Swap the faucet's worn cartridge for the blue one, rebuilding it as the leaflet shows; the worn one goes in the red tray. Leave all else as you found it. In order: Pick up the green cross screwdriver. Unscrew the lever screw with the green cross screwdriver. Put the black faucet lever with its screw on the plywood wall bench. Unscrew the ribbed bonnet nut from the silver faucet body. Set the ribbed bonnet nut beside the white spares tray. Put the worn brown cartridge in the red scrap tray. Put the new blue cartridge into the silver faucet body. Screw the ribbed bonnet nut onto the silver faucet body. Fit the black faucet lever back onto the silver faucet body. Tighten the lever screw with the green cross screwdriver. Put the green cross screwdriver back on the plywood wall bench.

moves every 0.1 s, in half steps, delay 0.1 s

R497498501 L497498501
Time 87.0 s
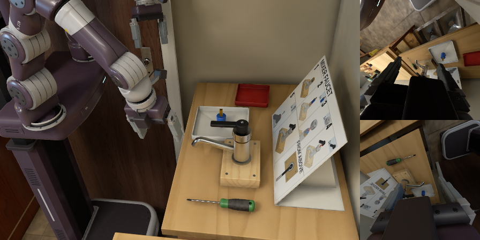C538 R476652432519597517407512534094e416557450 L466639535506591458579521557094e404549561

R499494502 L497494501
R499484502e500486500 L497484501e500486500
R497470501e500470500 L499472502e503470499
R497458501e500460500 L499460502e502460501
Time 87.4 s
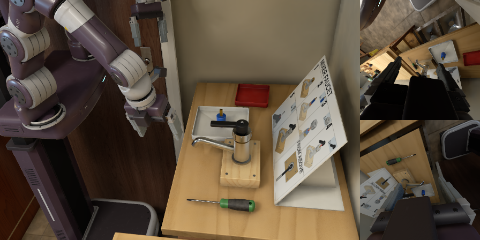C538 R476649432519597517407512534094e416554451 L466636535506591458579521557094e404546561

R497450501e497458501 L497450501e496458500
R499448502e496456503 L497448501e493458501
R497454501e500458500 L497454501e497460501
R497458501e500460500 L497458501e500460500
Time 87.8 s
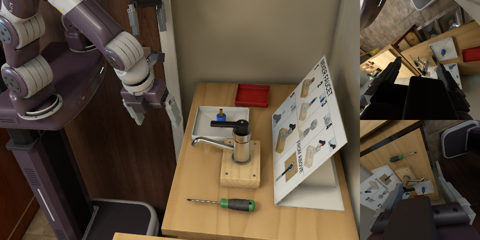C538 R476638432519597517407512534094e415544451 L466625535506591458579521557094e403536561

R500460500e500460500 L499460502e502460501
R499458502e500460500 L499460502e502460501
R497460501e500460500 L497460501e500460500
R497458501e500460500 L497458501e500460500
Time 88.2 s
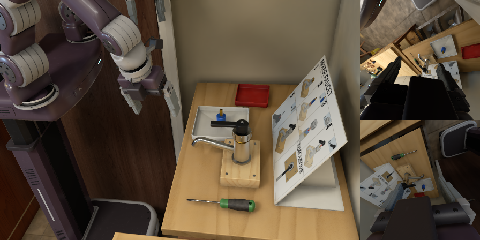C538 R477629432519597517407512534094e415535451 L466616535506591458579522557094e403528561

R497458501e500460500 L497458501e500460500
R499458502e500460500 L497458501e500460500
R499460502e500460500 L497462501e502460501
R497464501e503462499 L499466502e504460500
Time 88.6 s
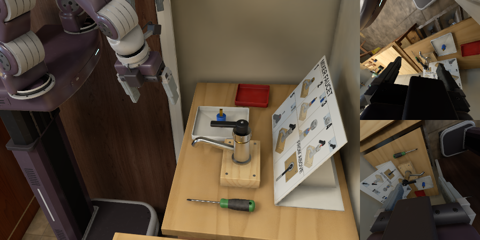C538 R477621432519597517407512534094e415527451 L466607535506591458579521557094e403519561

R497474501e506466497 L499474502e509462500
hold
hold
hold
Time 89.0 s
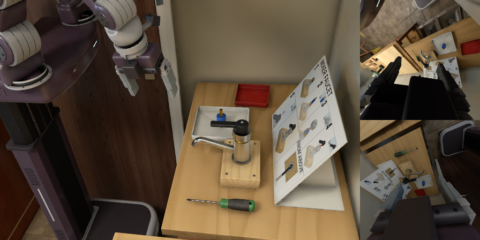C538 R476618432519597517407512534094e416522450 L466605535506591458579522557094e405514561

hold
hold
R495506488493486496497 L496506482503518495500
R494518472484472492490 L493516461506540488496
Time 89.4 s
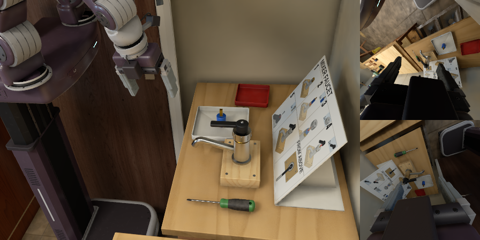C538 R476618431519597516406514530091e416523450 L466605534505591459582520553094e405514560

R493532453476458490500 L493528440509562478500
R490540441470446489493 L491536423512580472496
R489542435464438490500 L490540411511588470500
R487544434461436493494 L492542408509590469497
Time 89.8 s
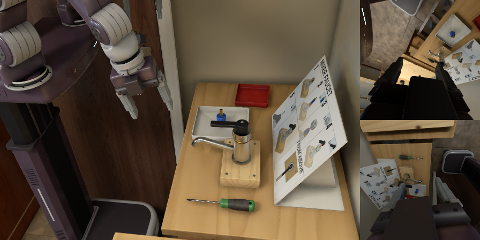C538 R475627419523597503404523488077e418525446 L465613517501594466600500501086e413515556

R488544437462436496500 L492542408507588470500
R488544437460438499493 L492542408507586470497
R488542437460440504500 L492542408505582469500
R487538443463446506500 L492540408505578469497
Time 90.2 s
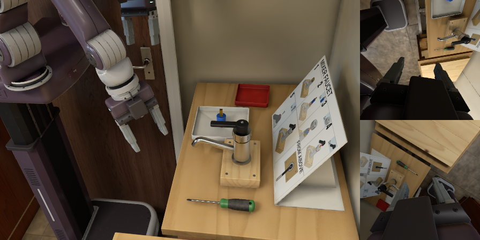C538 R473637405526596487421513440064e421529441 L463623496502596472578481440080e423519544

R491528457472458506500 L494540407503576468500
R492518471480472503500 L494540404502574470497
R496506487488486501500 L494540404502572470500
R496500498496496500497 L494540404502570470497
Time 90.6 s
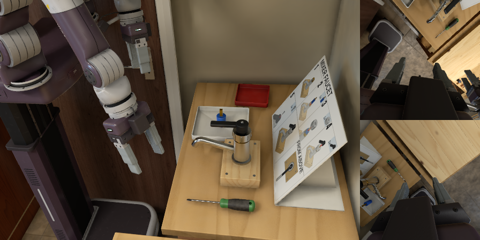C538 R472642398527594479437501422064e423532437 L462633475509596473529472408074e427526529

R496498503499500502497 L493538409504564471500
L493536418503556472500
L495526436500542478500
L496516460500526487500
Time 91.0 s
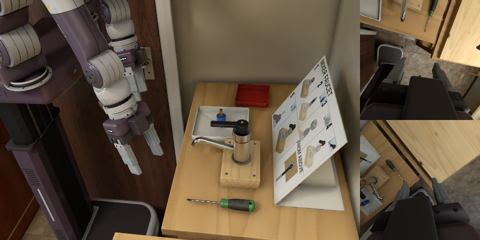C538 R472642398526594479437500422061e423532437 L462641457516595472484474405071e428535516

L498506483499514493500
hold
L499498502
hold
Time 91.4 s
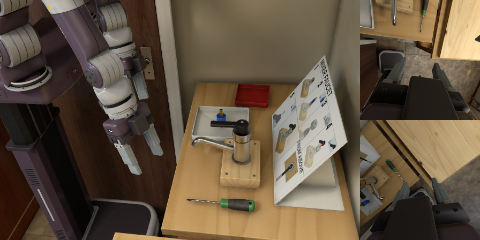C538 R472642398526594478437500422061e423532437 L462642455517594470477475406071e428536514

hold
hold
R496496503 L496498503
R495496504 L497496505
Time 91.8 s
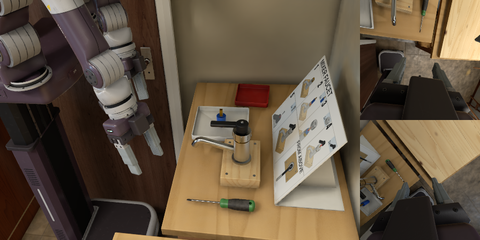C538 R471642398526594479437500422061e423532437 L461642454517594470477474406071e428536514

L497496505
hold
hold
hold
B503498500
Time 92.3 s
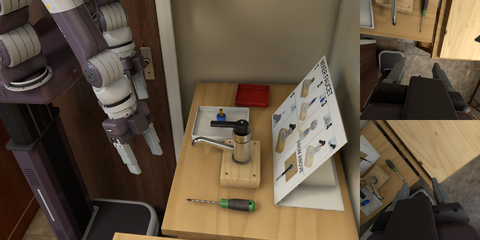C538 R471642398526594479437500422061e423532438 L461642455517594470477474406071e428536514

B513493500
B525485501
B536478501
B544474501
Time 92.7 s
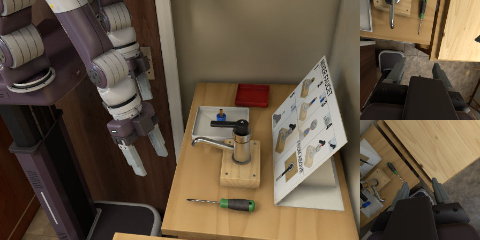C538 R479641392527594478437500422061e432532430 L469641449517594470477474406071e437536506

B549472501
B548472501
B543474500
B534480500
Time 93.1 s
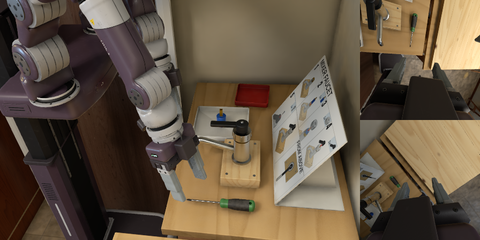C538 R500642375526594479438500422061e450532415 L490642431517594471478475406071e455536491

B522487501
B510494501
hold
hold
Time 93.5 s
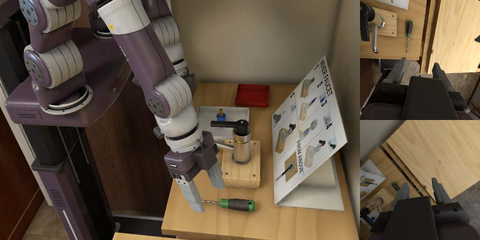C538 R504642371527594479438500422061e455532411 L494641428517594470478474406071e460535488

hold
hold
hold
hold
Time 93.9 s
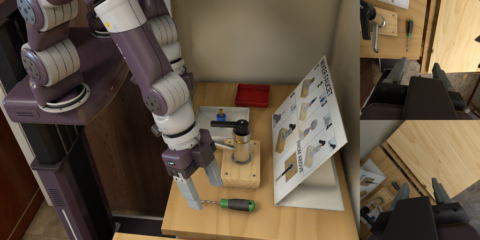C538 R504642371526594479438500422061e456532411 L494642428517594471478474406071e460536487

hold
hold
hold
L506516501502500501497
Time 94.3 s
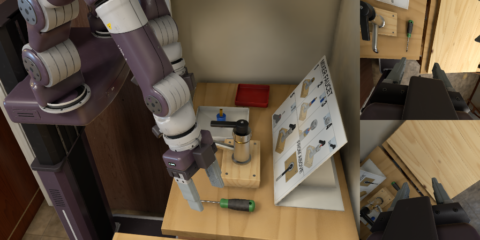C538 R504641372527594479438500422061e456532411 L494641428517594470478474406071e460536487

L516540499
L526562498504500500500
L533578497504500500500
L535590498506500501500
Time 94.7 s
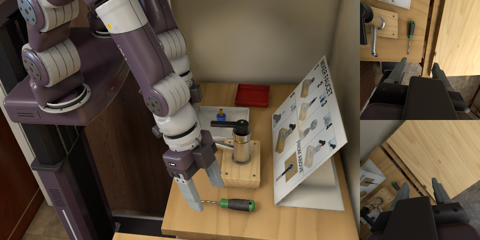C538 R504642371527594479438500422061e456532411 L499655427516595474478477405068e466545481

L536592501506498501496
L537594499506500501500
L537592499504500500500
L537594499504500500500
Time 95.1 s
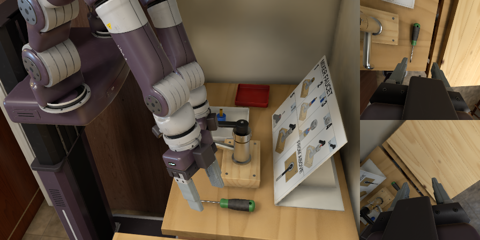C538 R504642371527594479438500422061e456532411 L508676426515597479479482404064e475564474

L538594497504500502497
L536588496504500502500
L530582498504502500500
L523560499503502499500
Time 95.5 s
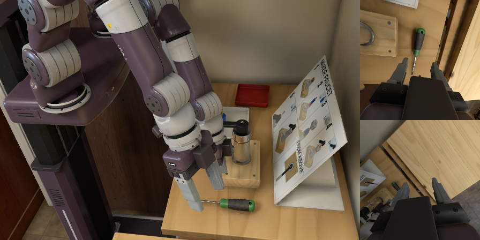C538 R504642371527594479438500422061e456532411 L515696425512598483478486403061e481585471

L516536499500500500500
L506516501
hold
L499498502
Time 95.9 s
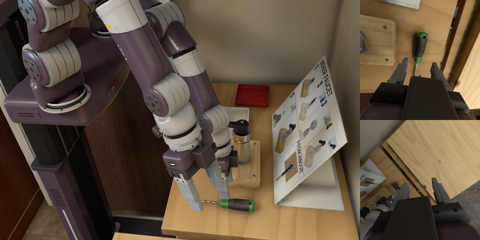C538 R504642371527594479438500422061e456532411 L518701425512598484478487403061e483591471

hold
hold
L499512502501502498494
L499528502503504499489
L500538500
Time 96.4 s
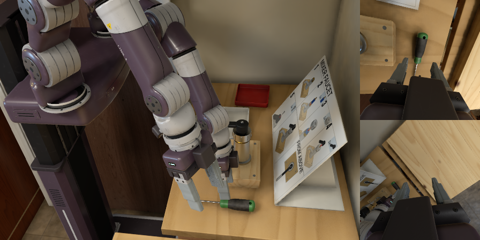C538 R504642371527594479438500422061e456532411 L518703425513598484477487403050e482595471

L503540499500502500500
L502538501
L501532498498502499500
L501526498
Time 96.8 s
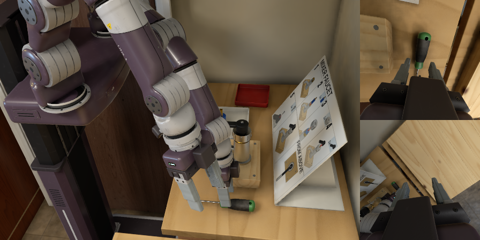C538 R504642371527594479438500422061e456532411 L518712425512598485476488404050e482605471

L500520500501500498497
L500512500501500498497
hold
hold
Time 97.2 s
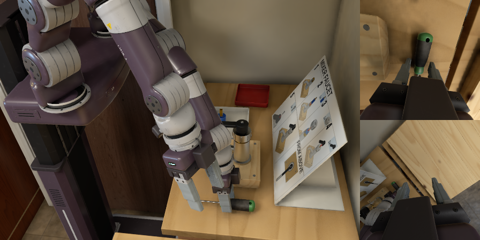C538 R504642371527594479438500422061e456532411 L519716424512598485475489404047e482610472

L498496504498500499460
L498496504498500499460
L499498502500500500490
L499498502500500500490
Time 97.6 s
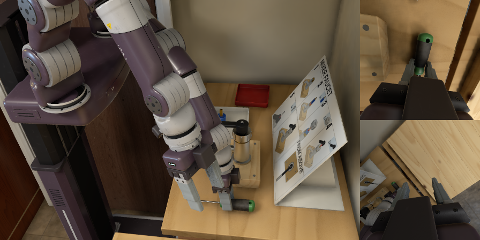C538 R504642371527594479438500422061e456532411 L519716424513598485475488404030e482609472

L499494502500500500490
L498478504
L496458503
L495432506
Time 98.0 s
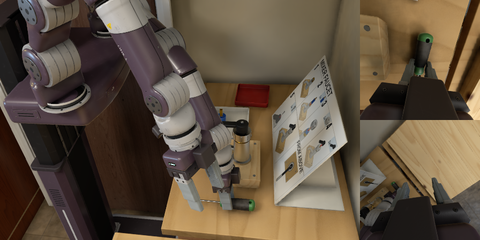C538 R504642371527594479438500422061e456532411 L519713424513598485475488404030e482604471

L493412510
L488402514
L486400518
L486398518
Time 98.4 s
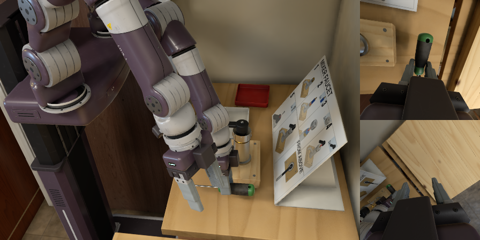C538 R504642371527594479438500422061e456532411 L518695426513598484475488404030e482582472

L486400518
L486404518
L487414516
L489434512
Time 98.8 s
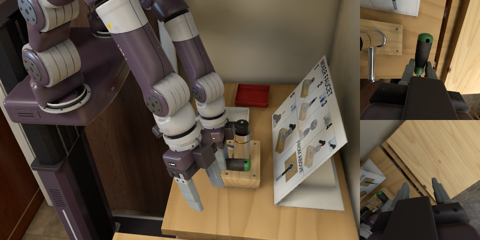C538 R504642371527594479438500422061e456532411 L515674429513598484475488404030e478563476

L492458507
L495478504
L498492504
hold
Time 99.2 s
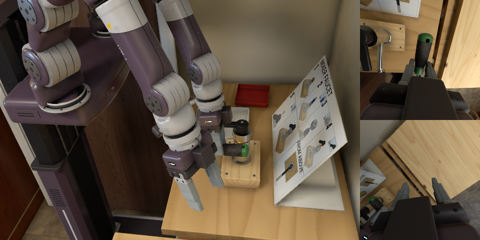C538 R504642371527594479438500422061e456532411 L514666430513598485475488404030e477559478

hold
R498496504
R498486504e501492498 L498488504e504488497
R498472504e501474498 L498470504e504472497
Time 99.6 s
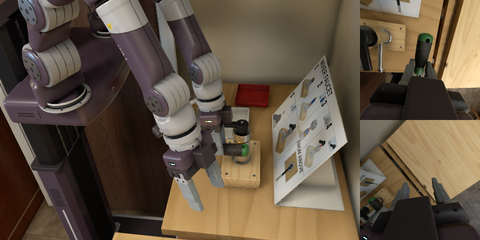C538 R504641371526594479438500422061e455531411 L514666430513598485475488404030e477558478

R498458504e504460497 L498458504e503460499
R496452503e502456496 L496452503e500456500
R497454501e502456496 L496454503e500458500
R499464502e504468497 L498464504e503468499
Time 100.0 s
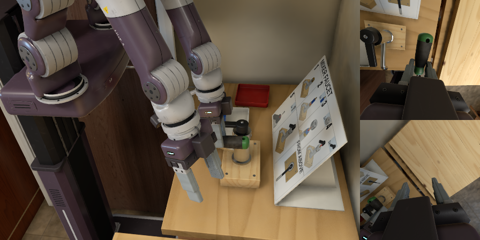C538 R504632371527594479438500422061e456522411 L514657430513598485475488404030e477548478

R498482504 L499482502
hold
hold
hold
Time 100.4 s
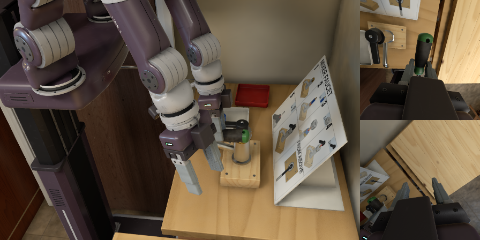C538 R504629371526594479438500422061e456520411 L514654430513598485475488404030e477546477

hold
L496494516498512504500
R499496506 L496490529497524505500
R502496526505496498500 L496486543496536507500
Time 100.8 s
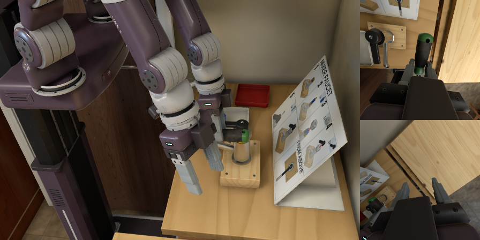C538 R504629371527594479438500422061e456520411 L514653432510598483469487406030e478545480

R503494551511492497500 L496484555495546509500
R506492580519486494500 L495482561491552509500
R507492603524482492497 L495484563487552507500
R508490615529480492500 L495482561484550505500
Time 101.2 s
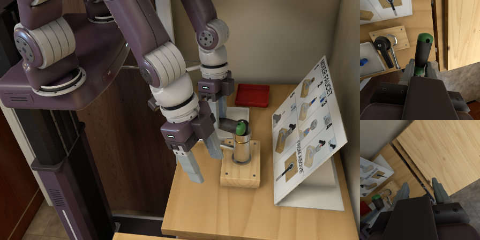C538 R506629384530595491444510418061e454518416 L514650443497597476440480423030e483539489

R509490617531478493500 L495482558480548503500
R510490620531478493500 L496482556478546500500
R508490619532478494497 L497484557475544496500
R508488619532476494500 L497482557474542493500
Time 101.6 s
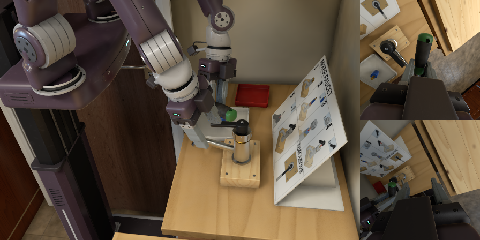C538 R508627409534593515458530414055e452518422 L513647455486592464417469453030e487536501

R508488619531476496500 L497482557472540490500
R505488620532476499500 L497482557469536486500
R503488621532476499497 L498482555469534482500
R503488619532474499500 L498482555469532477500
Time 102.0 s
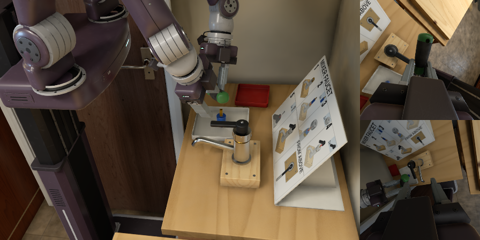C538 R510625435531586541473550417052e455519427 L513643467482584448406471485030e489535513

R503488616534474500500 L499480554466530474500
R502486609533476501500 L500480552467524472500
R501488602529478504500 L502482548472520472500
R501490577521482502500 L501488537479514476500
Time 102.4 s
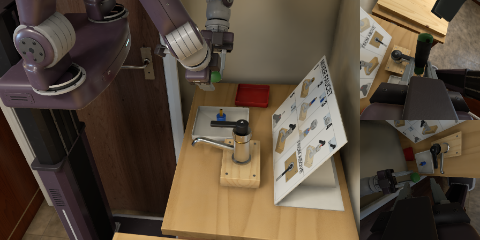C538 R511623459520574564487567427052e462524431 L514639479486572432401490510030e489535526

R497494548515488501497e512510506 L499492524487510482500e507502526
R495496522509494500497e516506504 L499494511494504490500e504498509
R497498505e510500498 L497496501e503500504
Re505500498 Le500500500
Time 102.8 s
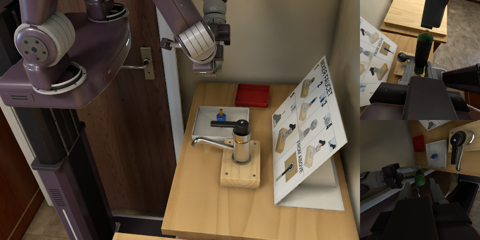C538 R512622469515568572492573432049e465525433 L515637484490567427401503516030e490535529

hold
hold
hold
R499512515499500502500
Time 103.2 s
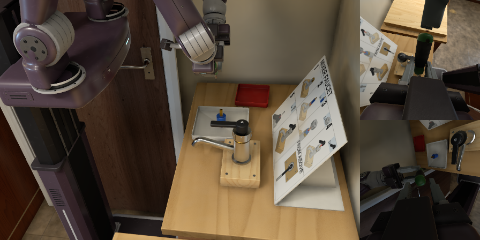C538 R511622469515568572492574433049e465525433 L514637484490567427401503516030e489536529

R500526530
R504532536499500502500
R504534536
R504530531
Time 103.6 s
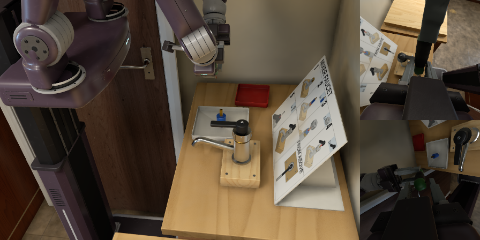C538 R512628475513568572491573432049e470530437 L514637484490567427401503516030e489535529

R500524525500500500460
R500512513500500500460
R498502504500500500460
hold
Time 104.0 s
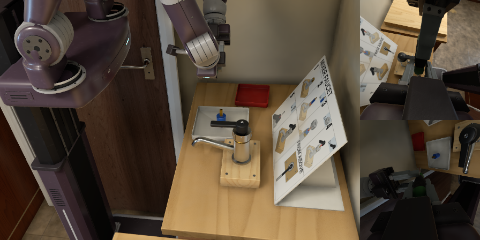C538 R513632479513568572491573432030e472532439 L515637484490568427401503516030e489535529

R497500501
hold
L498498499498502499520
hold
hold
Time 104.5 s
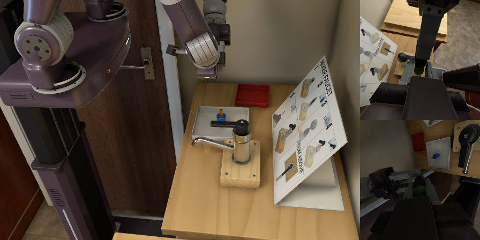C538 R513632480513568572491573432030e472532439 L515637484490567427401503516050e490536529

L496498500
L496496503500500500505
L499484515
R498496499498502499500 L504474531504500502505
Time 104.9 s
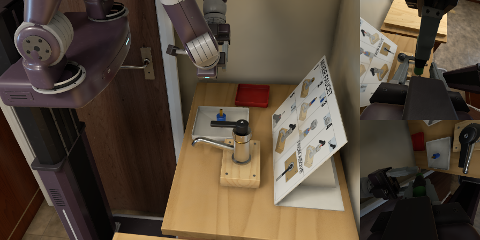C538 R513632480513568572491573432030e472532439 L515636485490567427401503516055e489535530

R505494496493504505500 L510478550525498508500
R509494491487506511500 L515488562549494514500
R516492486479510518500 L524508562568486513500
R523490478472516524500 L530526556580478506500
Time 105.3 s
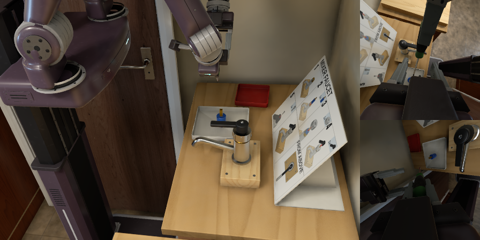C538 R516631478510576564481565426030e472529440 L518634498487586451401491510060e486527530

R526490475467518524500 L534532547580470494500
R529490475465518520500 L537530537568464486500
R531490475464518517500 L532530521543454482500
R530492477463520515500 L527534509521444482500
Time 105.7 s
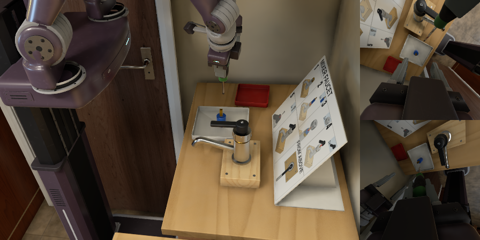C538 R522629472503591541461539417030e473526445 L526641506500600494402499478060e486527520

R530494477461522514500 L522540498504438484500
R531496475461520509500 L517542489494436486500
R532498474463520506500 L514544482489438487500
R529500475467518503500 L512546477487438486500
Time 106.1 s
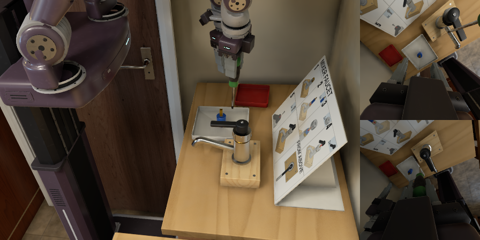C538 R530629467500599514446512417030e476528450 L531651504512599495423506436060e490533517

R521500482474514502500 L513544475484438487500
R513498489482508500500 L513544475483440489500
R503498495492504498500e503508506 L511544479482442491500e509544487
R498498499e500502500 L510540480480446490500e489552494
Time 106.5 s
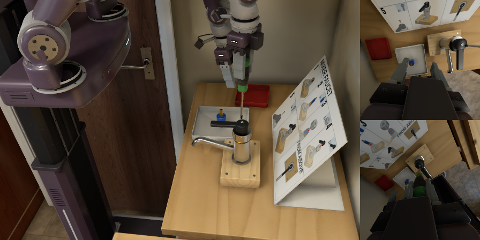C538 R534629464500600500440500420030e478531453 L534661499523597491460501408060e493541513

Re504502502 L508530484484458492500
L504518488489472494500
L501508494495486497500
L499502497
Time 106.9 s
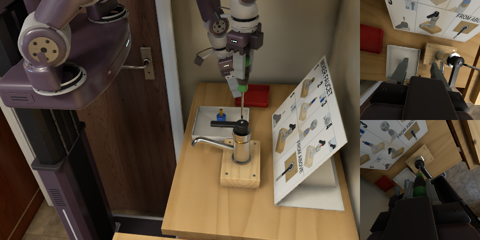C538 R533629464500600500439500420030e478530453 L536666497529595489482494402060e490548513

hold
hold
hold
hold
hold
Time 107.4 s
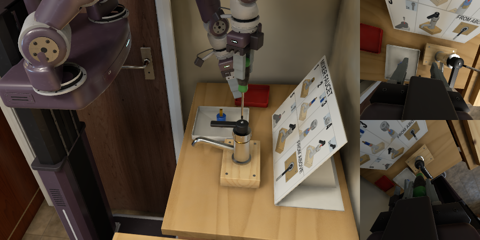C538 R533629464500600500440500420030e478530453 L536666496529595489482494402060e490548513

R496498498
R495498497499500502500 L496498498
hold
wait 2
R497500501500518500500
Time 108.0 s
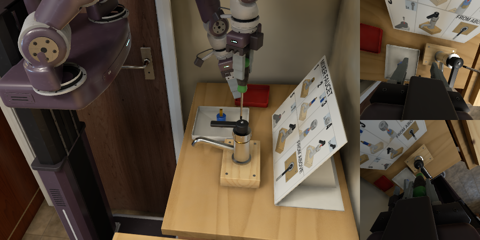C538 R533629464499600500439500420030e478531453 L536666496529595489482494402060e490548513

R497500501500538500500
R497500501501558498500
R498498499499574497500
R498498499498582499500
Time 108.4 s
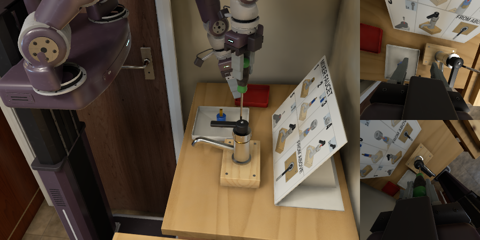C538 R533630464500600500416500445030e478531453 L536666496529595489482494402060e490548513

R497500501500586500500
R497500501500586500500
R497500501500586500500
R496500500500582500500
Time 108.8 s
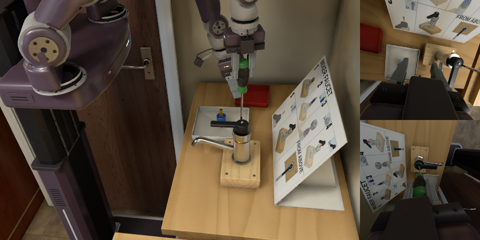C538 R533630464500600500400500507030e478531453 L536666496529595489482494402060e490548513

R496500500498576499500
R497500501498558499500
R497498501501538498500
R498498499501520498500
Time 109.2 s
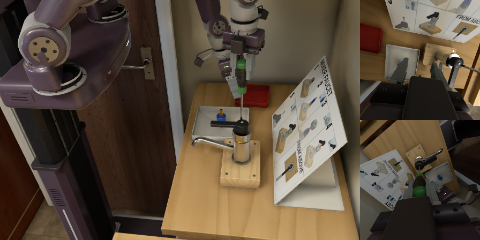C538 R533630464500600500416500555030e478531453 L536666496529595489482494402060e490548513

hold
hold
R497496501500500500500
hold
hold
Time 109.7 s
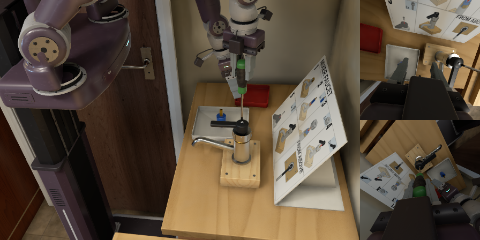C538 R533630464501600500420500560030e478531453 L536666496529595489482494402060e490548513

R497500501
R499502502499500502500
R499504502
R500506500
R498508499
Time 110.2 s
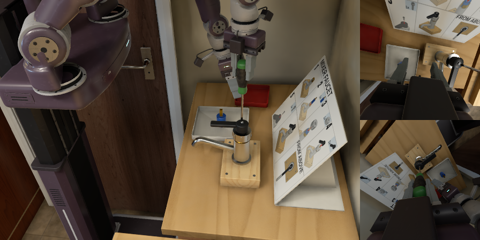C538 R533631464500600500420500560030e479532453 L536666496529595489482494402060e490548513

R496506500500498500500
R496502500500476500500
R496502500500450500500
R494502499502420501500
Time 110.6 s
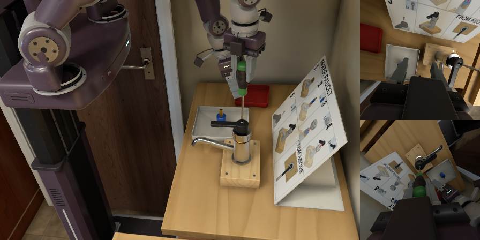C538 R534632464500600500413500549030e479532453 L535666496529595489482494402060e490548513

R494500499502396501500
R493500501501386503500
R493500501499386502500
R492500498501386503500
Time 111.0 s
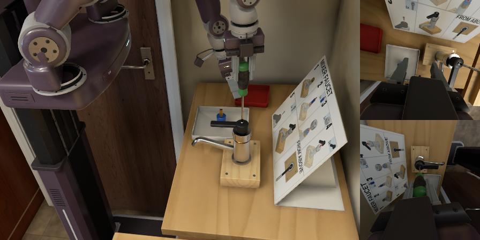C538 R533632464501600500404501474030e479532453 L536666496529595489482494402060e490548513

R492500498501384503500
R493500496500384504500
R493500496500384504500
R493500496498386504500
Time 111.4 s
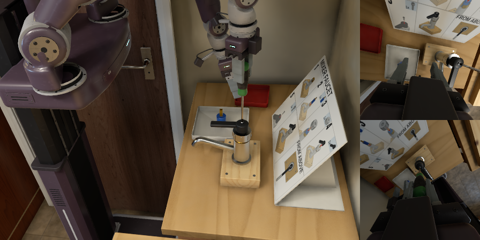C538 R533632464502600501459501409030e478531453 L536666496529595489482494402060e490548513

R495500497498386504500
R496500495498384504500
R497500494498386504500
R497500496497386501500
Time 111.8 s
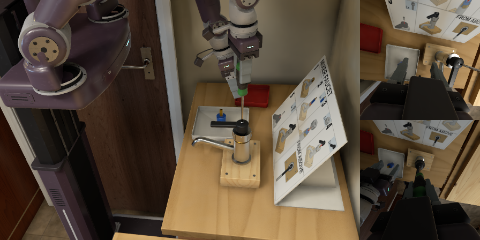C538 R533632464501600501544501410029e479532452 L536666496529595489482494402060e490548513

R497500496497386501500
R499500497497384501500
R499500497500384500500
R498500499500384500500
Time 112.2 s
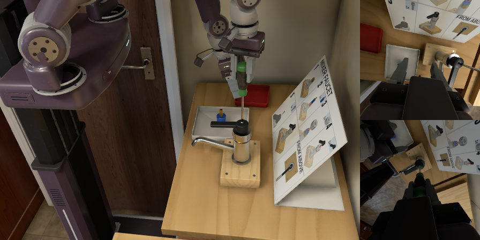C538 R533632463500600500597500477029e479532452 L536666496529595489482494402060e490548513

R498500499500386500500
R499500502500386500500
R497500501499390502500
R497500501499408502500
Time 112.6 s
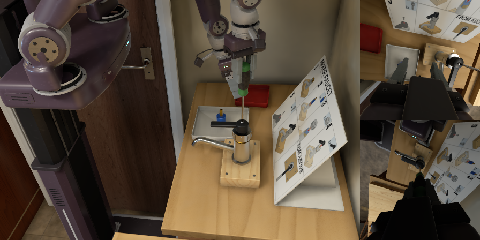C538 R534632463501600500581500559029e479533453 L536666496529595489482494402060e490548513

R496500500499434502500
R496494500499466502500
R496488500501494503500
R496486500501522503500
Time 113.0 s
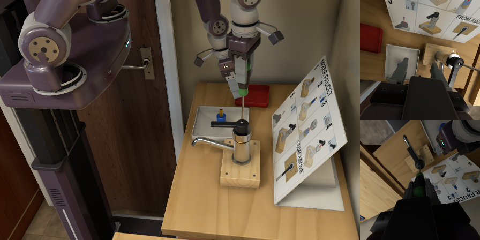C538 R534632464501600500551500586029e479532453 L536666496529595489482494402060e490548513

R496492498500550500500
R496496498498580499500
R496498498498604499500
R498498499498614499500
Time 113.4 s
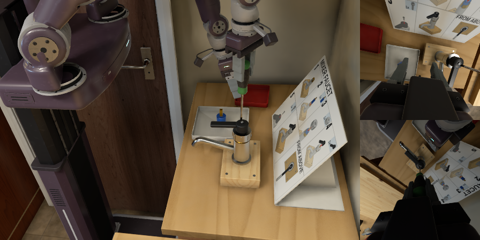C538 R533631463500600500584500554029e478532453 L536666496529595489482494402060e490548513

R496498498500614500500
R494498499500614500500
R494496499499614502500
R495496502499614502500
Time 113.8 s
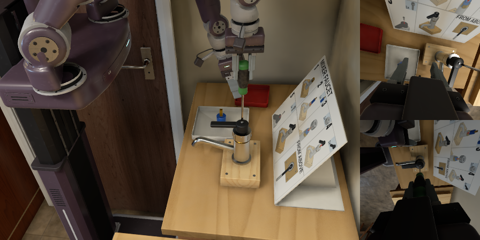C538 R533631463500600500595500470029e478532452 L536666496529595489482494402060e490548513

R496498503498614499500
R496498503498616499500
R495498502500614500500
R497498501500614500500
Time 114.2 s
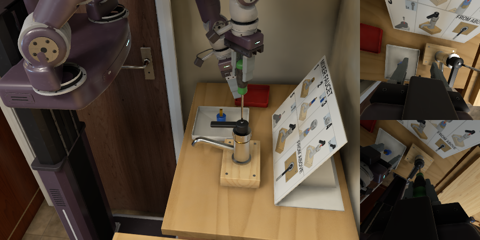C538 R533631464500600500538500408029e478532453 L536666496529595489482494402060e490548513

R497498501498616499500
R496498503498616499500
R498498504500614500500
R499498502500614500500
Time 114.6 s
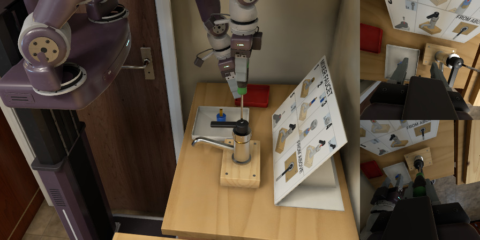C538 R533631464500600500453500412029e478532453 L536666496529595489482494402060e490548513

R497498501498616499500
R497498501498614499500
R499498502498616499500
R500498500498616499500
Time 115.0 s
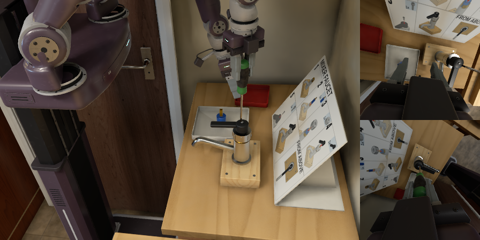C538 R533631464499600500402499479029e478532453 L536666496529595489482494402060e490548513

R500498500499610497500
R500498500501590498500
R498498499500566500500
R498504499500536500500
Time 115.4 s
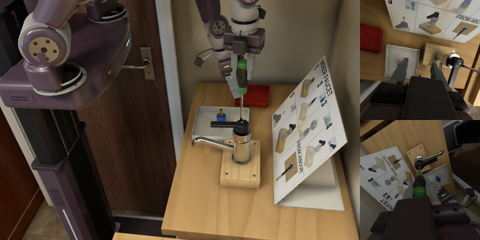C538 R533631464500600500414500552029e478532453 L536666496529595489482494402060e490548513

R497510501
R497508501
hold
R498506499500500500500
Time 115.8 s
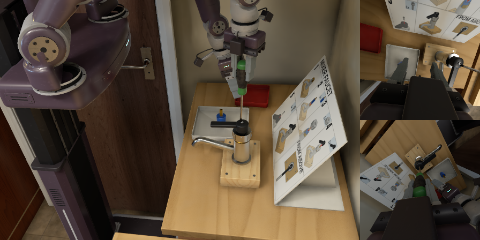C538 R533631464500600500420500560029e479533453 L535666496529595489482494402060e490548513

hold
hold
R496506500500474500500
R496506500501446498500
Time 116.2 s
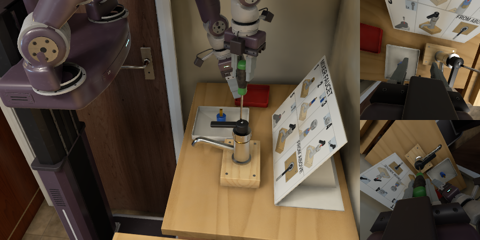C538 R534631464499600500419500558029e479533453 L536666496529595489482494402060e490548513

R494506499501418498500
R496506500500396500500
R496506500502386501500
R494506499502382501500
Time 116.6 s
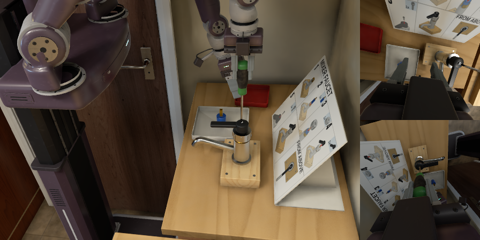C538 R533631464500600499400500497029e478533453 L535666496529595489482494402060e490548513

R494506499502382501500
R494506499501382503500
R492506498501382503500
R492506498501384503500
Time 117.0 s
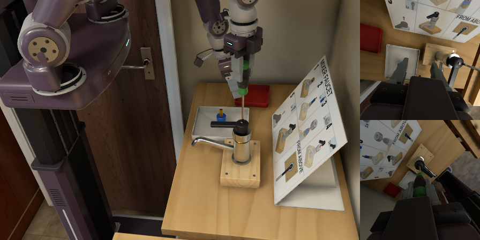C538 R533631464501600500439501421029e478532453 L535666496529595489482494402060e490548513

R493506496500382504500
R493506496500382504500
R493506496498382504500
R495506497498382504500
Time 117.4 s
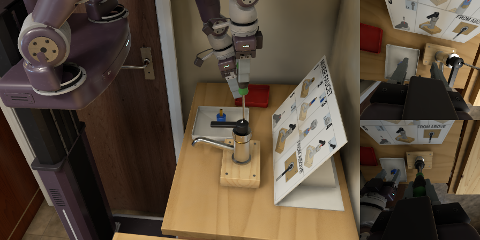C538 R533631464501600501522500403029e478532453 L536666496529595489482494402060e490548513

R496506495498382504500
R496506495499382502500
R496506495499382502500
R495506497499384502500
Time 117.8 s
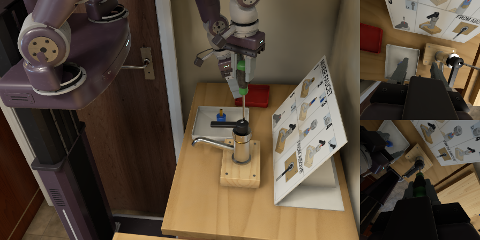C538 R533631463501600501589499455029e478533452 L536666496529595489482494402060e490548513

R496506498497384501500
R496506498497382501500
R496506498497382501500
R496506498497386501500
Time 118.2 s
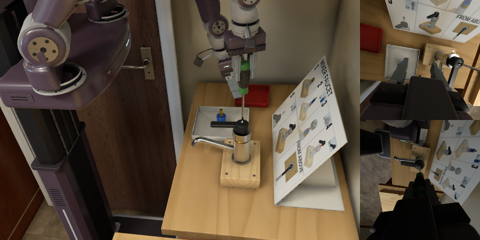C538 R534631464501600501592499540029e478533452 L535666496529595489482494402060e490548513

R496506498497406501500
R495506497499434502500
R495500497499464502500
R495494497497490501500
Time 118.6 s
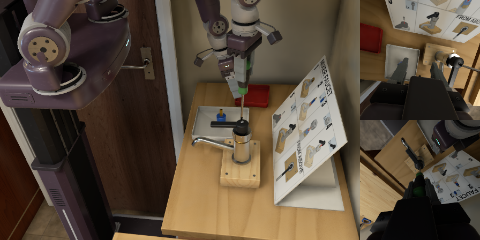C538 R534631464501600501553499585029e478533453 L536666496529595489482494402060e490548513

R496492498497520501500
R496492498500548500500
R496496498500580500500
R496498498500604500500
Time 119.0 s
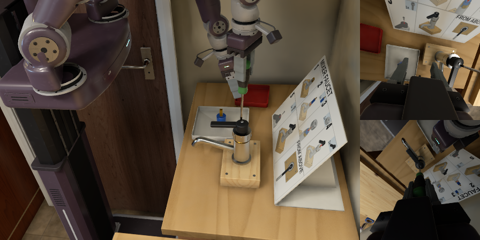C538 R534630463500600500571500570029e478533453 L536666496529595489482494402060e490548513

R495498497498612499500
R494498499497614501500
R496498500499616502500
R496498500500616500500
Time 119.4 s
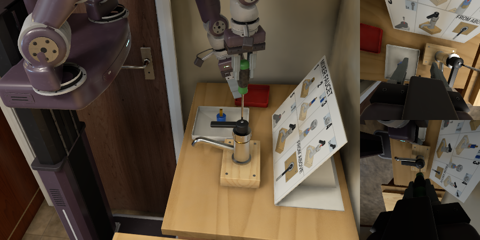C538 R533630463500600499600500492029e478533453 L536666496529595489482494402060e490548513

R494498499500614500500
R495498502500614500500
R495498502498616499500
R495498502498614499500
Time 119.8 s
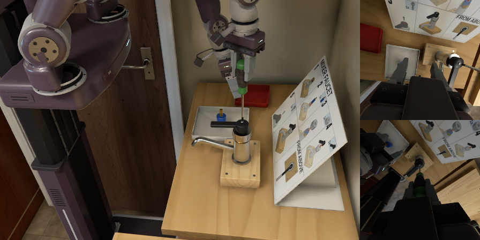C538 R533630463500600500557500418029e477532453 L536666496529595489482494402060e490548513

R496498503500614500500
R498498504500616500500
R499498502500616500500
R497498501500614500500
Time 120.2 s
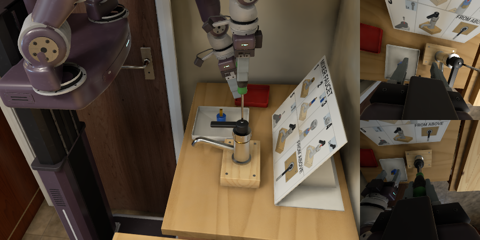C538 R533630464500600500473500404029e478532453 L536666496529595489482494402060e490548513

R497498501498614499500
R499498502498614499500
R498498504498616499500
R499498502498616499500
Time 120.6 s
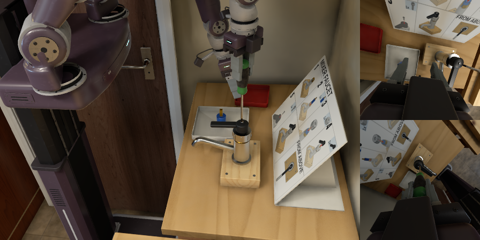C538 R533631464500600500409499459029e478533453 L536666496529595489482494402060e490548513

R500498500501616498500
R500498500501610498500
R498498499498590499500
R498498499498566499500
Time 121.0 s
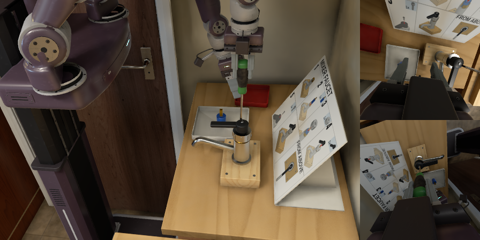C538 R533631464500600500408500540029e478533453 L536666496529595489482494402060e490548513

R497504501500536500500
R497510501500508500500
R498508499500478500500
R496502500500450500500
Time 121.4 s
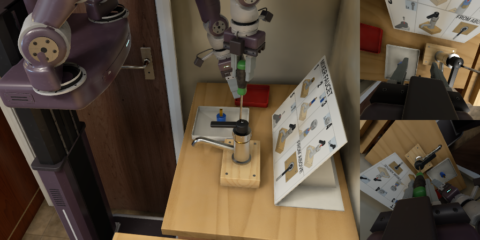C538 R533632464500600500418500557029e478534453 L536666496529595489482494402060e490548513

R496498500500420500500
R496496500502396501500
R494498499502388501500
R494498499502386501500
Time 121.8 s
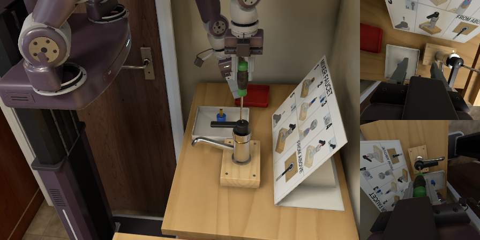C538 R533632464500600500400500495029e478534453 L536666496529595489482494402060e490548513

R495498497502386501500
R496498498502384501500
R496498498500386500500
R496498498501384498500
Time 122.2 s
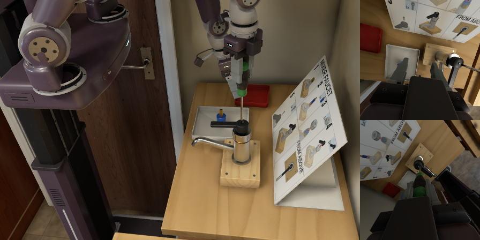C538 R533632464499600500439499421029e478534453 L536666496529595489482494402060e490548513

R496498498503384499500
R498498499502386501500
R500498500502386501500
R500498500502384501500
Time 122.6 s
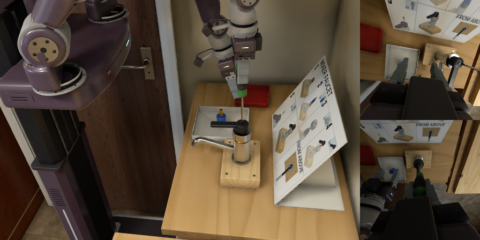C538 R533632463500600499523499403029e478534453 L536666496529595489482494402060e490548513

R499498502504386500500
R499498502504386500500
R498496504504386502500
R497496505504384502500
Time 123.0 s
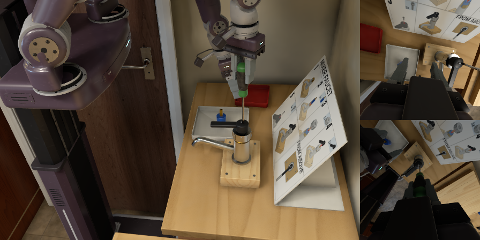C538 R533632462500600498589499455029e478534453 L536666496529595489482494402060e490548513

R496498507505386503500
R495498506504386505500
R493498505504386505500
R493498505503388506500
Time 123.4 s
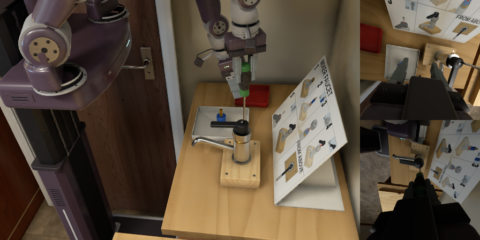C538 R534632463502600498592499540029e478533453 L536666496529595489482494402060e490548513

R491498504503408506500
R496496503504436502500
R496490503504466502500
R496484503
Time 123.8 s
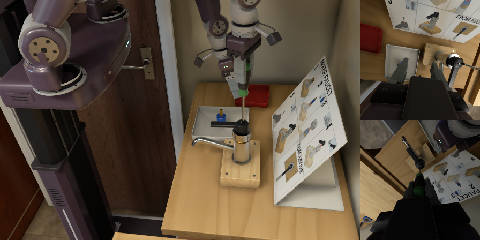C538 R534632463501600499552501585029e478534453 L536666496529595489482494402060e490548513

hold
R498494499500500500500
hold
hold
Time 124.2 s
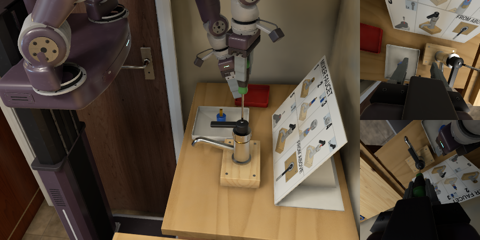C538 R534630464500600500551500586029e478533453 L536666496529595489482494402060e490548513

hold
hold
R496498500500522500500
R496498500500552500500
R496498498500582500500
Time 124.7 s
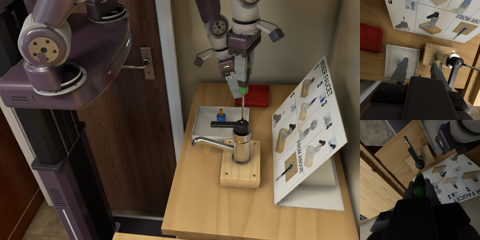C538 R534630464500600500561500579029e478533453 L536666496529595489482494402060e490548513

R496498498498602499500
R496498498498612499500
R494496499500614500500
R494498499499614502500
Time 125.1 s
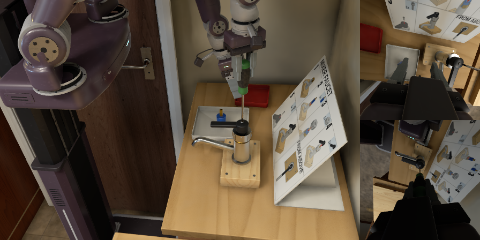C538 R534630463500600500599500514029e477533452 L536666496529595489482494402060e490548513

R496498500499614502500
R496498500498614499500
R496498500498616499500
R495498502500616500500
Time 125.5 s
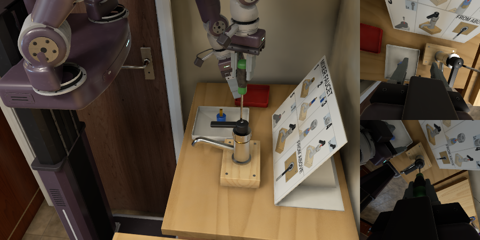C538 R533630463500600499574500433029e477533452 L536666496529595489482494402060e490548513

R495498502500614500500
R496498503500614500500
R496498503500614500500
R496498503500614500500
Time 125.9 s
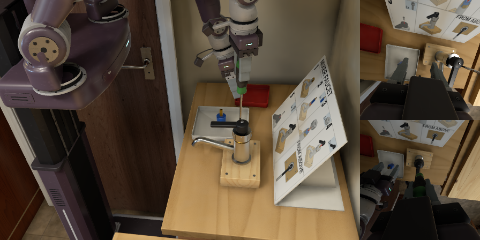C538 R533630464500600500495500400029e477533453 L536666496529595489482494402060e490548513

R498498504498614499500
R499498502498614499500
R499498502500616500500
R499498502500616500500
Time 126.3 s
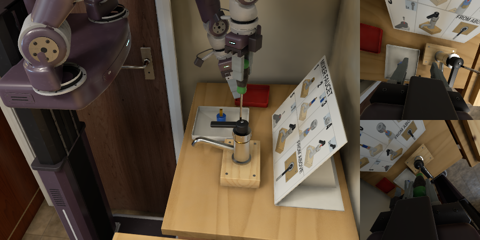C538 R533630464500600500420500440029e477533453 L536666496529595489482494402060e490548513

R499496502498614499500
R500496500498614499500
R500498500498610499500
R498498499498590499500
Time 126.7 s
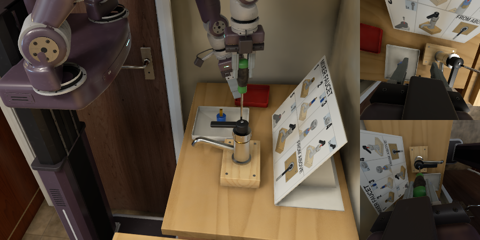C538 R533630464499600500403499523029e478533453 L536666496529595489482494402060e490548513

R498498499499564497500
R498506499501534498500
R497512501500508500500
R497506501500478500500
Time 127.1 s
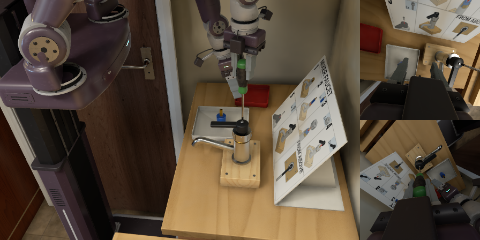C538 R533632464500600500420500560029e478534453 L536666496529595489482494402060e490548513

R496502500502450501500
R496500500502418501500
R494500499502396501500
R493500501502386501500
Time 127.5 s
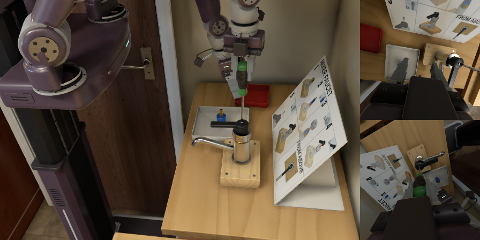C538 R533632464500600500401501516029e478534453 L536666496529595489482494402060e490548513

R493500501501386503500
R494500499501386503500
R492500498501386503500
R492500498500384504500
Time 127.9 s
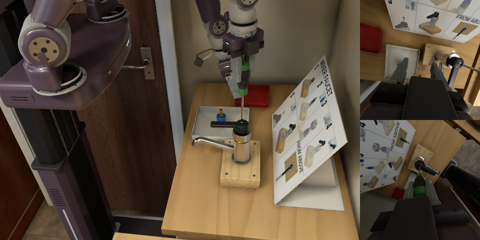C538 R533632464502600500424501435029e477533453 L536666496529595489482494402060e490548513

R494500499500384504500
R493500496500384504500
R493500496500386504500
R493500496497386505500
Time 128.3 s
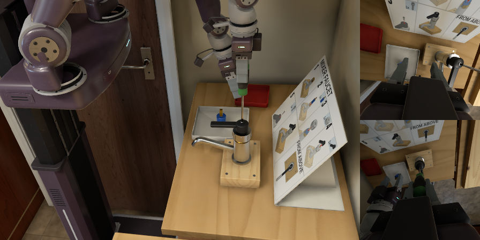C538 R533632464502600501502501400029e477533452 L536666496529595489482494402060e490548513

R496500495497384505500
R496500495498384504500
R496500495496384503500
R496500495497384501500
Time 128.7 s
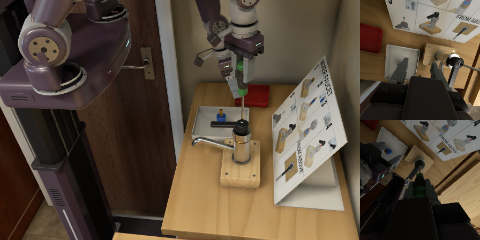C538 R533632464501600501578500437029e477533452 L536666496529595489482494402060e490548513

R498500495497384501500
R499500497496386503500
R499500497497386501500
R499500497497386501500
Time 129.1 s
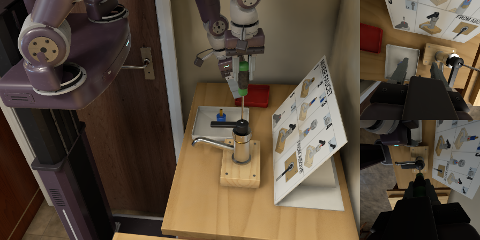C538 R534632464500600501598499520029e478534452 L536666496529595489482494402060e490548513

R498500499497388501500
R496500498498408499500
R496498498500434500500
R496492498499466502500
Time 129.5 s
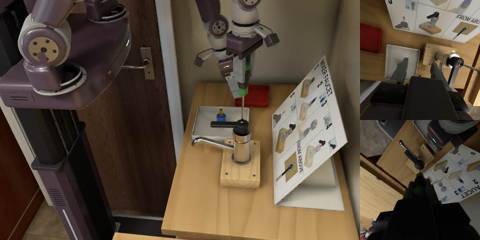C538 R534632464501600501558499582029e478534452 L536666496529595489482494402060e490548513

R498486499497494501500
R496488498497524501500
R496492498500550500500
R496496498500580500500
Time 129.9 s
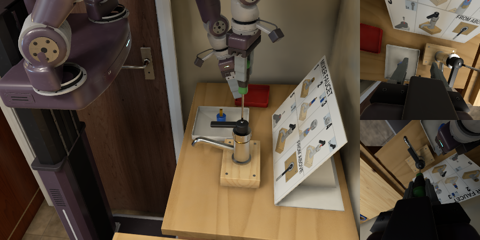C538 R534630463500600500561500579029e477533452 L536666496529595489482494402060e490548513

R496498498500604500500
R496498498498612499500
R496498498498616499500
R496498500500616500500
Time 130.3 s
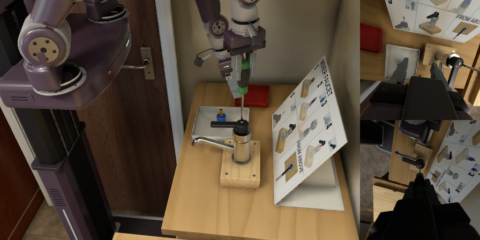C538 R533630463500600500599500514029e477533452 L536666496529595489482494402060e490548513

R496498500500614500500
R495496502499614502500
R495496502499616502500
R495498502498616499500
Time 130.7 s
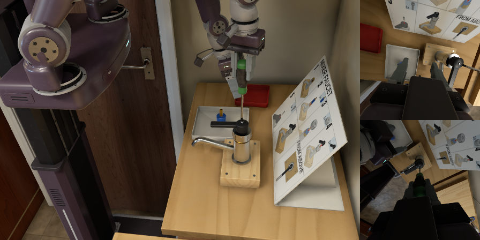C538 R533630463499600500574500433029e477533452 L536666496529595489482494402060e490548513

R495498502498616499500
R496498503500614500500
R497498501500614500500
R497498501498614499500
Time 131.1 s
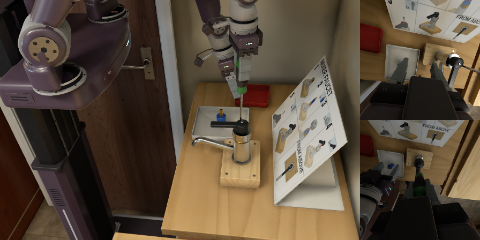C538 R533630464499600500496500400029e477533453 L536666496529595489482494402060e490548513

R498498504498616499500
R498498504501616498500
R499498502501616498500
R499498502498614499500
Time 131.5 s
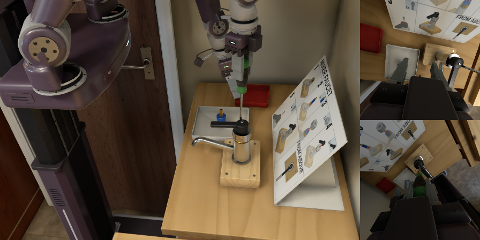C538 R533630464500600500420500440029e477533453 L536666496529595489482494402060e490548513

R500498500498616499500
R500496500500616500500
R500496500500610500500
R500498500498590499500
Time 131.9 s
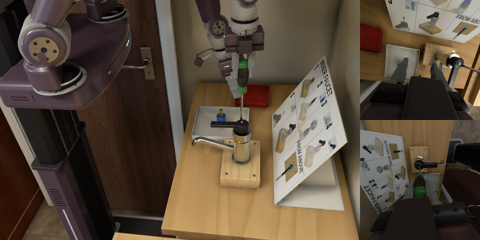C538 R533630464500600500403499523029e477533453 L536666496529595489482494402060e490548513

R498500499498564499500
R497506501500534500500
R496510500500512500500
R496508500
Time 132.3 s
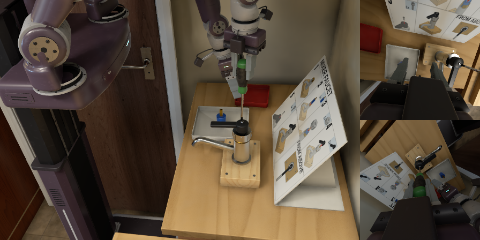C538 R534631464500600500420500560029e478534453 L536666496529595489482494402060e490548513

hold
hold
R498506499
R498506499500496500500
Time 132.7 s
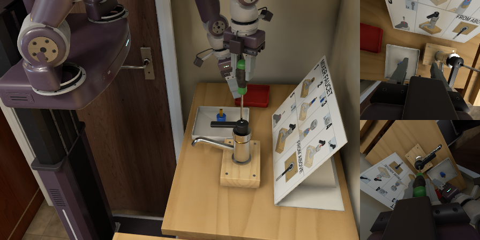C538 R533631464500600500420500560029e478534453 L535666496529595489482494402060e490548513

R496506498500476500500
R496506500500448500500
R496506500500418500500
R494506499502396501500
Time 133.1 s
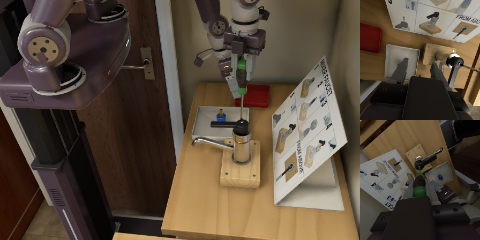C538 R533631465500600499407500537029e478534453 L535666496529595489482494402060e490548513

R494506499502384501500
R494506499502382501500
R494506499502382501500
R492506498501382503500
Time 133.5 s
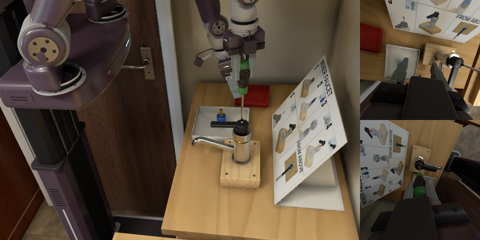C538 R533631464501600499411500454029e477534453 L535666496529595489482494402060e490548513

R492506498501384503500
R493506496501384503500
R493506496500384504500
R495506497500382504500
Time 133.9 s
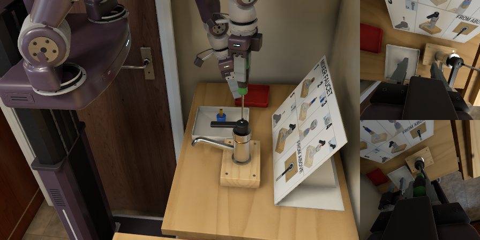C538 R533631464502600500478501402029e477533453 L536666496529595489482494402060e490548513

R495506497498382504500
R493504496498382504500
R496502495497382501500
R496502495497382501500
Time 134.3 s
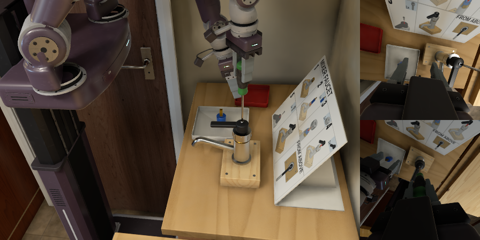C538 R533632464501600501562500422029e477533452 L536666496529595489482494402060e490548513

R497502496497384501500
R497500496497384501500
R497502496497384501500
R499502497497384501500
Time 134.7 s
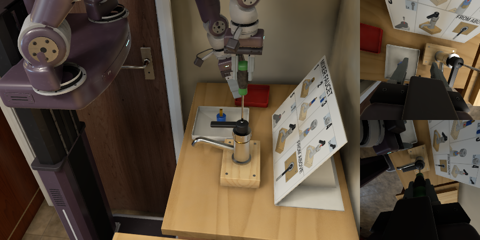C538 R533632464501600501600499498029e477534452 L536666496529595489482494402060e490548513

R498500499497384501500
R498498499497388501500
R496498498500410500500
R496498498500436500500
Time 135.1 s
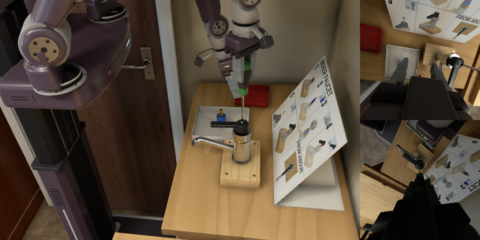C538 R534632464500600500568500574029e478534452 L536666496529595489482494402060e490548513

R496492498497466501500
R496486498497492501500
R496488498497522501500
R498494499500552500500
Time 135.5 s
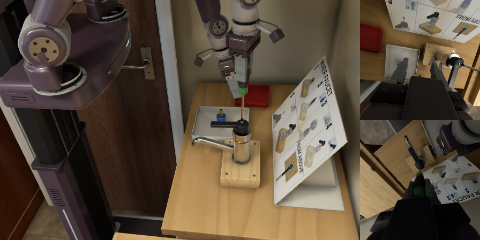C538 R534630463500600500552501585029e477534453 L536666496529595489482494402060e490548513

R496496498500582500500
R496498498500604500500
R496498500498612499500
R494498499498614499500
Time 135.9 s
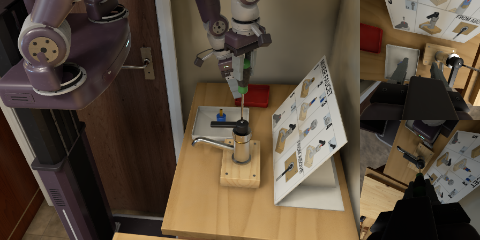C538 R534630463500600500594500534029e477534452 L536666496529595489482494402060e490548513

R494498499500614500500
R496498500500614500500
R496498500498614499500
R496498500498616499500
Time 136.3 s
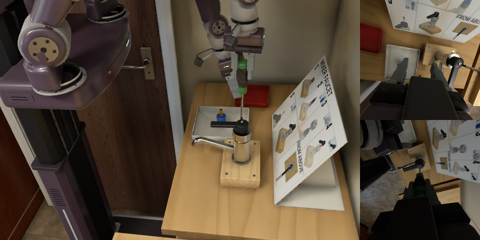C538 R533630463500600500587500450029e477533452 L536666496529595489482494402060e490548513

R495498502500616500500
R496498503500614500500
R496498503500614500500
R496498503500614500500
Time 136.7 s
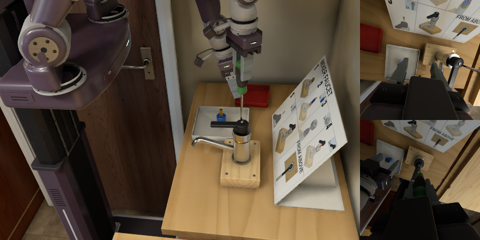C538 R533630464500600500517500402029e477533453 L536666496529595489482494402060e490548513

R496498503500616500500
R498498504500616500500
R499496502498614499500
R499496502498614499500
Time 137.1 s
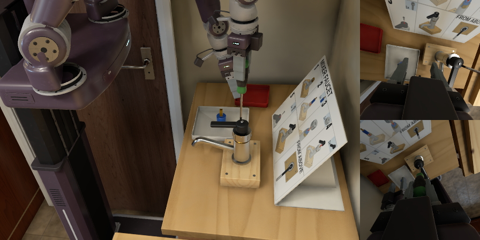C538 R533630464499600500435500424029e477533453 L536666496529595489482494402060e490548513

R499498502500614500500
R499498502500616500500
R500498500498616499500
R500498500498612499500
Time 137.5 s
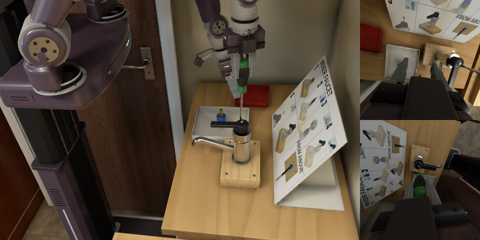C538 R533630464499600500400499501029e477534453 L536666496529595489482494402060e490548513

R498498499499590497500
R498498499499566497500
R498504499500536500500
R497510501500506500500
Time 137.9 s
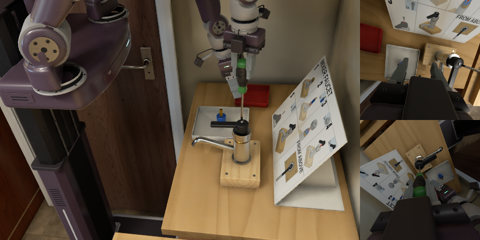C538 R534630464500600500419500559029e477534453 L536666496529595489482494402060e490548513

R497508501500476500500
R496506500500450500500
R496504500500420500500
R496504500502396501500
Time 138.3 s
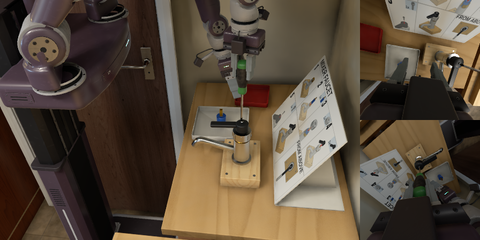C538 R533631464500600499407500537029e477534453 L535666496529595489482494402060e490548513

R496504500502384501500
R494504499502382501500
R494504499502384501500
R492504498501384503500
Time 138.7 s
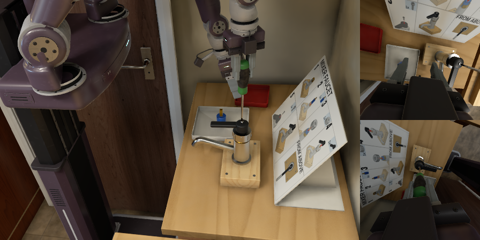C538 R533631464501600499411500454029e477534453 L536666496529595489482494402060e490548513

R492504498501382503500
R493504496501382503500
R495506497501382503500
R495506497500382504500
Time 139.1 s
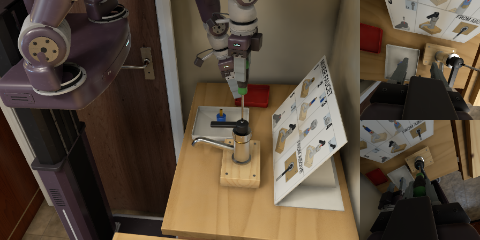C538 R533631464501600500479500402029e477533453 L536666496529595489482494402060e490548513

R495506497498382504500
R496502495499384502500
R496502495497386501500
R496502495497384501500
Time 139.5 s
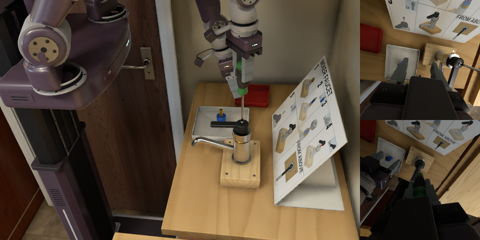C538 R533631464501600501562500421029e477534452 L536666496529595489482494402060e490548513

R497500496497382501500
R497502496497384501500
R499502497497386501500
R499500497497386501500
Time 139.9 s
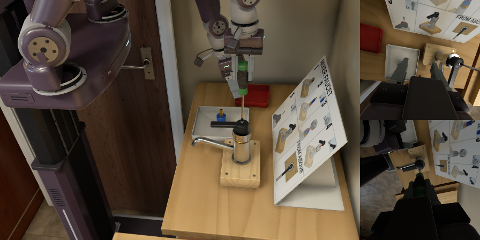C538 R533632463501600501600499498029e477534452 L536666496529595489482494402060e490548513

R498500499497384501500
R496500498498388499500
R496500498500410500500
R496498498499436502500
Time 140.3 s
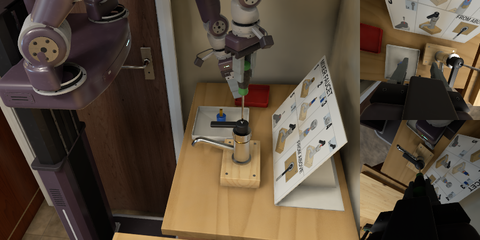C538 R534632464501600501568499574029e478534452 L536666496529595489482494402060e490548513

R496492498497464501500
R496486498
hold
R497492501
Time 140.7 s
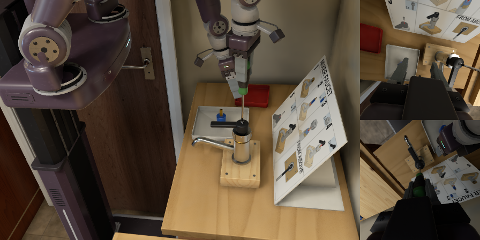C538 R534630463500600500549500587029e477534453 L536666496529595489482494402060e490548513

R497496501
hold
hold
hold
hold
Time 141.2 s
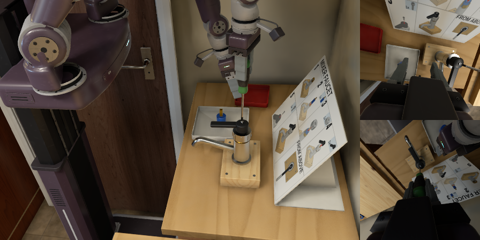C538 R534630463500600499550500587029e477534453 L536666496529595489482494402060e490548513

R498498499
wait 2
R498496504502524501500
R498494508502554501500
R497496505500582500500
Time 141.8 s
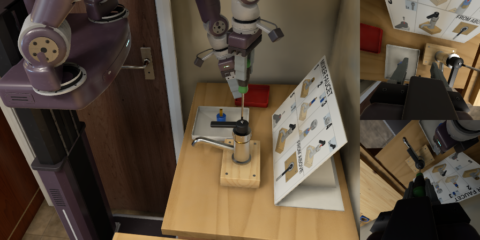C538 R534630464500600500566500575029e477534453 L536666496529595489482494402060e490548513

R497498501498602499500
R496498498500612500500
R496496498500614500500
R496498498499616502500
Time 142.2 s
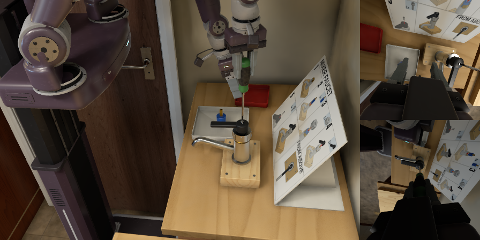C538 R534630464500600501600500503029e477534453 L536666496529595489482494402060e490548513

R496498498499614502500
R496498498499614502500
R494498499500616500500
R494498499498616499500
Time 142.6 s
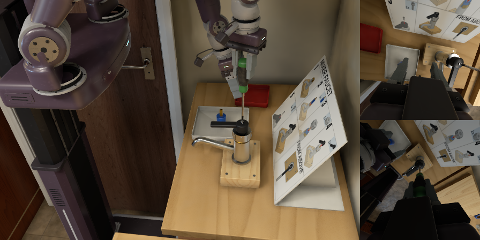C538 R534630464500600501566501425029e477533452 L536666496529595489482494402060e490548513

R496498500497614501500
R495498502499614502500
R496498503500616500500
R497498501500616500500
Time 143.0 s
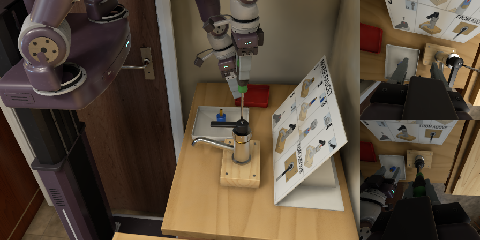C538 R533630464500600500484500401029e477533453 L536666496529595489482494402060e490548513

R496498500500614500500
R497498501500616500500
R496498503498616499500
R496498503498614499500
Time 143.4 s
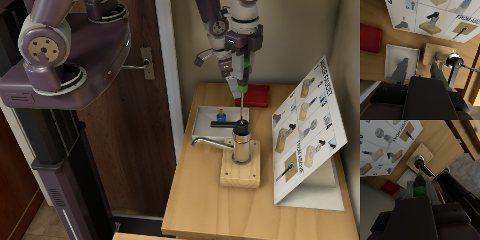C538 R533630464500600500414500449029e477533453 L536666496529595489482494402060e490548513

R497496501500614500500
R499498502500614500500
R499498502498612499500
R497498501498592499500
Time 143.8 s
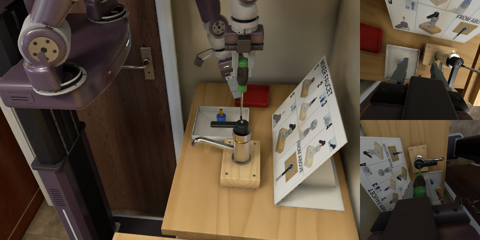C538 R533630465500600500405500532029e477533453 L536666496529595489482494402060e490548513

R498498499500564500500
R498498499500534500500
R497498501500512500500
R497496501
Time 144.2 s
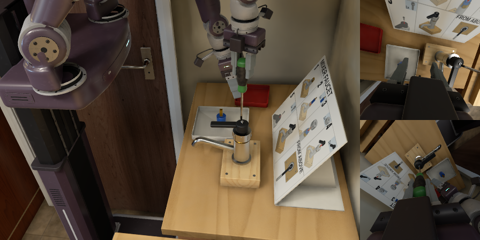C538 R533630465500600500420500560029e477534453 L536666496529595489482494402060e490548513

hold
hold
hold
R500498500
R503498499
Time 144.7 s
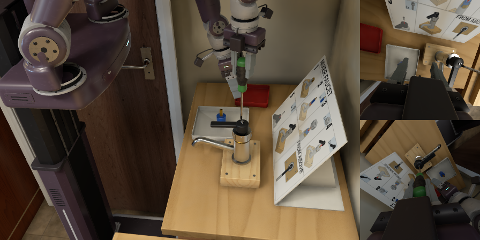C538 R534630465500600500420500560029e477534453 L536666496529595489482494402060e490548513

hold
R498500499
R496504498
R496506500
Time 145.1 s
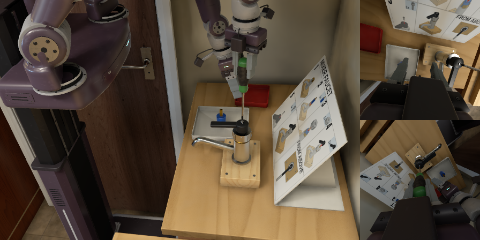C538 R534630465500600500420500560029e477534453 L536666496529595489482494402060e490548513

R497506501
R497506501500496500500
R497502501500476500500
R497500501502452501500
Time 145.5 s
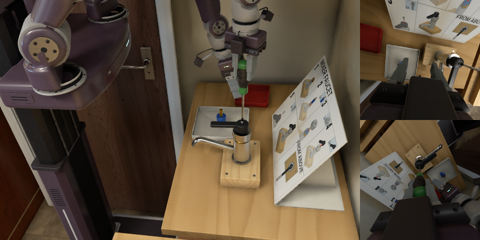C538 R534632465500600500415500553029e478535453 L536666496529595489482494402060e490548513

R497498501503420499500
R496498500503396499500
R497498501503388499500
R497498501502386501500
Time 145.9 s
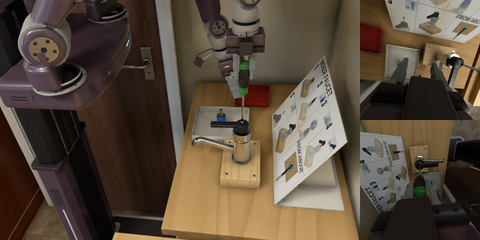C538 R534632465500600500401500484029e478535453 L536666496529595489482494402060e490548513

R497498501503386499500
R497498501503384499500
R497498501503384499500
R497498501503386499500
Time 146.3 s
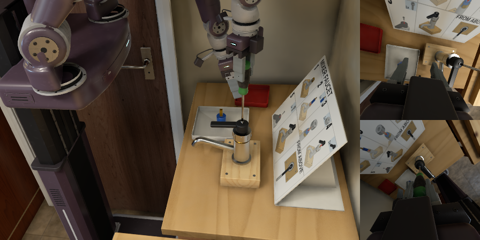C538 R534632465499600500449500414029e478535453 L536666496529595489482494402060e490548513

R497498501503386499500
R497498501503384499500
R497498501503384499500
R497498501503386499500
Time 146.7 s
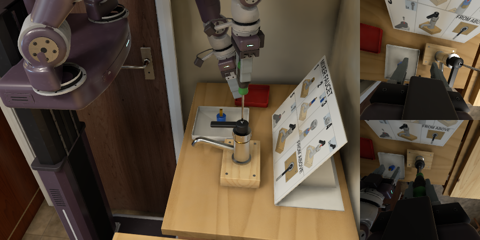C538 R534632464499600500534500406029e478535453 L536666496529595489482494402060e490548513

R499498502503386499500
R499498502503386499500
R499498502504386497500
R497498501504386497500
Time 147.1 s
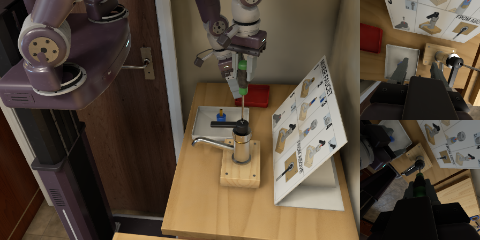C538 R534632464499600500594500466029e478535453 L536666496529595489482494402060e490548513

R499498502503386499500
R498498504503386499500
R498498504503384499500
R499498502503388499500
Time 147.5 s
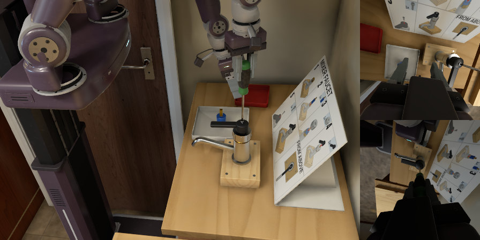C538 R534632464500600499586501551029e478535453 L536666496529595489482494402060e490548513

R497498501504410500500
R497498501503436499500
R496492503503466499500
R496486503502492501500
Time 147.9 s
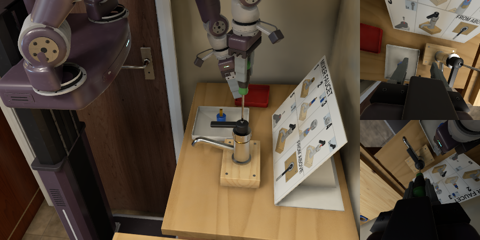C538 R534631464500600500551500586029e478535453 L536666496529595489482494402060e490548513

R497486501502522501500
R498492499500550500500
R498498499500580500500
R496498498497604501500
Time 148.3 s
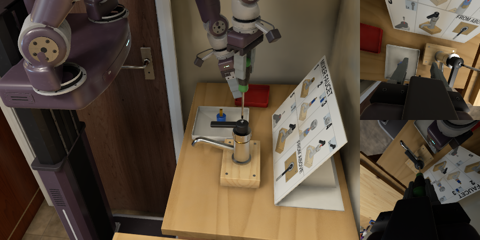C538 R534630465500600501578499563028e477534453 L536666496529595489482494402060e490548513

R496498500497612501500
R496498500500614500500
R496498500500614500500
R496498500499614502500
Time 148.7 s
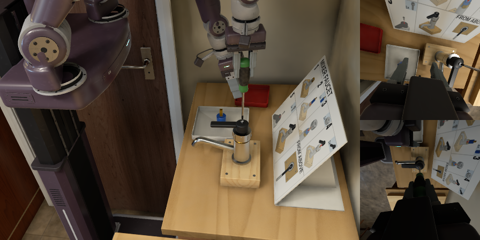C538 R534630464500600501598500482028e477534453 L536666496529595489482494402060e490548513

R497498501499616502500
R497498501499616502500
R497498501498614499500
R497498501498616499500
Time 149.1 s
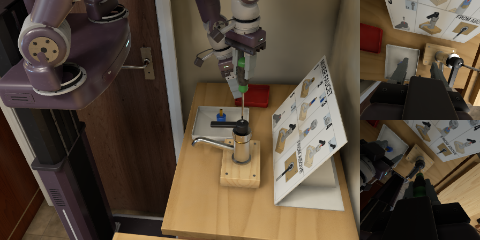C538 R534630465500600500549500413028e477534453 L536666496529595489482494402060e490548513

R496498500500616500500
R497498501500614500500
R497498501500614500500
R497496501500616500500
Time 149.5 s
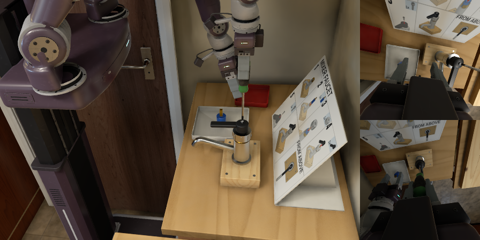C538 R534630465500600500464500407028e477534453 L536666496529595489482494402060e490548513

R498496499500614500500
R498498499500614500500
R497498501500616500500
R497498501499614502500
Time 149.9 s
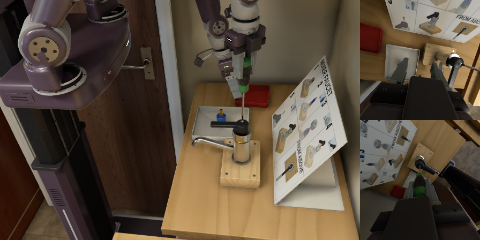C538 R534630465500600501405500469028e477534453 L536666496529595489482494402060e490548513

R498498499497614501500
R498498499498612499500
R499498502498592499500
R497498501500564500500
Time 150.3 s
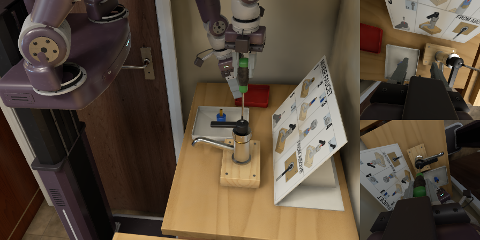C538 R534630465500600500412500547028e477534453 L536666496529595489482494402060e490548513

R498504499500534500500
R496510498500512500500
R496508498
hold
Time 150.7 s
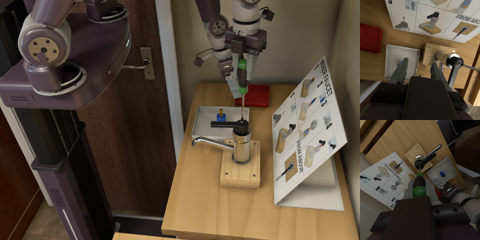C538 R534631465500600500420500560029e478535453 L536666496529595489482494402060e490548513

hold
R497500501
R497502501500496500500
R497502501501476498500
R497502501503450499500
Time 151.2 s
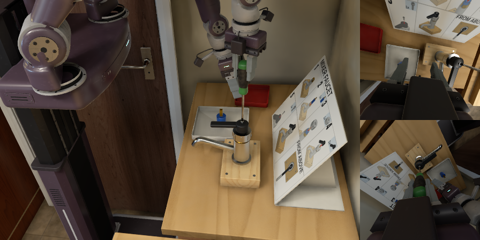C538 R534631465500600500415500553029e478535453 L535666496529595489482494402060e490548513

R497502501502420501500
R497502501502396501500
R497502501503384499500
R496502500503384499500
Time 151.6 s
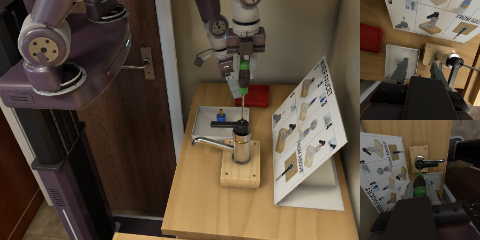C538 R534631465500600500401500484029e478535453 L536666496529595489482494402060e490548513

R497502501501384498500
R497502501501384498500
R497502501503384499500
R498502499503384499500
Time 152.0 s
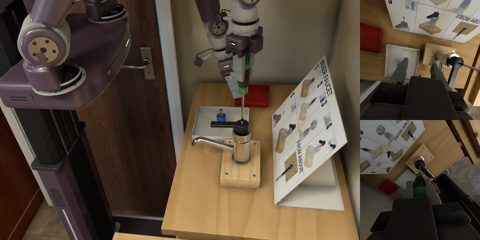C538 R534631465500600500449500414029e478535453 L535666496529595489482494402060e490548513

R498502499503384499500
R499502502501384498500
R499502502501384498500
R499502502503382499500
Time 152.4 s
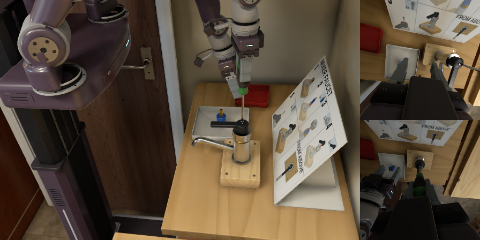C538 R534631464500600500533500406029e478535453 L535666496529595489482494402060e490548513

R499502502503382499500
R499502502503384499500
R499502502503384499500
R497502501503384499500
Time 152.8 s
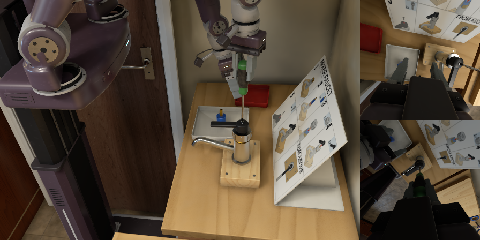C538 R534631464499600500594501466029e478535453 L536666496529595489482494402060e490548513

R497502501503384499500
R499502502503384499500
R499502502503384499500
R499502502503386499500
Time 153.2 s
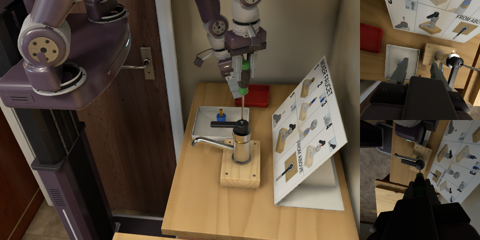C538 R534631464500600500586501550029e478535453 L536666496529595489482494402060e490548513

R497502501503408499500
R497500501503434499500
R497492501503464499500
R499486502
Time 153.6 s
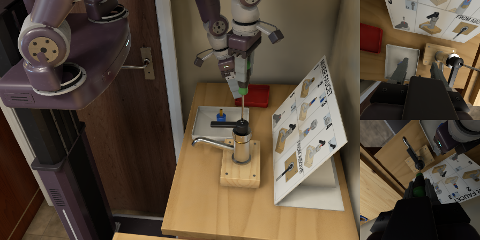C538 R534631464500600500551500586029e478535453 L536666496529595489482494402060e490548513

R499486502
hold
R496496500
hold
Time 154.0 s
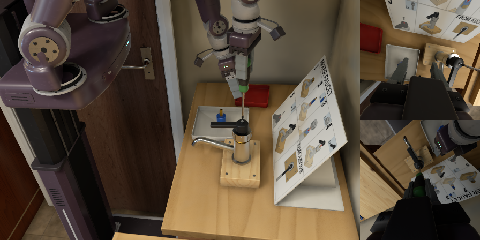C538 R534630465500600501550499587028e477534453 L536666496529595489482494402060e490548513

R496496498
R492486489500508500500
R483478476499520497500
R468482449500542496500
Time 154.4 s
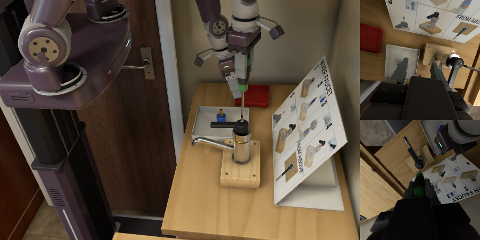C538 R533627462501600501556499583028e475531451 L536666496529595489482494402060e490548513

R454490424501564494500
R448494410502576492500
R444494403502582492500 L497498496
R444494403504584493500 L497496480500504500500
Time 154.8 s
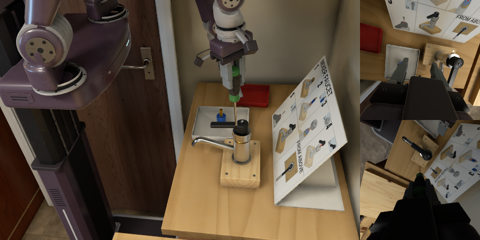C538 R523626444508600501591492541028e465523442 L536666496529595489482494402060e490548513

R445496406504586493500 L493494461501510503500
R445502406505588491500 L493490444503516504500
R449510408503586490500 L494488438503518504500
R457518426504572493500 L495490445501514503500
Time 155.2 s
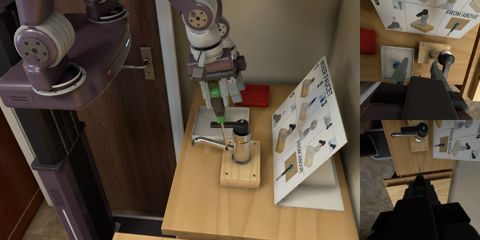C538 R511627423515599498596485477028e456519433 L534665485525596488472495404060e494545505

R468522445503558495500 L497490453499512502500
R472524454503550495500 L497490458499510502500
R469530452502554492500 L495492457499512502500
R462544439503570490500 L493494444502514501500
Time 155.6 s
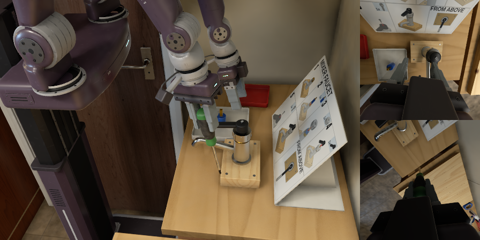C538 R505633411519598494577482439028e455520428 L533664475522596485463494407060e494544499

R457556426506582488500 L491498439505514503500
R454562420507586486500 L492500446509514500500
R454562420507584486500e516536443 L496502464506510497500
R456558425506582485500e519538438 L497502485504504497500
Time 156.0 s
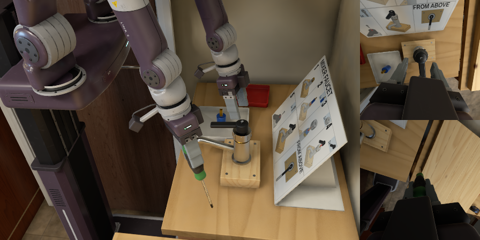C538 R496646394522597487525482405028e458527417 L532664464521597488455499411060e492546491

R460548434505572487500e512538443
R467536451503552490500
R479522471501530494500
R489508487500514496500
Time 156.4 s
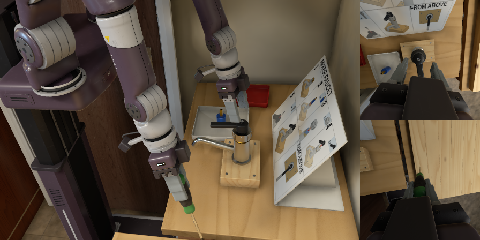C538 R490655383523595481484485403028e459534408 L532664464521597489454500411060e492547491

hold
hold
hold
hold
hold
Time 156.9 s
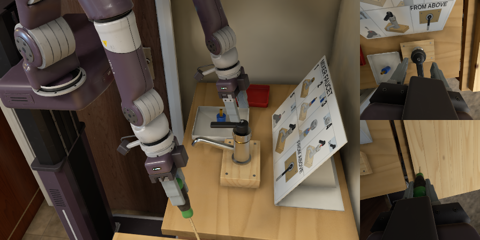C538 R489655383524595481482485403028e459534408 L532664464521597489454500411060e492547491

R498498504 L498498504
L497498505
hold
R498496504
hold
L499500502500500500497
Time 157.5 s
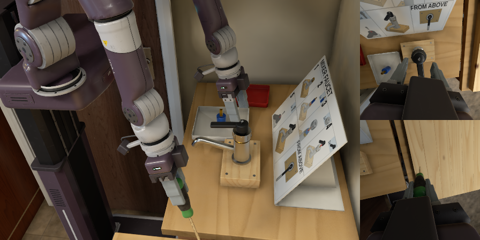C538 R489655383524595481482485403028e459534408 L532664464522597489454500411060e492546491

L501512503500502500500
L503530504
L505540503498502499500
L505542503
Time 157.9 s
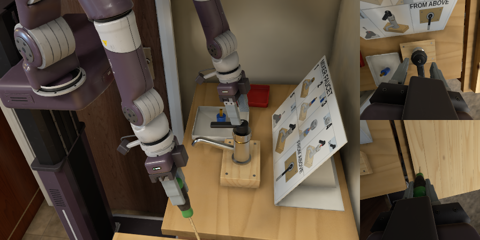C538 R489655383524595481482485403028e459534408 L533670464521597489453500412057e494552490

L504534500
L504526500
L502516501
hold
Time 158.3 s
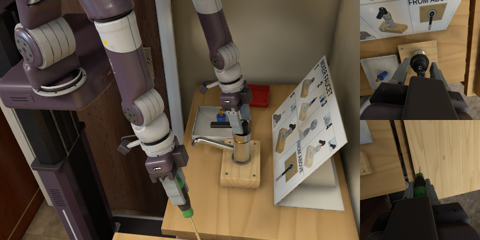C538 R489655383524595481482485403028e459534408 L534677464521597488453500412057e496558489

hold
L498496504500502500460
L496498503500502500460
L497498501500500500460
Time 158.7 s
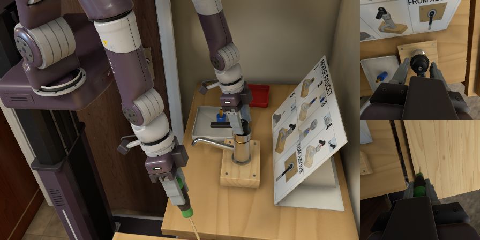C538 R489655383524595481482485403028e459534408 L534676464521597488452500412037e496558489

L498498504500500500490
L498498504500500500490
L499496502500500500490
L499492502
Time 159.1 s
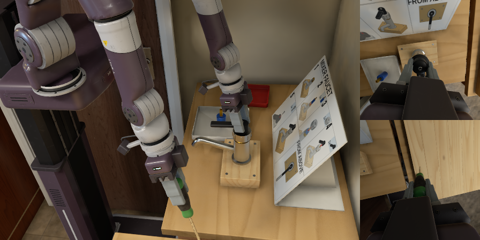C538 R489655383524595481482485403028e459534408 L534676464521597488452500412036e496557489

hold
hold
hold
L500490504501500503500
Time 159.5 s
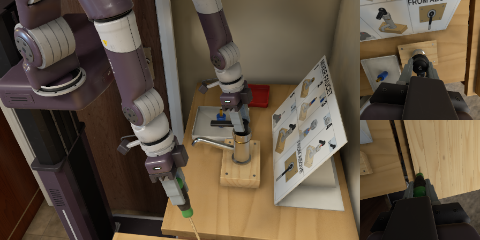C538 R489655383524595481482485403028e459534408 L534676464521597488452500412036e496557489

L498482504501500507500
L498476504501500507500
L498470504
L496466503
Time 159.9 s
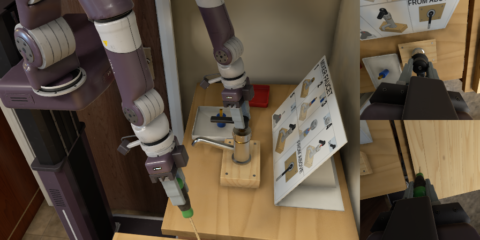C538 R489655383524595481482485403028e459534408 L534671464517598489452498412036e495553491

L495464502
L492466494500502500500
L486470479500508500500
L469488455499518497500
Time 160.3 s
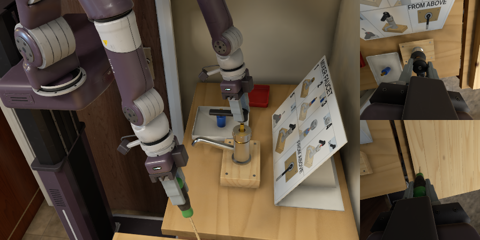C538 R489655383524595481482485403028e459534408 L533664462517598488450498413036e492548491

L456506432498526495500
L451518420497528494500
L449522417496530495500
L451538425496530495500
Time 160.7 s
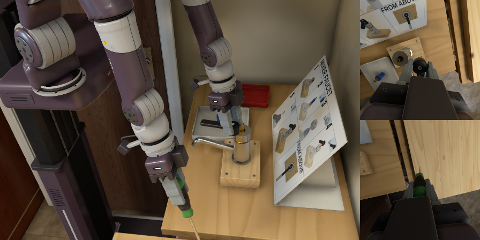C538 R489655383524595481482485403028e459534408 L523667445518597484433500426036e486552481

L457556435496526495500
L467574451494522495500
L477586466495518493500
L485592477495514493500
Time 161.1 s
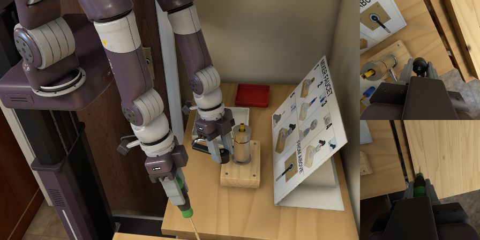C538 R489655383524595481482485403028e459534408 L516683433518596478421501438036e484566473

L487594482494512495500
R498498504 L490594486494512495500
L490590488497510494500
L491572491496508495500
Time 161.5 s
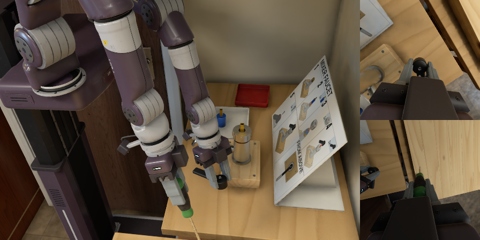C538 R489655383524595481482485403028e459534408 L514704429520595474416503445036e482587470

L494552495497506496500
L496536498
L497528501498502499500
L498522504
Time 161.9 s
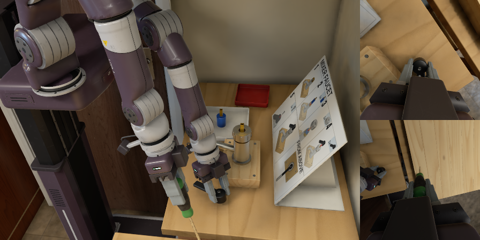C538 R489655383524595481482485403028e459534408 L513713428520594473415504448036e481597471

L498518504498500499520
L499510502
hold
hold
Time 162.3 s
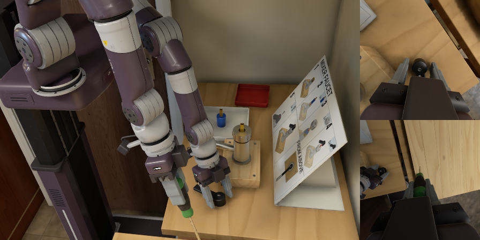C538 R489655383524595481482485403028e459534408 L513716428521594472415503448056e481601471

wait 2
L494478508
L490458515503504499503
L493438519507520495500
L496424521513538493500
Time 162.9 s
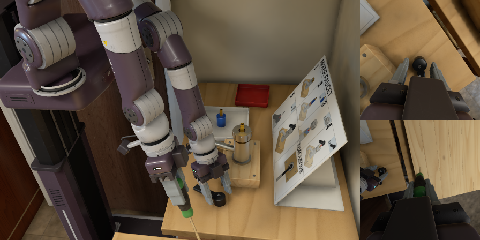C538 R489655383524595481482485403028e459534408 L512710429520594473413505451059e482590470

Re498500499 L502422522519554490500e502426513
L509424518523570487506e501436516
L510426516524578488500e502438517
L510426516523582490503e502442514
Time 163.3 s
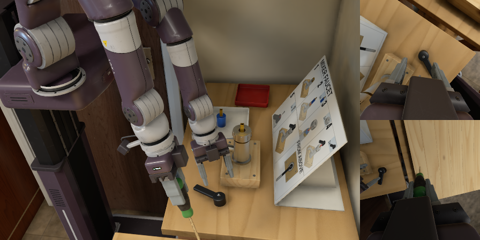C538 R489655383524595481482485403028e459534408 L513694433518596478402517495065e483574472

L512428515523580491500
L515430519523580491500
L517438524522580493500
L520446531521578495503
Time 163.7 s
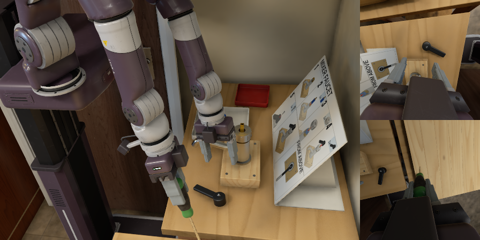C538 R489655383524595481482485403028e459534408 L516679436513598484419520555068e484563476

L524456540517576498500
L527466548516576499500
L532476555516574499500
L534486560515570501500
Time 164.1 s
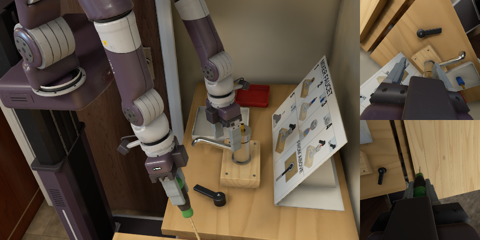C538 R489655383524595481482485403028e459534408 L522670445508599491463511592071e488557482

L535492563512570502500
L537496564512570504500
L535508559509562505500
L526526550507550504500
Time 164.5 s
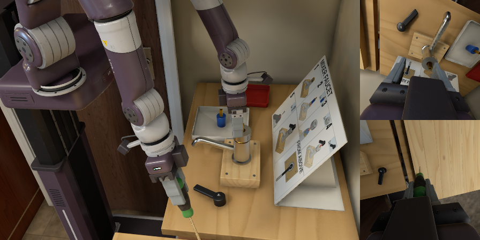C538 R489655383524595481482485403028e459534408 L531669458502600498514502599071e494559489

L516536533504532502500
L506536514502514501500
L500524504
hold
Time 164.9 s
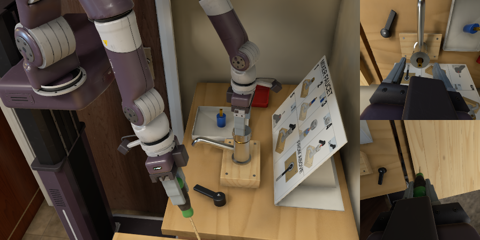C538 R489655383524595481482485403028e459534408 L534677464500600500534500594071e497565490

L496500503
hold
hold
L496514503
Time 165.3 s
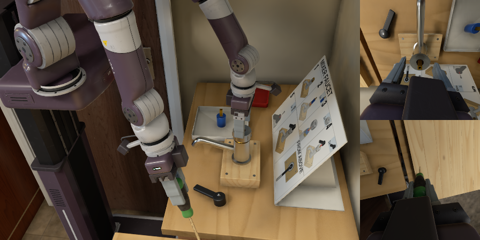C538 R489655383524595481482485403028e459534408 L534678464500600500534500594071e497566490

L494532503
L494536503
L496528503498500499460
L496516503498500499460
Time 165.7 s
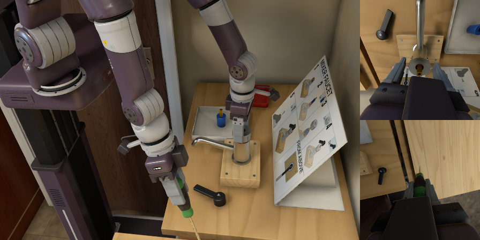C538 R489655383524595481482485403028e459534408 L533684464500600500534500594071e498571489

L499502502498500499460
L499500502500500500490
L499500502500496500490
L499500502500476500490
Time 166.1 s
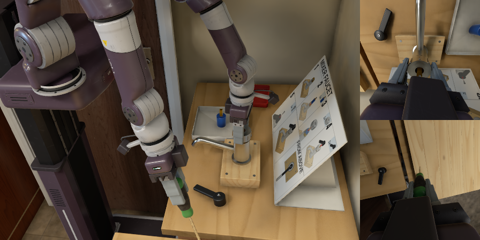C538 R489655383524595481482485403028e459534408 L533685464500600500534500594058e498572489

L499500502500450500500
L499500502500418500500
L499500502500394500500
L498500504500384500500
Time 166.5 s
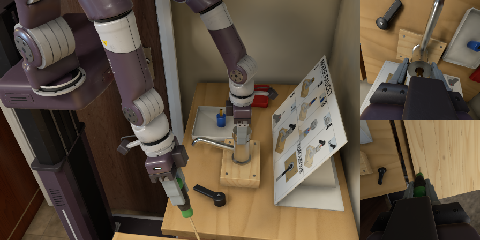C538 R489655383524595481482485403028e459534408 L533685464500600500488500599058e498572489

L498500504500382500500
L497500505499384502500
L497500505499384502500
L496500507500384500500
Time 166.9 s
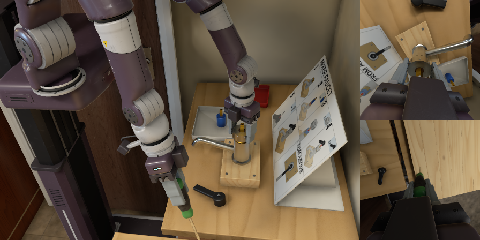C538 R489655383524595481482485403028e459534408 L533685463500600499415500553058e498572489

L496500507500384500500
L494500508499384502500
L494500508499382502500
L492500507501384503500
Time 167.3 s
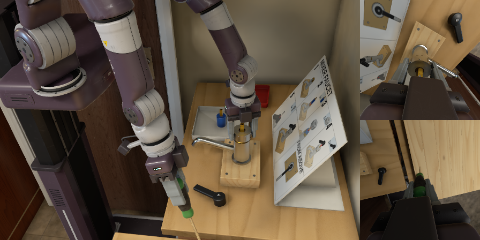C538 R490655383524595481482485403028e459534408 L534685463501600499405501468058e498572489

L492500507501384503500
L490500506500382504500
L490500506498384504500
L490500506498384504500
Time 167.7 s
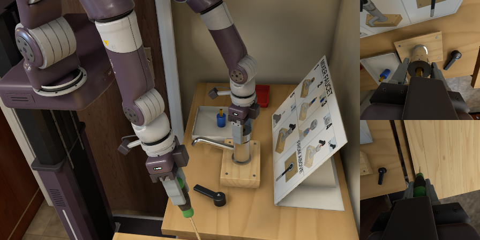C538 R490655383524595481482485403028e458534408 L534685464501600500465500406058e498572489

L488500505498384504500
L489500503498382504500
L489500503499384502500
L490500502499384502500
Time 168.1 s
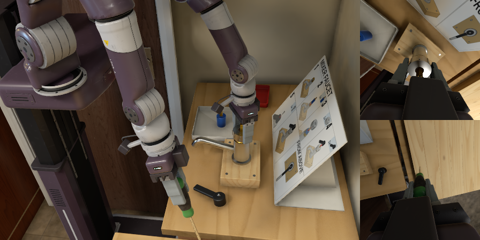C538 R490655383524595481482485403028e458534408 L534685464501600500551500414058e498572489

L490500502499384502500
L491500500497382501500
L491500500497382501500
L492500498499384502500
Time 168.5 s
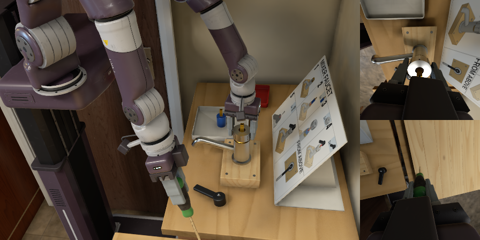C538 R489655383524595480482485403028e459534408 L533685465500600500599500484057e498572489

L494500499499388502500
L494500499499408502500
L496500500499434502516
L496500500499464502500
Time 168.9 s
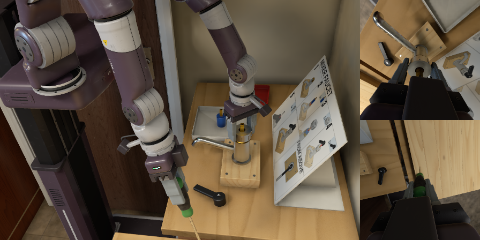C538 R489655383524595481482485403028e459534408 L533685465501600500583500556058e497572489

hold
hold
L498498504498504499500
L498498504498520499500
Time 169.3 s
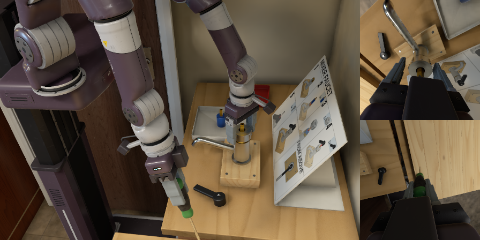C538 R489655383524595481482485403028e459534408 L533685464500600500577500564073e497572489

L498496504500542500500
Re499500502 L499496502500570500500e505498496
L497498501500590500500
L496500503500598500500
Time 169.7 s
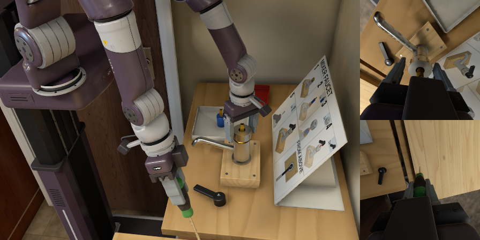C538 R489655383524595480482485403028e458534408 L533685464500600500596500528073e498571489

L498500504498600499500
L499498502498600499500
L499498502501600498500
L499498502501600498500
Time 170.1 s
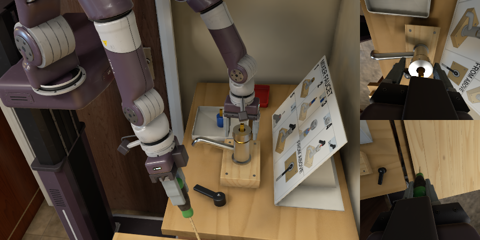C538 R489655383524595481482485403028e458534408 L533685464500600500589500454073e498572489

L498498504500598500500
L498498504500600500500
L499498502498600499500
L497498501498598499500
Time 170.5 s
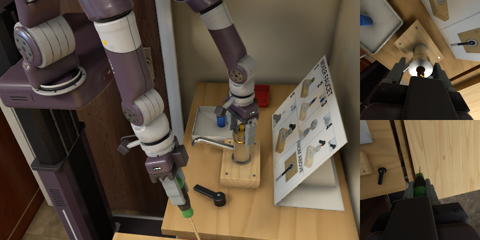C538 R489655383524595481482485403028e458534408 L533685464500600500532500405073e498572489

L496498503500596500500
L498498504500580500500
L498498504500556500500
L498498504500530500500
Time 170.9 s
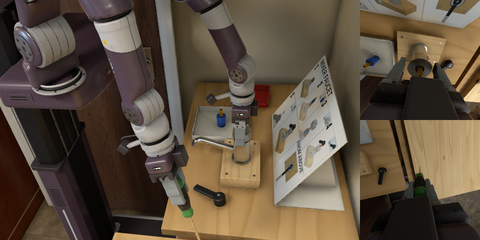C538 R489655383524595481482485403028e458534408 L533685464500600499468499405073e498572489

hold
hold
L502498501501522498497
L505498498501552498500
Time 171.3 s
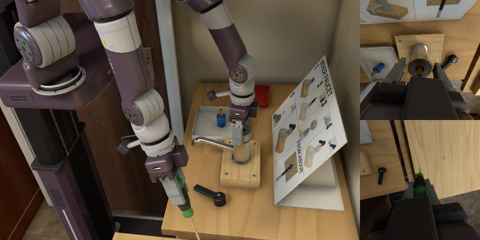C538 R489655383524595481482485403028e458534408 L533685464500600499458499409073e498572489

L503498499500582500500
L499498502500604500500
L497498501498612499500
L496498500498614499500
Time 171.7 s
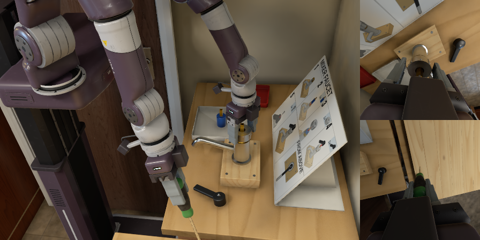C538 R489655383524595481482485403028e458534408 L534685464500600500411500455070e498572489

L496498503501616498500
L496498503501614498500
L496498503500614500500
L496498503498616499500
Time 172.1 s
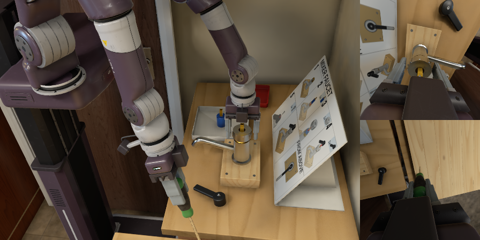C538 R489655383524595481482485403028e458534408 L533685463500600500408500539070e498572489

L495498504499616497500
L497498505501616498500
L497498505500614500500
L497498505500610500500
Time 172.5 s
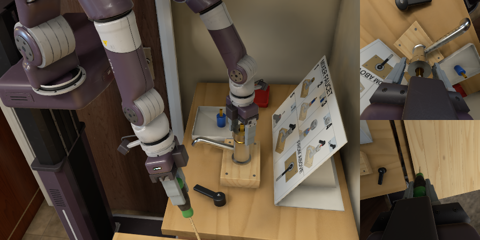C538 R489655383524595481482485403028e458534408 L533685464500600500473500596070e498572489

L498498504498590499500
L498498504498566499460
L498498504500536500460
L498498504500510500460
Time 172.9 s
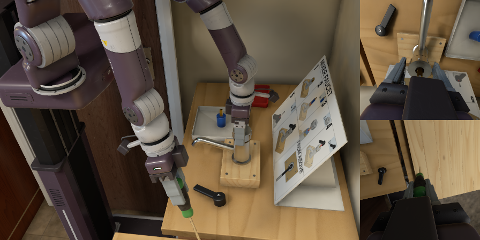C538 R489655383524595481482485403028e458534408 L533685464500600499533501595057e498572489

L497498501500500500490
L497498501500496500490
L497498501500476500490
L497498501500448500500
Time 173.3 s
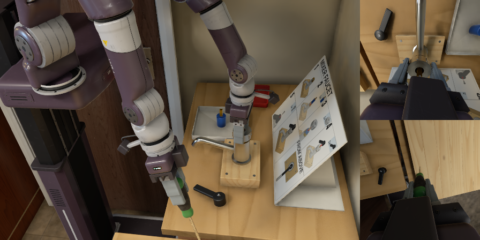C538 R489655383524595481482485403028e458534408 L533685464500600500531500595056e498572489

L497498501500418500500
L498498499500396500500
L500498500500386500500
L500498500500384500500
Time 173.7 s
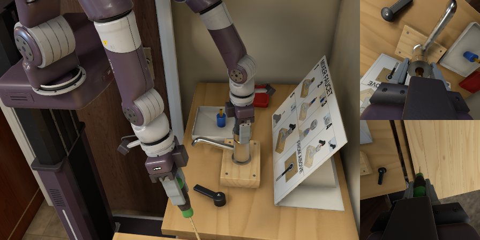C538 R489655383524595481482485403028e458534408 L533685464500600500466500594056e497572489

L500498500500384500500
L500498500499384502500
L502498501499384502500
L501498503499384502500
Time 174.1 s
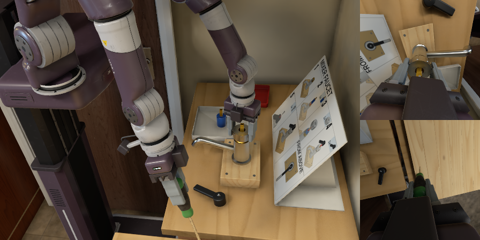C538 R489655383524595481482485403028e458534408 L533685463500600500405500532056e497572489

L501498503500386500500
L501498503499384502500
L500498504499384502500
L500498504499384502500
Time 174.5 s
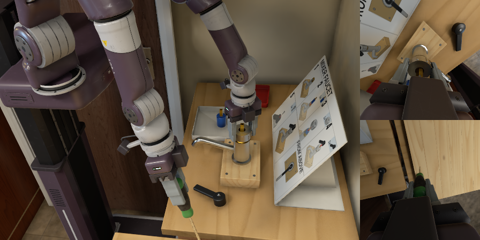C538 R489655383524595481482485403028e458534408 L534685464500600500415500448056e497573489

L500498504499384502500
L499498506500382500500
L497498505500384500500
L497498505500384500500
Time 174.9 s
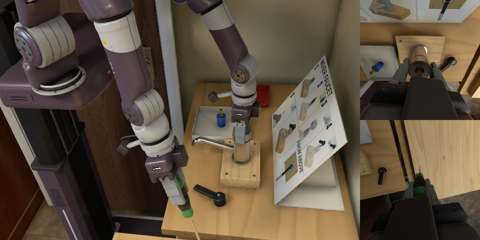C538 R489655383524595481482485403028e458534408 L534685464500600500487500401055e498573490

L497498505500384500500
L495498504500384500500
L495498504499386502500
L495498504499384502500
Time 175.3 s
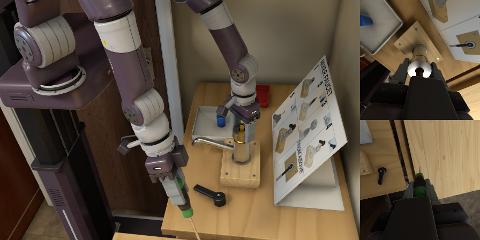C538 R489655383524595481482485403028e458534408 L534685464500600500568500427055e498572490

L495498502500382500500
L495498502500384500500
L495498502499386502500
L495498502499390502500
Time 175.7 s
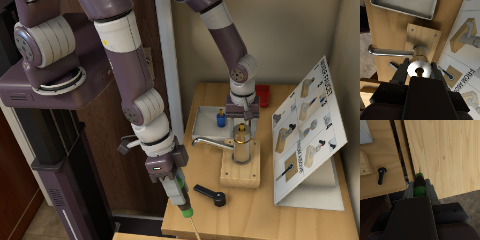C538 R489655383524595481482485403028e458534408 L533685465500600500600500507055e497572490

L496498500499410502500
L497498501499434502515
L497498501499464502500
hold
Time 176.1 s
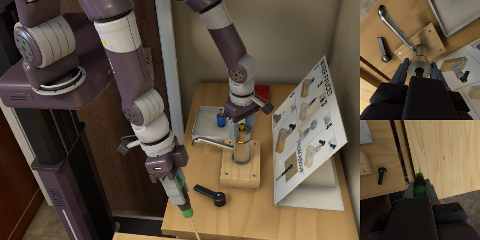C538 R489655383524595481482485403028e458534408 L533685465500600500578500563070e497572490

hold
L498498504498504499500
L498498504498524499500
L498498504500552500500
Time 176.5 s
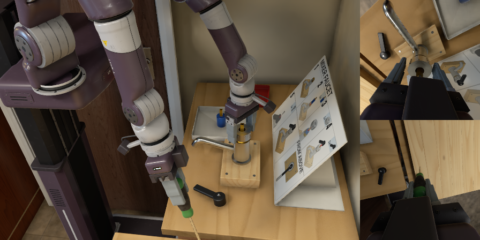C538 R489655383524595481482485403028e458534408 L533685464500600499579500562070e497572490

L501498503501582498500
L501498503501604498500
L499498502500614500500
L499498502500616500500
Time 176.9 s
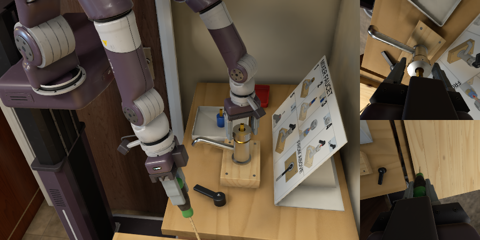C538 R489655383524595481482485403028e458534408 L533685465500600500600500501070e497572490

L501498503498616499500
L501498503498616499500
L501498503500616500500
L500498500500614500500
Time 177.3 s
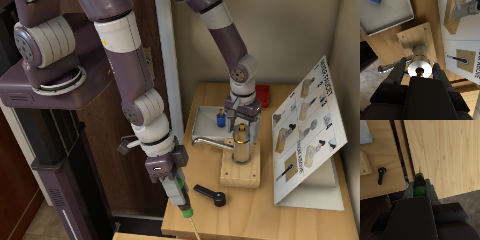C538 R489655383524595481482485403028e458534408 L534685465500600499563499422070e497572490

L500498500500616500500
L498498499501616498500
L497498501501616498500
L497498501500614500500
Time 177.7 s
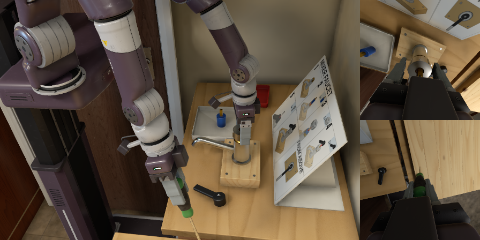C538 R489655383524595481482485403028e458534408 L534685464500600500479500402070e497573490

L497498501500614500500
L497498501498616499500
L497498501498616499500
L496498503501614498500
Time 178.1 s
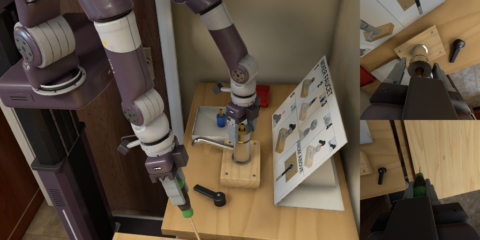C538 R489655383524595481482485403028e458534408 L534685464500600499411500454070e497573490

L495498502501616498500
L495498502500616500500
L496498503500616500500
L496498503500616500500
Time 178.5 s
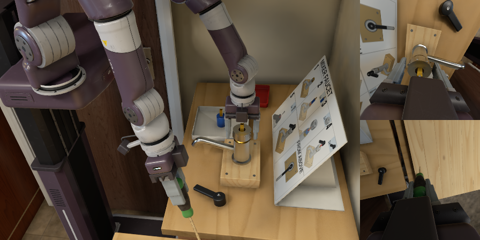C538 R489655383524595481482485403028e458534408 L533685463500600500408500539070e497573490

L495498504499614497500
L497498505499616497500
L497498505500616500500
L497498505500610500500
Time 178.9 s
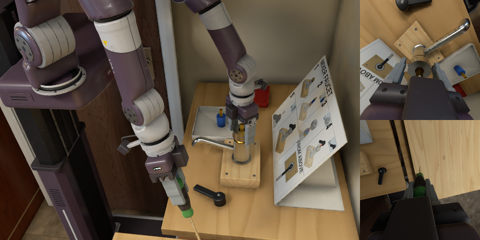C538 R489655383524595481482485403028e458534408 L533685464500600500472500596070e497572490

L498498504498592499500
L498498504498566499460
L498498504500534500460
L498498504500510500460
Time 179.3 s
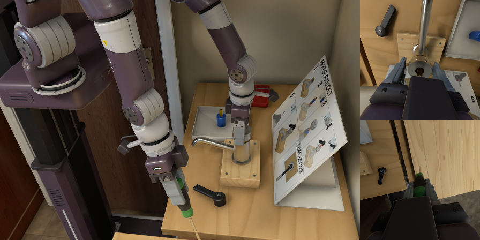C538 R489655383524595481482485403028e458534408 L533685464500600499533501595058e497572490

L499498502500502500490
L499498502500500500490
L499498502500498500490
hold
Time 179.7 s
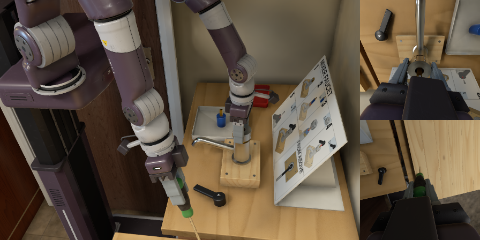C538 R489655383524595481482485403028e458534408 L533685464500600500534501594057e497572490

hold
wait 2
L499498502500476500500
L497498501500448500500
L498498499500418500500
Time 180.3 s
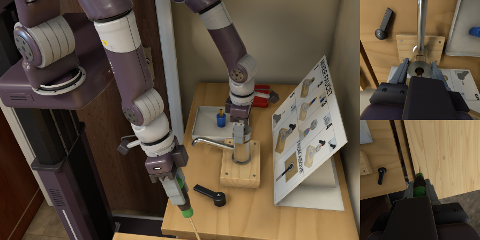C538 R489655383524595481482485403028e458534408 L533685464500600500521501598057e497572490

L500498500500396500500
L500498500500386500500
L500498500500384500500
L500498500500384500500
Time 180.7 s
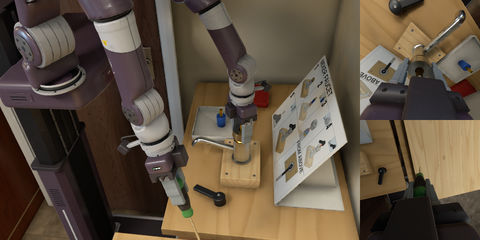C538 R489655383524595481482485403028e458534408 L533685464500600500446500584057e497573490

L502498501500384500500
L501498503499384502500
L501498503499384502500
L501498503499384502500
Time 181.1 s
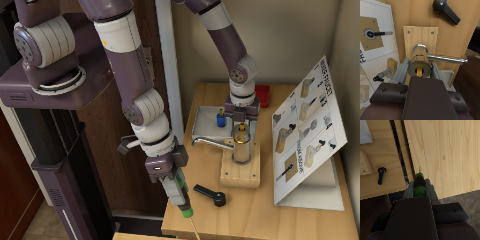C538 R489655383524595481482485403028e458534408 L533685463500600499401500511057e497573490

L501498503499384502500
L500498504499384502500
L500498504499384502500
L500498504499384502500
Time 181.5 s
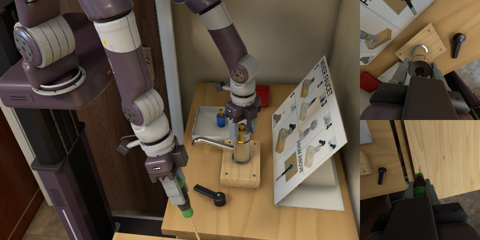C538 R489655383524595481482485403028e458534408 L534685464501600500428500430056e497573490

L500498504499384502500
L497498505499384502500
L497498505499384502500
L497498505499384502500
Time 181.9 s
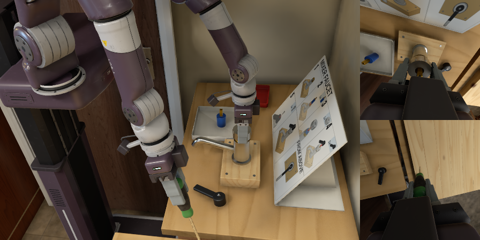C538 R489655383524595481482485403028e458534408 L534685464500600500509500400056e497573490

L497498505498384499500
L495498504498384499500
L495498504500386500500
L495498502499386502500
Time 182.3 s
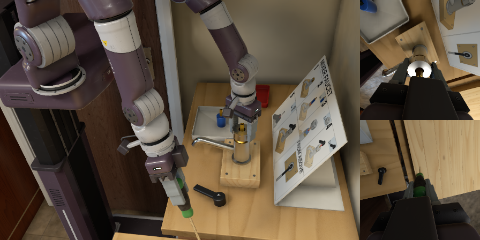C538 R489655383524595481482485403028e458534408 L534685465500600500583500444056e497573490

L495498502500384500500
L495498502500384500500
L495498502500388500500
L495498502500408500500
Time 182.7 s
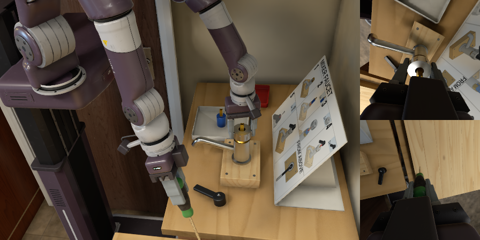C538 R489655383524595481482485403028e458534408 L533685465500600500596500528055e497572490

L497498501500434500515
L497498501500466500500
L497498501500490500500
hold
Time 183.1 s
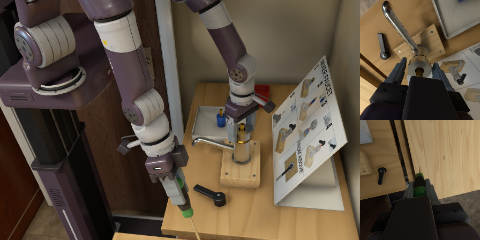C538 R489655383524595481482485403028e458534408 L533685464500600500577500564070e497572490

L498498504498504499500
L500498504498524499500
L500498504500552500500
L498498504500582500500
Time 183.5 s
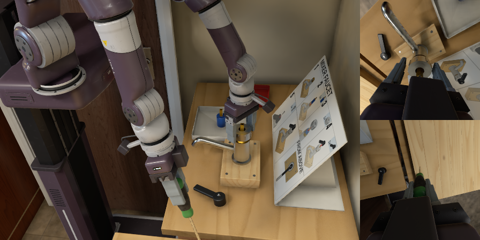C538 R489655383524595481482485403028e458534408 L533685465500600499584500554070e497572490

L499498502500604500500
L501498503500614500500
L501498503500616500500
L501498503498616499500
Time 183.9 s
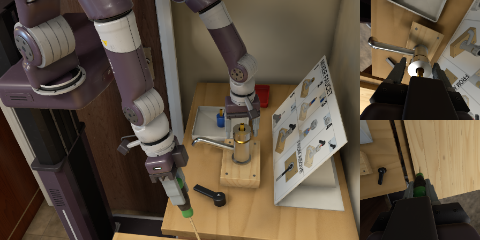C538 R489655383524595481482485403028e458534408 L533685465500600500598500478070e497573490

L499498502498616499500
L499498502501616498500
L500498500501616498500
L500498500500616500500
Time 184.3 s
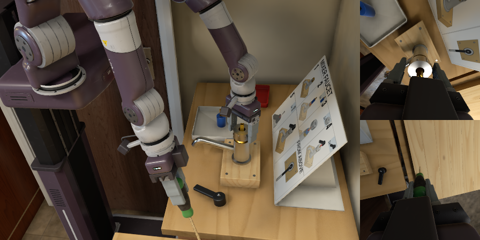C538 R489655383524595481482485403028e458534408 L534685464500600500545500410070e497573490

L500498500500614500500
L497498501500616500500
L497498501500616500500
L497498501500616500500
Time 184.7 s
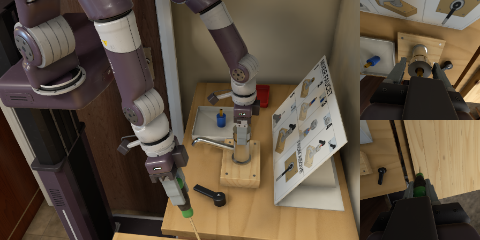C538 R489655383524595481482485403028e458534408 L534685464500600500459500409070e497573490

L497498501498616499500
L496498500499616497500
L497498501501616498500
L496496503500614500500
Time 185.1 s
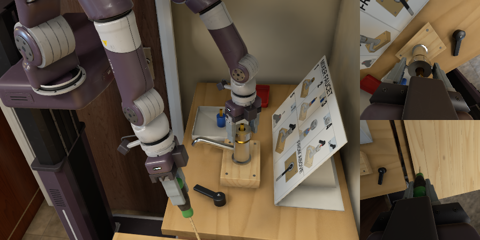C538 R489655383524595481482485403028e458534408 L533685463500600499403500474070e496573490

L496498503500616500500
L496498503499616497500
L496498503499616497500
L495498504500616500500
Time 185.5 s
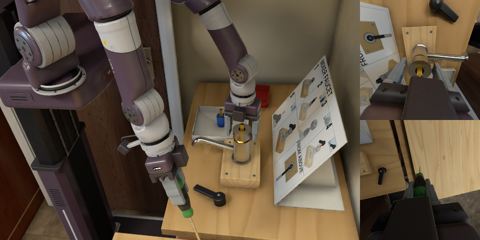C538 R489655383524595481482485403028e458534408 L533684463500600499419501559070e496573490

L495498504500614500500
L497498505498616499500
L497498505499612497500
L497498505501592498500
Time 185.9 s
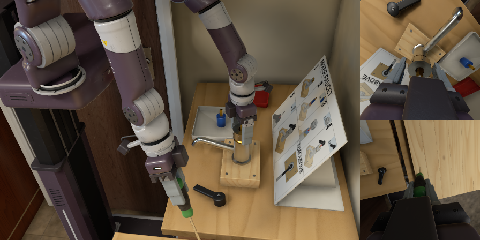C538 R489655383524595481482485403028e458534408 L533684464500600499493501600070e496572490

L498498504500566500460
L499498502500534500460
L499500502500510500460
L499498502500500500490
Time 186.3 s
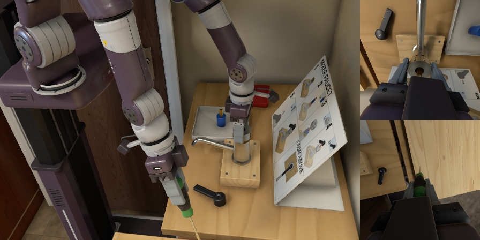C538 R489655383524595481482485403028e458534408 L533684464500600500534500594057e496572490

L499498502500498500490
L499498502500500500490
hold
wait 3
L497498501500474500500
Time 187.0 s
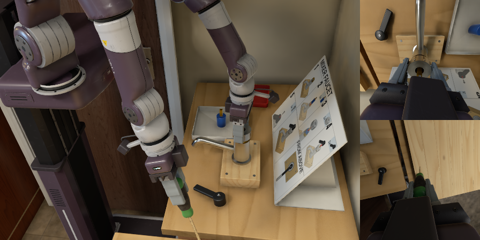C538 R489655383524595481482485403028e458534408 L533684464500600500534500594057e496572490

L497498501500446500500
L498498499500418500500
L498498499500396500500
L500498500500386500500
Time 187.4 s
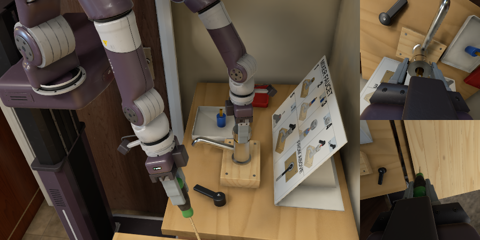C538 R489655383524595481482485403028e458534408 L533684464500600500476500597057e496572490

L500498500499384502500
L500498500499384502500
L502498501500384500500
L501498503500386500500
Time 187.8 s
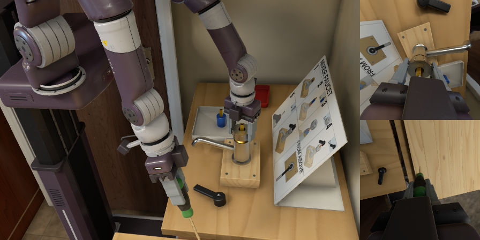C538 R489655383524595481482485403028e458534408 L533684463500600500410500543057e496573490

L501498503500384500500
L501498503499384502500
L501498503499384502500
L500498504499384502500
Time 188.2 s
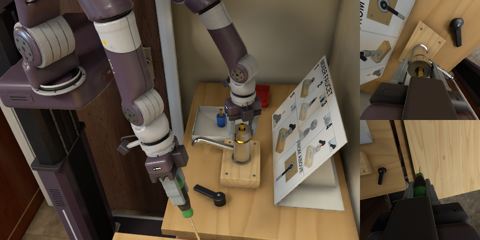C538 R489655383524595481482485403028e458534408 L534684463500600500410500457057e496573490

L500498504499384502500
L500498504499384502500
L499498506499384502500
L497498505499384502500
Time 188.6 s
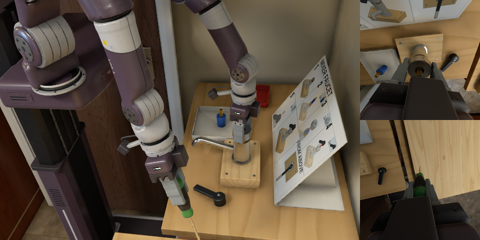C538 R489655383524595481482485403028e458534408 L534684464500600500475500403057e497573490

L497498505497384501500
L497498505497384501500
L495498504497384501500
L495498504498384499500
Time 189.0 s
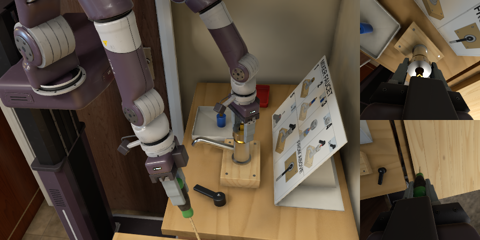C538 R489655383524595481482485403028e458534408 L534684464500600500560500420057e497573490

L495498504498384499500
L495498504498384499500
L495498502498384499500
L495498502500386500500
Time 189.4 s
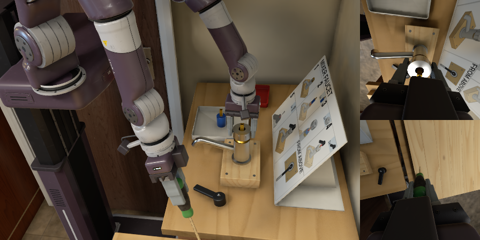C538 R489655383524595481482485403028e458534409 L533684465500600500600500496057e496572490

L495498502500388500500
L496498500498410499500
L497498501500434500513
L497498501500464500500
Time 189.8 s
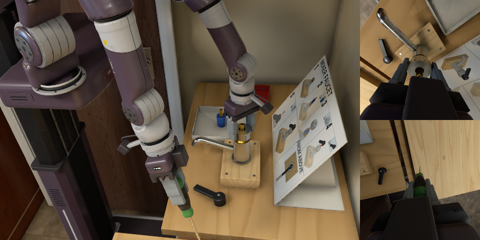C538 R489655383524595481482485403028e458534408 L533684465500600500579500561057e496572490

hold
hold
hold
hold
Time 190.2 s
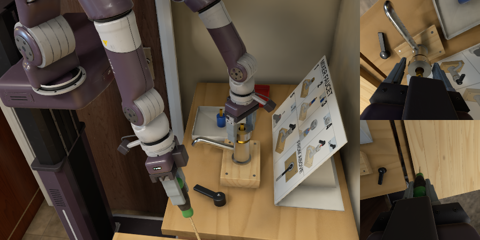C538 R489655383524595481482485403028e458534408 L533684464500600500576500565070e496572490

L498498504498504499500
L498498504498524499500
L500498504500552500500
L501498503500582500500
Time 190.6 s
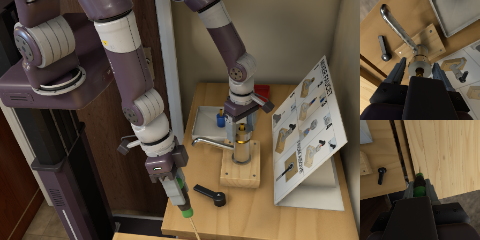C538 R489655383524595481482485403028e458534408 L533684465500600500588500548070e496572490

L501498503500604500500
L501498503500614500500
L501498503500616500500
L499498502498616499500
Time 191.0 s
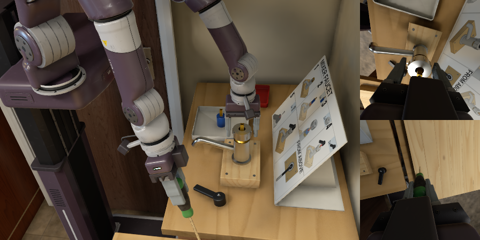C538 R489655383524595481482485403028e458534408 L534684465500600500595500468070e497572491

L499498502498616499500
L499498502500616500500
L500498500501616498500
L500500500501616498500
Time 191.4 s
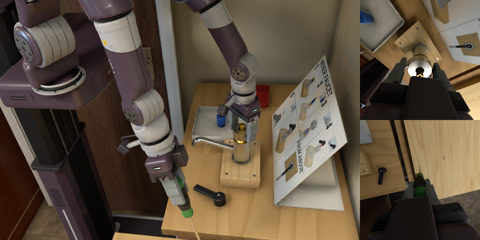C538 R489655383524595481482485403028e458534408 L534684464500600500534500406070e496573490

L497500501500616500500
L497498501500616500500
L497498501500614500500
L497498501500614500500
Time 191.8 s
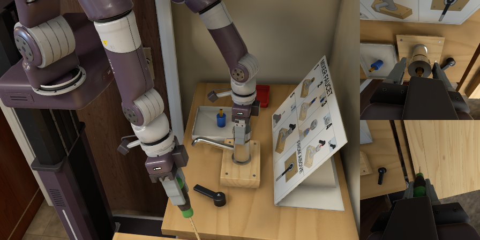C538 R489655383524595481482485403028e458534408 L534684464500600500449500414070e496573490

L497498501498616499500
L497498501498616499500
L496498503501616498500
L496498503501616498500
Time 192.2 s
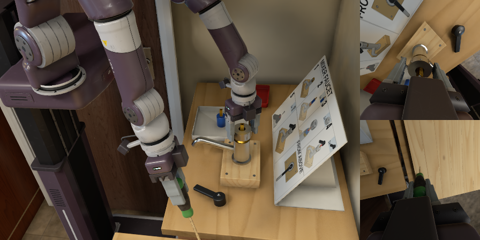C538 R489655383524595481482485403028e458534408 L534684464500600500401500485070e496573490

Re499500502 L495498502500616500500e505496496
L496498503500616500500
L496498503499614497500
L495498504498616499500
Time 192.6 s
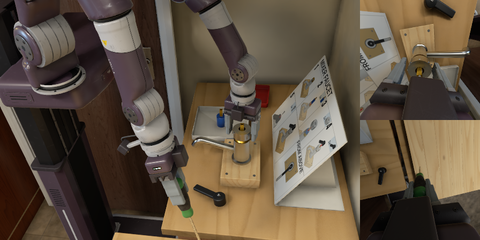C538 R489655383524595481482485403028e458534409 L533684464500600500425500567070e497572490

L495498504500616500500
L498498504501616498500
L498498504499612497500
L498496504498590499500
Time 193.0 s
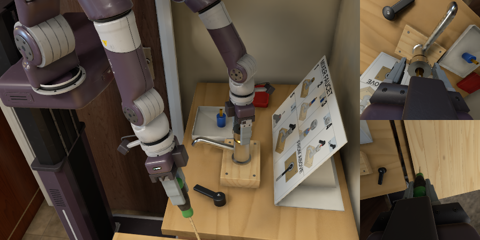C538 R489655383524595481482485403028e458534409 L533684464500600500504500600070e496572490

L500498504500566500460
L498498504500534500460
L499498502498512499460
L499498502500502500490
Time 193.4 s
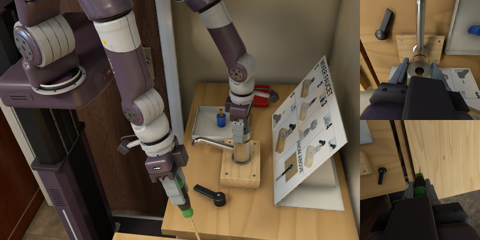C538 R489655383524595481482485403028e458534409 L533684464500600500535500594058e497572490

L499498502500498500490
L499498502498498499490
hold
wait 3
L497498501498478499500
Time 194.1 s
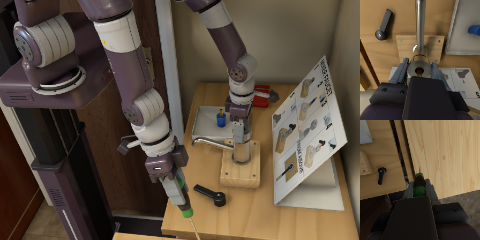C538 R489655383524595481482485403028e458534409 L533684464500600500534500594058e497572490

L497498501498450499500
L498498499500424500500
L498498499500404500500
L500498500500394500500
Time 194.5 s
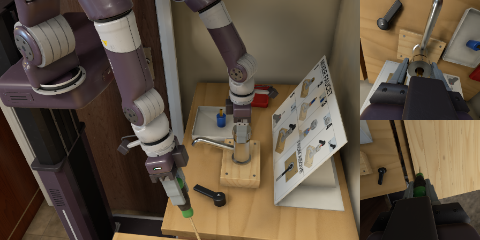C538 R489655383524595481482485403028e458534409 L533684464500600500491500600058e496572490

L500498500500392500500
L500498500500392500500
L502498501500394500500
L501498503499394502500
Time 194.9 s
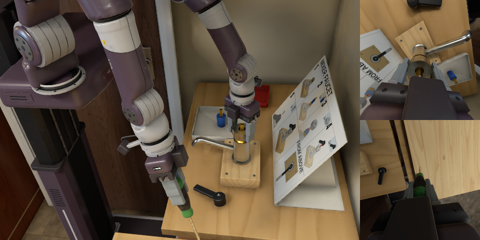C538 R489655383524595481482485403028e458534409 L533684464500600500421500561058e496572490

L501496503499394502500
L501496503500392500500
L501496503500392500500
L500496504499394502500
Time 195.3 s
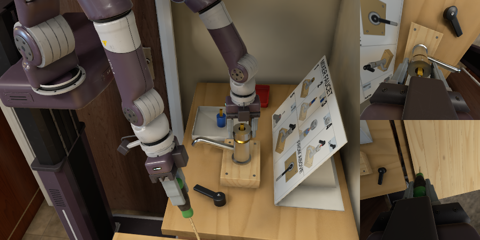C538 R489655383524595481482485403028e458534409 L534684463500600500401500484058e497572490

L500496504499394502500
L500496504499392502500
L499496506499392502500
L497498505500394500500
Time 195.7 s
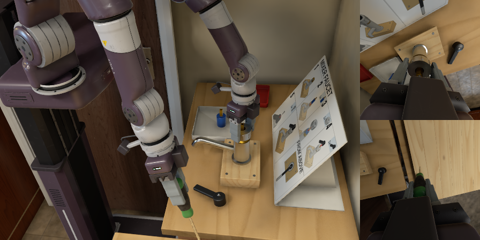C538 R489655383524595481482485403028e458534409 L534684464500600500445500417058e497572490

L497498505500394500500
L497498505500394500500
L497498505500392500500
L495496504500394500500
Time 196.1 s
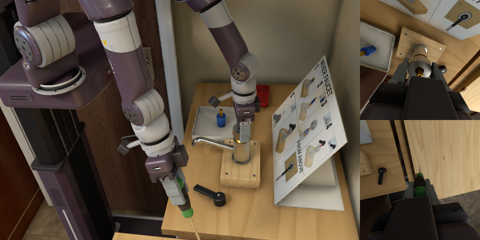C538 R489655383524595481482485403028e458534409 L534684464500600500523500403058e497572490

L495496504500394500500
L496498503500392500500
L496498503499394502500
L496496503500394500500
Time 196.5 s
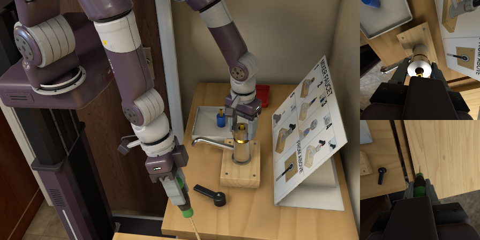C538 R489655383524595481482485403028e458534409 L534684465500600500587500450058e497572490

L496496503500396500500
L496498503500416500500
L496496503500440500500
L496490503498468499500
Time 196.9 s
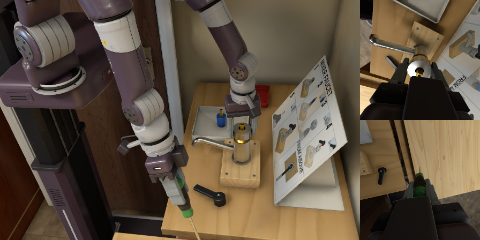C538 R489655383524595481482485403028e458534409 L533683465500600500598500517058e497571490

L497482501
L499472502500504500500
L499464502500510500500
L500458500500512500500
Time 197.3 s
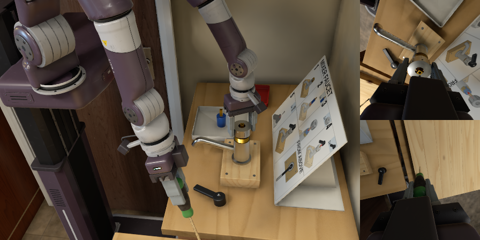C538 R489655383524595481482485403028e458534409 L533679465500600499597500524058e496566491

L498456504502516501500
L496456516500518500500
L493462535500518500500
L489478564500518500500
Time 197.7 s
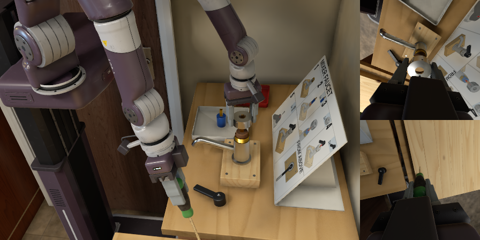C538 R489655383524595481482485403028e458534409 L533670466501600499599500512058e495558493

L484492591502516501500
L482498603502516501500
L482500608502514501500
L482500608500512500500
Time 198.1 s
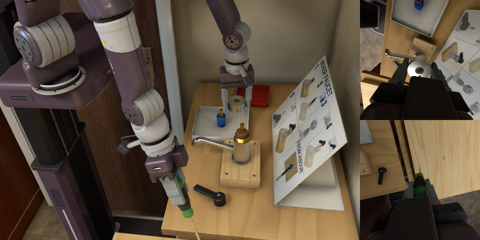C538 R489655383524595481482485403028e458534409 L530668485500600499600500499058e496551505

L481500605500512500500
L481498605502510501500
L481500605502510501500
L483500606502508501500
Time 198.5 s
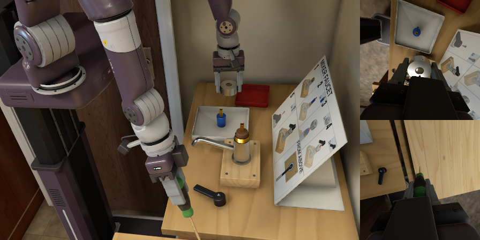C538 R489655383524595481482485403028e458534409 L527668508500600499600500491058e498547519

L483500606503506499500
L481502605502506501500
L483506602502506501500
L485524598502510501500
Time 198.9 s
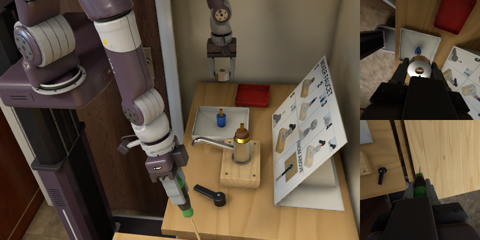C538 R489655383524595481482485403028e458534409 L524669531500600499599500485058e498546535

L487546590503514499500
L489568573503520499500
L492584554501524498500
L492594541501526498500
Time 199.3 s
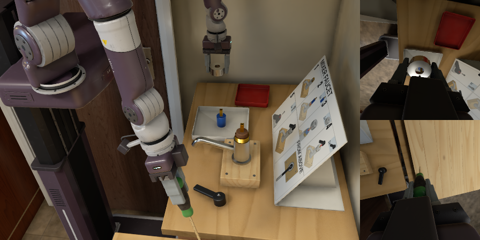C538 R489655383524595480482485403028e458534409 L521681549499600499596500473058e501559547

L493596535501526498500
L495596531501526498500
L496592529501524498500
L494578524501520498500
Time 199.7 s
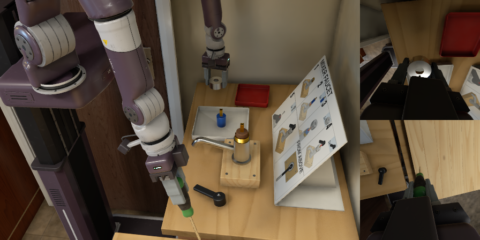C538 R489655383524595480482485403028e458534409 L520702556499600499589500454058e504579553

L495562518501516498500
L497542510501510498500
L497530505
L497522501
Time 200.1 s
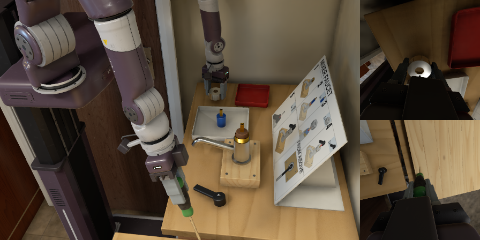C538 R489655384524595480482485403028e458534409 L520715559500600499584500446058e503590555

L497520501501500498514
L497512501
hold
hold
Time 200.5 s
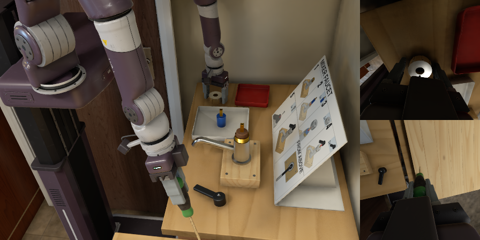C538 R489655383524595480482485403028e458534409 L520718560500600500584500446072e503593555

L500498500
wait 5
L498498499
hold
hold
L498498499
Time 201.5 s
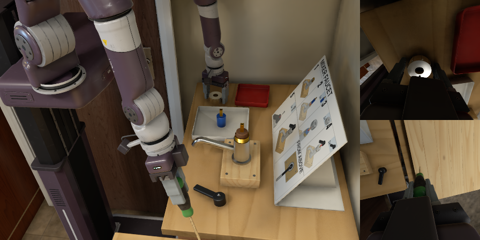C538 R489655383524595480482485403028e458534409 L520718559500600500584500446072e503593555

hold
L498496499
L498478499
L496456498500502500496
L497430489500506500500
L500410478501510498494
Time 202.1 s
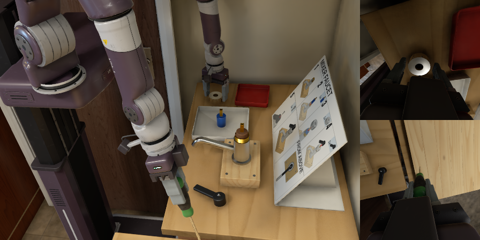C538 R489655383524595480482485403028e458534409 L520712559501600500583499445068e503583554

L502402465501514494500
L503402456501518494494
L502402454501520494500
L504404453501522494494
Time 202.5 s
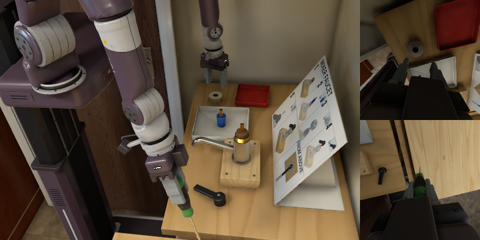C538 R489655383524595480482485403028e458534409 L521691551505600501576496435057e501562546

L505412442501526494500
L507422429501530494496
L509444414499534493500
L511464400499536493500
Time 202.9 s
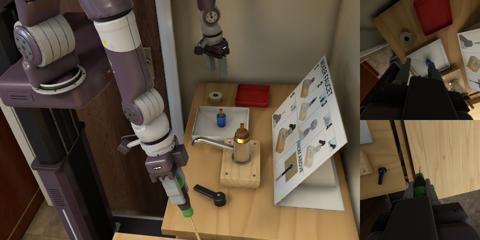C538 R489655383524595480482485403028e458534409 L523672537512599500561493421047e495547535

L511482393499538493500
L512494391499538493496
L513498389497538492500
L513498388497538492500
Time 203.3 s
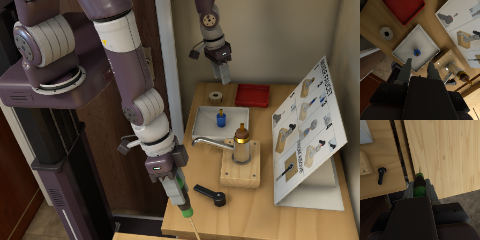C538 R489655383524595480482485403028e458534409 L525670514517598496536490407043e493547520

L512496387497536492500
L513496385497534492495
L513498385498532490500
L511498388501530489500
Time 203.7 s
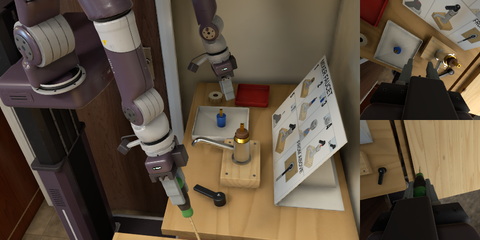C538 R489655383524595480482485403028e458534409 L528670491521597490510488401038e491549506

L511498393506530488500
L509498401512526481497
L505498430512520481500
L503498454512516486500
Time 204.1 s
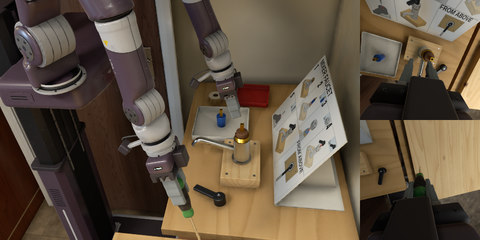C538 R489655383524595481482485403028e458534409 L531670469529595491489494401035e481557497

L502498479506508492500
L503498495502502496500
hold
L498500504
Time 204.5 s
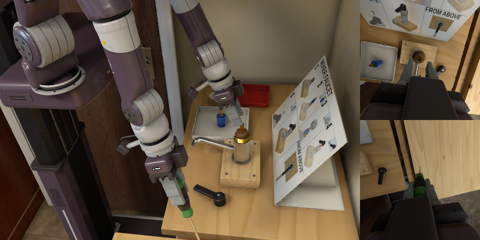C538 R489655383524595481482485403028e458534409 L532669464534594494484500401035e479560495

hold
hold
L496498503
hold
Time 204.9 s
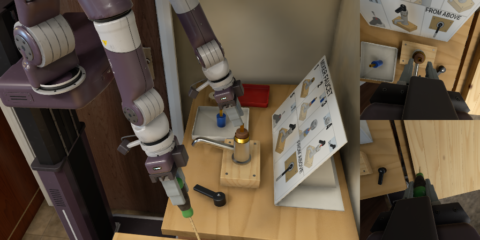C538 R489655383524595481482485403028e458534409 L531670464534594494484500401035e479560495

L501504503
L505516503
L510528503
L512530499
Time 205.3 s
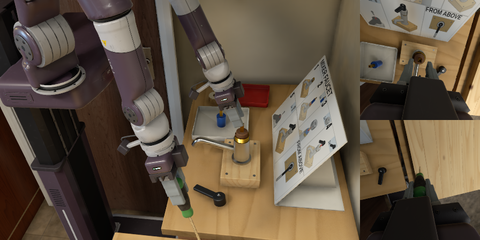C538 R489655383524595481482485403028e458534409 L532672464533594494484500401035e481563495

L510528498
L507522499
L504516502
L501506503
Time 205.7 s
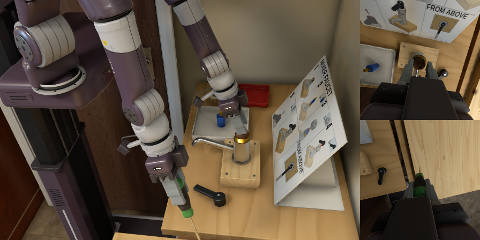C538 R489655383524595481482485403028e458534409 L535679464533594495484500401035e483568494

hold
hold
L499498502498500499465
hold
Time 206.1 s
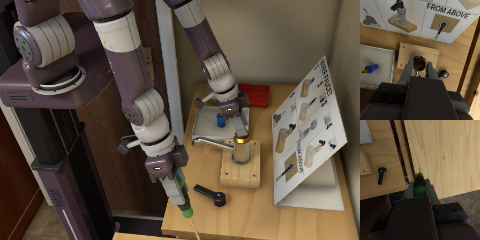C538 R489655383524595481482485403028e458534409 L535679464534594494484500401032e483569494

hold
hold
L499494502
L498482504
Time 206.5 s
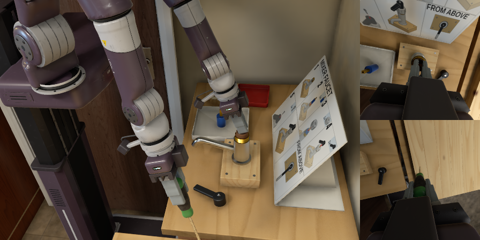C538 R489655383524595481482485403028e458535409 L535679464534594494484500401010e483568494

L498470504
L496464503
L496462503
L496462503
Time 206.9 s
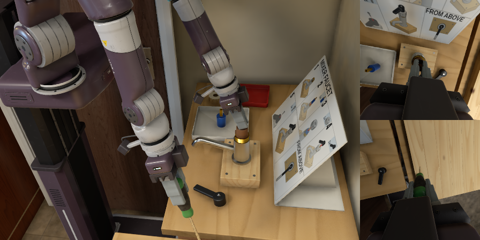C538 R489655383524595481482485403028e458534409 L535673464534594494484499401010e481562495

L499462506499500502500
L502464514493498505500
L505474534489494508500
L512490563488492510500
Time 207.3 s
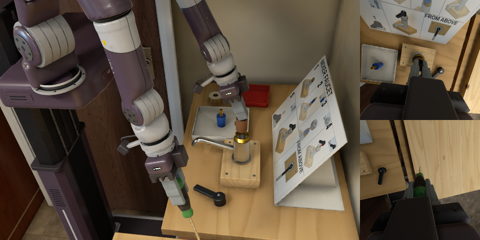C538 R489655383524595481482485403028e458534409 L535665466532594491485495401010e483554498

L516504587489490508500
L519508598494488503500
L521508599498488499500e527500552
Re498502499 L522510601501488498500e513508557
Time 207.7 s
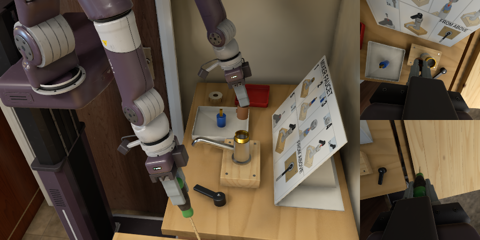C538 R490655383524595481482485403028e458535409 L539666484528595487493488401010e492550508

Re501500498 L521514603504488497500e513516557
L522518601504488497500
L522526601504488497500
L522532601504490497500
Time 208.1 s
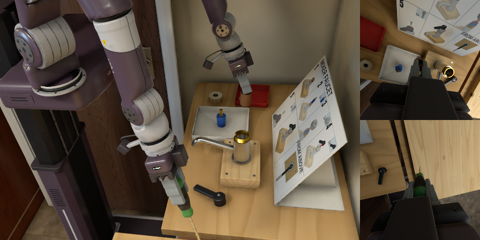C538 R489655383524595481482485403028e458534409 L544670505531595492502491400010e495554519

L520536601504490497500
L519538598504490497500
L517542597504490497500
L518544595504492497500
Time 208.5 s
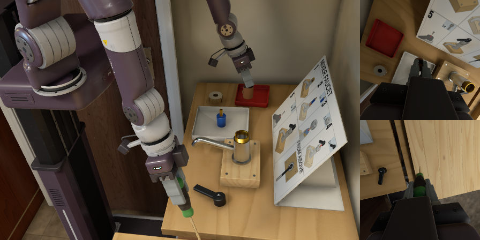C538 R489655383524595481482485403028e458534409 L549679525533594498510494401010e500562530

L519544593505492498500
L519544593505492498500
L520540592505492498500
L518538586504492500500
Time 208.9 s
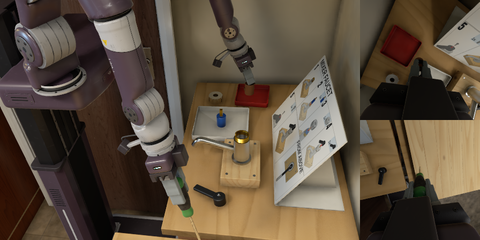C538 R489655383524595481482485403028e458534409 L553689545533594503516497401010e503572542

L515532571503494499500
L511522553504496497500
L506512532
Le468528501
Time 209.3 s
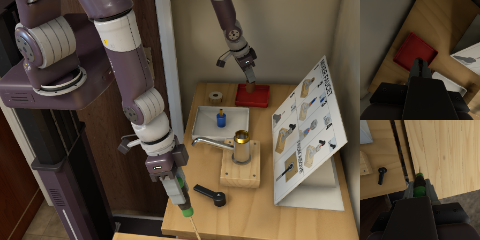C538 R490655384524595480482485403028e458534409 L555696558533594507520500402010e505579548

Le468522497
L499496502
Le471520494
Le470520493
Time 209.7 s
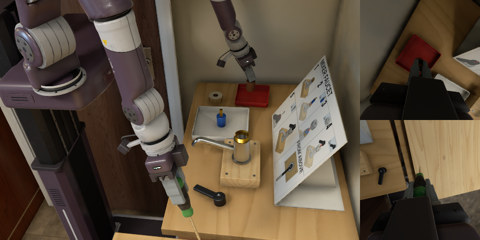C538 R489655383524595480482485403028e458534409 L556696559534594507520500402010e504579549

Le470520493
Re499500502 L498498499e512496502
hold
L498506499
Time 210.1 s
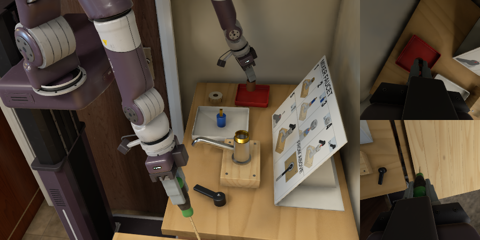C538 R489655383524595480482485403028e458535409 L556696559534594507520500402010e506578549

L498520499
L496532498
L496532498500500500500
L496526498
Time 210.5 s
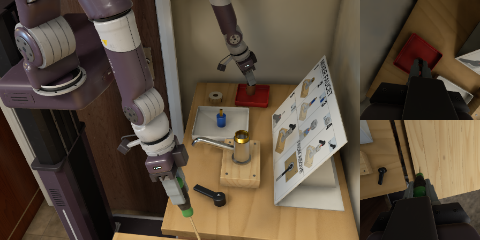C538 R489655383524595480482485403028e458535409 L556702558533594507520500402010e506585549

L497520501
L497514501500500500525
L497506501
L500500500
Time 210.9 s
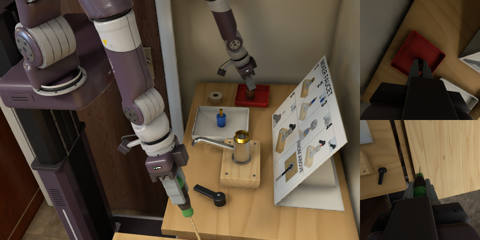C538 R489655383524595480482485403028e458535409 L556706558533594507520500402035e506588548

hold
hold
hold
L496480500
L493458496
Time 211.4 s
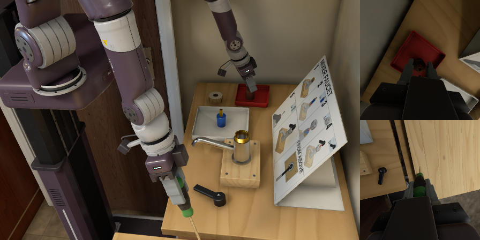C538 R489655383524595480482485403028e458535409 L556705558533594507520500402035e506587548

L480446478500504500500
L461442457500508500500
Re499500502 L446448438499512502500e497432467
L439460427500516504500
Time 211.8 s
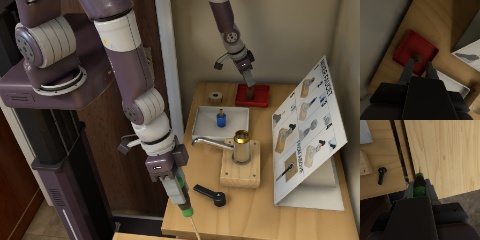C538 R489655383524595480482485403028e458535409 L550694552534594505516500401035e504573544

L434474423501518503500
L430488423499520502500
L427502424498522504500
L426512425498522504500
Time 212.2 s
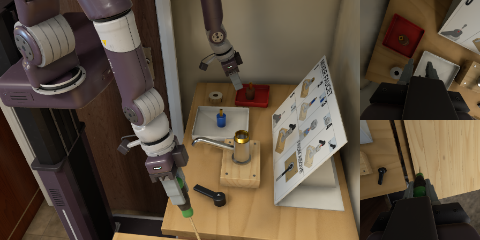C538 R489655383524595480482485403028e458535409 L536689535533594501502500400035e502566534

L430518432499522502500
L437520440499520502500
L452518454499516502500
L467512472499512502500
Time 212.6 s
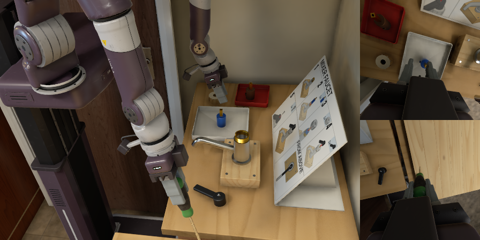C538 R489655383524595480482485403028e458535409 L522693521531595496487500401035e500569523

L482504486
hold
L497500501
hold
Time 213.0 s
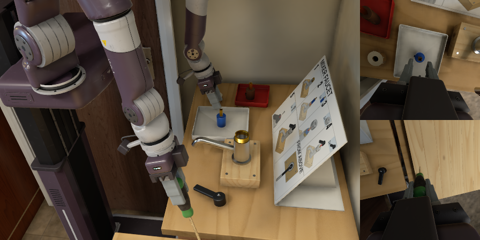C538 R489655383524595481482485403028e458535409 L520694518530595495484500401035e499570522

hold
hold
L502514501500502500500
L509530500498504499500
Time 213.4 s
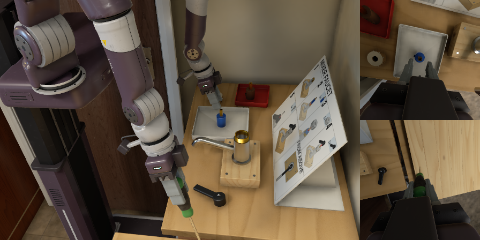C538 R489655383524595481482485403028e458535409 L520696518530595495483500401035e500571522

L512536499498504499500
L510536498
L507530499500502500500
L504522500500502500465
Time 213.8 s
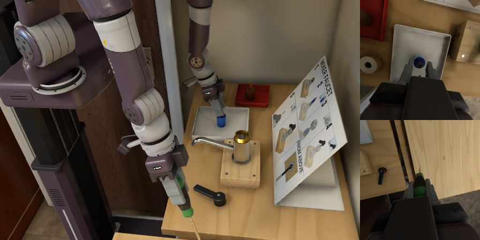C538 R490655383524595480482485403028e458535409 L523704518530595494481499402035e501579522

L502512501500500500500
hold
hold
L497494501
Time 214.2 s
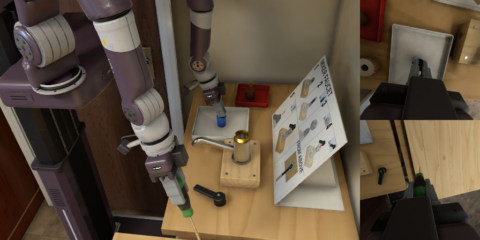C538 R489655383524595481482485403028e458535409 L523706518530595494481500402010e501581522

L497478501
L499456497499496502500
L501438480494482508500
L504430462489466512500
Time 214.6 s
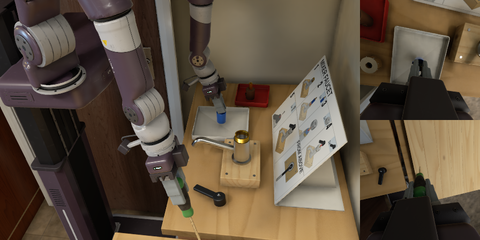C538 R489655383524595480482485403028e458535409 L523697516528596493487497401010e500572521

L506436445488454519500
L509444435486444522500
L511450436491442522500
L513452437493440521500
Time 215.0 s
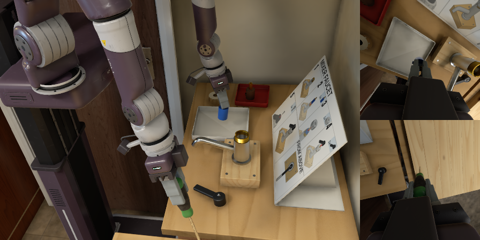C538 R489655383524595481482485403028e458535409 L525685503517598495526490404010e498560512

L510450433496438521500
L506450431499436520500
L508450432501434519500
L509454430504434518500
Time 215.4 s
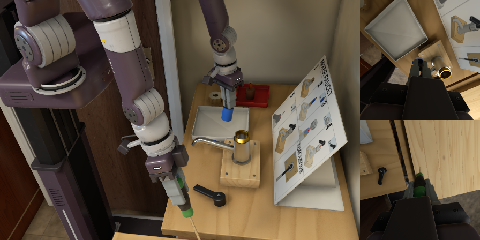C538 R489655383524595480482485403028e458535409 L528674488504600499569497428010e496554504

L514464430512438511500
L515474431521442502500
L516484434528448494500
L517494437530454486500
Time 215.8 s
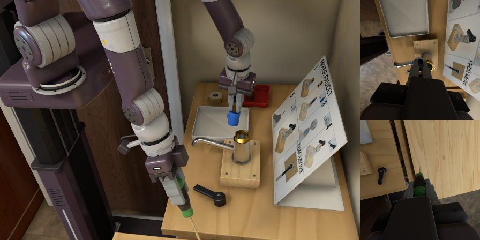C538 R489655383524595480482485403028e458535409 L531668473498599514593507465010e494559492

L515498449527466483500
L510498467521480482500
L506498485511490488500
hold
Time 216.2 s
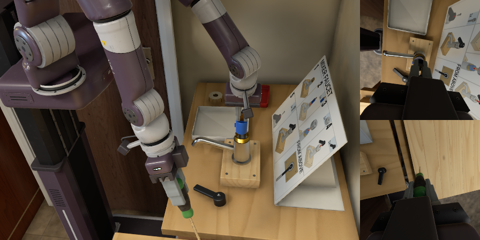C538 R489655383524595481482485403028e458535409 L534668465505595530599500484010e491568483

hold
hold
hold
hold
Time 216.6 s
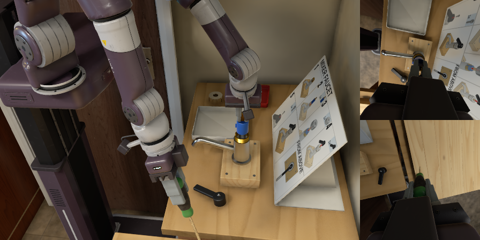C538 R489655383524595481482485403028e458535409 L534668465505595530599500484010e491568483

L496500503
L495506504
L497508505
L497508505
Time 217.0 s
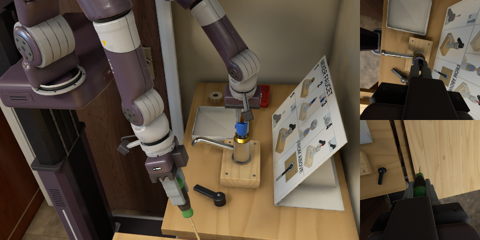C538 R489655383524595481482485403028e458535409 L534669465505595530599500484010e491569483

L498510504
L498510504
L499508502
L497508501
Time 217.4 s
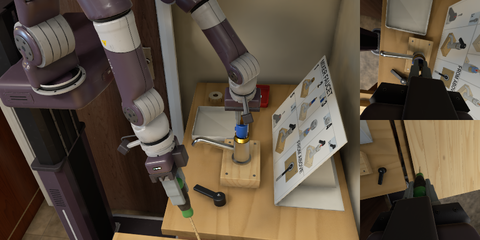C538 R489655383524595481482485403028e458535409 L534672465505595530599500484010e491571483

L496508503
L498508504
L498510504
L499510502
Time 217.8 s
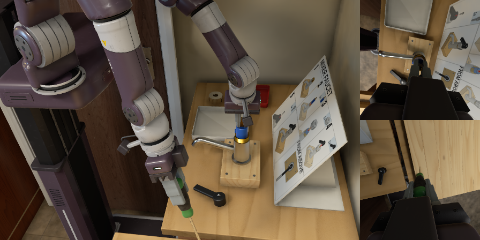C538 R489655383524595481482485403028e458535409 L534674465505595530599500484010e492573482

L499508502
L496508503
L496508503
L498508504
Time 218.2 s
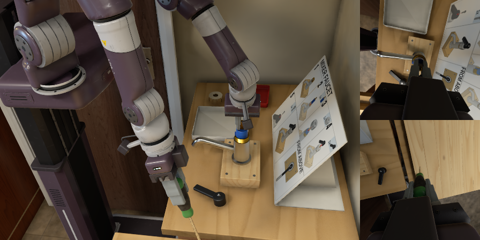C538 R489655383524595481482485403028e458535409 L533677465505595530599500484010e492575482

L499508502
L499510502
L496510503
L498508504
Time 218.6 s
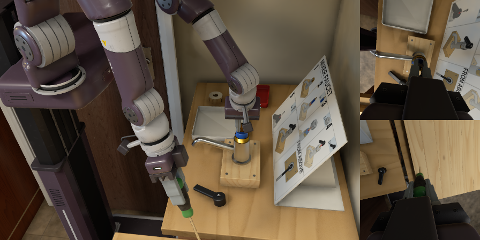C538 R489655383524595481482485403028e458535409 L534679465505595530599500484010e492577482

L498506504
L499498502
hold
hold
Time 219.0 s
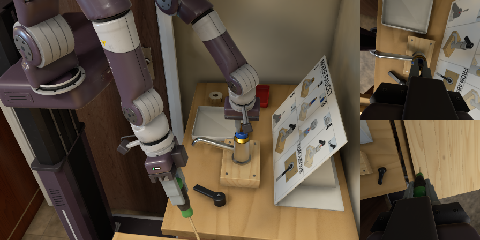C538 R489655383524595481482485403028e458535409 L534679465505595530599500484010e492577482

hold
hold
hold
L498498504500500500525
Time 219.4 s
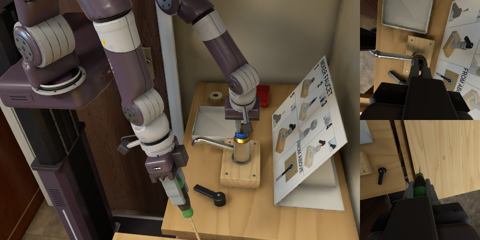C538 R489655383524595481482485403028e458535409 L534679465505595530599500484010e492577482

hold
hold
hold
L496492503
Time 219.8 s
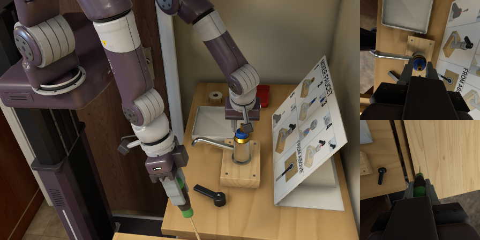C538 R489655383524595481482485403028e458535409 L534679465505595530599500484035e492577482

L496474503
L495460513497502501504
L490460545495504504500
L486468574496504507506
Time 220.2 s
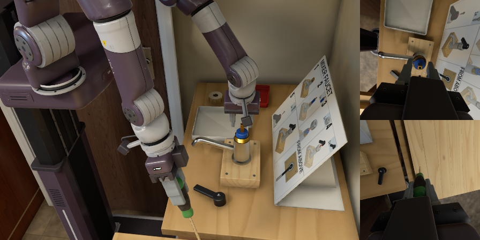C538 R489655383524595481482485403028e458535409 L533673469505596529598501482039e492568485

L482482595495504509500
L482494603494502508506
L481498605492502507500
L480498604492502507505
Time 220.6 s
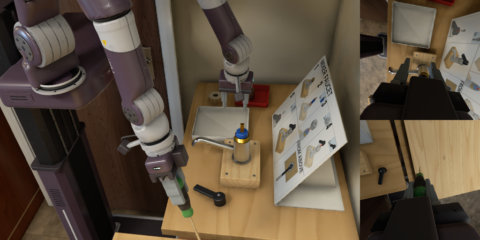C538 R489655383524595481482485403028e458535409 L530671490500597523598505479052e495557497

L480500603492498507500
L483500602493496505506
L482498603494496503500
L482500603494496503506
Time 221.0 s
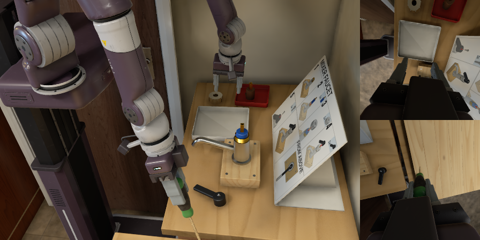C538 R489655383524595481482485403028e458535409 L526671512496598517598508480063e498551513

L483504602492494503500
L481512601490494502503
L484530595491496500500
L488548588492498498500
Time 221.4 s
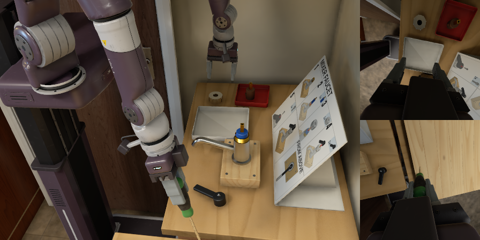C538 R489655383524595481482485403028e458535409 L523674534494599509598507483072e501552530

L491564574495502497500
L491578565495504497500
L492584559493504496500
L494584555494504495500
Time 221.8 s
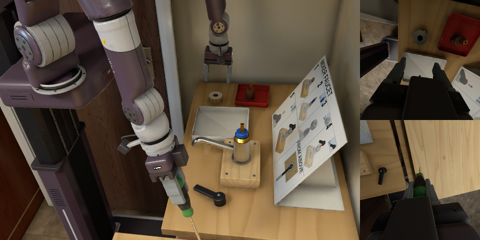C538 R489655383524595481482485403028e458535409 L521691549495600503598505481072e505566545

L495578554497506494500
L493570548497506494500
L496552534498504495500
L500532522500502496500
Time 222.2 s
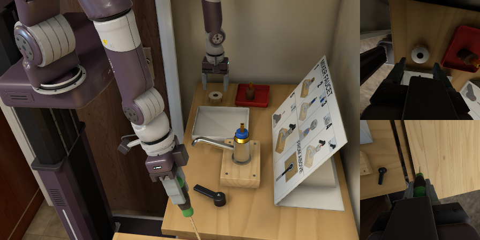C538 R489655384524595480482485403028e458535409 L519706559499600500597501477072e506580555

L500514509
hold
hold
hold
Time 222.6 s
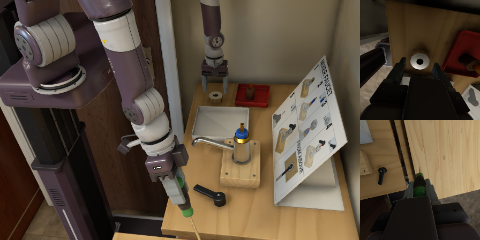C538 R489655383524595480482485403028e458535409 L519708560500600500597500477072e505582556

hold
L499512502498500499500
L498526499
L496534498
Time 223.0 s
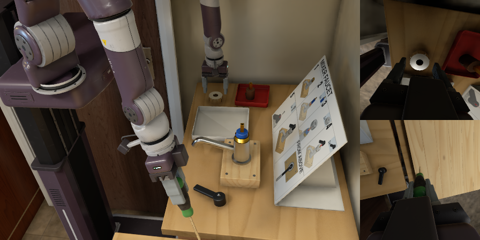C538 R489655383524595480482485403028e458535409 L519711560500600499597500477072e505585556

L498532499
L500528500
L498522499
L498512499
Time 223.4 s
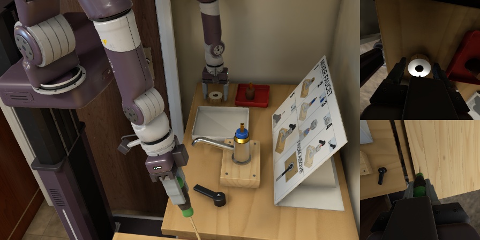C538 R489655383524595480482485403028e458535409 L519718559500600499597500477072e505591556

hold
hold
L497498501500502500460
L497498501500502500460
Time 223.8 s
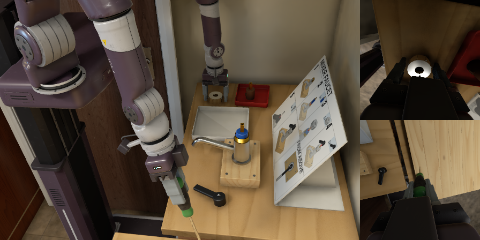C538 R489655383524595480482485403028e458535409 L520718559500600499597500476067e505592556

L498498499500500500460
L498498499500500500490
L497494501500500500490
L497478501500500500490
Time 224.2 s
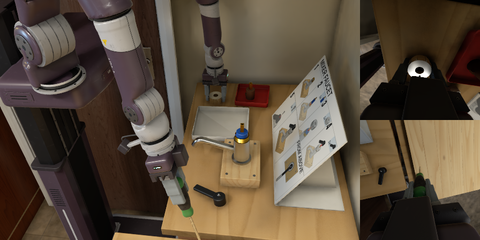C538 R489655383524595480482485403028e458535409 L519718559500600499597500476055e505592556

L499456497500498500500
L499432488500494500500
L500414475500490500500
L502408458500482500500
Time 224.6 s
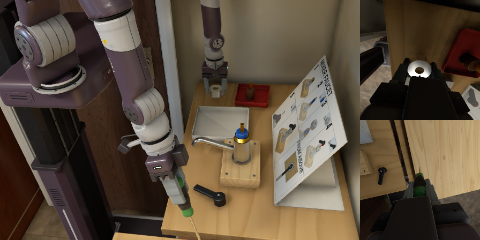C538 R489655384524595480482484403028e458535409 L520704557501600500598499480055e506578553

L504412445499476502500
L505414437499474502500
L506416436499474502500
L507418434499472502500
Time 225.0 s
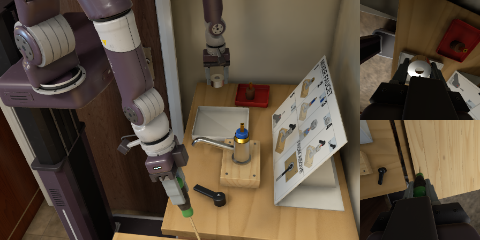C538 R489655383524595480482485403028e458535409 L522685544501600500600499499055e505559542

L507424429497472501500
L509436421497474501500
L510448411499474502500
L513468401499476502500
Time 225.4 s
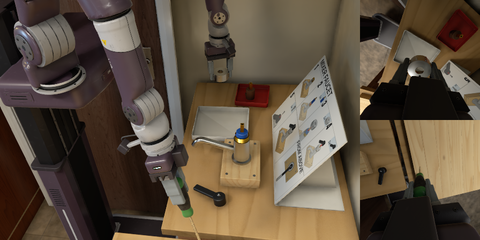C538 R489655383524595480482485403028e458535409 L524671527500600500598500520055e501547529

L515486397497480501500
L513496396498480499500
L513498396498480499500
L514500395498478499500
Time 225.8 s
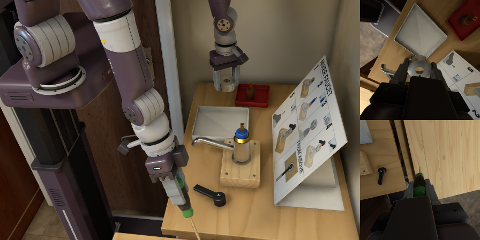C538 R489655383524595480482485403028e458535409 L527670504500600500594500535055e499548513

L514502395497476501500
L512502396497476501500
L513500396498476499500
L513500401498474499500
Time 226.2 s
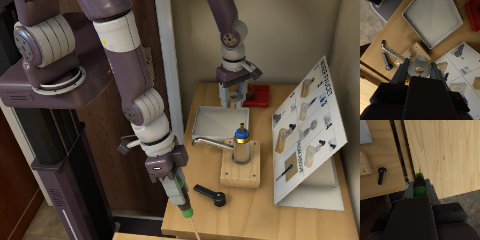C538 R489655383524595480482485403028e458535409 L530670481500600500586500551055e497553499

L512502407498474499500
L509502430498482499500
L504500457498488499500
L501498480
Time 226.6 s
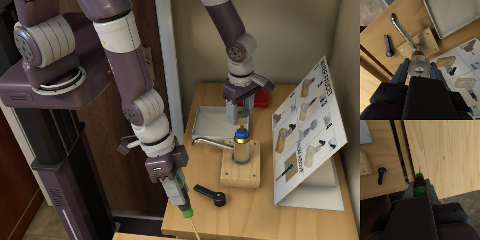C538 R489655383524595481482485403028e458535409 L532671466500600500577500563055e496559491

hold
hold
hold
hold
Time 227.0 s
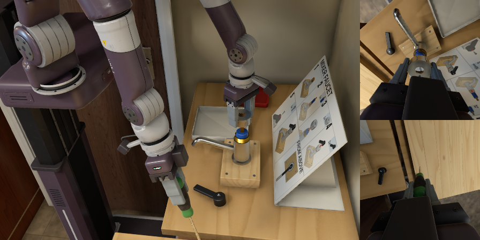C538 R489655383524595481482485403028e458535409 L533671465500600500577500564055e495559491

hold
hold
hold
L497498505
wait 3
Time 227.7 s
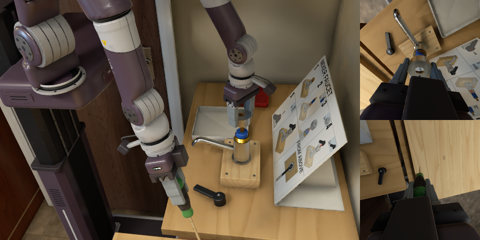C538 R489655383524595481482485403028e458535409 L533671465500600500577500564055e495559491

L499500502
L500504500
L500506500
L500508500
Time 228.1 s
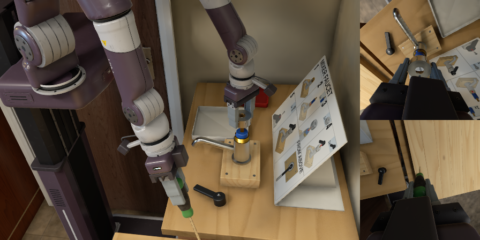C538 R489655383524595481482485403028e458535409 L533672465500600500577500564055e496560491

L499508502
L499508502
L498508504
L498508504
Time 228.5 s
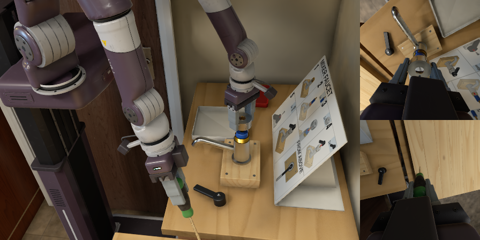C538 R489655383524595481482485403028e458535409 L533674464500600500577500564055e496562490

L498508504
L499508502
L499508502
L498508504
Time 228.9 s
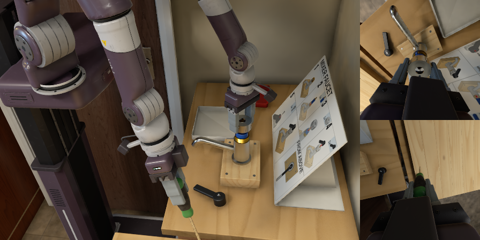C538 R489655383524595481482485403028e458535409 L533676464500600500577500564055e497564490

L496508503
L497508501
L499508502
L499508502
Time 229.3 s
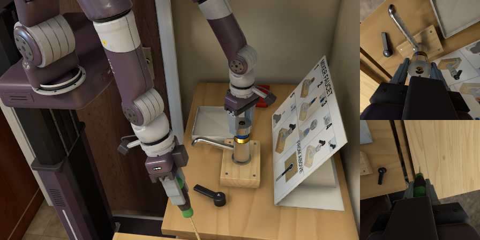C538 R489655383524595481482485403028e458535409 L533679464500600500577500564055e497566490

L498508504
L498508504
L499508502
L499508502
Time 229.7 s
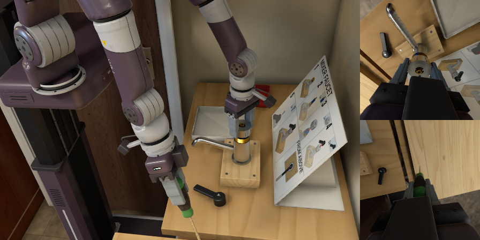C538 R489655383524595481482485403028e458535409 L533681464500600500577500564055e497568490

L496508503
L496508503
L498508504
L499508502
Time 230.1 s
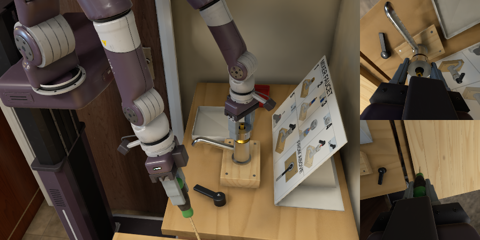C538 R489655383524595481482485403028e458535409 L533684465500600500577500564055e497570490

L499508502
L498498504
hold
hold
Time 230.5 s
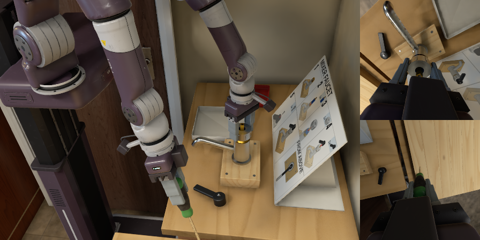C538 R489655383524595481482485403028e458535409 L533684464500600500577500564055e498571490

hold
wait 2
L496498503500522500500
L495500504500550500500
L495500504500580500500
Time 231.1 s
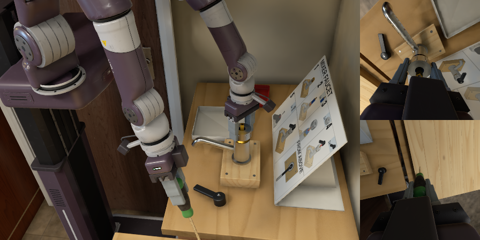C538 R489655383524595481482485403028e458535409 L533684464500600500584500554055e497571490

L497500505500604500500
L498500504500614500500
L498500504500616500500
L498500504500616500500
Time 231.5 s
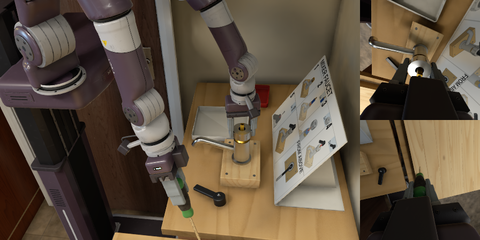C538 R489655383524595481482485403028e458535409 L533684465500600500598500479055e498571490

L498500504500616500500
L496500503500616500500
L496500503498616499500
L496500503498616499500
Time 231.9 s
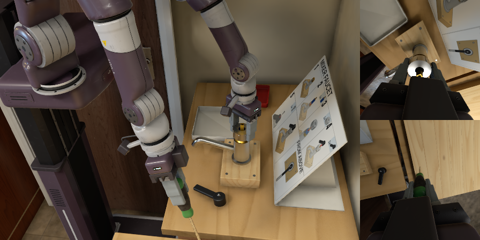C538 R489655383524595481482485403028e458535409 L534684464500600500545500411055e498571490

L497500501498616499500
L497500501498616499500
L495500502498616499500
L495500502498616499500
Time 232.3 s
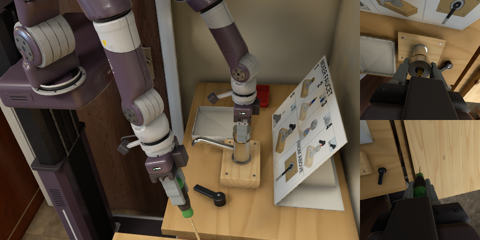C538 R489655383524595481482485403028e458535409 L534684464500600500459500409055e497572489

L495500502498616499500
L495500502498616499500
L495500502498614499500
L495500502500616500500
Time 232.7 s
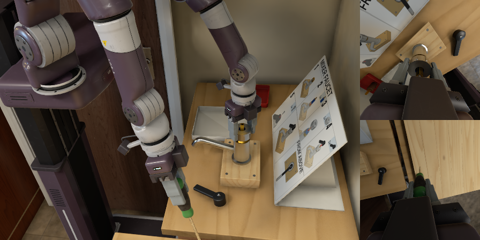C538 R489655383524595481482485403028e458535409 L534684464500600500403500474055e497572489

L494500503500616500500
L494500503498616499500
L494500503500616500500
L494500503500614500500
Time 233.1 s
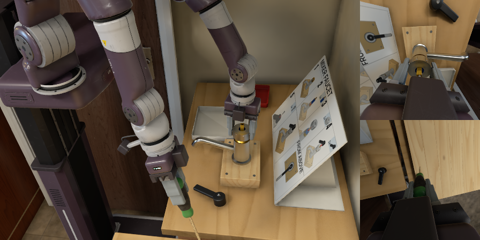C538 R489655383524595481482485403028e458535409 L533684464500600500419500558055e497572489

L494500503498616499500
L495500504500616500500
L495500504500612500500
L495500504498592499500
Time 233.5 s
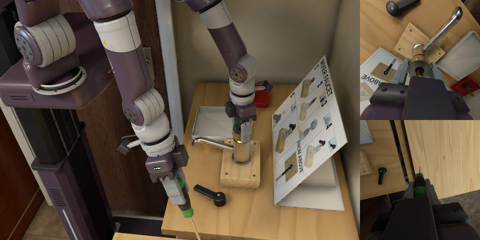C538 R489655383524595481482485403028e458535409 L533684464500600500493500600055e497571489

L495500504500564500515
L495500504500534500500
hold
L499498502498502499500
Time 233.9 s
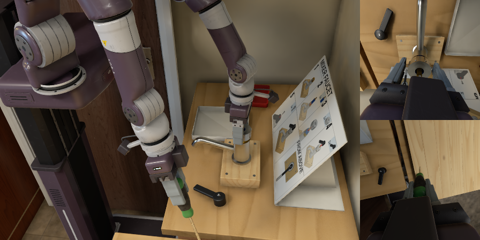C538 R489655383524595481482485403028e458535409 L532684464500600501534500594070e497571489

L499498502498496499500
L499498502500474500500
L499498502499448502500
L498498499500420500500
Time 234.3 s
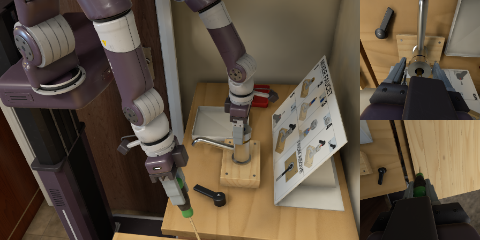C538 R489655383524595481482485403028e458535409 L532684464500600500521500598070e497572490

L498498499500396500500
L500498500500386500500
L499498502500384500500
L499498502500386500500
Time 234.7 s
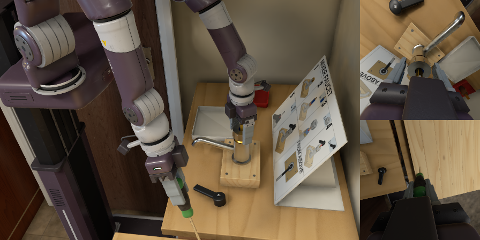C538 R489655383524595481482485403028e458535409 L533684464500600500445500584070e497572489

L502498501500386500500
L502498501500384500500
L501498503500384500500
L499498502500384500500
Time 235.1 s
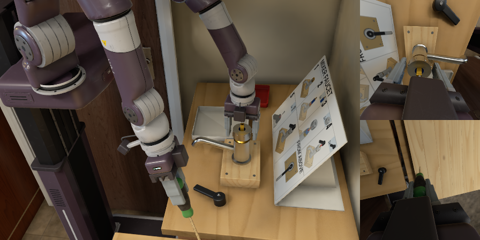C538 R489655383524595481482485403028e458535409 L533684464500600500401500511070e497572489

L498498504500384500500
L500498504499384502500
L500498504499384502500
L500498504500386500500
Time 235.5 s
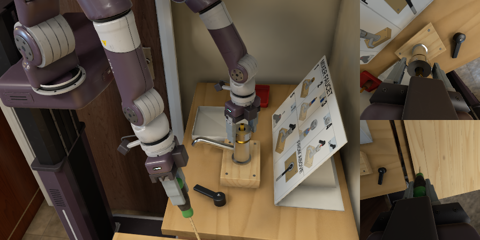C538 R489655383524595481482485403028e458535409 L534684464500600500429500430070e497572490

L500498504500384500500
L497498505500384500500
L497498505500384500500
L495498504500384500500
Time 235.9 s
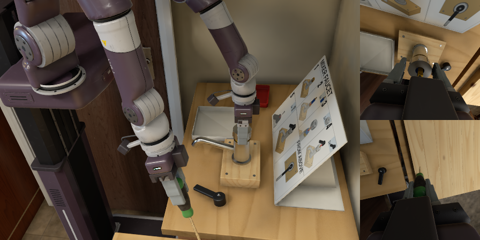C538 R489655383524595481482485403028e458535409 L534684464500600500509500400070e497572490

L495498504499386502500
L496498503500386500500
L496498503500384500500
Re499500502 L495498504500384500500e506496497
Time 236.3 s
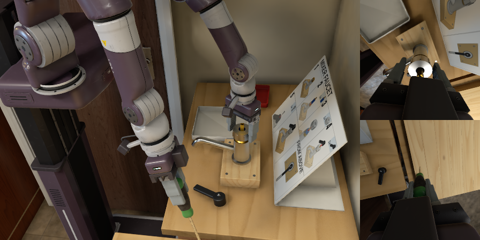C538 R489655383524595481482485403028e458535409 L533684465500600500583500444070e497572490

L495498504500384500500
L497498501500384500500
L496500500500388500500
L496498503500410500500
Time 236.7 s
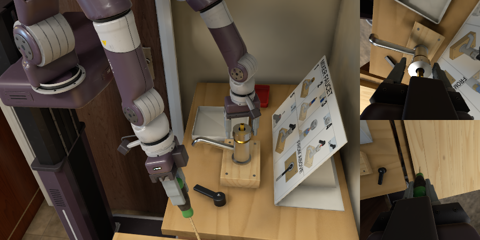C538 R489655383524595481482485403028e458535409 L533684465499600500596501529070e498571489

L496498503500436500460
L497498501500464500460
L499498502500490500460
L497498501500500500490
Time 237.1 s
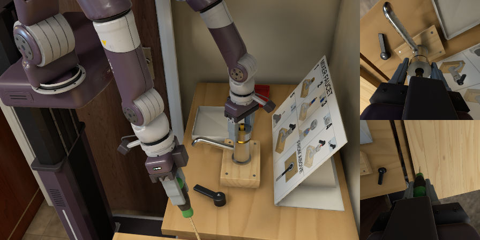C538 R489655383524595481482485403028e457535409 L533684465499600500576501565057e498571490

L497498501500500500490
L497498501500500500490
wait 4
L497498501500526500500
L497498501500556500500
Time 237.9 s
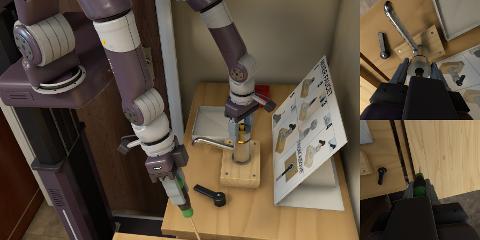C538 R489655383524595481482485403028e457535409 L533684465499600500577501563057e498571490

L499498502498584499500
L499498502498606499500
L499498502498614499500
L497498501500616500500
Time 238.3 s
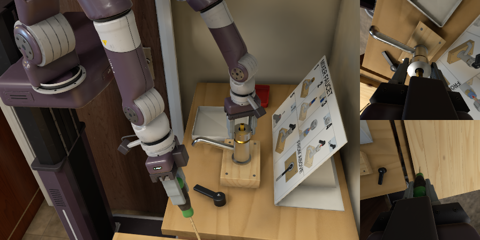C538 R490655383524595481482485403028e457535409 L533685465500600500600500501057e498571490

L497498501500616500500
L497498501498618499500
L496498500498618499500
L496498500498618499500
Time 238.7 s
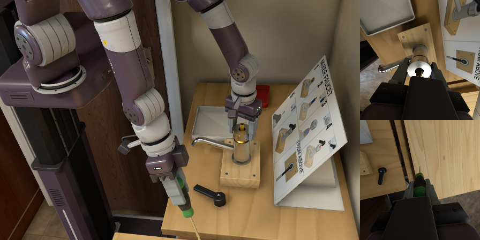C538 R490655383524595481482485403028e457535409 L534685465500600500564500423057e498572490

L496498500500616500500
L495498502500616500500
L495498502500616500500
L495498502500618500500
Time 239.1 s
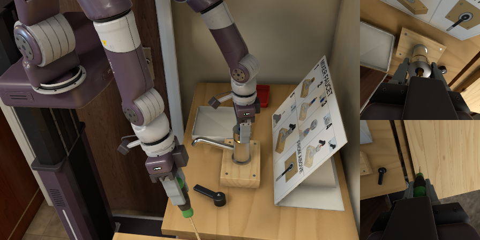C538 R489655383524595481482485403028e457535409 L534685464500600500481500402057e497572489

L495498502500616500500
L495498502500616500500
L495498502500616500500
L495498502500618500500
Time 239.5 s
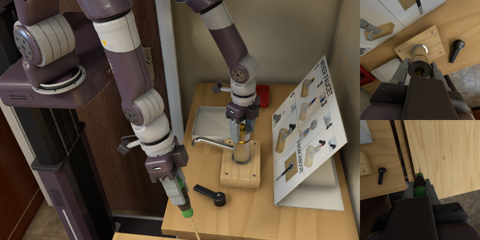C538 R489655383524595481482485403028e457535409 L534685464500600500412500452056e497572489

L495498502500618500500
L495498502500616500500
L494498503500616500500
L494498503500616500500
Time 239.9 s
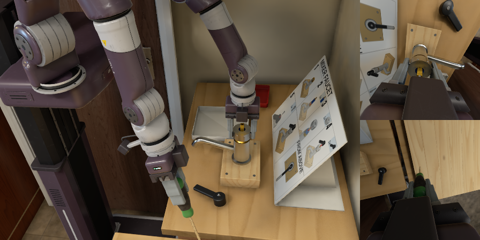C538 R489655383524595481482485403028e457535409 L533685464500600500408500538056e497572489

L494498503500618500500
L495498504500618500500
L495498504500618500500
L495498504500612500500
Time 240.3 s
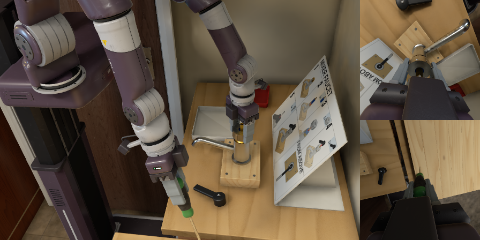C538 R489655383524595481482485403028e457535409 L533685464500600500472500596055e497572489

L495498504500590500500
L495498504500566500515
L496498503499536502500
L496498503
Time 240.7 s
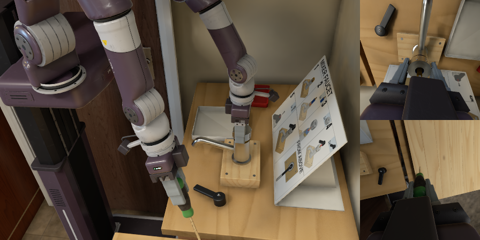C538 R489655383524595481482485403028e457535409 L532685464500600500532500595070e497572489

hold
L501498503498496499500
L501498503498476499500
L499498502500448500500
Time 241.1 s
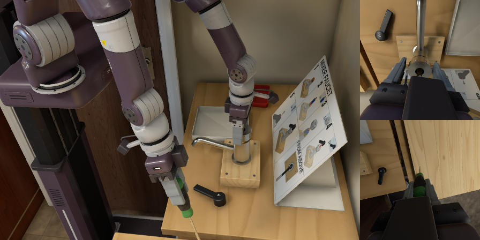C538 R489655383524595481482485403028e457535409 L533685464500600499531501595070e497572490

L497498501502418501500
L498498499500396500500
L498498499501386498500
L499498502500386500500
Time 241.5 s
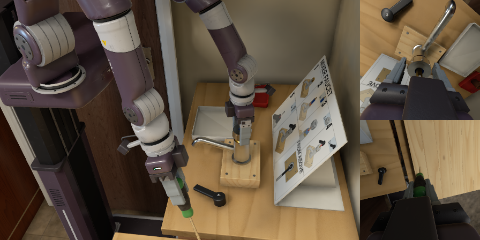C538 R489655383524595481482485403028e457535409 L533685464500600499466500594070e497572489

L499498502500384500500
L502498501500384500500
L502498501500384500500
L501498503499384502500
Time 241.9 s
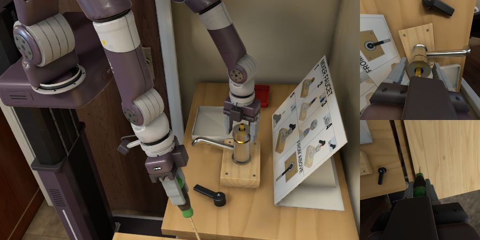C538 R489655383524595481482485403028e457535409 L533685464500600500405500532070e497572489

L498498504499384502500
L498498504502384501500
L500498504502386501500
L500498504500386500500
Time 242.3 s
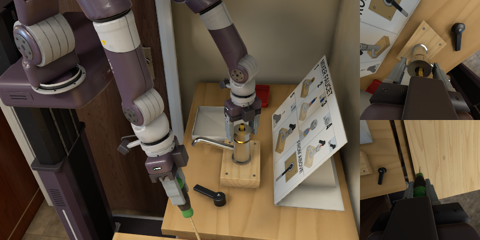C538 R489655383524595481482485403028e457535409 L533685464500600500415500447070e497573489

L500498504500384500500
L498498504500384500500
L498498504500382500500
L497498505500384500500
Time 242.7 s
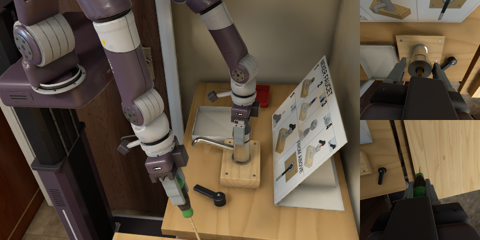C538 R489655383524595481482485403028e457535409 L534685464500600500487500401070e497573490

L497498505500384500500
L497498505500386500500
L496498503500384500500
L496498503500384500500
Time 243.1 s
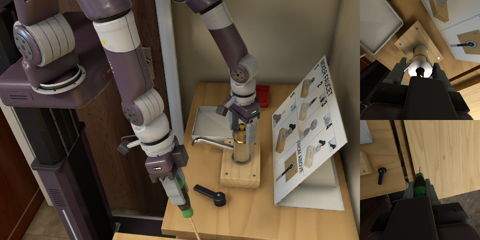C538 R489655383524595481482485403028e457535409 L533685465500600500569501427070e497573490

L496498503500384500500
L496498503500384500500
L495498502500386500500
L495498502501388498500
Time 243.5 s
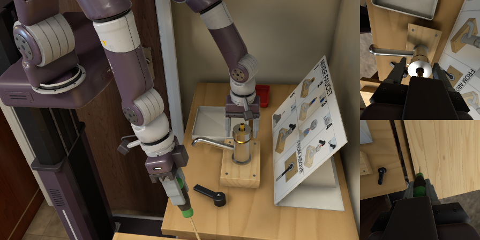C538 R489655383524595481482485403028e457535409 L533685465499600500600501507070e497572490

L496498503501408498500
L496498503500434500460
L497498501500466500460
L497498501500490500460
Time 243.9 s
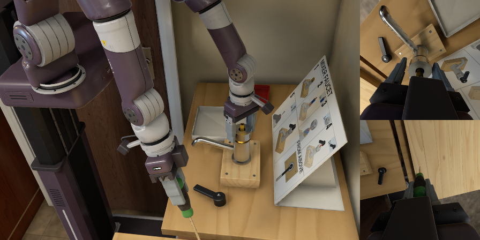C538 R489655383524595481482485403028e457535409 L533685465500600500577500563057e497572490

L497498501500500500490
L497498501500500500490
L497498501500500500490
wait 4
L497498501498526499500
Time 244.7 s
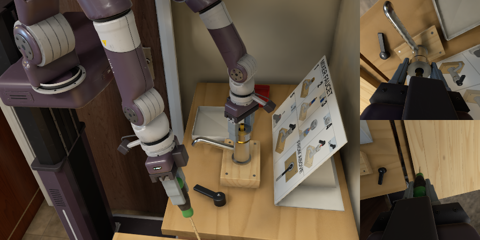C538 R489655383524595481482485403028e457535409 L533685465500600500576500565057e497572490

L497498501498554499500
L499498502500582500500
Re499500502 L499498502500606500500e506500497
L497498501500616500500
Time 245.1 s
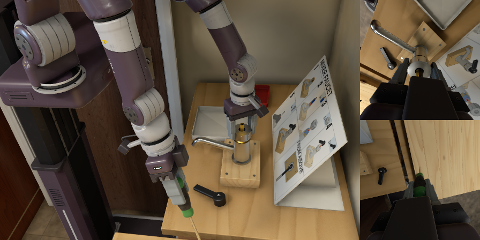C538 R489655383524595481482485403028e457535409 L533685465500600500599500512057e497572490

L497498501500618500500
L497498501500618500500
L496498500500616500500
L496498500500616500500
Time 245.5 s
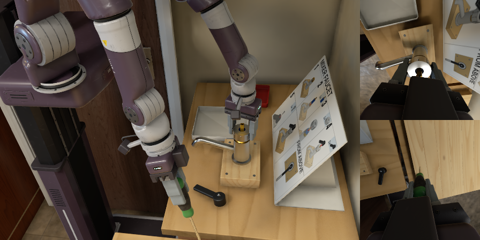C538 R490655383524595481482485403028e457535409 L534685465500600500572500431057e498572490

L496498500499618502500
L496498500499618502500
L496498500500616500500
L497498501500618500500
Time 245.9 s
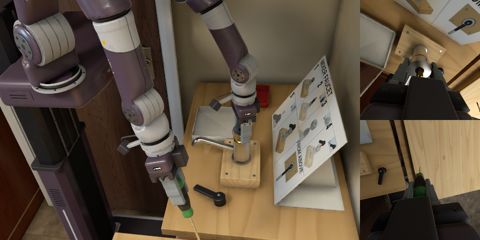C538 R489655383524595481482485403028e457535409 L534685464500600500492500400055e498572489

L497498501500618500500
L497498501498616499500
L497498501498616499500
L496498500500616500500
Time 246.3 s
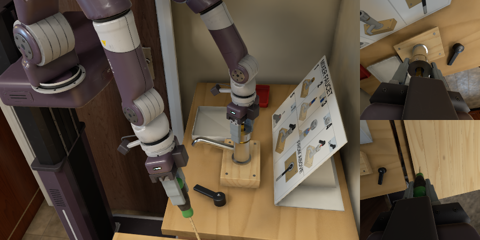C538 R489655383524595481482485403028e457535409 L534685464500600500417500444055e497572489

L496498500500616500500
L495498502498614499500
L495498502498616499500
L495498502500616500500
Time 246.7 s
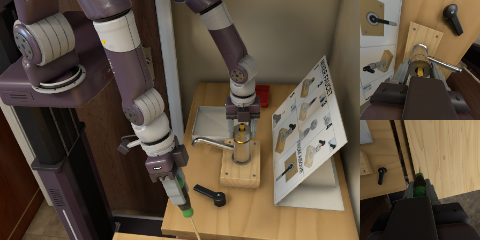C538 R490655383524595481482485403028e457535409 L533685464500600500404500529055e497572489

L495498502500616500500
L494498503500616500500
L494498503500614500500
L494498503500616500500
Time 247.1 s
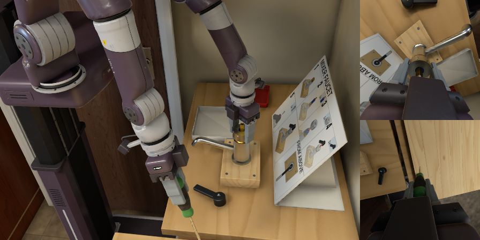C538 R490655383524595481482485403028e457535409 L533685464500600500461500592055e497572489

L494498503500612500500
L494498503500590500500
L494498503500566500515
L494498503500536500500
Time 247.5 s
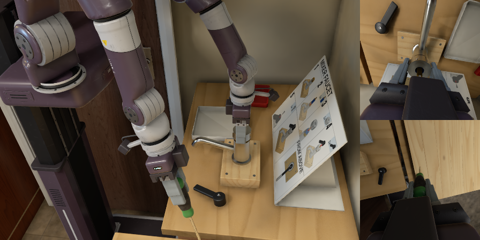C538 R490655383524595481482485403028e457535409 L533685464500600500529500596060e497572489

hold
hold
L501500503499494502500
L501500503499474502500
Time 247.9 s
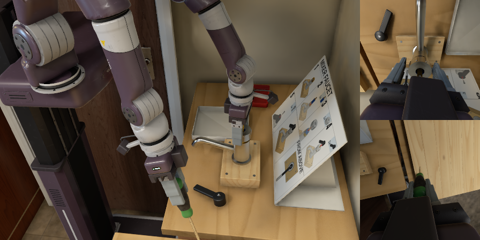C538 R489655383524595481482485403028e457535409 L532685464500600500533500594070e497572489

L499498502500450500500
L497498501501420498500
L497498501500396500500
L497498501500384500500
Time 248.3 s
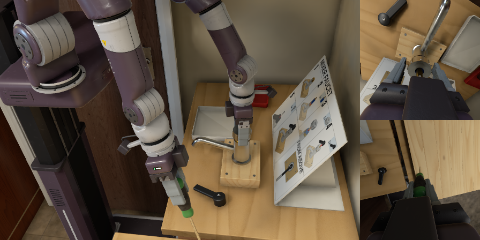C538 R489655383524595481482485403028e457535409 L533685464500600500477500597070e497572489

L500498500500384500500
L502498501500384500500
L501498503500384500500
L499498502500384500500
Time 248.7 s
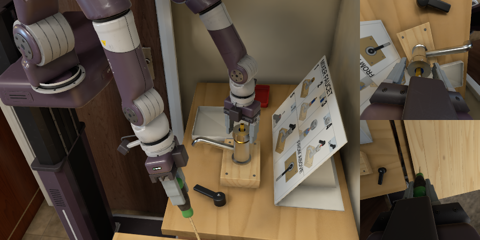C538 R489655383524595481482485403028e457535409 L533685464500600500410500543070e497573489

L499498502500384500500
L501498503500384500500
L501498503500384500500
L501498503500384500500
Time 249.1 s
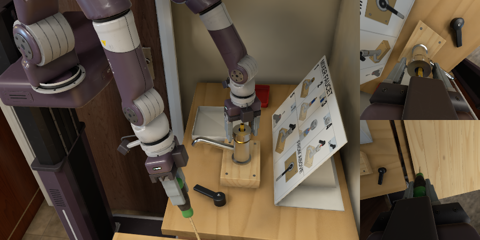C538 R489655383524595481482485403028e457535409 L533685464500600500410500457070e497573489

L500498504499386502500
L499498506499386502500
L497498505500384500500
L498498504500384500500
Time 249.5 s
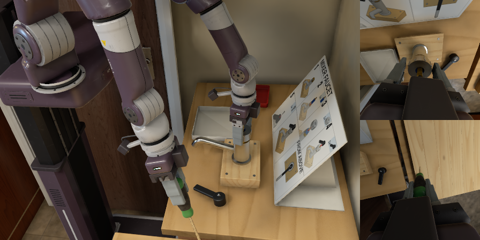C538 R489655383524595481482485403028e457535409 L534685464500600500476500403070e497573490

L498498504500384500500
L497498505500386500500
L495498504500384500500
L495498504500384500500
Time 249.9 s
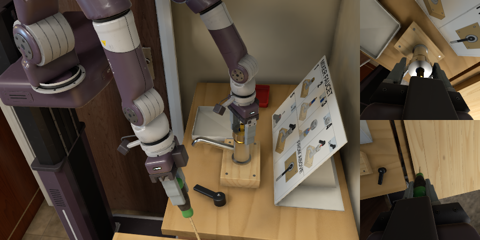C538 R489655383524595481482485403028e457535409 L533685465500600500560500420070e497573490

L496498503500384500500
L496498503500384500500
L496498503500386500500
L496498503500384500500
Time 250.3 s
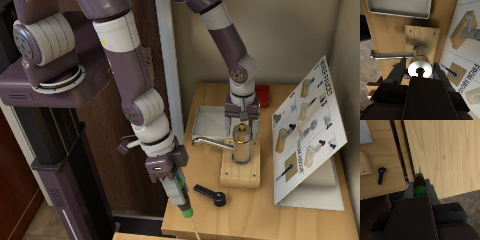C538 R489655383524595481482485403028e457535409 L533685465500600500600500496070e497573490

L496498503500388500500
L497498501500408500500
L497498501500434500460
L497498501500466500460
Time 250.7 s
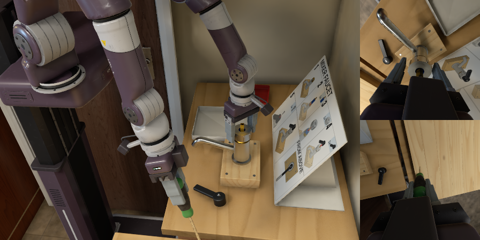C538 R489655383524595481482485403028e457535409 L533685465499600500579500561058e497573490

L497498501500490500460
L497498501500500500490
L497498501498500499490
L497498501498500499490
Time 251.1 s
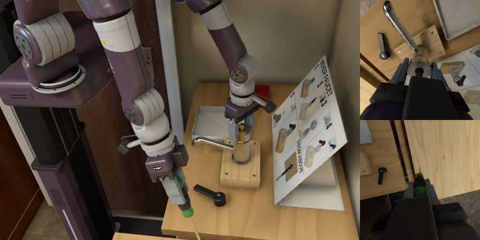C538 R489655383524595481482485403028e457535409 L533685465500600500576500565057e497572490

hold
L496498503500502500500
hold
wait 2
L496498503500524500500
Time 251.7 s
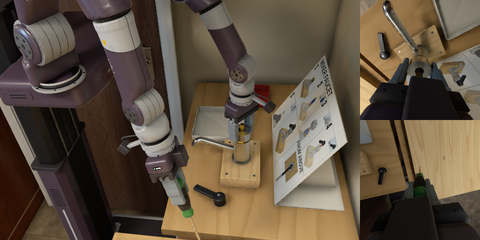C538 R489655383524595481482485403028e457535409 L533685465500600500576500565057e497572490

L496498503500554500500
L497498501500582500500
L499498502500604500500
L499498502500616500500
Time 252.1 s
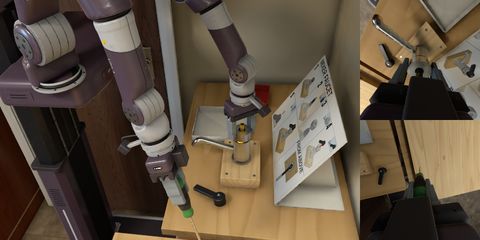C538 R490655383524595480482485403028e457535409 L533685465500600500597500523057e497573490

L497498501498618499500
L497498501498616499500
L497498501500618500500
L496498500500618500500
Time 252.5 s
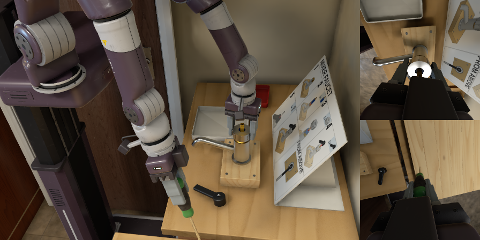C538 R490655383524595481482485403028e457535409 L534685465500600500579500439057e497573490

L496498500498616499500
L496498500498616499500
L495498502500618500500
L495498502500618500500
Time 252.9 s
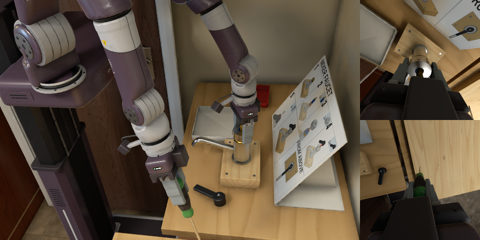C538 R489655383524595481482485403028e457535409 L534685464500600500503500400057e497573490

L495498502500618500500
L495498502500616500500
L495498502500616500500
L495498502500616500500
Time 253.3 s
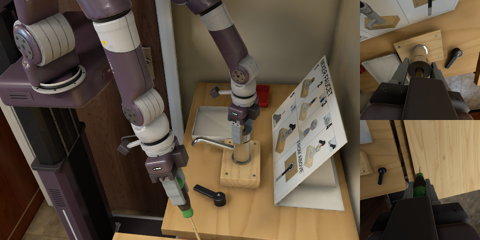C538 R489655383524595481482485403028e457535409 L534685464500600500424500434057e497574490

L494498503500618500500
L494498503500618500500
L494498503500616500500
L494498503500616500500
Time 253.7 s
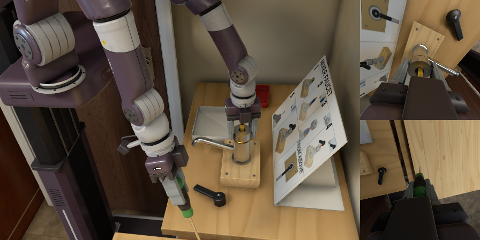C538 R489655383524595481482485403028e457535409 L533685463500600500402500518057e497573489

L495498504500614500500
L495498504500616500500
L495498504498616499500
L495498504498616499500
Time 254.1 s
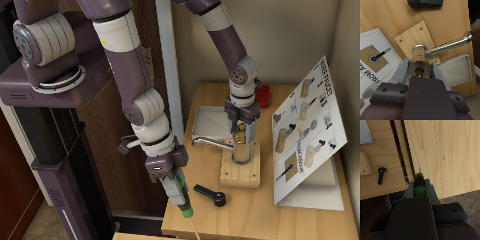C538 R489655383524595481482485403028e457535409 L533685464500600500451500587057e497573490

L495498504498612499500
L497498505498590499500
L498498504498566499513
L496498503500534500500
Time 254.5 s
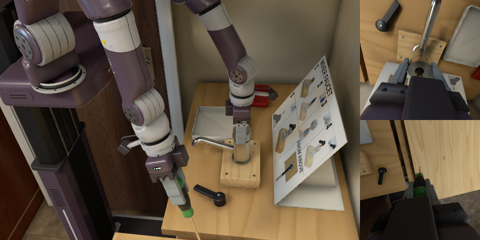C538 R489655383524595481482485403028e457535409 L533685464500600500525500597057e497573490

L496498503500510500500
hold
L501498503498496499500
L499498502498476499500
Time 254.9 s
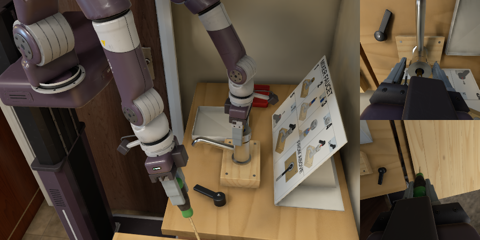C538 R489655383524595481482485403028e457535409 L532685464500600500534500594070e497573490

L499498502500448500500
L498498499500418500500
L498498499500396500500
L499498502500388500500
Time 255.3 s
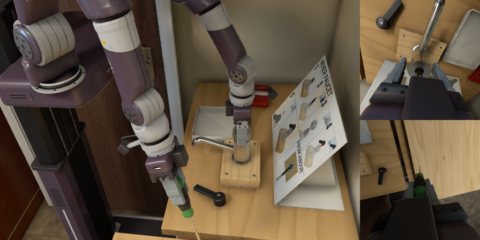C538 R489655383524595481482485403028e457535409 L532685464500600500487500599070e496573490

L499498502500384500500
L500498500500384500500
L500498500500384500500
L501498503500384500500
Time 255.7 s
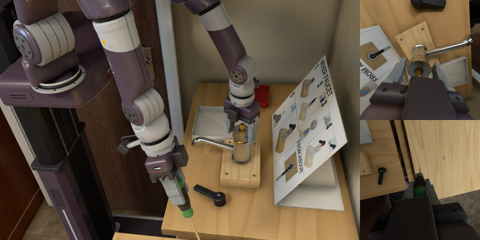C538 R489655383524595481482485403028e457535409 L533685464500600500415500553070e496573490

L501498503500382500500
L501498503500384500500
L500498504499386502500
L500498504499384502500
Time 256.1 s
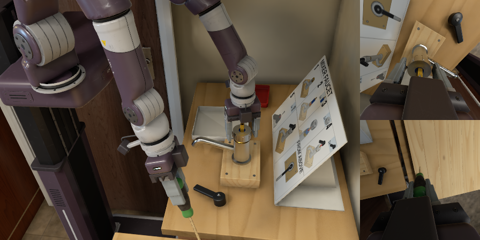C538 R489655383524595481482485403028e457535409 L533685464500600500405500468070e497574490

L500498504500384500500
L498498504500384500500
L498498504500384500500
L497498505500384500500
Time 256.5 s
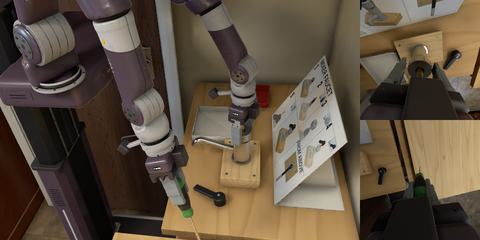C538 R489655383524595481482485403028e457535409 L534685464500600500466500406070e497574490

L497498505500384500500
L497498505499384502500
L498498504499384502500
L496498503500384500500
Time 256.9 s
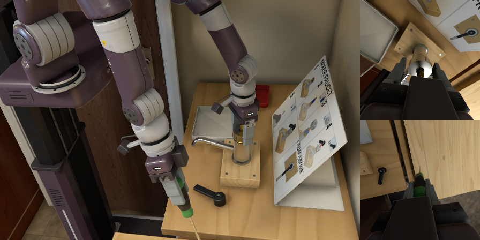C538 R489655383524595481482485403028e457535409 L534685465499600500551500414070e497574490

L496498503500384500500
L495498504500384500500
L495498504500386500500
L495498502500384500500
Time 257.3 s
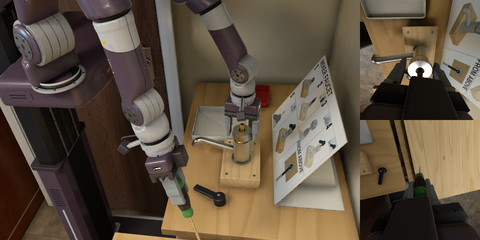C538 R489655383524595481482485403028e457535409 L533685465500600500599500485070e497573490

L496498500500388500500
L497498501500410500500
L497498501500434500460
L499498502500464500460
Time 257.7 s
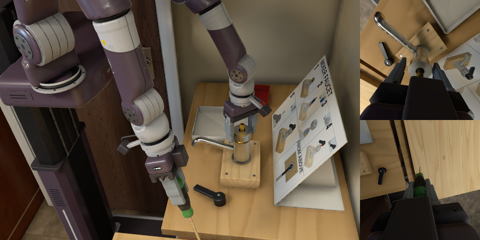C538 R489655383524595481482485403028e457535409 L533685465500600499582501557070e497573490

L496498503500490500460
L496498503500500500490
L496498503500502500490
L496498503500502500490
hold
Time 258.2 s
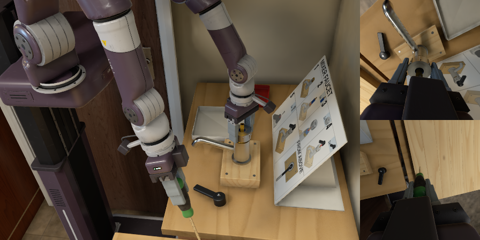C538 R489655383524595481482485403028e457535409 L533685465500600500576501565058e497573490

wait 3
L496498503500524500500
L496498503500550500500
L496498503500578500500
L498498504500600500500
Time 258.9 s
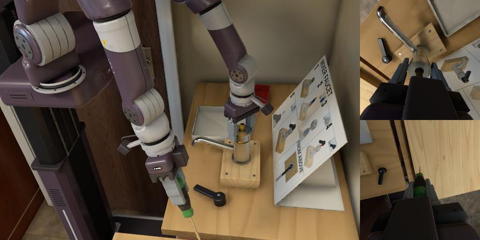C538 R490655383524595481482485403028e457535409 L533685465500600500590500543058e497573490

L499498502500610500500
L497498501500610500500
L497498501498606499500
L497498501498602499500
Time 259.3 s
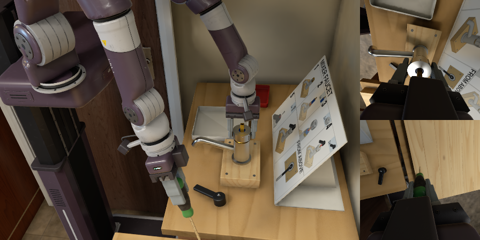C538 R490655383524595481482485403028e457535409 L534686465499600500593501464058e497573490

L497498501498594499500
L496498500498586499500
L495498502498576499500
L495498502498568499500
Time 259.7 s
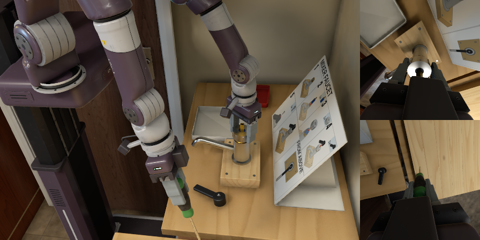C538 R490655383524595481482485403028e457535409 L534686464499600500549500413058e497574490

L495498502498562499500
L495498502498556499500
L495498502498556499500
L495498502498556499500
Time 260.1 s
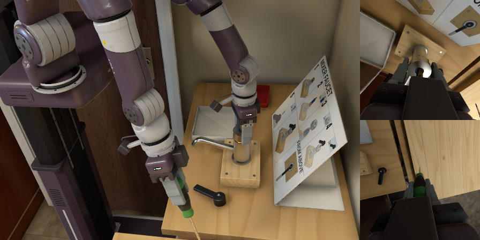C538 R489655383524595481482485403028e457535409 L534686464500600500506500400058e497574490

L495498502498556499500
L495498502499556502500
L494498503499556502500
L494498503499554502500
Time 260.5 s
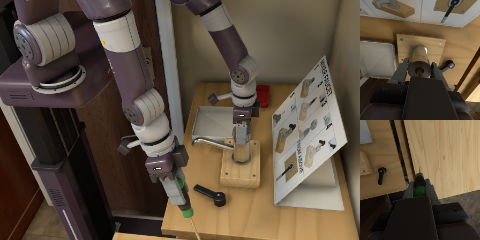C538 R489655383524595481482485403028e457535409 L534686464500600500464500407058e497574490

L494498503500554500500
L494498503500556500500
L494498503500556500500
L494498503500556500500
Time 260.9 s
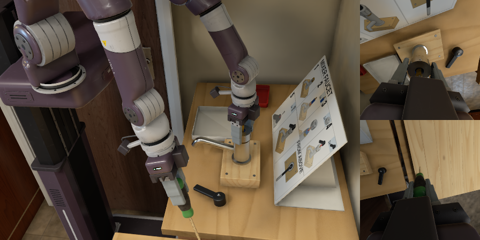C538 R489655383524595481482485403028e457535409 L534686464500600500430500429058e496574490

L496498503500556500500
L497498501500554500500
L497498501500540500490
L497498501500528500490
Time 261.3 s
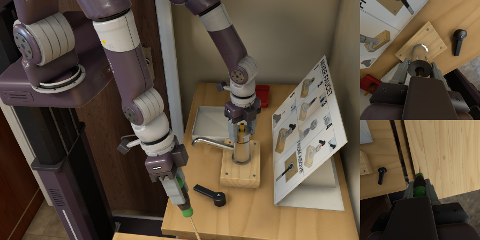C538 R489655383524595481482485403028e457535409 L533686464500600500408500461056e496574490

L497498501500496500490
hold
hold
hold
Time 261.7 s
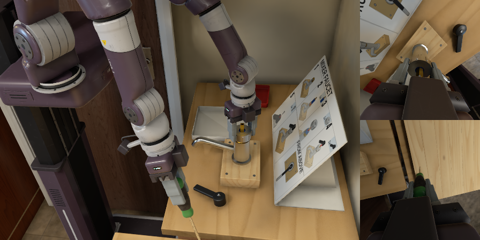C538 R489655383524595481482485403028e457535409 L533686464500600500407500464055e496574490

hold
L497498501500496500517
hold
hold
hold
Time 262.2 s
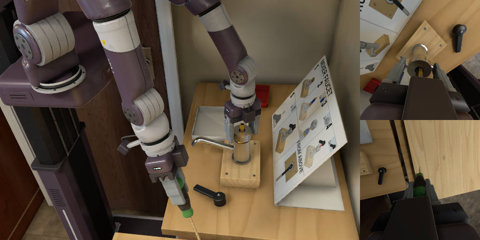C538 R489655383524595481482485403028e457535409 L533686464500600500407500463072e496574490

L500496504
L500482504
L496462503
L493440496498498499500
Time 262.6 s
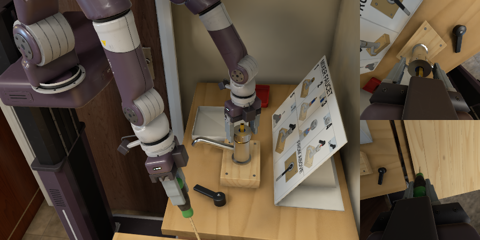C538 R489655383524595481482485403028e457535409 L534683464500600500408500462072e496570490

L487426486497500496494
L472448458495502493500
L456484430491500491496
L451510416489500490500
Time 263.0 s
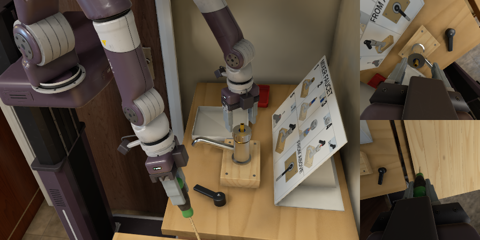C538 R489655383524595480482485403028e457535409 L529672457504600497408503462062e490561486

L451522416487498491500
L452542428485494490500
L456560441482492491500
L464576456481490493500
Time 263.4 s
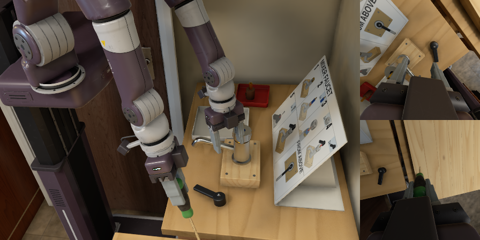C538 R489655383524595481482485403028e457535409 L519679439512599488409506459062e483568478

L471586469481486493497
L476588476481486493500
L477580479483488493500
L481560485487492495500
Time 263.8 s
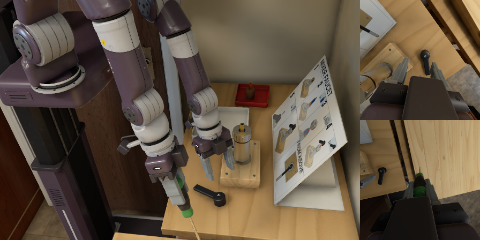C538 R489655383524595481482485403028e457535409 L513698432518596478414505449059e480585474

L487538491490494497500
L493520496
hold
hold
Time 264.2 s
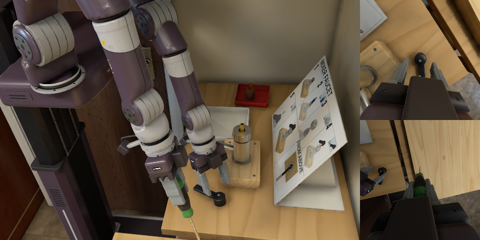C538 R489655383524595481482485403028e457535409 L512705430521594473416503446059e478590474

L497516501498502499500
L497532496499502497497
L499536493499502497500
L502534492498502499500
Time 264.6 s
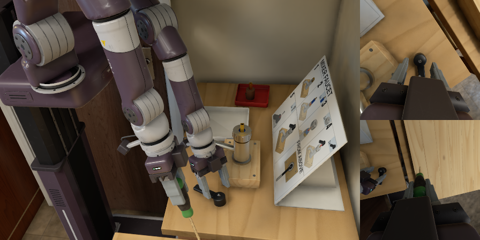C538 R489655383524595481482485403028e457535409 L511710429521594473415504447056e477597475

L503532495
L505524496
L503512499
hold
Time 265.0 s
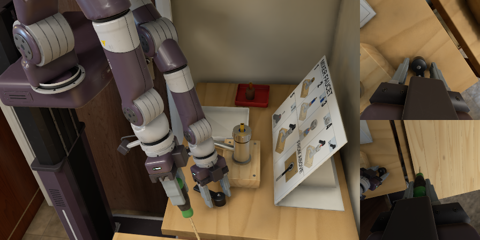C538 R489655383524595481482485403028e457535409 L512717428521594472415503448056e477604475

hold
L499498502500500500460
L499498502500500500460
L499498502498500499461
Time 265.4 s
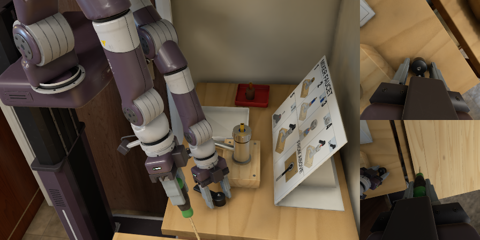C538 R489655383524595481482485403028e457535409 L512717428521594472415503447036e477604475

hold
L498494504
L498476504
L498452504500500500500
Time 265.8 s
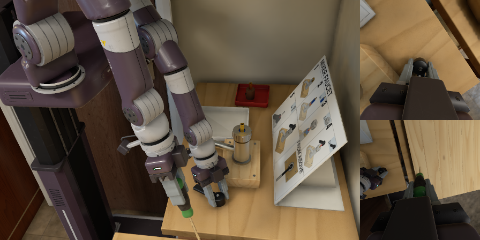C538 R489655383524595481482485403028e457535409 L512716428521594472415503447036e478602475

L501426507502496501500
L503406515503494504500
L509394523504490505500
L512394529505486507500
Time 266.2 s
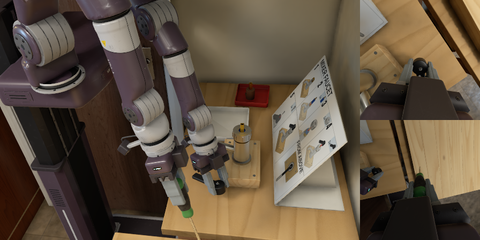C538 R489655383524595481482485403028e457535409 L513699430521594473417503445036e479581475

L516396533505484507500
L520400540505482507500
L525412551505478507500
L533426562504474509500
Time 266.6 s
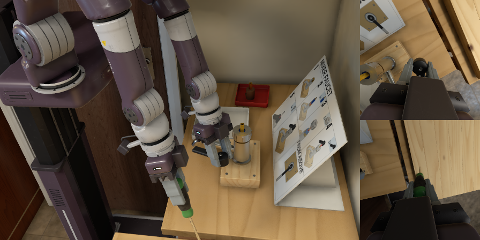C538 R489655383524595481482485403028e457535409 L517677437520596478424501435036e481561480

L539450572504472509500
L545474578505470507500
L546494580505470507500
L545502578503472506500
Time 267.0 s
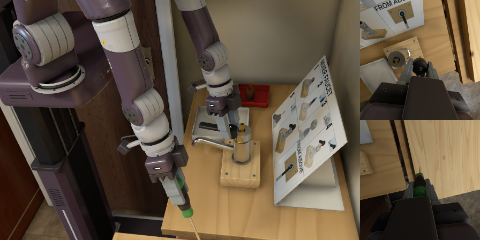C538 R489655383524595481482485403028e457535409 L527668452518597485440498420036e487554489

L536504561503478504500
L523502543502484501500
L510500523
hold
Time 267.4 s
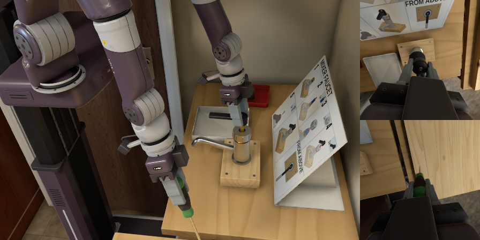C538 R490655383524595481482485403028e457535409 L534669464517598489452498412036e491555494

hold
hold
hold
hold
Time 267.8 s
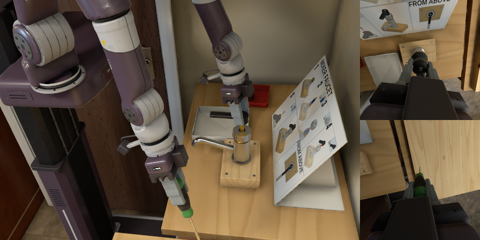C538 R489655383524595481482485403028e457535409 L534670464517598489452498412036e491555494

L496502503501498503500
L495506502502496505500
L495508502500498504500
L496508503
L498508504499500502500
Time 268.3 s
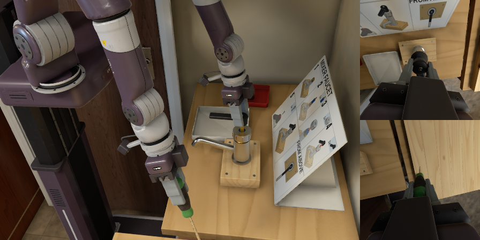C538 R489655383524595481482485403028e457535409 L533671464514598490454497411036e492557493

L498508504
L499508502
L499498502
L498498504
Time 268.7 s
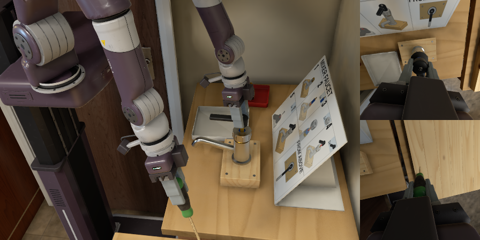C538 R489655383524595481482485403028e457535409 L533672464514598489454497411036e492558493

hold
hold
hold
hold
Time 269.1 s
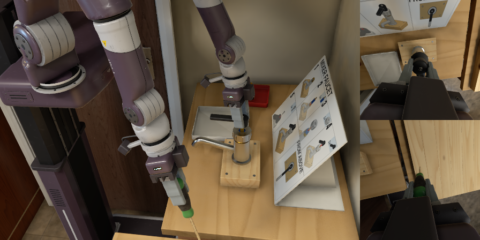C538 R490655383524595481482485403028e457535409 L534672464514598489454497411036e492558493

hold
L495496502500494500500
L495496502501486498500
L496498503501486498500
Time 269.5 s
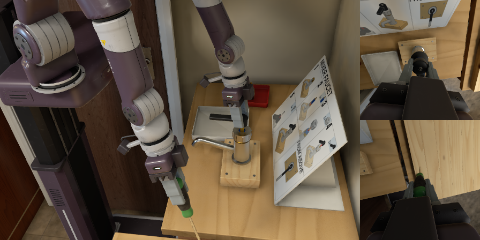C538 R489655383524595481482485403028e457535409 L533672464514598490457497410036e492557493

L496502503500492500500
L497506501
L497510501
L499498502
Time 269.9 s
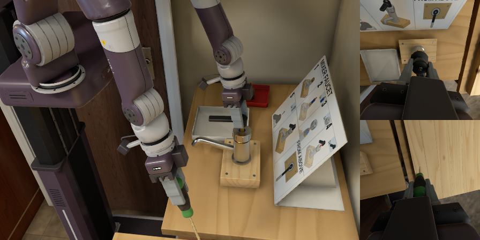C538 R489655383524595481482485403028e457535409 L533672464516598491462498408036e492558492

hold
L499498502500500500500
hold
L496498503
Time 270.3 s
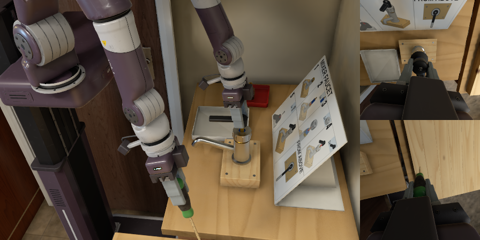C538 R490655383524595481482485403028e457535409 L533672464515598491462498408036e491557492

hold
hold
L499498502500512500500
L499496502500524500500
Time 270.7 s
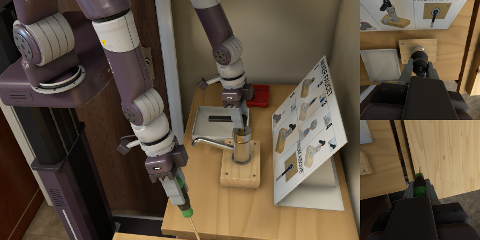C538 R489655383524595481482485403028e457535409 L533672464515598491460498408036e492557493

L498498504500524500500
L500500504499518502500
L498504504
L498508504498502499500
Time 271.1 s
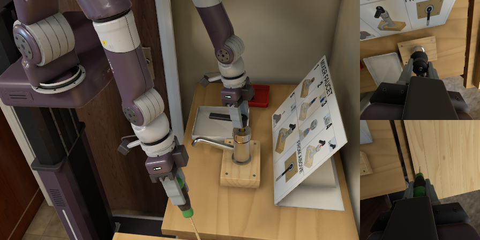C538 R489655383524595481482485403028e457535409 L533672464513599489447497415036e492558494

L496514503
L498498504
hold
hold
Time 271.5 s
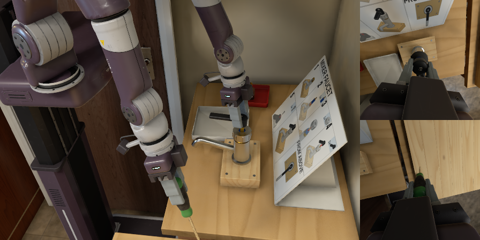C538 R489655383524595481482485403028e457535409 L533672464514598488446497416036e492558494

hold
hold
hold
L495498502500496500500
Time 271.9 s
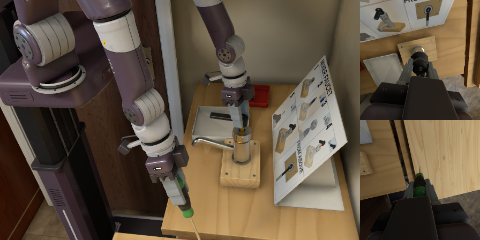C538 R489655383524595481482485403028e457535409 L533672464513598488446497416036e492557494

L497498501502482501500
L497496501502470501500
L497496501500468500500
L496498503500474500500
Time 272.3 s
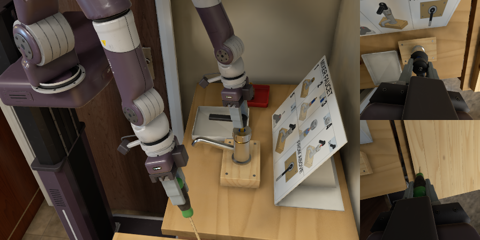C538 R489655383524595481482485403028e457535409 L533672464515599491460498408036e491557492

L496502503500486500500
L496506503
L498510504
L498514504500500500500
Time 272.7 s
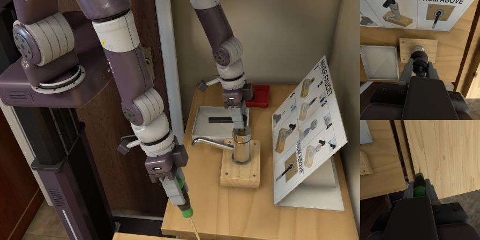C538 R489655383524595481482485403028e457535409 L533672464516598493469498405036e491558492

L498498504
hold
hold
hold
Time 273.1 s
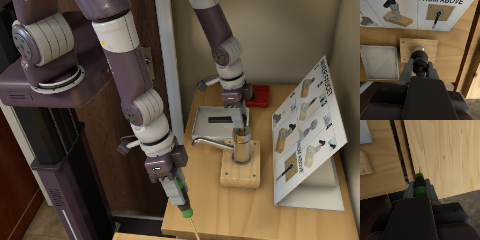C538 R490655383524595481482485403028e457535409 L533672464516598493469498405036e491557492

hold
hold
L496498503500508500500
L499498502500524500500
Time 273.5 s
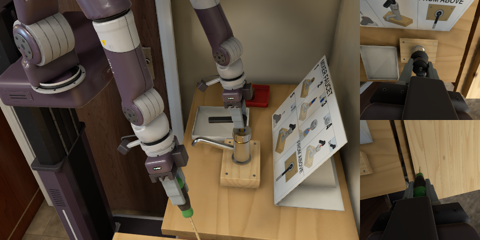C538 R489655383524595481482485403028e457535409 L532672464516598493468498405036e491557492

L501496503500536500500
L500496504498542499500
L498498504497536501500
L496502503499520502500
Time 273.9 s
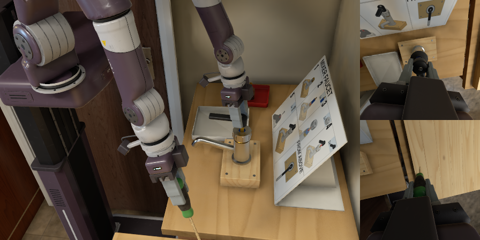C538 R489655383524595481482485403028e457535409 L533672464513598488444498417036e492557494

L496504503500508500500
L498508504
L498514504
L499498502
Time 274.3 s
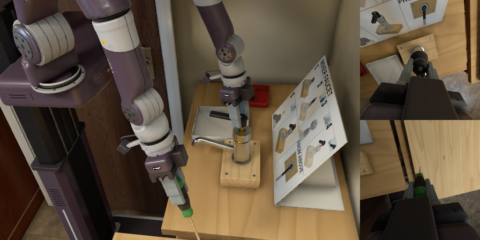C538 R489655383524595481482485403028e457535409 L533672464513598487439498421036e493558494

hold
hold
hold
hold
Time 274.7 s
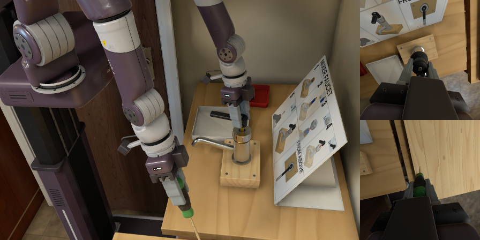C538 R490655383524595481482485403028e457535409 L533672464512598487439497421036e493557494

hold
L496498503
L499496502498494499500
L502494501498486499500
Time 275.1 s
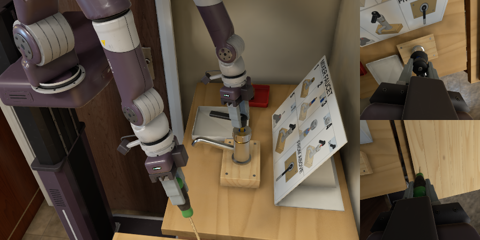C538 R489655383524595481482485403028e457535409 L533672464512598487440497420036e493557494

L502494501499478497500
L500496500499476497500
L499500502501484498500
L499506502500492500500
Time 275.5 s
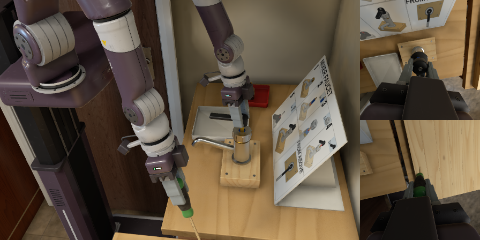C538 R489655383524595481482485403028e457535409 L533672464516598489453498412036e492557493

L499508502
L500510504
L497512505
L496512503
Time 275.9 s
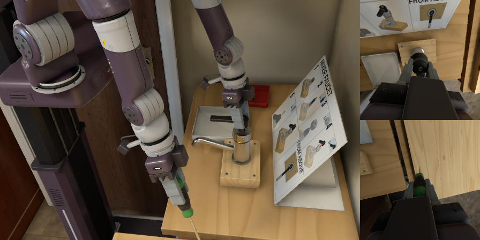C538 R489655383524595481482485403028e457535409 L534674464516598489454498411036e492559493

L495508502
L496508503
L496508503
L496508503
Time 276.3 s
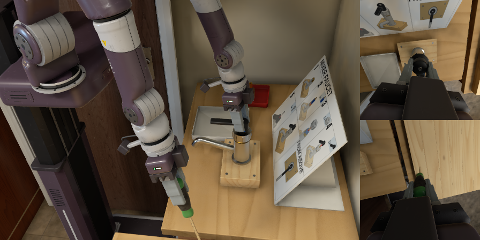C538 R489655383524595481482485403028e457535409 L534676464516598489454498411036e493561492

L496510503
L496510503
L498498504
L496498503
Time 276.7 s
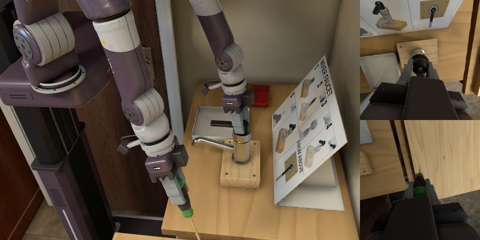C538 R489655383524595481482485403028e457535409 L534677464516598489454498411036e493562492

hold
hold
hold
hold
L496498503500500500520
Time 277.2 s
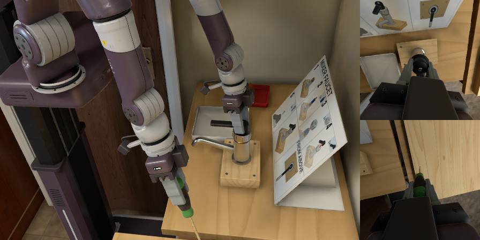C538 R489655383524595481482485403028e457535409 L534677464516598489454498411036e493562492

hold
hold
hold
L498498504
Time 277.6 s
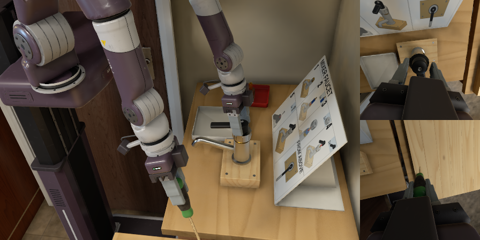C538 R489655383524595481482485403028e457535409 L533677464516598489454498411056e493562492

L498484504
L498464504
L499452520499496497500
L499446545497490496500
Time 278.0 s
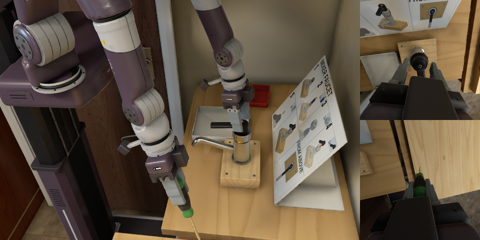C538 R489655383524595481482485403028e457535409 L534671465517598489455498411056e492556494

R502490513499490502500 L502458573496484495500
R512480529497474505500 L506482598495476493503
R524468549495454509500 L507500607496472491500
R535456568494434512500 L506506605496472491500
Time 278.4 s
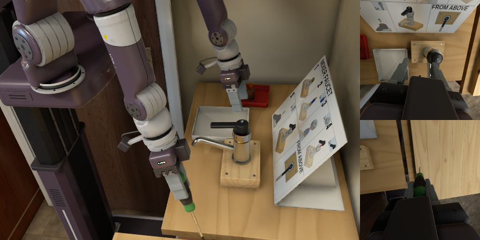C538 R492652388524596483502482402028e457532413 L535666484524596489470496405059e492548505

R540448579493422514500 L505506586495478493500e497504553
R543446586493416514500 L503506563498484495500e488512541
R544448588493414514500 L503504538499490497500e488512528
R542448587494414512500
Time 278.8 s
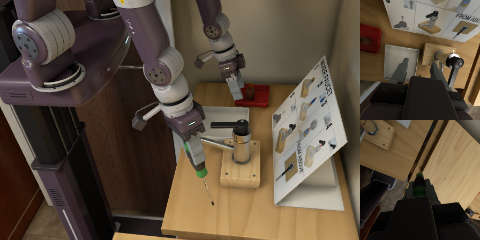C538 R502640406520597490560480423028e459523424 L536668497529595490482495402059e491549513

R543446586494414512500
R544448584495414513500
R542454583496416512500
R541464582495420509500 L499498502
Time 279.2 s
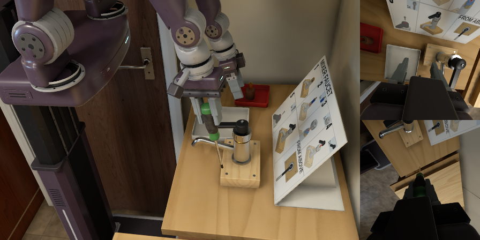C538 R511629424514599496596485476028e460519434 L536668498529595490483495402059e491549514

R539476577496426507500
R539488572498430508500 L497498501
R536496570498434508500
R536502570497438505500
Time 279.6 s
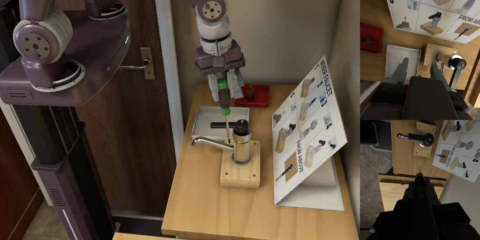C538 R520626440508600499595492529028e465521440 L536668498529595490483495402059e491549514

R537504571498438504500
R536504569499438506500
R535504568499440506500
R535504568499442506500
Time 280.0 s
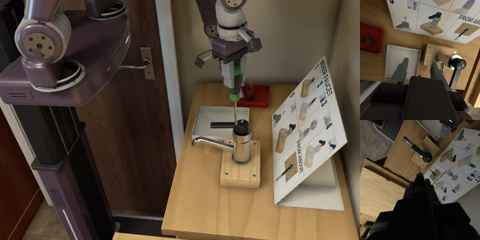C538 R528627455503600500572498569028e473526448 L536668498529595490483495402059e491549514

R530504559500450504500
R523502543501464503500
R511502526500478500500
hold
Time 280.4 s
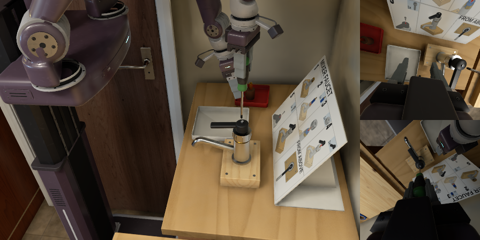C538 R534628465500600500550500587028e477532453 L536668498529595490483495402059e491549514

hold
hold
hold
R498498499
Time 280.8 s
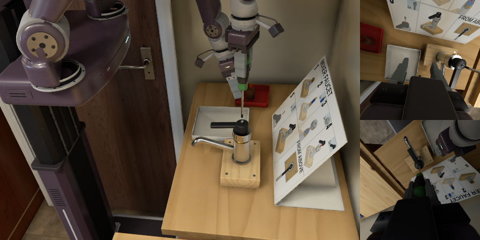C538 R534629465501600500549500587028e477532453 L536668498529595490483495402059e491549514

R497498496 L497498496
L497498496
hold
hold
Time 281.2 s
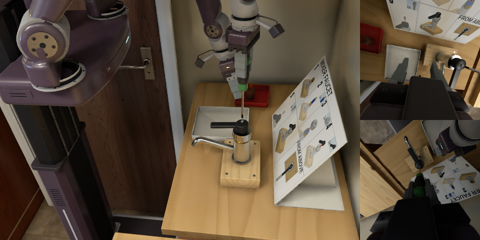C538 R534629465501600500549500587028e477532453 L536668497529595490483495402059e491549514

R496502498502500501500
R497504496501502503500
R497504496
R498502499
R496504500
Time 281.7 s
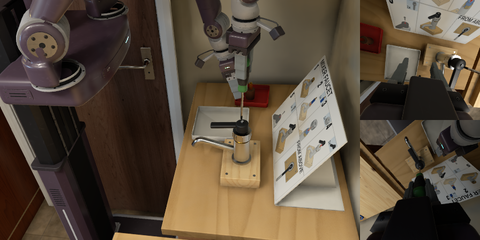C538 R534630464499600500550500587028e478532453 L536668497529595490483495402059e490549514

R496506500
R496508500
R498508499500504500500
R498508499500524500500
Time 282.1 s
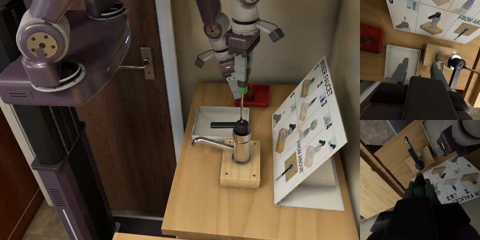C538 R534631464499600500550500587028e479533453 L536667497529595490483495402059e490549514

R498508499500550500500
R498508499498580499500
R496508498498604499500
R496508498498614499500
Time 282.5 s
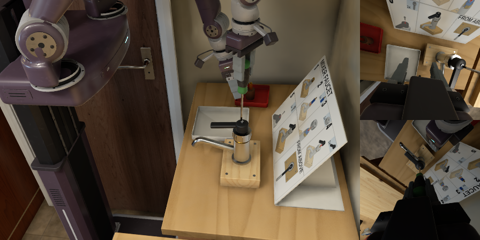C538 R534631464499600500584501555028e479533453 L536668497529595490483495402059e490550514

R496508498498616499500
R496508498497616501500
R496508498497616501500
R495508497497616501500
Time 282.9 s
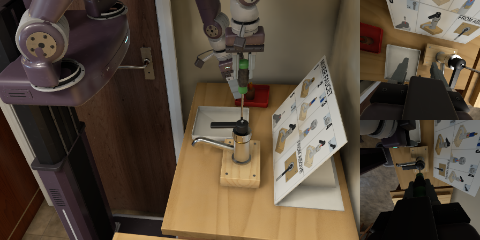C538 R534631465500600501596500471028e478533453 L536668497529595490483495402059e490550514

R495508497497616501500
R495508497497616501500
R495508497498616504500
R494508499498616504500
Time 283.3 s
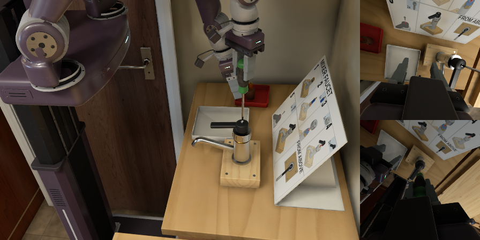C538 R534631465501600501539500408028e478533453 L536668498529595490483495402059e490549514

R494508499498616504500
R492508498499618502500
R492508498501616503500
R494508499501616503500
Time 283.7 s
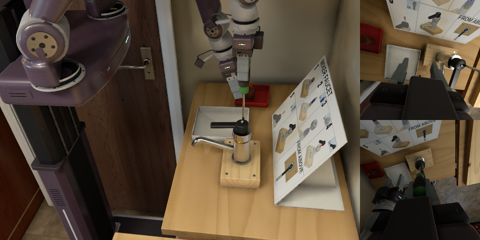C538 R534631464501600500454501411028e478533453 L536668497529595490483495402059e490549514

R495508502500616504500
R495508502500616504500
R493508501501616503500
R493508501502616501500
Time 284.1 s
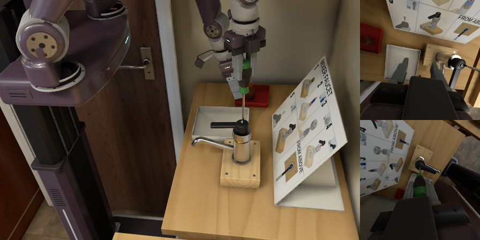C538 R534631464500600499402500479028e478533453 L536668497529595490483495402059e490549514

R493508501502612501500
R495508502504592502500
R497508501504566502500
R496500503504536502500
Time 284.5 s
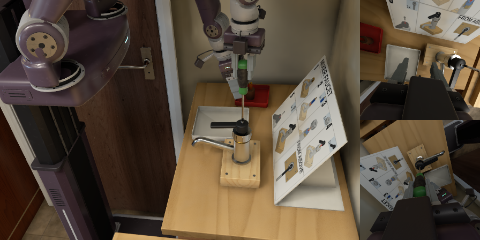C538 R534631464500600499414501551028e478533453 L536668497529595490483495402059e490549514

R496492503502510501500
R497490501502478501500
R496494500500450500500
R494498499501420498500
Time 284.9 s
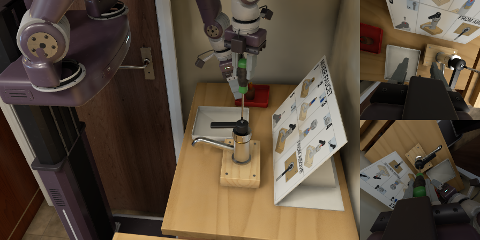C538 R534630464499600500412499548028e478533453 L536668497529595490483495402059e490549514

R496498500503398499500
R497496501502388501500
R498498499500386500500
R498498499500386500500
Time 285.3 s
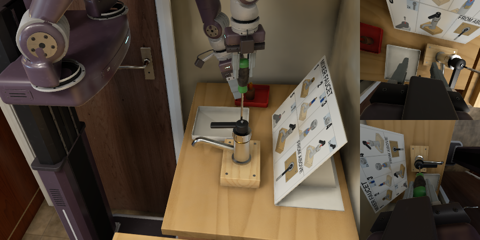C538 R533630464500600500404500474028e478532453 L536668497529595490483495402059e490549514

R496498500502386501500
R496498500502384501500
R496498500501386498500
R496498498501386498500
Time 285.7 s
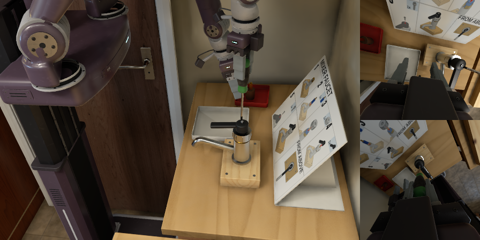C538 R533630464499600500459500409028e478532453 L536668497529595490483495402059e490549514

R496498498500386500500
R498498499500384500500
R498498499502384501500
R498498499502386501500
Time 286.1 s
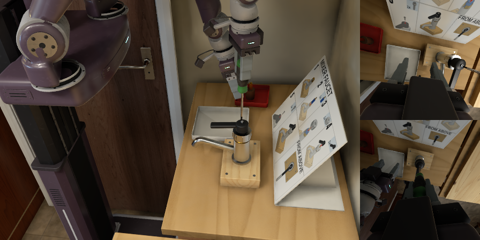C538 R533630464500600500544500410028e478533453 L536668497529595490483495402059e490549514

R498498499501386498500
R498498499501384498500
R496496500500384500500
R497496501500384500500
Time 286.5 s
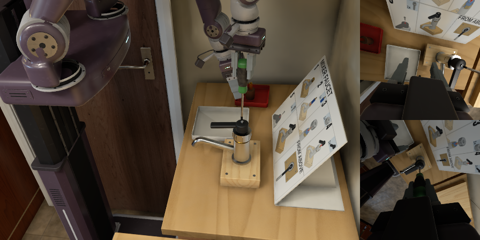C538 R533630464499600500597501476028e478532453 L536668497529595490483495402059e490549514

R498498499503384499500
R498498499503386499500
R498498499501390498500
R498498499501408498500
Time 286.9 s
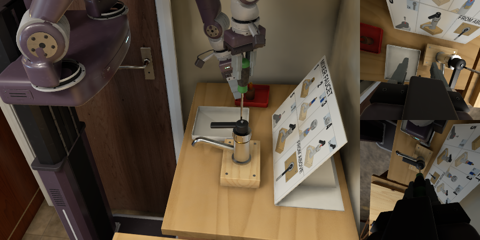C538 R534630464500600500581500559028e478532453 L536668497529595490483495402059e490549514

R497500501500434500500
R497506501500466500500
R497512501
R496510498500498500500
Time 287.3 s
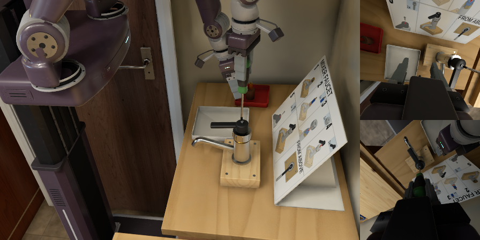C538 R534631464500600500550500586028e478533453 L536668497529595490483495402059e490549514

hold
hold
hold
R497508501500526500500
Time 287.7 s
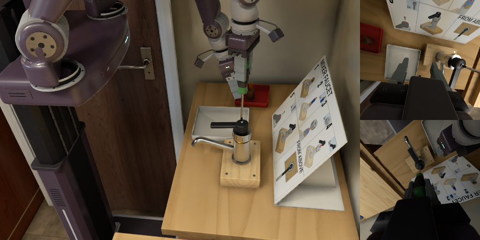C538 R534631464500600500549500587028e479533453 L536668497529595490483495402059e490550514

R497508501500554500500
R497508501500582500500
R497508501500606500500
R497508501500616500500
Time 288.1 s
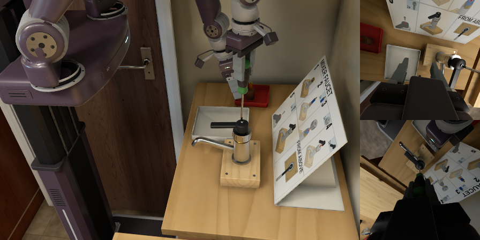C538 R534631464500600500583500555028e479533453 L536668497529595490483495402059e490550514

R496508500500616500500
R496508500500618500500
R496508500500618500500
R496508500499618502500
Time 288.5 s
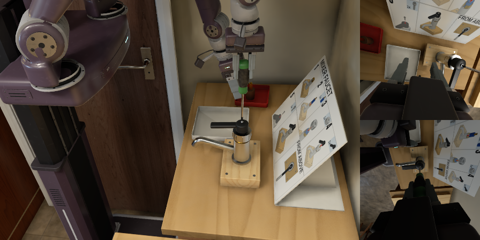C538 R534631464500600500596500471028e478533453 L536668497529595490483495402059e490550514

R496508500499618502500
R496508500499618502500
R496508500499616502500
R496508500499616502500
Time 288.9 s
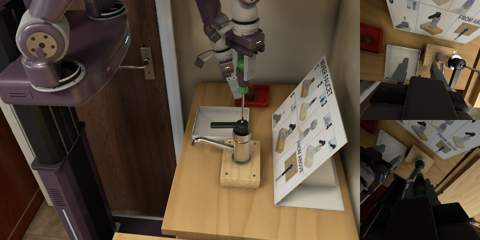C538 R534631465500600500539500408028e478533453 L536668497529595490483495402059e490550514

R493508501500618500500
R493508501500618500500
R496508500501618503500
R497508501503618504500
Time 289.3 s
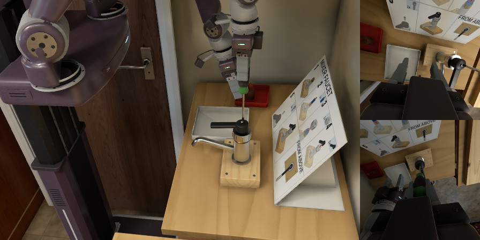C538 R534631465501600499454500411028e478533453 L536668497529595490483495402059e490550514

R496508500502618501500
R495508502502616501500
R495508502502616501500
R495508502502618501500
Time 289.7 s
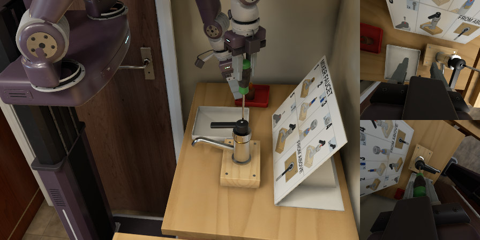C538 R534631464500600499402500479028e479533453 L536668497529595490483495402059e490550514

R496508503502614501500
R496508503502594501500
R496506503503568499500
R495500502503538499500
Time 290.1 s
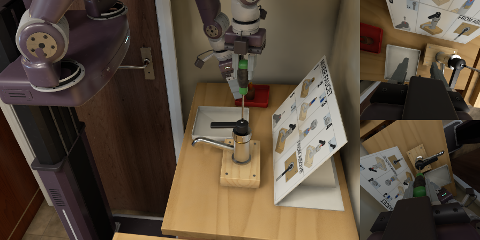C538 R534631465500600499414500551028e479534453 L536668497529595490483495402059e490550514

R496488500502510501500
R497488501502478501500
R497494501500450500500
R496498500500420500500
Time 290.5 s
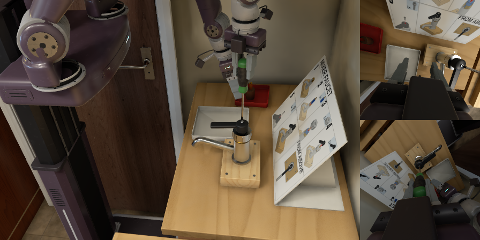C538 R534630465500600500413500549028e478533453 L536668497529595490483495402059e490549514

R496498500500396500500
R498498499502388501500
R498498499502386501500
R496498498503384499500
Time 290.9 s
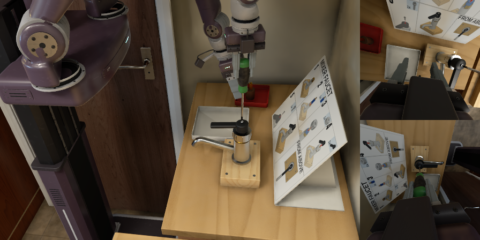C538 R534630465499600500403499474028e478533453 L536668497529595490483495402059e490549514

R496498500503384499500
R496498500500386500500
R496498500500386500500
R498498499500384500500
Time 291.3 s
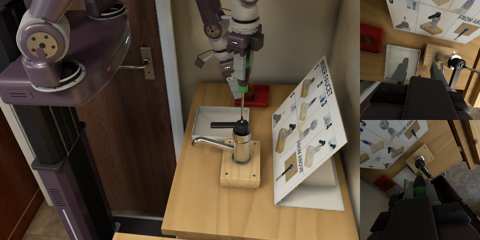C538 R534630465500600500458500409028e478533453 L536668497529595490483495402059e490549514

R498498499500384500500
R496498498502386501500
R496498498503386499500
R498498499501386498500
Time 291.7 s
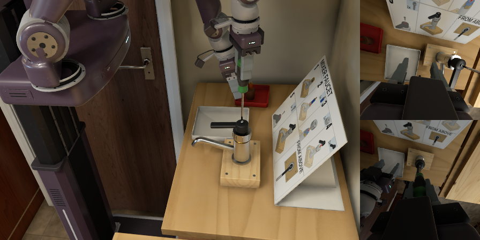C538 R534630465499600500543501410028e478533453 L536668497529595490483495402059e490549514

R498496499500384500500
R497496501500384500500
R498498499501386498500
R498498499503386499500
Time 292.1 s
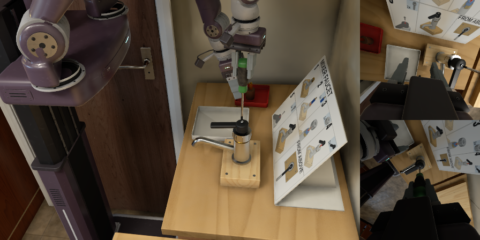C538 R534630465500600500597500477028e478533453 L536668497529595490483495402059e490549514

R496498498502386501500
R498498499500384500500
R497498501501390498500
R497498501501410498500
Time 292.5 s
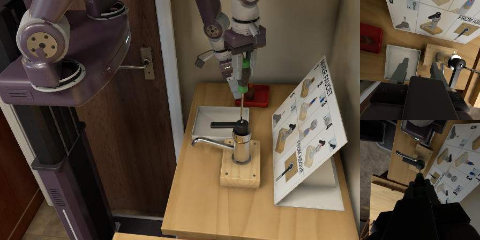C538 R534630464499600500580501559028e478533453 L536668497529595490483495402059e490549514

R497500501501436498500
R498506499502464501500
R498512499
R498510499
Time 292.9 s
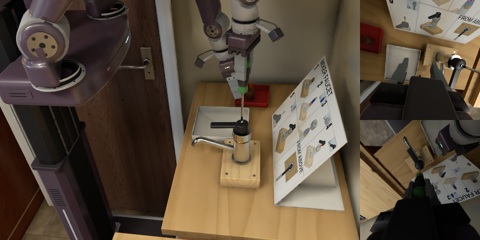C538 R534631464499600500550500587028e479534453 L536668497529595490483495402059e490549514

hold
hold
hold
R497508501500524500500
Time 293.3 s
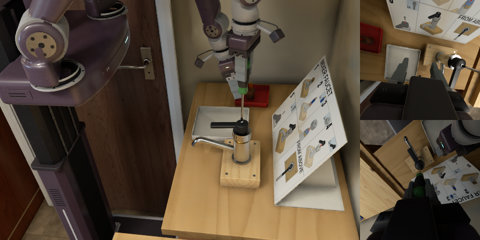C538 R534631464499600500550500587028e479534453 L536668497529595490483495402059e490550514

R496508500500554500500
R496508500500582500500
R496508500500604500500
R496508500500616500500
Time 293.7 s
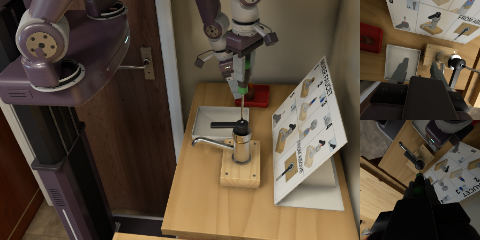C538 R534631464500600500583500555028e479534453 L536668497529595490483495402059e490550514

R496508500500618500500
R496502503499618502500
R496502503500616500500
R495502502500616500500
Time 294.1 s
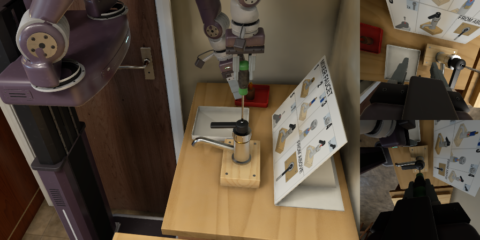C538 R534632464500600499596500471028e478534453 L536668497529595490483495402059e490550514

R496502500502616501500
R497502501502616501500
R497502501502618501500
R496502503500616500500
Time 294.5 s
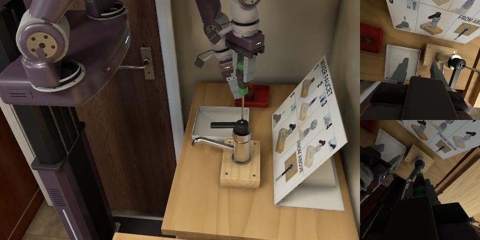C538 R534632464500600500539500408028e479534453 L536668497529595490483495402059e490549514

R496502503500618500500
R497502501500616500500
R497502501502616501500
R497502501501616498500
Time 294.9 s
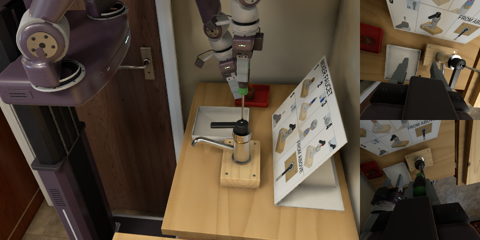C538 R534632465500600499454499411028e479534453 L536668497529595490483495402059e490549514

R496502500500618500500
R497502501500618500500
R497502501500616500500
R497502501500616500500
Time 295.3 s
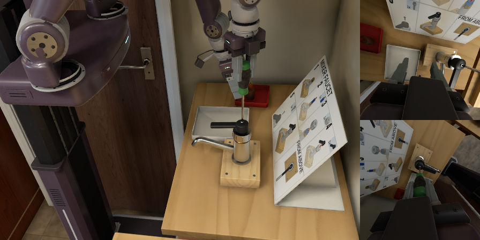C538 R534632465500600499402500480028e479534454 L536668497529595490483495402059e490549514

R496502498500612500500
R496502498500592500500
R496502500500566500500
R496494500500538500500
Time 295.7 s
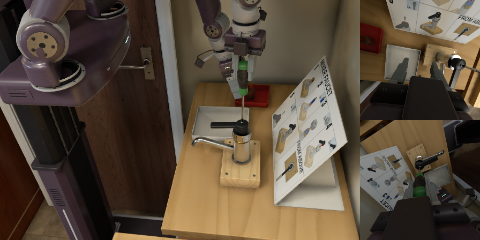C538 R534632465500600500414500551028e479534453 L536668497529595490483495402059e490549514

R496486500502510501500
R497486501502478501500
R497494501500450500500
R497498501500420500500
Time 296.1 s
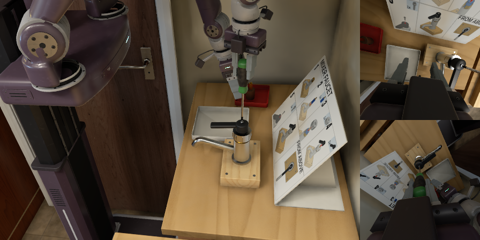C538 R534630465500600500413500549028e478533453 L536668497529595490483495402059e490549514

R497498501500396500500
R496498500503388499500
R496498498503386499500
R496498498500386500500
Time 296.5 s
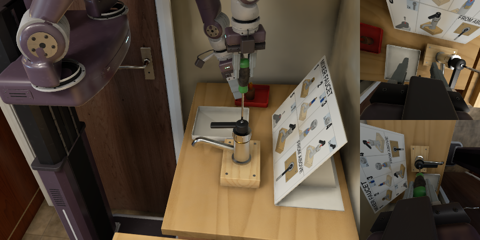C538 R534630465500600501404500473028e478533453 L536668497529595490483495402059e490549514

R496498498500386500500
R497498501502386501500
R497498501502386501500
R496498498500386500500
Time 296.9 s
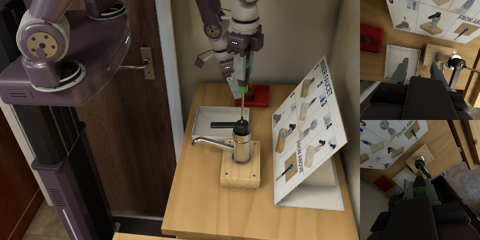C538 R534630465499600500459500409028e478533453 L536668497529595490483495402059e490549514

R496498498501386498500
R496496500503386499500
R496496498500384500500
R498498499500384500500
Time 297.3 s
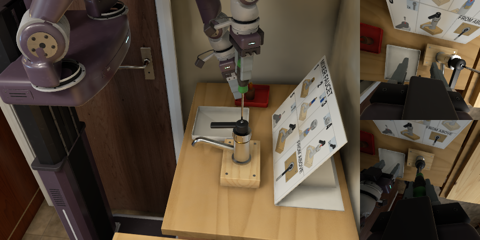C538 R533630465500600501543501410028e478533453 L536668497529595490483495402059e490549514

R498498499500384500500
R498498499501384498500
R498498499503386499500
R498498499502386501500
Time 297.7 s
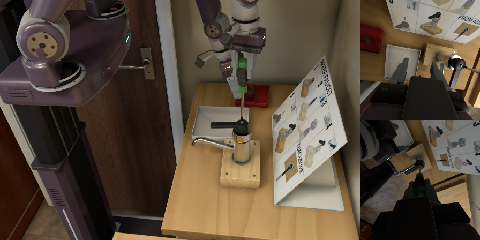C538 R534630464500600500597500476028e478533453 L536668497529595490483495402059e490549514

R498498499501384498500
R497498501501384498500
R497498501501388498500
R497498501501410498500
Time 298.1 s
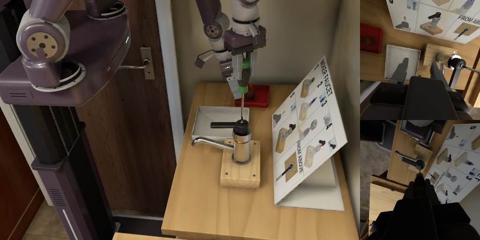C538 R534630464500600500580500559028e478533453 L536668497529595490483495402059e490549514

R498498499500436500500
R498506499500466500500
R498512499500492500500
R496510500500522500500
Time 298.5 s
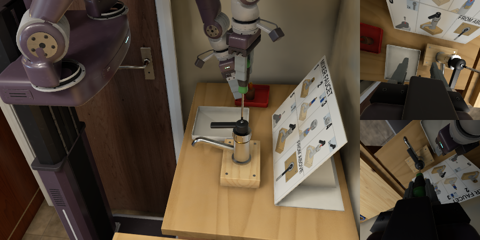C538 R534631464500600500551500586028e479534453 L536668497529595490483495402059e490549514

R496504500502550501500
R496502500500582500500
R496502500500606500500
R496502500500614500500
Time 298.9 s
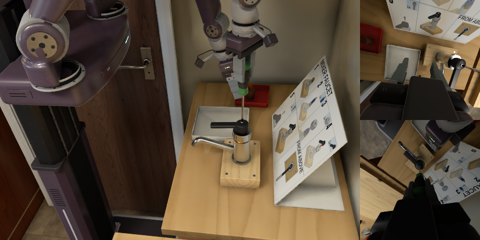C538 R534632464500600500584500555028e478534453 L536668497529595490483495402059e490549514

R496502500501616503500
R496502500501618503500
R495502502500618500500
R495502502500618500500
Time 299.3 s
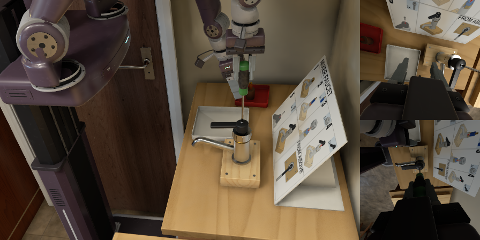C538 R534632464500600500596500471028e478534453 L536668497529595490483495402059e490549514

R496502503502616501500
R497502501502616501500
R496502503502618501500
R496502503502618501500
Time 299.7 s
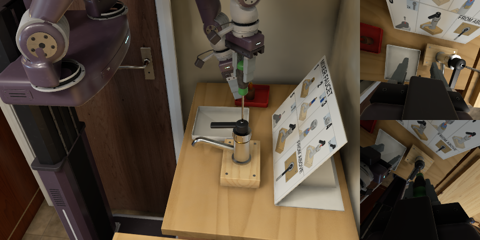C538 R534632464500600500538499408028e478534453 L536668497529595490483495402059e490549514

R496502503502616501500
R497502501502616501500
R497502501500618500500
R497502501500618500500
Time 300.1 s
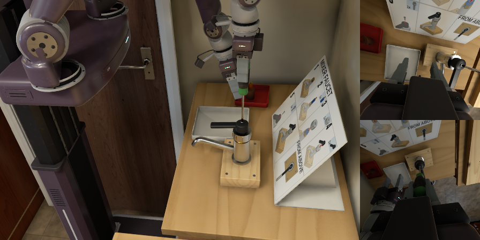C538 R534632465500600500454500411028e479534453 L536668497529595490483495402059e490549514

R497502501500618500500
R497502501500618500500
R497502501500616500500
R496502500500616500500
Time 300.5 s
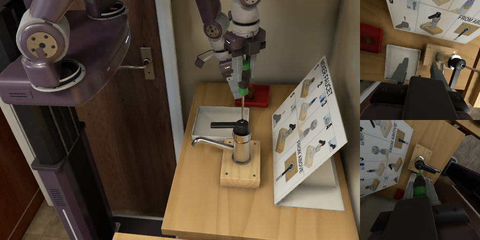C538 R534632465500600499402500479028e479534454 L536668497529595490483495402059e490549514

R496502500500614500500
R496502500500592500500
R497502501500566500500
R497494501502538501500
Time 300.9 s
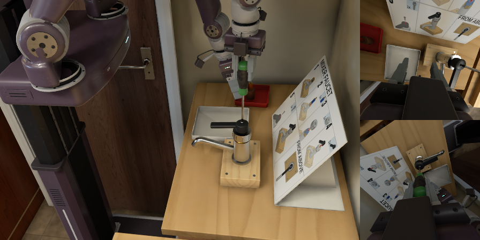C538 R534632465500600500414500551028e479534453 L536668497529595490483495402059e490549514

R496486500
hold
hold
R498496499
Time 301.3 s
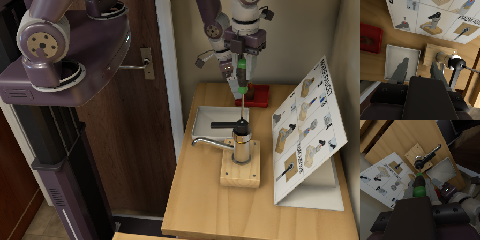C538 R534631465499600501420499560028e478533453 L536668497529595490483495402059e490549514

hold
R498498499500496500500
R497498501500474500500
R497498501500450500500
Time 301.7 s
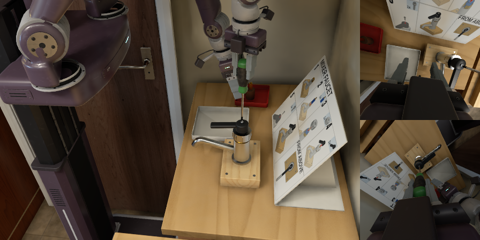C538 R534630465499600501418499557028e478533453 L536668497529595490483495402059e490549514

R497498501501420498500
R496498500501396498500
R496498500500388500500
R496498500502386501500
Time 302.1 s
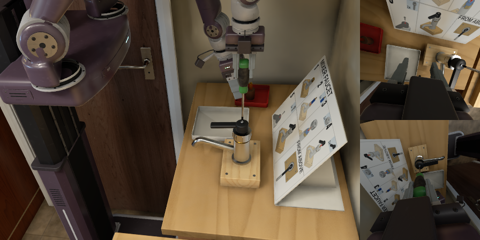C538 R534630465500600500400500495028e478533453 L536668497529595490483495402059e490549514

R497498501502386501500
R496498498502386501500
R496498498500386500500
R496498498501384498500
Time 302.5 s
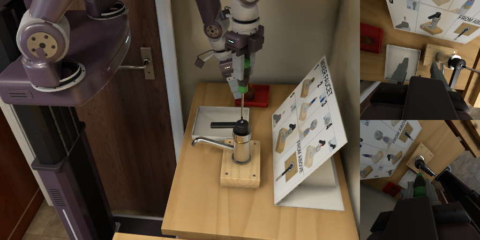C538 R534631465499600500439500420028e478533453 L536668497529595490483495402059e490549514

R496498500503384499500
R496498500502386501500
R498498499500386500500
R498498499500386500500
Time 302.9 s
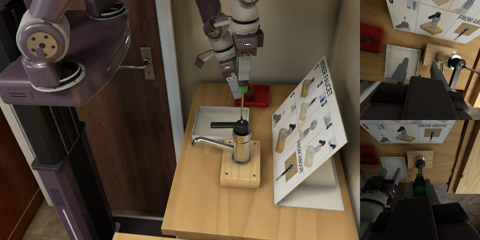C538 R533631465499600500523501403028e478533453 L536668497529595490483495402059e490549514

R498496499500384500500
R498496499501384498500
R498498499503386499500
R496498498502384501500
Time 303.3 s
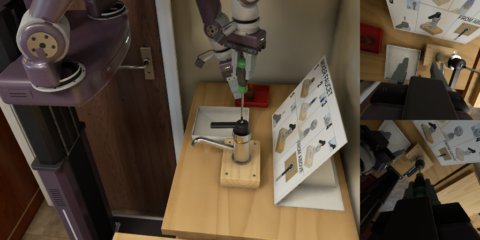C538 R534630465500600500590500456028e478533453 L536668497529595490483495402059e490549514

R498498499501386498500
R498498499501384498500
R497498501501386498500
R497498501501390498500
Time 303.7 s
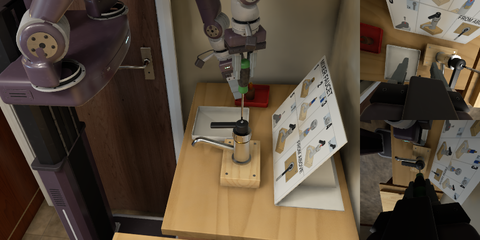C538 R534630464500600500591500541028e478533453 L536668497529595490483495402059e490549514

R498498499500410500500
R498498499500434500500
R497506501502464501500
R496512500500492500500
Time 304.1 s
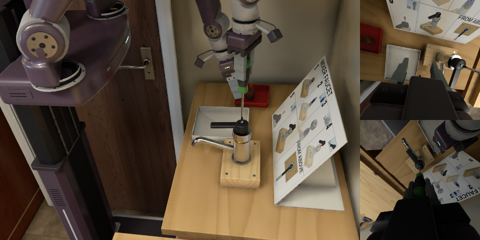C538 R534631464500600500552500586028e478534453 L536668497529595490483495402059e490549514

R496510498500524500500
R496508498500552500500
R498508499500580500500
R498508499498604499500
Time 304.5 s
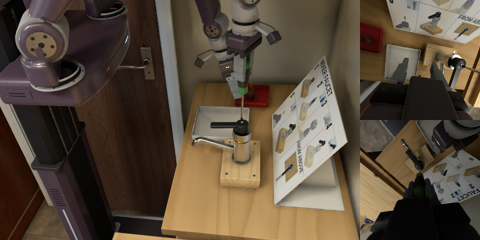C538 R534631464500600500571500570028e479534453 L536667497529595490483495402059e490550514

R496508498497616501500
R496508498497618501500
R494508499499616502500
R494508499499616502500
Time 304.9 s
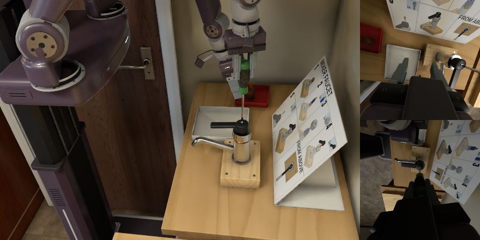C538 R534631465500600500600500493028e478534453 L536668497529595490483495402059e490550514

R494508499499618502500
R494508499499616502500
R493508501499616502500
R493508501501618503500
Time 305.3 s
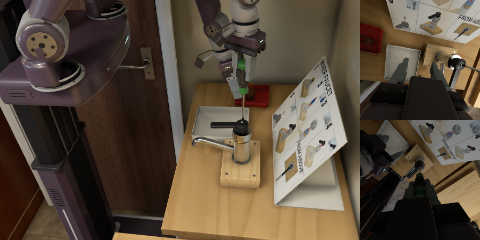C538 R534631464501600500558499419028e478533453 L536668497529595490483495402059e490550514

R496508500501618503500
R496508500501618503500
R495508502502616501500
R495508502502616501500
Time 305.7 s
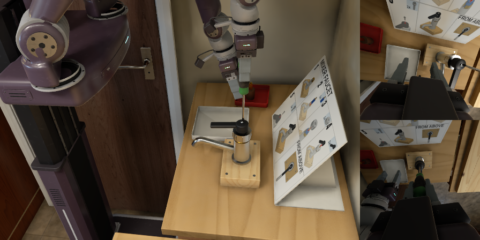C538 R534631464500600499474499403028e478534453 L536668497529595490483495402059e490550514

R495508502502616501500
R495508502502618501500
R496508503502618501500
R496508503504618500500
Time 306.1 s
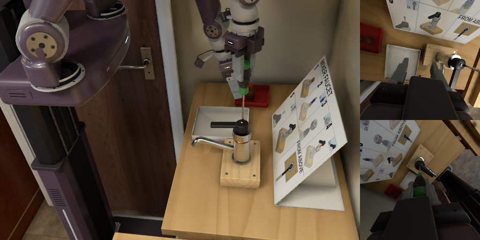C538 R534631464500600498409500458028e479534454 L536668497529595490483495402059e490550514

R497508501503618499500
R497508501503614499500
R497508501503592499500
R496506503503566499500
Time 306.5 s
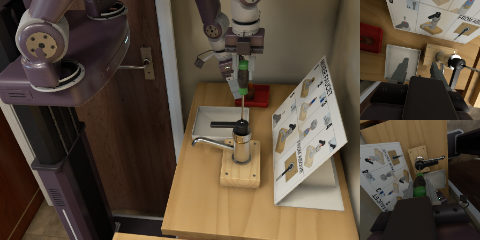C538 R534631464500600499408500540028e479534453 L536668497529595490483495402059e490550514

R498500504503536499500
R499492502503510499500
R497490501503480499500
R496492500500452500500
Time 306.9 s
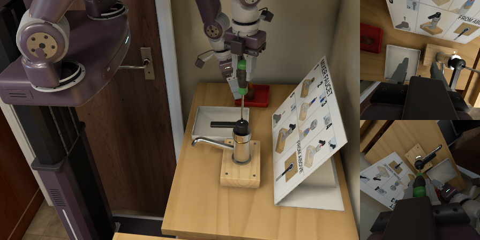C538 R534631465500600500418500557028e478533453 L536668497529595490483495402059e490549514

R496496500500420500500
R496498500500396500500
R497500501502388501500
R497498501502386501500
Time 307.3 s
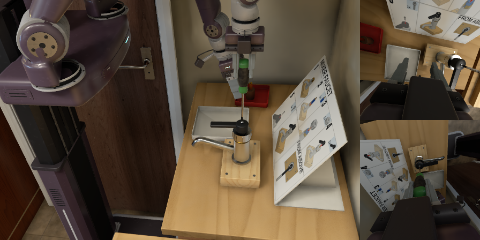C538 R534631465500600500400500495028e478533453 L536668497529595490483495402059e490549514

R498498499503386499500
R496498498501384498500
R495498497500384500500
R496498500500386500500
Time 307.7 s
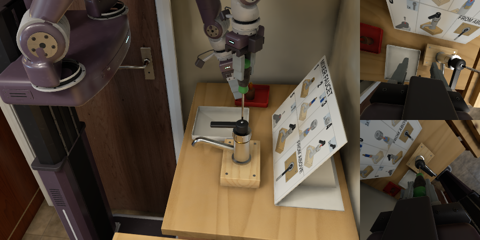C538 R534631465500600500440500420028e478533453 L536668497529595490483495402059e490549514

R497498501502386501500
R497498501502384501500
R496498498501384498500
R496498498501384498500
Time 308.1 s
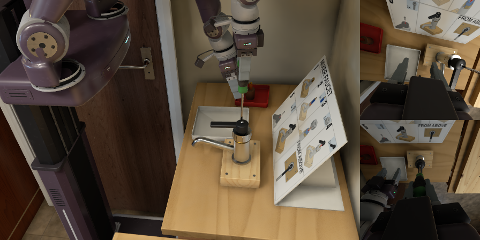C538 R534631465499600500523501403028e478533453 L536668497529595490483495402059e490549514

R496498498500384500500
R498498499500386500500
R498498499500386500500
R498498499501386498500
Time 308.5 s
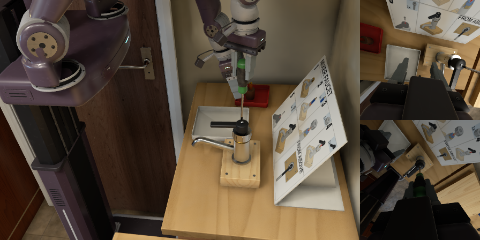C538 R534631464499600500590500456028e478533453 L536668497529595490483495402059e490549514

R498498499503386499500
R498498499502386501500
R498498499500384500500
R497498501501388498500
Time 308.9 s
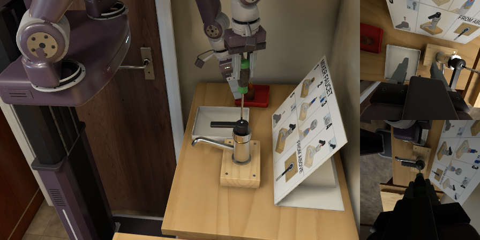C538 R534631464499600500591501540028e478533453 L536668497529595490483495402059e490549514

R497496501501410498500
R497498501501436498500
R497506501502464501500
R496514498
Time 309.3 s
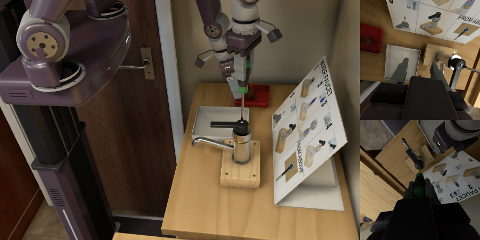C538 R534631465500600500552500586028e478534453 L536668497529595490483495402059e490549514

hold
hold
R498508499
hold
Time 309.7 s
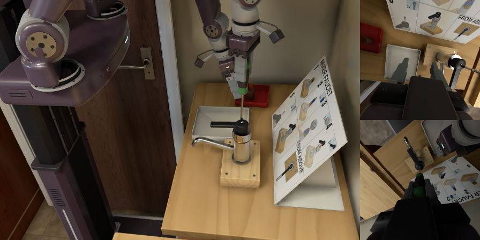C538 R534631464499600501550500587028e479534453 L536667497529595490483495402059e490550514

R498508499498502499500
R496508498498516499500
R496508498499532497500
R496508498498550499500
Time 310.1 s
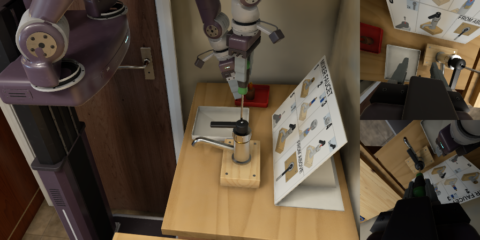C538 R534631465499600500556500583028e479534453 L536668497529595490483495402059e490550514

R498508499500564500500
R496508498500570500500
R496508498498572499500
R496508498497572501500
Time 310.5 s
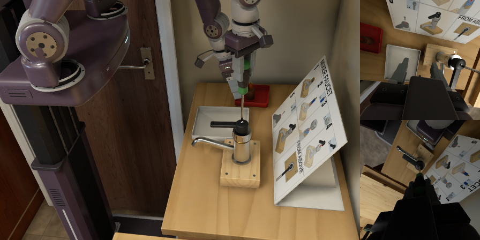C538 R534631465500600501588500548028e479534453 L536668497529595490483495402059e490550514

R496508498499572502500
R495508497499572502500
R495508497499574502500
R494508499499572502500
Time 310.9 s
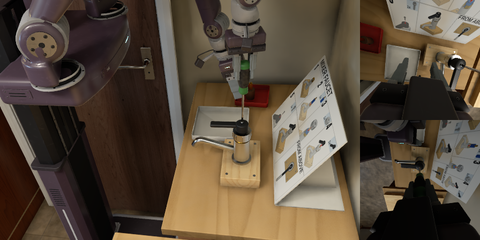C538 R534632465500600501600500496028e479534453 L536668497529595490483495402059e490550514

R494508499499572502500
R494508499499572502500
R494508499499572502500
R494508499499572502500
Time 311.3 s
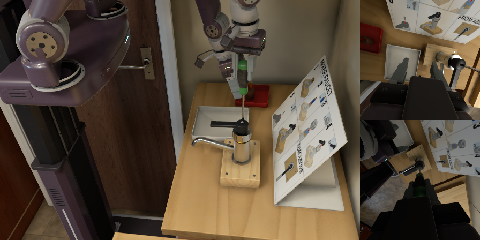C538 R534632464501600500584499446028e478533453 L536668497529595490483495402059e490550514

R494508499501574503500
R494508499501574503500
R496508500501572503500
R495508502499572502500
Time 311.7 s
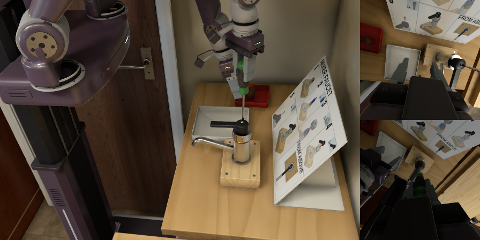C538 R534632465501600500544500410028e478534453 L536668497529595490483495402059e490550514

R495508502499572502500
R494508499501572503500
R496508498501572503500
R497504501502572501500
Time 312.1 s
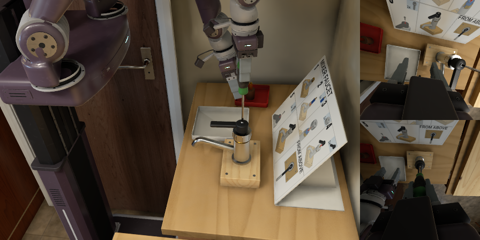C538 R534632465500600499492499400028e479534453 L536668497529595490483495402059e490550514

R495504502500572500500
R495504502500572500500
R497504501502572501500
R497504501502572501500
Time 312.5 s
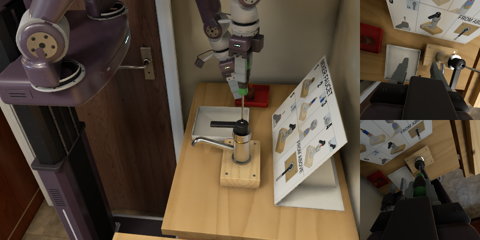C538 R534632465500600499442499419028e479534453 L536668497529595490483495402059e490549514

R497504501502570501500
R496504500500570500500
R496502500500572500500
R497502501500572500500
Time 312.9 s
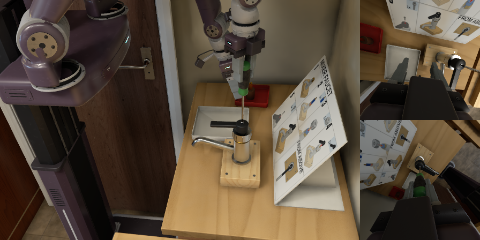C538 R534632465500600500409500459028e479534453 L536668497529595490483495402059e490549514

R497502501502572501500
R496502500502572501500
R496502500500570500500
R497502501500554500500
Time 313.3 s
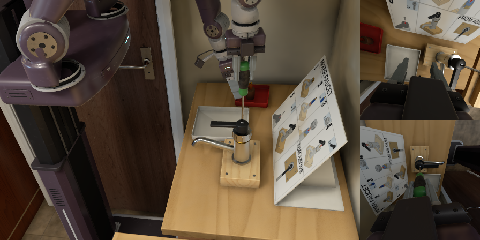C538 R534632465500600500401500511028e479534453 L536668497529595490483495402059e490549514

R497502501502538501500
R497502501502530501500
R497498501500496500500
hold
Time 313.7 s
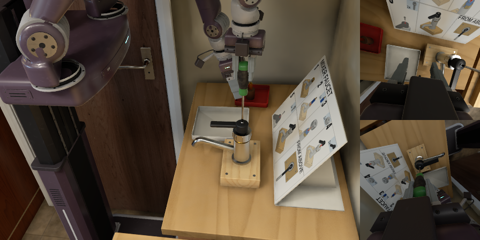C538 R534632465500600500406500533028e479534454 L536668497529595490483495402059e490549514

hold
R498498499
hold
L496496500500502500500
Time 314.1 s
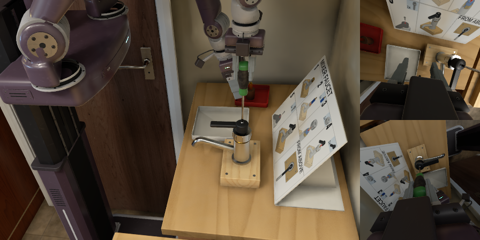C538 R534632465500600500404500528028e479534453 L536668497529595490483495402059e490549514

L494490503504510500500
L491482509510522503500
L489468512515536506500e494474508
R497496501 L486460518516548508500e486468513
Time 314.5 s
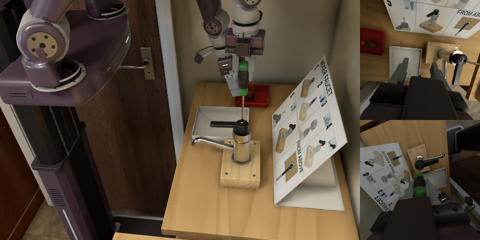C538 R534632465500600500404500528028e479534453 L535664499526596492467501406059e489546515

R497488501 L483456520517554511500e485466515
R495480502501496498500 L483454520515554510500e491466513
R489480503507486499500 L482454518502552513500
R485486508513474500500 L478456516487546516500
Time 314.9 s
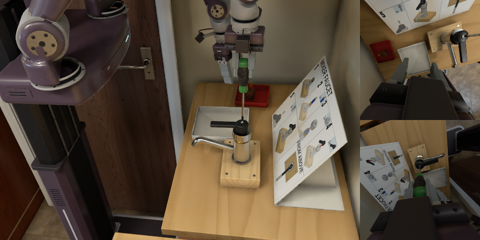C538 R533629465500600502403500523028e478531453 L531654504514599491432503426059e486538519

R480490512520462497500 L480454508468536513500
R474494516523454494500 L483454502452530509500
R471494517525448491500 L483452498452532502500
R471496517527444487500 L481452493458536494500
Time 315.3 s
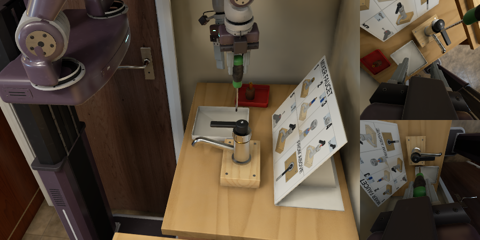C538 R529628469501598518401503490028e474528450 L528644505503592461416481449059e482536530

R472498515528446485500 L478456486465540489500
R472498515528448481500 L473460482472542485497
R474500516526448475500 L471462474472544481500
R474502516525448473500 L467466467473544479500
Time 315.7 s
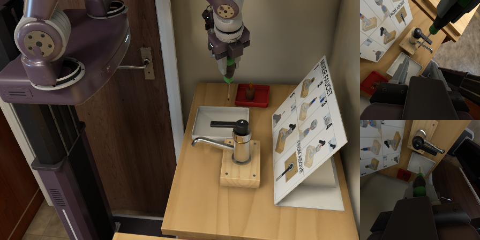C538 R523628472504592538414523454028e471527446 L523635501497581441403483483056e479535535

R474504516525448470500 L467468467474542477500e498496504
R474506516525450466500 L468468470474538477500e529472504
R475508514524452463500 L474476475478528482500e546466503
R477508513523452460500 L484484483484518487497e539476502
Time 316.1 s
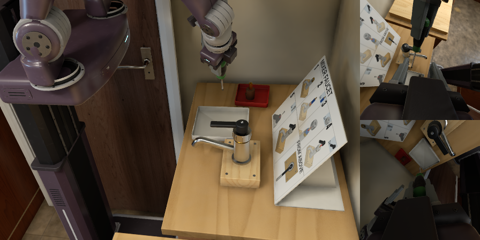C538 R518630476509582557446552433028e468530442 L516629495491570429401500512056e482531535

R477508513519456458500 L491492491492508494500e521490502
R477506513518462457500 Le509496500
R479504510515470467500 L494498499
R486502506509480478500
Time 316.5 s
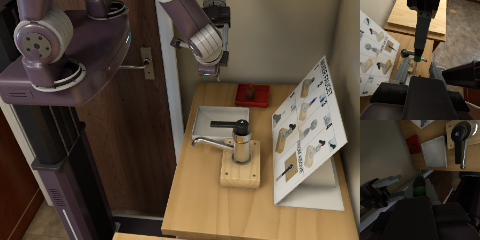C538 R514632479513570570484571431028e466535439 L516628494491568427401503515053e485529535

R494500503505490487500
hold
hold
hold
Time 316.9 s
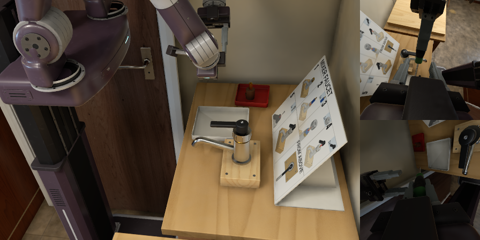C538 R514632479514568572492573432028e465536439 L516628493491568427401503515053e485529535

hold
hold
hold
R496498500
hold
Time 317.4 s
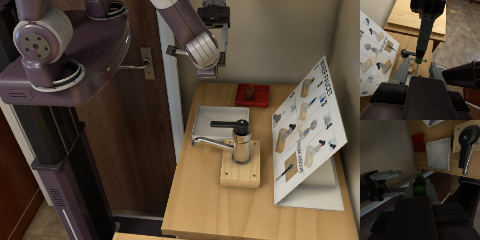C538 R513632479514568572492573432028e465536439 L516628493491568427401503515053e485529535

hold
L496512487500502500497
L494526472
L494530468
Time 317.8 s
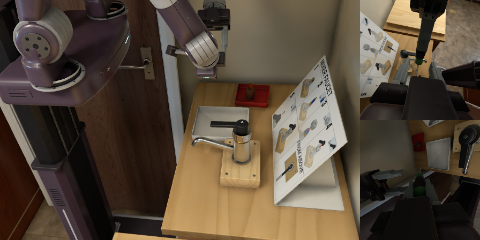C538 R513632479514568572491573432028e465536439 L515631491490568427401502516050e487531533

L494528468498500499500
L492524471
L493518478500500500460
L495510488500498500460
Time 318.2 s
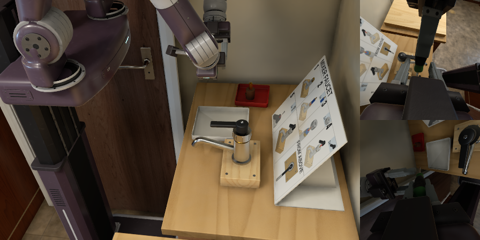C538 R513632479514569571491573432028e465536439 L514637484489567427401502517029e489535530

L497504496500498500471
hold
hold
hold
R496494503503500499521
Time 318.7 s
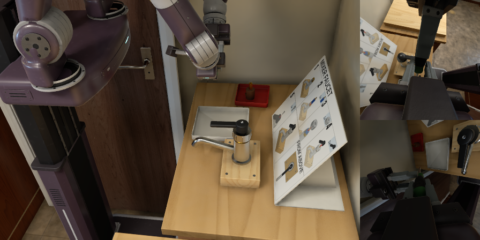C538 R513633479513569571491572431028e465536439 L514637484489567426401502516028e490536530

hold
hold
hold
R499496497
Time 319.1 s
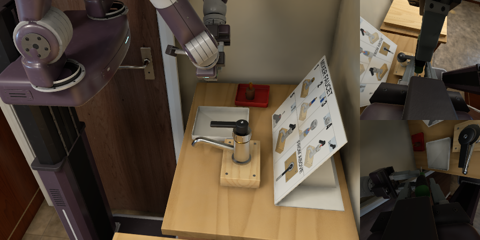C538 R513632479513568572491573432049e465536439 L514638484490567427401502516028e490536529

R497484485
R492470467
R486462441496504500500
R482462418489510499504
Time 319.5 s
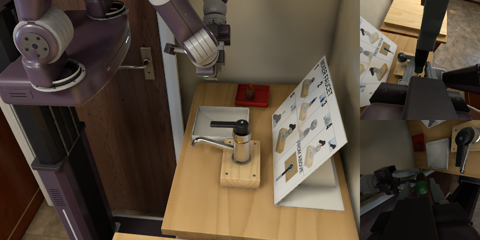C538 R512627472515569571491572431049e461532435 L515638484490567427401502516028e490536529

R477476400480516499500
R474494390472522497507 L496498498
R473502387470526498500e461460480 L497502489506496505500
R473504387469526499500e467462481 L496506478514492516500
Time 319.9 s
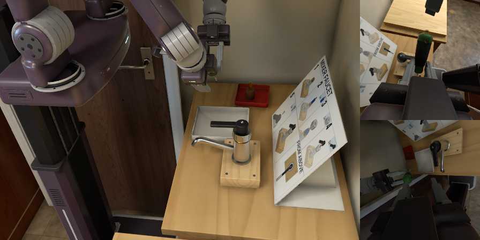C538 R507624449527580554480560422056e451523430 L514638483489568428401500515028e490536528

R473504387468526501500e470466484 L494510463523488525500
R472502384467528503505e473470486 L495514453528482528500
R471502383467528503500 L496514446531476527500
R468502384469526504500 L495514445532472526500
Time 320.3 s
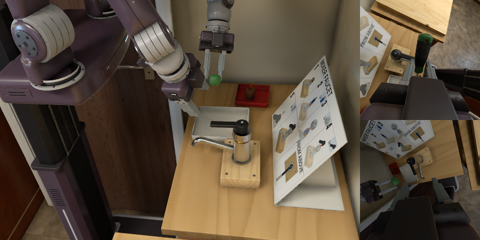C538 R502624423535589529463541417061e445517426 L514641473482579441402478499028e491535517

R467500386469526507500 L495514448532470521500
R469498387469526508505 L497514449532466517500
R469500387469526508500 L498514447531464514500
R467500386469526508500 L498512447528460510500
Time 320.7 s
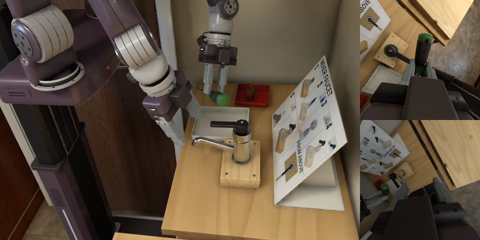C538 R495624398533594502446521419066e442515422 L513645461483589458410468469028e489535504

R467500390470524509500 L500512448526458507500
R470498401473522509503 L501512446523456503500
R476498424478518507500 L499512445521454502500
R483498451484512505500 L499512445519452499500
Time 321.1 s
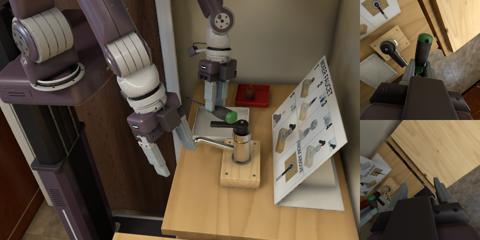C538 R489624377527594481433504426069e445513416 L513649448491595472427474436028e485538492

R488498476 L501512446516450495500
L501512446513448493500
R495498502 L500510448508448493500
L501510451505452491500
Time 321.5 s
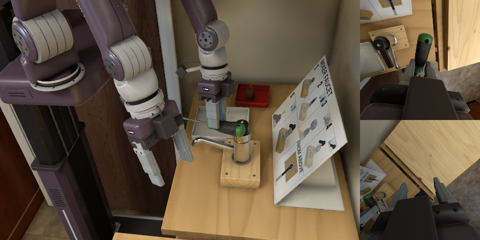C538 R488624374525594477431500428069e446512415 L514652436504598481456485411028e481542481

L502508462502462492500
L500504478498474495500
L499500493499486497500
hold
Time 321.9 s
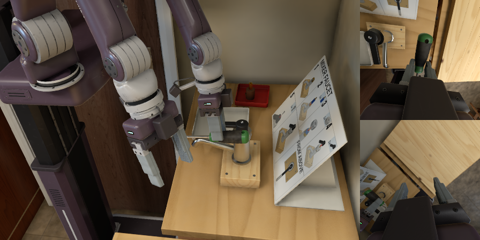C538 R488624373525594477431500428069e446512414 L514654429512598484475487404028e478545477

hold
hold
L497498501
L497498501
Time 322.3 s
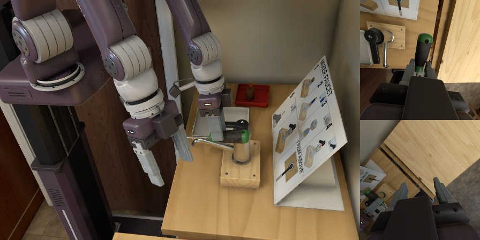C538 R488624374525594477431500428069e446512414 L514653429512598484475488404028e478545477

R498498504
hold
hold
R497498505e502502501 L498498504e499504502
R498508504e502512501 L498508504e499514502
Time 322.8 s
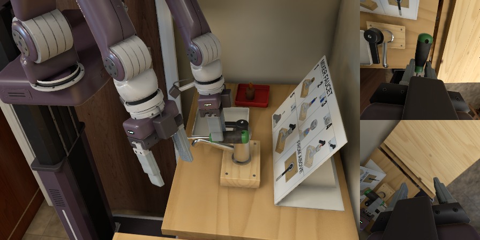C538 R488624374525594477431500428069e446512415 L514653429512598484475488404028e478545477

R499524502e503528499 L498524504e500528500
R498538504e505538496 L498538504e501538498
R499544502e507542495 L499544502e502542496
R499538502e505538496 L499538502e501540498
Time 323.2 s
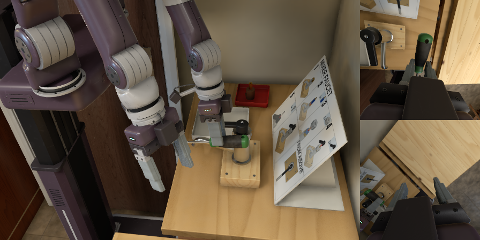C538 R488631374525594477431500428069e447520414 L514660429512598484475488404028e478553476

R498530504e500534500 L496528503e500534500
R497516505e494526508 L496514503e496522503
hold
hold
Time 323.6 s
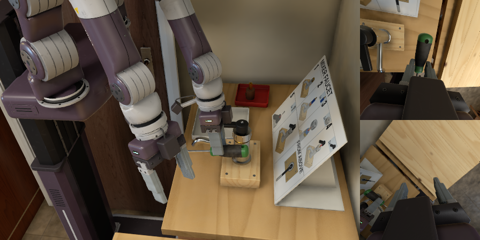C538 R488637374525594477431500428069e445525415 L514666429512598484475487404028e478558477

hold
hold
L499502502
L500516500
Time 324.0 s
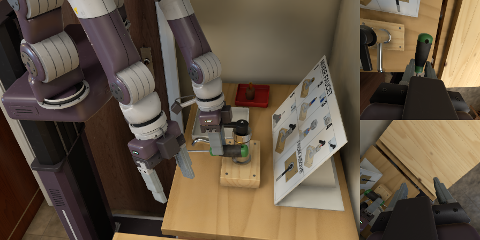C538 R488637374525594477431500428069e446525415 L514666429512598484475488404028e478558477

L504534497
L507556495
L509574491
R499498502 L511586488
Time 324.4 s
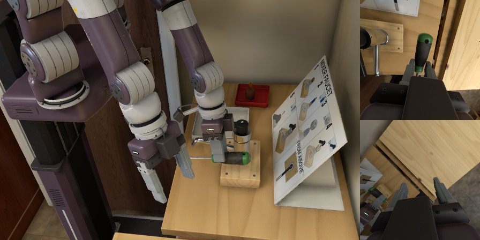C538 R488637374525594477431500428069e446525415 L515676428512598485475488404028e480569474

L511592488
L510594489
L510590489
L506586492
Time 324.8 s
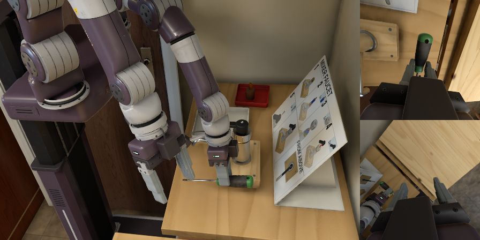C538 R488637374525594477431500428069e446525415 L518697425511598485475488404028e483591471

L503580495
L501562498
L500542500
L499526502
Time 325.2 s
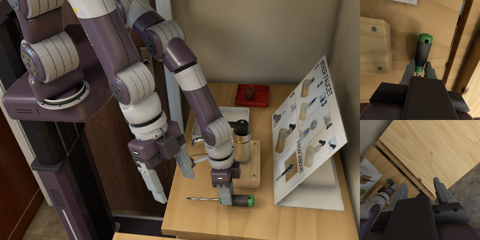C538 R488637374525594477431500428069e446525415 L519712424512598484475488404028e482607472

L498520504500500500522
hold
L499508502
hold
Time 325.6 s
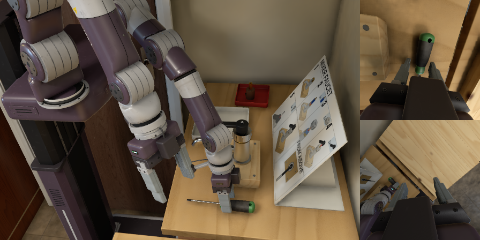C538 R488637374525594477431500428069e446525415 L519716424512598485475488404050e481611473

hold
L496498503
hold
hold
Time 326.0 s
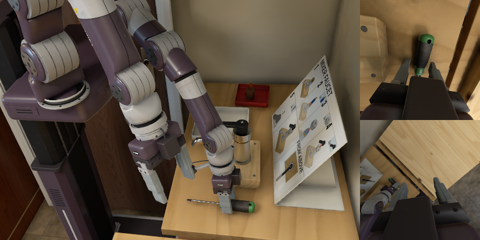C538 R488637374525594477431500428069e446525415 L519716424512598485475488404050e481611473

hold
hold
hold
L497498505
L499496506
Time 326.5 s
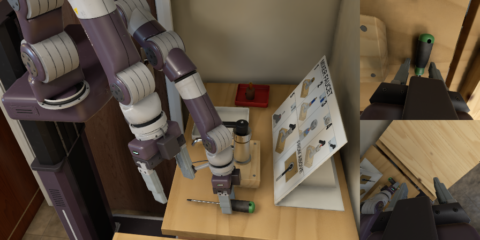C538 R488637374525594477431500428069e446525415 L519716424512598485475488404050e481611473

L500496504
hold
hold
L495480504
L494460508498500499504
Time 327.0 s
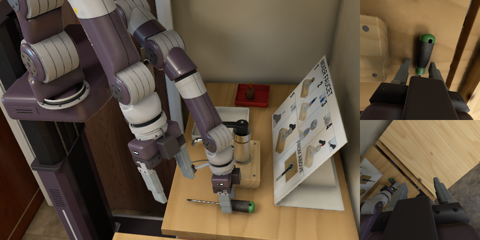C538 R488637374525594477431500428069e446525415 L519716424512598485475488404050e482608472

L493436510497500496500
L492418511496498495508
L494406508494498495500
L495400504490500493506
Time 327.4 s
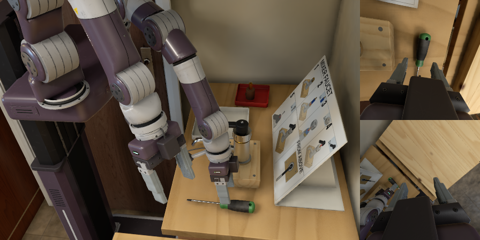C538 R488637374525594477431500428069e446525415 L518701426515597481475485404062e482587472

L495406504490500493500
L498416504492498494500
L498438504493500496500
L498460504496500498500
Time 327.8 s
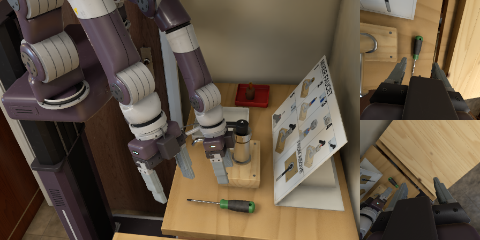C538 R488637374525594477431500428069e446525415 L518682426520594474475480405068e480570474

L499478502498500499500
L499492502500500500503
hold
hold
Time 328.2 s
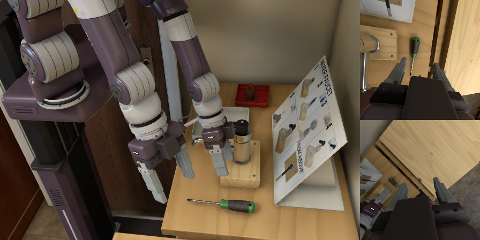C538 R488637374525594477431500428069e446525415 L518679426521594473475479406071e480568475

hold
hold
hold
hold
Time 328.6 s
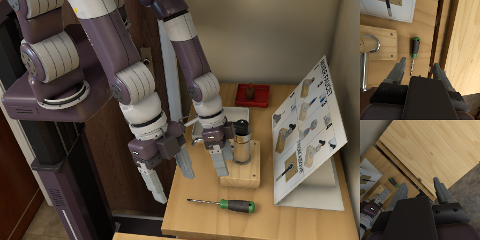C538 R488637374525594477431500428069e446525415 L518679426521594473475479406071e480568475

hold
hold
hold
hold
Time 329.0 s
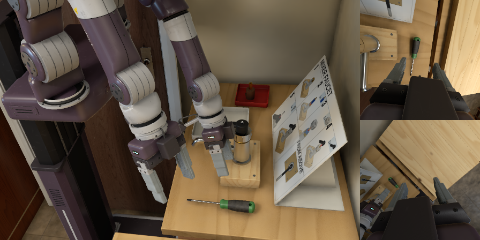C538 R488637374525594477431500428069e446525415 L518679426521594473475479406071e480568475

done
